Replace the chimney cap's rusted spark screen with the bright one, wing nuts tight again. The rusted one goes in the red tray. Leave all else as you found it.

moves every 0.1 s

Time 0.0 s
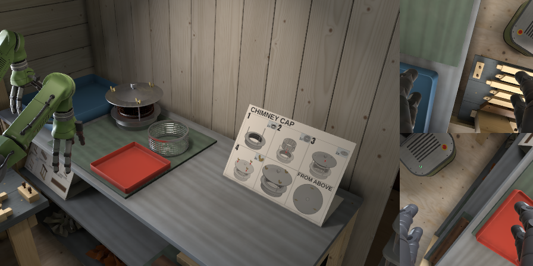C530 R398671503494600507506494600126t518426647i518574647m482574647r482426647e369633433 L338666586508600502451506413126t518574647i518426647m482426647r482574647e311634517

R500499499 L500499499
R500497499 L500497499
R499491498e500492500 L499491498e500492500
R499483498e500484500 L499482498e500484500
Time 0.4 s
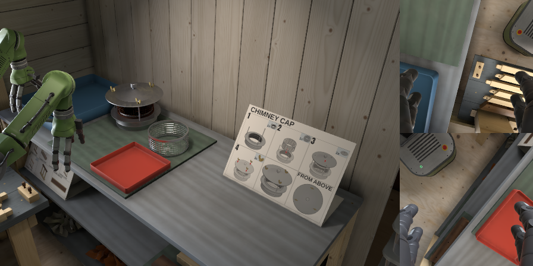C530 R398669503494600507506494600126t518426647i518574647m482574647r482426647e369632434 L338663586508600502451506413126t518574647i518426647m482426647r482574647e311632517

R500476498e501478501 L499475498e500478501
R500474498e501476501 L500473498e501475501
R500475499e501476501 L500475499e501476501
R499476499e500477501 L500476499e500477501
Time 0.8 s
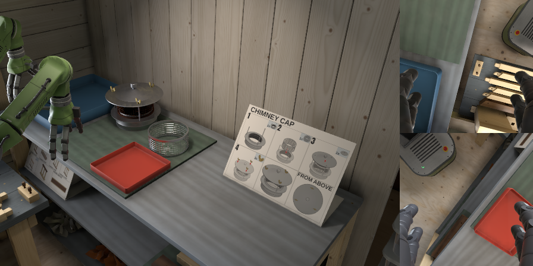C530 R398658503494600507506494600126t518426647i518574647m482574647r482426647e369622434 L338652586508600502451506413126t518574647i518426647m482426647r482574647e311622518

R499478499e500478500 L500477499e500479501
R500478499e500479500 L499477498e500479501
R500479498e500480500 L499479498e500480500
R500483498e500483500 L499483498e500483500
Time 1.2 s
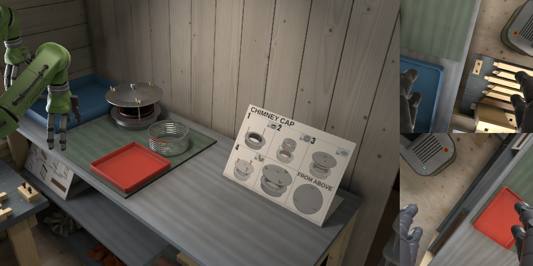C530 R398649503494600507506494600126t518426647i518574647m482574647r482426647e369612434 L338643586508600502451506413126t518574647i518426647m482426647r482574647e311613517

R499491498e500489499 L500491498e500490500
Le500497500
L500499499
hold
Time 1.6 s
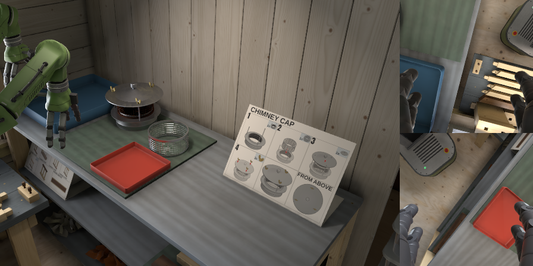C530 R398648503494600506506494600126t518426647i518574647m482574647r482426647e369609433 L338642586508600502451506413126t518574647i518426647m482426647r482574647e311610517

hold
R504499498502492498500 L504501500503511500500
R510499498504484496500 L510504501506525501500
R516498498505476493500 L517505501510537502500
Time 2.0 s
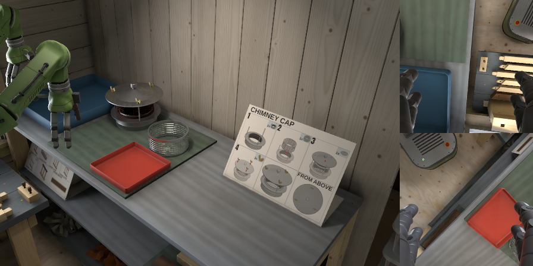C530 R400648503496600509494491599126t518426647i518574647m482574647r482426647e369610433 L340643587508600504437509423126t518574647i518426647m482426647r482574647e312612517

R520498498506469490500 L524504501512546503500
R523497498506465488500 L529502499513550504500
R524496498505463487500 L531499497513552504500
R524495497503462485500 L532497495513551505500
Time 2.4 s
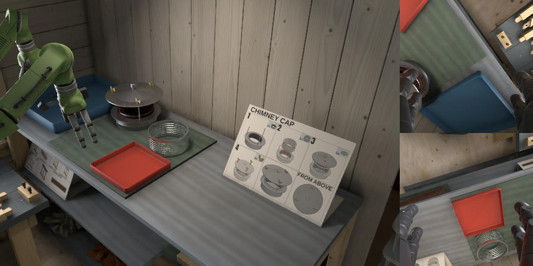C530 R412646503507598518439490578126t518426647i518574647m482574647r482426647e370611430 L354644587512598517401512498126t518574647i518426647m482426647r482574647e315615514

R524495496502462484500 L533496494514551507500
R524495495500463483500 L533495492515551508500
R524494495499463482500 L533494490515551508500
R524493494498463481500 L534494489516551509500
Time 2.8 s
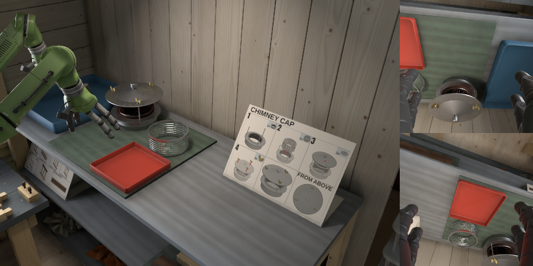C530 R423644502520595525406511533126t518426647i518574647m482574647r482426647e370611426 L369642584517594528428493569126t518574647i518426647m482426647r482574647e318616510

R523492493497464480500 L534494488517550510500
R523491493495464480500 L533493486517550510500
R523491493493465479500e500499497 L533493484518549511500e506510492
R523491492492466478500e500499497 L533492483520548512500e508514493
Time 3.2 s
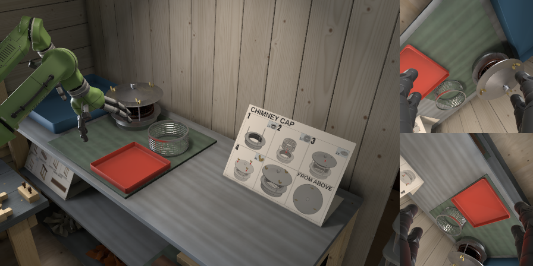C530 R434641499533589531411540479126t518426647i518574647m482574647r482426647e369612423 L384640579526589536496463593126t518574647i518426647m482426647r482574647e320619506

R522490491491467478500 L533492482520548512500
R519491488488467479500 L533492480520548513500
R515494486486467480500 L532494478520548514500
R511496484484467482500 L532496475519548516500
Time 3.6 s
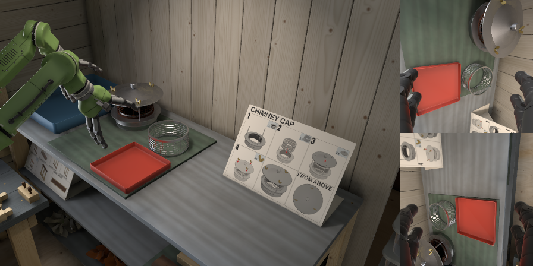C530 R442637494542584533448553432126t518426647i518574647m482574647r482426647e369613419 L399637570537584540563446556126t518574647i518426647m482426647r482574647e322620502

R508499482482467484500 L532499473518547517500e511500497
R506499481481467485500 L534500474518548517500
R506499481480467486500 L535499475518548517500
R506500481480467486500 L535499474519548516500
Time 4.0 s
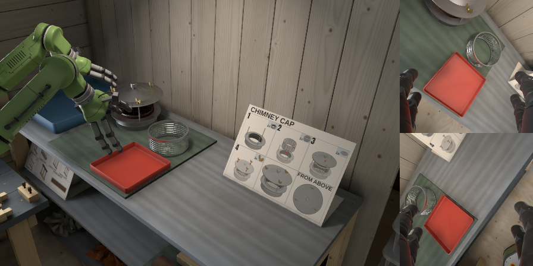C530 R445637486545584531500534406126t518426647i518574647m482574647r482426647e368615416 L414637558541584535591462483126t518574647i518426647m482426647r482574647e328619501

R505500482480467486500 L535499473519547515500
R504499483482470488500 L533499473519545514500
R503498485484474490500 L530498474518543513500
R502500488488481492500 L523499479514534509500
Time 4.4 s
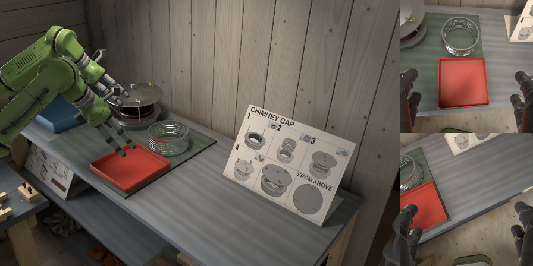C530 R447637479546584528544506410126t518426647i518574647m482574647r482426647e367616414 L428637547545584529564493423126t518574647i518426647m482426647r482574647e334615499

R501500493492487494500 L515499485510523505500
R500499497496493497500 L507499492505512503500
hold
hold
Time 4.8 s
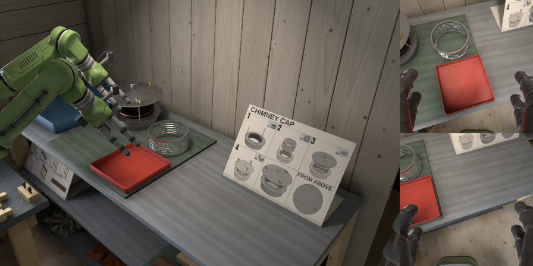C530 R448637478547584528552500414126t518426647i518574647m482574647r482426647e366617413 L431637544546584528551501414126t518574647i518426647m482426647r482574647e337614499

hold
hold
hold
R498499498 L498499499
Re511526511
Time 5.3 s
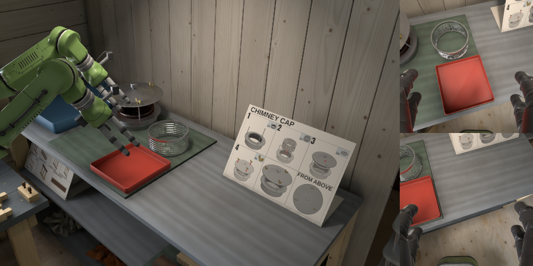C530 R448637478547584528551500414126t518426647i518574647m482574647r482426647e366617413 L431637544546584528551500414126t518574647i518426647m482426647r482574647e336614499

R498499499 L498499499
Re512525511
Re512525511 L499499499
Re512525511
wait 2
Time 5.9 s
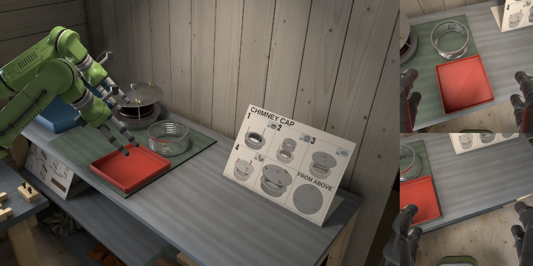C530 R447637478547584528551500414126t518426647i518574647m482574647r482426647e366617413 L431637544546584528551500414126t518574647i518426647m482426647r482574647e336614499

B503501502
B511506507
B522512513
B532518519
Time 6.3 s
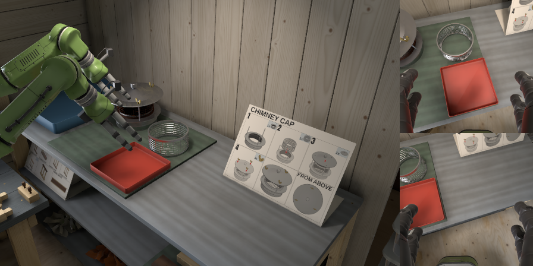C530 R449636486546583530554500416126t518426647i518574647m482574647r482426647e369617419 L431636552546584530554501416126t518574647i518426647m482426647r482574647e338614504

B540522525
B545526528
B547527529
B545525528
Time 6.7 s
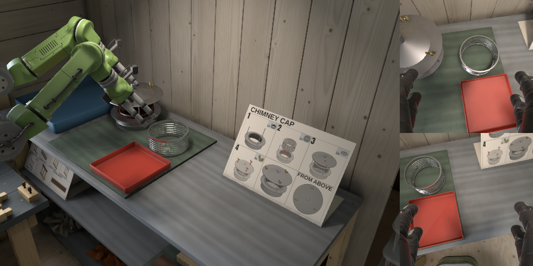C530 R455638520543584533561500420126t518426647i518574647m482574647r482426647e380617442 L432637584543584533561500421126t518574647i518426647m482426647r482574647e342614525

R497497496500500500500 B540522525
B532518520
B522512514
B511506507
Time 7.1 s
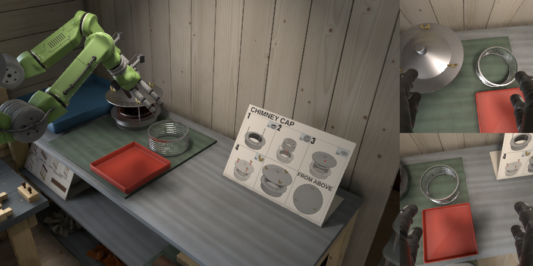C530 R457637540541584535565500424126t518426647i518574647m482574647r482426647e387617461 L430637603541584535565500424126t518574647i518426647m482426647r482574647e343614540

hold
R499499495 B501500500
B501500501
B502501502
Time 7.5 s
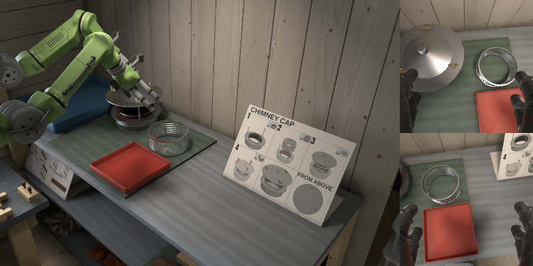C530 R456637539541584536565500424126t518426647i518574647m482574647r482426647e388617462 L429636602541584536565500424126t518574647i518426647m482426647r482574647e344614542

B504502502
B505503502
B505503503
B506503504
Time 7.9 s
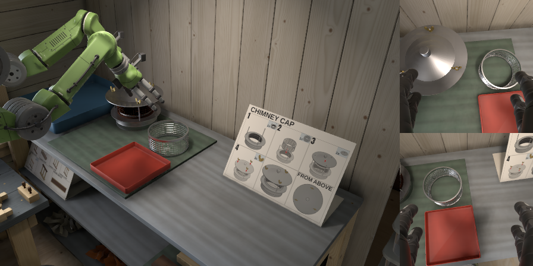C530 R457637544541584535566500425126t518426647i518574647m482574647r482426647e389617465 L430637606540584535566500425126t518574647i518426647m482426647r482574647e344614544

B506503504
B507503504
B507504504
B508504505
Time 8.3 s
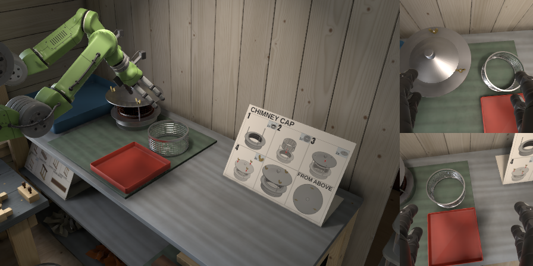C530 R457637547541584536566500425126t518426647i518574647m482574647r482426647e390617469 L429636609540584536567500425126t518574647i518426647m482426647r482574647e345614547

B508505505
B509505506
B509505506
B509505506
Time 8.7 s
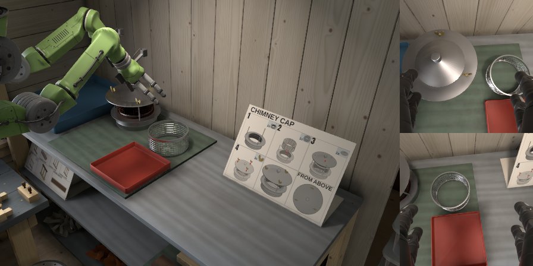C530 R458637554540584537568500426126t518426647i518574647m482574647r482426647e392617474 L428637615540584537568500427126t518574647i518426647m482426647r482574647e345614552

B509505505
B510505505
B510505506
B510505506
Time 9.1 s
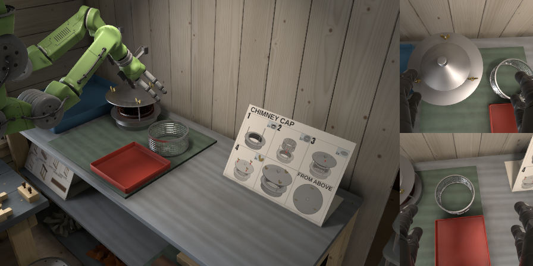C530 R458637561539584538569500428126t518426647i518574647m482574647r482426647e393617479 L427637622539584537569500428126t518574647i518426647m482426647r482574647e345614556

B509505506
B509505506
B509505506
B509504505
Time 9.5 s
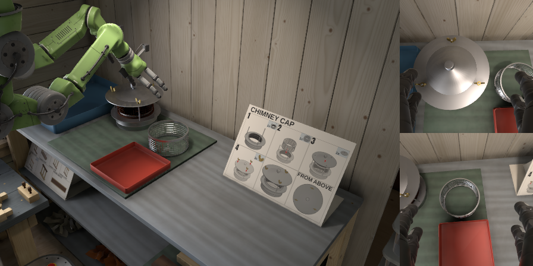C530 R458637568539584538570500429126t518426647i518574647m482574647r482426647e395617484 L426637628538584538570500429126t518574647i518426647m482426647r482574647e345614561

B508504505
B507504504
B507504504
B507504504
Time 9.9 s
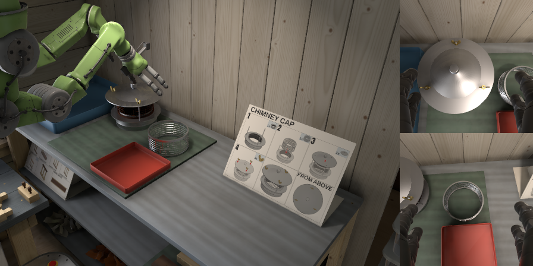C530 R458637573538584539571500430126t518426647i518574647m482574647r482426647e396617489 L425637633538584539571500430126t518574647i518426647m482426647r482574647e345614564

B506503504
B505503503
B504502503
B504502502
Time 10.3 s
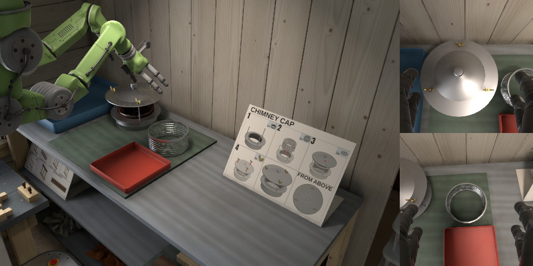C530 R458637576538584539572500431126t518426647i518574647m482574647r482426647e397617492 L425637636537584539572500431126t518574647i518426647m482426647r482574647e345614567

B503501502
B502501501
hold
hold
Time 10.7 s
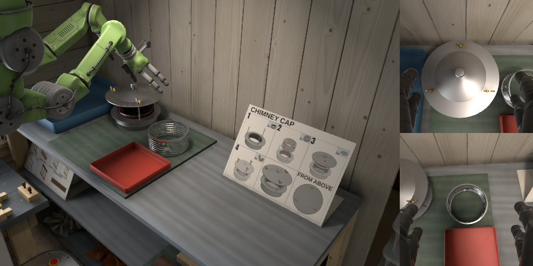C530 R458637577538584539572500431126t518426647i518574647m482574647r482426647e397617493 L425637637537584539572500431126t518574647i518426647m482426647r482574647e345614568

hold
hold
hold
hold
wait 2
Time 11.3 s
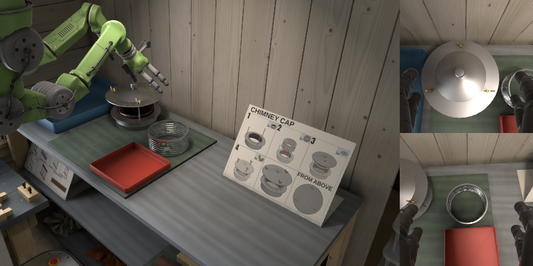C530 R458637577538584539572500431126t518426647i518574647m482574647r482426647e397617493 L425637637537584539572500431126t518574647i518426647m482426647r482574647e345614568

hold
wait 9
L501505503495493499500t500497500i500503500m500503500r500497500
L503512507489485498500t500491500i500509500m500509500r500491500
L504518511484477498500t500488500i500512500m500512500r500488500
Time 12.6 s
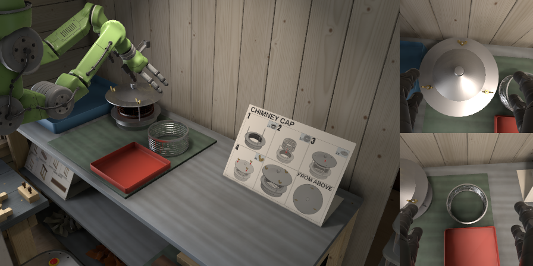C530 R458637577538584539572500431126t518426647i518574647m482574647r482426647e397617493 L425639638535586537577496436126t518572647i518428647m482428647r482572647e348613570

L505524514480471499500t500490500i500511500m500511500r500489500
L507527516479466500500t500493500i500511500m500511500r500489500
L507527516480464501500t500495500i500511500m500511500r500489500
L506525514482466502500t500495500i500511500m500511500r500489500
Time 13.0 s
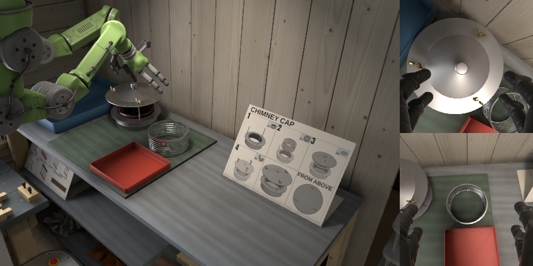C530 R458637577538584539572500431126t518426647i518574647m482574647r482426647e397617493 L428650644521595523597483480100t518559647i518443647m482443647r482557647e359607582

L505522513485469502500t500494500i500511500m500511500r500489500
L503516510490476502500t500493500i500511500m500511500r500489500
L502511506494483502500t500492500i500511500m500511500r500489500
L500505502497491501500t500491500i500512500m500512500r500488500
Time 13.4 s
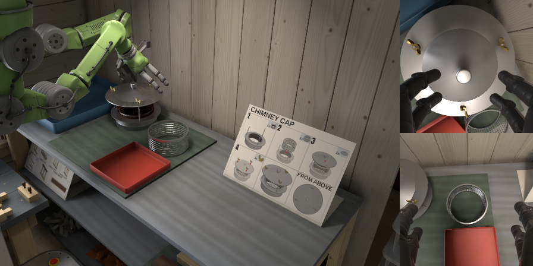C530 R458637577538584539572500431126t518426647i518574647m482574647r482426647e397617493 L430660649509599509596489527075t518549647i518459647m482459647r482541647e367600591

Lt500491500i500512500m500512500r500488500
Lt500491500i500512500m500512500r500488500
Lt500490500i500506500m500506500r500494500
Lt500488500i500506500m500506500r500494500
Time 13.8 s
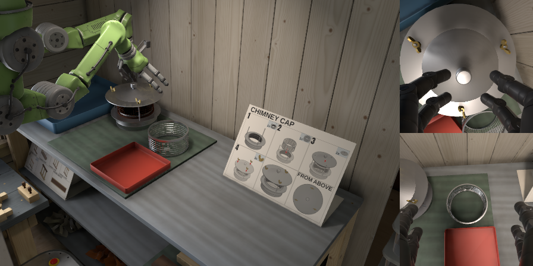C530 R458637577538584539572500431126t518426647i518574647m482574647r482426647e397617493 L430660649509599508595489529050t518537647i518472647m482472647r482528647e367600592

Lt500488500i500504500m500504500r500496500
Lt500498499i500505499m500505499r500495499
Lt500491497i500516495m500516495r500484495
L499500499t500497500i500501500m500501500r500499500
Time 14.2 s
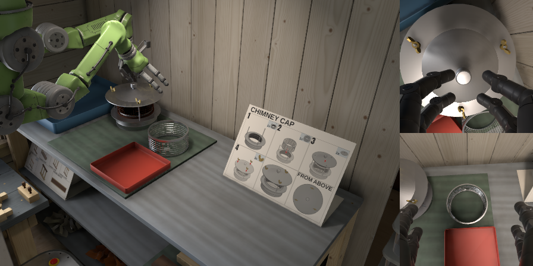C530 R458637577538584539572500431126t518426647i518574647m482574647r482426647e397617493 L430660649509599508595489529032t518527646i518480645m482480645r482520645e367600592

L499506499t500495499i500505499m500505499r500495499
L499514499t500500501i500493502m500493502r500507502
L499520499
L499523499i500500501m500500501r500500501
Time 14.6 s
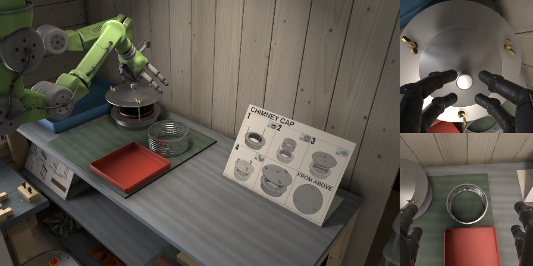C530 R458637577538584539572500431126t518426647i518574647m482574647r482426647e397617493 L430666649509599508595489529029t518524646i518479646m482479646r482522646e367603592

L499519499t500496500i500504500m500504500r500496500
L499514499t500496500
L499507499t500496500i500504500m500504500r500496500
Lt500496500i500504500m500504500r500496500
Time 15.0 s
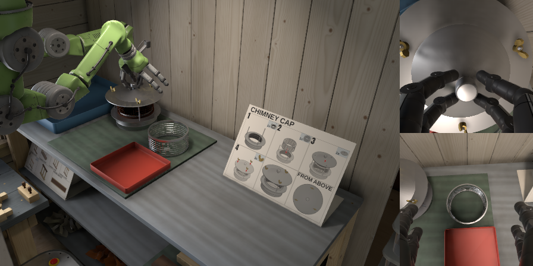C530 R458637577538584539572500431126t518426647i518574647m482574647r482426647e397617493 L430672649509599508595489529023t518520646i518482646m482482646r482518646e367605592

Lt500496500i500504500m500504500r500496500
Lt500496500i500504500m500504500r500496500
Lt500496500i500504500m500504500r500496500
Lt500496500i500504500m500504500r500496500
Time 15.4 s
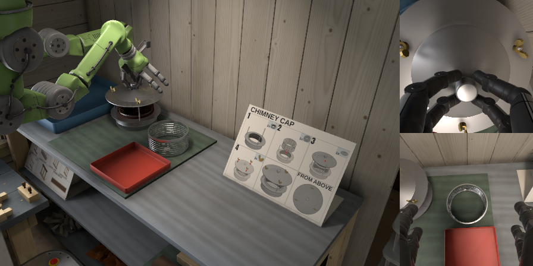C530 R458637577538584539572500431126t518426647i518574647m482574647r482426647e397617493 L430673649509599508595489529012t518515646i518487646m482487646r482513646e367605592

Lt500496500i500504500m500499500r500496500
Lt500496500i500499500m500499500r500500501
Lt500496500i500499500r500501500
Lt500497499i500507498m500506498r500493498
Lt500485493i500526487m500525488r500474487
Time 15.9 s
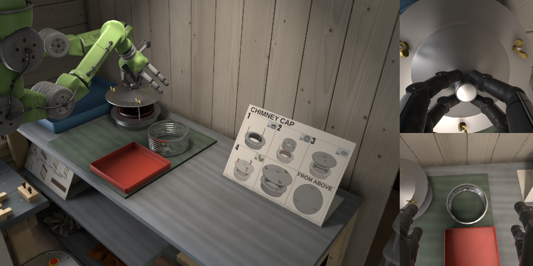C530 R458637577538584539572500431126t518426647i518574647m482574647r482426647e397617493 L430673649509599508595489529006t518510646i518488647m482487646r482511647e367605592

Lt500475484i500540473m500539474r500461473
L499497499t500473482i500539471m500539472r500460470
L499494499t499475483i500539471m500536474r500461471
L499490499t498475483i500540469m500536473r500460469
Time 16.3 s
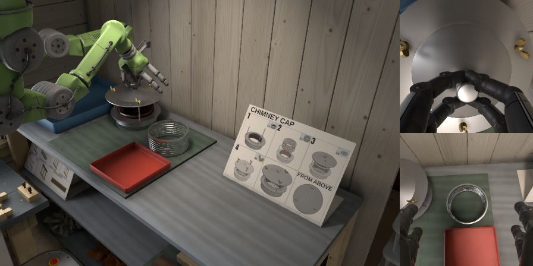C530 R458637578538584539572500431126t518426647i518574647m482574647r482426647e397617493 L430673649509599508595489529000t520504643i518494645m482496643r482506645e367606592

L500487499t498475483
L500483499m500536472
L499480499
L498483498r500459468
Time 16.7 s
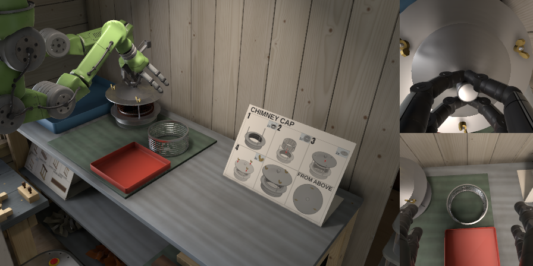C530 R458637578538584539572500431126t518426647i518574647m482574647r482426647e397617493 L430670650509599508595489529000t520502643i518493645m482496643r482506645e367605591

Li500541468
hold
hold
L500488498t499503504i500502502m500498504r500498502
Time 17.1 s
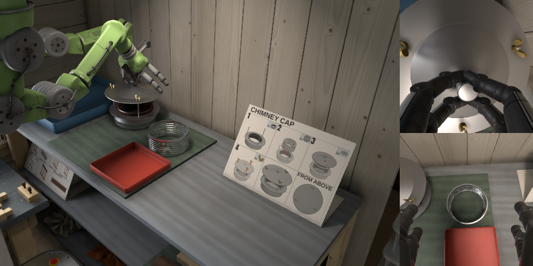C530 R458637578538584539572500431126t518426647i518574647m482574647r482426647e397617493 L430669650509599508595489529000t519502643i518493645m482497643r482506645e367605591

hold
L498490497t499501502i500504500m500500502
L496506496t499488494i500522488m500519490r500478489
Lt500476486i500536476m500534477r500464476
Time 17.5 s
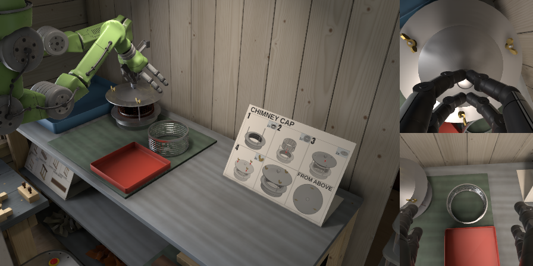C530 R457637577538584539572500431126t518426647i518574647m482574647r482426647e397617493 L430666649510599509595488529000t518505646i518494647m482494647r482506648e367604592

Lt500468478i500545463m500544464r500455462
Rt500504500i500496500m500496500r500504500 L497503496t500469477m500543464r500456462
Rt500510500i500490500m500490500r500510500 L492502488t500470478m500542465r500456463
Rt500512500i500489500m500489500r500511500 L492502487m500542465
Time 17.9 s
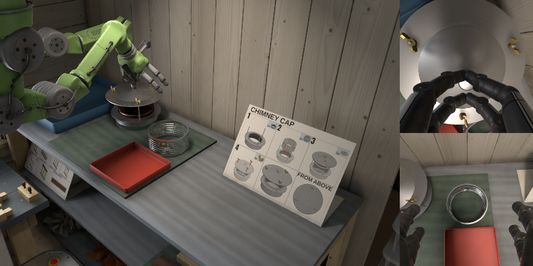C530 R458637578538584539572500431121t518431647i518568647m482568647r482432647e397617493 L429667648509599509595488529000t518503645i518494646m482496646r482505647e366605590

Rt500510500i500489500m500489500r500511500 L495502491t500473480i500541467m500539468r500459466
Rt500507500i500489500m500489500r500511500 Lt500479486i500534476m500532477r500466475
Rt500505500i500489500m500489500r500511500 Lt500486491i500526484m500524485r500475483
Rt500505500i500489500m500489500r500511500 Lt500493495i500516491m500514491r500484490
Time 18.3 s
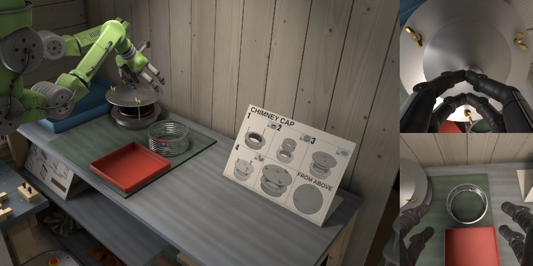C530 R458637577538584539572500431098t518442647i518556647m482556647r482444647e397617493 L428667646509599509595489529000t519503645i518494647m482496646r482505647e365607589

Rt500506500i500489500m500489500r500511500 Lt500499498i500506497m500504497r500494496
Rt500507500i500489500m500489500r500511500 Lt500501500i500502499m500501499r500497498
Rt500508500i500489500m500489500r500511500 Lt500501499r500498498
Rt500509500i500489500m500489500r500511500 L499499499
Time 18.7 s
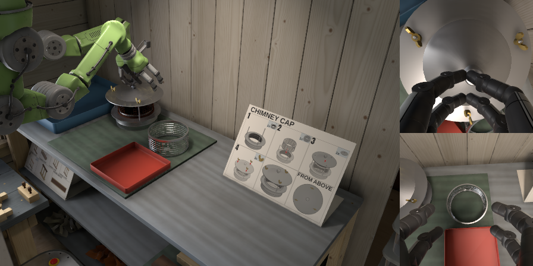C530 R458637577538584539572500431074t518451647i518541647m482541647r482459647e397617493 L428667646509599509595489529000t519507645i518494646m482494646r482506646e365607589

Rt500509500i500488500m500488500r500512500
Rt500509500i500488500m500488500r500512500 Lm500502499
Rt500510500i500487500m500487500r500513500 Lt500498500
Rt500512499i500487499m500487499r500513499
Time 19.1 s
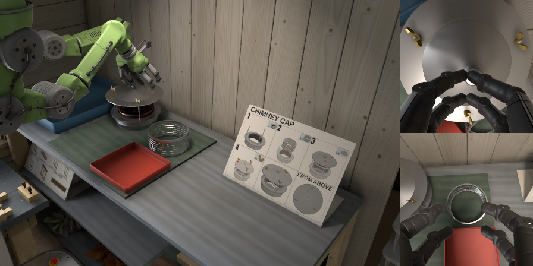C530 R458637577538584539572500431047t518463647i518526647m482526647r482474647e397617493 L428667646509599508595489529000t519508645i518494646m482493645r482507646e365607589

Rt500512499i500494499m500494499r500506499
Rt500512500i500494500m500494500r500506500 Li500503499
Rt500511500i500496500m500496500r500504500
Rt500502500i500495499m500495499r500505499 Lr500496499
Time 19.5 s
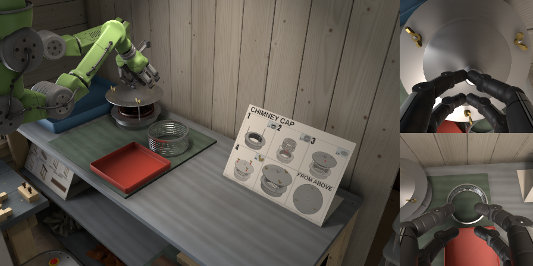C530 R458637577538584539572500431023t518479647i518518647m482518647r482482647e397617493 L428667646509599508595489529000t519507645i518494646m482493645r482507646e365607589

Rt500511496i500481493m500481493r500519493
Rt500504500i500499500m500499500r500501500 Lt500506501i500492501m500492501r500507501
Rt500506499i500494498m500494498r500506498 L499494499501503499500t500512501i500487501m500487501r500514501
Rt500498502i500509503m500508503r500492503 L500486500503507499500t500517501i500483501m500483501r500518501
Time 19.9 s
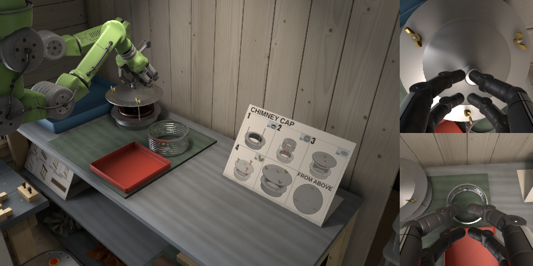C530 R458637577538584539572500431008t518486645i518510644m482510645r482490645e397617493 L428667646510599509596488527009t519513646i518488647m482487646r482512646e364607589

L501486502507517498500t500516500i500483500m500483500r500518500
L503493504511531497500t500513500i500486500m500486500r500514500
Rm500503501r500497501 L503498506515540497500t500507500r500508500
L504498507518542498500m500496500
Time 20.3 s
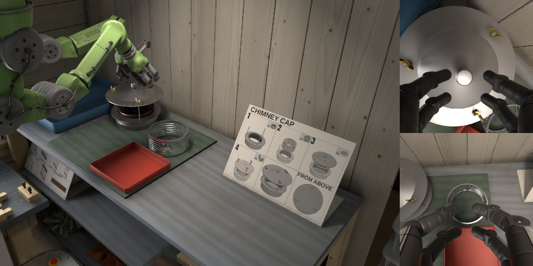C530 R458637577538584539572500431016t518484647i518516646m482515646r482485646e397617493 L430663649519596518597484484045t519531646i518471647m482470646r482530647e361610585

L504498507519540500500i500499499m500499500r500501500
L504498506519537501500t500499500
L503499505516529501500m500501500
L501499503512520501500
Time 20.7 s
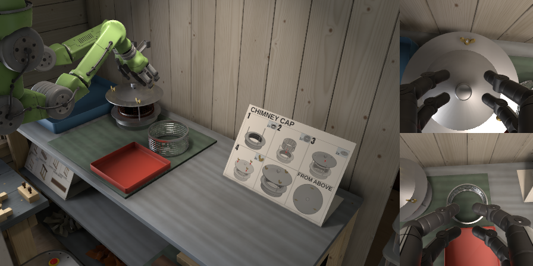C530 R458637577538584539572500431016t518484647i518516646m482516647r482484647e397617493 L432662652532590529575496434045t519531646i518470646m482469646r482531647e356616581

L500499501507511500500r500499500
Lm500501500
hold
hold
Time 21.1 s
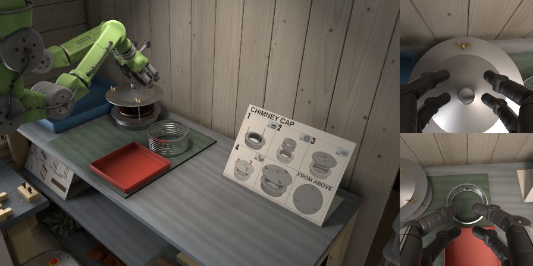C530 R458637577538584539572500431016t518484647i518516646m482516647r482484647e397617493 L432662652535588532568500426045t519530646i518470646m482470646r482530647e354617580

L500507499
L500514499
L500517499
L499517499t500498500i500502500m500503500r500497500
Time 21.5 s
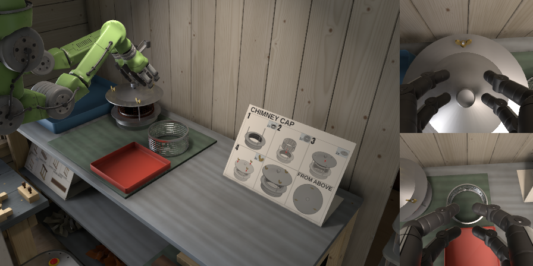C530 R458637577538584539572500431016t518484647i518516646m482516647r482484647e397617493 L433667652534588532568500427045t519530646i518470646m482470646r482530647e354619580

L499515499t500496500i500505500m500505500r500495500
L499512499t500496500r500495500
L499506499t500496500i500505500m500505500r500495500
Lt500496500i500505500m500505500r500495500
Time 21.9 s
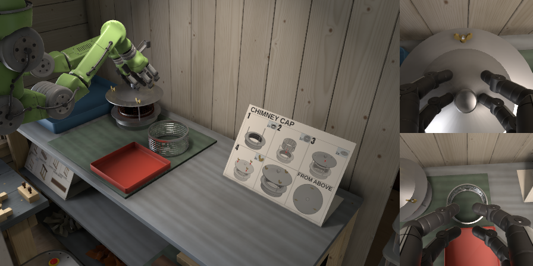C530 R458637577538584539572500431016t518484647i518516646m482516647r482484647e397617493 L433672652535588532568500427036t519526646i518474646m482475646r482526647e354621580

Lt500496500i500505500m500505500r500495500
Lt500496500i500505500m500505500r500494499
Lt500496500i500505500m500505500r500494499
Lt500496500i500504500m500505500r500494499
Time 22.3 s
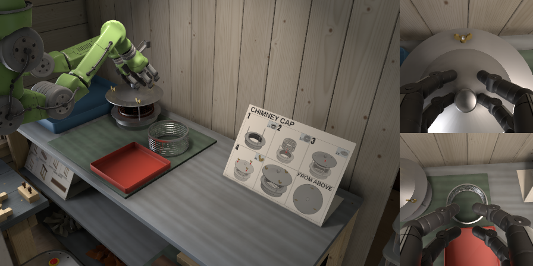C530 R458637577538584539572500431016t518484647i518516646m482516647r482484647e397617493 L433672652535588532568500427024t519521646i518480646m482478647r482523647e354621580

Lt500496500i500505500m500500499
Lt500496500i500505500m500500499r500494499
Lt500496500i500505500
Lt500496500i500505500r500495500
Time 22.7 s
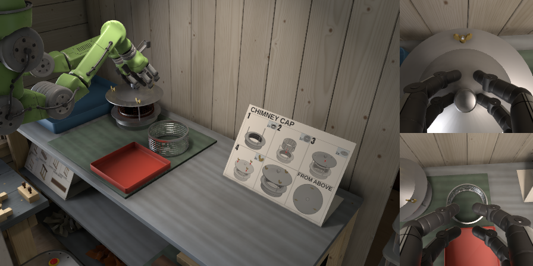C530 R458637577538584539572500431016t518484647i518516646m482516647r482484647e397617493 L433672652535588531568499427015t519516646i518485646m482478647r482521647e354621580

Lt500496500i500505500m500501500r500495500
Lt500496500i500505500m500501500r500495500
L499499500t500496500i500505500m500501500r500494499
L499497500t500496500i500505500m500501500r500493499
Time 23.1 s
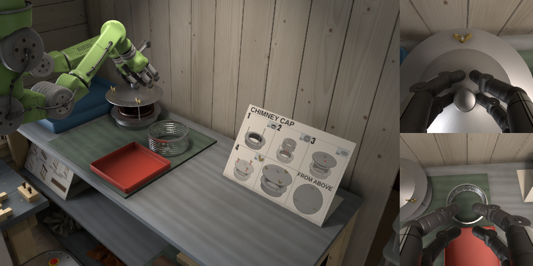C530 R458637577538584539572500431016t518484647i518516646m482516647r482484647e397617493 L433672652535588531568499427003t519510646i518492647m482477647r482520647e354621580

L499495500t500496500i500504500r500496499
L499492500t500496500r500498499
L499489500t500499500i500502499m500503499r500496499
L498488499t500492496i500514493m500515495r500483494
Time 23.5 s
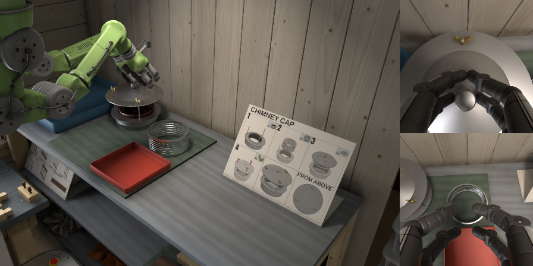C530 R458637577538584539572500431016t518484647i518516646m482516647r482484647e397617493 L433670653535588532568500427000t519507647i518494647m482477647r482520648e354620580

L498489499t500498498i500506497m500507498r500491497
L499491500m500505499
L499492500
hold
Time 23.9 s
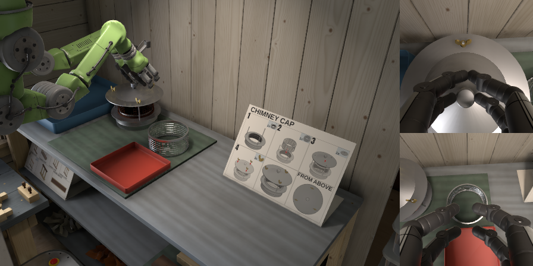C530 R458637577538584539572500431016t518484647i518516646m482516647r482484647e397617493 L433666653535588532568500427000t519508646i518495646m482479646r482519647e354619580

hold
Lm500502499
hold
hold
Lt500498499i500504498
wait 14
Li500503498
hold
hold
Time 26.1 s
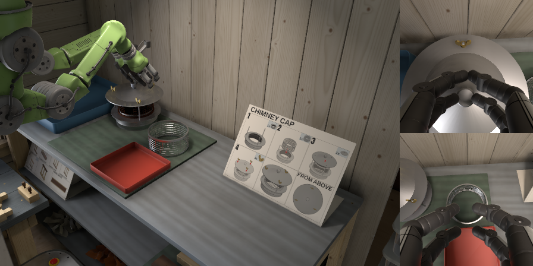C530 R458637577538584539572500431016t518484647i518516646m482516647r482484647e397617493 L433666652535588532568500427000t519508646i518495646m482483645r482515646e354619580

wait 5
Lt500502500i500499500m500499500r500499500
Lt500511501i500488501m500494501r500505501
Lt500518501i500479501m500491501r500511501
Lt500516500i500480501m500491501r500512501
Lr500511500
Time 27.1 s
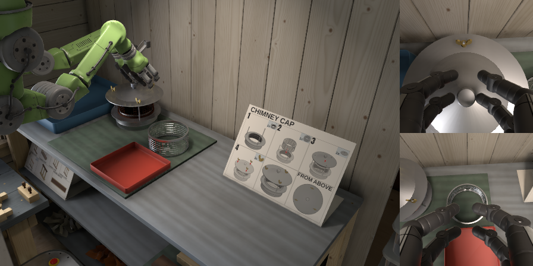C530 R458637577538584539572500431016t518484647i518516646m482516647r482484647e397617493 L432666653534588532568500427031t519525647i518478647m482475646r482524647e354619580

L500499499t500503500r500504500
Lm500499500
Lr500499500
L499504499
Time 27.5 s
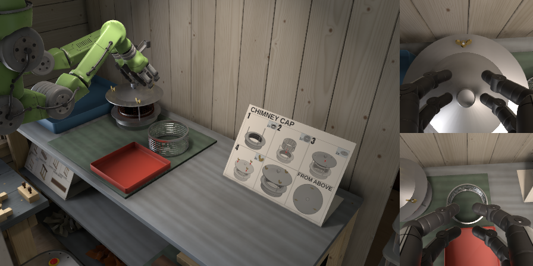C530 R458637577538584539572500431016t518484647i518516646m482516647r482484647e397617493 L433666653535588532568500427039t519528647i518472647m482472646r482528647e354619580

L499511500
L499515500
L499514499
L499508498
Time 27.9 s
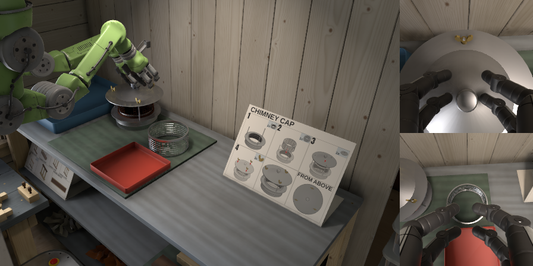C530 R458637577538584539572500431016t518484647i518516646m482516647r482484647e397617493 L433672653534588532568500427040t519528647i518472647m482472646r482528647e354621580

hold
hold
Lt500498500i500502500m500501500r500498500
Lt500495500i500506500m500505500r500495500
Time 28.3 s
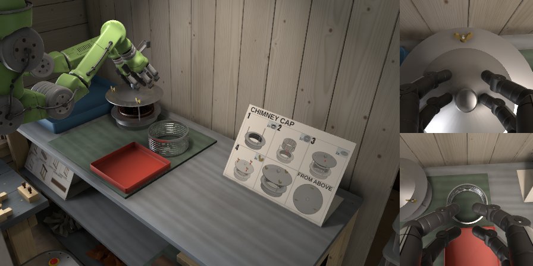C530 R458637577538584539572500431016t518484647i518516646m482516647r482484647e397617493 L432673652535588532568500427037t519526647i518473647m482473646r482527647e354621580

Lt500495500
Lt500495500i500506500m500505500r500495500
Lt500495500i500506500m500505500r500495500
Lt500495500i500506500m500505500r500494500
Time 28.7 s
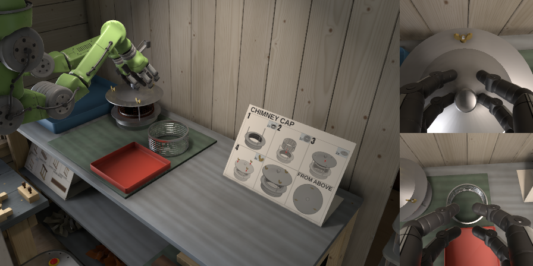C530 R458637577538584539572500431016t518484647i518516646m482516647r482484647e397617493 L433672652535588532568500427025t519520647i518480647m482478647r482524647e354621580

Lt500495500i500506500m500505500r500494500
Lt500495500i500506500m500500499r500493500
Lt500495500i500506500m500500499r500493499
Lt500495500i500506500r500492499
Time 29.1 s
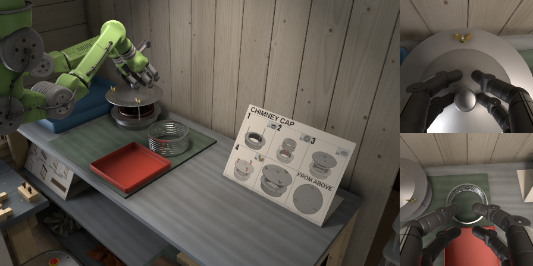C530 R458637577538584539572500431016t518484647i518516646m482516647r482484647e397617493 L433672652535588531568499427011t519514647i518487647m482477647r482522648e354621580

Lt500495500i500506500m500501500r500492499
Lt500495500i500506500m500501500r500492499
Lt500495500i500506500m500501500r500491499
L498502501t500495500
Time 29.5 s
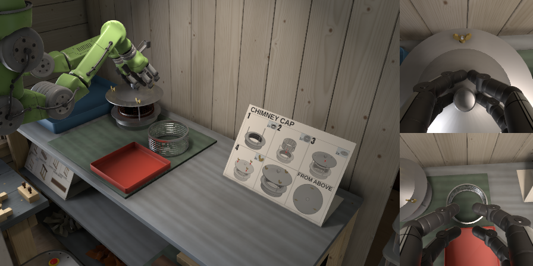C530 R458637577538584539572500431016t518484647i518516646m482516647r482484647e397617493 L433672652535588531568499427000t519507647i518494648m482476647r482520648e354621580

Lr500491498
Lr500490498
Li500503498
hold
Lr500490498
Li500503499
hold
Lr500490498
Lt500497499i500504498m500503499r500493498
Lt500494497i500508496m500507498r500489496
hold
Lt500495498
Li500508497
hold
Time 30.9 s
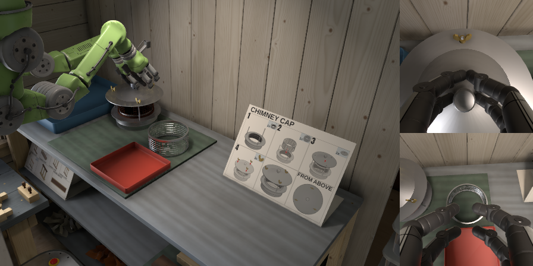C530 R458637577538584539572500431016t518484647i518516646m482516647r482484647e397617493 L433672652535588531568499427000t519505647i518493647m482477647r482518648e354621580

L497503500499500503500t500500499i500503498m500505499r500492498
L496502500496500506500t500509499i500493499m500503499r500498498
L496502498492500509500t500517500i500484500m500501500r500504499
L496501497490500512500t500516500i500484500r500505499
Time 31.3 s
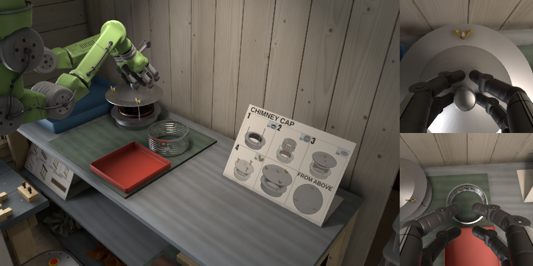C530 R458637577538584539572500431016t518484647i518516646m482516647r482484647e397617493 L432672652528592525568499427011t519514647i518487647m482477647r482520647e357616584

L496499497489500512500t500509500
L497498497489500511500t500497500i500503500m500502500r500498500
L497497497491500509500i500505500m500506500r500495500
Re500500501 L498497497494500507500t500495500i500505500r500495500e514482513
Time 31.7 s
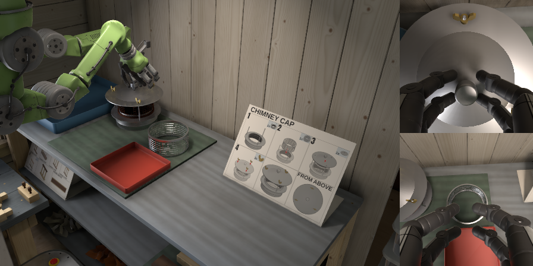C530 R458637578538584539572500431016t518484647i518516646m482516647r482484647e397617493 L430673651512599511568499427022t519519647i518482647m482479647r482520647e366604591

L498498497497500504500t500494500i500506500m500506500r500495500
Lt500495500i500505500m500506500r500495500
Lt500495500i500506500m500506500r500495500
Lt500495500i500506500m500506500r500494500
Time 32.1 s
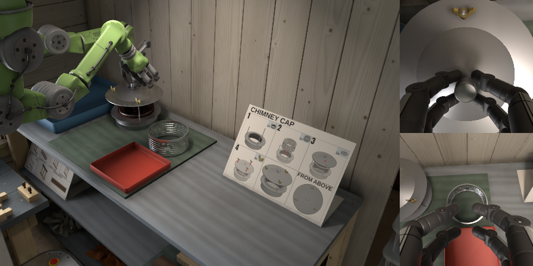C530 R458637577538584539572500431016t518484647i518516646m482516647r482484647e397617493 L430673650509599508568500427009t519513647i518487647m482486647r482514647e368603593

Lt500495500i500506500m500501500r500494500
Lt500495500i500501500m500500499r500499500
Lt500494500i500500499
Lt500490495i500517492m500519492r500483492
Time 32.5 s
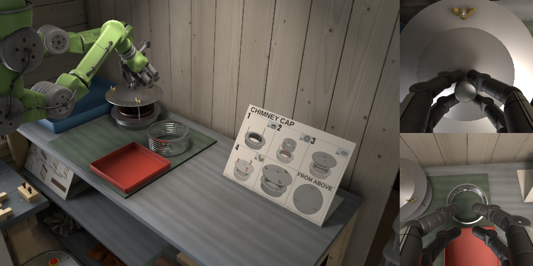C530 R458637577538584539572500431016t518484647i518516646m482516647r482484647e397617493 L430673650509599508568500427002t519507647i518489647m482486647r482512647e368602593

Lt500479487i500534480m500535481r500467481
Lt500479486i500535478m500537478r500466479
L499498498t499478485i500536475m500536476r500465476
L498497496t499476483i500540470m500536473r500463473e499505498
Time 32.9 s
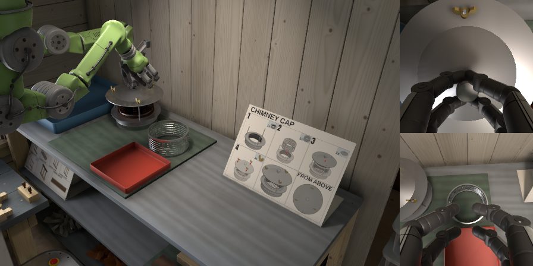C530 R458637578538584539572500431016t518484647i518516646m482516647r482484647e397617493 L430673651509599508568500427000t519503644i518493646m482495644r482506645e368603593

L496497493t499473481i500543466m500538470r500460469e497508496
L495497490e495509494
L494497488
L492497487
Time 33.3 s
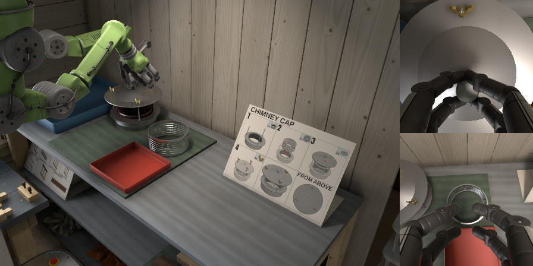C530 R458637578538584539572500431016t518484647i518516646m482516647r482484647e397617493 L429673648509599508568500427000t519502644i518493646m482496644r482506644e365607590

L492497488
L494498489
L496497492
Lm500538470
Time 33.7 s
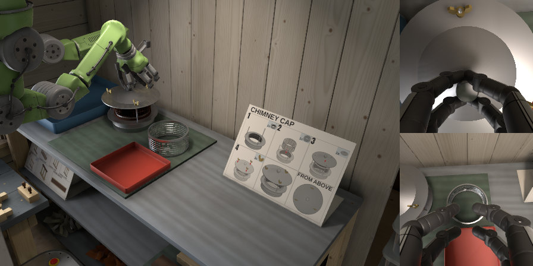C530 R458637578538584539572500431016t518484647i518516646m482516647r482484647e397617493 L426673645509599508568500427000t519502644i518493646m482496644r482506645e363610587

hold
hold
L495497491
L491497484
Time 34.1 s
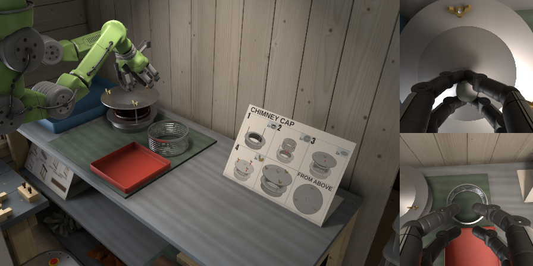C530 R458637578538584539572500431016t518484647i518516646m482516647r482484647e397617493 L425673643509599508568500427000t520502644i518493646m482496644r482506645e362610586

L486498477
L484498472
L482498469
L482498469i500544465r500460469
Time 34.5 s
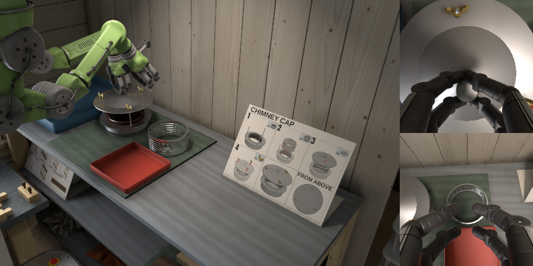C530 R458637578538584539572500431016t518484647i518516646m482516647r482484647e397617493 L419673634509599509568500427000t520502644i518493646m482496644r482506645e355617578

L482499470
L483498471t498477484i500541469m500534474r500463473
L482499471t498474481i500544465m500538470r500460469
L482499470
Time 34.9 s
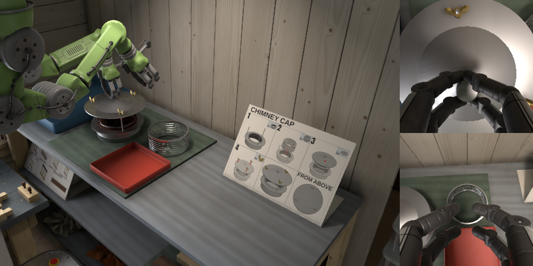C530 R458637578538584539572500431016t518484647i518516646m482516647r482484647e397617493 L411673621509599509568500427000t520502644i518493646m482496644r482506645e346621569

L482498470
L482498470
L482498470
L483498471t499477484i500542469m500535474r500462473
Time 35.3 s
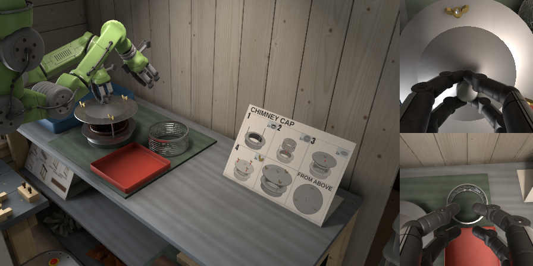C530 R458637577538584539572500431016t518484647i518516646m482516647r482484647e397617493 L404673609509599508568500427000t520502644i518493646m482496644r482506645e337624560

L484498474t499476483i500543467m500536472r500461471
L486498478t498475482i500544465m500538470r500460469
L489498482
L492498486t498477484i500541469m500534474r500463473
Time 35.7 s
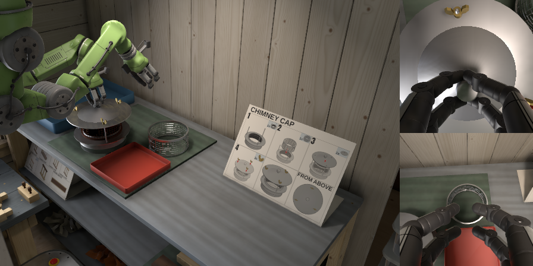C530 R458637578538584539572500431016t518484647i518516646m482516647r482484647e397617493 L399673601509599508568500427000t520502644i518493646m482496644r482506645e330626554

L495498492t498475482i500544465m500538470r500460469
hold
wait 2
Lt498478485i500540470m500534475r500464474
Lt499494495i500521487m500516490r500482489
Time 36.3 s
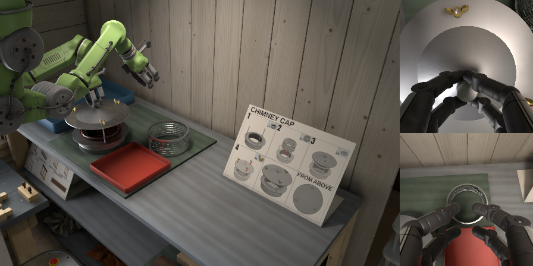C530 R458637577538584539572500431016t518484647i518516646m482516647r482484647e397617493 L398673600509599508568500427000t520502644i518493646m482496644r482506645e329626553

Lt499513502i500496498m500491501r500506500
Lt499520503i500486500m500482502r500515502
Lt499519503i500483501m500479503r500517502
Lt499513502i500486501m500483502r500516502
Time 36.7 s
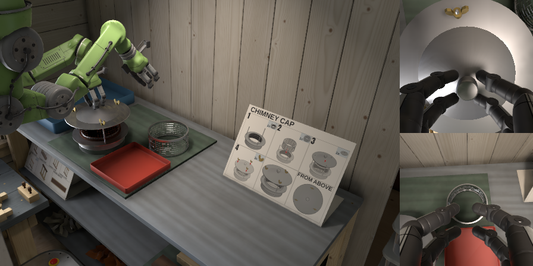C530 R458637577538584539572500431016t518484647i518516646m482516647r482484647e397617493 L398672600509599508568500427027t519522646i518479646m482479646r482520646e329626553

Lt499503501i500495501m500495501r500506501
Lt500499500i500501500m500501500r500500501
Li500502500r500498500
L499499499
Lr500499499
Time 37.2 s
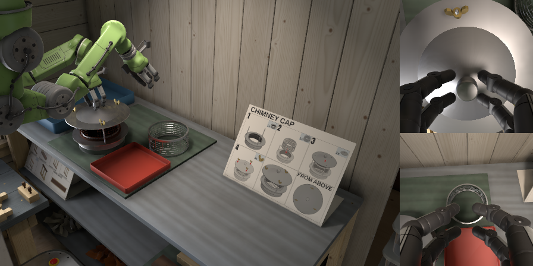C530 R458637577538584539572500431016t518484647i518516646m482516647r482484647e397617493 L398672600509599508568500427029t519522647i518478647m482478647r482523647e329626553

hold
hold
hold
R496501499501505503500
R490504499504514508500
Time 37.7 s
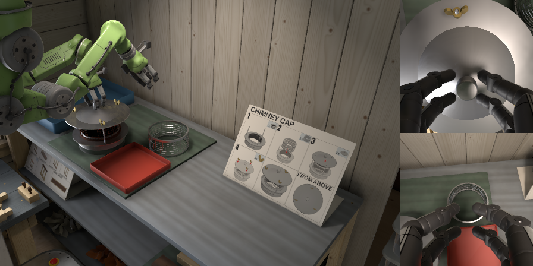C530 R457637577537584539570502429016t518484647i518516646m482516647r482484647e397617493 L398672600509599508568500427029t519522647i518478647m482478647r482522646e329626553

R483507498506524514500 L499497499
R476510498507534519500 L499492499
R472512498508541522500 L499487499
R471513498508544523500e499501504 L499484499e504498503
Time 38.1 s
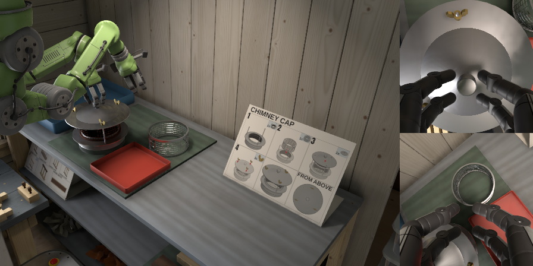C530 R448642577532589532526524407016t518484647i518516646m482516647r482484647e396618495 L398669599509599508568500427029t519522647i518478647m482478647r482522646e329624553

R471513498507546522500 L495482500499499501500t500495500i500505500m500505500r500496500e503500503
R471514498506547521500e499501505 L489481501499497501500e500499502
R471514498504547519500 L481484502498494501500t500495500i500505500m500505500r500496500e496498501
R470513498503547518500e499500505 L476491503497493502500t500498499i500503499m500503499r500497499e493500499
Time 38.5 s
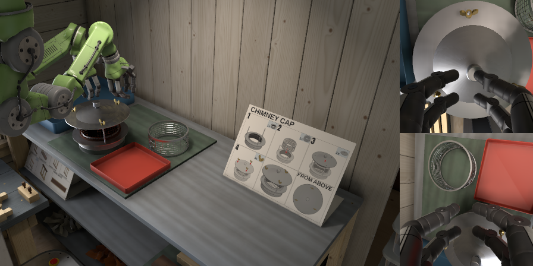C530 R434649576521596521445529422016t518484647i518516646m482516647r482484647e395619497 L392661600508599506572499431018t519517647i518483647m482483647r482518646e328624554

R470513498502549517500e499498504 L472497503497492503500t500492497i500512496m500512496r500488496e492500498
R471513498501549516500 L472500503497491503500t500499500i500501500m500501500r500499500
R471514498500549514500 L473501503497492503500t500496499i500507498m500506498r500494499
R471514498498550513500e499504505 L474500503497492503500t500503502i500495502m500495502r500504502e493499497
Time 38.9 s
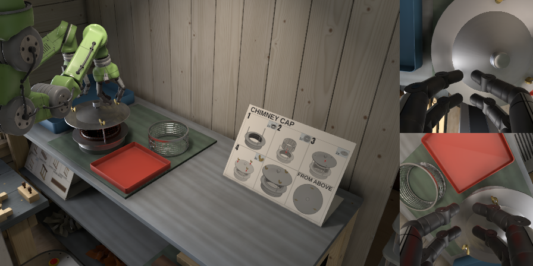C530 R421655575511599511402512482016t518484647i518516646m482516647r482484647e393620499 L380661602504600503580499440008t519513645i518489645m482489645r482512645e324624552

R472514498497549511500 L477499503497493503500e494500498
R473513498496546510500 L481500502498494503500
R477510498496539508500 L485500501499495502500
R484507498497529505500 L489499500499497501500
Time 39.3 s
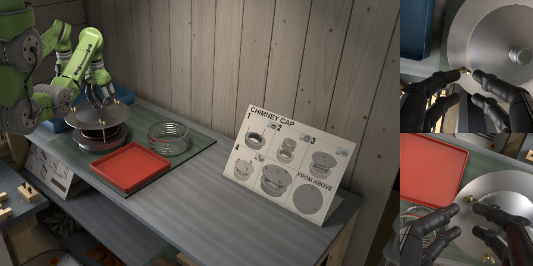C530 R410660575502600501410501544016t518484647i518516646m482516647r482484647e393622503 L372661603501600500585499448015t519515647i518484647m482484646r482516646e322624551

R490505498498517503500e499499502 L493500499499498501500
R496501499499507501500
hold
hold
hold
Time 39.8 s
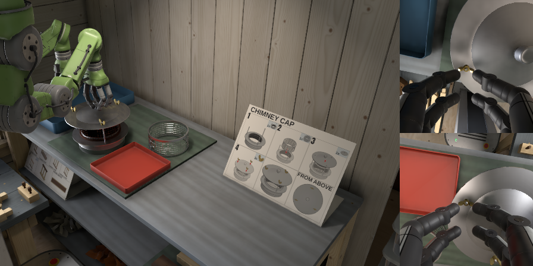C530 R408661575500600500415500553016t518484647i518516646m482516647r482484647e392622503 L371661603500600500586500449016t519515647i518484647m482484646r482516646e321623551

hold
R500508499t500503500i500498500m500497500r500503500 L500508499t500496499i500503500m500502500r500498500
R500517499501499500500t500505500i500496500m500495500r500505500e500506496 L500517500t500494499i500505500m500505500r500496500
R500524499501498500500t500505500i500496500m500495500r500505500 L500523500t500495500i500505500
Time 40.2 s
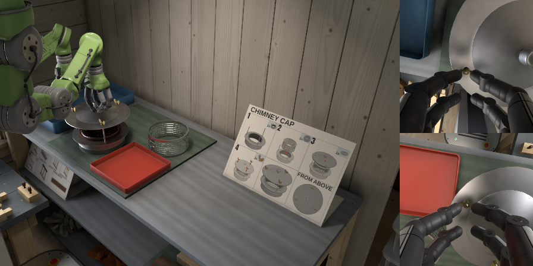C530 R408666575500600500415500552010t518488647i518514646m482513647r482487647e392623502 L372666604500600499586500449008t519511646i518487647m482487647r482513646e321626550

R500527499t500505500i500496500m500495500r500505500e500507497 L500526500t500496500i500505500m500505500r500496500e497513497
R500525499500499500500t500505500i500496500m500495500r500505500 L500525499t500496500i500505500m500505500r500496500
R500522499t500505500i500496500m500495500r500505500 L499522499t500495500i500505500m500505500r500496500
R500518499t500505500i500495500m500495500r500505500 L499517499i500505500m500505500r500496500
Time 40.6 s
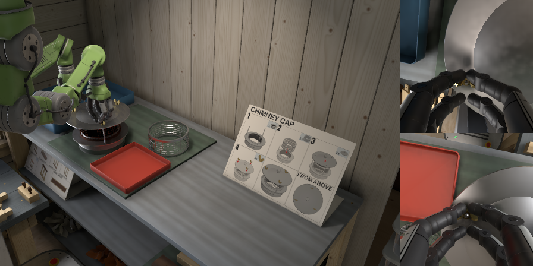C530 R408677575500600500414500551000t518494647i518509646m482507647r482493647e392627501 L371677604500600499586500449000t519506647i518492647m482492647r482509646e320631550

R499514499501496500500t500503500i500495500e500514499 L500513499501497500500i500504500m500504500r500496500e499504499
R499507499501477500500t500501500i500499500m500497499r500503499 L500508499501478500500r500496500
R500501499500456500500t500505498i500494498m500492497r500508497 L499502499500456500500t500496498i500507497m500505498r500496498
R500500499500447500500t500505498m500493497r500507497 L499500499500446500500t500494498i500507497m500506497r500495498
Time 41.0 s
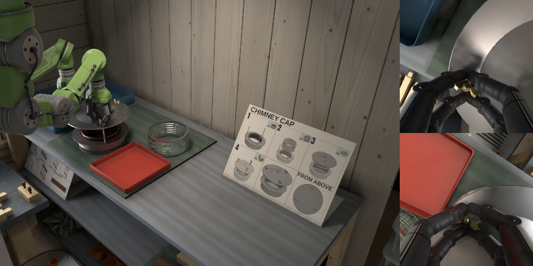C530 R408680575500600500402500519000t518495647i518508647m482506647r482493648e392629501 L371680604500600500598500479000t519506647i518493647m482494647r482507647e320634549

R500500499500446500500r500507497 L500500499500446500500
R500500499500451500500i500493497m500493497r500509496 L500499499501452500500
R499500499500456500500t499506497i500490495m500490496r500512495 L500499500501455500500t500493497i500508496m500508496r500495497
R499500499500453500500i500488494m500489494r500514494 L500499500500453500500t500490495i500513494m500513494r500490495
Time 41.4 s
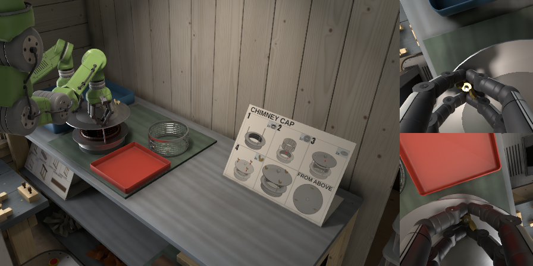C530 R408680575500600500419500441000t519496647i518508647m482505647r482494647e392626500 L371680604500600500581500558000t519505647i518493647m482494646r482506646e320638550

R499500499500447500500t500508496m500488494 L500498500500448500500t500489495i500516492m500515493r500487494
R499500499500445500500t500508496i500488495m500487494r500514494 L499499500500446500500e501503501
R500498499500453500500i500487494m500486494r500515493 L499499499500446500500
R500493499500492500500 L499499499500446500500e501501501
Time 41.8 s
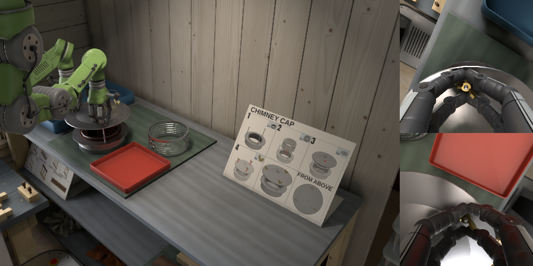C530 R408679575499600499474499403000t519496646i518508647m482505647r482494647e392622500 L371680604500600500515500599000t519504647i518493647m482495646r482506646e321640550

R500487499500535500500r500514493 L500499499500446500500t499493497i500512495m500509496r500492496e501499501
R499485499500555499500t500507496i500489495m500488494r500512494 L500499499500446500500t500497498i500506497m500504498r500497498e500497500
R499488499500559499500i500488495m500487494r500514494 L500499499500446500500
R500492500500559500500t500508496i500487494m500486493r500515493 L500499499500445500500t500497498m500504498e500500501
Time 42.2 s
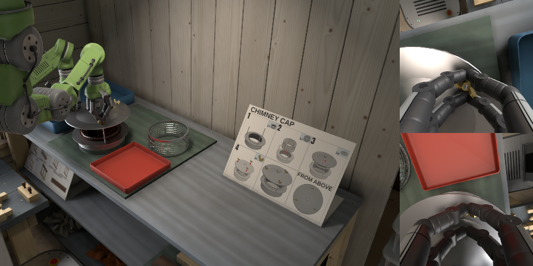C530 R408674575500600500413500451000t519496646i518507647m482505647r482494647e392624500 L371679604500600500438500579000t519505647i518493647m482495646r482507646e321640550

R500497499500559500500t500509496i500486494m500485493r500516493 L500499500500453500500e500496500
R500500499500559500500 L500493499500493500500
R500500499500559500500 L500487499500536500500t500497498i500505498r500497499
R500499499500559500500t500503499i500495498m500494497r500506497e501507502 L499486499500555500500e500489500
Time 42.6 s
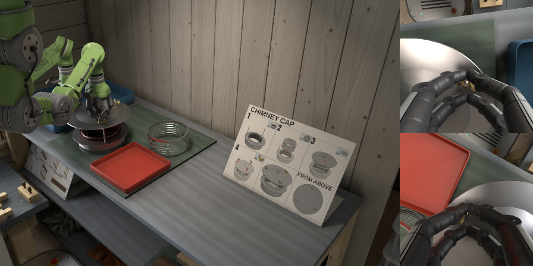C530 R408674575500600500407500537000t519496646i518507647m482505647r482494647e392628501 L372676604500600500445500584000t519506646i518493647m482495646r482507646e321636550

R500499499500559500500t500502498i500496498m500495497r500505497 L499488499500559500500m500504498
R499500499500558500500t500502498i500497498m500495497 L500492499500559500500
R500500499500559500500t500503498i500495498r500506497 L500497499500559500500
R500500499500559500500 L500500499500559500500e497484497
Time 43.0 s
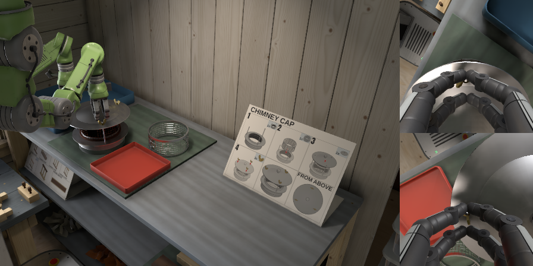C530 R408674575500600500470500595000t519495646i518508646m482506647r482494647e392632503 L372674604500600500530500595000t519506646i518493647m482495646r482508646e320631550

R500500499501559500500 L499500499500559500500
R499502499501559500500e500508502 L500499498500559500500t500497498e498493498
R499506498500555500500i500496498 L499499499500559499500
R500510499500534500500 L500499499500559499500e500498500
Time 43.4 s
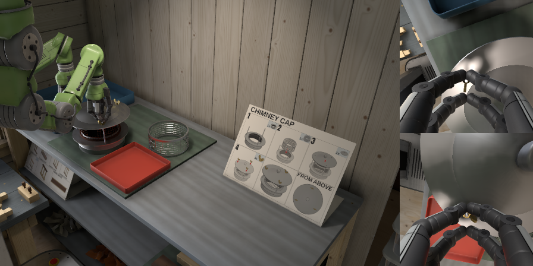C530 R408676575500600500549500587000t519495646i518508646m482506647r482494647e392636503 L371674604500600499593500537000t519506646i518493647m482495646r482508646e320626549

R500513499500508500500t500503499r500505497e500506498 L500499499500559500500t500497499i500504498e500501500
R500510499500477500500m500495497e500498496 L500500498500559500500e500504500
R500504499501453500500 L500499499500559500500
R499502498501443500500m500496498 L499503499500559500500e500502500
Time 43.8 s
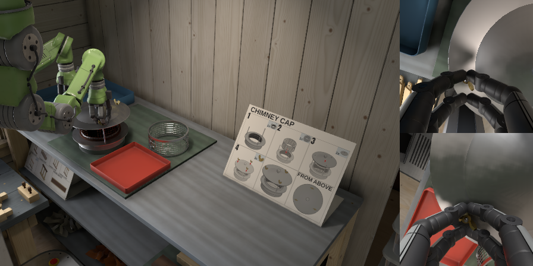C530 R408679575500600500509500600000t519495646i518508646m482506646r482493646e392636502 L372674604500600500587500451000t519506646i518493647m482495646r482508646e320626549

R499500499500441500500t500504498i500494497m500493497r500508497 L499505499500555500500
R499500499500441500500t500508497i500488495m500488495r500513495 L500510499500535499500t500498498m500503498
R499500499500441500500t500509496i500487494m500486494r500515494 L500514499500508499500
R500500499500441500500i500487494r500515493 L499510500501477500500t500498499
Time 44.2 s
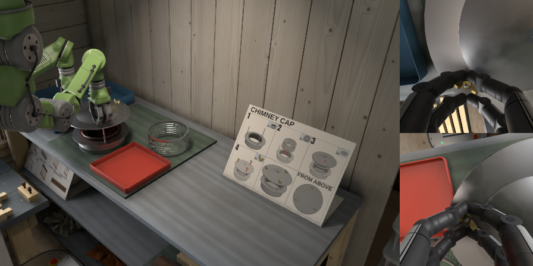C530 R408680575500600500428500570000t519496646i518507646m482505646r482494647e392633501 L371679604500600500565500424000t519507645i518494646m482494646r482508646e319628549

R499500499500441500500 L499504499501453500500e500507500
R499500498500440500500t500509496m500486494 L500501498500443500500
R500499499500445500500 L500500499500445500500
R500500499500466500500i500486494m500485493r500516493 L500500499500465500500
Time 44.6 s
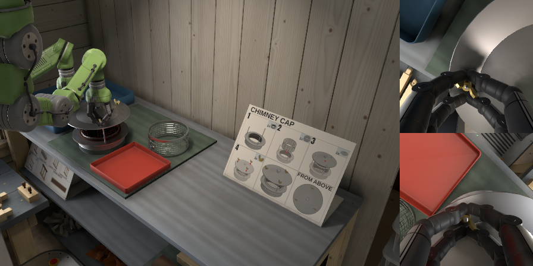C530 R408679575499600500400499495000t519496646i518507646m482505646r482494647e392629501 L371679604500600500600500491000t519507646i518494646m482494646r482507646e319631549

R500500499500488499500m500485493
Rt500508496i500488495m500487494r500514494 L500499500500498500500
R500499499500500500500t500505498i500492497m500491497r500510496
Rt500504499i500493498m500493498r500508497
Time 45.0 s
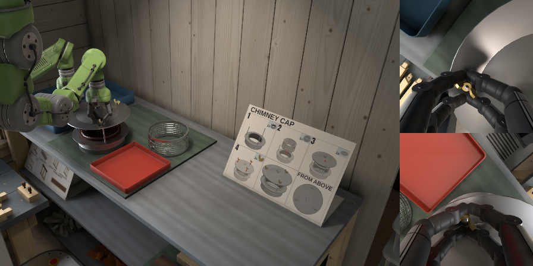C530 R408679575500600500400500490000t519496646i518508647m482505647r482494647e392629501 L371679604500600499600500496000t519507646i518494646m482494646r482507646e320632549

Rm500492497
Ri500494498m500493497r500508497
Rt500503499i500495498m500494498r500506498
R500500499500487500500m500495498 L500500499501487500500
R500500499500463500500t500502499 L500500499501463500500
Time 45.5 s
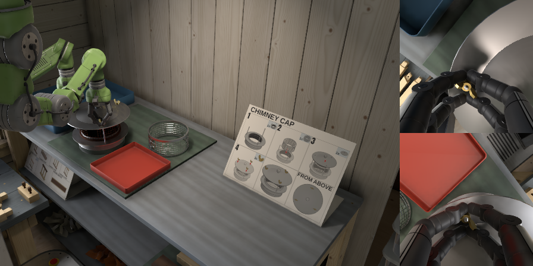C530 R408679575500600500401500483000t519496647i518508647m482506647r482493648e392628501 L371679604500600500600500503000t519507646i518494646m482494646r482507646e320632549

R500500499500446500500i500495498 L500499499500446500500
R500500499501442500500 L499499499500442500500
R499500499501441500500t499504498i500494498m500494497r500507497 L500500499500441500500
R499500499500441500500i500493497m500493497r500508496 L500500499500441500500
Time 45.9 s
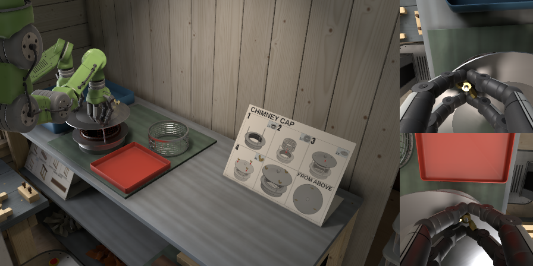C530 R408679575500600500446500416000t519496647i518508647m482506647r482493648e392625500 L372679604500600500565500576000t519507646i518494646m482494646r482507646e320637550

R500496499500467500500t500505497i500492496m500491496r500509495e500490500 L499500500500441500500
R500490499500515500500t500506497i500490496m500490495r500511495e500494500 L499500500500441500500e502507502
R499486499500547500500t500507497i500489496m500489495r500512495e500499501 L500499499500441500500r500498499e501502501
R499486499500558500500t500509496i500487494m500486493r500514493 L500499499500441500500e501499500
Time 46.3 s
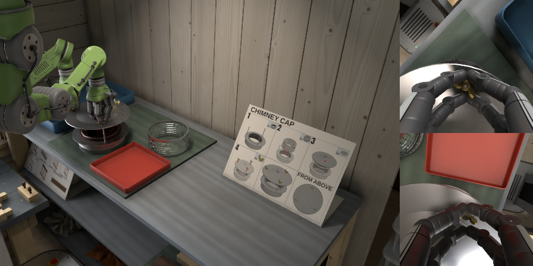C530 R408676575500600500443500418000t519496647i518507647m482505647r482494647e392623500 L371679604500600500482500598000t519507646i518494646m482494646r482507646e321640550

R500490499500560500500 L500500499500441500500
R500495499500559500500t500508496i500488494m500487494r500513494 L500499499500441500500e501500501
R500499500499559500500r500514494 L500496499500467500500
R500500500499559500500i500488494 L500490499500514500500
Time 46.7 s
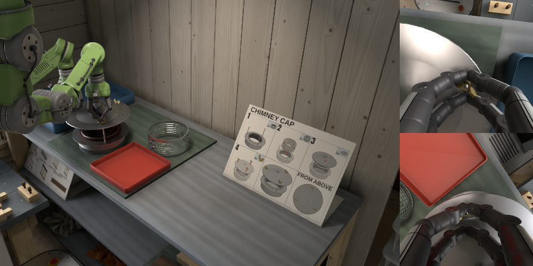C530 R408674575500600500402500482000t519496647i518507647m482505647r482494647e392626501 L371679604500600500421500561000t519507646i518494646m482494646r482507646e321639550

R499500499500559500500t500506497i500491496m500490495r500511495 L500486499500547500500
R499499498500559500500t500502498i500496498m500495497r500506497 L499486499500558500500
R499499498500559500500 L499490499499560500500
R500499499500559500500i500495498 L499495499500559500500
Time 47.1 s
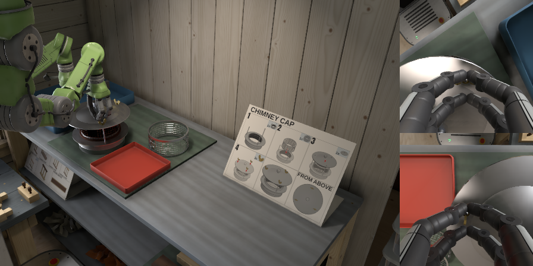C530 R408674575500600500432500573000t519495646i518508647m482506647r482494647e392631502 L371674604500600500486500599000t519507646i518494646m482494646r482507646e321632550

R500500499500559500500 L500499499500559500500
R500500499500559500500e501508503 L500500499500559500500
R500501499500559500500r500505497e500503501 L500499499500559500500e499495499
R500504499500559500500 L500499499500559500500
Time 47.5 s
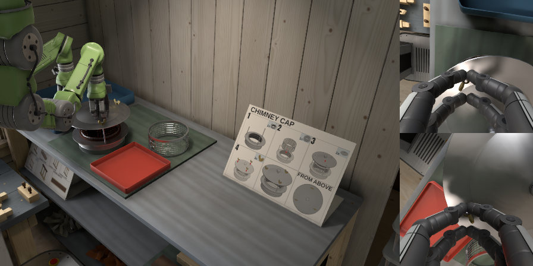C530 R408674575500600500514500599000t519495646i518507646m482506647r482494647e392634503 L371674604500600500568500573000t519507646i518494646m482494646r482507646e320628549

R500508499500545500500m500495498 L500499499500559500500
R500512499501522500500i500496498 L499500498500559499500e499495499
R500512499501493500500e499505497 L499500498500559499500e499502499
R500508499500464500500t500503499r500505498 L500499499500559500500
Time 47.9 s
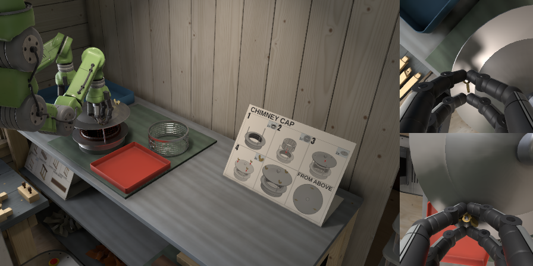C530 R408679575500600500546500589000t519495646i518508646m482506646r482494646e392638503 L371674604500600499600500493000t519507646i518494646m482494646r482507646e320627549

R499502499500446500500 L500500499501559500500r500497499e501501501
R499501498500441500500 L499504499500559500500m500504499
R499500499501441500500t500506497i500491496m500491495r500510495 L500508499500546500500
R499500499501441500500t500509496i500487494m500486493r500514493 L500513499500522500500
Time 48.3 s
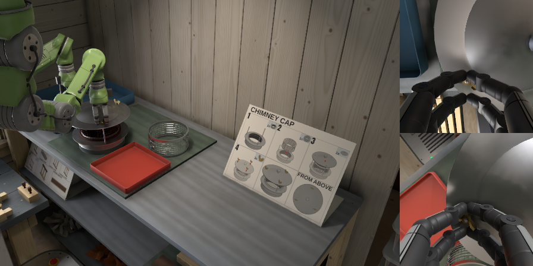C530 R408679575500600500476500597000t519495646i518508646m482506646r482494646e392635502 L372675604500600500568500427000t519507646i518494646m482494646r482507646e319626549

R500500498500440500500i500486494 L499512499500493499500
R500500498500441500500m500486494r500514494 L499507499500464499500
R499499499500441500500t500509496 L500502499501446500500
R499499499500441499500r500515494 L500500498500441500500
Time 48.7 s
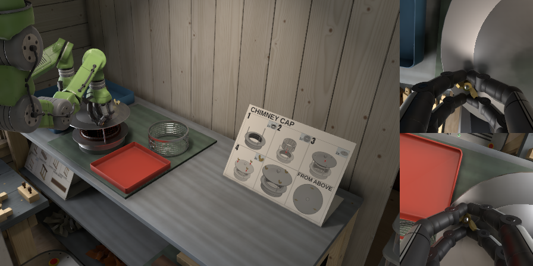C530 R408679575499600500409499542000t519496646i518507646m482505646r482494646e392631501 L371679604500600500584500445000t519507646i518494646m482494646r482507646e319630549

R500500499500441500500e499489498 L500499499500440500500i500503498
R500500499500441500500i500486494m500485494 L500500500500441500500
R500500499500441500500 L500500500500441500500
R500500499501441500500m500485493 L500499499500441500500
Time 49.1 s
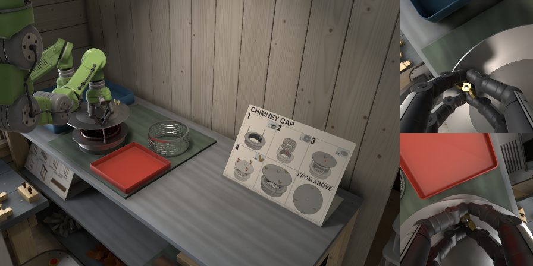C530 R408679575500600500410499456000t519496646i518507646m482505647r482494647e392627501 L371679604501600500595500531000t519506646i518493646m482494646r482507646e320635549

R500500499501441500500 L500499499500441501500m500504498
R500500499500441500500 L500500500500441501500
R500496499500467500500 L500500500500441500500
R500490499500514500500 L500499499500441500500
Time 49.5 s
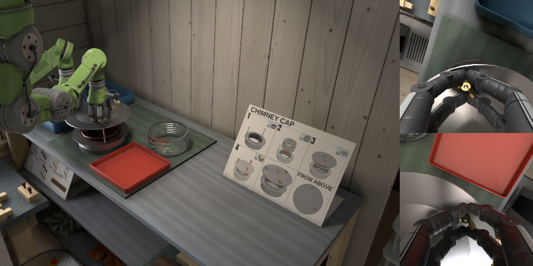C530 R408679575499600499473499404000t519496646i518507646m482505647r482494647e392624500 L372679604500600500526500597000t519506646i518493646m482494646r482507646e321639550

R500486500500547499500t499508497i500488495m500487494r500514494e500499501 L499499499500441500500
R499486499500558500500t500509496i500486494m500486493r500515493e501500503 L499500499500441500500e501499501
R499490499500560500500m500485493r500516493e500505502 L500500499500441500500i500504499e499493499
R500494499500560500500t500508496i500487494m500487494r500514493e501506503 L500499499500441500500e500494500
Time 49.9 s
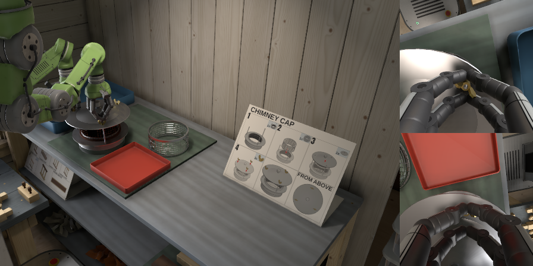C530 R408674575500600500413500451000t519496646i518507647m482505647r482494647e392625501 L371679604500600500441500581000t519506646i518493646m482495646r482507646e321639550

R500499499500546500500 L500500499500454500500
R500499500500522500500e500504501 L500500499500477500500e500498500
Rt500506497i500491496m500490495r500511495
Rt500502498i500496498m500495497r500506497
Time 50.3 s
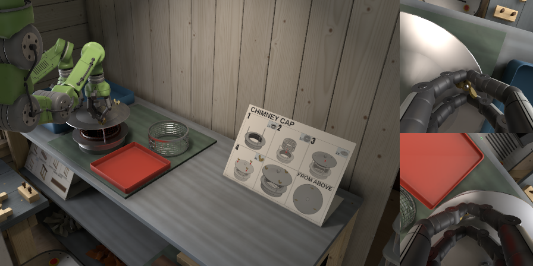C530 R408673575500600500400500491000t519496647i518507647m482505647r482494647e392627501 L372679604500600500413500550000t519506646i518494646m482495646r482508646e321639550

hold
Ri500495498
R500500499500515500500r500506497 L500495500500516500500
R500500499500539500500 L500489500500539500500
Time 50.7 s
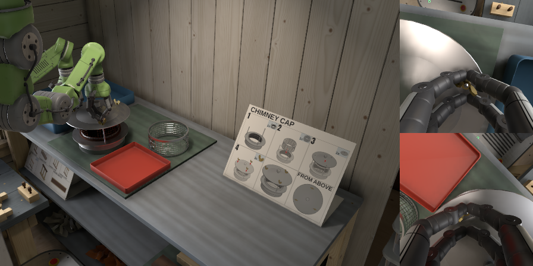C530 R408674575500600500400500507000t519495646i518507646m482506647r482494647e392627501 L372678604500600500423500564000t519506646i518493646m482495646r482508646e321638550

R500499499500554500500i500496498m500495498 L499486499500554500500
R500499499500559500500r500505498 L499487498500559500500
R499499499500559500500 L500490498500559500500
R499500498500559500500 L500495499500559500500
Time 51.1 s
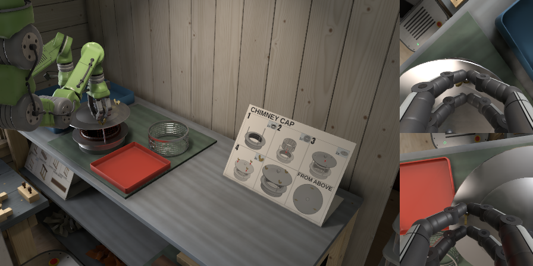C530 R408673575500600500433500574000t519495646i518507646m482506647r482494647e392632502 L371674604500600500488500599000t519506646i518493646m482495646r482508646e320631550

R500500499500559500500 L500499499500560500500m500503498
R500500499500559500500 L499500499500559500500
R500501499500559500500 L500499499500558500500
R499504499500559500500m500496498e501507502 L500499499500559500500e500498499
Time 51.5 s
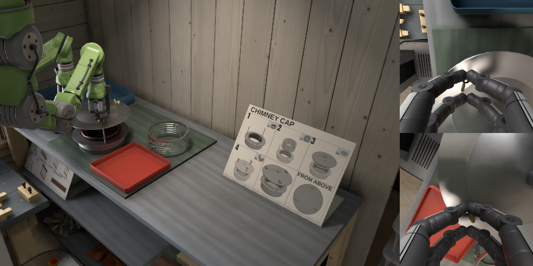C530 R408674575500600500527500596000t519495646i518507646m482506647r482494647e392636504 L371673604499600499577501563000t519506646i518493646m482494645r482508646e320626549

R499508499501543500500 L499500499500559499500
R500513498501519500500t500502499r500504498e500507498 L500499499500559499500e500501500
R500512499500489500500 L500499499501559500500e500503500
R500507499500461500500e500500499 L500500499501559500500e500503500
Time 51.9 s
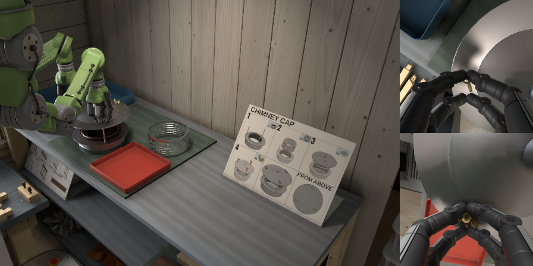C530 R408679575500600500545500589000t519495646i518507646m482506647r482494647e392638503 L371674604500600500600500491000t519506646i518493646m482494645r482508646e320627549

R500502499500446500500m500496498 L500501499500559500500
R500500499500441500500 L499504499500559500500
R499500499500441500500t500506497i500491496m500491495r500510495 L499508499500544500500
R499500499500441500500t500509496i500487494m500487494r500514493 L500513499500520500500m500504499
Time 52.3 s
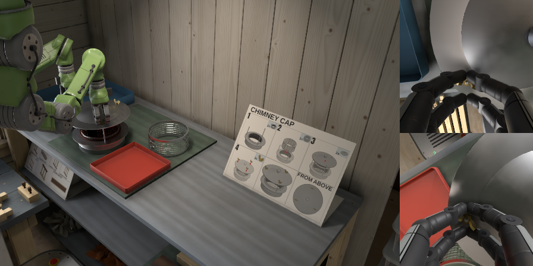C530 R408679575500600500453500588000t519495646i518507646m482506646r482494646e392636502 L371676604500600500561500420000t519506646i518493646m482494645r482508646e319625549

R499500499500440500500t500509496m500486494 L500512499500489500500
R499500499500441500500 L500506499500461500500
R500499499500441500500t500509496i500487494r500514493 L499502499500445499500
R500499498500441500500 L499500499501441499500
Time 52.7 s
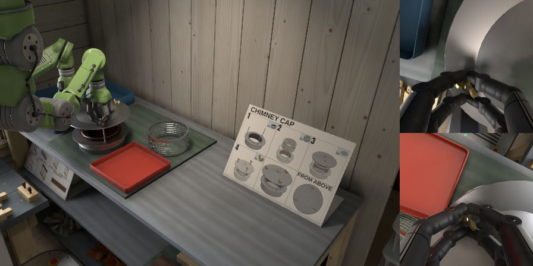C530 R408679575500600500404500530000t519496646i518507646m482505646r482494646e392633502 L371679604500600500591500457000t519506646i518493646m482495646r482507646e319629549

R500500499500441500500 L500499499500441500500
R500500499500441500500r500515493 L500500499500441501500
R500500499500441500500t500510496i500486494m500485493 L500500500500441501500
R500500499500441500500 L500500499500441500500
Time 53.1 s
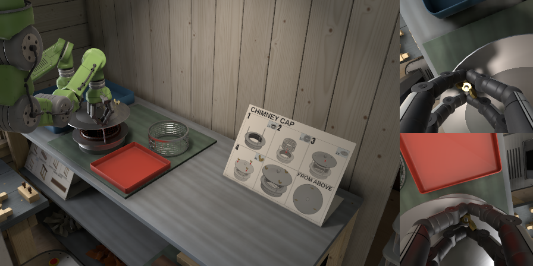C530 R408679575500600500417500445000t519496646i518507646m482505646r482494646e392629501 L371679604500600500590500543000t519506646i518493646m482494646r482507646e320634549

R499500499500441500500m500485494 L500499499500441500500
R499499499501441500500 L500499500500441500500
R500495499501471500500 L500500500500441500500
R500489499500519500500t499509496r500516493e500486500 L499500499500441500500
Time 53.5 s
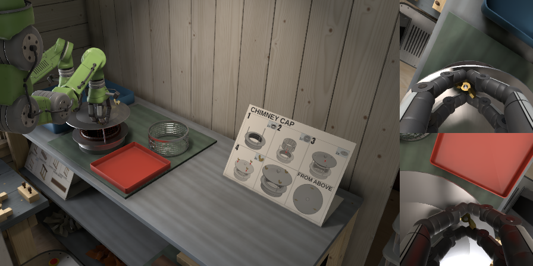C530 R408678575500600500468500405000t519496646i518507646m482505647r482494647e392626500 L372679604500600500513500599000t519506646i518493646m482494646r482507646e321638550

R500486499500550500500t499508496i500488494m500488494r500514494e500490501 L499500499500441500500e501504501
R499487499500559500500t500509496i500486494m500486493r500515493e500497502 L500500499500441500500e501500501
R500491499500559500500r500516493e501503503 L500500499500441500500e501500501
R500495500500559500500e501505503 L500499499500441500500e501498501
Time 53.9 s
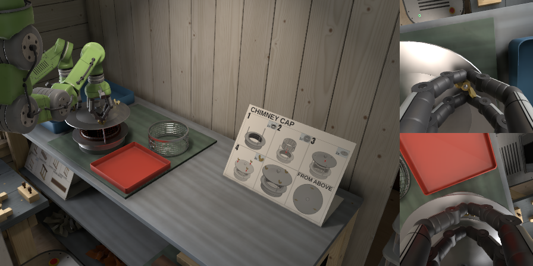C530 R408673575500600500407500463000t519496646i518507647m482505647r482494647e392624501 L371679604500600500431500572000t519506646i518493646m482494646r482507646e321639550

R500499499500559500500 L500495499500472500500
R500499499500559500500i500487494m500487494r500515493 L500489499500519500500
R499500499500559501500t500505498i500491497m500491497r500510496 L500486499500549500500
R499500499500559501500t500502499i500495498m500495498r500506497 L499487499500559500500
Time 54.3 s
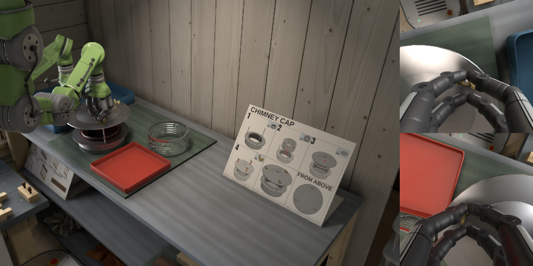C530 R408674575500600500413500548000t519496647i518508647m482505647r482494647e392628501 L372675604500600500457500590000t519506646i518493646m482495646r482508646e321635550

R500499499500559500500i500496498m500496497r500505497 L499491499500559500500
R500499499500559500500t500502498i500496498m500496497 L500495499500559500500
R499500499500559500500i500495498m500495497r500506497 L500498499500559500500
R500500499500559500500e501507504 L500500499500559500500
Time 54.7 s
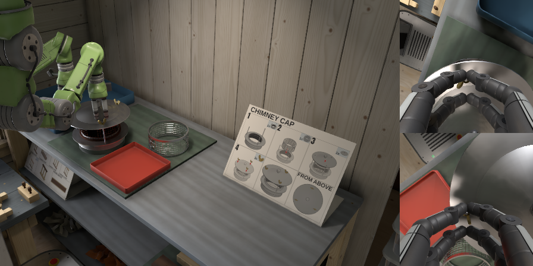C530 R408673575500600500471500596000t519495646i518508647m482506646r482494647e392633503 L371673604500600500532500595000t519506646i518493646m482495646r482508646e320629550

R500501499500559500500i500495498e500503501 L500500499500560500500e499494499
R500504499500559500500 L500499499501559500500
R499509498500544500500m500495498 L499499499501559500500e499496499
R500513499500520500500e500507500 L499499498500558500500e500500500
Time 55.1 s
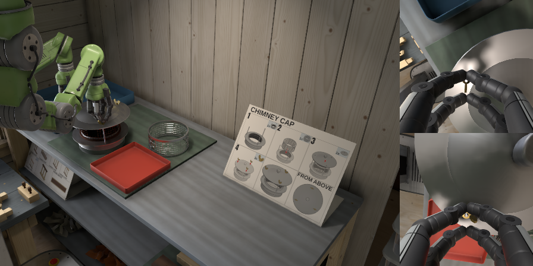C530 R408676575500600500549500587000t519495646i518507647m482506646r482494647e392636503 L371673604500600500594500534000t519506646i518493646m482495646r482508646e320626549

R499512499i500496498e500505497 L500499499500543500500
Rr500505498e500503498 L500499499500520500500
R500500499501499500500m500496498
hold
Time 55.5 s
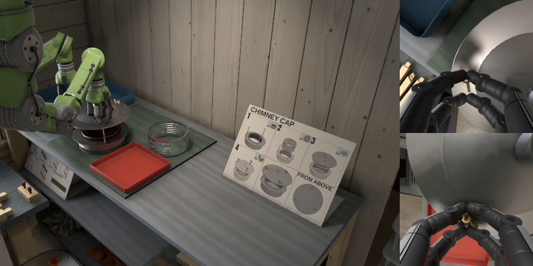C530 R408679575500600500553500585000t519495646i518507646m482506646r482494647e392638503 L371673604500600500600500496000t519506646i518493646m482495646r482508646e320626549

L500500499500500500500
R499501498500485500500 L500500499500515500500e500502501
R500501499500461500500e500498498 L500499499500539500500e500501500
R500501499500445500500 L499501499500554500500e500502500
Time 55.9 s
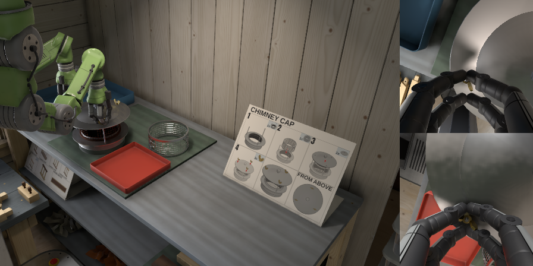C530 R408679575500600500517500599000t519495646i518507646m482506646r482494647e392637502 L372673604500600500591500459000t519506646i518493646m482495646r482508646e320627549

R500500499500441500500 L499504499500558500500
R499500499500441500500t500506497i500491496m500491496r500510495 L500508499500544499500
R499500499500441500500t500509496i500487494m500486494r500514493 L500514499500520499500
R499499499500441500500r500514493 L499512499500489500500
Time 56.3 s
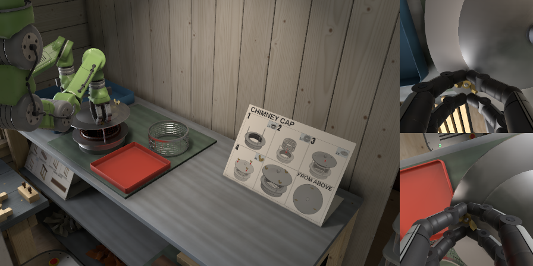C530 R408679575500600500435500576000t519496646i518507646m482505646r482494646e392633502 L371678604500600500562500421000t519506646i518493646m482495646r482508646e319627549

R499500499500441500500i500487494 L499506499500461500500
R499500499500441500500t500509496r500515493 L500502499500445500500
R500499498500441500500 L500500499501441500500
R500499499500441500500m500486493 L500499499501441500500
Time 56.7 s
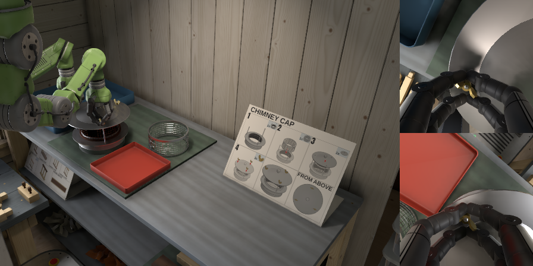C530 R408679575500600500400500497000t519496646i518507646m482505646r482494646e392630501 L371679604500600500599500489000t519506646i518493646m482495646r482507646e319632549

R500500499501441500500i500486494 L500499499500441500500m500503498
R500500499501441500500t499509496r500516493 L500500500500441500500
R500500499500441500500 L500500500500441500500
R500499499500441499500m500485494 L500499499500441500500
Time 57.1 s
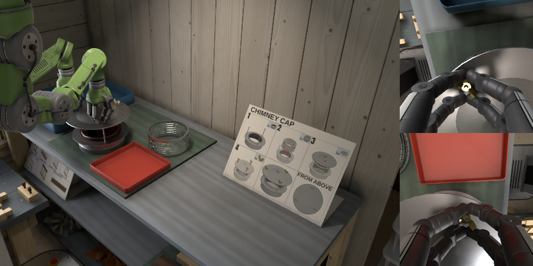C530 R408679575499600500439499421000t518496646i518507646m482505646r482494647e392627501 L372679604500600500571500570000t519506646i518493646m482494646r482507646e320636550

R500499499500441499500 L499499499500441500500
R499495499500471500500e500488499 L499500499500441500500
R499489499500519500500m500485493e500492500 L500500499500441500500
R500486499500550500500t500508497i500488495m500487494r500514494e500500501 L500499499500441500500e501498501
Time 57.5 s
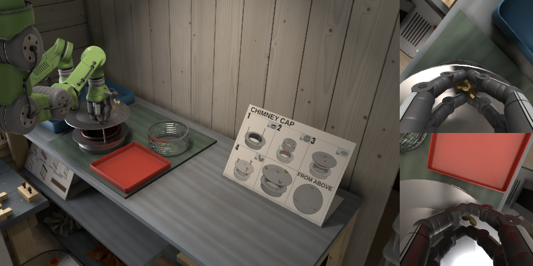C530 R408677575500600500450500413000t518496646i518507646m482505647r482494647e392623500 L372679604500600501490500600000t519506646i518493646m482494646r482507646e321641550

R500487499500559500500t500507497i500489495m500488494r500512494e501505502 L500499499499441500500e500493500
R500490500500559500500t500508497i500488495m500487494r500514494e501505503 L500499499500441500500e500495500
R499497499500559500500t500509496i500487494m500486493r500515493e501508502 L500500499500441500500e500498500
R500498499500559500500i500486494 L500496499500472500500
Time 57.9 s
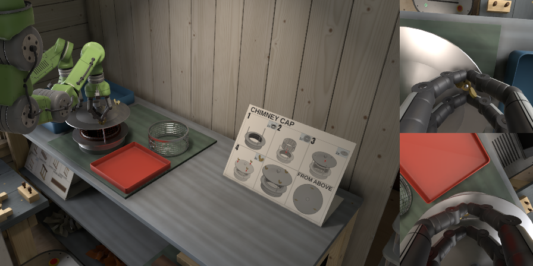C530 R408673575500600500401500484000t518496647i518507647m482505647r482494647e392625501 L371679604500600500420500560000t519506646i518493646m482494645r482507646e321639550

R500499499500559500500t500508496i500488495m500487494r500514494 L500489500500519500500
R500500499500559500500 L500486499500549500500
R500500499500559500500t500503499i500495498m500495498r500507498 L499487499500558500500
R500500499500559500500t500502499i500496498r500506497 L499491499500559500500
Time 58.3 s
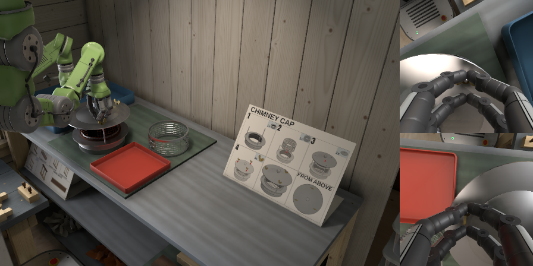C530 R408673575500600500425500567000t518496647i518508647m482506647r482494648e392630502 L371674604500600500477500597000t519506646i518493646m482494645r482507646e321633550

R500499499500559500500t500502499m500496498r500505497 L500495499500559500500
R499499499500559500500i500496498 L500498499500560500500
R499499499500559500500t500503498i500495498m500495497r500506497e500504502 L500499499500559500500e499495499
R500502499500559500500m500494497 L499500499500559500500
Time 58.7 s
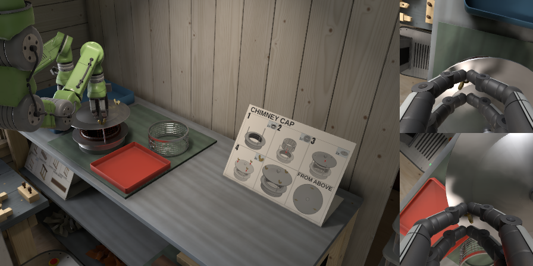C530 R408673575500600500505500600000t518495646i518508647m482506647r482494647e392634503 L372673604500600500561500579000t519506646i518493646m482494645r482507646e320628550

R500505499500559500500e501506501 L500500499500559500500
R500509499501544500500m500495498e500505498 L500499498500559500500e499496499
R499513499501519500500 L500499498500559499500m500504499
R499512498500489500500 L499500499500559499500e500502500
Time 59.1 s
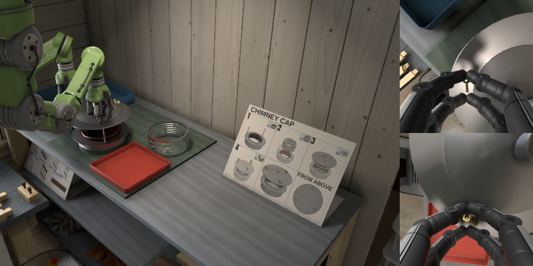C530 R408678575500600500550500587000t518495646i518508647m482506647r482494647e392636503 L372673604500600499600500502000t519506646i518493646m482494646r482507646e320626549

R500505499500461500500 L499499499500559500500e500504500
R500502499500446500500 L500501499501559500500
R500500499501442500500r500505498 L500504499500559500500
R499500499500441500500t500506497i500490495m500490495r500511495 L499509499500544500500
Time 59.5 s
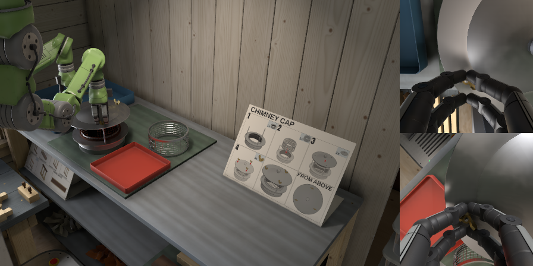C530 R408679575500600500485500599000t519495646i518508647m482506647r482494647e392634501 L371674604500600500573500432000t519506646i518493646m482494646r482507646e319625549

R499500499500441500500t500509496i500486494m500486493r500515493 L499513499500520499500
R499500499500441500500i500486494 L500512499500490500500
R499500499500441500500 L500506499500463500500
R500500499500441500500t500509496 L500502499501448500500
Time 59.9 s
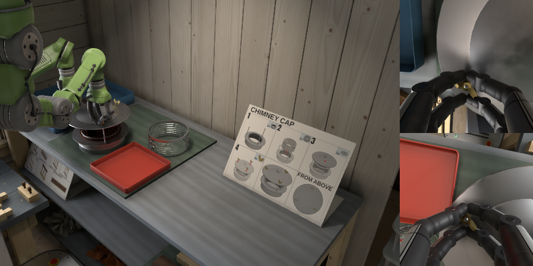C530 R408679575500600500409500541000t519496646i518507646m482505646r482494647e392631501 L371679604500600500584500446000t519506646i518493646m482494646r482507646e319628549

R500499499500441500500m500486494r500515493 L499500499501444500500
R500499499500442500500 L500499499500444500500
R500500499500442500500i500486494m500485494 L500500500500444500500i500503498
R500500499500456500500m500485493 L500500500500458500500
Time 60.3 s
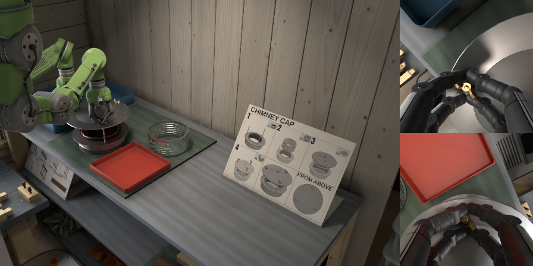C530 R408679575500600500409499458000t519496646i518507647m482505647r482494647e392627501 L371679604500600500597500524000t519506646i518493646m482494646r482507646e320632549

R499499499500480500500t500509496r500516493 L500499499500481500500
Rt500508497i500488495m500487494r500514494 Li500503499
R500500499t500505498i500492497m500491496r500510496
Rt500504498i500494497m500493497r500508497 L499500499500500500500
R500500499500484500500i500494497m500494497r500507497 L499500499500485500500
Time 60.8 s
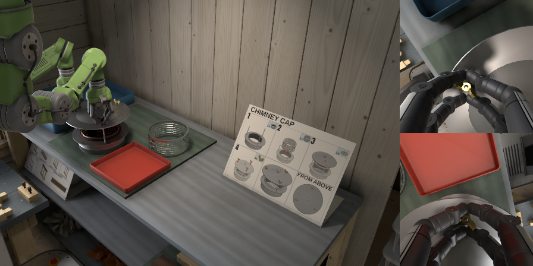C530 R408679575500600500413499450000t519496647i518508647m482505647r482494647e392626501 L371679604500600500594500533000t519506646i518493646m482494646r482507646e320633549

R500500499501461500500 L499499499500463500500
R500500499501446500500i500493497m500492497r500509496 L500499500500449500500
R499499499500442500500t500505498i500491496m500491496r500510495 L500500500500445500500
R499499499500441499500t500506498i500489496m500489496r500511495 L500500499500444500500
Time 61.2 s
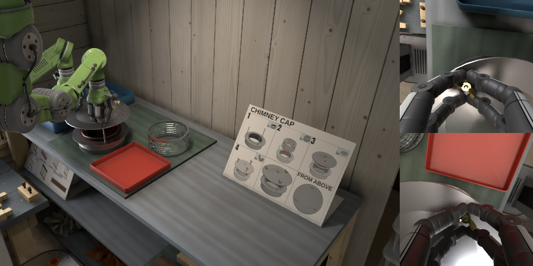C530 R408679575500600500457500410000t519496646i518508647m482506647r482494647e392624500 L371679604500600500562500578000t519506646i518493646m482494646r482507646e320637550

R500500499500441500500t499507497i500488495m500488495r500513494 L499499499500443500500
R499500499500441500500e500501500 L499499499500444501500e501504501
R499499499501441500500r500512495e500506500 L500500500500444501500i500504499e501499501
R499499499501441500500m500488494r500513494 L500500499500444500500
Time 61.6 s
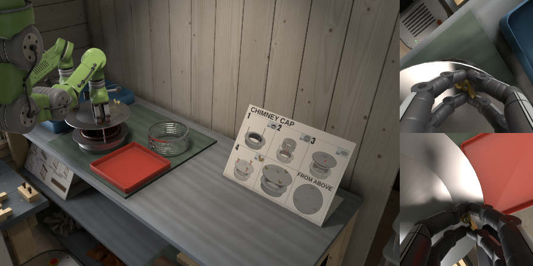C530 R408679575500600500552500415000t518496647i518508647m482505647r482494647e392623500 L371679604500600500472500596000t519506646i518493646m482494646r482507646e321639550

R500500499500441500500e500498499 L499499499500444500500e500501500
R499500499500441500500e500501501 L499499499500444500500e500498500
R499499499500442500500e500503500 L500500499500444500500e500498500
R499495499500471500500t500505497i500490495m500490495r500510495e500496500 L500500499500443500500i500504498e500500500
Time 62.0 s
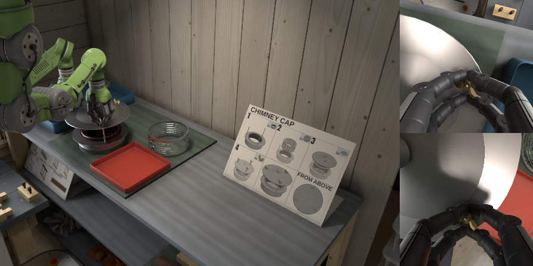C530 R408679575500600500599500486000t518496646i518508647m482505647r482494647e392623500 L371679604500600500410500543000t519506646i518493647m482494646r482507646e321639550

R500489499500519500500t500498499i500498498m500499498r500502498e500496501 L500499499500444500500e500502501
R500486499500549500500t500491500i500505499m500507499r500494499e501500502 L500499500500444500500e500501500
R500487499500558500500t500490500i500508500m500509500r500491500e501504503 L500500500500444500500e500500500
R500490500500559500500i500507501e501505503 L499496499500473500500t500499499i500502499m500501499r500499499
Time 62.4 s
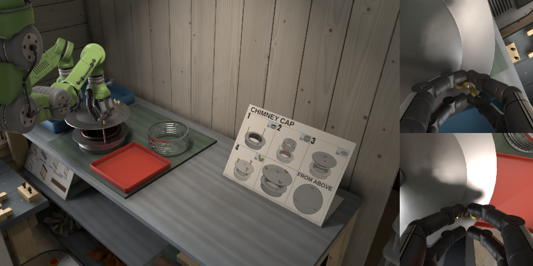C530 R408674575500600500578500438007t518488646i518511646m482510646r482490646e392623500 L372679604500600500408500461000t519506646i518494646m482494646r482508646e321639551

R500496499500558500500 L499489499500520500500t500505500i500496500m500496500r500504500
R499499499500558500500 L500485499501550500500t500510500i500490500m500490500r500508500
R499500499499559500500 L500487498500558500500t500510501i500489501m500490501r500508501
R500499499499559500500 L500491498500558500500i500493501
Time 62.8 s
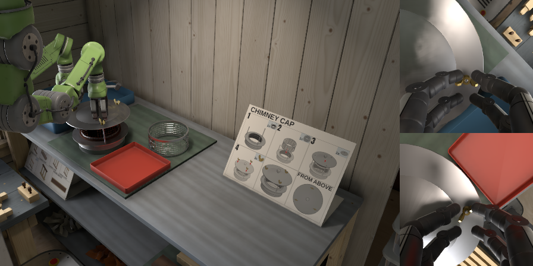C530 R408673575500600500502500400014t518485646i518515647m482515647r482485647e392627501 L371674604500600500401500514014t519515646i518486646m482487646r482514646e321633550

R500499499500558500500 L499496499500558500500t500502500
R500503499500543500500 L500499499500559500500t500499500m500499500
R500508499500520500500i500499500m500499500r500502499 L500499499500559500500i500501500r500499500
R499510499t500504500i500495500m500495500r500506500 L500499499500558500500r500499500
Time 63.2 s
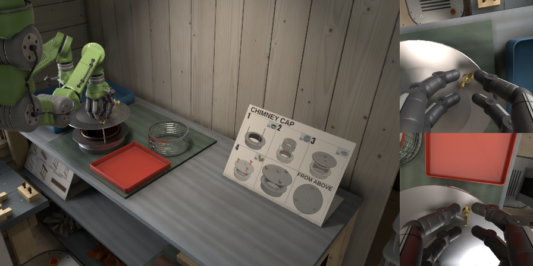C530 R408674575500600500445500417014t518485646i518515647m482515647r482485647e392631502 L371673604500600500439500579018t519517646i518483647m482484647r482516647e320628549

R499509499 L499500499500558500500m500501500
R500506499t500504500i500495500m500495500r500505500 L499503499500543500500e499499499
R500502499t500504501i500495500m500494500r500506500 L500507499500520500500i500501500r500499500
Rt500504501i500495500m500494500r500501500 L500509499t500495500i500506500m500505500r500495500
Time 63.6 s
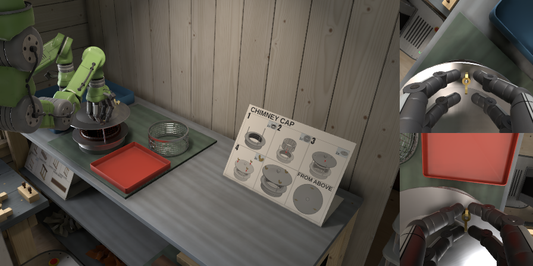C530 R408678575500600500444500417005t518489646i518510647m482509647r482490647e392633502 L371674604500600500505500600016t519516646i518484647m482485646r482515647e320627549

Rt500505500i500500499 L500508499r500495500
R500500499500489500500t500503498i500496498m500496498r500506497 L500506499t500495500i500506500m500505500r500494500
R500500499500471500500t500505496i500490495m500492495r500513494 Lt500495500i500506500m500505500r500494500
R500499499500460500500t500508496i500484493m500488493r500518492 Lt500495500i500506500m500505500r500494500
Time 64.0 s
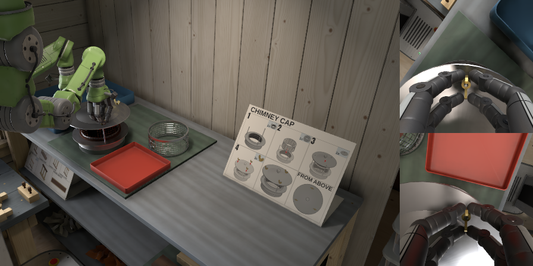C530 R408678575500600500461499408000t518492646i518508647m482506647r482492647e392632502 L372678604500600499506501600003t519510646i518491647m482490647r482509647e320629549

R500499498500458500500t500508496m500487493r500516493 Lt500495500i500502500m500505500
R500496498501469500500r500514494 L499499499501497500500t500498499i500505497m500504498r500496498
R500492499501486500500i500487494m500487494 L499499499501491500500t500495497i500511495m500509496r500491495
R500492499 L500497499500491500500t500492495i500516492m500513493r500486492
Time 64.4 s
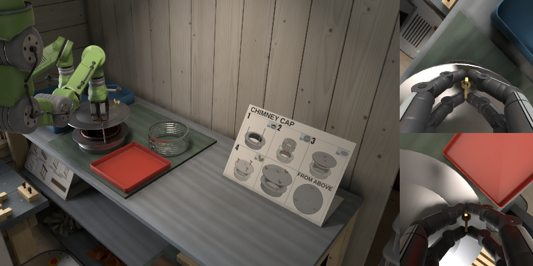C530 R408676575500600500505500400000t518492646i518507646m482506646r482493646e392629501 L371677604500600500500500600000t519508647i518492647m482492647r482507647e319629549

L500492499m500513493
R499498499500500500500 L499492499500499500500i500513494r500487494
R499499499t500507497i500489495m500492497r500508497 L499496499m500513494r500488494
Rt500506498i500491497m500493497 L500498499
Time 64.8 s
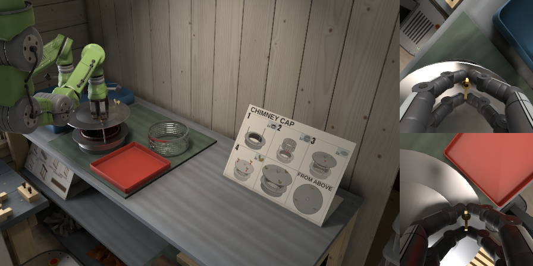C530 R408675575500600500505500400000t519492646i518507646m482504646r482495646e392629501 L371675604500600500496500600000t519508646i518494647m482492646r482506646e320628549

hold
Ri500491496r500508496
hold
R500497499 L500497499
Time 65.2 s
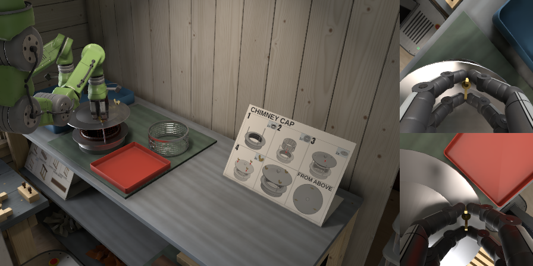C530 R408675575500600500505500400000t519492647i518507646m482505646r482495646e392629501 L371675604500600500496500600000t519508646i518494647m482492646r482506646e320628549

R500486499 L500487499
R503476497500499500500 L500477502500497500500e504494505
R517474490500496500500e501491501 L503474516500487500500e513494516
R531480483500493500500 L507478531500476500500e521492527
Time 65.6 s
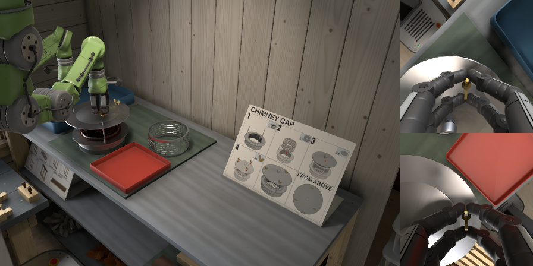C530 R410668574500600500506500400000t519492647i518507646m482505646r482495646e393625501 L372668605500600500492500600000t519508646i518494647m482492646r482506646e322626552

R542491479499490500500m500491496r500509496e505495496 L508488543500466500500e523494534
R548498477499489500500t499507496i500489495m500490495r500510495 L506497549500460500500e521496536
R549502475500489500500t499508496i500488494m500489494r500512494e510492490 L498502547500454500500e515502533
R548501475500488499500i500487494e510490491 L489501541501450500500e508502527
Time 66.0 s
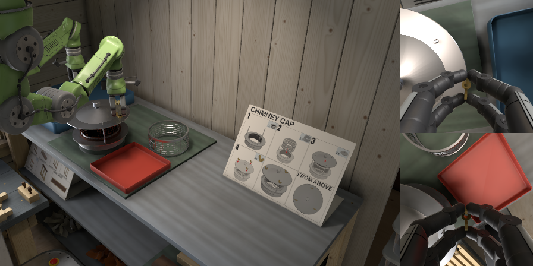C530 R431665564499600500523500403000t518492646i518507646m482504645r482495646e397622497 L374665627500600499435501576000t519508646i518494647m482492646r482506646e331624567

R547502474500488499500m500489495 L479501531502447500500e500504519
R547501474500489499500 L474501522502446500500e496505512
R547501474500489499500e517498501 L473501518501447500500e494503509
R549501475500488499500e519497502 L475501518501447500500e494501510
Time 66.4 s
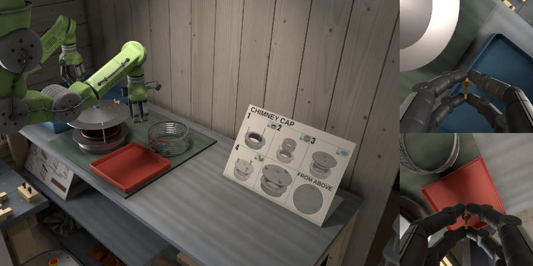C530 R451666553499600501540501408000t518492646i518507646m482504646r482495646e403620495 L365665639500600500400500507000t519508646i518494647m482492646r482506646e330625574

R549502476499488499500e521496503 L477503518501447500500e495502511
R548502476499489499500 L478502519501447501500
R548503476500489499500 L478503519500446500500
R547505476500489499500 L479506518500447500500e496505512
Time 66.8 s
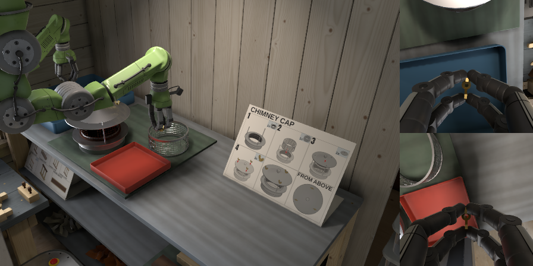C530 R473667542499600500555500416000t518492646i518507646m482504646r482495646e413618496 L355667647500600500426500433000t519508646i518494647m482492646r482506646e328627579

R543516478500490499500 L481518517501451500500
R536528481500491499500 L485531516501459500500
R522541488 L491542510501475500500
R510549494500498498500 L497549504501489500500
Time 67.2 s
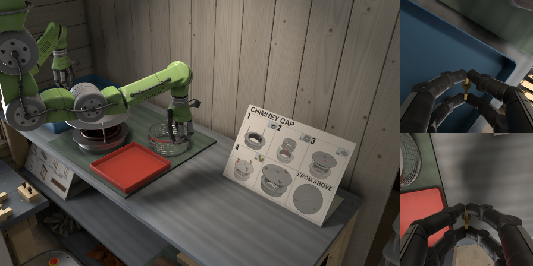C530 R488679534499600499565500424000t518492646i518507646m482504646r482495646e422621496 L349679654500600499476499403000t519508646i518494647m482492646r482506646e327634583

R502554498 L499552500501496500500
R499553500 L499551499
R498552500501500499500 L499549498
R498548500 L500545498
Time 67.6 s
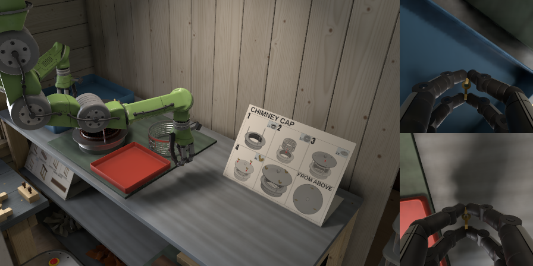C530 R489702534499600499566500425000t518492646i518507646m482504646r482495646e423629496 L349702655499600499480499402000t519508646i518494647m482492646r482506646e326641581

R498539500 L501536499
R498530500 L501528499
R499523500 L500521498
R499518500 L499516498
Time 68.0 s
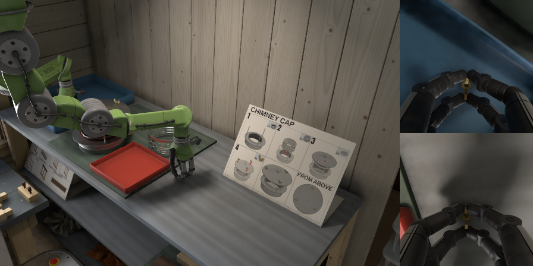C530 R489716534499600499566500425000t518492646i518507646m482505646r482495646e424633497 L349715655500600499480499402000t519508646i518494647m482492646r482506646e326643582

R499509500 L499509499
Rt500507497i500490496m500491496r500510496
Rt500506498i500492497m500492497r500508497
hold
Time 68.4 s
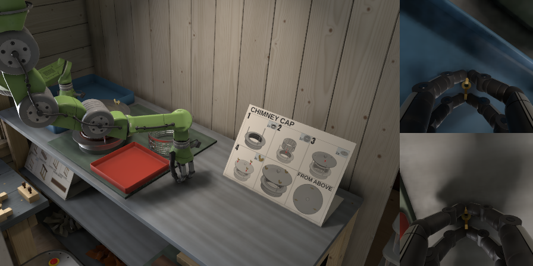C530 R489718534500600500565500424000t518492646i518507646m482505646r482495646e424634497 L349718655500600500479500402000t519508646i518494647m482492646r482506646e326644582

Rt500504498i500494497m500495497r500506497 Lt500494497i500509496m500509496r500492496
Rt500501499i500498499m500498499r500502499 L500499499t500498499i500503499m500503499r500498499
R499499499t500499500i500501500m500501500r500499500 L500498499t500501500i500499500m500499500r500501500
Rt500499500i500501500m500501500r500498500 Lt500501500i500499500m500498500r500501500
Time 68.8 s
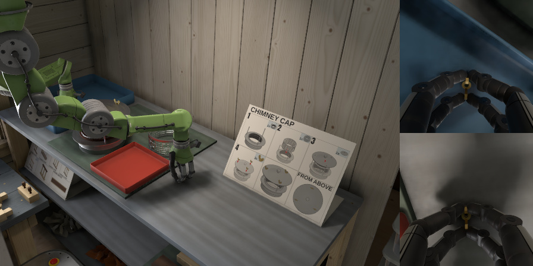C530 R489718534500600500565500424001t519491647i518508647m482505646r482494646e424634497 L349717655500600500479500402000t519509646i518493647m482491646r482508646e326644582

Rt500498500i500502500m500502500r500498500 Lt500502500i500498500m500498500r500501500
Rt500498500i500502500m500503500r500497500 Lt500502500i500498500m500498500r500502500
Rt500494500i500506500m500508500r500492500 Lt500506500i500492500m500495500r500507500
Ri500506500m500509500r500492500 Lt500505500i500493500
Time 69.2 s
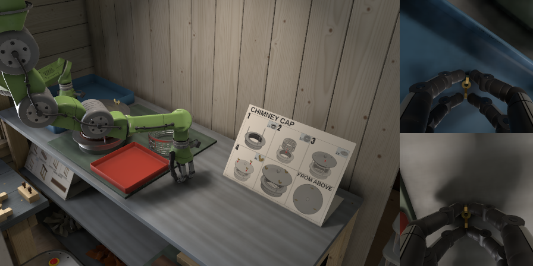C530 R489718534500600500565500424006t519489647i518510647m482508646r482492646e424634497 L349717655500600500479500402005t519511646i518490647m482489646r482509646e326644582

Lm500496500
Rm500504501
Lr500501500
Lr500501500
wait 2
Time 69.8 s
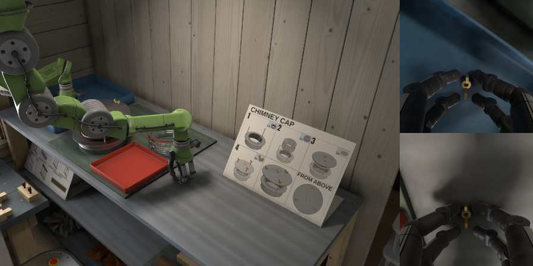C530 R489718534500600500565500424016t519484647i518516647m482516647r482485646e424634497 L349717655500600500479500402016t519516646i518484647m482484646r482516647e326644582

R500497499 L500497499
R499488499 L500486499
R499477499 L499473499t499504500i500496499m500496500r500504500
R499466499 L499459499t499509500i500491499m500491500r500509500
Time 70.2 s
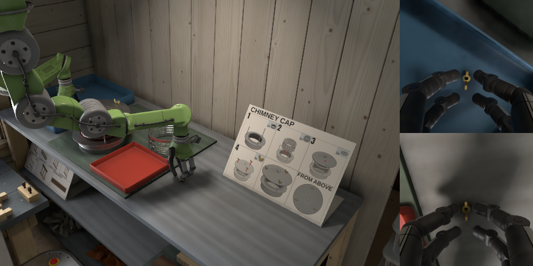C530 R489712534500600500565500424016t519484647i518516647m482516647r482485646e423633496 L349709655500600500479500402020t518518646i518482646m482482646r482518647e326643581

R500458499 L499450499i500492500
R500453499 L500445499t500505500
R500452500 L499445499
R499452500 L500445500i500499500
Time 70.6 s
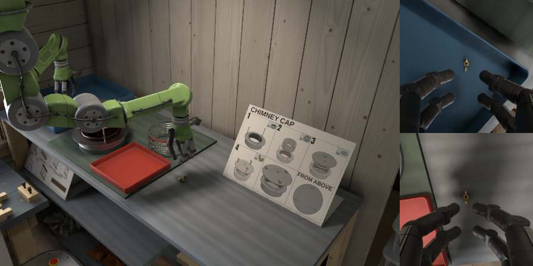C530 R489694534501600500565500424016t519484647i518516647m482516647r482485646e421628495 L349689654500600501479501402033t518525646i518476647m482476646r482525647e326639581

R499452500 L500445500499503500500
R499451501500501501500 L502446500500514500500
R496452503499504501500 L503450500502527500500
R489457511499511501500 L505465499503541500500
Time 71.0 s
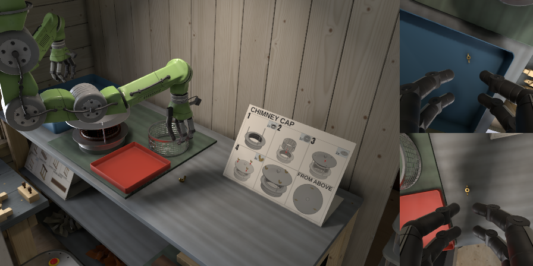C530 R488674535501600500563500423016t519484647i518516647m482516647r482485646e421620496 L350666655501600503460503409034t518525646i518475647m482475646r482525647e327629583

R481464520500519501500 L507480500505551501500
R474477528500527500500 L508490501506555501500
R470488533500532500500 L508494500506555502500
R468496535500534501500 L507495500507555503500
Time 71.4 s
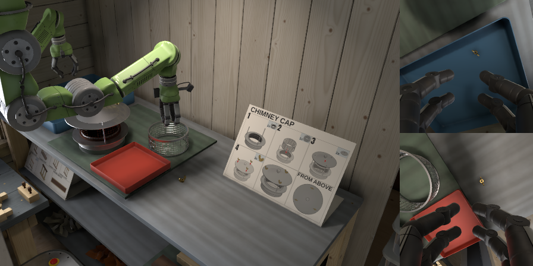C530 R478663546501600500531500405016t519484647i518516647m482516647r482485646e418618500 L353661655504599509407507465034t518525646i518475647m482475646r482525647e327626581

R468498535500534501500 L507495500508555504500
R468499535500534501500 L507495499509555505500
R468498535500534500500 L508494499509555506500
R468499535500534500500 L508494500510554507500
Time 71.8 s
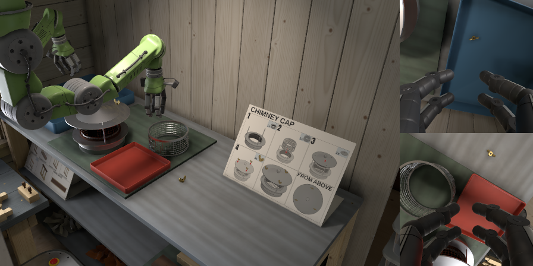C530 R463662564501600499474499404016t519484647i518516647m482516647r482485646e415620507 L357658656509598518416497555034t518525646i518475647m482475646r482525647e327625577

R468499535501534500500 L507495500510554508500
R468499535501535501500 L507495499511554510500
R468498535501535501500e493499520 L507495499511553511500
R469498534501534500500e492496521 L508495499512553511500
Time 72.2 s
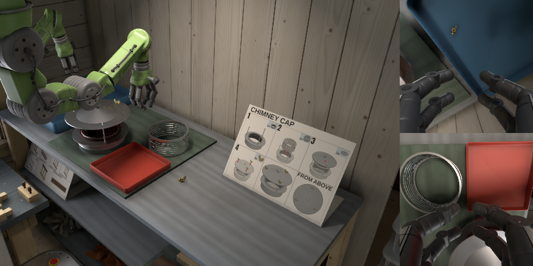C530 R449662580500600499429499429016t519484647i518516647m482516647r482485646e412622516 L361656656512596525483477596034t518525646i518475647m482475646r482525647e327624574

R468498534501534500500 L508495499512553512500
R468499534501535500500 L507495499513552514500
R468498535501535500500 L507494500513552515500e498492491
R468499534501534500500e496499514 L508495500513552515500e498495492
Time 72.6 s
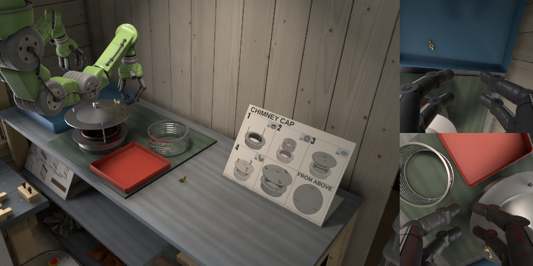C530 R436662596500600499404500474016t519484647i518516647m482516647r482485646e408621526 L364654657516593533560465572034t518525646i518475647m482475646r482525647e326622570

R468498534501534500500e494496511 L508495499514551516500e499502493
R468498535500535501500 L508495498515551517500
R469497535500534501500 L508494499515550518500
R471497532501532500500 L507495500515548519500
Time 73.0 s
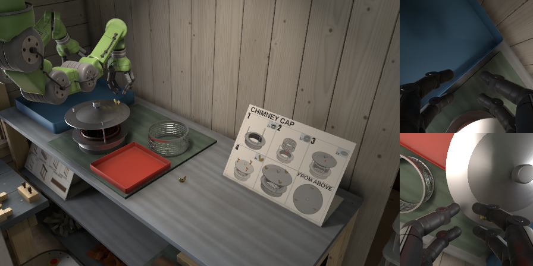C530 R422661612500600499403500524016t519484647i518516647m482516647r482485646e404617538 L368652657519590540598478502034t518525646i518475647m482475646r482525647e325622567

R474499528501529500500 L507496499514544518500
R480498521501523500500 L505496498511533514500
R487498514502515500500 L504496498508522510500
R495499505502507500500 L502498498504511505500
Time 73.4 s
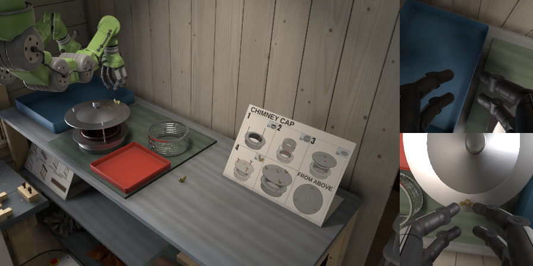C530 R414661621500600499414500551016t519484647i518516647m482516647r482485646e400612546 L370651658521587544590500457034t518525646i518475647m482475646r482525647e325622564

R499499500
hold
hold
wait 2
R501499498
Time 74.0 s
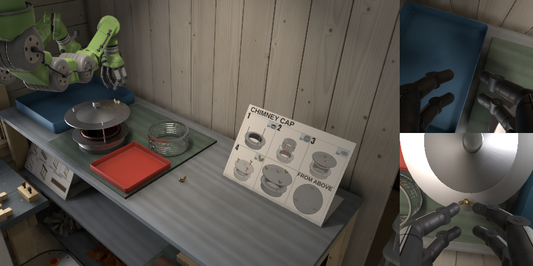C530 R415661621500600500414500552016t519484647i518516647m482516647r482485646e400612546 L370651658521587544590500456034t518525646i518475647m482475646r482525647e325622564

R501499497
hold
hold
hold
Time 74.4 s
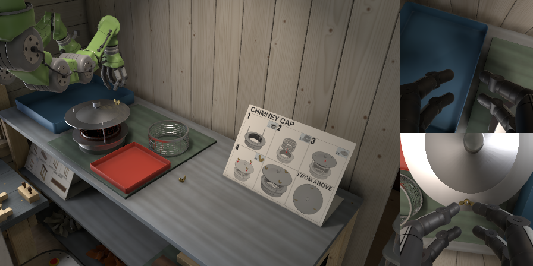C530 R415661621500600500414500552016t519484647i518516647m482516647r482485646e400613546 L370651658521587544590500457034t518525646i518475647m482475646r482525647e325622564

R500508499t500504500i500496500m500496500r500502501e500498501 Le501506503
R500517499t500505500i500495500m500494500r500504501
R500524499t500505500i500495500r500505500
R500526499t500505500i500494500m500494500r500506500
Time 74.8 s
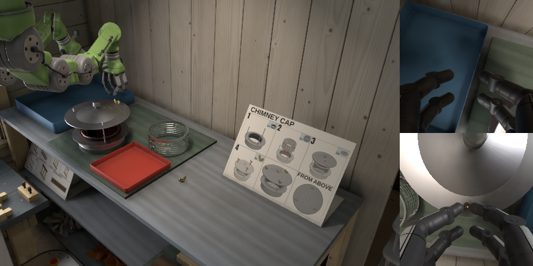C530 R415668621500600500414500552007t519489647i518512647m482511647r482488647e400614546 L370651658521587544590500457034t518525646i518475647m482475646r482525647e325624565

R500525499t500505500i500495500m500494500r500506500
R499521498t500505500i500494500m500494500r500506500
R499517498t500502499i500497499m500497499r500503499
R500514498500496500500t500506497i500491496m500492496r500508496
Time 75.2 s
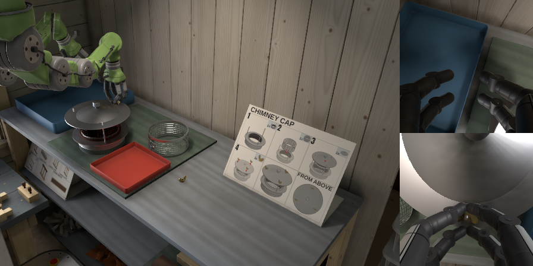C530 R415679621500600500414500551000t519493647i518507647m482506647r482493647e400616545 L370651658521587544590500457034t518525646i518475647m482475646r482525647e325624565

R500507498500477500500t500505498i500492497m500493497r500507497
R500501498501456500500i500494498
R500499498501446500500
R500499498500446500500
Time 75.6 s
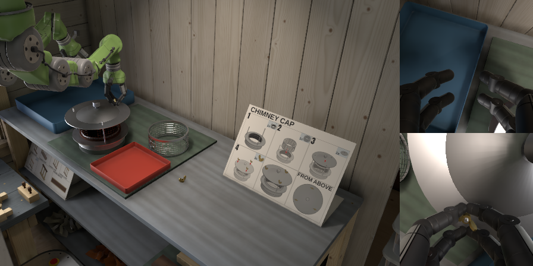C530 R415680621500600500401500490000t519495646i518507647m482505647r482493647e400616545 L370651658521587544590500457034t518525646i518475647m482475646r482525647e325624565

R500499498500452500500t500505498i500492497m500492497r500508497
R500499498500457500500t499508496i500486494m500488494r500513494
R500499498500458500500t499509496i500485493m500487494r500515493
R500498498501457500500m500486493
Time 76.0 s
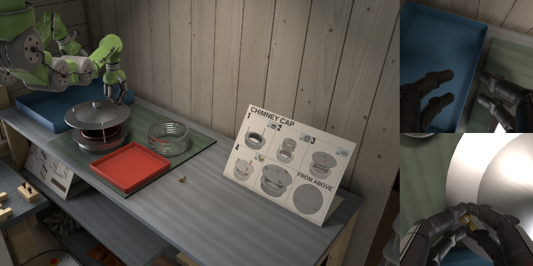C530 R415680621500600499428500431000t519495646i518506647m482505647r482494647e400615546 L370651658521587544590500457034t518525646i518475647m482475646r482525647e325624565

R500498498501457500500
R501499499500457500500
R500499499500457500500
R500497498500465500500
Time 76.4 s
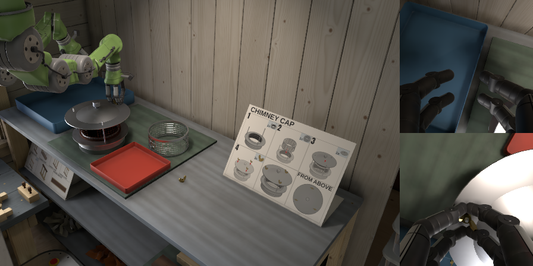C530 R415680621500600500483500402000t519495647i518506647m482505647r482494647e400613546 L370651658521587544590500457034t518525646i518475647m482475646r482525647e325624565

R500492498500500500500
R500487499501538500500
R500486498500556500500
R500488497500559500500
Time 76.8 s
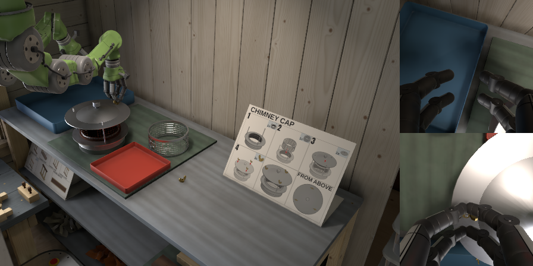C530 R415675621500600500435500424000t519495647i518506647m482505647r482494647e400614545 L370651658521587544590500457034t518525646i518475647m482475646r482525647e325624565

R500491498500559500500
R500497498500559500500
R500499499499559500500
R500499499500559500500
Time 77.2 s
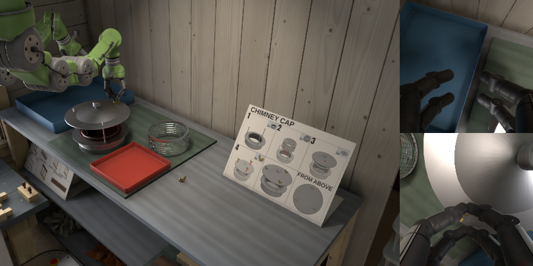C530 R415674621500600500400500503000t519495647i518506647m482505647r482494647e400615545 L370651658521587544590500457034t518525646i518475647m482475646r482525647e325624565

R500499498500559500500t500503499i500494498m500495498r500506498
R500499497500559500500r500505498
R500499498500559500500t500503498i500495497
R500499498500559500500m500495497
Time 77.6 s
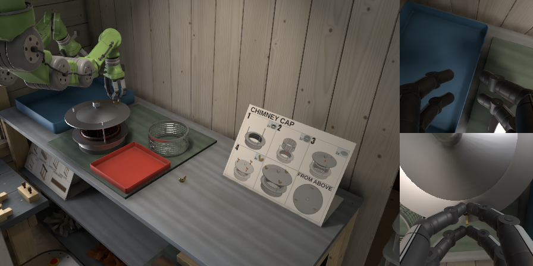C530 R415674621500600500439501579000t519494647i518506647m482505647r482493647e400616546 L370651658521587544590500457034t518525646i518475647m482475646r482525647e325624565

R500499498501559500500
R500500498501559500500r500505497
R500502498500559501500m500495498
R500505499500555500500t500503499i500495498
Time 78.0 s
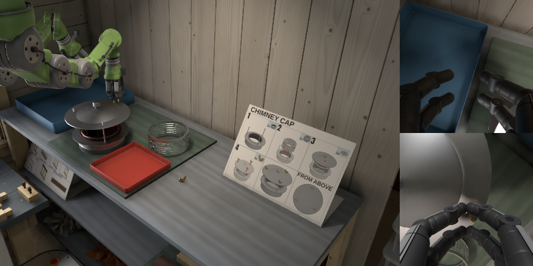C530 R415675621500600500522500597000t519494646i518507647m482506646r482493646e400617545 L370651658521587544590500457034t518525646i518475647m482475646r482525647e325624565

R500510499500535500500
R500513498501508500500
R500510498501477500500t500503498
R500504498500453500500m500496498r500504498
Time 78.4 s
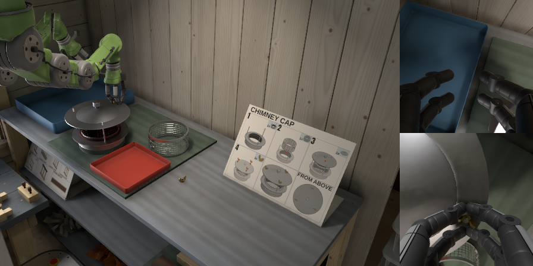C530 R415679621500600500528500596000t519494646i518507647m482506646r482493646e400618545 L370651658521587544590500457034t518525646i518475647m482475646r482525647e325624565

R500500498500443500500t500502498
R500500498500441500500t500504498i500493497m500493497r500507497
R500500498500441500500t499508497i500488495m500488495r500512495
R500499498500441500500t499509497i500486494m500487494r500514494
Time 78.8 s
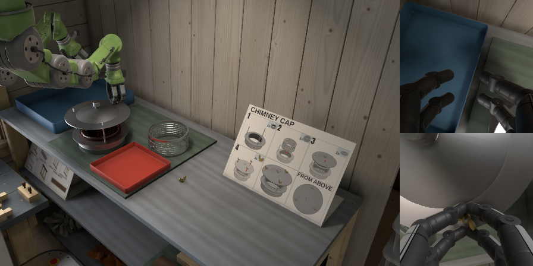C530 R415679621500600500435500576000t519495646i518506646m482505646r482494646e400617545 L370651658521587544590500457034t518525646i518475647m482475646r482525647e325624565

R500499498500441500500m500487494
R500499498500445500500t500509496r500514494
R500500498500465500500m500486494
R500500498500487500500i500486493
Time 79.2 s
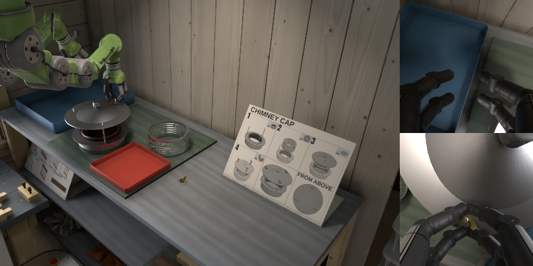C530 R415680621500600500403500523000t519495646i518506647m482505646r482494646e400617545 L370651658521587544590500457034t518525646i518475647m482475646r482525647e325624565

R500499498t500508497i500487495m500488495r500512495
Rt500505498i500491497m500492497r500508497
R500499498500496500500
R500500498500476500500i500491496
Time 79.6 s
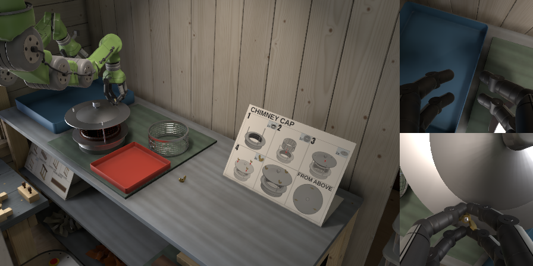C530 R415679621500600500401500515000t519495647i518506647m482505647r482494647e400616545 L370651658521587544590500457034t518525646i518475647m482475646r482525647e325624565

R500500498501454500500t499506497m500491496r500509496
R500499498501443500500i500490495m500490495r500510495
R501499498500441500500t500508497i500488495m500489495r500511495
R500499499500441500500t500508496i500487494m500488494r500513494
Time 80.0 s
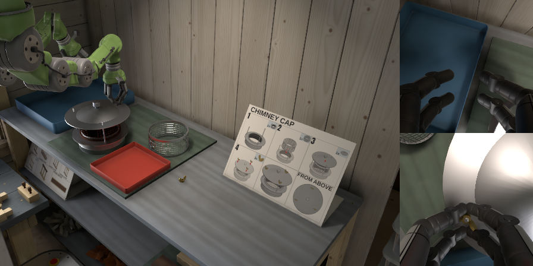C530 R415679621500600500422500437000t519495647i518506647m482505647r482494647e400616545 L370651657521587544590500457034t518525646i518475647m482475646r482525647e325624565

R500499499500441500500t500509496i500486493m500486494r500514494 L500499499
R500499498500440500500t500510495i500485492m500486493r500515493
R500498498500449500500
R500493498500490500500i500485493r500514493
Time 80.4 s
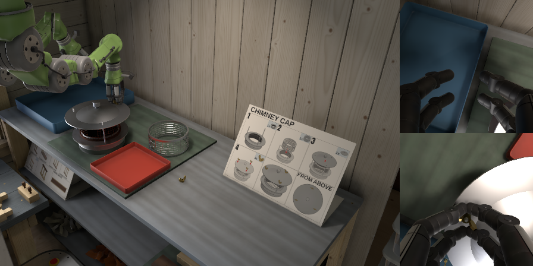C530 R415679621500600499486499401000t519495646i518506647m482505647r482494647e400614545 L370651658521587544590500457034t518525646i518475647m482475646r482525647e325624565

R500487499500534500500
R500485499501555500500t500509496i500487494m500487494r500513494
R500487498500559500500i500485493m500486493r500514493
R500493497500559500500
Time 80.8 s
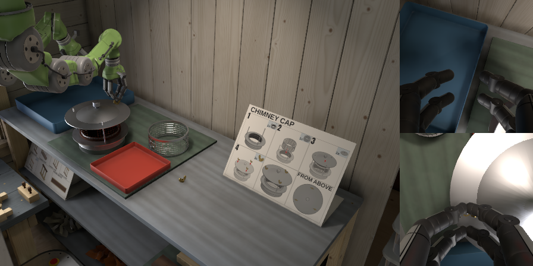C530 R415674622500600500420500441000t519495646i518506647m482505647r482494647e400614545 L370651658521587544590500457034t518525646i518475647m482475646r482525647e325624565

R500497498500559500500
R500500498500559500500
R500498499500559500500
R500499498500559501500t500504499i500494498m500494498r500506498
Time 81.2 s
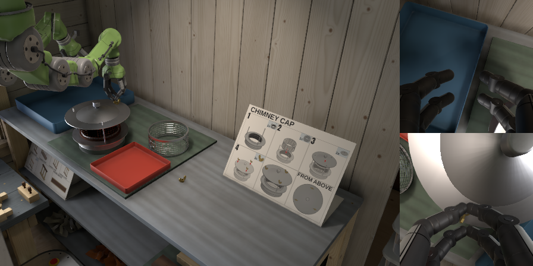C530 R415674621500600500401500514000t519495647i518506647m482505647r482494647e400616545 L370651658521587544590500457034t518525646i518475647m482475646r482525647e325624565

R500499498500559500500t500503499m500495498r500505498
R500499498500559500500t500503498i500494497
R500499498500559500500t500503498i500495497m500495497r500504497
R500499498500559500500i500494497r500505497
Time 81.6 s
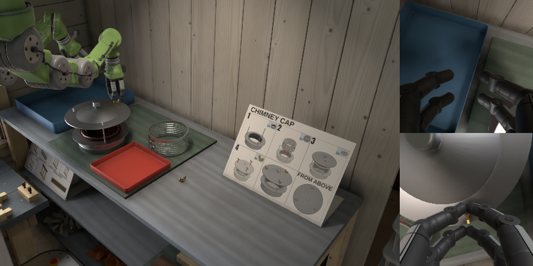C530 R415674621500600500458500591000t519494647i518507647m482506647r482493647e400617546 L370651658521587544590500457034t518525646i518475647m482475646r482525647e325624565

R500499498500559500500
R500502498501559500500
R500505499501555500500i500495498
R500510498500535500500r500505498
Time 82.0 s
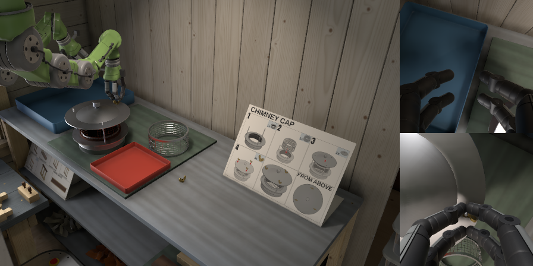C530 R415675622500600500538500593000t519494647i518507647m482506646r482493646e400618545 L370651658521587544590500457034t518525646i518475647m482475646r482525647e325624565

R500513498500508500500
R500511498500477500500t500503498
R500504499501453500500m500496498
R500500499501443500500
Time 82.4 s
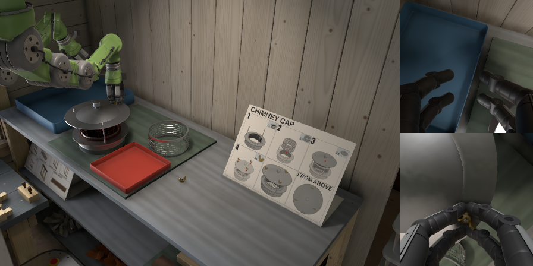C530 R415679622500600500507500600000t519494646i518507647m482506646r482493646e400618545 L370651658521587544590500457034t518525646i518475647m482475646r482525647e325623565

R500500498500441500500t500504498i500493497m500493497r500507497
R500499498500441500500t499508497i500487494m500488495r500512495
R500499498500440500500t499509496i500486493m500486494r500514494
R500499498500441500500i500486493
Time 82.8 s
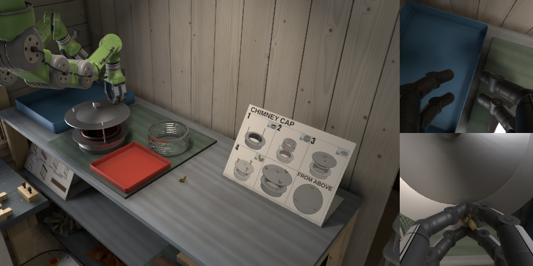C530 R415679622500600500427500569000t519495646i518506647m482505646r482494646e400617545 L370651658521587544590500457034t518525646i518475647m482475646r482525647e325624565

R500499498500441500500t500509496
R500499498500441500500
R500500498500441500500t500510496i500486493m500486493r500514493
R500499498500441500500i500485493m500485493
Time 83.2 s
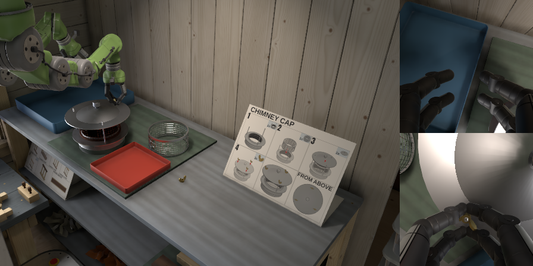C530 R415679621500600500401500487000t519495646i518506647m482505646r482494646e400617545 L370651658521587544590500457034t518525646i518475647m482475646r482525647e325623565

R500499498500441500500
R500500498500440500500
R500499498500440500500
R500499498500441500500
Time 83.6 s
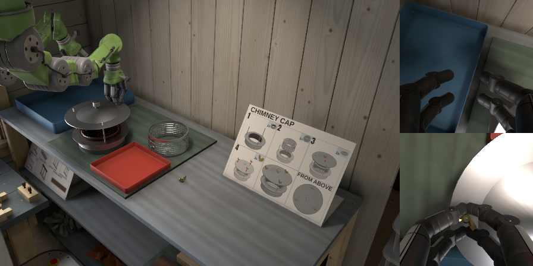C530 R415679621500600499448499415000t519495646i518506647m482505646r482494646e400615545 L370651658521587544590500457034t518525646i518475647m482475646r482525647e325623565

R500498499501449500500
R500493499501490500500
R500487498500534500500
R500485498500555500500
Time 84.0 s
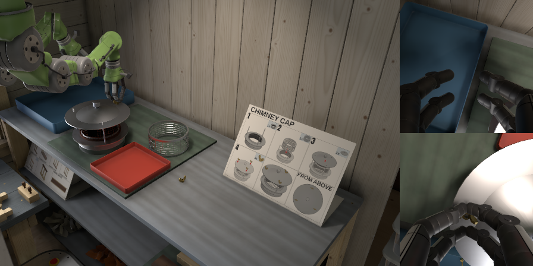C530 R415676621500600500453500412000t519495646i518506647m482505646r482494646e400614545 L370651658521587544590500457034t518525646i518475647m482475646r482525647e325623565

R500488498500555500500
R500493498500535500500
hold
hold
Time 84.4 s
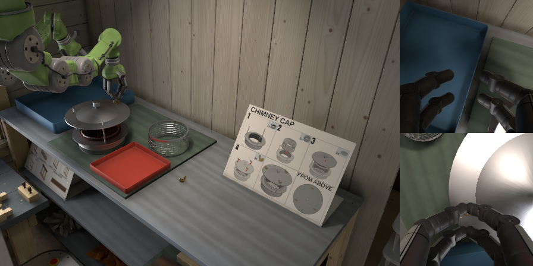C530 R415674621500600500421500439000t519495646i518506647m482505646r482494646e400615545 L370651658521587544590500457034t518525646i518475647m482475646r482525647e325624565

R500499498500500500500
Rt500504499i500493498m500494498r500506498
R500499498500504500500t500503499i500494498m500495498r500505498
R500499498500524500500
R500499499500546500500t500503498i500494497
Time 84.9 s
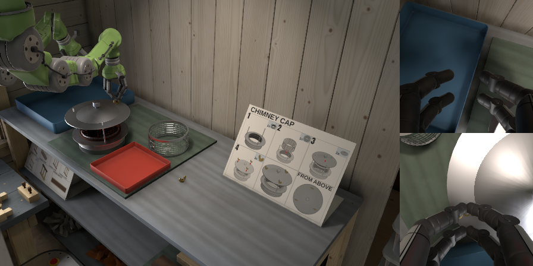C530 R415674621500600500413500452000t519495647i518507647m482506647r482493647e400615545 L370651658521587544590500457034t518525646i518475647m482475646r482525647e325623565

R500499499500557500500
R500499498500559500500m500495497
R500499498500559500500r500505497
R500499498500559500500t500503498
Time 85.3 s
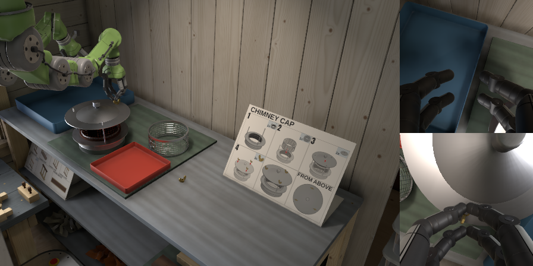C530 R415674621500600500406500535000t519494647i518506647m482506646r482494647e400616546 L370651658521587544590500457034t518525646i518475647m482475646r482525647e325624565

R500498498501560500500i500495498m500495498
R500499498500559500500
R500499498500559500500
R500500498500559500500m500496498r500504498
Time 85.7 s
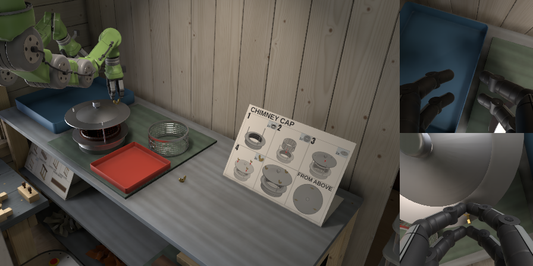C530 R415674621500600500458500591000t519494646i518506647m482506646r482493646e400617546 L370651658521587544590500457034t518525646i518475647m482475646r482525647e325623565

R500502498501559500500t500503499
R500505499501555500500i500496498
R500510498500535500500
R500513498500509500500t500503498
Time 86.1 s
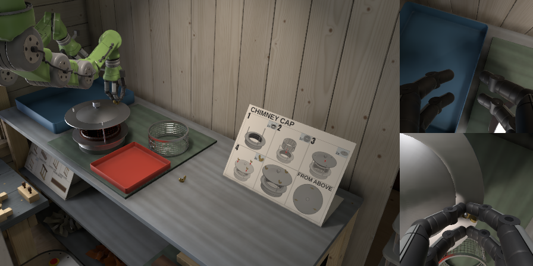C530 R415676621500600500540500592000t519494646i518506647m482506646r482493646e400618546 L370651658521587544590500457034t518525646i518475647m482475646r482525647e325623565

R500510498500477500500
R500504499501453500500
R500500498501443500500t500502499i500496498
R500499498500441500500t500504498i500493497m500494497r500507497
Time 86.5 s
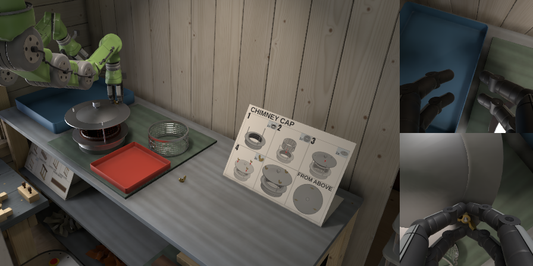C530 R415679622500600500486500599000t519494646i518506647m482506646r482493646e400618545 L370651658521587544590500457034t518525646i518475647m482475646r482525647e325623565

R500500498500440500500t500508497i500488494m500489495r500512495
R500499498500441500500t500509496i500486493m500487494r500514494
R500499498500441500500m500487494
R500500498500441500500t499509496m500486494
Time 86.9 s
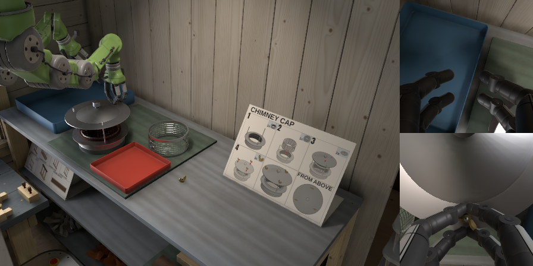C530 R415679621500600500414500551000t519495646i518506646m482505646r482494646e400617545 L370651658521587544590500457034t518525646i518475647m482475646r482525647e325624565

R500499498500441500500i500486494
R500499498500441500500r500514494
R500499498500440500500
R500500498500441500500t500510497m500485494
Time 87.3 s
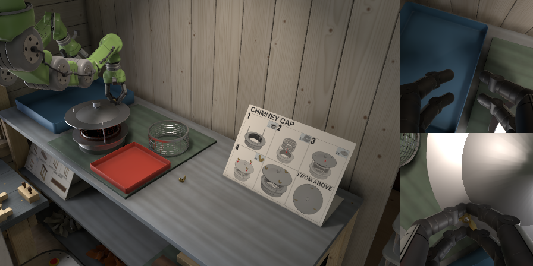C530 R415679621500600500403500476000t519495646i518506646m482505646r482494646e400616545 L370651658521587544590500457034t518525646i518475647m482475646r482525647e325623565

R500500499500441500500t500510496i500485493
R500500498500441500500
R500499498501441500500
R500498498501449500500
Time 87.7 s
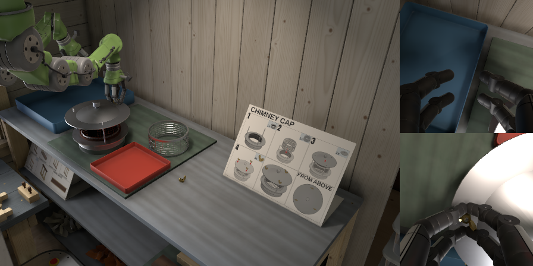C530 R415679621500600500467500406000t519495646i518506647m482505647r482494647e400615545 L370651658521587544590500457034t518525646i518475647m482475646r482525647e325624565

R500493498500490500500
R500487499500534500500
R500485499500555500500r500515493
R500487498500559500500
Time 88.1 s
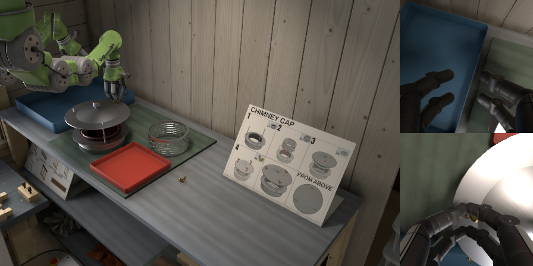C530 R415675622500600500443500418000t519495646i518506647m482505647r482494647e400615545 L370651658521587544590500457034t518525646i518475647m482475646r482525647e325623565

R500492498500559500500
R500497498500559500500
R500499498500559500500
R500499499500559500500
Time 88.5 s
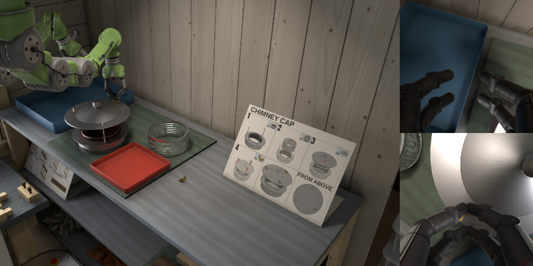C530 R415673621500600500400500492000t519495646i518506647m482505647r482494647e400616545 L370651658521587544590500457034t518525646i518475647m482475646r482525647e325624565

R500499498500559500500t500504499i500493498m500494498r500506498
R500499498500559500500t500503499i500494498m500495498
R500499498500559501500i500494497m500495497r500506497
R500499498500559501500t500503498i500495497m500496497r500505497
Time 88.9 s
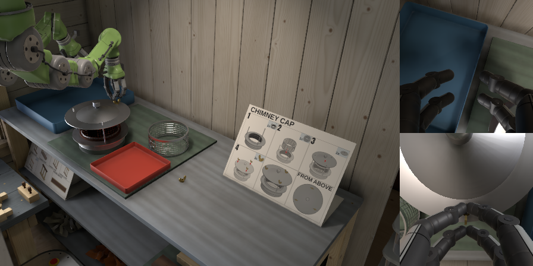C530 R415674621500600500423500564000t519495647i518507648m482505647r482493647e400617546 L370651658521587544590500457034t518525646i518475647m482475646r482525647e325624565

R500499498500559500500
R500499498500559500500m500495498
R500502498500559500500m500495498
R500504498500555500500
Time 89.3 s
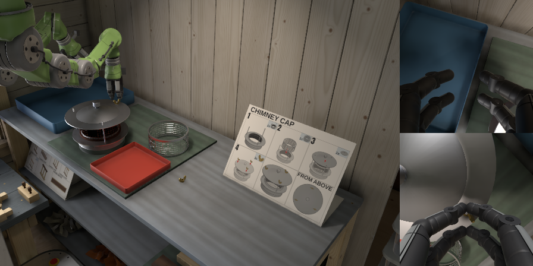C530 R415674621500600500512500599000t519494646i518507647m482506647r482493646e400617546 L370651658521587544590500457034t518525646i518475647m482475646r482525647e325624565

R500503498501535500500
Rt500503498
R500500498500502500500t500502498
hold
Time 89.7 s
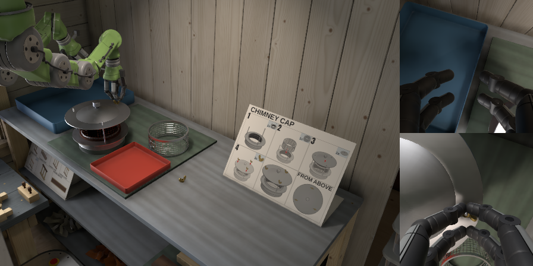C530 R415675621500600500542500591000t519494646i518507647m482506647r482493646e400618545 L370651658521587544590500457034t518525646i518475647m482475646r482525647e325623565

hold
R500506498
R500512498500496500500r500504498
R500510498500475500500m500496498
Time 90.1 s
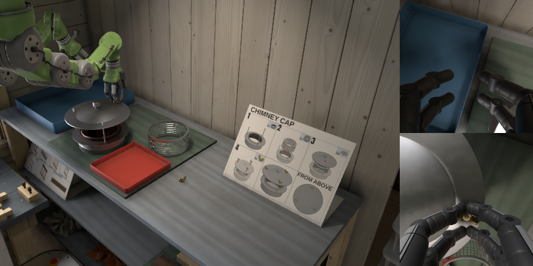C530 R415678621500600499540501592000t519494646i518506646m482506647r482493646e400618545 L370651658521587544590500457034t518525646i518475647m482475646r482525647e325624565

R500503499501453500500
R500500498501443500500i500496498
R500499498500441500500t500504498i500493497m500494497r500507497
R500500498500441500500t500508497i500488495m500488495r500512495
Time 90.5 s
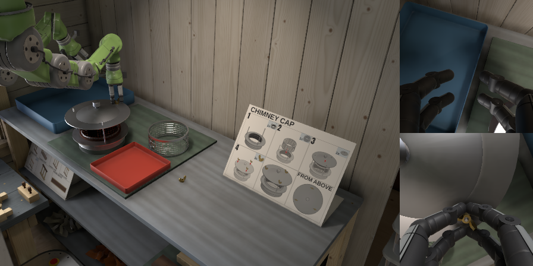C530 R415679621500600500475500597000t519494646i518506646m482506646r482493646e400618545 L370651658521587544590500457034t518525646i518475647m482475646r482525647e325623565

R500499498500440500500t500509497i500486494m500486494r500514494
R500499498500441500500t499510497
R500499498500441500500r500514494
R500500498500440500500
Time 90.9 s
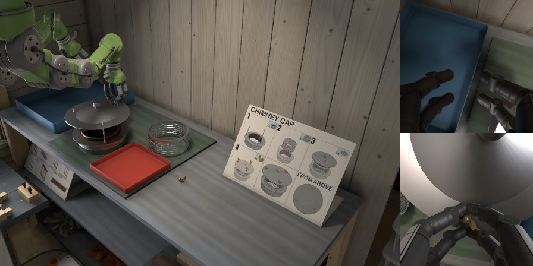C530 R415679621500600500405500531000t519495646i518506647m482505646r482494646e400617545 L370651658521587544590500457034t518525646i518475647m482475646r482525647e325623565

R500500498500440500500i500485493
R500499498500441500500t500510496m500485494r500514494
R500499498501441500500
R500499499501441500500m500485493e500500500
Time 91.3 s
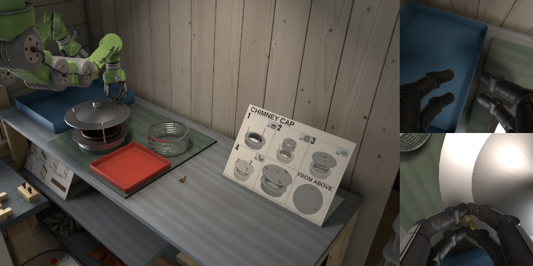C530 R415679621500600500416500446000t519495647i518506647m482505647r482494647e400616545 L370651658521587544590500457034t518525646i518475647m482475646r482525647e325624565

R500500498500441500500t500508496i500486494m500487494r500513494
R500500498500441500500i500487494m500488494
R500498498500449500500
R500493498500490500500i500486494m500487494
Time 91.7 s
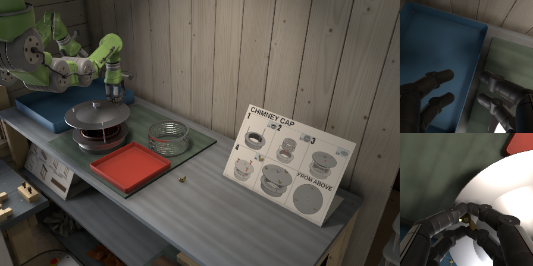C530 R415679621500600500484500401000t519496647i518507647m482505647r482494647e400615545 L370651658521587544590500457034t518525646i518475647m482475646r482525647e325624565

R500487499500534500500i500485493m500487493r500514494
R500485499500555500500
R500487498500559500500
R500492498500559500500
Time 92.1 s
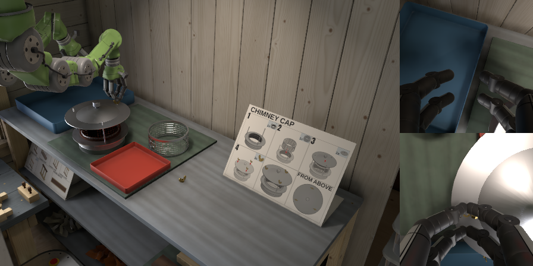C530 R415674621500600500435500424000t519495647i518506647m482505647r482494647e400615545 L370651658521587544590500457034t518525646i518475647m482475646r482525647e325624565

R500497498500559500500t500509495r500514493
R500499498500559500500
R500499498500559500500i500484493m500485493r500515493
R500499499500559500500t500504499i500493497m500494498r500506498
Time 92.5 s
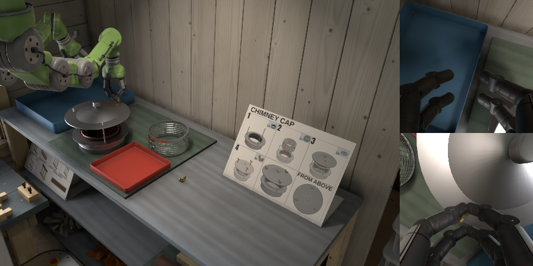C530 R415673621500600500400500502000t519495646i518506647m482505647r482494647e400617545 L370651658521587544590500457034t518525646i518475647m482475646r482525647e325624565

R500499498500559500500t500503499i500494498m500495498r500505498
R500499498500559500500i500494497
R500499498500560500500t500503498i500495497m500495497r500505497
R500499498500559500500
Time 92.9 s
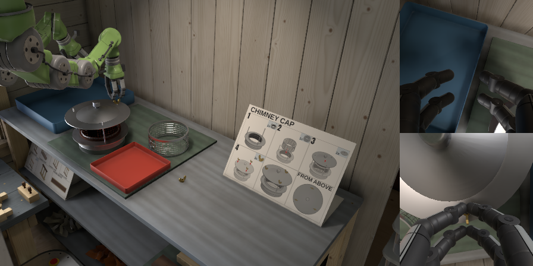C530 R415673621500600500448500586000t519494647i518507647m482506647r482494647e400617546 L370651658521587544590500457034t518525646i518475647m482475646r482525647e325624565

R500500498500559500500
R500502499501559500500
R500505498501555500500r500505498
R500510498500535500500
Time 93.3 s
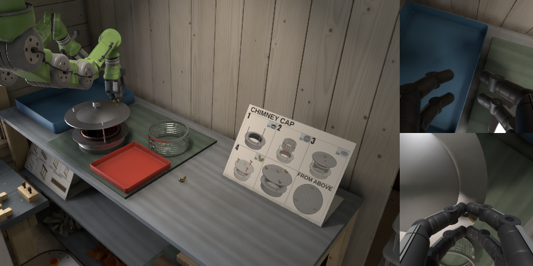C530 R415675621500600500531500595000t519494646i518507647m482506647r482494646e400618546 L370651658521587544590500457034t518525646i518475647m482475646r482525647e325624565

R500513498500509500500
R500509498501477501500m500495498r500504498
R500504498501453501500t500502499
R500501498500443500500i500495498
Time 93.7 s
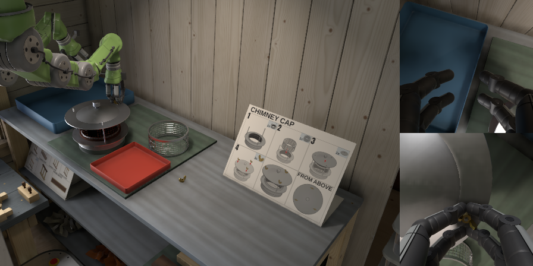C530 R415679621500600500518500598000t519494646i518507647m482506646r482493647e400619545 L370651658521587544590500457034t518525646i518475647m482475646r482525647e325624565

R500500498500441499500t500504498i500493497m500493497r500507497
R500500498500441500500t499508496i500487494m500488494r500512494
R500500498500441500500t499509495i500486493m500486493r500514493
R500499498500441500500t500509496i500486493
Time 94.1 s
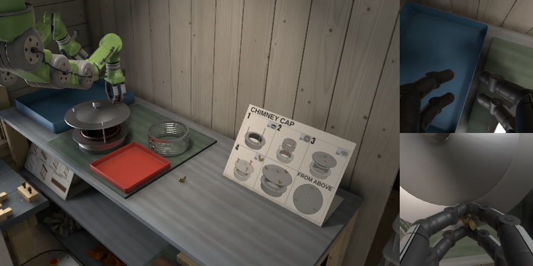C530 R415679621500600500428500569000t519495646i518506646m482505646r482494646e400618545 L370651658521587544590500457034t518525646i518475647m482475646r482525647e325624565

R500499498500441500500t500509496r500514494
R500499498500441500500i500486493
R500499498500445500500
R500499498500466500500i500485494m500486494r500515494
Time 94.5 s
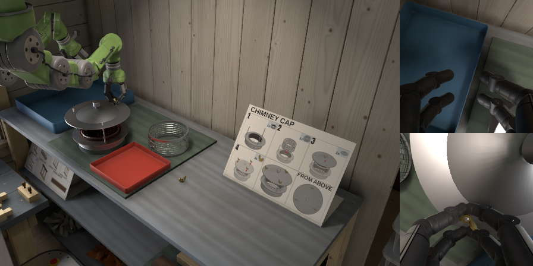C530 R415679621500600500401500490000t519495646i518506646m482505646r482494646e400617545 L370651658521587544590500457034t518525646i518475647m482475646r482525647e325624565

R500499498500488500500
Rt500508497i500487495m500487495r500512495
Rt500506498i500491496m500491496r500508496
R500500498501496500500t500505499i500493497m500492497r500507497
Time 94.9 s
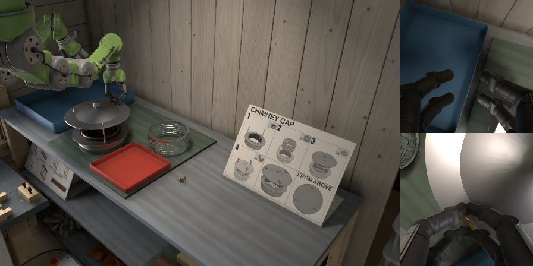C530 R415679621500600499402500479000t519495646i518506647m482505647r482494647e400617545 L370651658521587544590500457034t518525646i518475647m482475646r482525647e325624565

R500500498501476500500
R500499498500454500500t499506498i500491497r500508497
R500500498500443500500i500491496
R500500498500441500500e500498501
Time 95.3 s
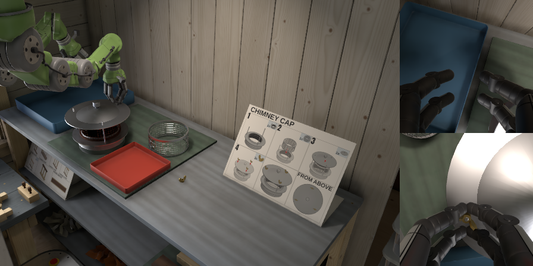C530 R415679621500600500429500429000t519495647i518507648m482506647r482494647e400616545 L370651658521587544590500457034t518525646i518475647m482475646r482525647e325624565

R500499498500441500500t500506497i500490495m500491496r500509496
R500499499500441500500t500507497i500489495m500490496r500510496
R500499498500441500500i500488495m500488495r500512495
R500499498501441500500t500508496i500487494m500488494r500512494
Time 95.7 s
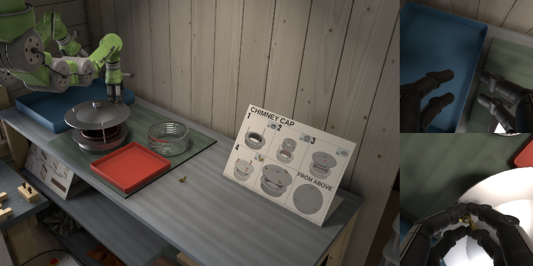C530 R415679621500600499510499400000t519495647i518506647m482505647r482494647e400615546 L370651658521587544590500457034t518525646i518475647m482475646r482525647e325624565

R500499498501441500500m500488495r500511495e500500500 Le501499501
R500499498500441500500i500488494
R500499499500441500500i500487494m500488494r500512494
R500499499500441500500
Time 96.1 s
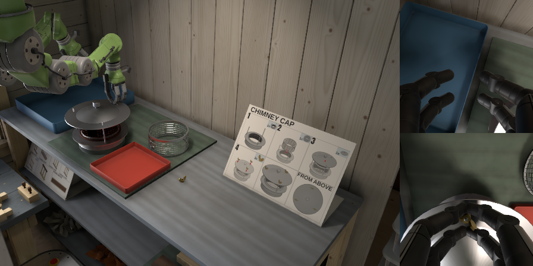C530 R415679621500600499576500435000t519495647i518506647m482505647r482494647e400614546 L370651658521587544590500457034t518525646i518475647m482475646r482525647e325624565

R500500498501441500500m500487494
R500498498501449500500
R500493498500490500500t500504498i500492496m500493496r500508496
R500487499500534500500t500496499i500501498m500502498r500498498
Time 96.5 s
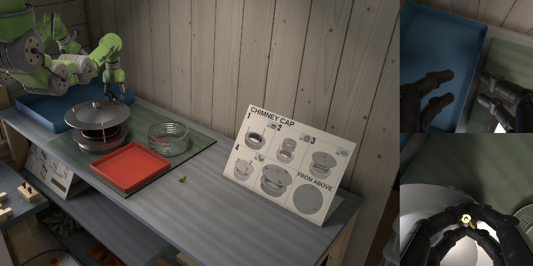C530 R415679621500600500600500504000t519495647i518506647m482505647r482494647e400613545 L370651658521587544590500457034t518525646i518475647m482475646r482525647e325624565

R500485499500555500500t500491500i500508499m500509500r500492500
R500487498500558500500t500491500i500508500m500509500r500492500
R500492498500559500500
R500497498500559500500
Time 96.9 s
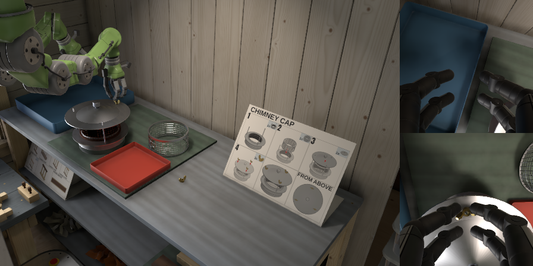C530 R415673621500600500566500424012t519485647i518513647m482514646r482486646e400614545 L370651658521587544590500457034t518525646i518475647m482475646r482525647e325624565

R500499498500559500500
R500499498500558500500i500501500
R500500498500558500500
R500500498500554500500
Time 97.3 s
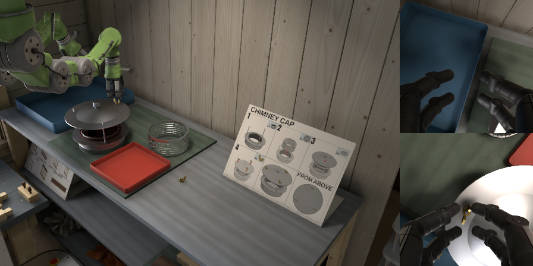C530 R415673621500600500495500400014t519485647i518515647m482515646r482486646e400615545 L370651658521587544590500457034t518525646i518475647m482475646r482525647e325624565

R500504498500534500500
R500509498500512500500t500503500i500497500m500498500r500502500
R500509498t500505500i500495500m500496500r500504500
R500507498i500495500m500496500r500504500
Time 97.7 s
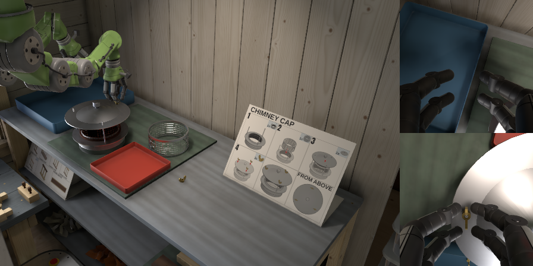C530 R415676621500600499455500411009t519487647i518513647m482513646r482487646e400617545 L370651658521587544590500457034t518525646i518475647m482475646r482525647e325624565

R500503499t500505500i500495500m500495500r500504500
R500501498t500505500i500495500m500495500r500505500
Rt500505500i500495500m500495500
R500499498500498500500t499500500i500499500m500495500r500505500
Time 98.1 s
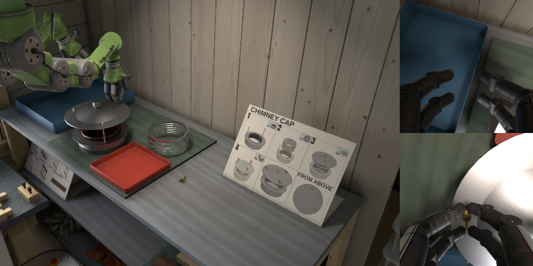C530 R415677621500600500455500411000t519492647i518508647m482509647r482491647e400617545 L370651658521587544590500457034t518525646i518475647m482475646r482525647e325624565

R500500498500486500500t500503498i500495497m500497498r500504498
R500500498500473500500t500507497i500490495m500492496r500508496
R500500498500467500500t500510495i500486493m500488493r500513493
R500498499501469500500m500487494
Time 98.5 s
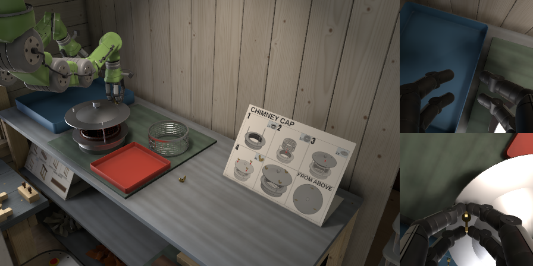C530 R415678621500600499487499401000t519493646i518507646m482508646r482493646e400616546 L370651658521587544590500457034t518525646i518475647m482475646r482525647e325624565

R500494498501481500500i500486494
R500490498500493500500
R500492498
hold
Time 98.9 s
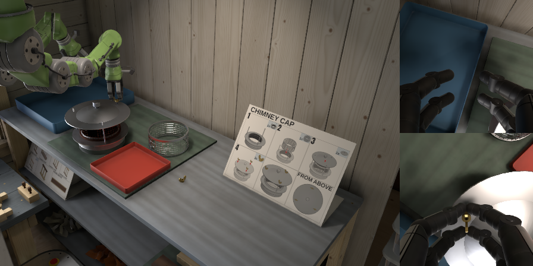C530 R415675621500600500504500400000t519493646i518507646m482507646r482493646e400616545 L370651658521587544590500457034t518525646i518475647m482475646r482525647e325624565

hold
hold
R500487499
R501475496
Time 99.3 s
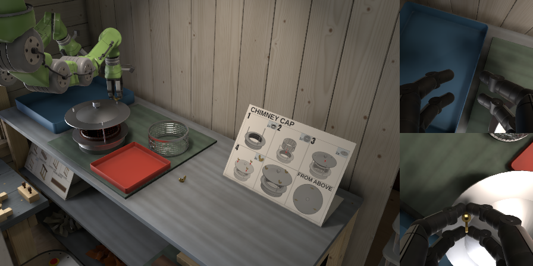C530 R415671622500600500504500400000t519493646i518507646m482507646r482493646e400615546 L370651658521587544590500457034t518525646i518475647m482475646r482525647e325624565

R509472484500498500500
R517478471500496500500
R524487461500495500500e510517474
R529497455499494500500e511521471
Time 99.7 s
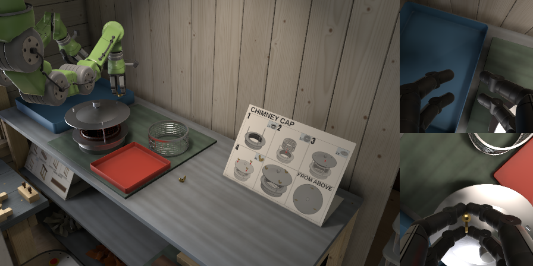C530 R421664611500600501509501400000t519493646i518507646m482507646r482493646e402619538 L370651658522587544590500457034t518525646i518475647m482475646r482525647e325623565

R530502453499493500500
R529502454499494500500
R529502454498494500500
R530502453498494500500
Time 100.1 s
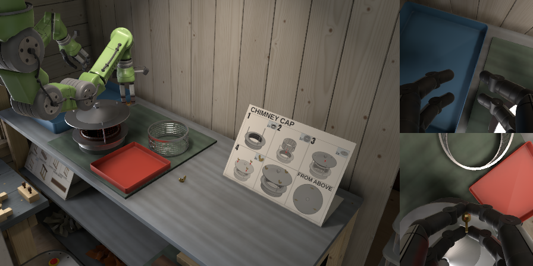C530 R435665589500600501519501402000t519493646i518507646m482507646r482493646e405626523 L370651658521587544590500457034t518525646i518475647m482475646r482525647e325623565

R530502453499494500500
R529502454499493500500
R529502454498493500500
R530502453498494500500
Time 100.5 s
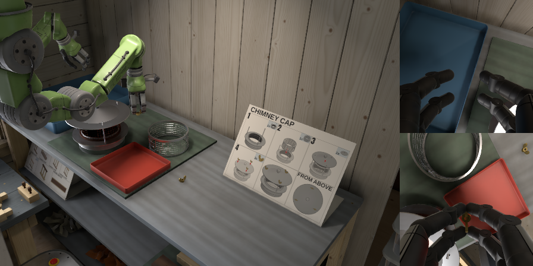C530 R447665570500600501529501404000t519493646i518507646m482507646r482493646e407628510 L370651657521587544590500457034t518525646i518475647m482475646r482525647e325623565

R530502453499494500500
R529502453499494500500
R529502454499494500500
R530502454499493500500
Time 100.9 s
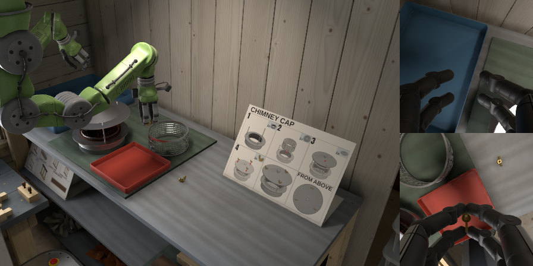C530 R460666550500600501537501407000t519493646i518507646m482507646r482493646e408628499 L370651657521587544590500457034t518525646i518475647m482475646r482525647e325623565

R529502454499493500500
R528502454499494500500 L501499498
R529503454499494499500 L507501491497496499500t500497500i500506499m500506499r500494499e504504502
R528506456499494499500e503500493 L515503482493491498500t500499500i500501500m500501500r500499500e508505504
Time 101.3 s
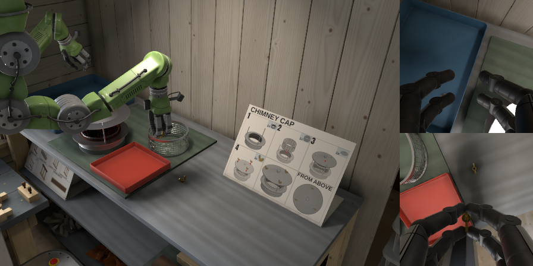C530 R472668530500600500546500411000t519493646i518507646m482507646r482493646e410627491 L372652655521588542592497460030t518523646i518478646m482478646r482522646e325624565

R525517460499495500500 L524505473489487498500t500497499i500505499m500505499r500495499
R520530467500496500500e500497489 L530506466487484498500t500501500i500498500m500498500r500502500e508498502
R513542479500497499500 L529507460486482499500e513495500
R505549491 L525506457486482500500i500497501m500497501e511492495
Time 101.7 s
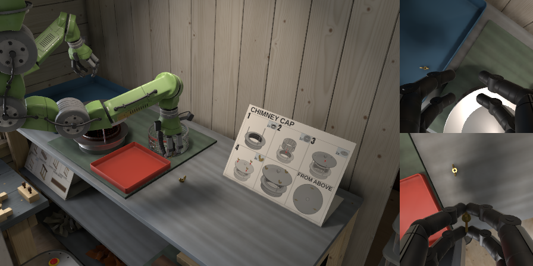C530 R480682518499600500551501414000t519493646i518507646m482507646r482493646e411628487 L384655639513595529598490485031t518524646i518477646m482477646r482523646e330623565

R500553497e497518499 L521508454487483500500e509495494
R499551500 L519506453488483500500
R498550501 L518506452488482501500
R498548500 L517507452487482502500
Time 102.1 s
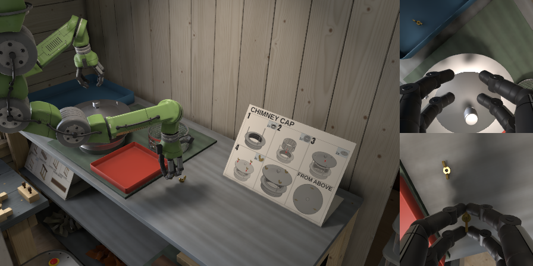C530 R480704518499600499551500414000t519493646i518507646m482507646r482493646e410635487 L392658618506599515599492514032t518524646i518476647m482476647r482524646e333622561

R499538500 L516507454488483503500
R499529501 L514506457490485503500
R498522501 L510504466492488502500
R498517501 L507503477494491502500
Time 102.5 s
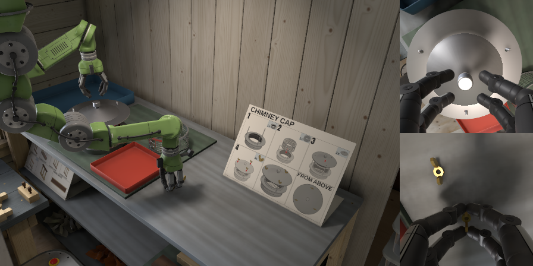C530 R480717518499600500551500414000t519493646i518507646m482507646r482493646e411639487 L398661601500600503594499535032t518524646i518476647m482476647r482524646e336621558

R498509500e499509500 L503501489496495501500e505497501
Re499506499 L500500496e502499501
hold
R499499500
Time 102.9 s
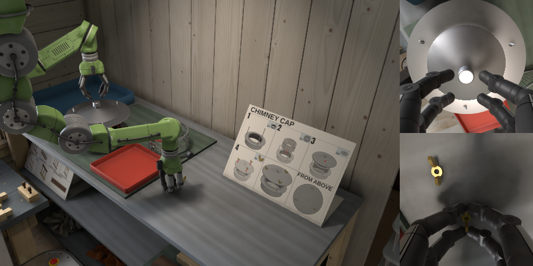C530 R480718518500600500551500414000t519493646i518507646m482507646r482493646e410641487 L398661599500600500593500537032t518524646i518476647m482476647r482524646e337620558

hold
hold
R499499501 L499500501
hold
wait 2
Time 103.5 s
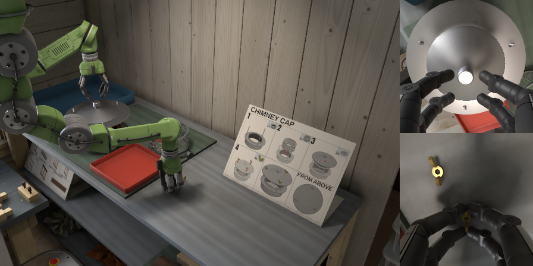C530 R480719519500600500551500414000t519493646i518507646m482507646r482493646e410641487 L398661600500600500593500537032t518524646i518476647m482476647r482524646e337620559

Rt500504498i500493497m500494497r500506497 L498507499
R499499500t500499500i500499500m500499500r500501500 L498514499
Ri500501500m500501500r500499500 L499519499
Rt500499500i500502500m500501500r500499500 L499520500t500498501i500503500m500503500r500498501
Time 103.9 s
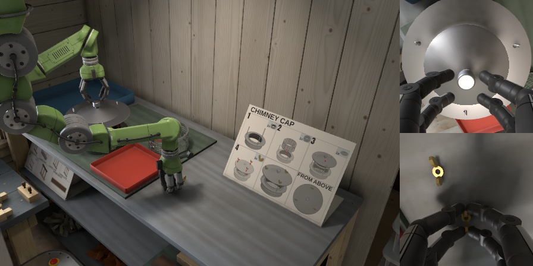C530 R480718519500600500551500414001t519491647i518508647m482509647r482491646e411641487 L398666600500600500593500537032t518524646i518476647m482476647r482524646e336624558

R499499500t500499500i500502500m500502500r500498500 L499517500t500496501i500506500m500505500r500496501
Rt500498500i500503500m500503500r500497500 L499513499t500495500m500505500r500495500
Rt500494500i500507500m500506500r500494500 L499507499t500494500i500506500m500506500r500494500
R499497499 Lt500494500i500506500m500506500r500494500
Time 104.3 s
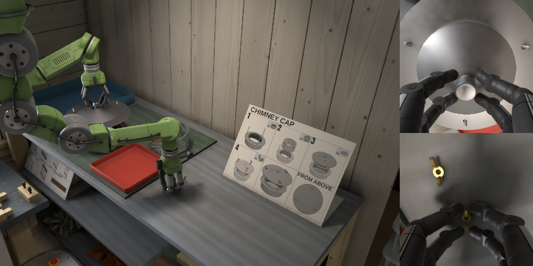C530 R480718519500600500551500414007t519488647i518512647m482512646r482488646e410641487 L398673600499600500593500537021t518519647i518482647m482481647r482519647e336627558

R499487499t500496500r500496500 Lt500494500i500506500m500506500r500495500
R499475500t500498500m500502500 Lt500494500i500506500m500506500r500494500
R499463500t500493500i500506500m500507500r500493500 Lt500494500i500506500m500506500r500494500
R498454500t500492500i500508500m500508500r500491500 Lt500494500i500501500m500506500r500494500
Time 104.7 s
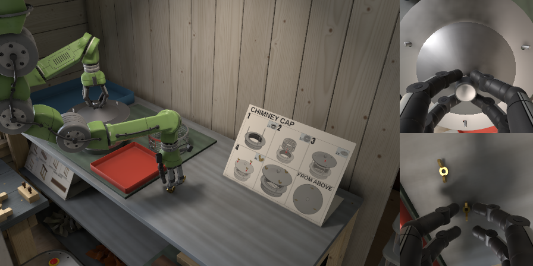C530 R480709519501600500551500414019t519483647i518517647m482517646r482483646e409639486 L398672600500600500593500537008t518511647i518488647m482488647r482512647e336627558

R499448500m500507500r500493500 Lt500500499i500500499m500501499r500494499
R499447500t500497500 Lt500492496i500512495m500510495r500490495
R500447499499502501500 Lt500480490i500529485m500527485r500474486
R500447499499504501500 Lt500475486i500536478m500534479r500468479
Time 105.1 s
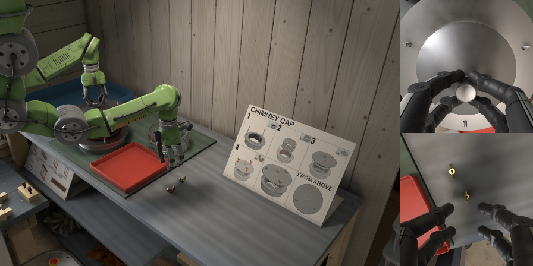C530 R480686519501600500550500413031t519476647i518524647m482524646r482476646e409632486 L398673600500600500593500537000t519507646i518491646m482492645r482507645e336628558

R499449500500505501500
R499453500500505501500 Li500532480r500470480
R499463499499505501500 Lr500470481
R499474499499504501500
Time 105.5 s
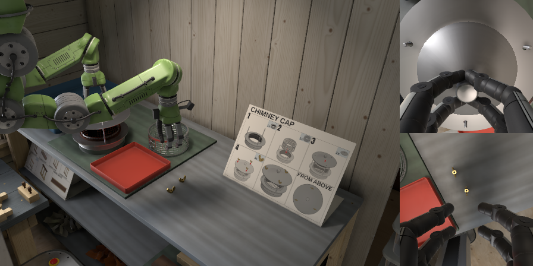C530 R480667519501600500543500410032t519476647i518524647m482524647r482476646e411623487 L398673600500600500593500537000t520504644i518493645m482495644r482507645e336628558

R499487500 Li500531480
R499495500
R499499499
hold
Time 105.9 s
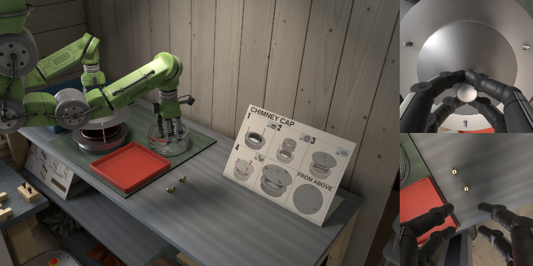C530 R480663519500600500542500409032t519476647i518524647m482524647r482476646e412621488 L398673600500600500593500537000t520504644i518493645m482495644r482507645e336628558

hold
hold
R498499499 L498497499
hold
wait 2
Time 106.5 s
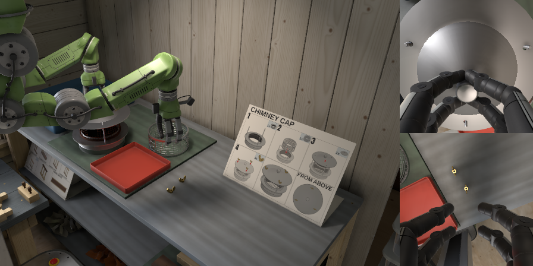C530 R479663519500600500542500409032t519476647i518524647m482524647r482476646e412621487 L398672600500600500593500537000t520504644i518493645m482495644r482506645e336627558

R493499510500495500500 L499488499
R486499522500490500500 L499478500
R479499532500486500500 L494473506t498479487i500533478m500530480r500468479
R473500539501484500500 L488473513t498476485i500537474m500534476r500464475
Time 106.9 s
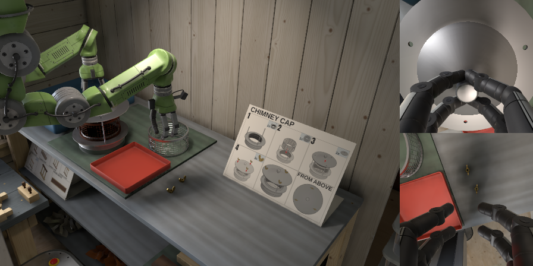C530 R473663529500600499556500417032t519476647i518524647m482524647r482476646e410620490 L397664601500600500593500537000t520504644i518493645m482495644r482506645e336623558

R465499540502483500500 L481482522t498474482i500540469m500537471r500461470
R460499536503483500500 L475492530t498473480i500541467m500538469r500460468
R456499531505483500500 L472498534t498473481
R453499527506483500500 L472498535m500537470
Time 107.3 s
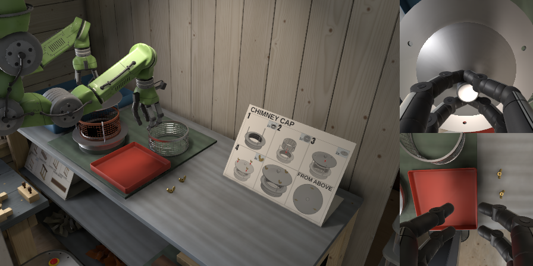C530 R459663544500600503573502432032t519476647i518524647m482524647r482476646e403622491 L388661613500600500593500537000t519502643i518493645m482497644r482507645e334620562

R451499523507483500500 L472498534
R451500520508483500500 L472498533
R450500519509483500500 L472498533
R450500519509483499500 L472498533
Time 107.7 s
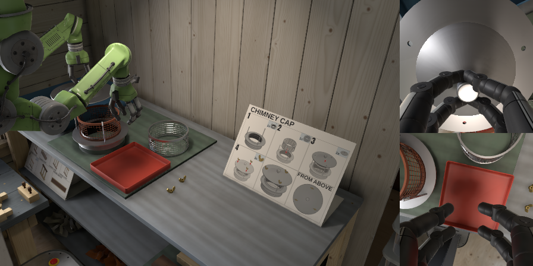C530 R435663555500599516590507456032t519476647i518524647m482524647r482476646e394626487 L375661630500600499593500537000t519502643i518493645m482497644r482507645e332618568

R450500520508483498500 L472498534
R451500522508483498500 L472498534
R453500524509483498500 L473498534
R454500525510482497500 L473498534
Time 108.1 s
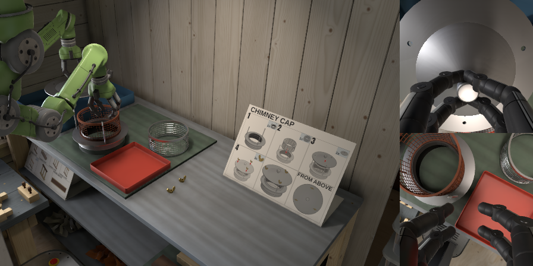C530 R414664567499596527598506482032t519476647i518524647m482524647r482476646e389630483 L363661646500600499593500537000t519502643i518493645m482497644r482507645e331616577

R454499527510482496500 L473497533
R455499528510483496500 L474497531
R455499528510483495500 L479497525
R456499528510483494500 L485497518
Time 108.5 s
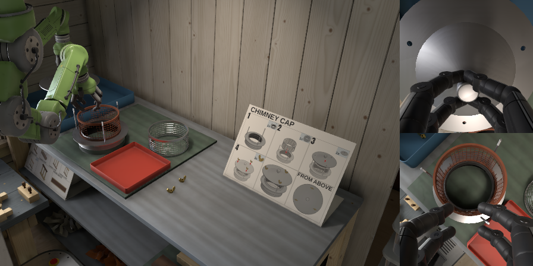C530 R397663578498593538600500505032t519476647i518524647m482524647r482476646e387634483 L354661658500600499593500537000t519502643i518493645m482497644r482507645e329614586

R458499528509483494500 L493497508
R461500526509485495500 L498498501
R469500519508488496500
R479499512506492497500
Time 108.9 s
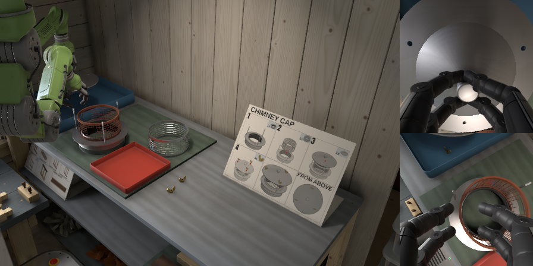C530 R379664591497588548595488528032t519476647i518524647m482524647r482476646e386636488 L352661661500600500593500537000t519502643i518493645m482497644r482507645e329614588

R490499506503496498500
hold
hold
hold
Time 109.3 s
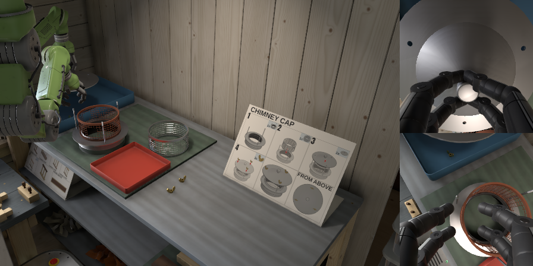C530 R378664592497587549595487529032t519476647i518524647m482524647r482476646e385636489 L352661661500600500593500537000t519502643i518493645m482497644r482507645e329614588

hold
hold
R501499498 L501497497
R502499498
R501499498 L501498498
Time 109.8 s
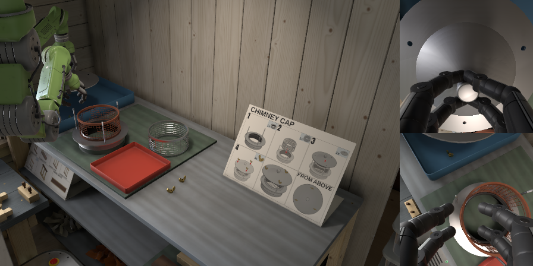C530 R378663592497587549595487529032t519476647i518524647m482524647r482476646e385636489 L352661660500600500593500537000t519502643i518493645m482497644r482507645e329614588

hold
R500499498
R500501498t500502500i500498500m500498500r500502500
R500510499t500504499i500494498m500495499r500505499
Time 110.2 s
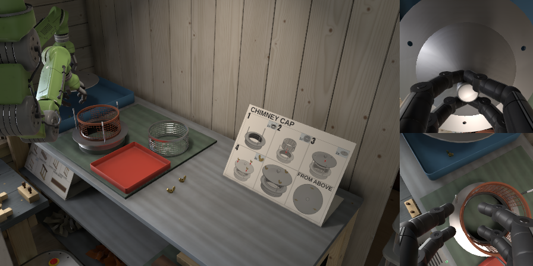C530 R378664592497587549595487529030t519477647i518523647m482523646r482477646e385637489 L352661660500600500593500537000t519502643i518493645m482497644r482507645e329614588

R500521499t500501500i500499500m500498500r500501500
R501531499
R501537499
R501537499
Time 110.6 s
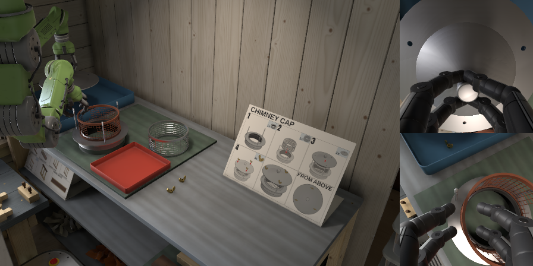C530 R378679592497587549595487529028t519478647i518522647m482521646r482478646e385640487 L352661660500600500593500537000t519502643i518493645m482497644r482507645e329614588

R500534498t500503500i500497500m500498500r500502500
R500527498t500505500i500495500m500495500r500504500
R500520498t500505500i500495500r500504500
R500510498t500505500i500495500m500495500r500504500
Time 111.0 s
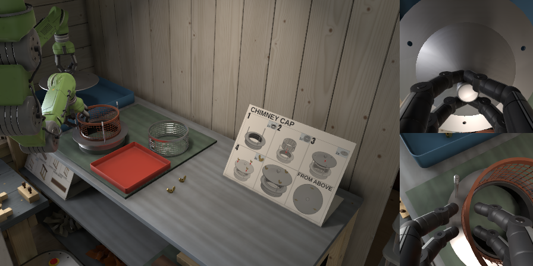C530 R378689592497587549595487529019t519483647i518518647m482517646r482481646e386643485 L352661660500600500593500537000t519502643i518493645m482497644r482507645e329614588

R500503498t500505500i500495500m500495500r500504500
Rt500505500i500494500m500495500r500504500
Rt500505500i500494500m500495500r500504500
Rt500505500i500494500m500495500r500504500
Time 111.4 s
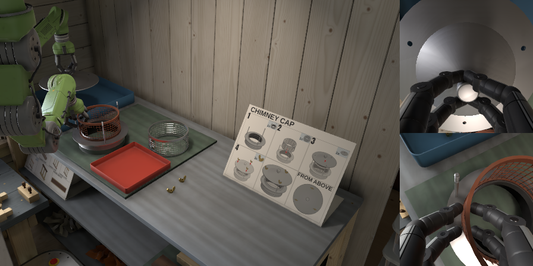C530 R378690592497587549595487529006t519489647i518511647m482511647r482486646e386644484 L352661660500600500593500537000t519502643i518493645m482497644r482507645e329614588

Rt500505500i500494500m500495500r500504500
Rt500505500i500494500m500495500r500505500
Rt499500500i500499499m500498500r500505500
Rm500500499r500505500
Rt500508496i500487494m500489495r500509496
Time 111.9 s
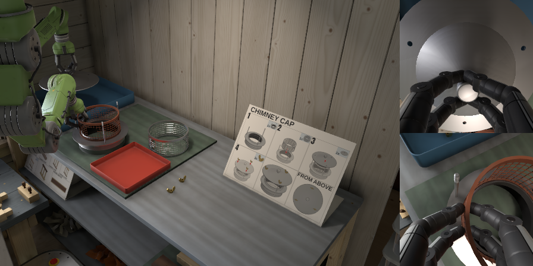C530 R378690592497587549595487529002t518491647i518509647m482509647r482491647e386644484 L352661660500600500593500537000t519502643i518493645m482497644r482507645e329614588

Rt500521489i500469483m500472484r500525485
Rt500530480i500456468m500459469r500539470
R500497498t500532478i500455464m500457466r500542467
R500488498
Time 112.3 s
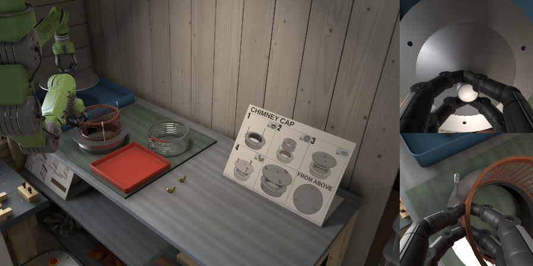C530 R378689592497587549595487529000t518494646i518507646m482506646r482493645e386644484 L352661660500600500593500537000t519502643i518493645m482497644r482507645e329614588

R500476499i500455464r500540469
R500462499
R500452498500501500500
R503447496500502500500
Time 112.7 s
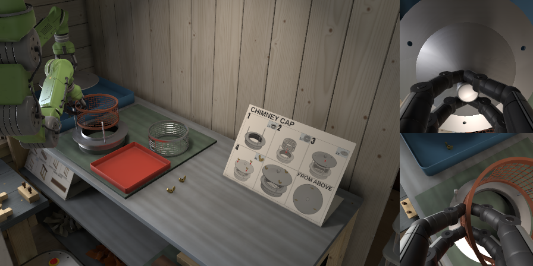C530 R379672592496587549595488529000t518495646i518507646m482506646r482493645e386640486 L352661660500600500593500537000t519502643i518493645m482497644r482507645e329614588

R507449492500504500500
R520463481499509499500
R532479471498515499500
R539491465498519500500
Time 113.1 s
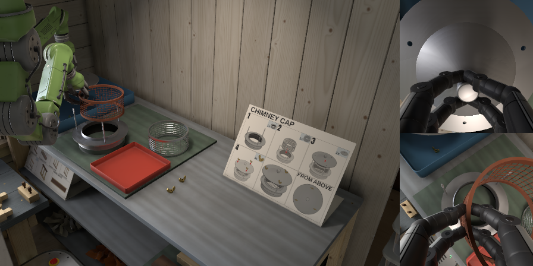C530 R389659583504588548598488513000t518495645i518507646m482506646r482493645e386636484 L352661660500600500593500537000t519502643i518493645m482497644r482507645e329614588

R541497463499520499500
R541499462499521499500
R540500462499521499500
R540506463500520498500
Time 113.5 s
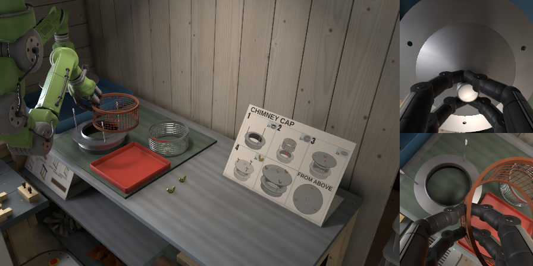C530 R406659567518588544598489483000t518495645i518507646m482506646r482493645e386636471 L352661660500600500593500537000t519502643i518493645m482497644r482507645e329614588

R538514466501519498500
R529529473501515498500
R519542481501510498500
R510549489
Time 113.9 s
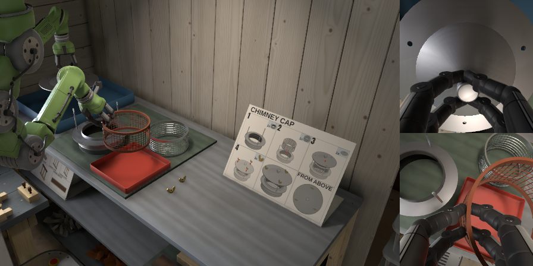C530 R417673557527587541593488465000t518495645i518507646m482506646r482493645e382639460 L352661660500600500593500537000t519502643i518493645m482497644r482507645e329614588

R504548495500502499500
R500539498
R499526499i500454462r500540470
R499514498
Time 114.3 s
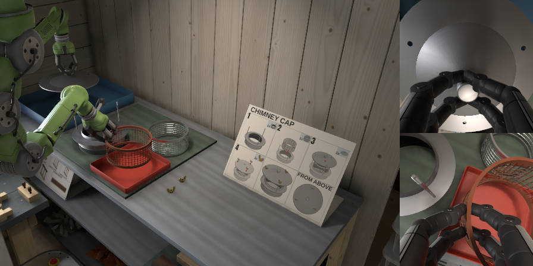C530 R418687557528587541593487464000t518495645i518507646m482506646r482493645e382643457 L352661660500600500593500537000t519502643i518493645m482497644r482507645e329614588

R500504498
hold
hold
R499510499500499497500
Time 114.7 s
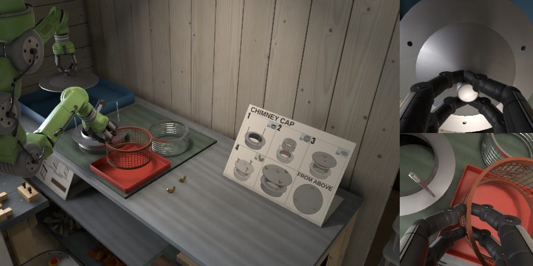C530 R418689557528587541593487464000t518495645i518507646m482506646r482493645e381643457 L352661660500600500593500537000t519502643i518493645m482497644r482507645e329614588

R498521499499499494500
R498526498
R499525498
R500521499
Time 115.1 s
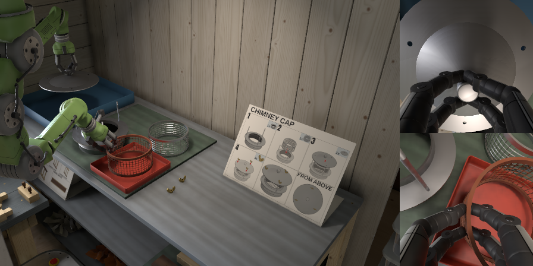C530 R417699557532586540592482465000t518495645i518507646m482506646r482493645e382645456 L352661660500600500593500537000t519502643i518493645m482497644r482507645e329614588

R500516498
R500508498
Rt500530479m500458466r500539471
hold
hold
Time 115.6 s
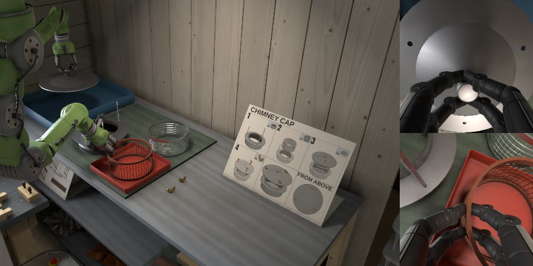C530 R417704557531586541592483465000t518494646i518508647m482507646r482492645e382646456 L352661660500600500593500537000t519502643i518493645m482497644r482507645e329614588

Rt500516491i500473484m500475486r500522488
Rt500500501i500499500m500499500r500501500
Rt500499500i500501500m500501500r500499500
Rt500499500i500501500m500501500
Rt500499499i500501499m500501499r500499499
Rt500498499i500501499m500501499r500498499
Rt500491500i500509499m500509499r500491500
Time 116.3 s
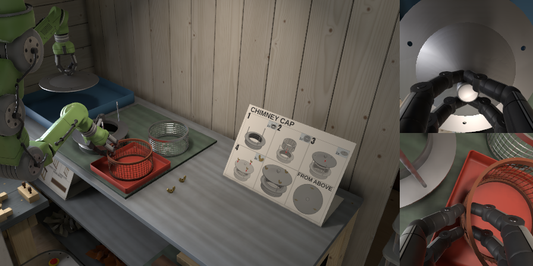C530 R417703557532586540592482465005t518490646i518511647m482510646r482489645e382646456 L352661660500600500593500537000t519502643i518493645m482497644r482507645e329614588

Rt500489501i500510500m500511500r500489501
Rr500493501
Rm500504501
Ri500501500
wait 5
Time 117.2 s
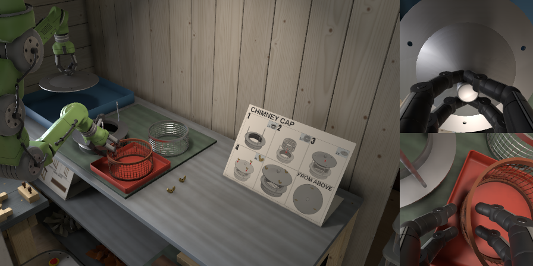C530 R417703557532586540592482465024t518480647i518520647m482520647r482480646e382646456 L352661660500600500593500537000t519502643i518493645m482497644r482507645e329614588

hold
hold
R500494499
R500483499
R499470499
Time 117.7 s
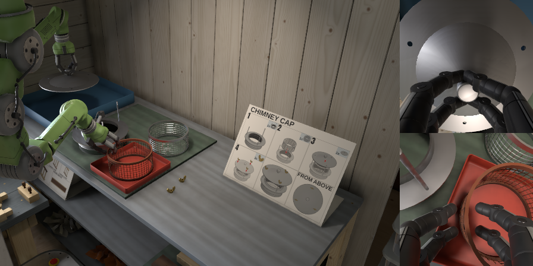C530 R417699557532586541592482465024t518480647i518520647m482520647r482480646e382645456 L352661660500600500593500537000t519502643i518493645m482497644r482507645e329614588

R499460499
R500454499
R502451501
R508454508500501500500t500496500i500504500m500504500r500496501
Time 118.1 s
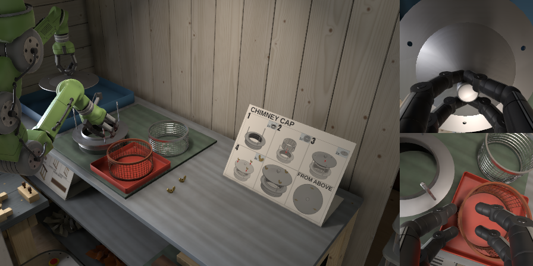C530 R418679558532586541592482465024t518480647i518520647m482520647r482480646e382642457 L352661660500600500593500537000t519502643i518493645m482497644r482507645e329614588

R516462518
R524474528501501500500
R529488534501502499500r500498500
R531496537501502499500
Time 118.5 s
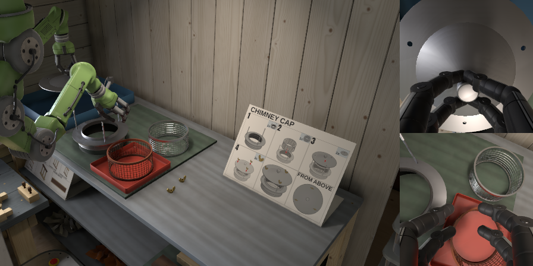C530 R427670569533585541591483463032t518476647i518524647m482524647r482477647e385641473 L352661660500600500593500537000t519502643i518493645m482497644r482507645e329614588

R531498537501502499500
R531499537
R531499537501502499500
R531500537502502499500
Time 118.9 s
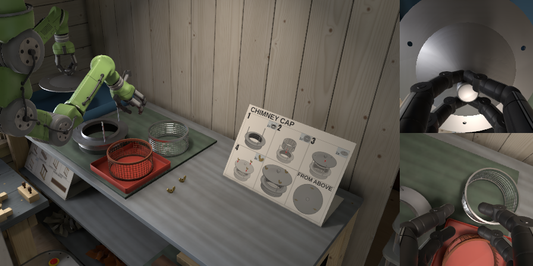C530 R441670586534585540590482461032t518476647i518524647m482524647r482476647e393640492 L352661660500600500593500537000t519502643i518493645m482497644r482507645e329614588

R531504536
R525514529502501499500
R516528518
R507533508
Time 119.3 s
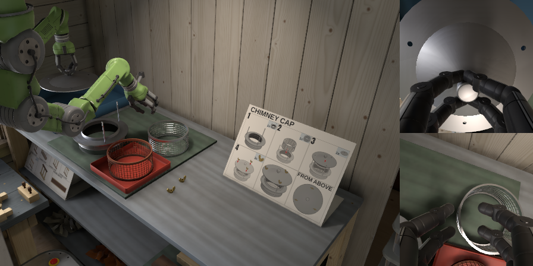C530 R453679599536584540589482459032t518476647i518524647m482524647r482476647e399639504 L352662661500600500593500537000t519502643i518493645m482497644r482507645e329614588

R502527501
R499517498501500500500
hold
R499502498
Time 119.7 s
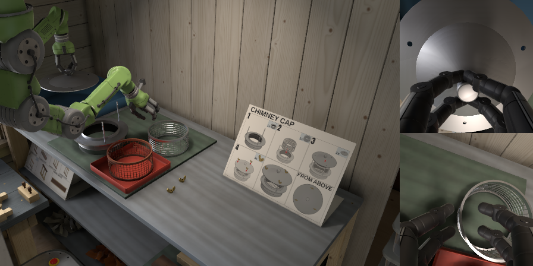C530 R453684599536584541589482459032t518476647i518524647m482524647r482476647e399641504 L352661660500600500593500537000t519502643i518493645m482497644r482507645e329614588

hold
hold
R500507499t500503499i500496499m500496499r500504499
R499516498t500506498i500491497m500491497r500509497 Li500542467
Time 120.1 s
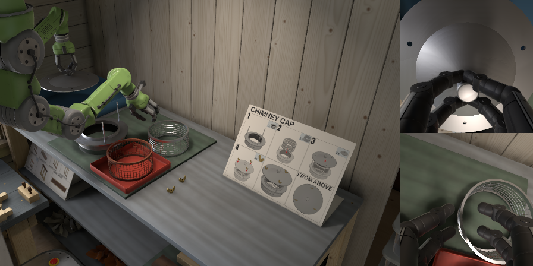C530 R453687600536584541589482459028t518478646i518522646m482522646r482478646e399641503 L352661660500600500593500537000t519502643i518493645m482497644r482507645e329614588

R499523498t500502499i500497499m500497499r500503499
R499527498t500499501i500502501m500502501r500498501
R500528499
R500526499t500501501i500500501m500499501r500501501
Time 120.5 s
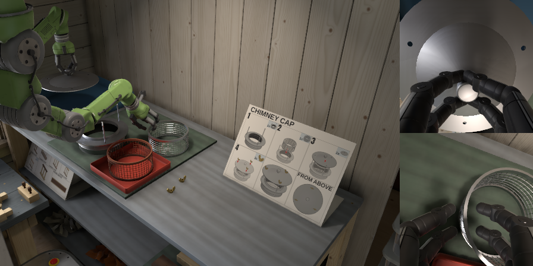C530 R452699600536584541589482459027t518478647i518521646m482521647r482478647e398644503 L352661660500600500593500537000t519502643i518493646m482497644r482507645e329614588

R500521498t500505500i500496500m500496500r500504500
R500515498t500505500i500495500m500495500r500505500
R499508498t500505500i500495500m500495500r500505500
Rt500505500i500495500m500495500r500505500
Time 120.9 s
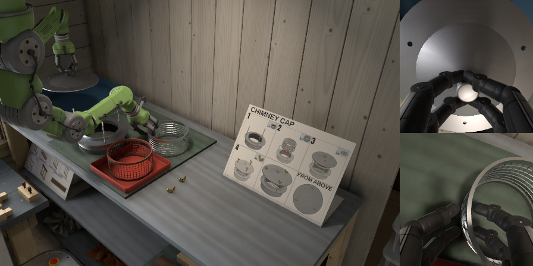C530 R452705600536584541589482459017t518484647i518517647m482516647r482483647e398645503 L352661660500600500593500537000t519502643i518493646m482497644r482507645e329614588

Rt500505500i500495500m500495500r500505500
Rt500505500i500495500m500495500r500505500
Rt500505500i500495500m500495500r500505500
Rt500505500i500495500m500495500r500505500
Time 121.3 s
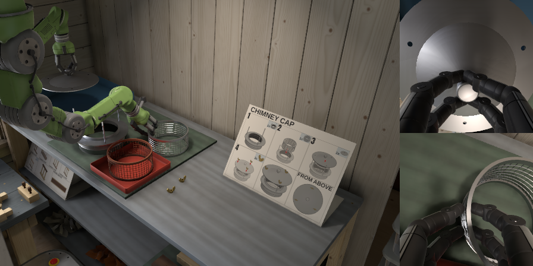C530 R452705599536584541589482459004t518491647i518511647m482510647r482490647e398645503 L352661660500600500593500537000t519502643i518493646m482497644r482507645e329614588

Rt500505500i500499500m500497500r500505500
Rt500501500m500500499r500505500
Rt500507496i500489495m500489495r500510495
Rt500519489i500470483m500471483r500526484
Rt500528481i500458469m500458469r500539470
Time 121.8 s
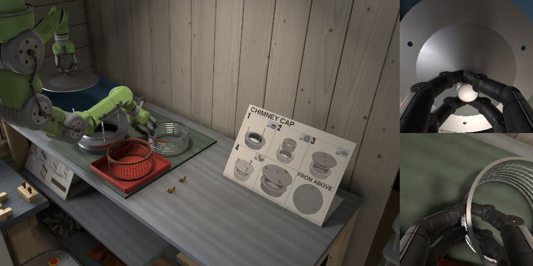C530 R452705599536584541589482459000t518494646i518510646m482509646r482493646e398645503 L352661660500600500593500537000t519502643i518493646m482497644r482507645e329614588

Rt500530479i500456466m500456466r500541467
hold
hold
hold
R500497499r500541467
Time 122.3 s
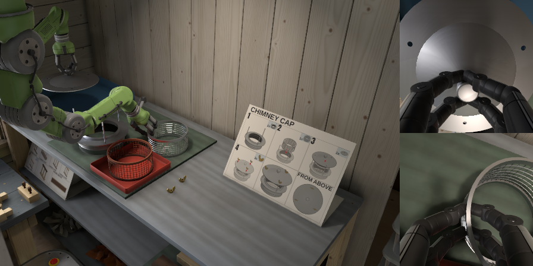C530 R452705599535584541589482459000t518495645i518509646m482507646r482494646e398645503 L352661660500600500593500537000t519502643i518493646m482497644r482507645e329614588

hold
R500498498
hold
hold
R500486499
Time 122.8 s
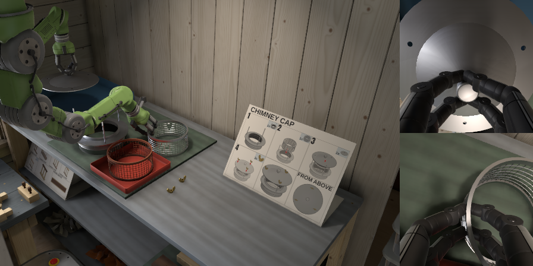C530 R452704599535584541589482459000t518496645i518509646m482507646r482494646e398645503 L352661660500600500593500537000t519502643i518493646m482497644r482507645e329614588

R500472499
R500459499
R499450498
R500445498
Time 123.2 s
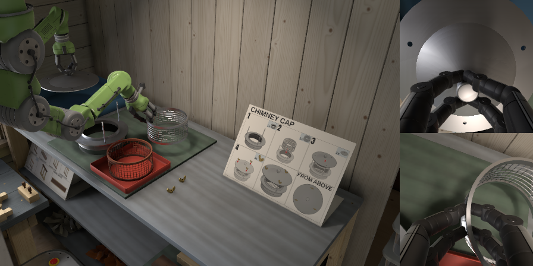C530 R452686599536584542589482459000t518495645i518509646m482507646r482494646e398642503 L352661660500600500593500537000t519502643i518493646m482497644r482507645e329614588

R500444499
R497445498
R492446498499498500500
R477458496499494500500
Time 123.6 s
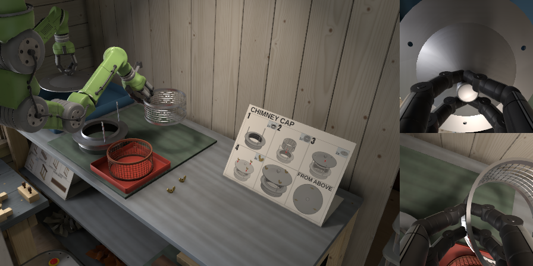C530 R451666599535584542590482460000t518495645i518509646m482507646r482494646e399636505 L352661660500600500593500537000t519502643i518493646m482497644r482507645e329614588

R461472494498489500500e490492495
R451487492498487501500e487496489
R447494492498486501500e486499485 Le501499501
R446499491499485501500
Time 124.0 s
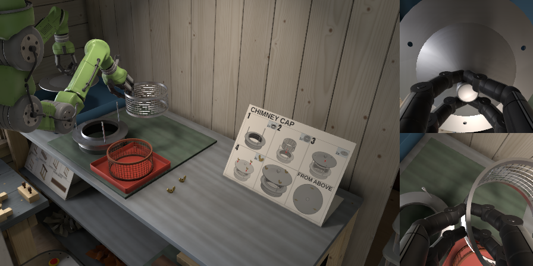C530 R428658597525585546596483480000t518495645i518508646m482507646r482494646e394635500 L352661660500600500593500537000t519502643i518493646m482497644r482507645e329613588

R447500492499485500500
R447500492499485500500
R447499492500485500500
R446499492501485500500t500528481
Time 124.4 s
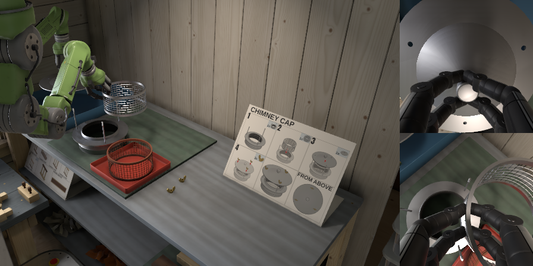C530 R405658595514585550598483501000t518495645i518509646m482507646r482494646e389636493 L352661660500600500593500537000t519502643i518493646m482497644r482507645e329613588

R446499491501485500500
R448499491501485500500
R452500492502486500500
R462500494502489500500
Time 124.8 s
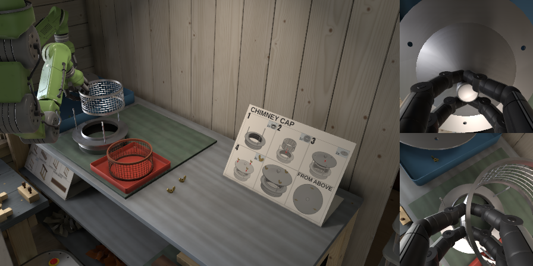C530 R383659592504584554596482521000t519495645i518508646m482507646r482494646e386637488 L352661660500600500593500537000t519502643i518493646m482497644r482507645e329613588

R474499495501493500500
R487499497
R496499498
R499499498501499500500
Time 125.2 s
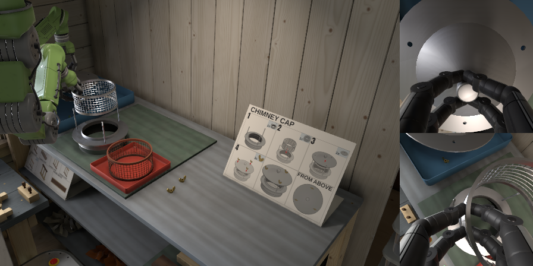C530 R378659592501584554595482525000t519495645i518508646m482507646r482494646e385638488 L352661660500600500593500537000t519502643i518493646m482497644r482507645e329613588

R500498498
hold
R500500499
R501510499500499500500
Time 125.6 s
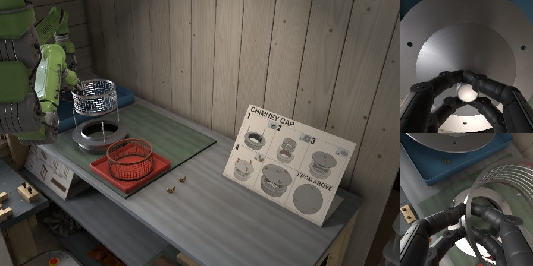C530 R378659592501584555595482526000t519495645i518508646m482507646r482494646e385638487 L352661660500600500593500537000t519502643i518493646m482497644r482507645e329613588

R502521500499498501500
R502534500
R501541499500499500500
R500542497
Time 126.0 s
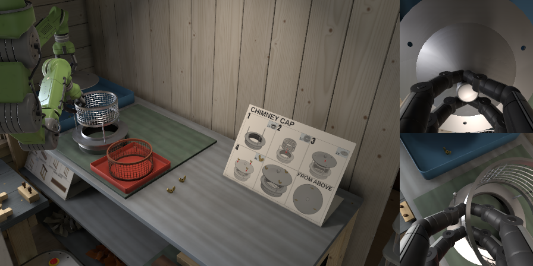C530 R378673593498585553595484528000t519495645i518508646m482507646r482494646e385641485 L352661660500600500593500537000t519502643i518493646m482497644r482507645e329613588

R500537497
R500528497
R500520498
R500515498
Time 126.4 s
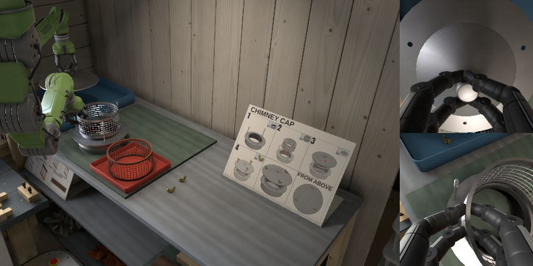C530 R378687592498585553595484528000t519495645i518508646m482507646r482494646e386644483 L352661660500600500593500537000t519502643i518493646m482497644r482507645e329613588

R500513498
R500507498
hold
hold
hold
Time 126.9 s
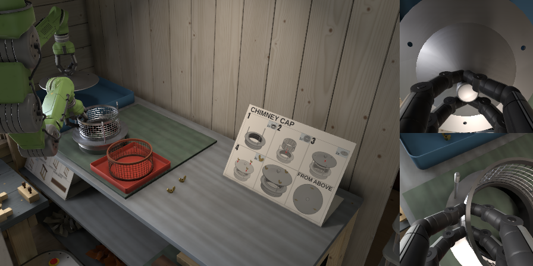C530 R378690592498585553595484528000t519495645i518508646m482507646r482494646e386645482 L352661660500600500593500537000t519501643i518493646m482497644r482507645e329613588

hold
Rt499528481i501457466m501458466r501542466
R500500499
hold
R500499498
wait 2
Rt500515492i500475486m500475486r500524486
Rt500499500i500499500m500499500r500501500
Ri500501500m500501500r500499500
Rt500499500i500501500m500501500r500499500
Rt500499499i500501499m500501499r500499499
Rt500498499i500502499m500502499r500498499
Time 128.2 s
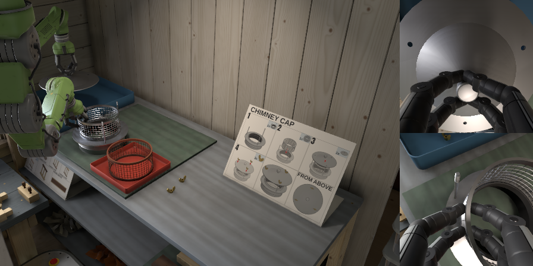C530 R378690592499584554595484528003t518492646i518511646m482510647r482491646e386645482 L352661660500600500593500537000t519501643i518493646m482497644r482507645e329613588

Rt500490500i500508500m500508500r500491500
Rt500489501i500511500m500510500r500489500
Ri500507501r500491501
Rt500496501r500496501
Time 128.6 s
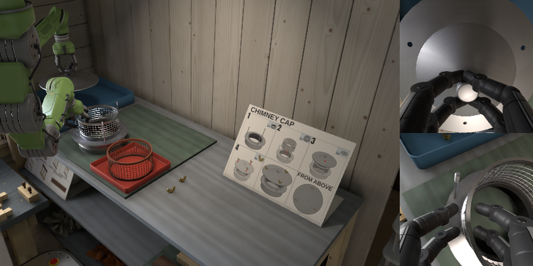C530 R378690592499584554595484528023t518482646i518520646m482519646r482481646e386645482 L352661660500600500593500537000t519501643i518493646m482497644r482507645e329613588

Rm500501500
Ri500499500
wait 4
R500494499
R500485499
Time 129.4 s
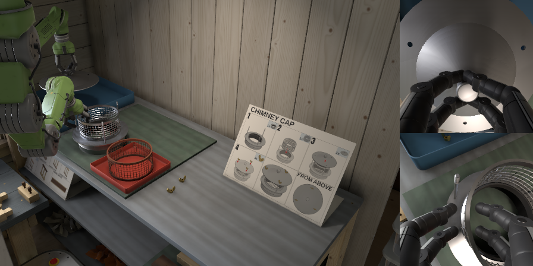C530 R378689592499584554595484528024t518480647i518520647m482520646r482480647e386645482 L352661660500600500593500537000t519501643i518493646m482497644r482507645e329613588

R500474498t500496500i500504500m500504501r500496500
R500464498499500501500
R499458498498500501500m500503500
R499458498497500501500
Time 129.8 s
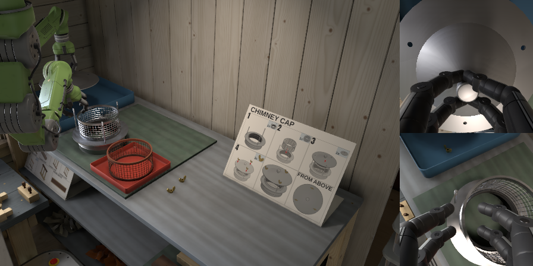C530 R378673592498585552595485528031t518476647i518524647m482523647r482477647e386642485 L352661660500600500593500537000t519501643i518493646m482497644r482507645e329613588

R499465498497500501500
R500474499498500501500
R500484499498500500500
hold
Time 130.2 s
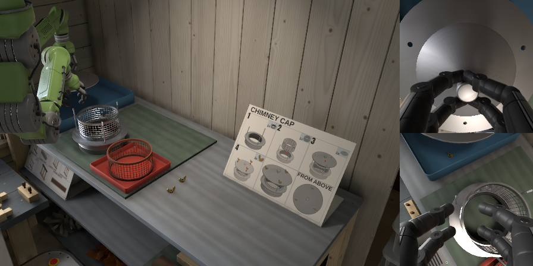C530 R378664592497587550595487529032t518476647i518524647m482523646r482476647e385638489 L352661660500600500593500537000t519501643i518493646m482497644r482507645e329613588

R500498498
hold
hold
R511499493498503502500t500505500i500495500m500495500r500505500
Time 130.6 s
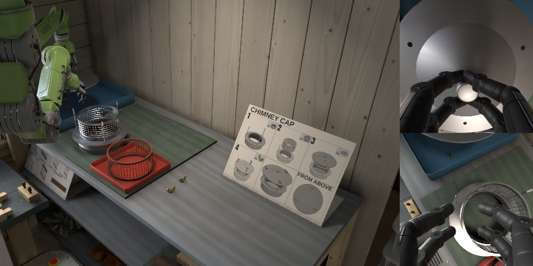C530 R378663592497587549595487529031t518477647i518524647m482523646r482476647e385638489 L352661660500600500593500537000t519501643i518493646m482497644r482507645e329613588

R523499487496506503500 L501497497
R535499481494509504500t500505500i500495500r500505500 L507497489
R543500477493512505500t500502500i500498500r500502500 L514498480
R547499475492513505500t500507498i500490497m500491497r500510497 L520498472
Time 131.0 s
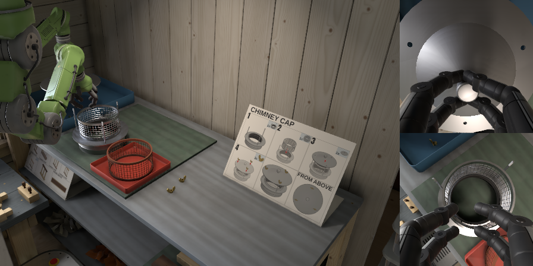C530 R392663585497590543598495517021t518482647i518519647m482519646r482481647e387637487 L355661657500600500593500537000t519501643i518493646m482497644r482507645e330614585

R548499474491513505500t500502500i500497500m500498500r500503500 L524497468501500500500
R548499475491514505500t500504499i500494498m500495499r500506498 L525498466
R548499475491515504500t500498501i500502501m500502502r500498501 L525499465
R548499476491514503500m500501501 L525498466
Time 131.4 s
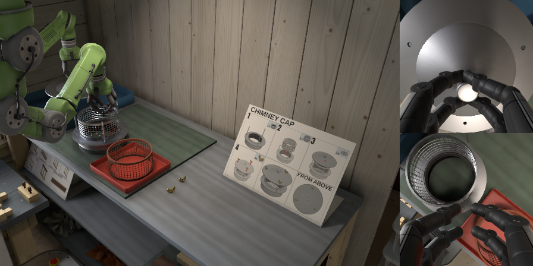C530 R415663572497595530600505494013t518485646i518514646m482515646r482486646e390634487 L367661641500600502593500537000t519501643i518493646m482497644r482507645e331617575

R548500475491514503500r500497501 L525498466500500499500
R549500475491515502500 L525498466
R549499475491515501500 L525499466
R548499475491515501500 L526498466500500500500
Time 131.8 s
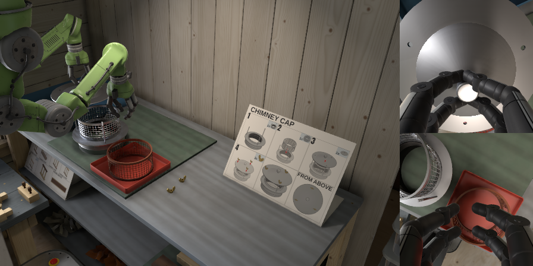C530 R436663561499598519596507472016t518484647i518515646m482515646r482484646e395630490 L378661626500600502593499537000t519501643i518493646m482497644r482507645e332619567

R548499475491515501500 L526498466
R548499475491515501500 L525499466
R548499476492515500500 L524499466500499500500
R548499476492514499500 L524499466
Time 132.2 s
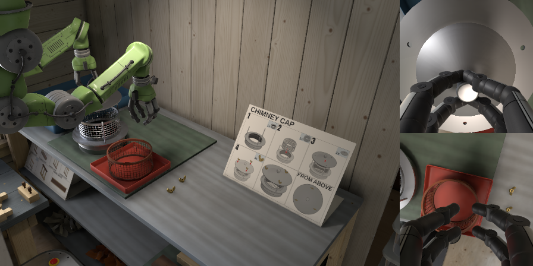C530 R454663552499600508588505453016t518484647i518515646m482515646r482484646e404624494 L387661613500600503593499538000t519501643i518493646m482497644r482507645e333621561

R548499475493514499500 L524498466500500499500
R548499475495515499500 L522501470
R547501475497515499500 L518504475
R545508476499514499500 L510509485
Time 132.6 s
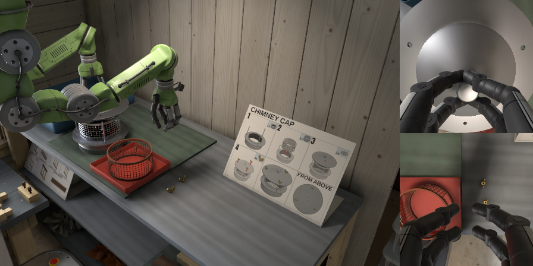C530 R478664539499600501574501433016t518484647i518515646m482515646r482484646e415621496 L398663600500600503593498538000t519501643i518493646m482497644r482507645e335623558

R541517478499513499500 L503513494
R529531485500509499500 L500508499
R516544492500505498500 L499501500
R506551496
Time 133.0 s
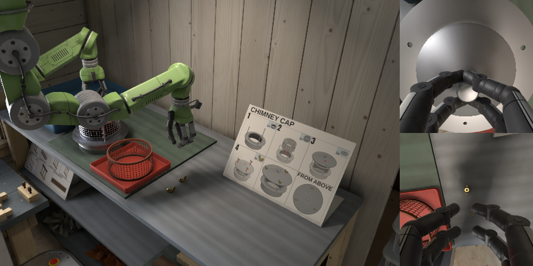C530 R489680534499600500566500425016t518484647i518515646m482515646r482484646e422626496 L398667599501600503592498538000t520501643i518493646m482497644r482507645e335625557

R500553498
R498552500
R498549500501500499500
R499538500
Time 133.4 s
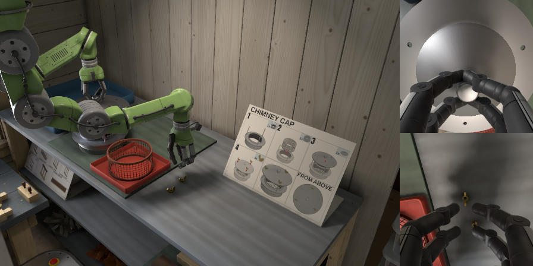C530 R489701533499600499566500425016t518484647i518515646m482515646r482484646e422634496 L398667599501600503592498538000t520501643i518493646m482497644r482507645e335625557

R499526501
R498512501
R498503500
hold
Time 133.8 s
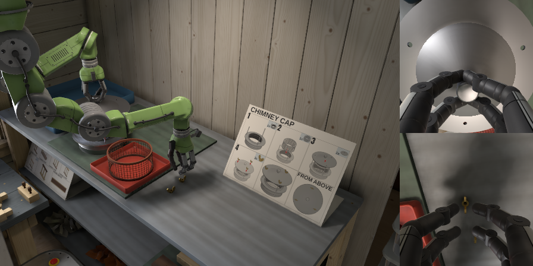C530 R489706533500600500566500425016t518484647i518515646m482515646r482484646e422636496 L398667599501600503593498538000t520501643i518493646m482497644r482507645e335625557

hold
hold
hold
R498500500 L499499500
R498500501 L498499501501500500500
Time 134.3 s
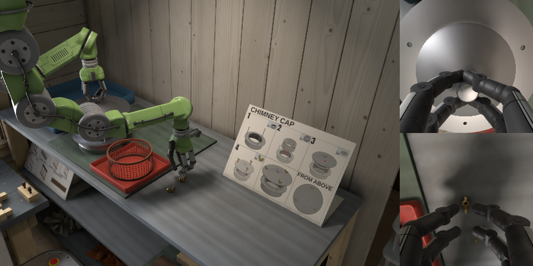C530 R489706534500600500566500425016t518484647i518515646m482515646r482484646e422636496 L398667599501600503593498538000t520501643i518493646m482497644r482507645e335625557

hold
hold
hold
L499499499
L499500499t499476483
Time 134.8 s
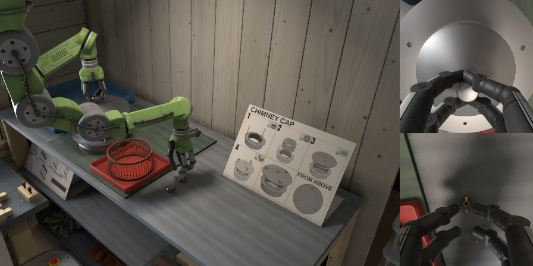C530 R489707534500600500566500425016t518484647i518515646m482515646r482484646e422636496 L398667600501600504593498538000t520501643i518493646m482497644r482507645e335626557

L499501499
L498501499500500499500
L498502499
L499504500
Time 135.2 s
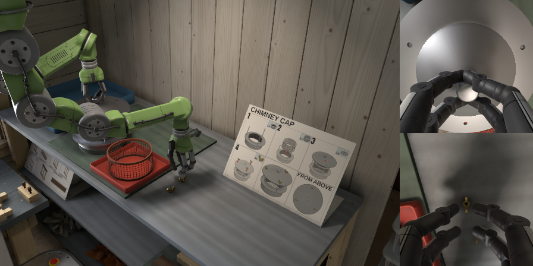C530 R489707534500600500566500425016t518484647i518515646m482515646r482484646e422636496 L398668599501600503592498538000t520501643i518493646m482497644r482507645e334627557

L499504500
L499504499
L499504499
L499503499
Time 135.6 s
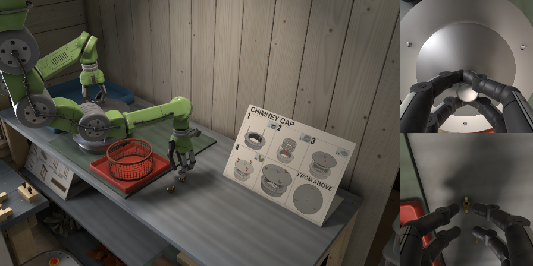C530 R489707534500600500566500425016t518484647i518515646m482515646r482484646e422636496 L398671599501600503593498538000t520501643i518493646m482497644r482507645e334628557

L499503499
L498504499
L498502500
L499500500
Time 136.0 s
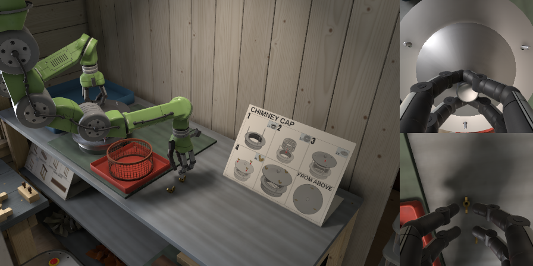C530 R489707534500600500566500425016t518484647i518515646m482515646r482484646e422636496 L398673599501600504593497538000t520501643i518493646m482497644r482507645e334629556

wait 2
L499501499t499479486i500539471m500533475r500463473
Lt499494495i500521487m500515490r500481488
Lt499513502i500496498m500492500r500505499
Lt499519504i500487501m500482503r500514502
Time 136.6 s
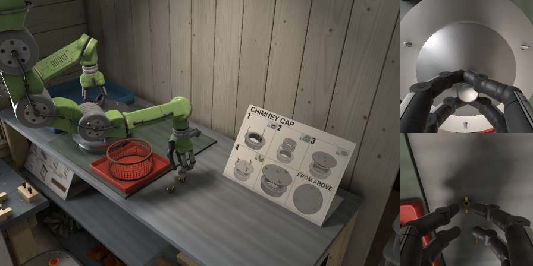C530 R489707534500600500566500425016t518484647i518515646m482515646r482484646e422636496 L398673599501600504592497538000t519504642i518492645m482496643r482508644e334629556

L499500500t499518504i500485501m500481503r500515502
Lt499518505i500488502m500486503r500515503
Lt499510502i500496501m500495501r500508501
Lt500501500m500500501r500501500
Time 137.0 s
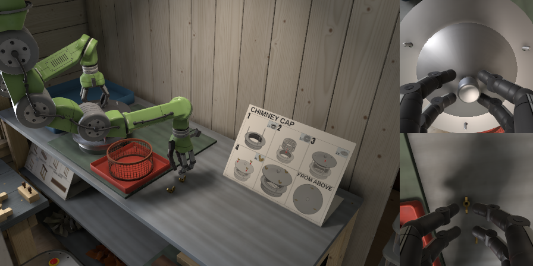C530 R489707534500600500566500425016t518484647i518515646m482515646r482484646e422636496 L398673600501600503592498538030t518524647i518478647m482478647r482524647e334629557

Lm500501500r500497500
L498499499t500497500
Lt500498500r500498500
hold
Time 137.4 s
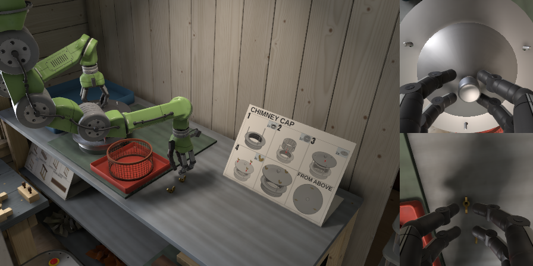C530 R489706534500600500566500425016t518484647i518515646m482515646r482484646e422636496 L398673599501600503592497538027t519521647i518479647m482479647r482522647e334629556

hold
hold
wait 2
L499493499
L499482500
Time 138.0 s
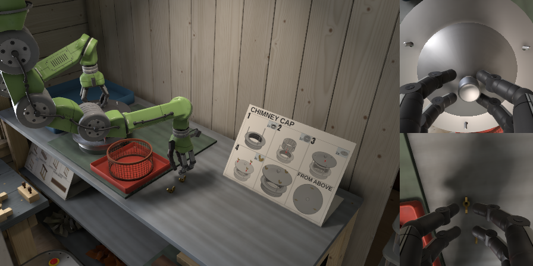C530 R489707534500600500566500425016t518484647i518515646m482515646r482484646e422636496 L398672599501600503592497538027t519521647i518479647m482479647r482522647e334629556

L494476505500489500500t500495500i500505500m500505500r500494500
L486477514500469499500t500491497i500512496m500512496r500487496
L480484521499454499500t500498500i500502500m500502500r500498500e498494507
Re501499501 L477493524499449499500t500496499i500507498m500506498r500493498e496493507
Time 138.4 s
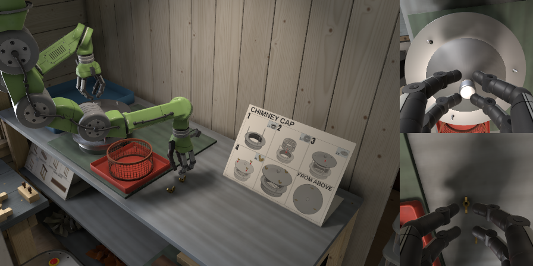C530 R489707534500600500566500425016t518484647i518515646m482515646r482484646e422636496 L393663605501600503570497571013t519515645i518486645m482486645r482513645e334625558

L476498525499447499500t500488495i500517493m500516493r500483493e495498507
L476500524499446499500t500498499i500503499m500503499r500497499e496500508
L477499524499446499500t500505502i500493503m500493503r500508503e496498508
L477499524500446499500e497499510
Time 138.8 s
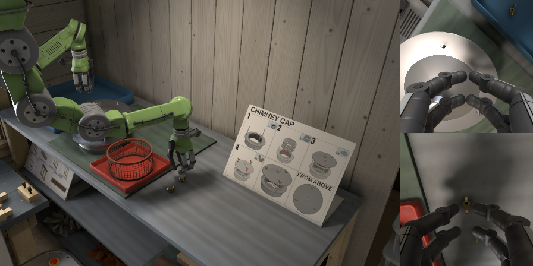C530 R489706534500600500566500425016t518484647i518515646m482515646r482484646e422636496 L383663616501600502497498600006t519512645i518490644m482490644r482510644e332624562

L477500524500447499500t500504502e497500510
L477499524500447499500e497498511
L476499524499446499500e498498513
L476500524499446500500e498498514
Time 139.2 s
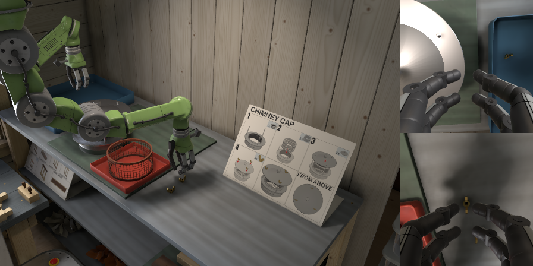C530 R489706534500600500566500425016t518484647i518515646m482515646r482484646e422636496 L374663627501600501426500567016t519516647i518485646m482484646r482516647e330624566

L477499524500446500500e499499514
L477499524500446500500e498498513
R499499499 L477500524500446500500e498498514
L477499524500446500500e498498515
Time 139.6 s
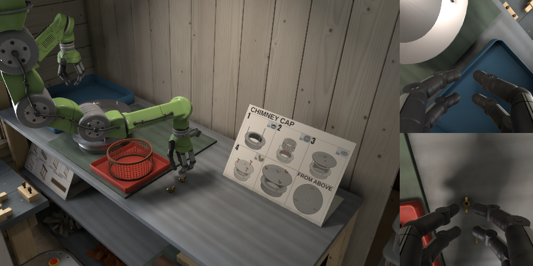C530 R489706534500600500566500425016t518484647i518515646m482515646r482484646e422636496 L364663638500600501400500492016t519516647i518485646m482484646r482516647e329623572

Re501500501 L477499523500447500500e497501517
L476499524500447500500e497500516
L477504524500447500500
L478513523500447500500
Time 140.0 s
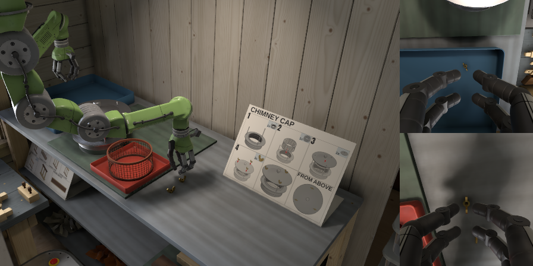C530 R489706534500600500566500425016t518484647i518515646m482515646r482484646e422637496 L356663647500600500429500429016t519516647i518485646m482484646r482516647e328623580

L481526519501456500500
L488540511501472500500
L494548504501486500500
L498552500
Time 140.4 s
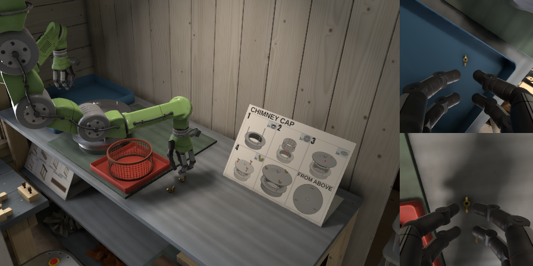C530 R489706534500600500566500425016t518484647i518515646m482515646r482484646e422637496 L349677655500600499477499403016t519516647i518484646m482484646r482516647e327633583

L499551499
L500549498
L500542498
L501531498
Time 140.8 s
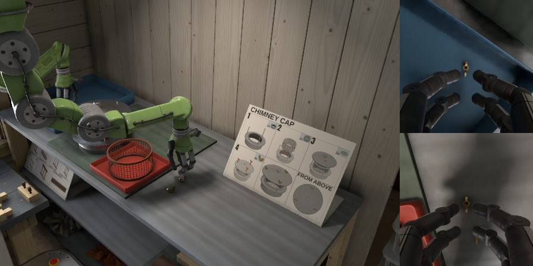C530 R489706534500600500566500425016t518484647i518515646m482515646r482484646e422637496 L349700655500600499480499402016t519516647i518484646m482484646r482516647e326641582

L500518499
L500507499
hold
hold
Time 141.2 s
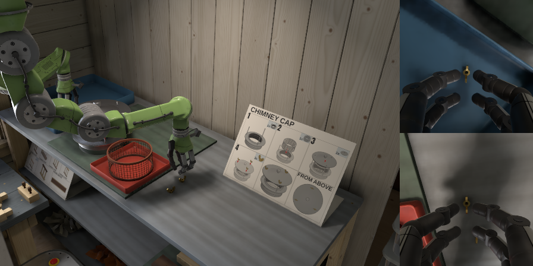C530 R489706534500600500566500425016t518484647i518515646m482515646r482484646e422637496 L349705655500600500479500402016t519516647i518484646m482484646r482516647e326642581

hold
hold
R500507500500501500500 L500508499500502500500
R501516501500502500500 L500516499500504500500
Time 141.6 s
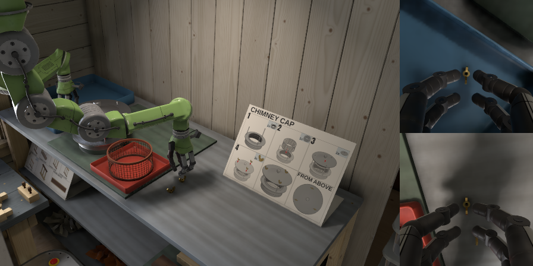C530 R489709534500600500565500424016t518484647i518515646m482515646r482484646e422637496 L349708655500600500477500403016t519516647i518484646m482484646r482516647e326642581

R502520501 L500520499500504500500
R502520500t500503500i500498500m500497500r500502500 L500520500t500497500i500502500m500502500r500497500
R501517500t500505500i500496500m500495500r500504500 L499518499501501500500t500495500i500505500m500504500r500495500
R499514499t500505500i500495500r500504500 L499514499t500495500r500495500
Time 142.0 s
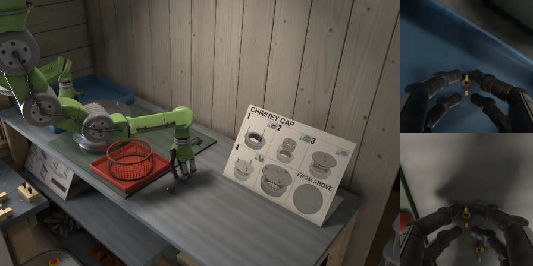C530 R490717535500600500564500424010t518488647i518513646m482512647r482487646e424638497 L349716655500600500474500403009t519512647i518487647m482486646r482513647e326643582

R499507499t500505500i500495500m500495500r500505500 L499507499t500495500i500505500m500504500r500495500
Rt500505500i500495500m500495500r500505500 Lt500495500i500505500m500504500r500495500
Rt500505500i500495500m500495500r500505500 Lt500495500i500505500m500504500r500495500
Rt500505500i500495500m500495500r500505500 L500499499t500495500i500505500m500504500r500495500
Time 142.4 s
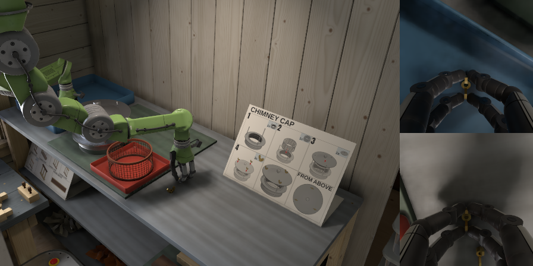C530 R490718535500600500564500424001t518492647i518509647m482508647r482491647e424638497 L349718655500600500474500403001t519508647i518491647m482490646r482508647e326644582

R499499499500501500500t500502499i500497499m500497499r500503499 Lt500500499i500500499m500505501r500498500
R499500499t500505497i500492496m500492496r500507496 Lt500496498i500506497m500504498r500495498
Rt500509495i500487493m500488493r500512493 Lt500493496i500511495m500509495r500490495
Ri500486493m500487493r500513493 Lt500490495i500515493m500512493r500485492
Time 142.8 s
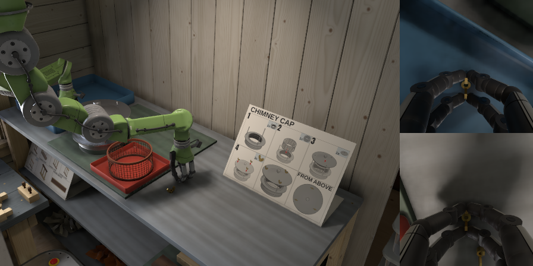C530 R489718534500600500564500423000t518493647i518508647m482507646r482492646e424638497 L349718655500600500474500403000t519507647i518492647m482492646r482507647e326644582

R500497500m500488494r500513494 L499497499r500486493
R500487500i500487494r500512495 L499489499t500491496i500514494r500487494
R500475499 L499480500r500488494
R499462498 L499469500
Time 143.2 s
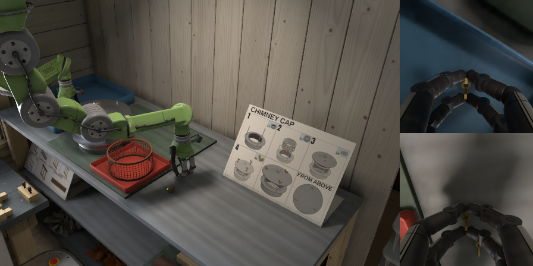C530 R490711535500600500564500423000t518493647i518508646m482506646r482492646e423637497 L349712655500600500474500404000t519507646i518492646m482492646r482506646e326643581

R499453499 L499461499
R499448499 L500456499
R499447499 L500455499499500500500
R500447500 L500453500
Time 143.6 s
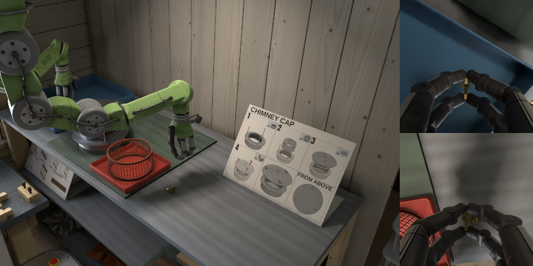C530 R489689534501600501564500423000t518493647i518508646m482506646r482492646e422633496 L349693655500600501474501404000t519507646i518493646m482492646r482506646e326640581

R498447501499499501500 L500454500
R490450504499496501500 L501454498
R480455508500493501500e499488503 L502455494499499500500e503477504
R467468513500489501500 L508459487499497500500
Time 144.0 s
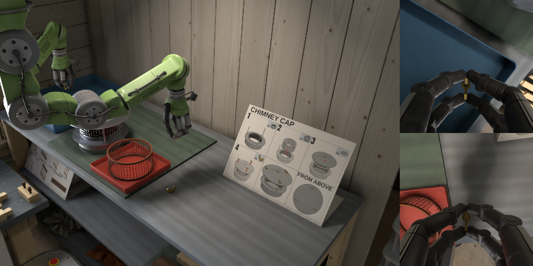C530 R484668537501600501569500428000t518493647i518508646m482506646r482492646e421626497 L350673653500600501475501403000t519507646i518493646m482492646r482506646e327633582

R457482517500485500500 L516466480499495500500
R452494519499483501500 L525479475499494501500
R451498521499482501500 L533490473499492501500
R451500521499482501500 L539498477499492500500
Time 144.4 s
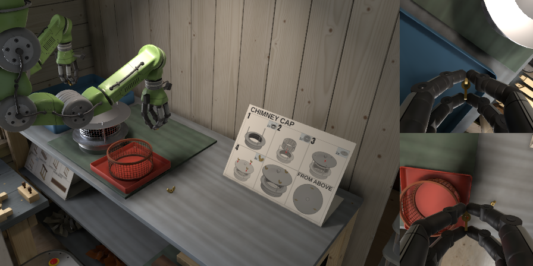C530 R466666545501600500583499445000t518493647i518508646m482506646r482492646e410626496 L360666644500600500483500401000t519507646i518493646m482492646r482506646e330629578

R451500521500482501500 L541500482500493500500
R451501521500482501500 L538500480500493500500
R451500521500482501500 L530499473500494499500
R450500520500482501500 L515499463500495499500
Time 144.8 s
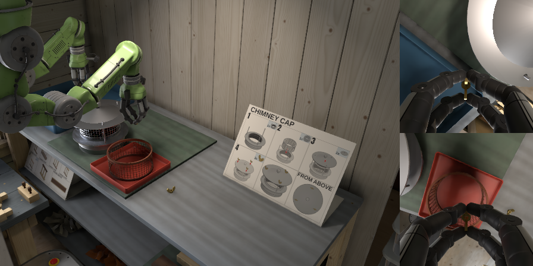C530 R446666555501600500595499469000t518493647i518508646m482506646r482492646e401626495 L376666635500600500494500400000t519507646i518493646m482492646r482506646e335631574

R450500519500482501500 L500499456
R450499520500482501500 L490499454499497500500
R450499520500482501500 L486499456
R453500520501483501500 L486500460499498500500
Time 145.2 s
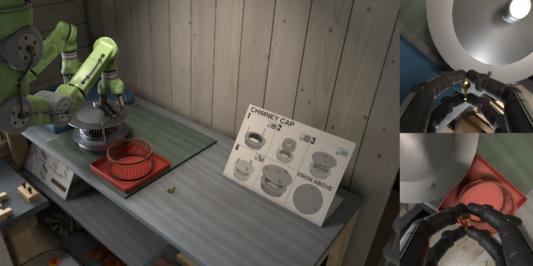C530 R422666565501600500600499499000t518493647i518508646m482506646r482492646e395625497 L372666614500600501499501400000t519507646i518493646m482492646r482506646e328632560

R457500519501485501500 L487500465
R466500515500488501500 L489500473499499500500
R477500509500491501500 L492500481499499500500
R489499504t500509495m500489495 L496500490
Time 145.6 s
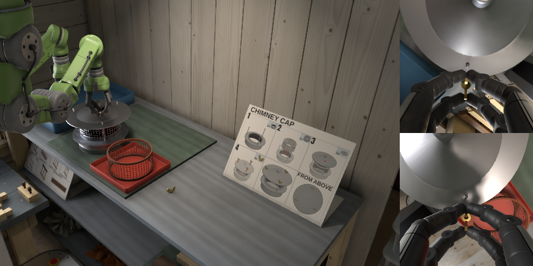C530 R409666571500600500599500515000t518493646i518508646m482506646r482492646e392625499 L368666604500600500500500400000t519507646i518493646m482492646r482506646e320632550

R496499501
hold
hold
hold
hold
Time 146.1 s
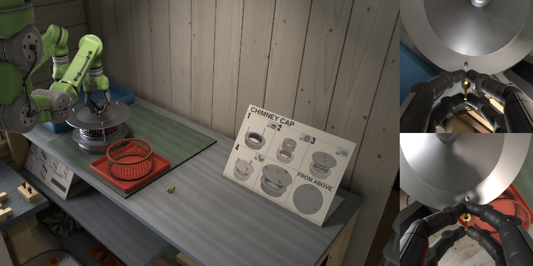C530 R408666572500600500599500515000t519493646i518508646m482506646r482492646e392625500 L368666604500600500500500400000t519507646i518493646m482492646r482506646e320631550

R500500498 L499499498
hold
R500500498 L500500498
hold
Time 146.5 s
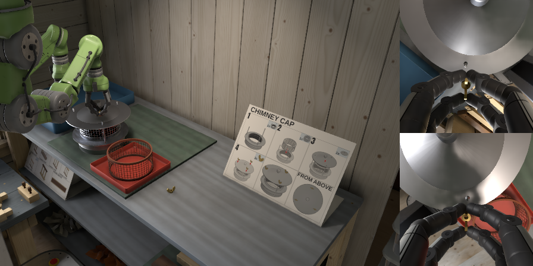C530 R409666571500600500599500515000t519493646i518508646m482506646r482492646e392625499 L368666603500600500500500400000t519507646i518493646m482492646r482506646e320631550

hold
R500499499
R500503502 L503503499
R499511508e500500505 L509511500e504505503
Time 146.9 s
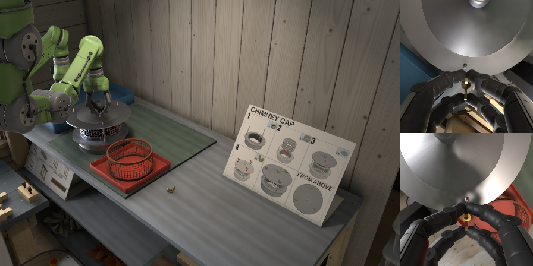C530 R409667572500600500599500515000t519493646i518508646m482506646r482492646e392625500 L369667603500600500500500400000t519507646i518493646m482492646r482506646e320632550

R499517510e500499505 L510517501e504507503
R499518506e500499503 L507518500e502511502
R499514501 L502513499
R499505499 L500505499
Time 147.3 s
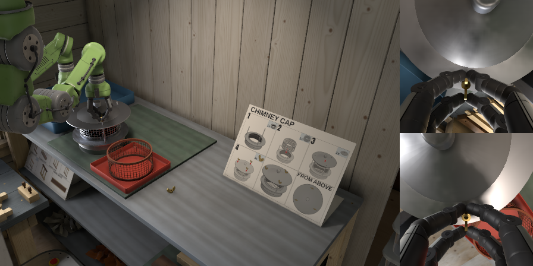C530 R408674575500600499599500515000t519493646i518508646m482506646r482492646e392625501 L372674604500600499500499400000t519507646i518493646m482492646r482506646e321636551

hold
hold
hold
L500500499
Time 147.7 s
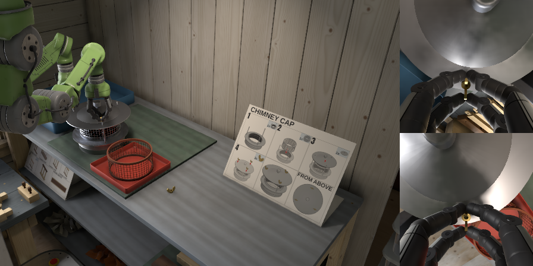C530 R408674575500600500599500515000t519493646i518508646m482506646r482492646e392626501 L372674603500600500500500400000t519507646i518493646m482492646r482506646e321636551

R501501500 L500501499
R500503499 L500502499
R500504499 L500503499
R499504499 L499504499
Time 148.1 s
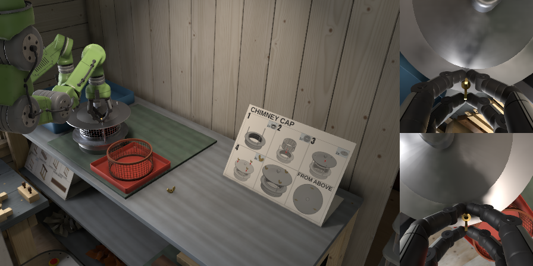C530 R409675575500600500599500515000t519493646i518508646m482506646r482492646e392626501 L372675604500600500500500400000t519507646i518493646m482492646r482506646e321637551

R499504499 L499504499
R500505498 L500504499t499491496i501513494m501513494r501488494
R500505499 L500505499
R500503499 L500504499
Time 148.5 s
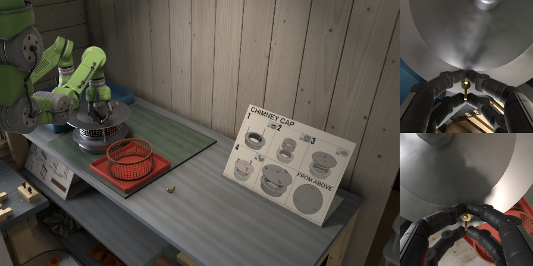C530 R408678575500600500599500515000t519493646i518508646m482506646r482492646e392627501 L372677604500600500500500400000t518507646i518493646m482492646r482506646e321638550

R500501499
hold
hold
hold
R500501499500523500500 L499500499500524500500
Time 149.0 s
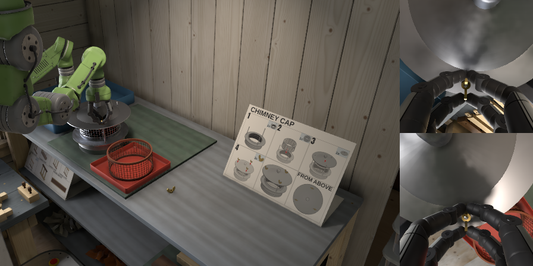C530 R408678575500600500599500511000t519493646i518507646m482506646r482492646e392627501 L372678604500600500496500400000t518507646i518492646m482492646r482506646e321639550

R499501499500546500500t499509496i501486493 L499501499500548500500
R499501499500555500500 L499501499501557500500
R499501499500556500500 L499500499500558500500
R499501499500556500500 L499501499500558500500
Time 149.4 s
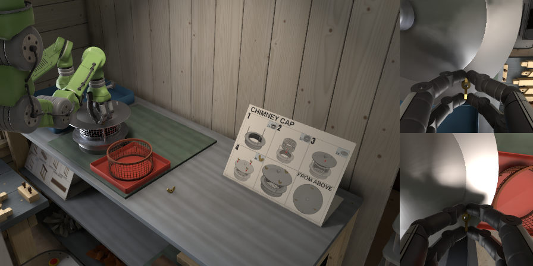C530 R408678575500600500577500436000t518493646i518507646m482507646r482492646e392631501 L371678604500600500422500437000t518506646i518492646m482492646r482507646e320635550

R500501500500556500500 L499501499500558500500e498488498
R500501500500556500500 L499500500500558500500
R500501500500557500500 L499501500500558500500
R499501500500556500500 L500501500501557500500
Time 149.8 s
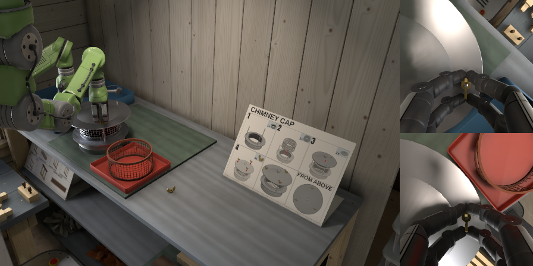C530 R408678575500600500504500400000t518493646i518507646m482507646r482493646e392634502 L371678604500600500402501518000t518506646i518492646m482492646r482507646e319631549

R500501500499556500500 L500500500501558500500
R500501500499556500500 L500500500500558500500e499489499
R500501500500557500500 L500500500500558500500
R500501500500557500500e500505501 L500500500500558500500e500498500
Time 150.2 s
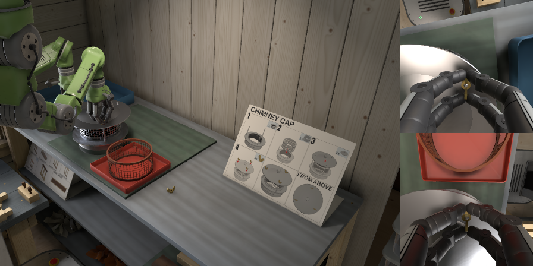C530 R408678575500600500429500430000t518493646i518507646m482507646r482493646e392637503 L371678604500600499451501587000t518506646i518492646m482492646r482507646e319626549

R500501500500556500500 L500500500501558500500
R500501500500556500500e500503501 L500500500501558500500e500502500
R500501500500556500500 L501500500500558500500
R500501500500556500500e501501501 L501500500500558500500e501501501
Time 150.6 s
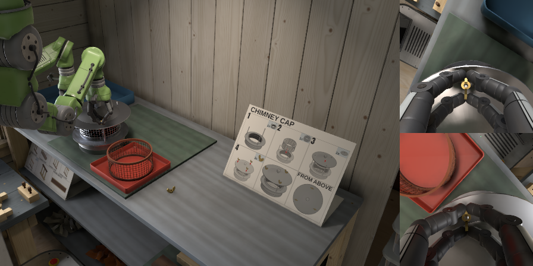C530 R408678575500600500400500506000t518493646i518507646m482507646r482493646e392639504 L372678604500600500535500594000t518506646i518492646m482492646r482507646e319626549

R500501500500556500500e500498500 L500500499500558500500e500503500
R501501499500556501500 L501500499500557500500
R501501499500556501500e501502500 L501501499500558500500e500500500
R500501499500556500500 L500500499500558500500
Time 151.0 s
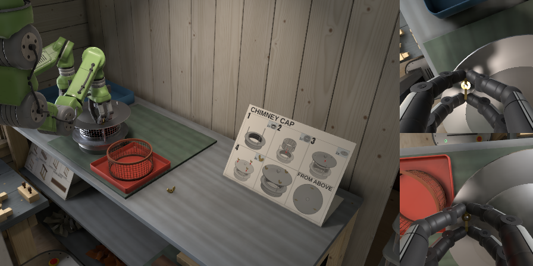C530 R408678575499600500437500577000t518493646i518507646m482507646r482493646e393639504 L372678604500600500594500534000t518506646i518492646m482492646r482507646e319627549

R500501499500557500500e500500501 L500500499500558500500e499502499
R500501499500557500500 L500500499500558500500
R500501499500556500500e500501501 L500500499500558500500e499502499
R500501499500556500500e500499500 L500500498500558500500e500504500
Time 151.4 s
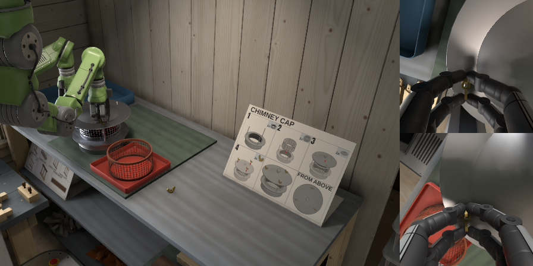C530 R408678575500600500515500599000t518493646i518507646m482507646r482493646e393639504 L372678604499600500587501450000t518506646i518492646m482492646r482507646e319627549

R500501499500552500500t500507497i500491496m500491496r500508497 L500500498500553500500t500494498i500511496m500509496r500490496
R500501499500533500500t500502499i500497499m500497499r500503499 L500500499499534500500t500498499i500504499m500503499r500497499
R500501499500513500500t500499500i500501500m500501500r500499500 Lt500501500i500499500m500499500r500501500
Rt500499500i500501500m500501500r500499500 L500500499500502500500t500501500m500499500r500501500
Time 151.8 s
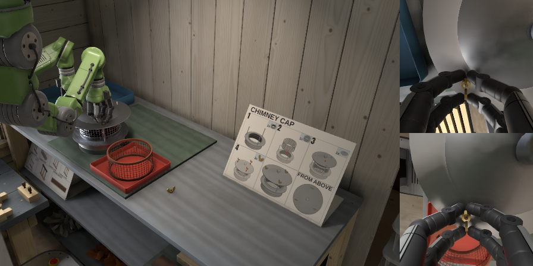C530 R408678575500600500553500585001t518491647i518508646m482509646r482492646e393640504 L372678604500600500559500420001t518507647i518491647m482491646r482508647e319626549

Rt500499500i500502500m500502500r500498500 Lt500502500i500498500m500498500r500502500
R500500499t500498500i500503500m500502500r500498500 Lt500503500i500498500m500498500r500502500
Rt500495500i500505500m500505500r500495500 Lt500506500i500495500m500494500r500506500
Rt500495500i500505500m500505500 Lm500495500
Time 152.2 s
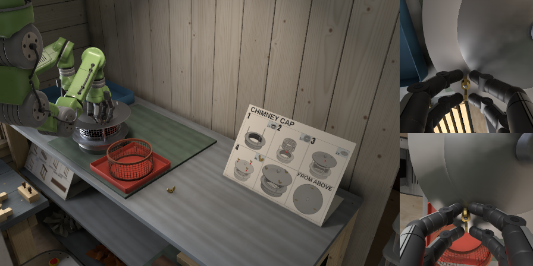C530 R409678575500600500553500585009t518487647i518512646m482512646r482488646e393640504 L372678604500600500559500420009t518512647i518487647m482487646r482512647e319626548

Rr500496500 Lt500504500m500497500
hold
hold
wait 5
R500493499500475500500 L499493499500475500500
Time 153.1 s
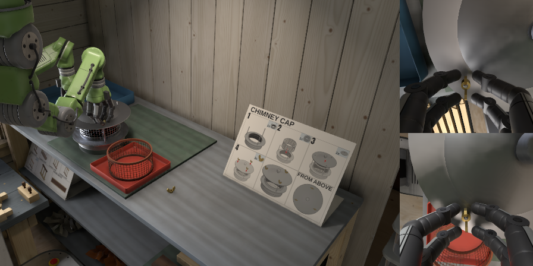C530 R409678575500600500553500585014t518485647i518514646m482515646r482485646e393640504 L372678604500600500559500420014t518515647i518485647m482485646r482515647e319626548

R500487499500450500500t500503500i500498500m500498500r500502500 L499487500500450500500t500497500i500504500m500502501r500497500
R499487499500442500500t500505500i500496500m500495500r500504500 L499487500500442500500t500495500i500506500m500504501r500495500
R499491499500441500500t500505500 L500491499500441500500t500495500i500506499m500505500r500495500
R500495499500440500500t500505500i500496500m500495500r500504500 L500496498500441500500t500495500i500506500m500506500r500495500
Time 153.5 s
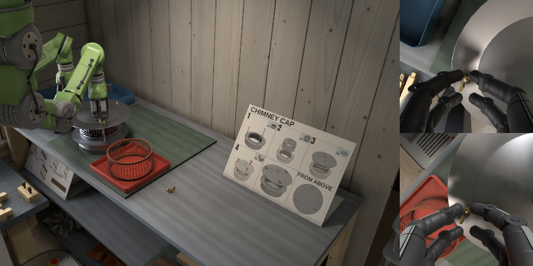C530 R408674575500600500475500597006t518489647i518511646m482511647r482488646e392634503 L371674604500600500599500487005t518510647i518490647m482488647r482511647e320628549

R500498499500441500500t500505500i500496500m500495500r500504500 L500498499500441500500t500495500i500506500m500506500r500495500
R500500499500441500500t500505500i500496500m500495500r500504500 L500499499500441500500t500495500i500505500m500506500r500495500
R500500499500441500500i500496500m500495500r500504500e500496499 L500500499500441500500t500497499i500505498m500505498r500496498e502507502
R500499499500441500500i500496500m500497500r500504500 L500500499500441501500t500495498i500507497m500507497r500493497
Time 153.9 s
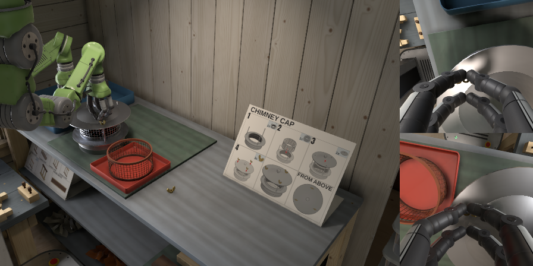C530 R409673575500600500409500542000t518494647i518508647m482506647r482492647e392631503 L372673604501600500572500569000t518506647i518493648m482493647r482507647e321632550

R499500499500441500500t500504498i500495498m500495498r500505498e500497500 L499500499500441501500i500508497e501501501
R499500499500441500500t500506498i500494498m500494497r500506498e500501500 L500499499500441500500e500498500
R500499499500441500500e500503501 L499500498500441500500e500499500
R500499499500441500500i500495498r500505498 L499499499500441500500e500501501
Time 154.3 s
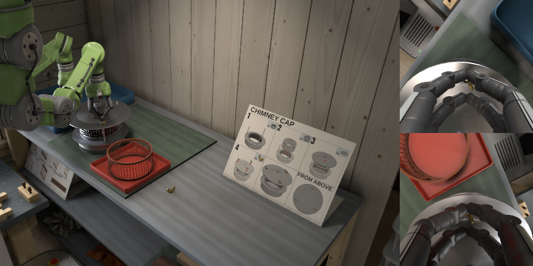C530 R409673575500600499410500456000t518495647i518508647m482505647r482493647e392631503 L372673604500600500492500600000t518506647i518494647m482494647r482506646e321633550

R500499499500441500500t500504498e500496499 L500499499500441500500t500496498i500506497e501500501
R499500499501440500500e500500500 L500499500500440500500e501499501
R499500499501441500500e500503499 L500500499500441500500m500505498e500500500
R500499499500441500500e500502500 L500499499500441500500r500495498e500501500
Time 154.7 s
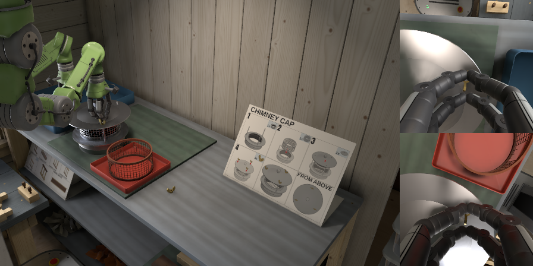C530 R408673575500600500478500402000t518495647i518508647m482505647r482493647e392630502 L372673604500600500418500557000t518506647i518494647m482494647r482506646e321633550

R500499499500440500500e500502501 L500500499500440500500t500497498e500502500
R500502499500440500500 L499502499500440500500e500503500
R500506499500445500500t500503498 L499506499500445500500
R500511499501466500500 L500511499500466500500i500505498
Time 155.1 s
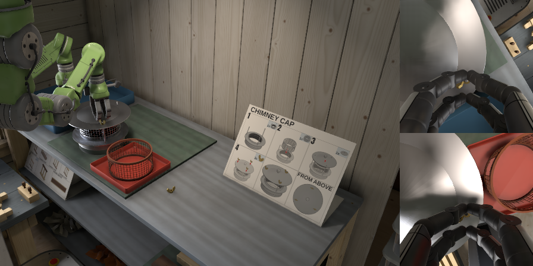C530 R409674575500600499553499415000t518495647i518508647m482505647r482493647e392629502 L372674604500600500402500482000t518507646i518494647m482494647r482506647e321635550

R500514498501492500500 L500514499500492500500
R500510498500523500500r500504498 L500510499500523500500m500504498
R500504499500547500500i500496498 L500504499501547500500
R499501500500557500500 L499501498500557500500r500496498
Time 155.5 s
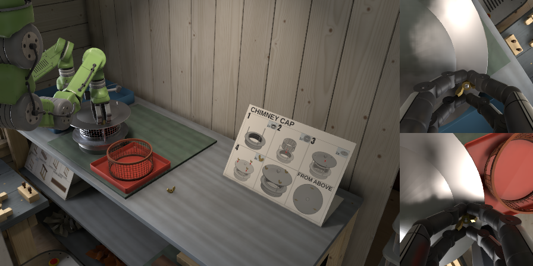C530 R409679575500600500539500408000t518495647i518507647m482505647r482493646e392633502 L372679604500600500400500498000t518507646i518494647m482494647r482506646e320636550

R499500499500559499500 L499500499500559500500t500497499i500504498
R500500499500560499500 L500500500500560500500t500494497i500509495m500509495r500491495
R500500499500559500500t500503498m500495497 L500499499500559500500t500491496i500514493m500514493r500487494
R500499500500559500500m500496498 L500499499500559500500t500491496r500487494
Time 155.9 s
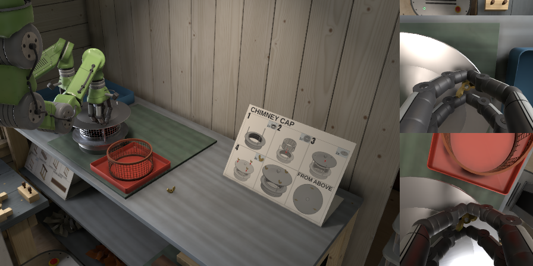C530 R408679575500600500453500412000t518495646i518507646m482505647r482493646e392636503 L372679604500600500435500576000t519506646i518495646m482494646r482506646e320632549

R500499499500560500500 L500499499500559500500t500491496
R500499499500560500500r500503498 L500499499500559499500r500487494e498486498
R500500499500559500500 L500499499500560499500t500490496
R500500499500559500500 L499499499500560500500i500515493m500514494e499494499
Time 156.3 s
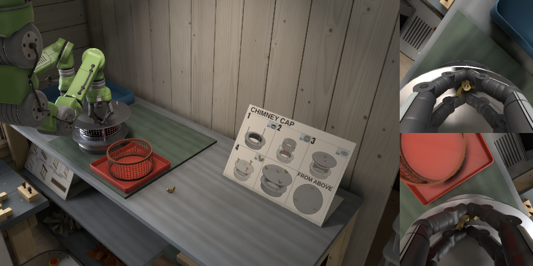C530 R408679575500600500402500481000t518495646i518507646m482506646r482493646e392640504 L372679604500600499519501598000t519506646i518495646m482494646r482505646e319627549

R500499499500559500500t500503499e501505503 L500499499501559500500e500501500
R500499499500559500500m500496498 L500499499500559500500
R500499499500559500500e500501501 L500500499500559500500i500515493r500486494e500500500
R500500500500559500500i500497498 L500500499500559500500
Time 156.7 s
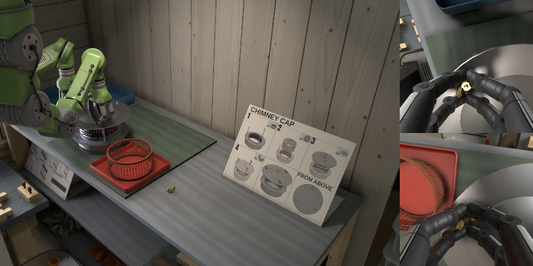C530 R409679575500600500423500564000t518495646i518507646m482505646r482493646e393642504 L372679604500600500588500547000t519505646i518495647m482494646r482505646e319627549

R500500499500560500500e501502502 L500499499500560500500e500501500
R500499499500560500500e500499500 L499499499500560500500e500503500
R500499499501559500500t500502498 L500500499500559500500
R500499499501559500500e500503500 L500500499500559500500e500500500
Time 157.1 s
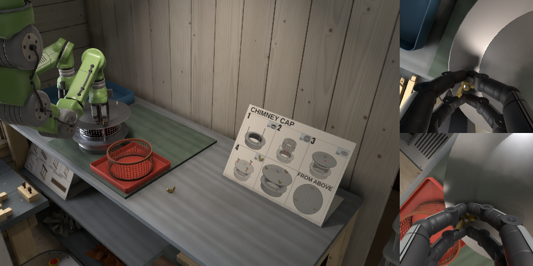C530 R408679575500600500502500600000t518495646i518507646m482505646r482493646e393643504 L372679604499600500592500461000t519505646i518495647m482494646r482505646e319626548

R500499499500555500500 L499499499500555499500
R500500499500535500500i500497499 L500499499500535499500
L500500499500513500500
Lt500492497i500513495m500512495r500488495
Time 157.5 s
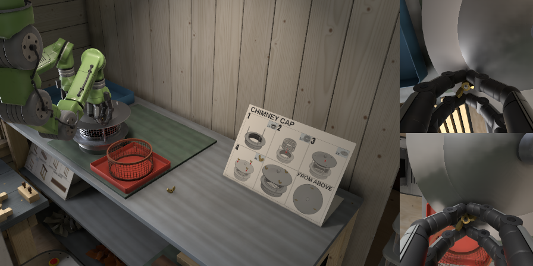C530 R409679575500600500553500585000t518494646i518507646m482505646r482492646e393644505 L372679604500600500559500419000t519505646i518495647m482494646r482505646e319626548

Lt500494498i500509497m500508497r500493497
R500498499500496500500 L500498499500495500500t500495498i500508497m500507497r500494497
R500493499500476500500 L500493499500475500500
R500488499500453500500 L500488499500453500500
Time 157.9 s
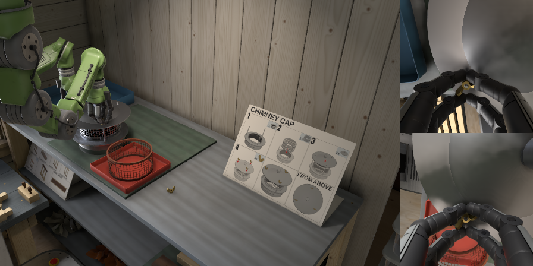C530 R409678575500600500539500592000t518494646i518507646m482505646r482493646e393643505 L372678604500600500571500430000t519506647i518494647m482494647r482506646e319626548

R499487499500443500500 L500486499500443500500i500509496m500508497r500492497
R499488499500441500500 L500488499500441500500t500494497i500510495m500509496r500491496
R500492498500441500500 L500493499500441500500t500493497i500511495m500511496r500490496
R500497499500441500500 L500497499500441500500t500492496i500513494m500512495r500488495
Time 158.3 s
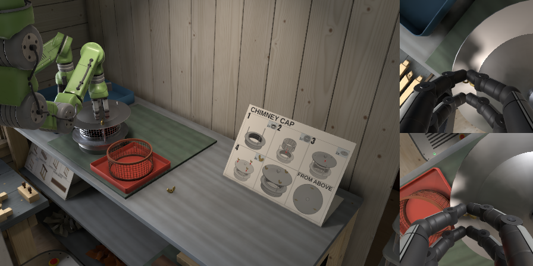C530 R409673575500600500455500589000t518494646i518507646m482505646r482493646e393636504 L372673604500600500600500509000t519506647i518494647m482494647r482506646e320629549

R500500499500441500500 L500499499500441501500t500491496i500514493m500513494r500487494
R500500499500441500500 L500500499500441501500t500490495i500515492m500514493r500486493
R500499499500441500500r500503499e500495498 L500500499500442500500t500496498i500507497m500506497r500494498e502506502
R499499499500441500500e501499500 L499499499500442500500t500497498i500506497m500505497r500495497e500501501
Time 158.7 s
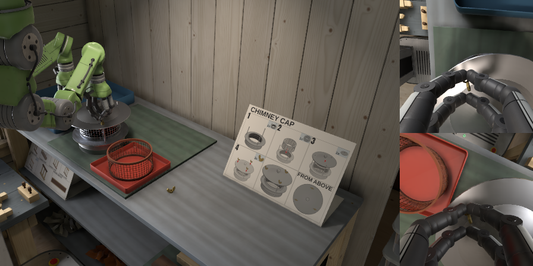C530 R409673575500600500402500521000t518494646i518507646m482505646r482492646e392633503 L372673604500600500556500583000t519506647i518495647m482494647r482506647e321633550

R499500499500441500500m500497498e500501500 L499499499500441500500i500505497r500495497e500499500
R499500499500441500500e499501501 L499500499500441500500m500505497e500499500
R500499499500441499500 L500500499500441500500m500505498r500495498
R500499499500441499500e499497499 L500500498500440500500i500505498e501502501
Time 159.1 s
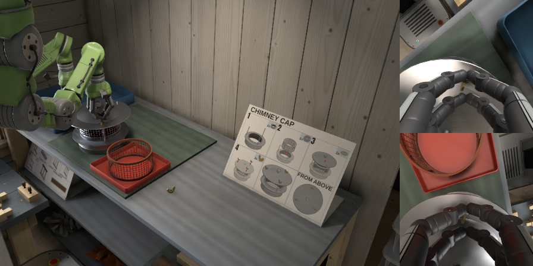C530 R409673575500600499422500438000t518494646i518507646m482506646r482492646e392633503 L371674604500600500471500596000t519506646i518494647m482494646r482506646e321633550

R500502499500441500500 L500502499500440500500r500496498e500500500
R500506499500445500500 L500506499500445500500t500497498m500505498
R499511499501465500500 L500510499500466500500
R499514499501492500500 L500513499500492500500
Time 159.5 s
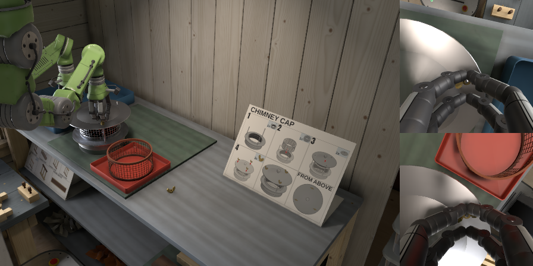C530 R408676575500600500484500401000t518494646i518507646m482506646r482492646e392632502 L372676604500600500414500551000t519506646i518494647m482494647r482506646e321636550

R500510499500523500500 L499510499500523500500t500497499m500504498
R500504499500547500500m500496499 L499505499500547500500
R500500499501557500500 L499501499500557499500
R500500498500559500500 L500500499500559499500t500497499
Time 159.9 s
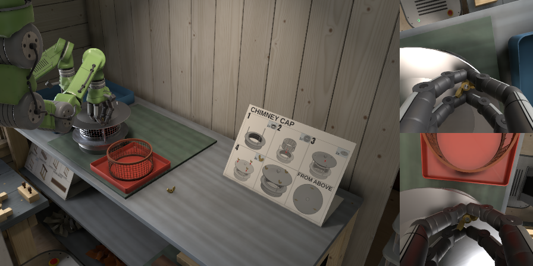C530 R409679575500600500443500418000t518494646i518507646m482506646r482493646e392636502 L372679604500600499445500584000t519506646i518494647m482494646r482506646e320635550

R500500499500559500500t500503499i500497499 L500499499501559500500t500494497i500509496m500509496r500491496
R500500499500559500500 L500499498501559500500t500491496i500514493m500513494r500487494
R499500499500559500500 L500500499500559500500r500487494
R499499499500559500500 L500499499500559500500t500491496m500513494r500487494
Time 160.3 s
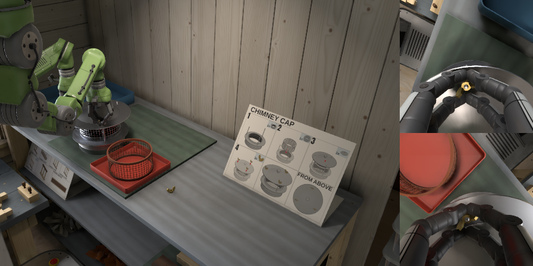C530 R409679575500600500400500503000t518494646i518507646m482505646r482492646e392639503 L372679604500600500540500591000t519506646i518495646m482494646r482505646e320631549

R499499499500560500500 L499499499500560500500
R500500499500560500500 L499499499500560500500t499491496i500514494
R500499500500559500500 L500499499500559500500m500514494
R500499499500559500500 L500500499500559500500t500490496r500486494e500497500
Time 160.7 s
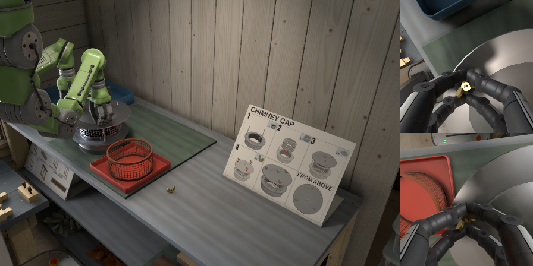C530 R409679575500600500440500580000t518494646i518507646m482505646r482492646e393642504 L372679604499600500597501526000t518506646i518495647m482494646r482505646e319627549

R500500499500559500500e501505502 L500499499500559499500t500490496i500515493e500502500
R500499500501559500500e501500501 L499499499500559499500e500504500
R500499499500559500500 L499499499500559500500
R500500499500555500500e500501501 L500500499500555500500e500500500
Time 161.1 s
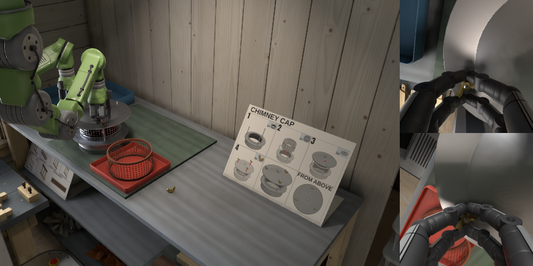C530 R408679575500600500524500597000t518494646i518507646m482505646r482492646e393644505 L371679604500600500581500442000t519506646i518495647m482494647r482505646e319627548

R500499499501535500500 L500500499500535500500
Re498482494
Re499482495 Lt500491496i500513494m500512494r500488495
R500500499 Lt500494498i500509496m500508497r500492497
R500500499500500500500 Lt500495498i500507497m500507497r500494497
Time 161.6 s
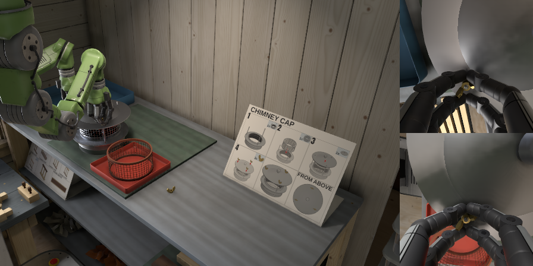C530 R408679575500600501552500585000t518494646i518507646m482505646r482492646e393644505 L372679604500600500560500420000t519506647i518495647m482494647r482506647e319627548

R500498499500496500500 L500498499500496500500r500493497
R500493499500475500500 L500493499500476500500
R500488499500453500500 L500488499501454500500
R500486499500443500500 L500486499501443500500i500509497m500508497
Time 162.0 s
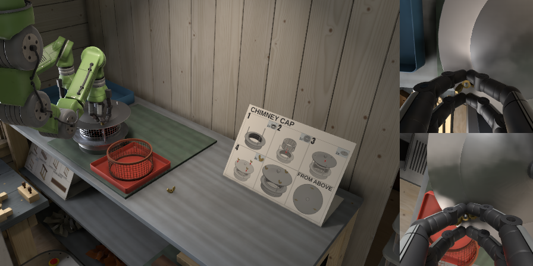C530 R409677575500600500529500596000t518494646i518507646m482505646r482492646e393641505 L372677604500600500578500437000t519506647i518494647m482494647r482506646e319628549

R499488499500442500500r500504498 L499488499500441500500t500493497i500510496m500509496r500491496
R499493499500441500500 L499493499500441500500i500511495m500510496r500490496
R499497499500441500500t500502499 L500497499500441500500t500492496i500513494m500512494r500488495
R500499499500441500500 L500499499500441500500t500491496i500514493m500513494r500487494
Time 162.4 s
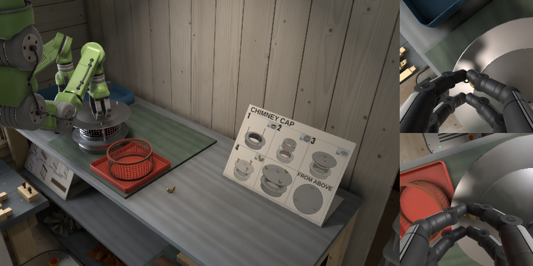C530 R408674575500600500445500584000t518494646i518507646m482505646r482493646e393636504 L371674604500600500598500520000t519506647i518494647m482494647r482506646e320631550

R500500499500441500500 L500500500500441500500t500490495i500515492m500514493r500486493e503506503
R500500499500441500500e500494498 L500500499500441500500t500496498i500507497m500506498r500495498e502501502
R499499499500441500500e500500500 L500500498500441500500i500506498m500505498e501499501
R499500499500441499500r500503499 L500499498500441500500t500497498i500505497r500496498
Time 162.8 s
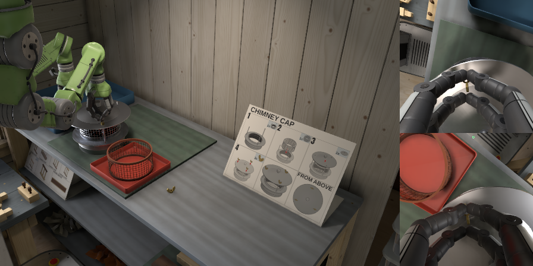C530 R408674575499600499400499499000t518494646i518507646m482505646r482493646e392633503 L372674604500600500536500593000t519506647i518494647m482494647r482506647e321633550

R500499499501441500500e499498500 L500499499500441500500m500505497e501501501
R500499499500441500500e501501499 L499499500500441500500e500498501
R500500499500441500500e500502501 L499500499500441500500i500505498e500498500
R499503499500441500500 L500503499500441500500
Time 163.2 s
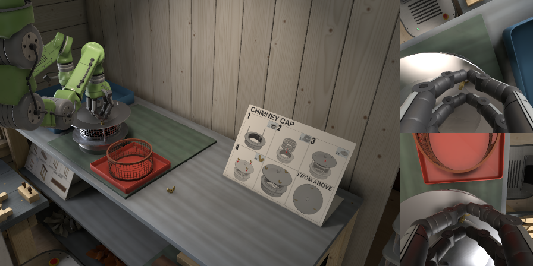C530 R409674575500600499438499422000t518494646i518507646m482505646r482492646e392633503 L372674604500600500451500587000t519506646i518494647m482494646r482506646e321633550

R500505499501445500500e500499499 L500506499500445500500e500506500
R500510498501465500500 L500510499500465500500t500497499m500505498r500496498
R500514498500492500500 L500513499500492500500
R500511499500523500500 L500510499500523500500m500504498
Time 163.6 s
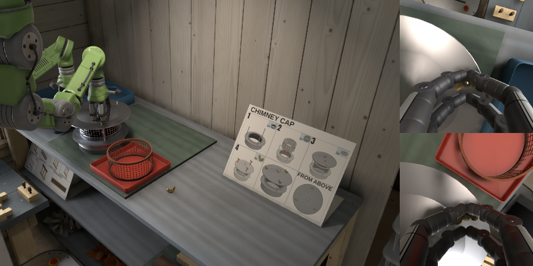C530 R409678575500600499484499401000t518494646i518507646m482505646r482492646e392634502 L372678604500600500415500552000t519507646i518494647m482494646r482506646e321636550

R500504500500547500500 L499505499500547500500i500505498
R500501499500557500500 L499501499500557499500t500497498
R499500498500559499500 L499500499500559499500
R499499499500559500500 L500499499500559500500t500494497i500510496m500509496r500491496
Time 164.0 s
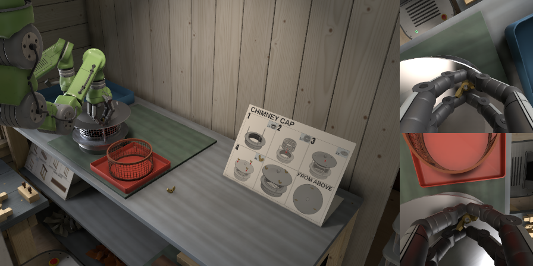C530 R409679575500600500419500441000t518494646i518507646m482505646r482492646e392638503 L372679604500600499476501597000t519506646i518494647m482493646r482506646e320633549

R500500499500560500500 L500499499501559500500t500491496i500514493m500514494r500487494
R500500499500559500500 L500499499500559500500
R499499499500559500500 L499499499500559500500t499491496
R500499499500559500500 L500499499500559500500r500487494
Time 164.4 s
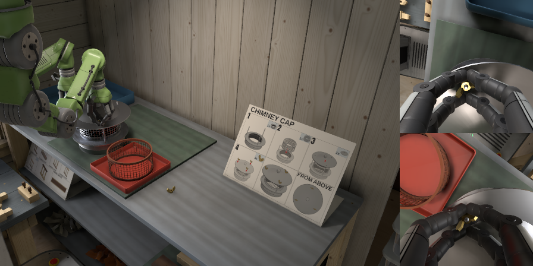C530 R408679575500600500403500526000t518494646i518507646m482505646r482492646e393642504 L372679604500600499560501580000t519506646i518495646m482494646r482505646e319629549

R500500499500559500500t500503499 L500500499500559500500i500514493
R500499500500559500500 L500499499500559499500t500490496e499497499
R500499500500559500500 L499499499500559499500m500514493e499502499
R500500499500559500500 L499499499500559500500
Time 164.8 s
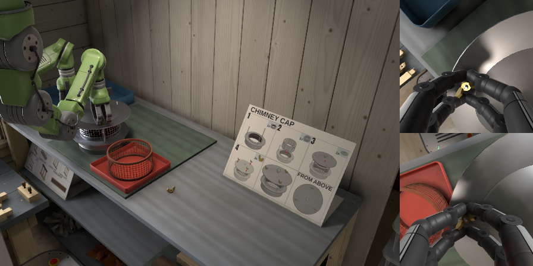C530 R408679575500600500459500591000t518494646i518507646m482505646r482492646e393645505 L372679604500600500600500504000t519506646i518495646m482494646r482505646e319628548

R500499499500559500500 L500499499500559500500r500486494e500500500
R500499499500559500500 L500500499500560500500m500514494e500504500
R500500499500555500500 L500499499500555500500
R500500499501535500500 L500499499500534500500
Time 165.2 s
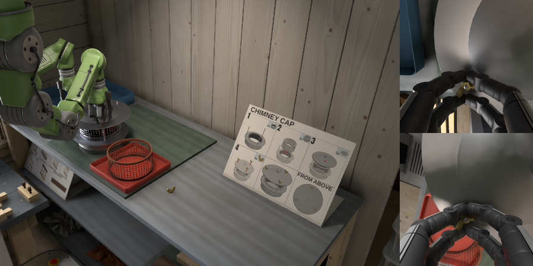C530 R408679575500600500543500590000t518494646i518507646m482505646r482492646e393645505 L372679604500600500568500427000t519506646i518495646m482494647r482505646e319627548

L500500499500513500500
Lt500492497i500513495m500512495r500488495
Lt500494498i500509497m500508497r500492497
Lt500495498i500508497m500507497r500494497
hold
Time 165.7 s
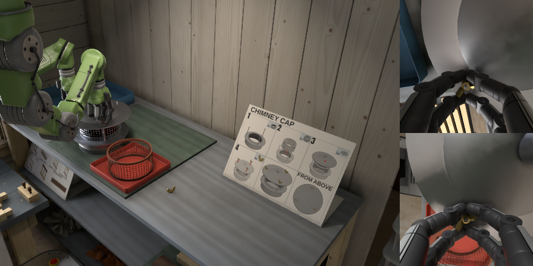C530 R409679575500600501552500585000t518494646i518507646m482505646r482492646e393645505 L372679604500600500559500420000t519506647i518494647m482494647r482506647e319627548

hold
Rt500502499i500498499
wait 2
R500493499500476500500 L500493500500475500500t500491496i500513493m500513494r500488494
R500487499500451500500 L500487500501451500500t500486493i500521489m500520490r500480490
R500486499500442500500i500497499 L500486499501442500500t500482490i500526484m500526485r500475485
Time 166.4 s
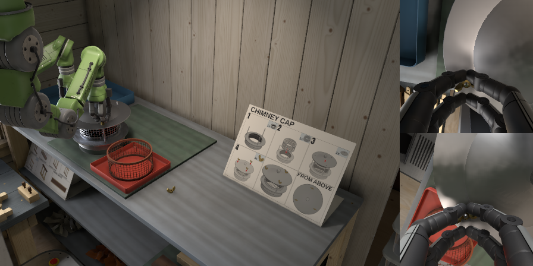C530 R409677575500600500519500598000t518494646i518507646m482505646r482492646e393642505 L372677604500600500584500446000t519505647i518495647m482495647r482505646e319627549

R499488499500441500500 L500489498500441500500t500479488i500530481m500529481r500471482
R499492499500441500500 L500493499500441500500t499476486i500534477m500533477r500467478
R499497499500441500500 L499497499500441500500t499474483i500538472m500537473r500463474
R500500499500441500500 L500499499500441500500t500471480i500541468m500540469r500460469
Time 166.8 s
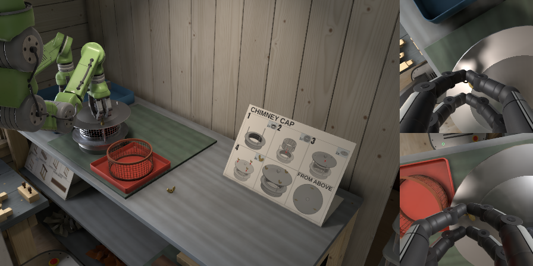C530 R408674575499600500428500569000t518494646i518507646m482505646r482492646e393636504 L372674604500600500591500541000t518504646i518495647m482495646r482504646e320631550

R500500499500441500500 L500500499500441500500t500469477i500544463m500543464r500458465
R500499499500441500500t500503499e500496499 L500500499500441500500t500475483i500538471m500537472r500464473e502503502
R500499499500441499500e500501501 L500499499500441500500t500481488i500530480m500529481r500472481e501498501
R499500499500441499500 L499499499500441500500t500488493i500521488m500520488r500481489e501498501
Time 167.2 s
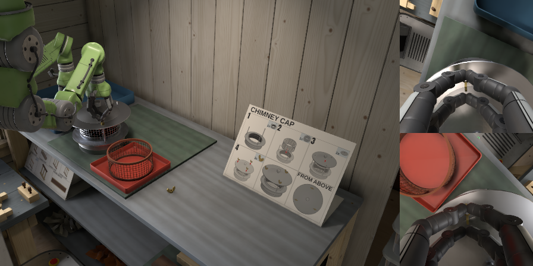C530 R409674575500600499400500499000t518495646i518508646m482505646r482492646e393635504 L372674604500600500536500593000t519504646i518495647m482495646r482505646e321633550

R499499499500441500500e499496499 L499500499500441500500t500495496i500511494m500510494r500491494e501500501
R500499499500441500500e500500500 L500500499500441500500t500500499i500503498m500502498r500499498e501500501
R500501499500441500500e500503501 L500501498500441500500t500500499m500501499e501501501
R500502499500441500500 L500502499500441500500i500502499m500502499r500498499
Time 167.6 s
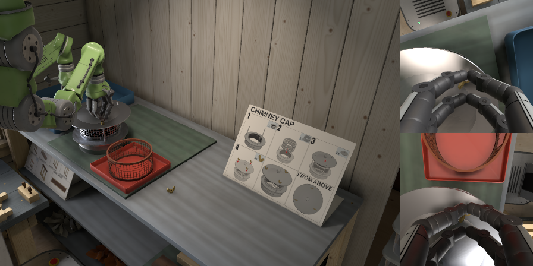C530 R409674575500600499438500422000t518495646i518508646m482505646r482492646e392634504 L372674604500600500450500587000t519507646i518494646m482494646r482507645e321633550

R500505498500445500500e500498499 L499505499500445500500e500505500
R499510498501466500500 L500510499500466500500e499504499
R499514499501492500500 L500514499500492500500
R500511499500522500500 L500510499500522500500
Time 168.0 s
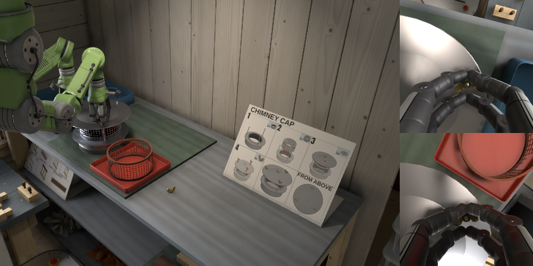C530 R408679575500600500479500402000t518495646i518508646m482505646r482492646e392636503 L372679604500600500417500556000t519507646i518494646m482494646r482507645e321636550

R500504499500546500500 L500504499500546499500
R500501499500556500500 L499501499500556500500i500503499
R500500499500557500500 L499499499500557500500
R500500499500558500500 L500499499500557500500t500495497i500509496m500508496r500492496
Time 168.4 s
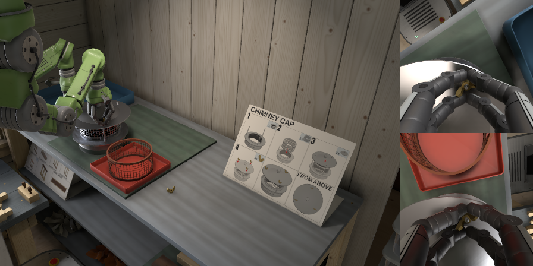C530 R408680575500600499414500448000t518495646i518508646m482505646r482492646e392639503 L372679604500600499484500599000t519507645i518494646m482494646r482507645e320633549

R500499499500558500500 L500500499500557500500t500484491i500524485m500523486r500477486
R500499499500557500500 L500499499500558499500t499473483i500538471m500537472r500463473
R500500499500557500500 L500499499500558499500t499470479i500541465m500541466r500459467
R500500499500558500500 L500499499501558500500t499504502i500498502m500497502r500505503
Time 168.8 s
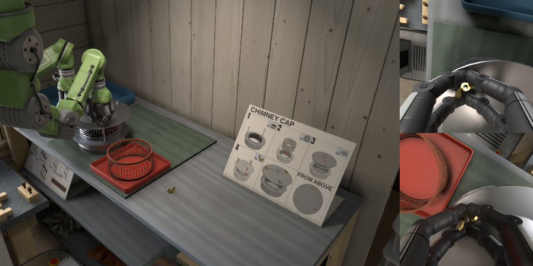C530 R409680575500600500405500532000t518495646i518508646m482505646r482492646e393643504 L372680604500600499565500576000t519505644i518495645m482495645r482504644e319629549

R500498499500550500500e501503502 L500498499501549500500t500501502i500499502m500500502r500502503e500498500
R500493500500509500500 L500493499500509500500i500500501r500500502
R500488500500465500500 L500488499500465500500t500498501
R499486499500445500500 L500486499500445500500t500488494i500521489m500519490r500482490
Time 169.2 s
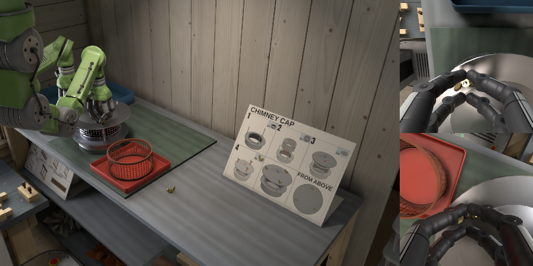C530 R409676575500600500404500527000t518495646i518508646m482505646r482492646e393641505 L372676604500600500560500580000t519506647i518493647m482493647r482506647e320629549

R499488498500441500500 L499488499500441500500t500476485i500537475m500536475r500466476
R500492499500440500500 L499492499500441500500t500468477i500545462m500544463r500457464e502504503
R500497499500440500500 L500497499500441500500t500469478i500544463m500543464r500458466
R500499499500441500500 L500500499500441500500t500470479m500543465
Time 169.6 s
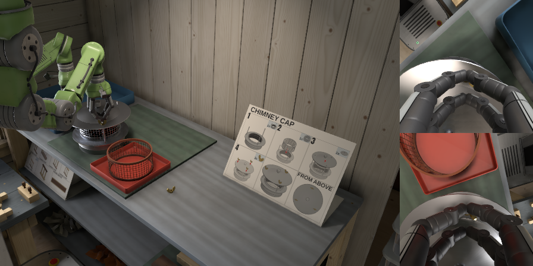C530 R409674575500600499419500441000t518495646i518508646m482505646r482492646e393634504 L372674604500600500476500597000t519504645i518495646m482495646r482504645e320631550

R499501499500442500500e500496498 L500501499500441500500e502507502
R499499499501441500500e500501500 L500499499500441500500t500473481i500541467m500540468r500462470e501501501
R499499498501441500500e500504499 L500499498500441500500t500479486i500533476m500532477r500469478e501499501
R500499498500441500500 L499499498500441500500t500486491i500525484m500524485r500478486
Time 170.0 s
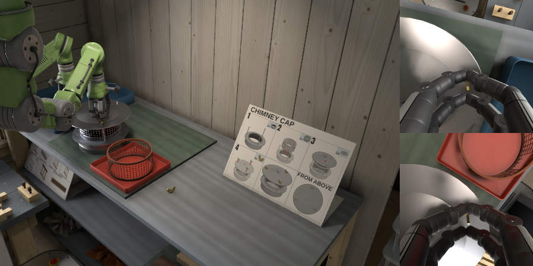C530 R408674575500600500494500400000t518495646i518508646m482505646r482492646e392634503 L372674604500600500409500542000t519505645i518495646m482495646r482504645e321633550

R500500499500441500500e500497500 L499500499500441500500t499493495i500516491m500515491r500487492e501501501
R500499499500441500500e500501500 L500500500500441500500t500500498i500505497m500504497r500497498e501498501
R500499499501441500500e500503501 L500500499500441500500t500501499i500501499m500501499r500500499e500498500
R500503499500441500500 L500502499500441499500e500502500
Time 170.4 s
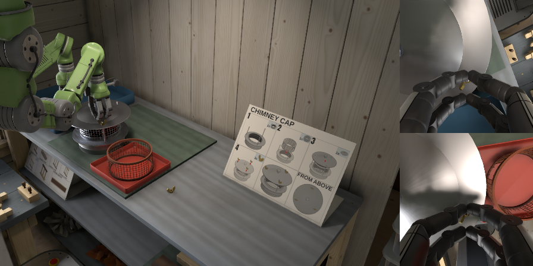C530 R409674575500600500574500432000t518495646i518508646m482505646r482492646e392634503 L372674604500600500410500457000t519508645i518495646m482494646r482507645e321633550

R500506499500445500500 L500505499500445499500
R499510499500465500500 L499510499500465500500
R499513499501487500500 L499514499
R500509499 L500509499
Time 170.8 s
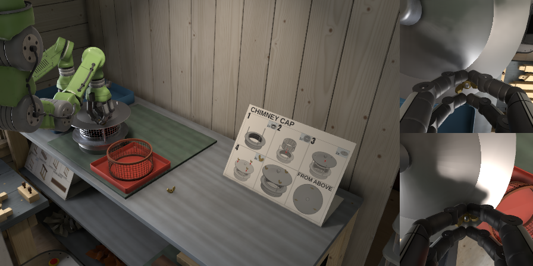C530 R408679575500600500595500469000t518495646i518508646m482505646r482492646e392634502 L372679604500600500435500424000t519509645i518495646m482494646r482507645e321637550

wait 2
Lr500497499
Li500503499
Lt500498500m500503499
R500501499500512500500 L500500499500511500500
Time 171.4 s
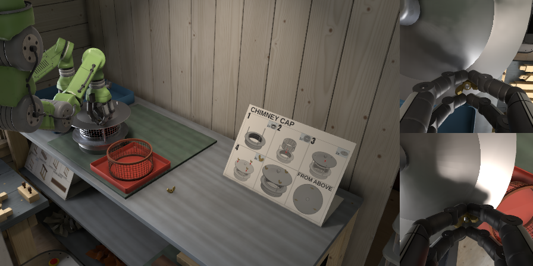C530 R409679575500600500595500468000t518495646i518508646m482505646r482492646e392634502 L372679604500600500435500424000t519509645i518495646m482494646r482507645e321638550

R500502499500534500500 L500502499500533500500
R500501499500549500500 L499502499500549500500
R499500499500554500500 L499500499500554500500
R499500499500555500500 L500499499500554500500t500486493i500520489m500520489r500480490
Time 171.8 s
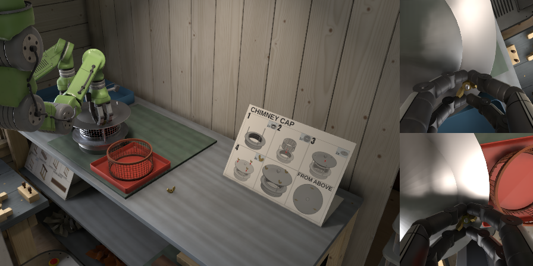C530 R409680575500600500566500425000t518495646i518508646m482505646r482492646e392637502 L372680604500600500406500467000t519508645i518495646m482494646r482507645e320635550

R500499500500555500500 L500500499500553500500t500475484i500535474m500535475r500465476
R500500500500555500500 L500500499500553500500t499469479i500541465m500542466r500459467
R500500499500554500500 L499499499500554500500i500541466e498489498
R500499499500554500500e500501502 L500499499500554499500r500460468e499493499
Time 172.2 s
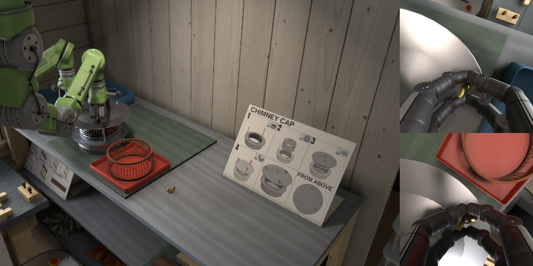C530 R408680575500600500489500401000t518495646i518508646m482505646r482493646e392640503 L372680604500600500411500545000t519506644i518497645m482495645r482504644e320631549

R500500499500555500500 L500499500500554500500e499489499
R500500499500554500500 L500499500500554500500t500470480
R500499499500554500500 L500499499500554500500
R500499499500555500500 L500499499501554500500i500542465m500543466r500459468e500500499
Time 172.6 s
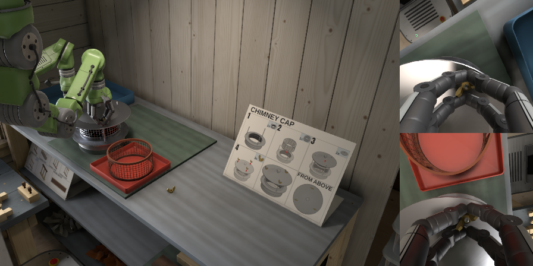C530 R408680575500600500415500448000t518495646i518508646m482505646r482493646e392642504 L372680604500600499481501598000t519505644i518496645m482495645r482504644e319627549

R500500500500555500500 L500499499500554500500
R500499500500554501500m500497498e501504503 L500499499500554500500e500501501
R500499499500554501500 L500500499500553500500
R500501499500542500500e501501501 L500500499500554500500i500543465e500502500
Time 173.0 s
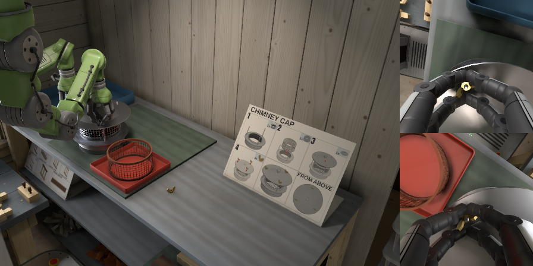C530 R409680575500600500404500527000t518495646i518508646m482506646r482493646e393644505 L372680604500600500558500582000t519505644i518496645m482495645r482504645e319627549

R500503500500521500500 L500499499500554500500
R500505499e500500500 L500499500500542500500t499473483i500540469m500539470r500462471e500501500
R500506499 L501500500500521500500t499474484i500539470m500539471r500462472
R500507499 L501500500500513500500t499473483i500540469m500539470
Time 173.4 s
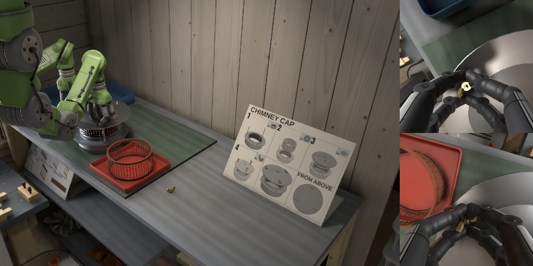C530 R408680575500600500411500545000t518495646i518507646m482506646r482493646e393644505 L372680604500600500593500538000t519504644i518495646m482495646r482504645e319628549

R500508499t500514493i500481490m500480489r500519490 L500500499500520500500t499471480i500544464m500542465r500458467
R500509499t500525484i500465476m500465475r500534476 L500500499500527500500
Rt500531479i500458467m500459466r500541467e499503498 L501500499500530500500e500503500
L501500500499530500500
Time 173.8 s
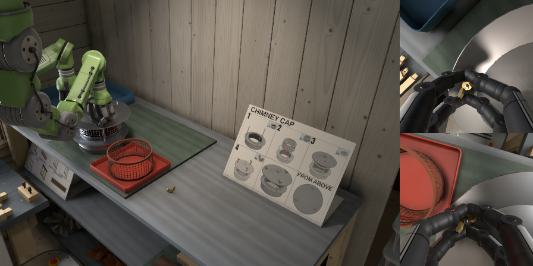C530 R408681575500600500411500545000t518497644i518506645m482503644r482494644e393644505 L371679604500600500600500502000t521503644i518495646m482496645r482505645e319627549

Rm500460467r500541468 L501500500499531500500m500542466
Re499503497 L501500499500532500500e500501500
L501500499500532500500
Rm500459467 L501500500500525500500
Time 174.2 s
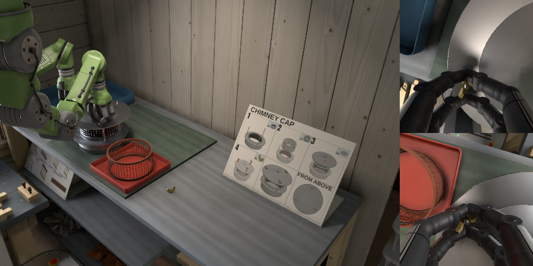C530 R408681575500600500410500545000t518497644i518506645m482503644r482494644e393644505 L371679604500600500591500459000t522502644i518494647m482497646r482505645e319628549

Rt500530480i500458468r500542468
L502500499500505500500t496473481
Lr500457465
hold
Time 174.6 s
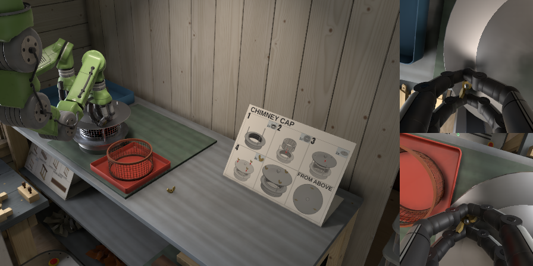C530 R408681575500600500410500545000t518498644i518506645m482503645r482494645e393644505 L371679604500600500587500451000t522501644i518494647m482497645r482506646e319627549

L501500499500494500500
R500509499 L501501499500479500500
R500508499499499500500 L501502500500468500500
R500505499 L501504500500464500500m500542465
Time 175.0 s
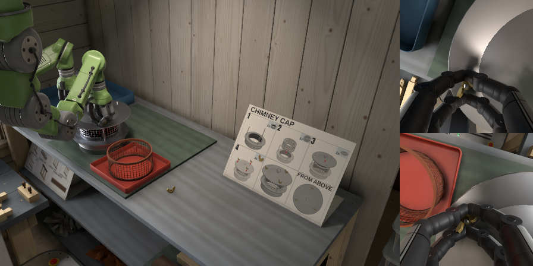C530 R408681575500600500410500544000t518498644i518506645m482503645r482494645e393644505 L372679604500600500595500470000t520503644i518494647m482496646r482505645e319629549

R500503499499508500500 L501506500500463501500r500458466
R500503499500523500500 L500506500500463501500
R500503499500534499500 L499507499500471500500
R500503499500538500500 L498509499500485500500i500544464
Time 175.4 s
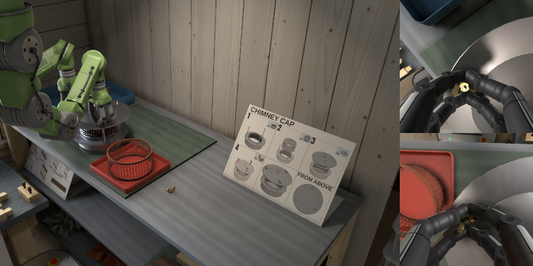C530 R408681575500600500427500568000t518497645i518506645m482504645r482495645e393645505 L372680604501600501596499526000t519504645i518495646m482496646r482505645e320632549

R500503499500538500500 L498510499
R500503499499538500500
R500503500499537500500
R500503500500534500500 Lt500474481i500541468m500539469r500461469
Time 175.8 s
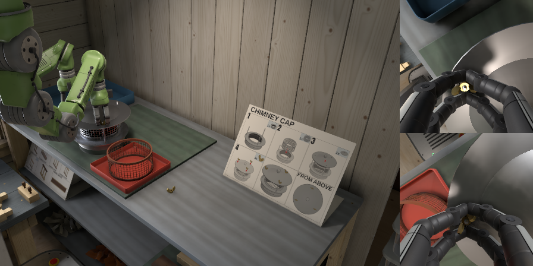C530 R408681575500600500467500594000t518497645i518506645m482504645r482495645e393646506 L372680604501600501595499530000t519504645i518495646m482496646r482505645e320632549

R500503499500532500500i500458467 L498510499499500501500t500480487i500533477m500531478r500468478
R500503499500532500500 Lt500486491i500525485m500523485r500476485
R501503500499532500500 Lt499493495i500515492m500513492r500485492
R501503500499532500500 Lt499499499i500505498m500503498r500496498
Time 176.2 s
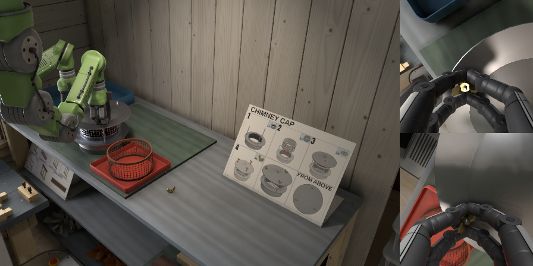C530 R408681575500600500517500599000t518497645i518506645m482504645r482495645e393646506 L372681604501600501595499530000t519506645i518496645m482496645r482506645e320632549

R500503499500532500500 Lt500501500i500501500m500500499r500499500
R500503499500532500500 Lt500494497i500509496m500509496r500491496
R501503500500526500500 Lt500481490i500526484m500526484r500473484
R501503499499514500500 Lt500471481i500539468m500540469r500460469
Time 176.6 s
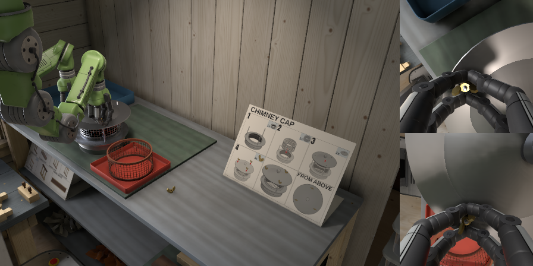C530 R408681575500600501554500584000t518497645i518505645m482504645r482495645e393647505 L372681604501600501595499530000t519507644i518496645m482495644r482505644e320632549

R500503499499506500500t501531478 Lt500470480i500541467m500541467r500460468
L499508499m500541468r500460468
hold
R501503500499495500500t500528482i500462472m500461471r500538472 L499505499t500474484i500538472m500538473r500463473
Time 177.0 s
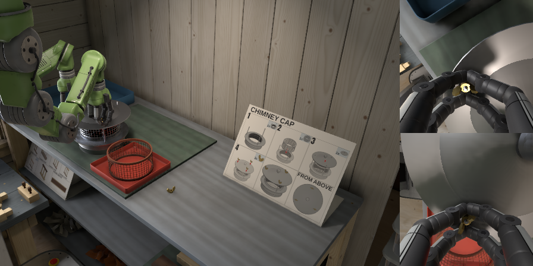C530 R408681575499600500557500582000t518497645i518506645m482504645r482495645e393646505 L372681604501600501595499530000t519505644i518496644m482495644r482504644e320632549

R501502500499480500500t500514491i500478487m500478486r500522487 L499501499t500487493i500521488m500522488r500479488
R500499499500469500500t500496500i500499499m500501499r500500499 L499497499t499503501i500498500m500499500r500501500
R500495499500464500500t500489501i500508501m500510501r500492501 L499494499t499508502i500490502m500491502r500509502
R500486499500471500500 L500490499
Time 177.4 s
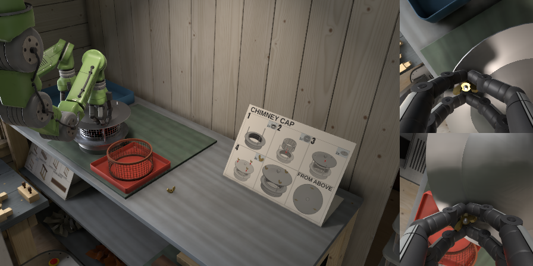C530 R409680575499600500526500597000t518494646i518507645m482506645r482493645e393644505 L372680604500600500595500530000t519508645i518494645m482493645r482506645e320632549

R500476498 L499489498
R505471493500488500500t500496501i500505501m500505501r500495501 L499487498t500502501
R516469485500475500500t500498500 L499484499
R526475479500461500500 L500483497501503499500t500496500i500505500m500504500r500496500
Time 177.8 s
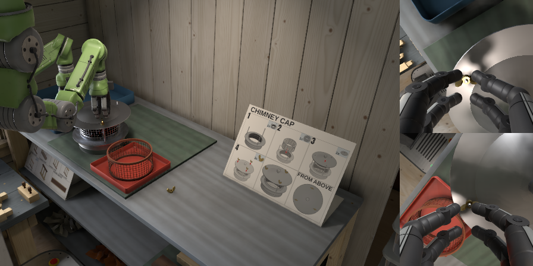C530 R412668573499600500490500600015t518484647i518515646m482515647r482485647e394634503 L372674604500600500595500530012t518514647i518487647m482487646r482513646e320629549

R534486475500451500500r500499500 L502483494502508498500t500495500i500505500
R537496473500446499500 L503486492503512496500t500495500i500505500m500505500r500496500e495502494
R538500474500444499500 L502492491504515495500t500495500i500505500m500505500r500496500e492507491
R539500474499444499500 L502497490505517495500t500495500i500505500m500505500r500496500
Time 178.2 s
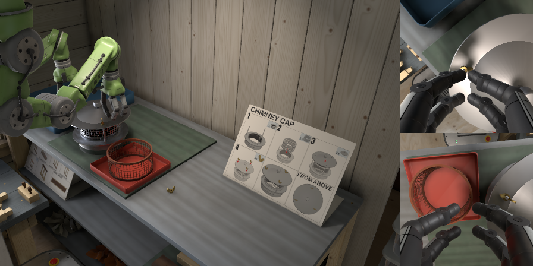C530 R427665562499600500423500564016t518484646i518516647m482516647r482484647e396626496 L373668601506600504599493514000t518508647i518492647m482492647r482509646e317629546

R539500475499444499500 L502499489505517495500m500504500r500495500
R540500475500444499500e508495494 L502500489506517495500t500495498i500508497m500507498r500494498
R541499475500444499500e510500497 L502500489506516496500
R542500474500444499500e511499497 L502500489506516496500t500495498r500494497
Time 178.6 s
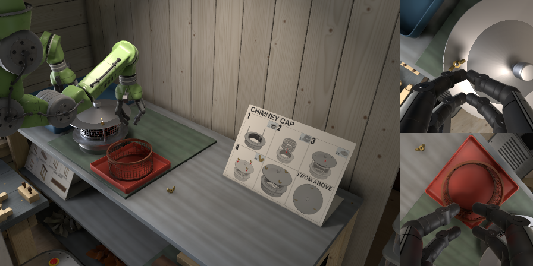C530 R444665551500600500401500485016t518484646i518516647m482516647r482484647e399623492 L374668597515598510598487487000t518506647i518494647m482494647r482507647e312632541

R542500474500444499500 L502500489507517496500
R540499472500444499500 L502501489508517496500
R538499470500444499500 L502500490508516496500
R536499468500444499500 L501500490508516496500t500496498i500506497r500495498
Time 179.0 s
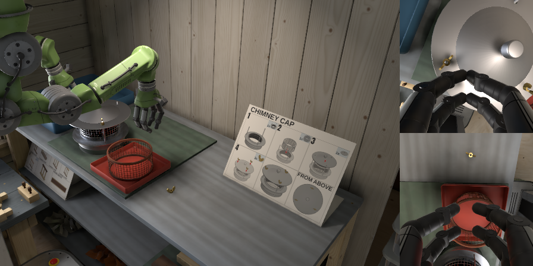C530 R460665540500600500436500423016t518484646i518516647m482516647r482484647e404618490 L375668593523596515592484465000t518506647i518494647m482494647r482507647e305634536

R534499466500444499500e506493497 L501500489508516497500m500505497e489520493
R530504465500444499500 L502500489509516497500
R527513466500445499500e505499496 L502500490509516497500e486512493
R521525472500455499500e503499495 L501501490509515498500t500497498m500505498e485507492
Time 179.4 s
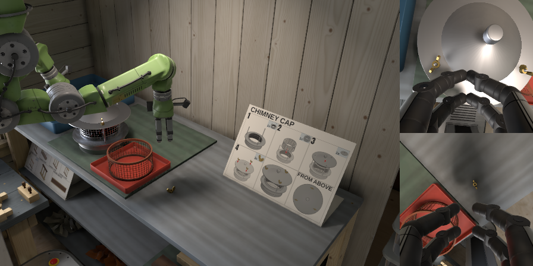C530 R476668524499600501524501403016t518484646i518516647m482516647r482484647e409616488 L377668588533592522578487439000t518506647i518494647m482494646r482507647e299640532

R513539481500470499500 L501501491509514498500
R506549490500484499500 L502502491509513498500i500505498r500496498
R501554497 L501504492508511499500m500505498
R499554500 L500506494506508499500
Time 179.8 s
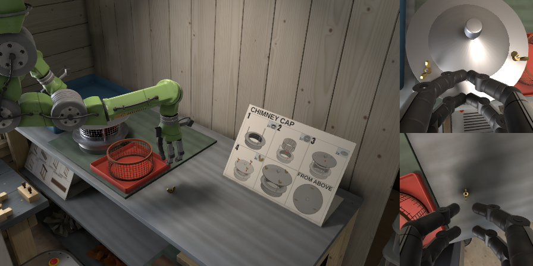C530 R480687518499600500552501414016t518484646i518516647m482516647r482484647e410622486 L378669585540588527564494424000t518506646i518494647m482494646r482507646e292641529

R499552501 L500508497503504499500
R499544501 L500508499
R498532501 L499506500t500497498
R498520500 L499504500500500500500m500504498
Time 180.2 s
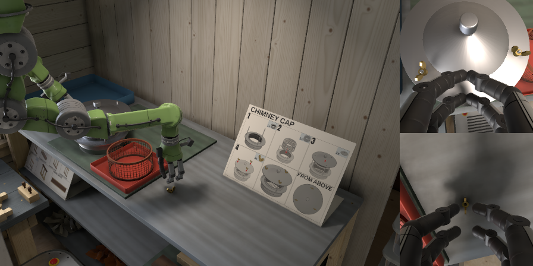C530 R480706518499600500552500414016t518484646i518516647m482516647r482484647e411629487 L378672584541587527562496421000t518506646i518494647m482494646r482507646e290641528

hold
hold
R499499500 Lt500497499i500504498
hold
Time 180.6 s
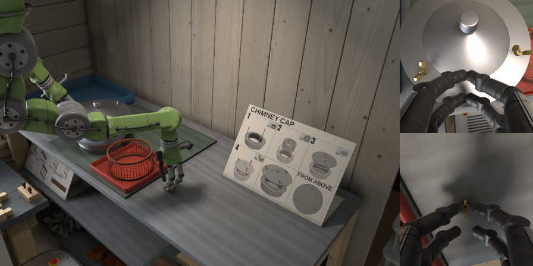C530 R479708518500600500551500414016t518484646i518516647m482516647r482484647e411630487 L378673584541587527561496421000t518507646i518494647m482494646r482507646e290641528

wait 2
R499500501 L498500500
hold
R499499500 Lr500497498
hold
Lt500498498
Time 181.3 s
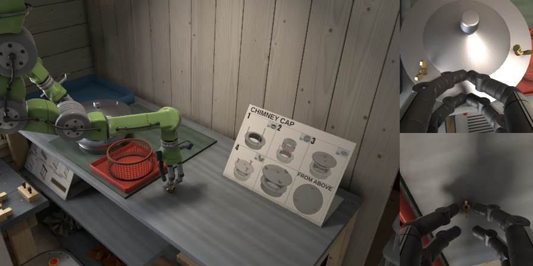C530 R479708519500600500551500414016t518484646i518516647m482516647r482484647e411630487 L378673585541587527561496421000t518507646i518494647m482494646r482507646e290641528

R499501500
R499510500
R499519500500501500500t500502500i500497500m500497500r500503500 Lt500497499
R500522500t500504500i500495500m500495500r500505500
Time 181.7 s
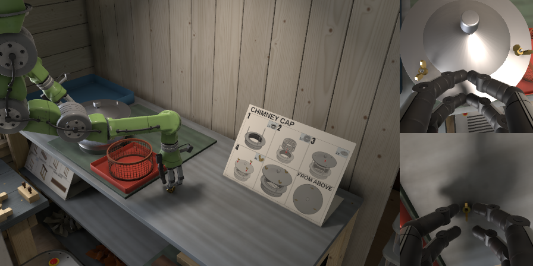C530 R479713519500600500551500414015t518485646i518515647m482515647r482485647e411632487 L378673584541587527561496421000t518507646i518494646m482494646r482507646e290641528

R500520500t500504500i500495500m500495500r500505500
R499511499t500504500i500495500m500495500r500505500
R499503499t500504500i500495500m500495500r500505500 L499499499
Rt500504500i500495500m500494500r500505500
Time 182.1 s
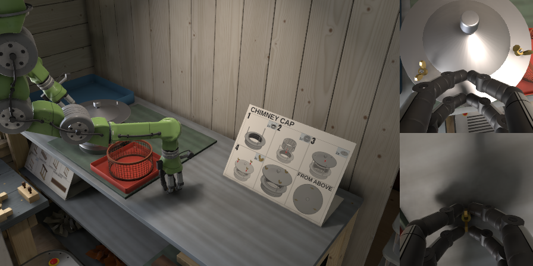C530 R480718519500600500551500414005t518489646i518510647m482510647r482490647e412634488 L378673585541587527561496421000t518507646i518494646m482494646r482507646e290641528

Rt500504500i500495500m500495500r500505500
Rt500501500i500498499m500497499r500503499
Rt500504498i500493496m500492496r500508496 Li500503498
Rt500507496i500488494m500487493r500513493 Lt500498499m500503498
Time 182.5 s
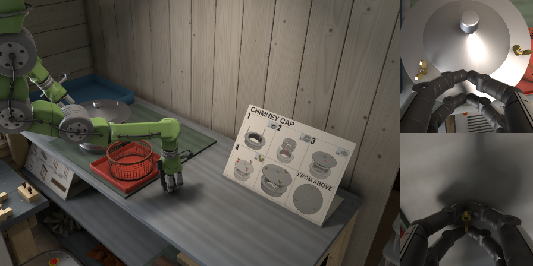C530 R479718519500600500551500414000t518492647i518507647m482508647r482492647e412634488 L378673584541587527561496421000t518507646i518494646m482494646r482507646e290641528

Rt500509496i500487494m500485493r500515493
R499497500t500508496m500486493 Li500503499
R499486500
R499474500t500504498i500492497m500490496r500510496
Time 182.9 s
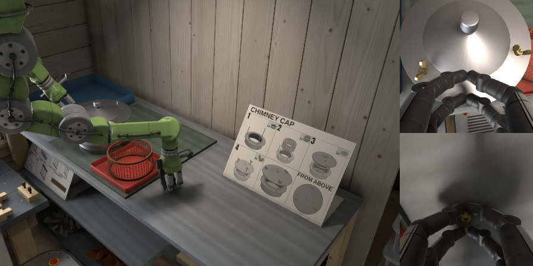C530 R480716519500600500551500414000t518493646i518506646m482507647r482492647e412633487 L378673584541587527561496421000t518507646i518494646m482494646r482507646e290641528

R499460499t500505498i500492496m500490495r500511495
R499451499t500506497i500490495m500488494r500512494
R499446499t500507497i500489495m500487494r500514494
R500444500t500508496m500486493r500514493
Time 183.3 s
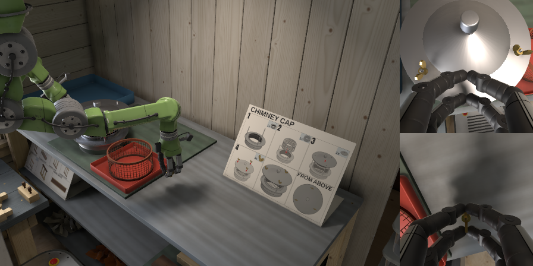C530 R479700519501600501551500414000t518492646i518506646m482507647r482492647e409627486 L378673584541587527561496421000t518507646i518494646m482494646r482507646e290641528

R500444500e501486501
R498446503499499501500e503493503 Lt500497499e500501500
R491450512499495501500t500507497i500489495e503494506 Li500504499
R484456523499491501500e501490509
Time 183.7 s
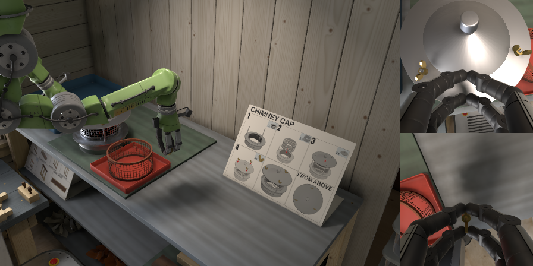C530 R478674521501600501553500415000t519493646i518506646m482507647r482493647e409623487 L378673584541587528561496421000t518507646i518494646m482494646r482507646e290641528

R477472533499488501500e498491511 L499500500
R472486541500484501500e496496513 Li500504498
R470495545500482501500e496499514
R470498546500483500500
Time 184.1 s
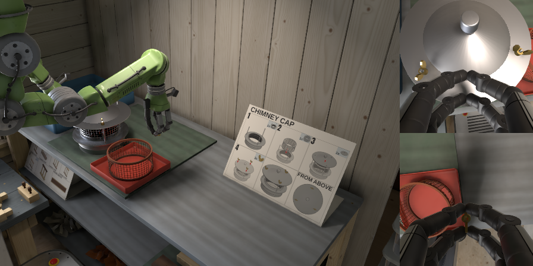C530 R469666535501600500568500427000t519493646i518506646m482507647r482493647e408621492 L378673585541587527562496421000t518507646i518494646m482494646r482507646e290641528

R469500546500483500500t500506498i500491496m500488495r500512495
R469500545501482501500t500507497i500490495m500487494r500513494 Lt500498499
R469499545501482501500i500489495m500486493r500514493
R469499545501482500500
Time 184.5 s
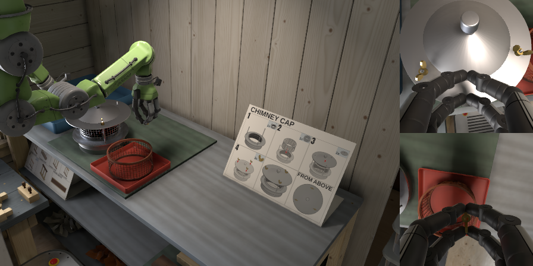C530 R455666558500600499587499450000t519493646i518506646m482507647r482493647e406619500 L378673585541587527562496421000t518507646i518494646m482494646r482507646e290641528

R469500545501482500500
R469499545501483501500
R469499545501483501500
R470499545501482500500
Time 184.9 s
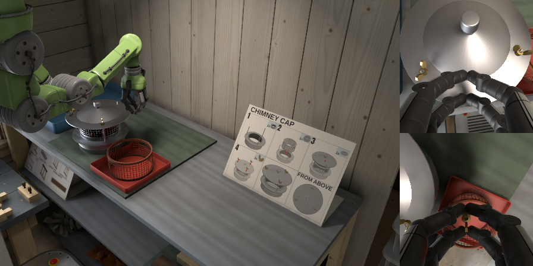C530 R443666576500600499596500471000t519493646i518506646m482507647r482493646e406617512 L378673585541587528562496421000t518507646i518494646m482494646r482507646e290641528

R470499545501482500500 Li500503499
R469499545502483500500
R469499545502483500500
R470499544502482500500
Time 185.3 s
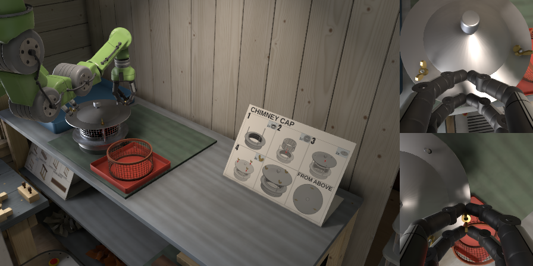C530 R430666596500600499600500497000t519493646i518506646m482507647r482493646e404613526 L378673585541587528562496421000t518507646i518494646m482494646r482507646e290641528

R471499543502483500500
R473499541501484500500
R479499532501487500500
R486499521502491501500
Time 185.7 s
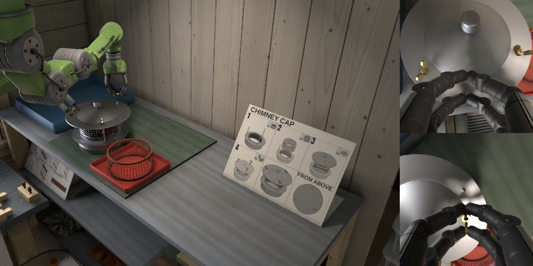C530 R418666614500600499598500522000t519493646i518506646m482507647r482493646e400606541 L378673585541587528562496421000t518507646i518494646m482494646r482507646e289641528

R493499510
hold
R501499498501500500500t499506497i501491497m501488495r501512495
Rt499505498i501494498m501490496r501510496
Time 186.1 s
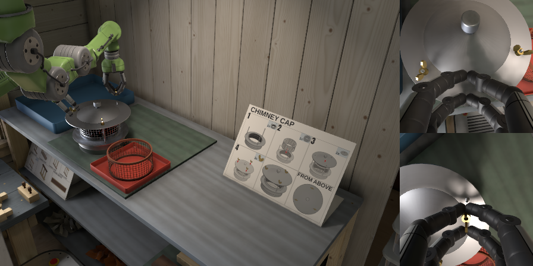C530 R415666619500600500596500527000t519493646i518506646m482507647r482493647e400605543 L378673585541587527561496421000t518507646i518494646m482494646r482507646e289641528

R500501499i501493497r501510496
R500509504m501490495r501510495
R499516508
R499517506
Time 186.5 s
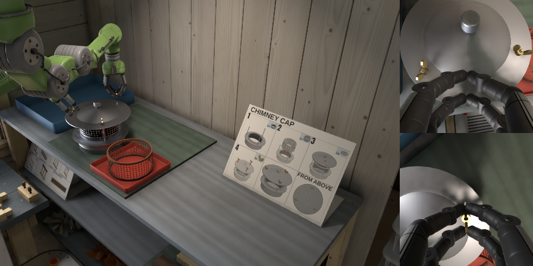C530 R415670621500600500596500527000t518492646i518506646m482507647r482492646e400605545 L377673585541587527562496421000t518507646i518494646m482494646r482507646e290641528

R500515502t500507497i501491496m501488495r501512495 Lt500497499
R500509499t500506497i501492496m501489495r501511495
Rt500505498i501493497m501490496r501510496
Li500504498
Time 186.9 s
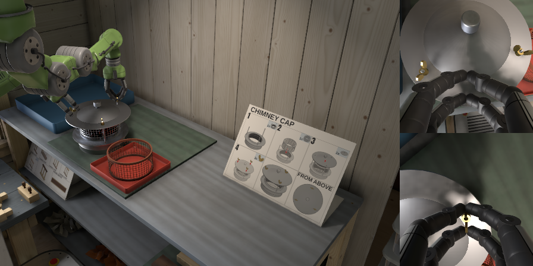C530 R415674621500600500596500527000t518493646i518506646m482507647r482492646e400606546 L378673585541587527561496421000t518507646i518494646m482494646r482507646e289641528

hold
hold
hold
R501499499
Lt500498499m500504499
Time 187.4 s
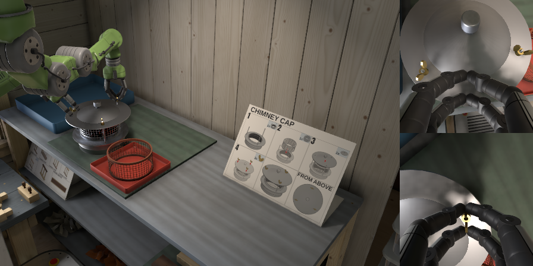C530 R415674622500600500596500527000t518492646i518506646m482507647r482492647e400606546 L377673585541587527561496421000t518507646i518494646m482494646r482507646e290641528

R501499498
hold
hold
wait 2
R498500499 Li500503499
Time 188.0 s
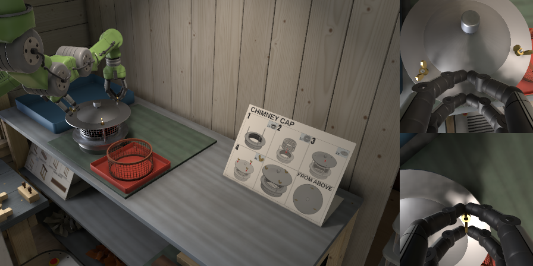C530 R416674621500600500596500527000t518492646i518506646m482507647r482492647e400606546 L377673585541587527561496421000t518507646i518494646m482494646r482507646e289641528

R498501499
R499503499
R500504498
R500504498
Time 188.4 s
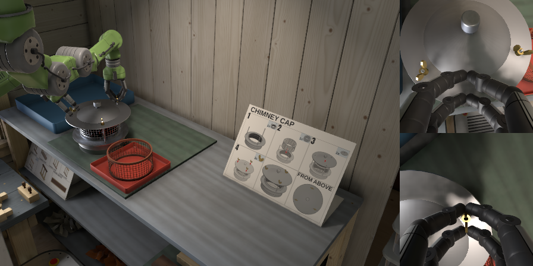C530 R415676622500600500596500527000t518492646i518506646m482507647r482492647e400607546 L377673585541587527561496421000t518507646i518494646m482494646r482507646e289641528

R500504498
R500504499
R500504498
hold
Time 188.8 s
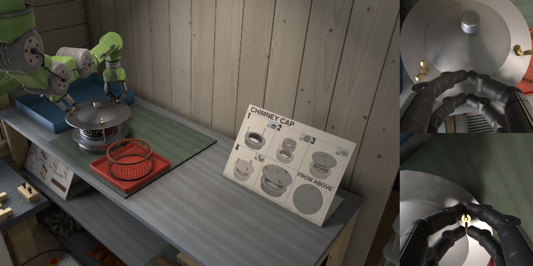C530 R415678622500600500596500527000t518492646i518507647m482507647r482492647e400608546 L378673585541587527561496421000t518507646i518494646m482494646r482507646e289641528

hold
Rt500506496i500492496m500489495
hold
R500500498500512500500t500508496i500490495m500487494r500513494
R500500498500535500500i500489495m500486494r500514494
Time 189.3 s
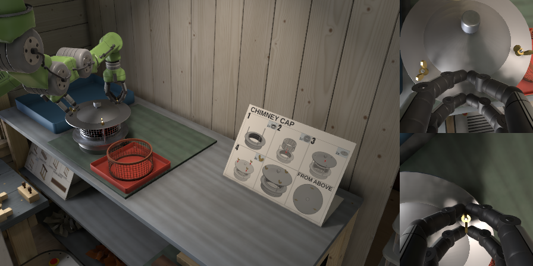C530 R415678622500600500597500525000t518492646i518506646m482507646r482492646e400608546 L377673585541587527561496421000t518507646i518494646m482494646r482507646e289641528

R500500498501550500500
R501500498501555500500
R500500498500556500500
R500500498500555500500
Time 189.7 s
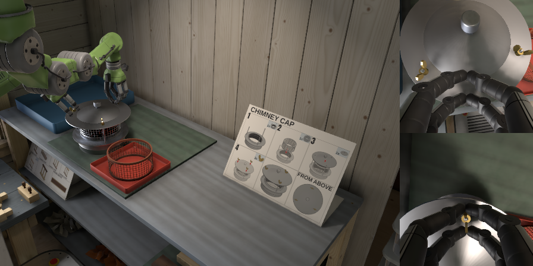C530 R415678622500600500584500445000t518492646i518506646m482507647r482493646e400611546 L377673585541587527561496421000t518507646i518494646m482494646r482507646e289641528

R500500498500555500500
R500500498500556500500
R500500498500556499500
R500500498500556499500 Lt500497499
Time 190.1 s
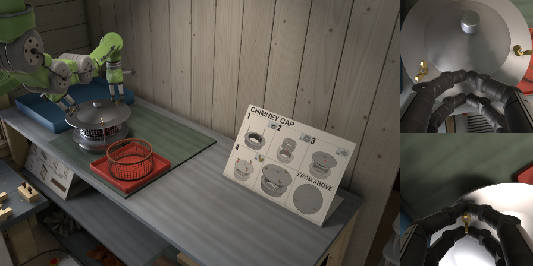C530 R415678621500600499515499401000t518492646i518506646m482507647r482493646e400613546 L378673585541587527561496421000t518507646i518494646m482494646r482507646e289641528

R500500498500555500500 Li500504499
R500500498501555500500
R500500498500556499500 Li500504498m500503498
R499500498500556500500
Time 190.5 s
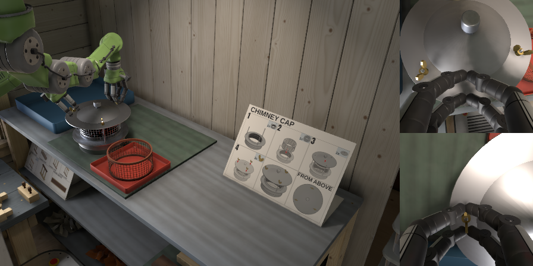C530 R415678621500600500437500422000t518492646i518506646m482507647r482493646e400616545 L377673585541587527561496421000t518507646i518494646m482494646r482507646e290641528

R499500498500556500500
R500500498500556500500
R500500499500555500500
R500500499500555500500
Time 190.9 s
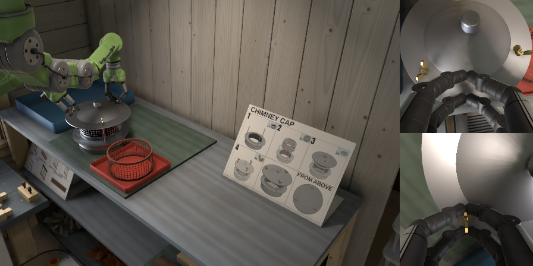C530 R415678621500600500401500484000t518492646i518506646m482507647r482493646e400618545 L377673585541587527561496421000t518507646i518494646m482494646r482507646e290641528

R500500499499556500500 Lt500498499
R500500499499556500500
R500500499500555500500
R500500499500555500500
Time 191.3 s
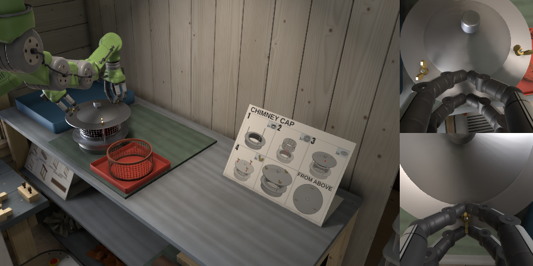C530 R415678621500600500428500570000t518492646i518506646m482507647r482493646e400618545 L377673585541587527561496421000t518507646i518494646m482494646r482507646e290641528

R500500499500556500500
R501500499500556500500
R501500499500555501500
R501500499500556501500
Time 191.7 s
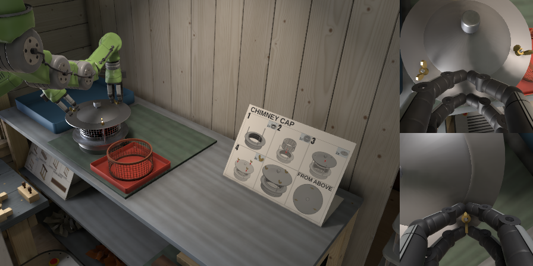C530 R415678621500600500504500600000t518492646i518506646m482507647r482493646e400618546 L377673585541587527561496421000t518507646i518494646m482494646r482507646e290641528

R501500498500543500500t500504498i500495498m500493497r500507497
R500499498500521500500t500501500i500499500m500499500r500501500
Rt500499500i500501500m500501500r500499500
Rt500498500i500502500m500501500r500498500
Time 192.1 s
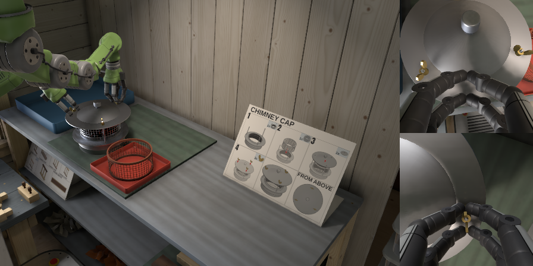C530 R415678621500600500542500591000t519491646i518507647m482509647r482492647e400619546 L377673585541587527561496421000t518507646i518494646m482494646r482507646e290641528

R500500498501500500500t500498499i500502499m500501499r500498499
Rt500497500i500503500m500502500r500497500
Rt500495500i500506500m500506499r500494500
Rt500497501
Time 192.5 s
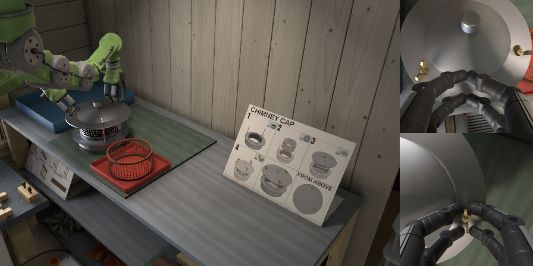C530 R415678621500600500542500591007t519487646i518511646m482512647r482489646e400619545 L378673585541587527561496421000t518507646i518494646m482494646r482507646e290641528

Rt500498501i500504500m500503500
hold
hold
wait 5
R501492498500475500500
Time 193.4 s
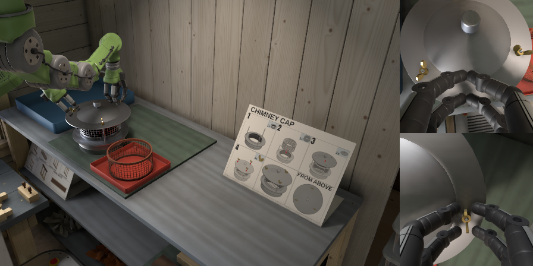C530 R415678621500600500542500591013t519485647i518514646m482515647r482485646e400619545 L377673585541587527561496421000t518507646i518494646m482494646r482507646e289641528

R501486498500451500500t500503500i500498500m500497500r500502500
R501487498500442500500t500506500i500496500m500495500r500504500
R501491498500441500500i500496500m500495500r500504500
R500495499500440500500t500506500i500495500m500495500r500504500 Lm500504499
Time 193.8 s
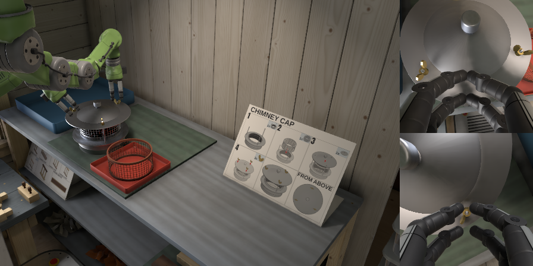C530 R415674621500600501464499593005t519490647i518512646m482511647r482488646e400618545 L377673585541587527561496421000t518507646i518494646m482494646r482507646e289641528

R500498499500440500500t500506500i500495500m500495500r500504500
R500499498500441500500i500495500m500495500r500504500
R500499498500441500500i500495500m500496500r500504500
R500499498500440499500i500498499m500499499r500502500
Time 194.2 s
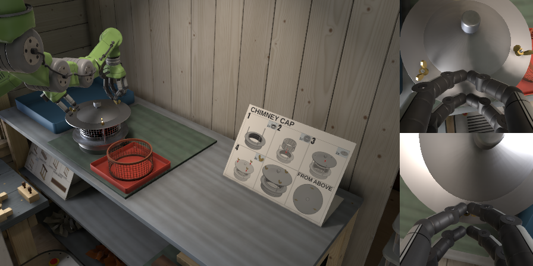C530 R415673621499600500405499531000t519495647i518508647m482506647r482492647e400616546 L377673585541587527561496421000t518507646i518494646m482494646r482507646e290641528

R500499499500440499500t500505497i500493497m500494497r500505498
R500499499500441500500t500505498
R500499499500441500500t500505498m500494498r500505498
R500499498500441500500 Li500503499
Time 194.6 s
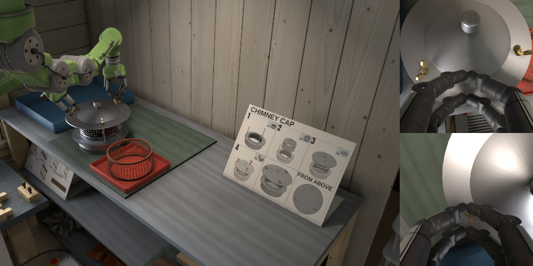C530 R415673621500600499411500455000t519495647i518508647m482506646r482493646e400614546 L377673585541587527561496421000t518507646i518494646m482494646r482507646e289641528

R499499498500441500500
R499500498500441500500
R500500498500440500500t500504498i500494498
R501499499501441500500
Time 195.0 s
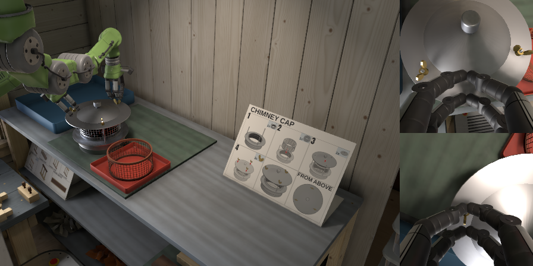C530 R415673621500600499490499400000t519495647i518508647m482505647r482493646e400612546 L377673585541587527561496421000t518507646i518494646m482494646r482507646e289641528

R500499499501441500500t500503498
R500502498500441500500i500495497m500495498r500504498
R500506498500445500500
R500510499500465500500
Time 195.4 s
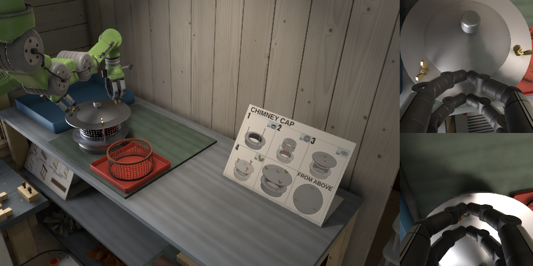C530 R415675621500600500569500428000t519495647i518507646m482505647r482493646e400610545 L377673585541587527561496421000t518507646i518494646m482494646r482507646e290641528

R500513498500491500500
R500509498501523500500i500495498
R501505499501547500500m500496498
R500501498500558500500t500503498
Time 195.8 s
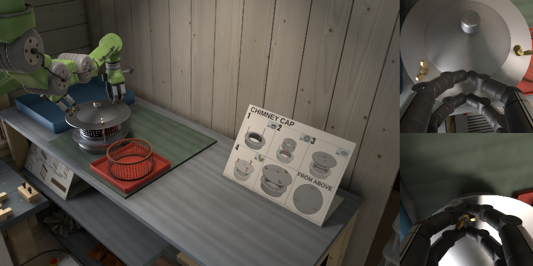C530 R415679621500600500559500419000t519495647i518508646m482505646r482493646e400613545 L377673585541587527561496421000t518507646i518494646m482494646r482507646e290641528

R500499498500560500500i500496498
R500499499500559500500
R500499499500559500500r500504498
R500499499500560500500t500503499
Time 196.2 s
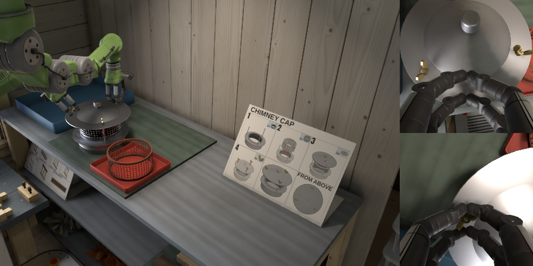C530 R415679621500600499464499407000t519495646i518508646m482505646r482493646e400615546 L377673585541587527561496421000t518507646i518494646m482494646r482507646e290641528

R500499498500559500500
R500499498500559500500
R500499499500560500500
R500499499500560500500t500502498
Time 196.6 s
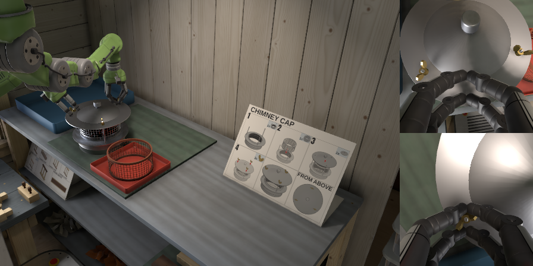C530 R415679621500600499405500469000t519495646i518508646m482505646r482493646e400616546 L377673585541587527561496421000t518507646i518494646m482494646r482507646e290641528

R500499498500560500500r500503498
R500499498500559500500
R501499498500559500500
R501499498500560500500t500503499m500497498r500503499 Li500504499
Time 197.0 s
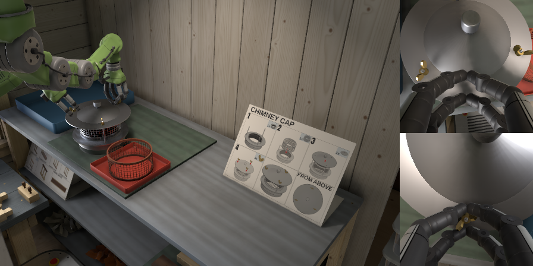C530 R415679621500600500416500555000t519494646i518507646m482505646r482492646e400618546 L377673585541587527561496421000t518507646i518494646m482494646r482507646e289641528

R500499498500560500500
R500499498500559500500 Li500504498m500503498
R500499498500559500500
R500499498500560500500
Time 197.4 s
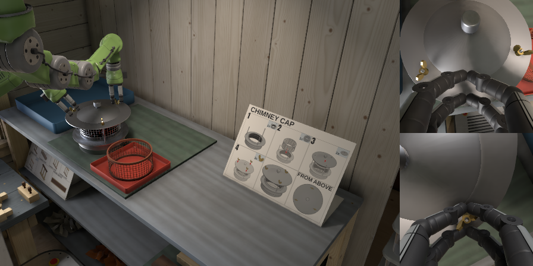C530 R415679621500600500490500599000t519495646i518508646m482506646r482493646e400618545 L377673585541587527561496421000t518507646i518494646m482494646r482507646e289641528

R500499499501556500500 Lm500503499
R500499499501535500500
R500499498
R500499498500502500500
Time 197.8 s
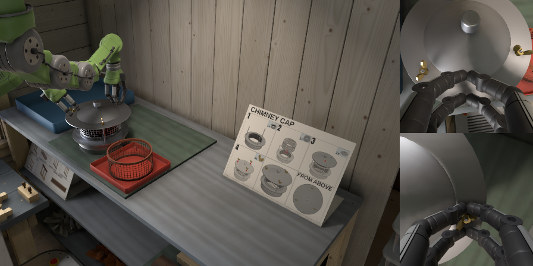C530 R415679621500600500542500591000t519495646i518507646m482505646r482492646e400619545 L377673585541587527561496421000t518507646i518494646m482494646r482507646e289641528

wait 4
R500499498
Lm500504499
R500499498t500502499
hold
hold
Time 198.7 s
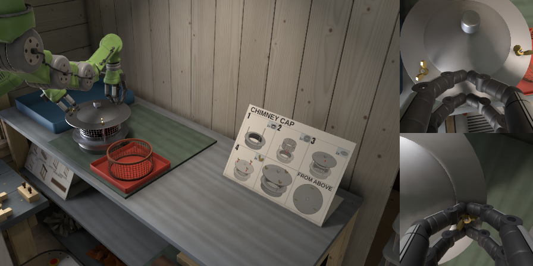C530 R415679621500600500542500591000t519494646i518507646m482505646r482492646e400619545 L377673585541587527561496421000t518507646i518494646m482494646r482507646e289641528

R500493498500475500500
R500487498500451500500
R500485498500442500500i500497499
R500488498500441500500
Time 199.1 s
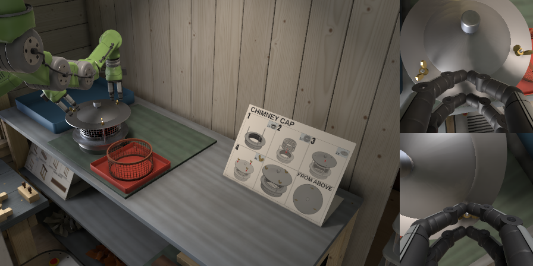C530 R415675621500600500486500599000t519494646i518507646m482505646r482492646e400618545 L378673585541587527561496421000t518507646i518494646m482494646r482507646e289641528

R500493498500441500500
R500497499500440500500
R500499499500441500500
R500499499500441500500
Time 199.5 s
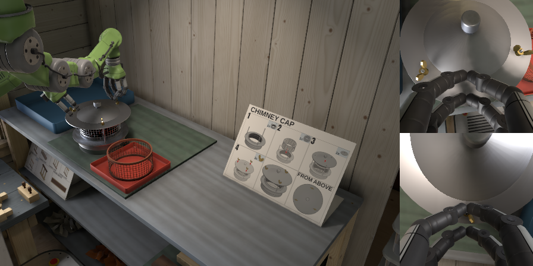C530 R415673621500600500409500542000t519494646i518507646m482505646r482492646e400617545 L378673585541587527561496421000t518507646i518494646m482494646r482507646e290641528

R500499498500441500500
R500499498500441500500t500503499
R500499498500441500500i500496499
R500499499500441500500
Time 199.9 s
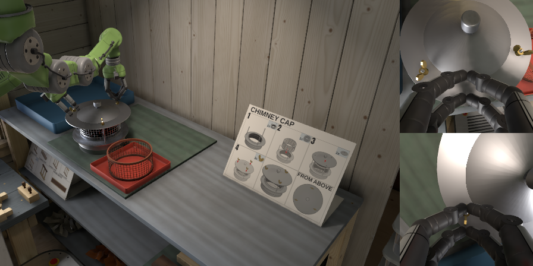C530 R415673621500600499410499456000t519495646i518507646m482505646r482492646e400615546 L377673585541587527561496421000t518507646i518494646m482494646r482507646e289641528

R500499499500441500500
R500499499501441500500
R499502498501440500500m500496499 Li500503499
R500506498500445500500
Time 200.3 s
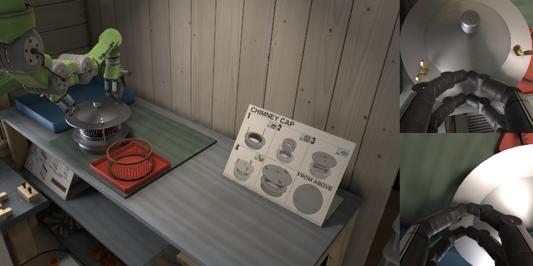C530 R415674621500600499478499403000t519494646i518507646m482505646r482492646e400613545 L377673585541587527561496421000t518507646i518494646m482494646r482507646e289641528

R500510498500466500500
R500513499501492500500
R500510499501523500500
R500504499500547500500
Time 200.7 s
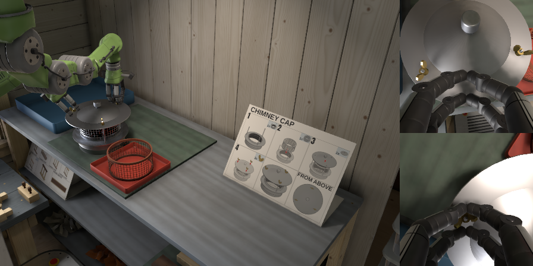C530 R415679621500600500473500404000t519494646i518507646m482505646r482492646e400614545 L378673585541587527561496421000t518507646i518494646m482494646r482507646e290641528

R500501498500557500500
R500500498500559500500
R500499498500559500500t500502499
R501499498500559500500i500497499
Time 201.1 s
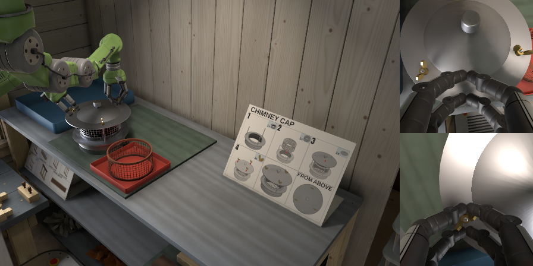C530 R415679621500600500414499450000t519494646i518507646m482505646r482492646e400616545 L377673585541587527561496421000t518507646i518494646m482494646r482507646e289641528

R501499498500559500500
R500499498500559500500
R500499498500559500500
R500499498500560500500
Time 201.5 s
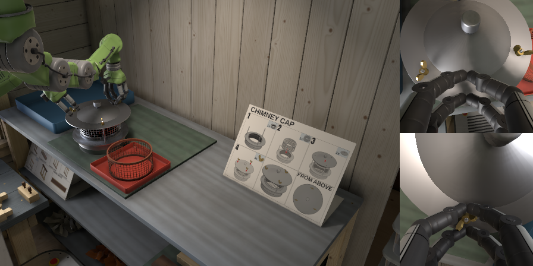C530 R415679621500600500411500545000t519494646i518507646m482505646r482492646e400618545 L378673585541587527561496421000t518507646i518494646m482494646r482507646e289641528

R500499498500560500500
R500499498500559500500
R500499498500559500500i500497498
R500499498500559500500 Lm500503498
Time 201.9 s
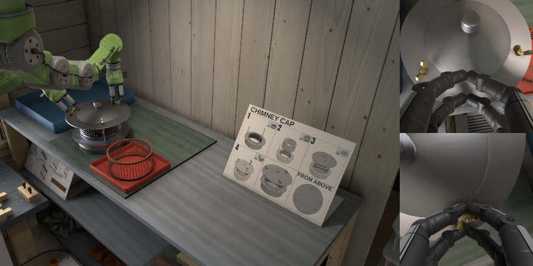C530 R415679621500600500479500598000t519494646i518507646m482505646r482492646e400618545 L378673585541587527561496421000t518507646i518494646m482494646r482507646e289641528

R500499498500559500500 Li500504498
R500499498501555500500
R500499499501535500500m500497498
hold
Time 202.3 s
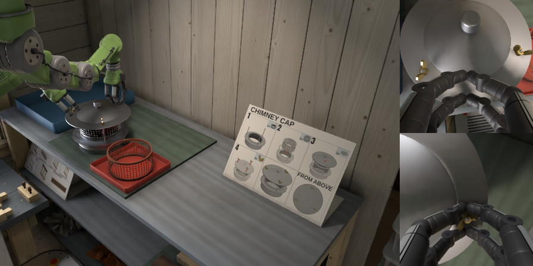C530 R415679621500600500542500591000t519494646i518507646m482505646r482492646e400619545 L377673585541587527561496421000t518507646i518494646m482494646r482507646e289641528

R500499498500502500500t500503499
hold
R500498499500496500500
R501493499500475500500i500496499
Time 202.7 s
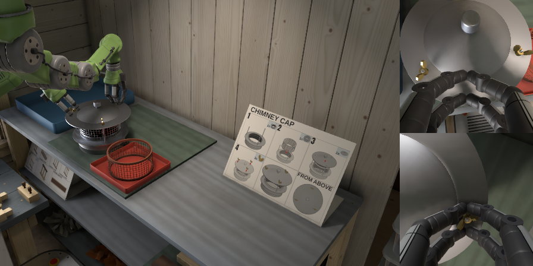C530 R415679621500600500536500593000t519495646i518508646m482505646r482492646e400619545 L378673585541587527561496421000t518507646i518494646m482494646r482507646e290641528

R501487499501453500500
R500486498500443500500
R499488498500441500500
R499492498500440500500
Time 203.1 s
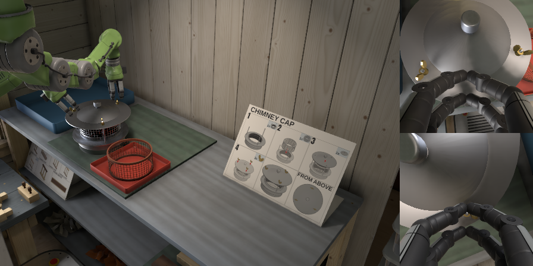C530 R415674621500600500454499589000t519495646i518508646m482505646r482492646e400618545 L377673585541587527561496421000t518507646i518494646m482494646r482507646e289641528

R500497498500440500500
R500499499500441500500
R500500499500441500500 Li500503499
R500499499500441500500t500502499
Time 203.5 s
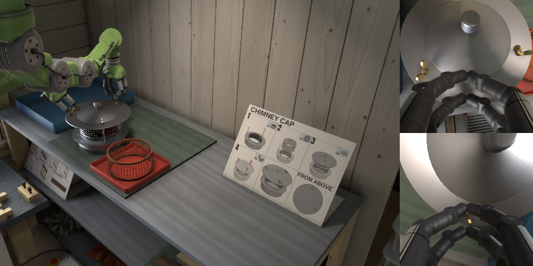C530 R415674621499600500405499531000t519495646i518508646m482506646r482492646e400616545 L378673585541587527561496421000t518507646i518494646m482494646r482507646e290641528

R500499498500441500500
R500499498500441499500
R500499498500441499500m500496499
R500499498500441500500
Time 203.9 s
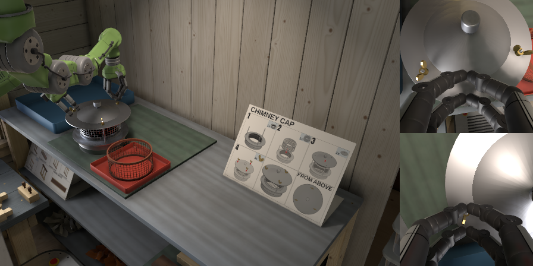C530 R415673621500600499422500437000t519494646i518507646m482505646r482492646e400614546 L377673585541587527561496421000t518507646i518494646m482494646r482507646e289641528

R500500498500441500500
R500502499500441500500 Lm500504499
R500505499500445500500
R500510499501466500500
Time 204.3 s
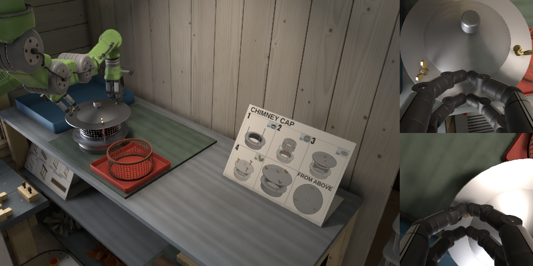C530 R415675621500600499493499400000t519494646i518507646m482505646r482492646e400612546 L377673585541587527561496421000t518507646i518494646m482494646r482507646e290641528

R500513498501491500500
R500510498500522500500
R500504499500547500500
R500501499501558500500
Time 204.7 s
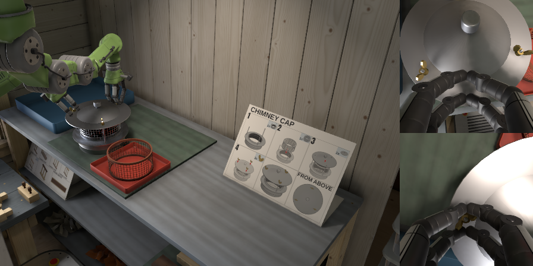C530 R415679621500600499453500412000t519494646i518507646m482505646r482492646e400614546 L378673585541587527561496421000t518507646i518494646m482494646r482507646e290641528

R500500498500559500500
R500500498500559500500
R501499498500559500500
R501499498500560500500
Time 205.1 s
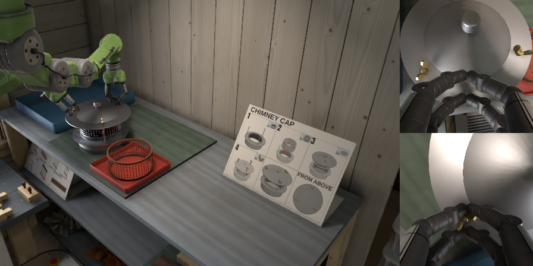C530 R415679621500600500402500481000t519494646i518507646m482505646r482492646e400616545 L377673585541587527561496421000t518507646i518494646m482494646r482507646e289641528

R501499498500559500500
R500499498500559500500
R500499498500560500500
R500499498500559500500
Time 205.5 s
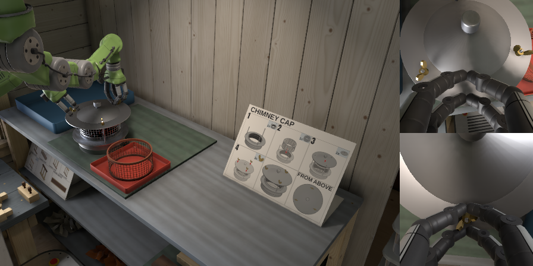C530 R415679621500600499423500564000t519494646i518507646m482505646r482493646e400617545 L378673585541587527561496421000t518507646i518494646m482494646r482507646e289641528

R500499498501559500500
R500499498501559500500
R500499498500559500500 Li500504499
R500499498500559500500 Lt500497499
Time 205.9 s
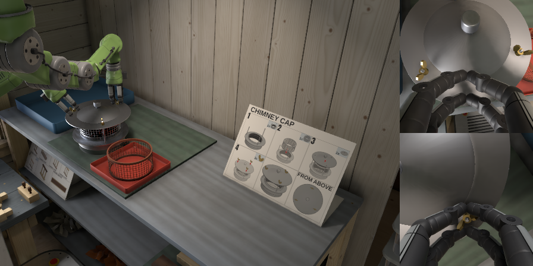C530 R415679621500600500501500600000t519494646i518507646m482505646r482493646e400619545 L377673585541587527561496421000t518507646i518494646m482494646r482507646e289641528

R500499498500556500500 Li500504498
R500499499501535500500
R500499499501513500500
R500499498
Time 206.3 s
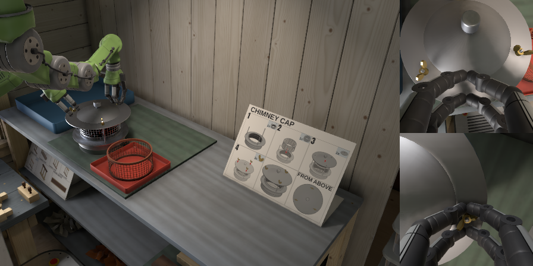C530 R415679621500600500543500591000t519494646i518507646m482505646r482492646e400620545 L377673585541587527561496421000t518507646i518494646m482494646r482507646e289641528

hold
R500498499500495500500
R500493499500475500500 Lt500498499
R500487498500453500500m500497498
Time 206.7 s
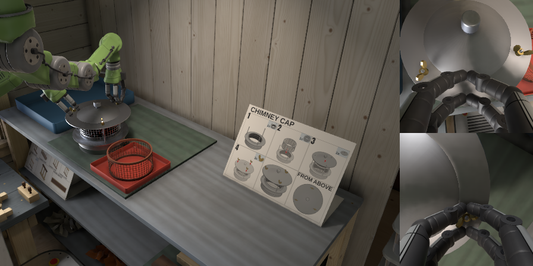C530 R415677621500600500518500598000t519494646i518507646m482505646r482492646e400619545 L378673585541587527561496421000t518507646i518494646m482494646r482507646e290641528

R500486498500443500500
R500488498500441500500
R500493498500441500500
R500497499499441500500
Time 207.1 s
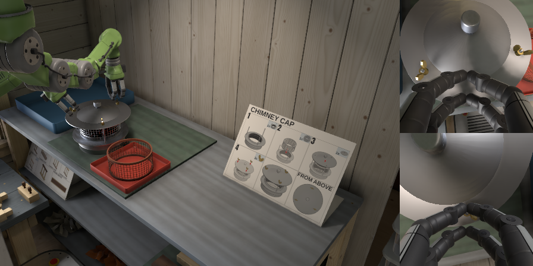C530 R415674621500600500436500576000t519494646i518507646m482505646r482492646e400618545 L377673585541587527561496421000t518507646i518494646m482494646r482507646e289641528

R500499499499441500500
R500499499500441500500
R500500498500441500500
R500499498500441500500
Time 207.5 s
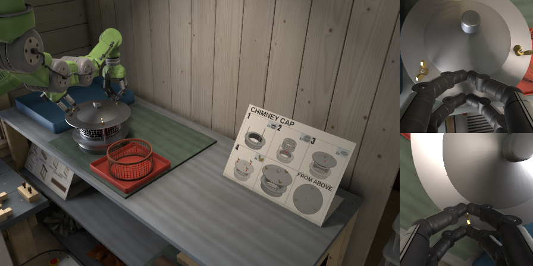C530 R415674621500600499400500498000t519494646i518507646m482505646r482492646e400615546 L378673585541587527561496421000t518507646i518494646m482494646r482507646e290641528

R500499498501441500500
R500499499501441500500
R500499498500441500500
R500499498500441500500
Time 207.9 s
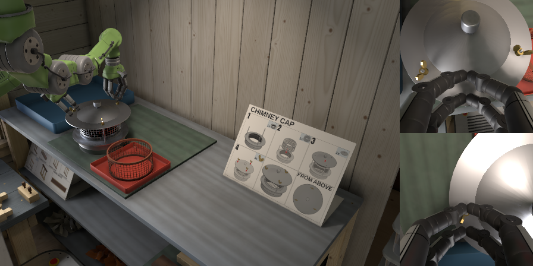C530 R415674621500600499438499422000t519494646i518507646m482505646r482492646e400614545 L377673585541587527561496421000t518507646i518494646m482494646r482507646e289641528

R500502499500441500500e500493501
R500505499500445500500 Lm500503499r500497499
R500510499501465500500
R500514498501491500500
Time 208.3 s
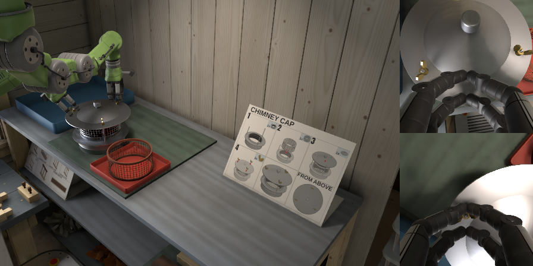C530 R415677621500600499497499400000t519494646i518507646m482505646r482492646e400612546 L377673585541587527561496421000t518507646i518494646m482494646r482507646e289640528

R500510498500522500500
R500504499500546500500m500496499
R500500499501556500500
R500500498500558500500 Li500503499
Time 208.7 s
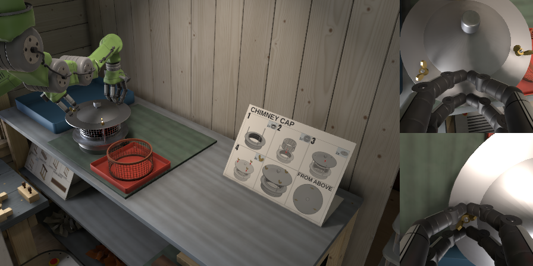C530 R415679621500600500444500417000t519494646i518507646m482505646r482492646e400614545 L378673585541587527561496421000t518507646i518494646m482494646r482507646e289640528

R500500498500557500500
R500499498500557500500
R500499498500558500500
R501499498500558500500 Lm500504498
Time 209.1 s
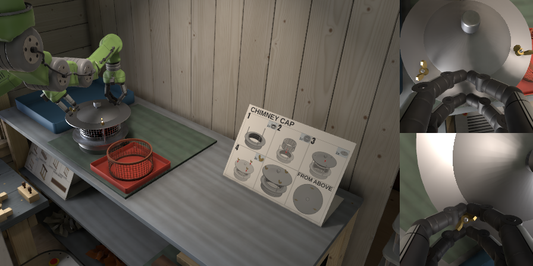C530 R415679621500600500401500488000t519494646i518507646m482505646r482492646e400616545 L377673585541587527561496421000t518507646i518494646m482494646r482507646e289641528

R501499498500558500500
R500498498500549500500
R500493498500509500500
R500488498500466500500
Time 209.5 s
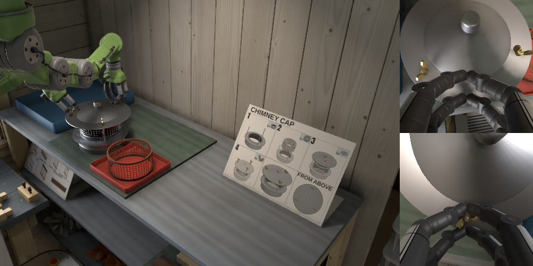C530 R415678621500600500406500535000t519494646i518507646m482505646r482492646e400617545 L378673585541587527561496421000t518507646i518494646m482494646r482507646e289641528

R500486498500445500500
R499488498500441500500
R500492499500440500500
R500496499500440500500
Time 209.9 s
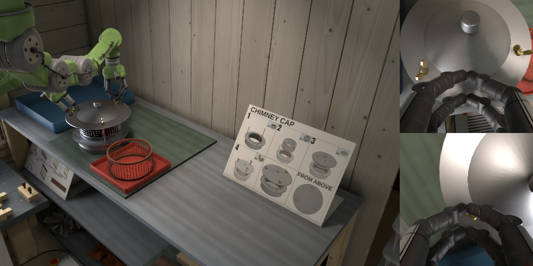C530 R415674621500600500413500450000t519494646i518507646m482505646r482492646e400614545 L377673585541587527561496421000t518507646i518494646m482494646r482507646e289640528

R500499498500441500500
R500500498500441500500
R500499499500441500500e500490501 Lm500503499e501501500
R500498499500441500500
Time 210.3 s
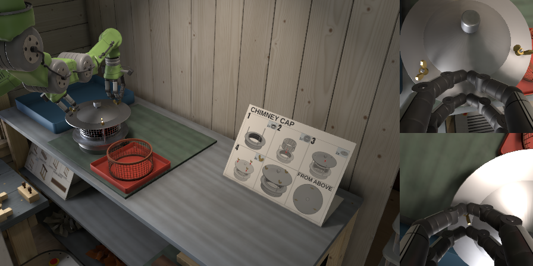C530 R415674621500600499484499401000t519494646i518507646m482505646r482492646e400612545 L378673585541587527561496421000t518507646i518494646m482494646r482507646e289641528

R500499498501441500500i500497499
R500500498501441500500
R500499499500441500500
R500499499500441500500
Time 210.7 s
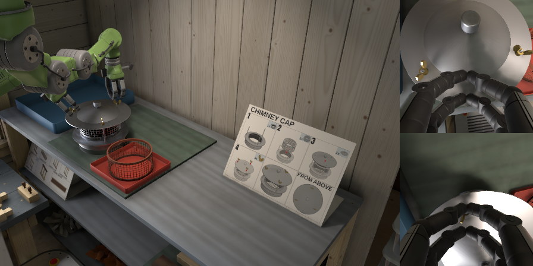C530 R415674621500600500566499425000t519494646i518507646m482505646r482492646e400609545 L378673585541587527561496421000t518507646i518494646m482494646r482507646e289641528

R500502498501441500500
R500506498500445500500
R500510498500466500500 Li500504499
R500513499500487500500
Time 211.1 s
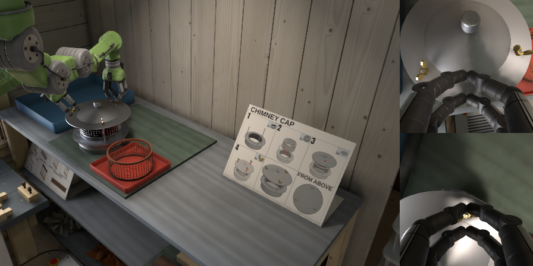C530 R415677621500600500598500479000t519494646i518507646m482505646r482492646e400607545 L377673585541587527561496421000t518507646i518494647m482494646r482507646e289641528

R501509499 Li500504498
R500502499
R500499498501501500500
hold
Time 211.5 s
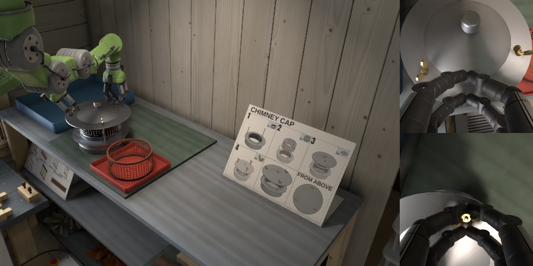C530 R415679621500600500598500480000t519494646i518507646m482505646r482492646e400608545 L378673585541587527561496421000t518507646i518494646m482494646r482507646e289641528

R500499498
R500499498500504500500
R500501499500523500500 L500503499500501499500
R500501499500543500500 L501506499e501505498
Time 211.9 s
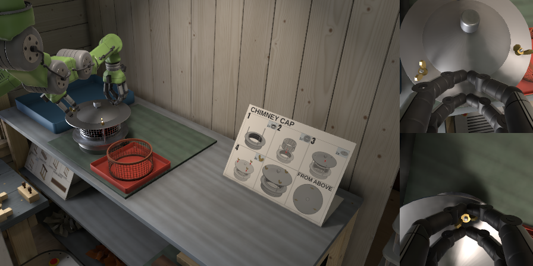C530 R415679621500600500591500458000t519494646i518507646m482505646r482492646e400609545 L378674585542587527561495421000t518507646i518494646m482494646r482507646e289641528

R500500499500553500500e500503500 L501508498e501507500
R500500498500555500500e500498501 L500510498e500507500
R500499498500555500500m500497498 L500509499
R500499498500555500500 L500508498
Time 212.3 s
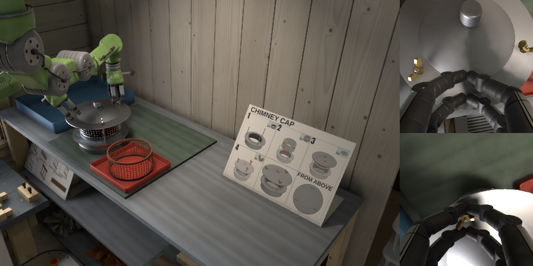C530 R415679621500600500531500405000t519494646i518507646m482505646r482492646e400610546 L378678585542587527561495421000t518507646i518494646m482494646r482507646e289643527

R500499498500555500500 L500507498
R500500498500555500500 L500508498
R500500498500555500500 L500510498m500503499r500496499
R500500499500554500500 L500512498
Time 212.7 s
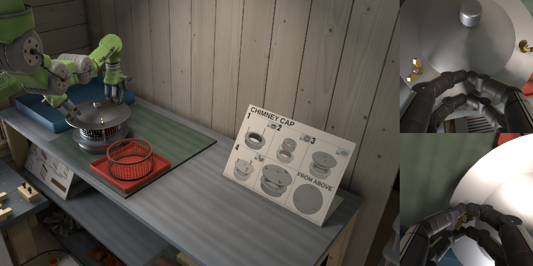C530 R415679621500600500451500413000t519494646i518507646m482505646r482492646e400613545 L378678585543586527561495421000t518507646i518494646m482494645r482507645e289643527

R501500500500554500500
R501499500500555500500 L499512498
R501499499500556500500 Lr500497500
R501500499500555500500m500496499 Lr500498500
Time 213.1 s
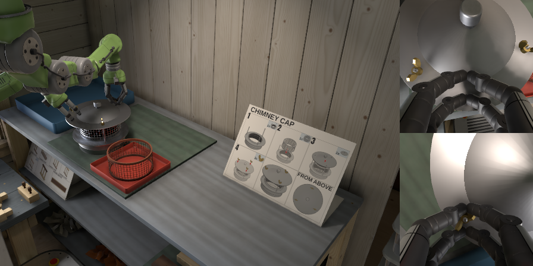C530 R415679621500600500403500476000t519494646i518507646m482505646r482492646e400615546 L378678585543586527561495421000t518507646i518494646m482495644r482506645e289643527

R501500499500555500500 Lm500502500
R501499498500555500500
R501499498500555501500 Lr500498500
R500500499500556501500 Lm500501501
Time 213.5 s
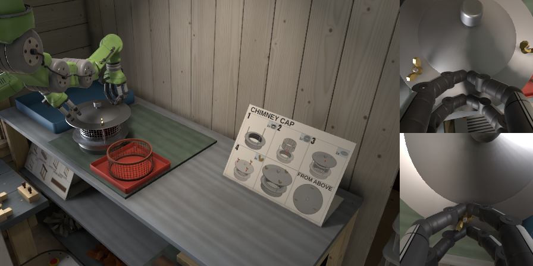C530 R415679621499600500416500555000t519494646i518507646m482506646r482493646e400617545 L378678585543586527561495421000t518507646i518494646m482495644r482506644e289643527

R500499499500556500500
R499499498500554500500 Lr500499501
R499499498500545500500i500498499m500496498 Lm500500501
R498500499500536500500t500502498 Lr500500501
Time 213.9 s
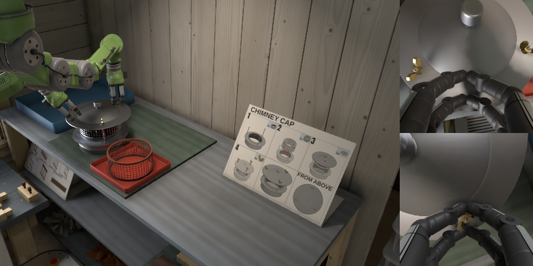C530 R416679621500600500466500594000t519494646i518507646m482506646r482494646e400618545 L378678585543586527561495421000t518507646i518494646m482495644r482506644e289643527

R498499499500532500500m500496498
R498499499500532500500i500499499 Lm500500501
R498499499500532500500 Lr500501501
R498499499501532500500m500496498r500501499 Lm500499501
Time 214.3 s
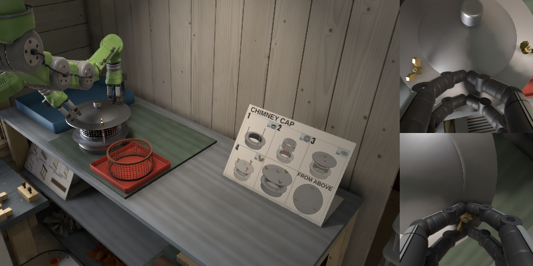C530 R416679621500600500511500599000t519493645i518506646m482506646r482494645e400618545 L378679585542586527561495421000t518507646i518494646m482494643r482506643e289643527

R498499499501532500500
R498499499500530500500m500496498
R497499500500520501500 Li500503499m500499502r500502502
R497499500
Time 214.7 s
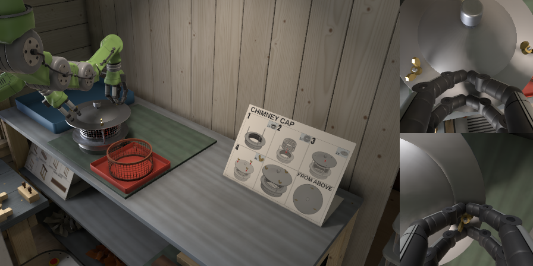C530 R416680621500600500546500589000t519493645i518506645m482507646r482495645e400619545 L378679585542586527561495421000t518507646i518494646m482494642r482506643e289643527

R497499500500504500500m500496498 Lm500499502
hold
R497499500500501500500m500497499r500499500 Lm500498502r500503502
R497498500500488500500t500499500i500502500m500500499r500496500 L499505498t500501499i500500499m500495502r500506502
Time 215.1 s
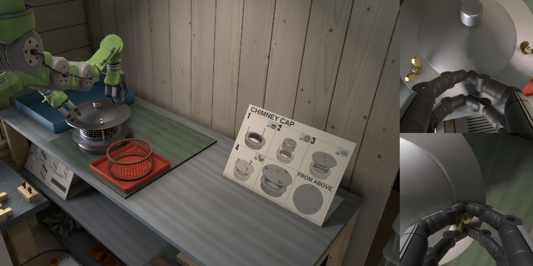C530 R416680621500600500543500590000t519493645i518506645m482507646r482494645e400619545 L378679585542586527561495421000t518507646i518494646m482494642r482506643e289643527

R497497500500474500500t500493500i500508501m500506500r500492501 L499501498t500506500i500494500m500490503r500511503
R498493500500467500500t500490501i500510502m500510501r500490502 L499496499t500514501i500485501m500481504r500519504
R498486499500467500500m500508501r500491502 L500492500t500518501i500481501m500476504r500523504
R498479498500478500500i500505501 L501488500t500512500m500481502r500515501
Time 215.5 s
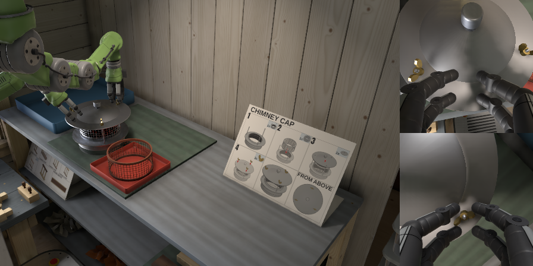C530 R415676621499600500498500600016t519484646i518516647m482516646r482484647e400618545 L378677585542587527561495421029t518523647i518479647m482474646r482526647e289643528

R500473497t500496500i500505500m500505500r500494500 L502484499i500493500m500493501r500505500
R507465492501498499500t500491500i500509499m500509500r500491500 L503480500m500501500r500499500
R515462484502498498500t500487500i500513500m500514500r500487500 L504479501m500504500
R525470474503496497500t500484500i500516500m500516500r500485500 L507478503499500502500t500499500i500501500r500498500
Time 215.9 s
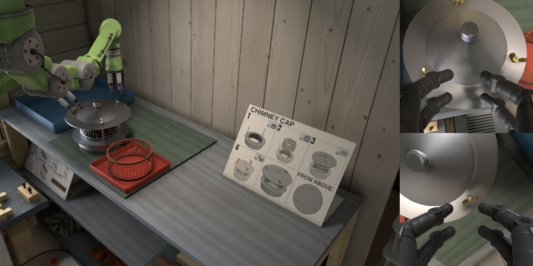C530 R419661617501600503492497600038t519472646i518526647m482527647r482473647e401618543 L379668586542587527561495421035t518526646i518475647m482473647r482527647e292643530

R534480467504495495500t500484500i500517500m500517500r500483500 L510479506497500504500r500498500
R538486463505494495500t500484500i500518500m500517500r500483500 L513485508496499506500m500502500r500498500
R537488461505494495500t500484500i500518500m500518500r500482500 L514490510495498507500
R534488459505494494500t500488500i500513500m500514500r500487500 L514495510495498507500r500499500
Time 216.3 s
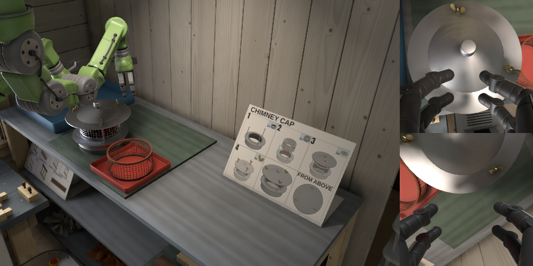C530 R435655601508599513483489598081t519451647i518548647m482548647r482452647e405625530 L385662590534592521562495422034t518525646i518475647m482475647r482525647e305642538

R531488457505494493500m500508500 L514497510495498507500m500501500r500499500
R527488454505494492500 L513499510496498507500
R524488452506495492500 L513499510496498507500t500499501m500501500r500499500
R522488450506495492500 L513499510495498507500
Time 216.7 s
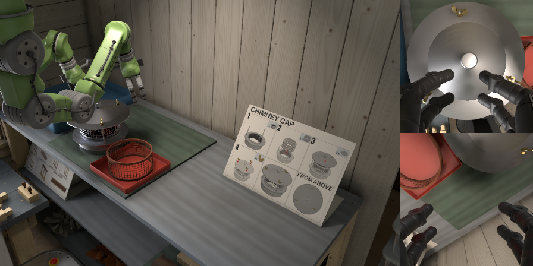C530 R445650585517596522474483595089t519447647i518552647m482553647r482448647e405632513 L390662594524596516565497424033t518525646i518475647m482475647r482525647e318638546

R520489450506495491500 L513499510495498507500
R519490452506495491500 L512499509496499507500
R517490455505496492500 L511499508497499506500
R513492465504497494500e492506474 L509499507498499504500
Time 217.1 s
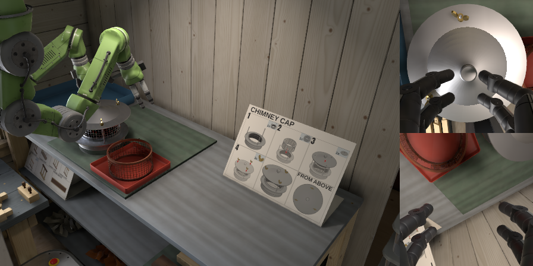C530 R453644563527590534464477590089t519447647i518552647m482553647r482448647e402639497 L396662598513599510567499426033t518524647i518475647m482476647r482524647e328633553

R509495476503498495500 L507499506498499503500
R505497487 L504499504498499503500
L502500503
L501500501
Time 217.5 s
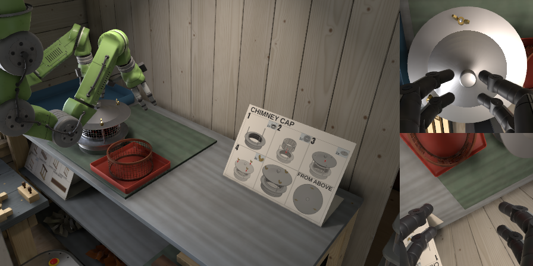C530 R456643558529588536462476589089t519447647i518552647m482553647r482448647e400640492 L398662600509599507568499426033t518524647i518475647m482476647r482524647e333630556

L500499500500500500500
hold
hold
L499500499
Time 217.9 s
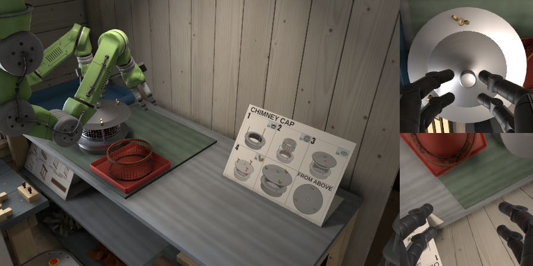C530 R455643558530588536462476589089t519447647i518552647m482553647r482448647e400639492 L398662600509599507568499426033t518524647i518475647m482476647r482524647e333630556

hold
R499500500
hold
R498500500
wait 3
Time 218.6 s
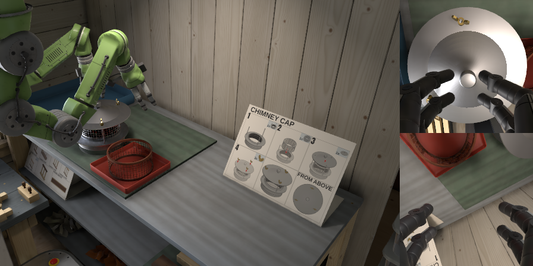C530 R455644558530588536462476589089t519447647i518552647m482553647r482448647e400640492 L398662600509599507568499426033t518524647i518475647m482476647r482524647e333630556

L500510498
L501520497501499500500t500496500i500504500m500503500r500497500
L501522498t500494500i500506500m500505500r500495500
L500520499t500494500i500506500m500505500r500495500
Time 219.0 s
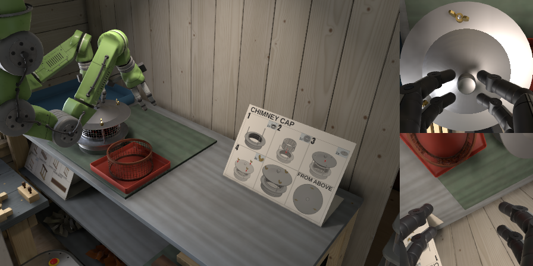C530 R455644558530589536462476589089t519447647i518552647m482553647r482448647e400640492 L399669599509599508568500427026t518520647i518478647m482478647r482522647e332634555

L500511499t500494500i500506500m500505500r500495500
L499503499t500494500i500506500m500505500r500495500
Lt500494500i500506500m500505500r500495500
Lt500494500i500506500m500505500r500495500
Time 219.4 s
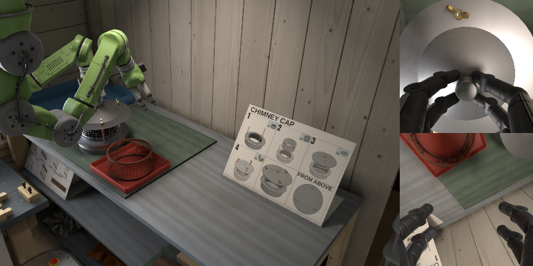C530 R455644558530589536462476589089t519447647i518552647m482553647r482448647e400640492 L399672599509599508568500427011t518513647i518486647m482484647r482516647e332635555

Lt500499500i500506500m500505500r500495500
Li500506500m500505500r500495500
Lt500500499i500501499m500505500r500495500
Lt500492497i500510496m500508497r500492497
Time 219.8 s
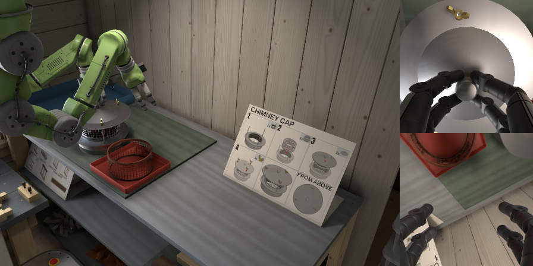C530 R455644558530589536462476589089t519447647i518552647m482553647r482448647e400640492 L399672599509599508568500427007t518512647i518489648m482488647r482512647e332635555

Lt500480490i500526485m500524486r500475486
Lt500474486i500535478m500532479r500467479
Lt500476486i500535477m500531480r500468479
Lt499480488i500532479m500527483r500472482
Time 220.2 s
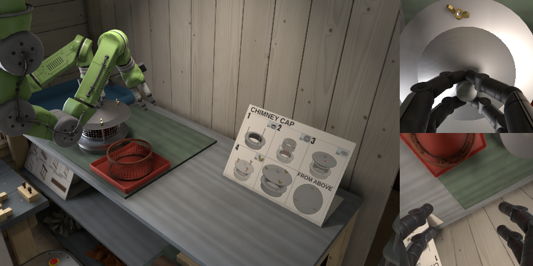C530 R455644559530589536462476589089t519447647i518552647m482553647r482448647e400640492 L398673599509599508568500427000t520503644i518493646m482496643r482506644e332635555

Lr500471482
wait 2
Lt498480487i500536475m500530480r500467478
L501498500t498481488i500534477m500528482r500469480
L504498505t499483489i500532479m500526483r500471482
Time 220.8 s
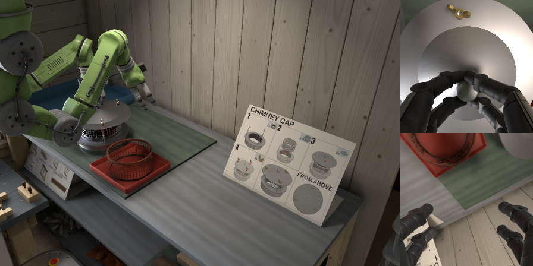C530 R455644558530588536462476589089t519447647i518552647m482553647r482448647e400640492 L399673600509599508568500427000t520503644i518493646m482496643r482506644e332635555

L508498512t499481488i500534477m500528481r500469480
L512498520t499478486i500538473m500531478r500466476
L514498525t498476484i500541469m500535474r500462472
L515498528t498475482i500542467m500536472r500461470
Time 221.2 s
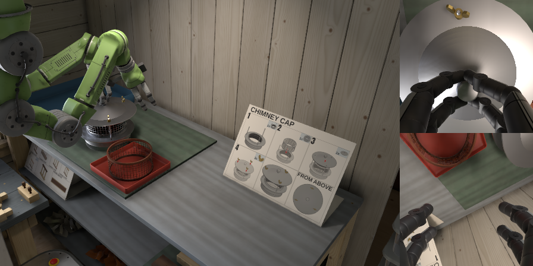C530 R455644558530589536462476589089t519447647i518552647m482553647r482448647e400640492 L404673608508599508568500427000t520502644i518493646m482497643r482507644e338634560

L515498527t498477484i500540470m500533475r500463473
L515498527t498482489i500534478m500526483r500470481
R499499499 L515498526t498483490i500532479m500525484r500471482
L515498526
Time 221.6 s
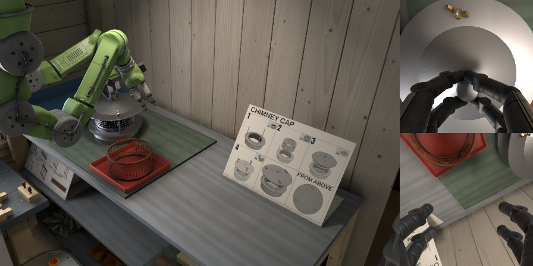C530 R455644558530588536462476589089t519447647i518552647m482553647r482448647e400640492 L412673620508599508568500427000t520503644i518493646m482496643r482507645e347630568

L515498527i500533479
L516498527
L515498527t499481488i500535477m500528482r500469480
L515498526t499482489i500533479m500526483r500470482
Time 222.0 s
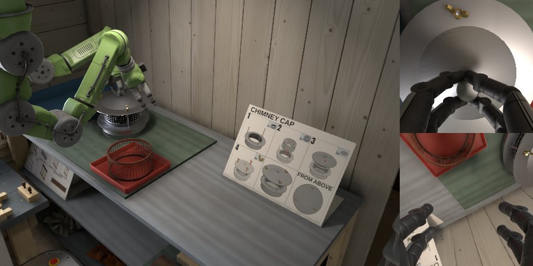C530 R455644558530588536462476589089t519447647i518552647m482553647r482448647e400640492 L419672631508599507568500427000t520503644i518493646m482496644r482507645e355625577

L515498526t499480487i500537475m500529480r500467478
L516498527t498477484i500540470m500533475r500463473
L516498528t498474482i500543466m500536472r500460469
L515498526
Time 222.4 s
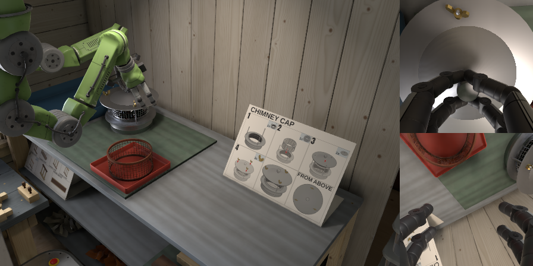C530 R455644558530588536462476589089t519447647i518552647m482553647r482448647e400640492 L426672643508599507568500427000t520502644i518493646m482497643r482507645e362618586

L512498522
L509498516
L506498512t498477485i500540471m500532476r500463474
L503498506t498475482i500543466m500535472r500460469
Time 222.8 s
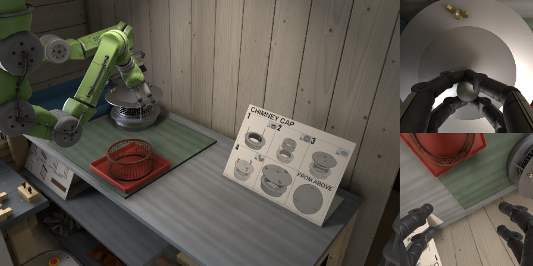C530 R455644558530588536462476589089t519447647i518552647m482553647r482448647e400640492 L430672649508599508568500427000t520502643i518493646m482497643r482507645e367611592

hold
hold
L499499499500500500500
hold
hold
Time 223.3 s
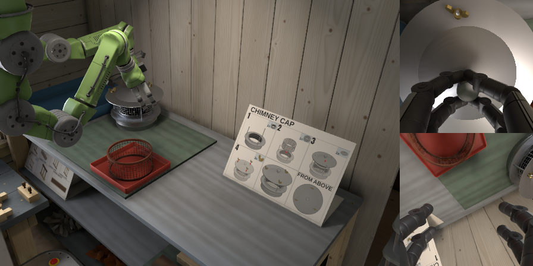C530 R455644558530589536462476589089t519447647i518552647m482553647r482448647e400640492 L430673649508599508568500427000t521502643i518493646m482497643r482507645e368610592

hold
Lt498475483
L499498499t498482488i500535475m500528480r500468478
L499497499501500499500t499501498i500511492m500505495r500490494
Lt499519502i500488500m500483502r500513501
Lt499522503i500482501m500478503r500518502
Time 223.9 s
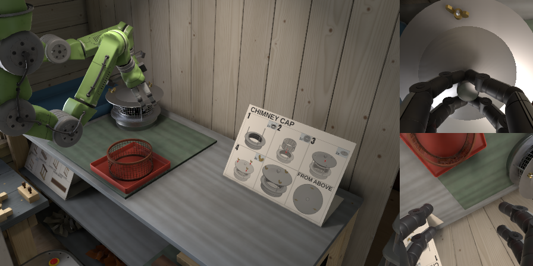C530 R455644559530589536462476589089t519447647i518552647m482553647r482448647e400640492 L430673649508599508568500427000t520504643i518492645m482496643r482508644e367611592

Lt499520504i500480502m500477505r500519503
L499500499t499508501i500489501m500488502
Lt499501500i500498500m500498500r500503500
Lt499498500r500498500
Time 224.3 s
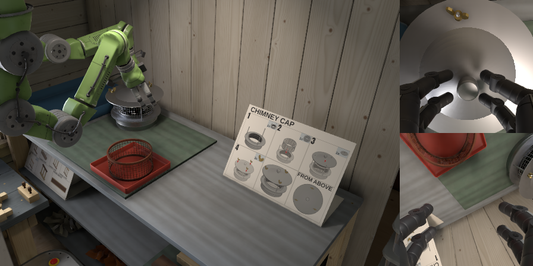C530 R455644558530588536462476589089t519447647i518552647m482553647r482448647e400640492 L430672649509599508568500427035t519525646i518474647m482474647r482526647e367611592

Li500502500m500502500
Lt500498500i500502500m500502500r500497500
Lt500499500
Lr500499500
hold
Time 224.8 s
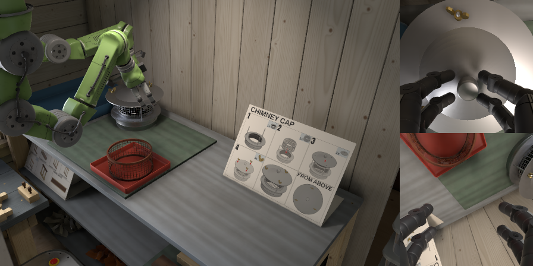C530 R455644558530589536462476589089t519447647i518552647m482553647r482448647e400640492 L430672649509599508568500427030t518523646i518477647m482477646r482523647e367611592

hold
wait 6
L499489499
L498476499t500502500i500498500m500498500r500502500
L494464494502501498500t500508500i500493500m500493500r500508500
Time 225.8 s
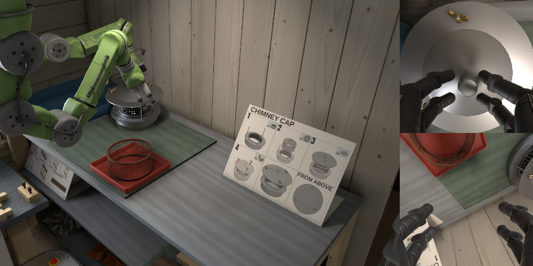C530 R455644558530589536462476589089t519447647i518552647m482553647r482448647e400640492 L430667650509599509568500427031t518523646i518477647m482476646r482523647e367610592

L488457488504501495500t500513500i500487500m500488500r500513500
L479459480508500492500t500516500i500484500m500484500r500516500e474525477
L471465473511500489500t500517500i500482500m500482500r500518500e465537468
L468472469512500487500t500517500i500482500m500482500r500518500e461538464
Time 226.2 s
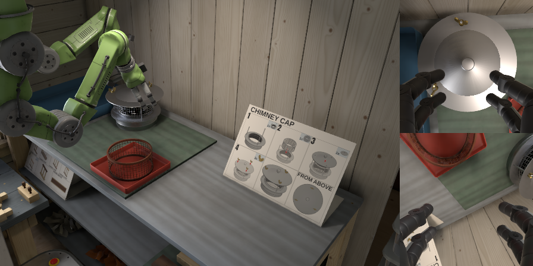C530 R455644558529589536462476589089t519447647i518552647m482553647r482448647e400640492 L422651642522596520568500426066t518542647i518460647m482460647r482540647e356620581

Re501499502 L469475470511500488500t500517500i500482500m500482500r500518500e464531466
L475481476509500491500t500517500i500482500m500482500r500518500
L483487483506500494500t500516500i500482500m500482500r500518500
L491493491503500497500t500513500i500483499m500483499r500516499
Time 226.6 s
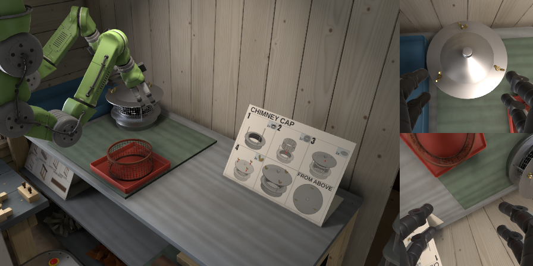C530 R455643558530588536462476589089t519447647i518552647m482553647r482448647e400640492 L412641632536587533568500426112t518564647i518436647m482437647r482564648e342631569

L497498497501500499500r500510499
Lt500506500
Lt500503500m500499500
hold
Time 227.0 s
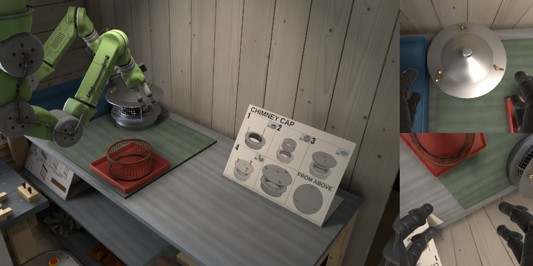C530 R455644559529589536462476589089t519447647i518552647m482553647r482448647e400640492 L411641632537587534568500426126t518574647i518426646m482426646r482574646e341631568

hold
L499499498
hold
hold
L499500499
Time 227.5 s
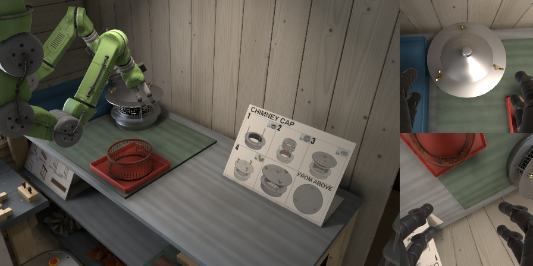C530 R455644558530588536462476589089t519447647i518552647m482553647r482448647e400640492 L411641632537587534568500426126t518574647i518426646m482426646r482574646e341631568

hold
hold
hold
hold
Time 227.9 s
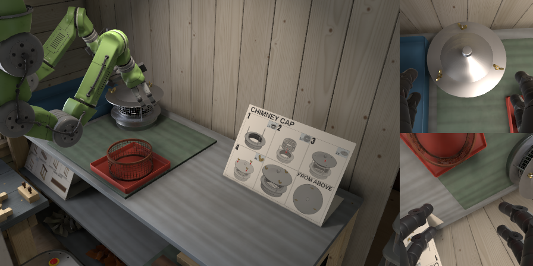C530 R455644558530589536462476589089t519447647i518552647m482553647r482448647e400640492 L411641632537587534568500426126t518574647i518426646m482426646r482574646e341632568

hold
hold
hold
hold
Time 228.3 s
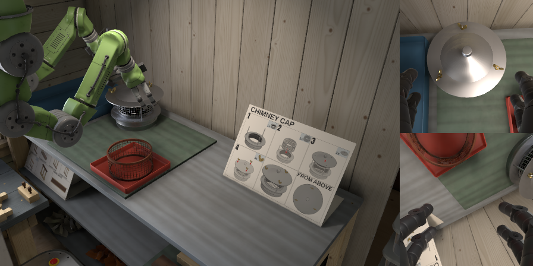C530 R455644558530589536462476589089t519447647i518552647m482553647r482448647e400640492 L411641632537587534568500426126t518574647i518426646m482426646r482574646e341632568

done
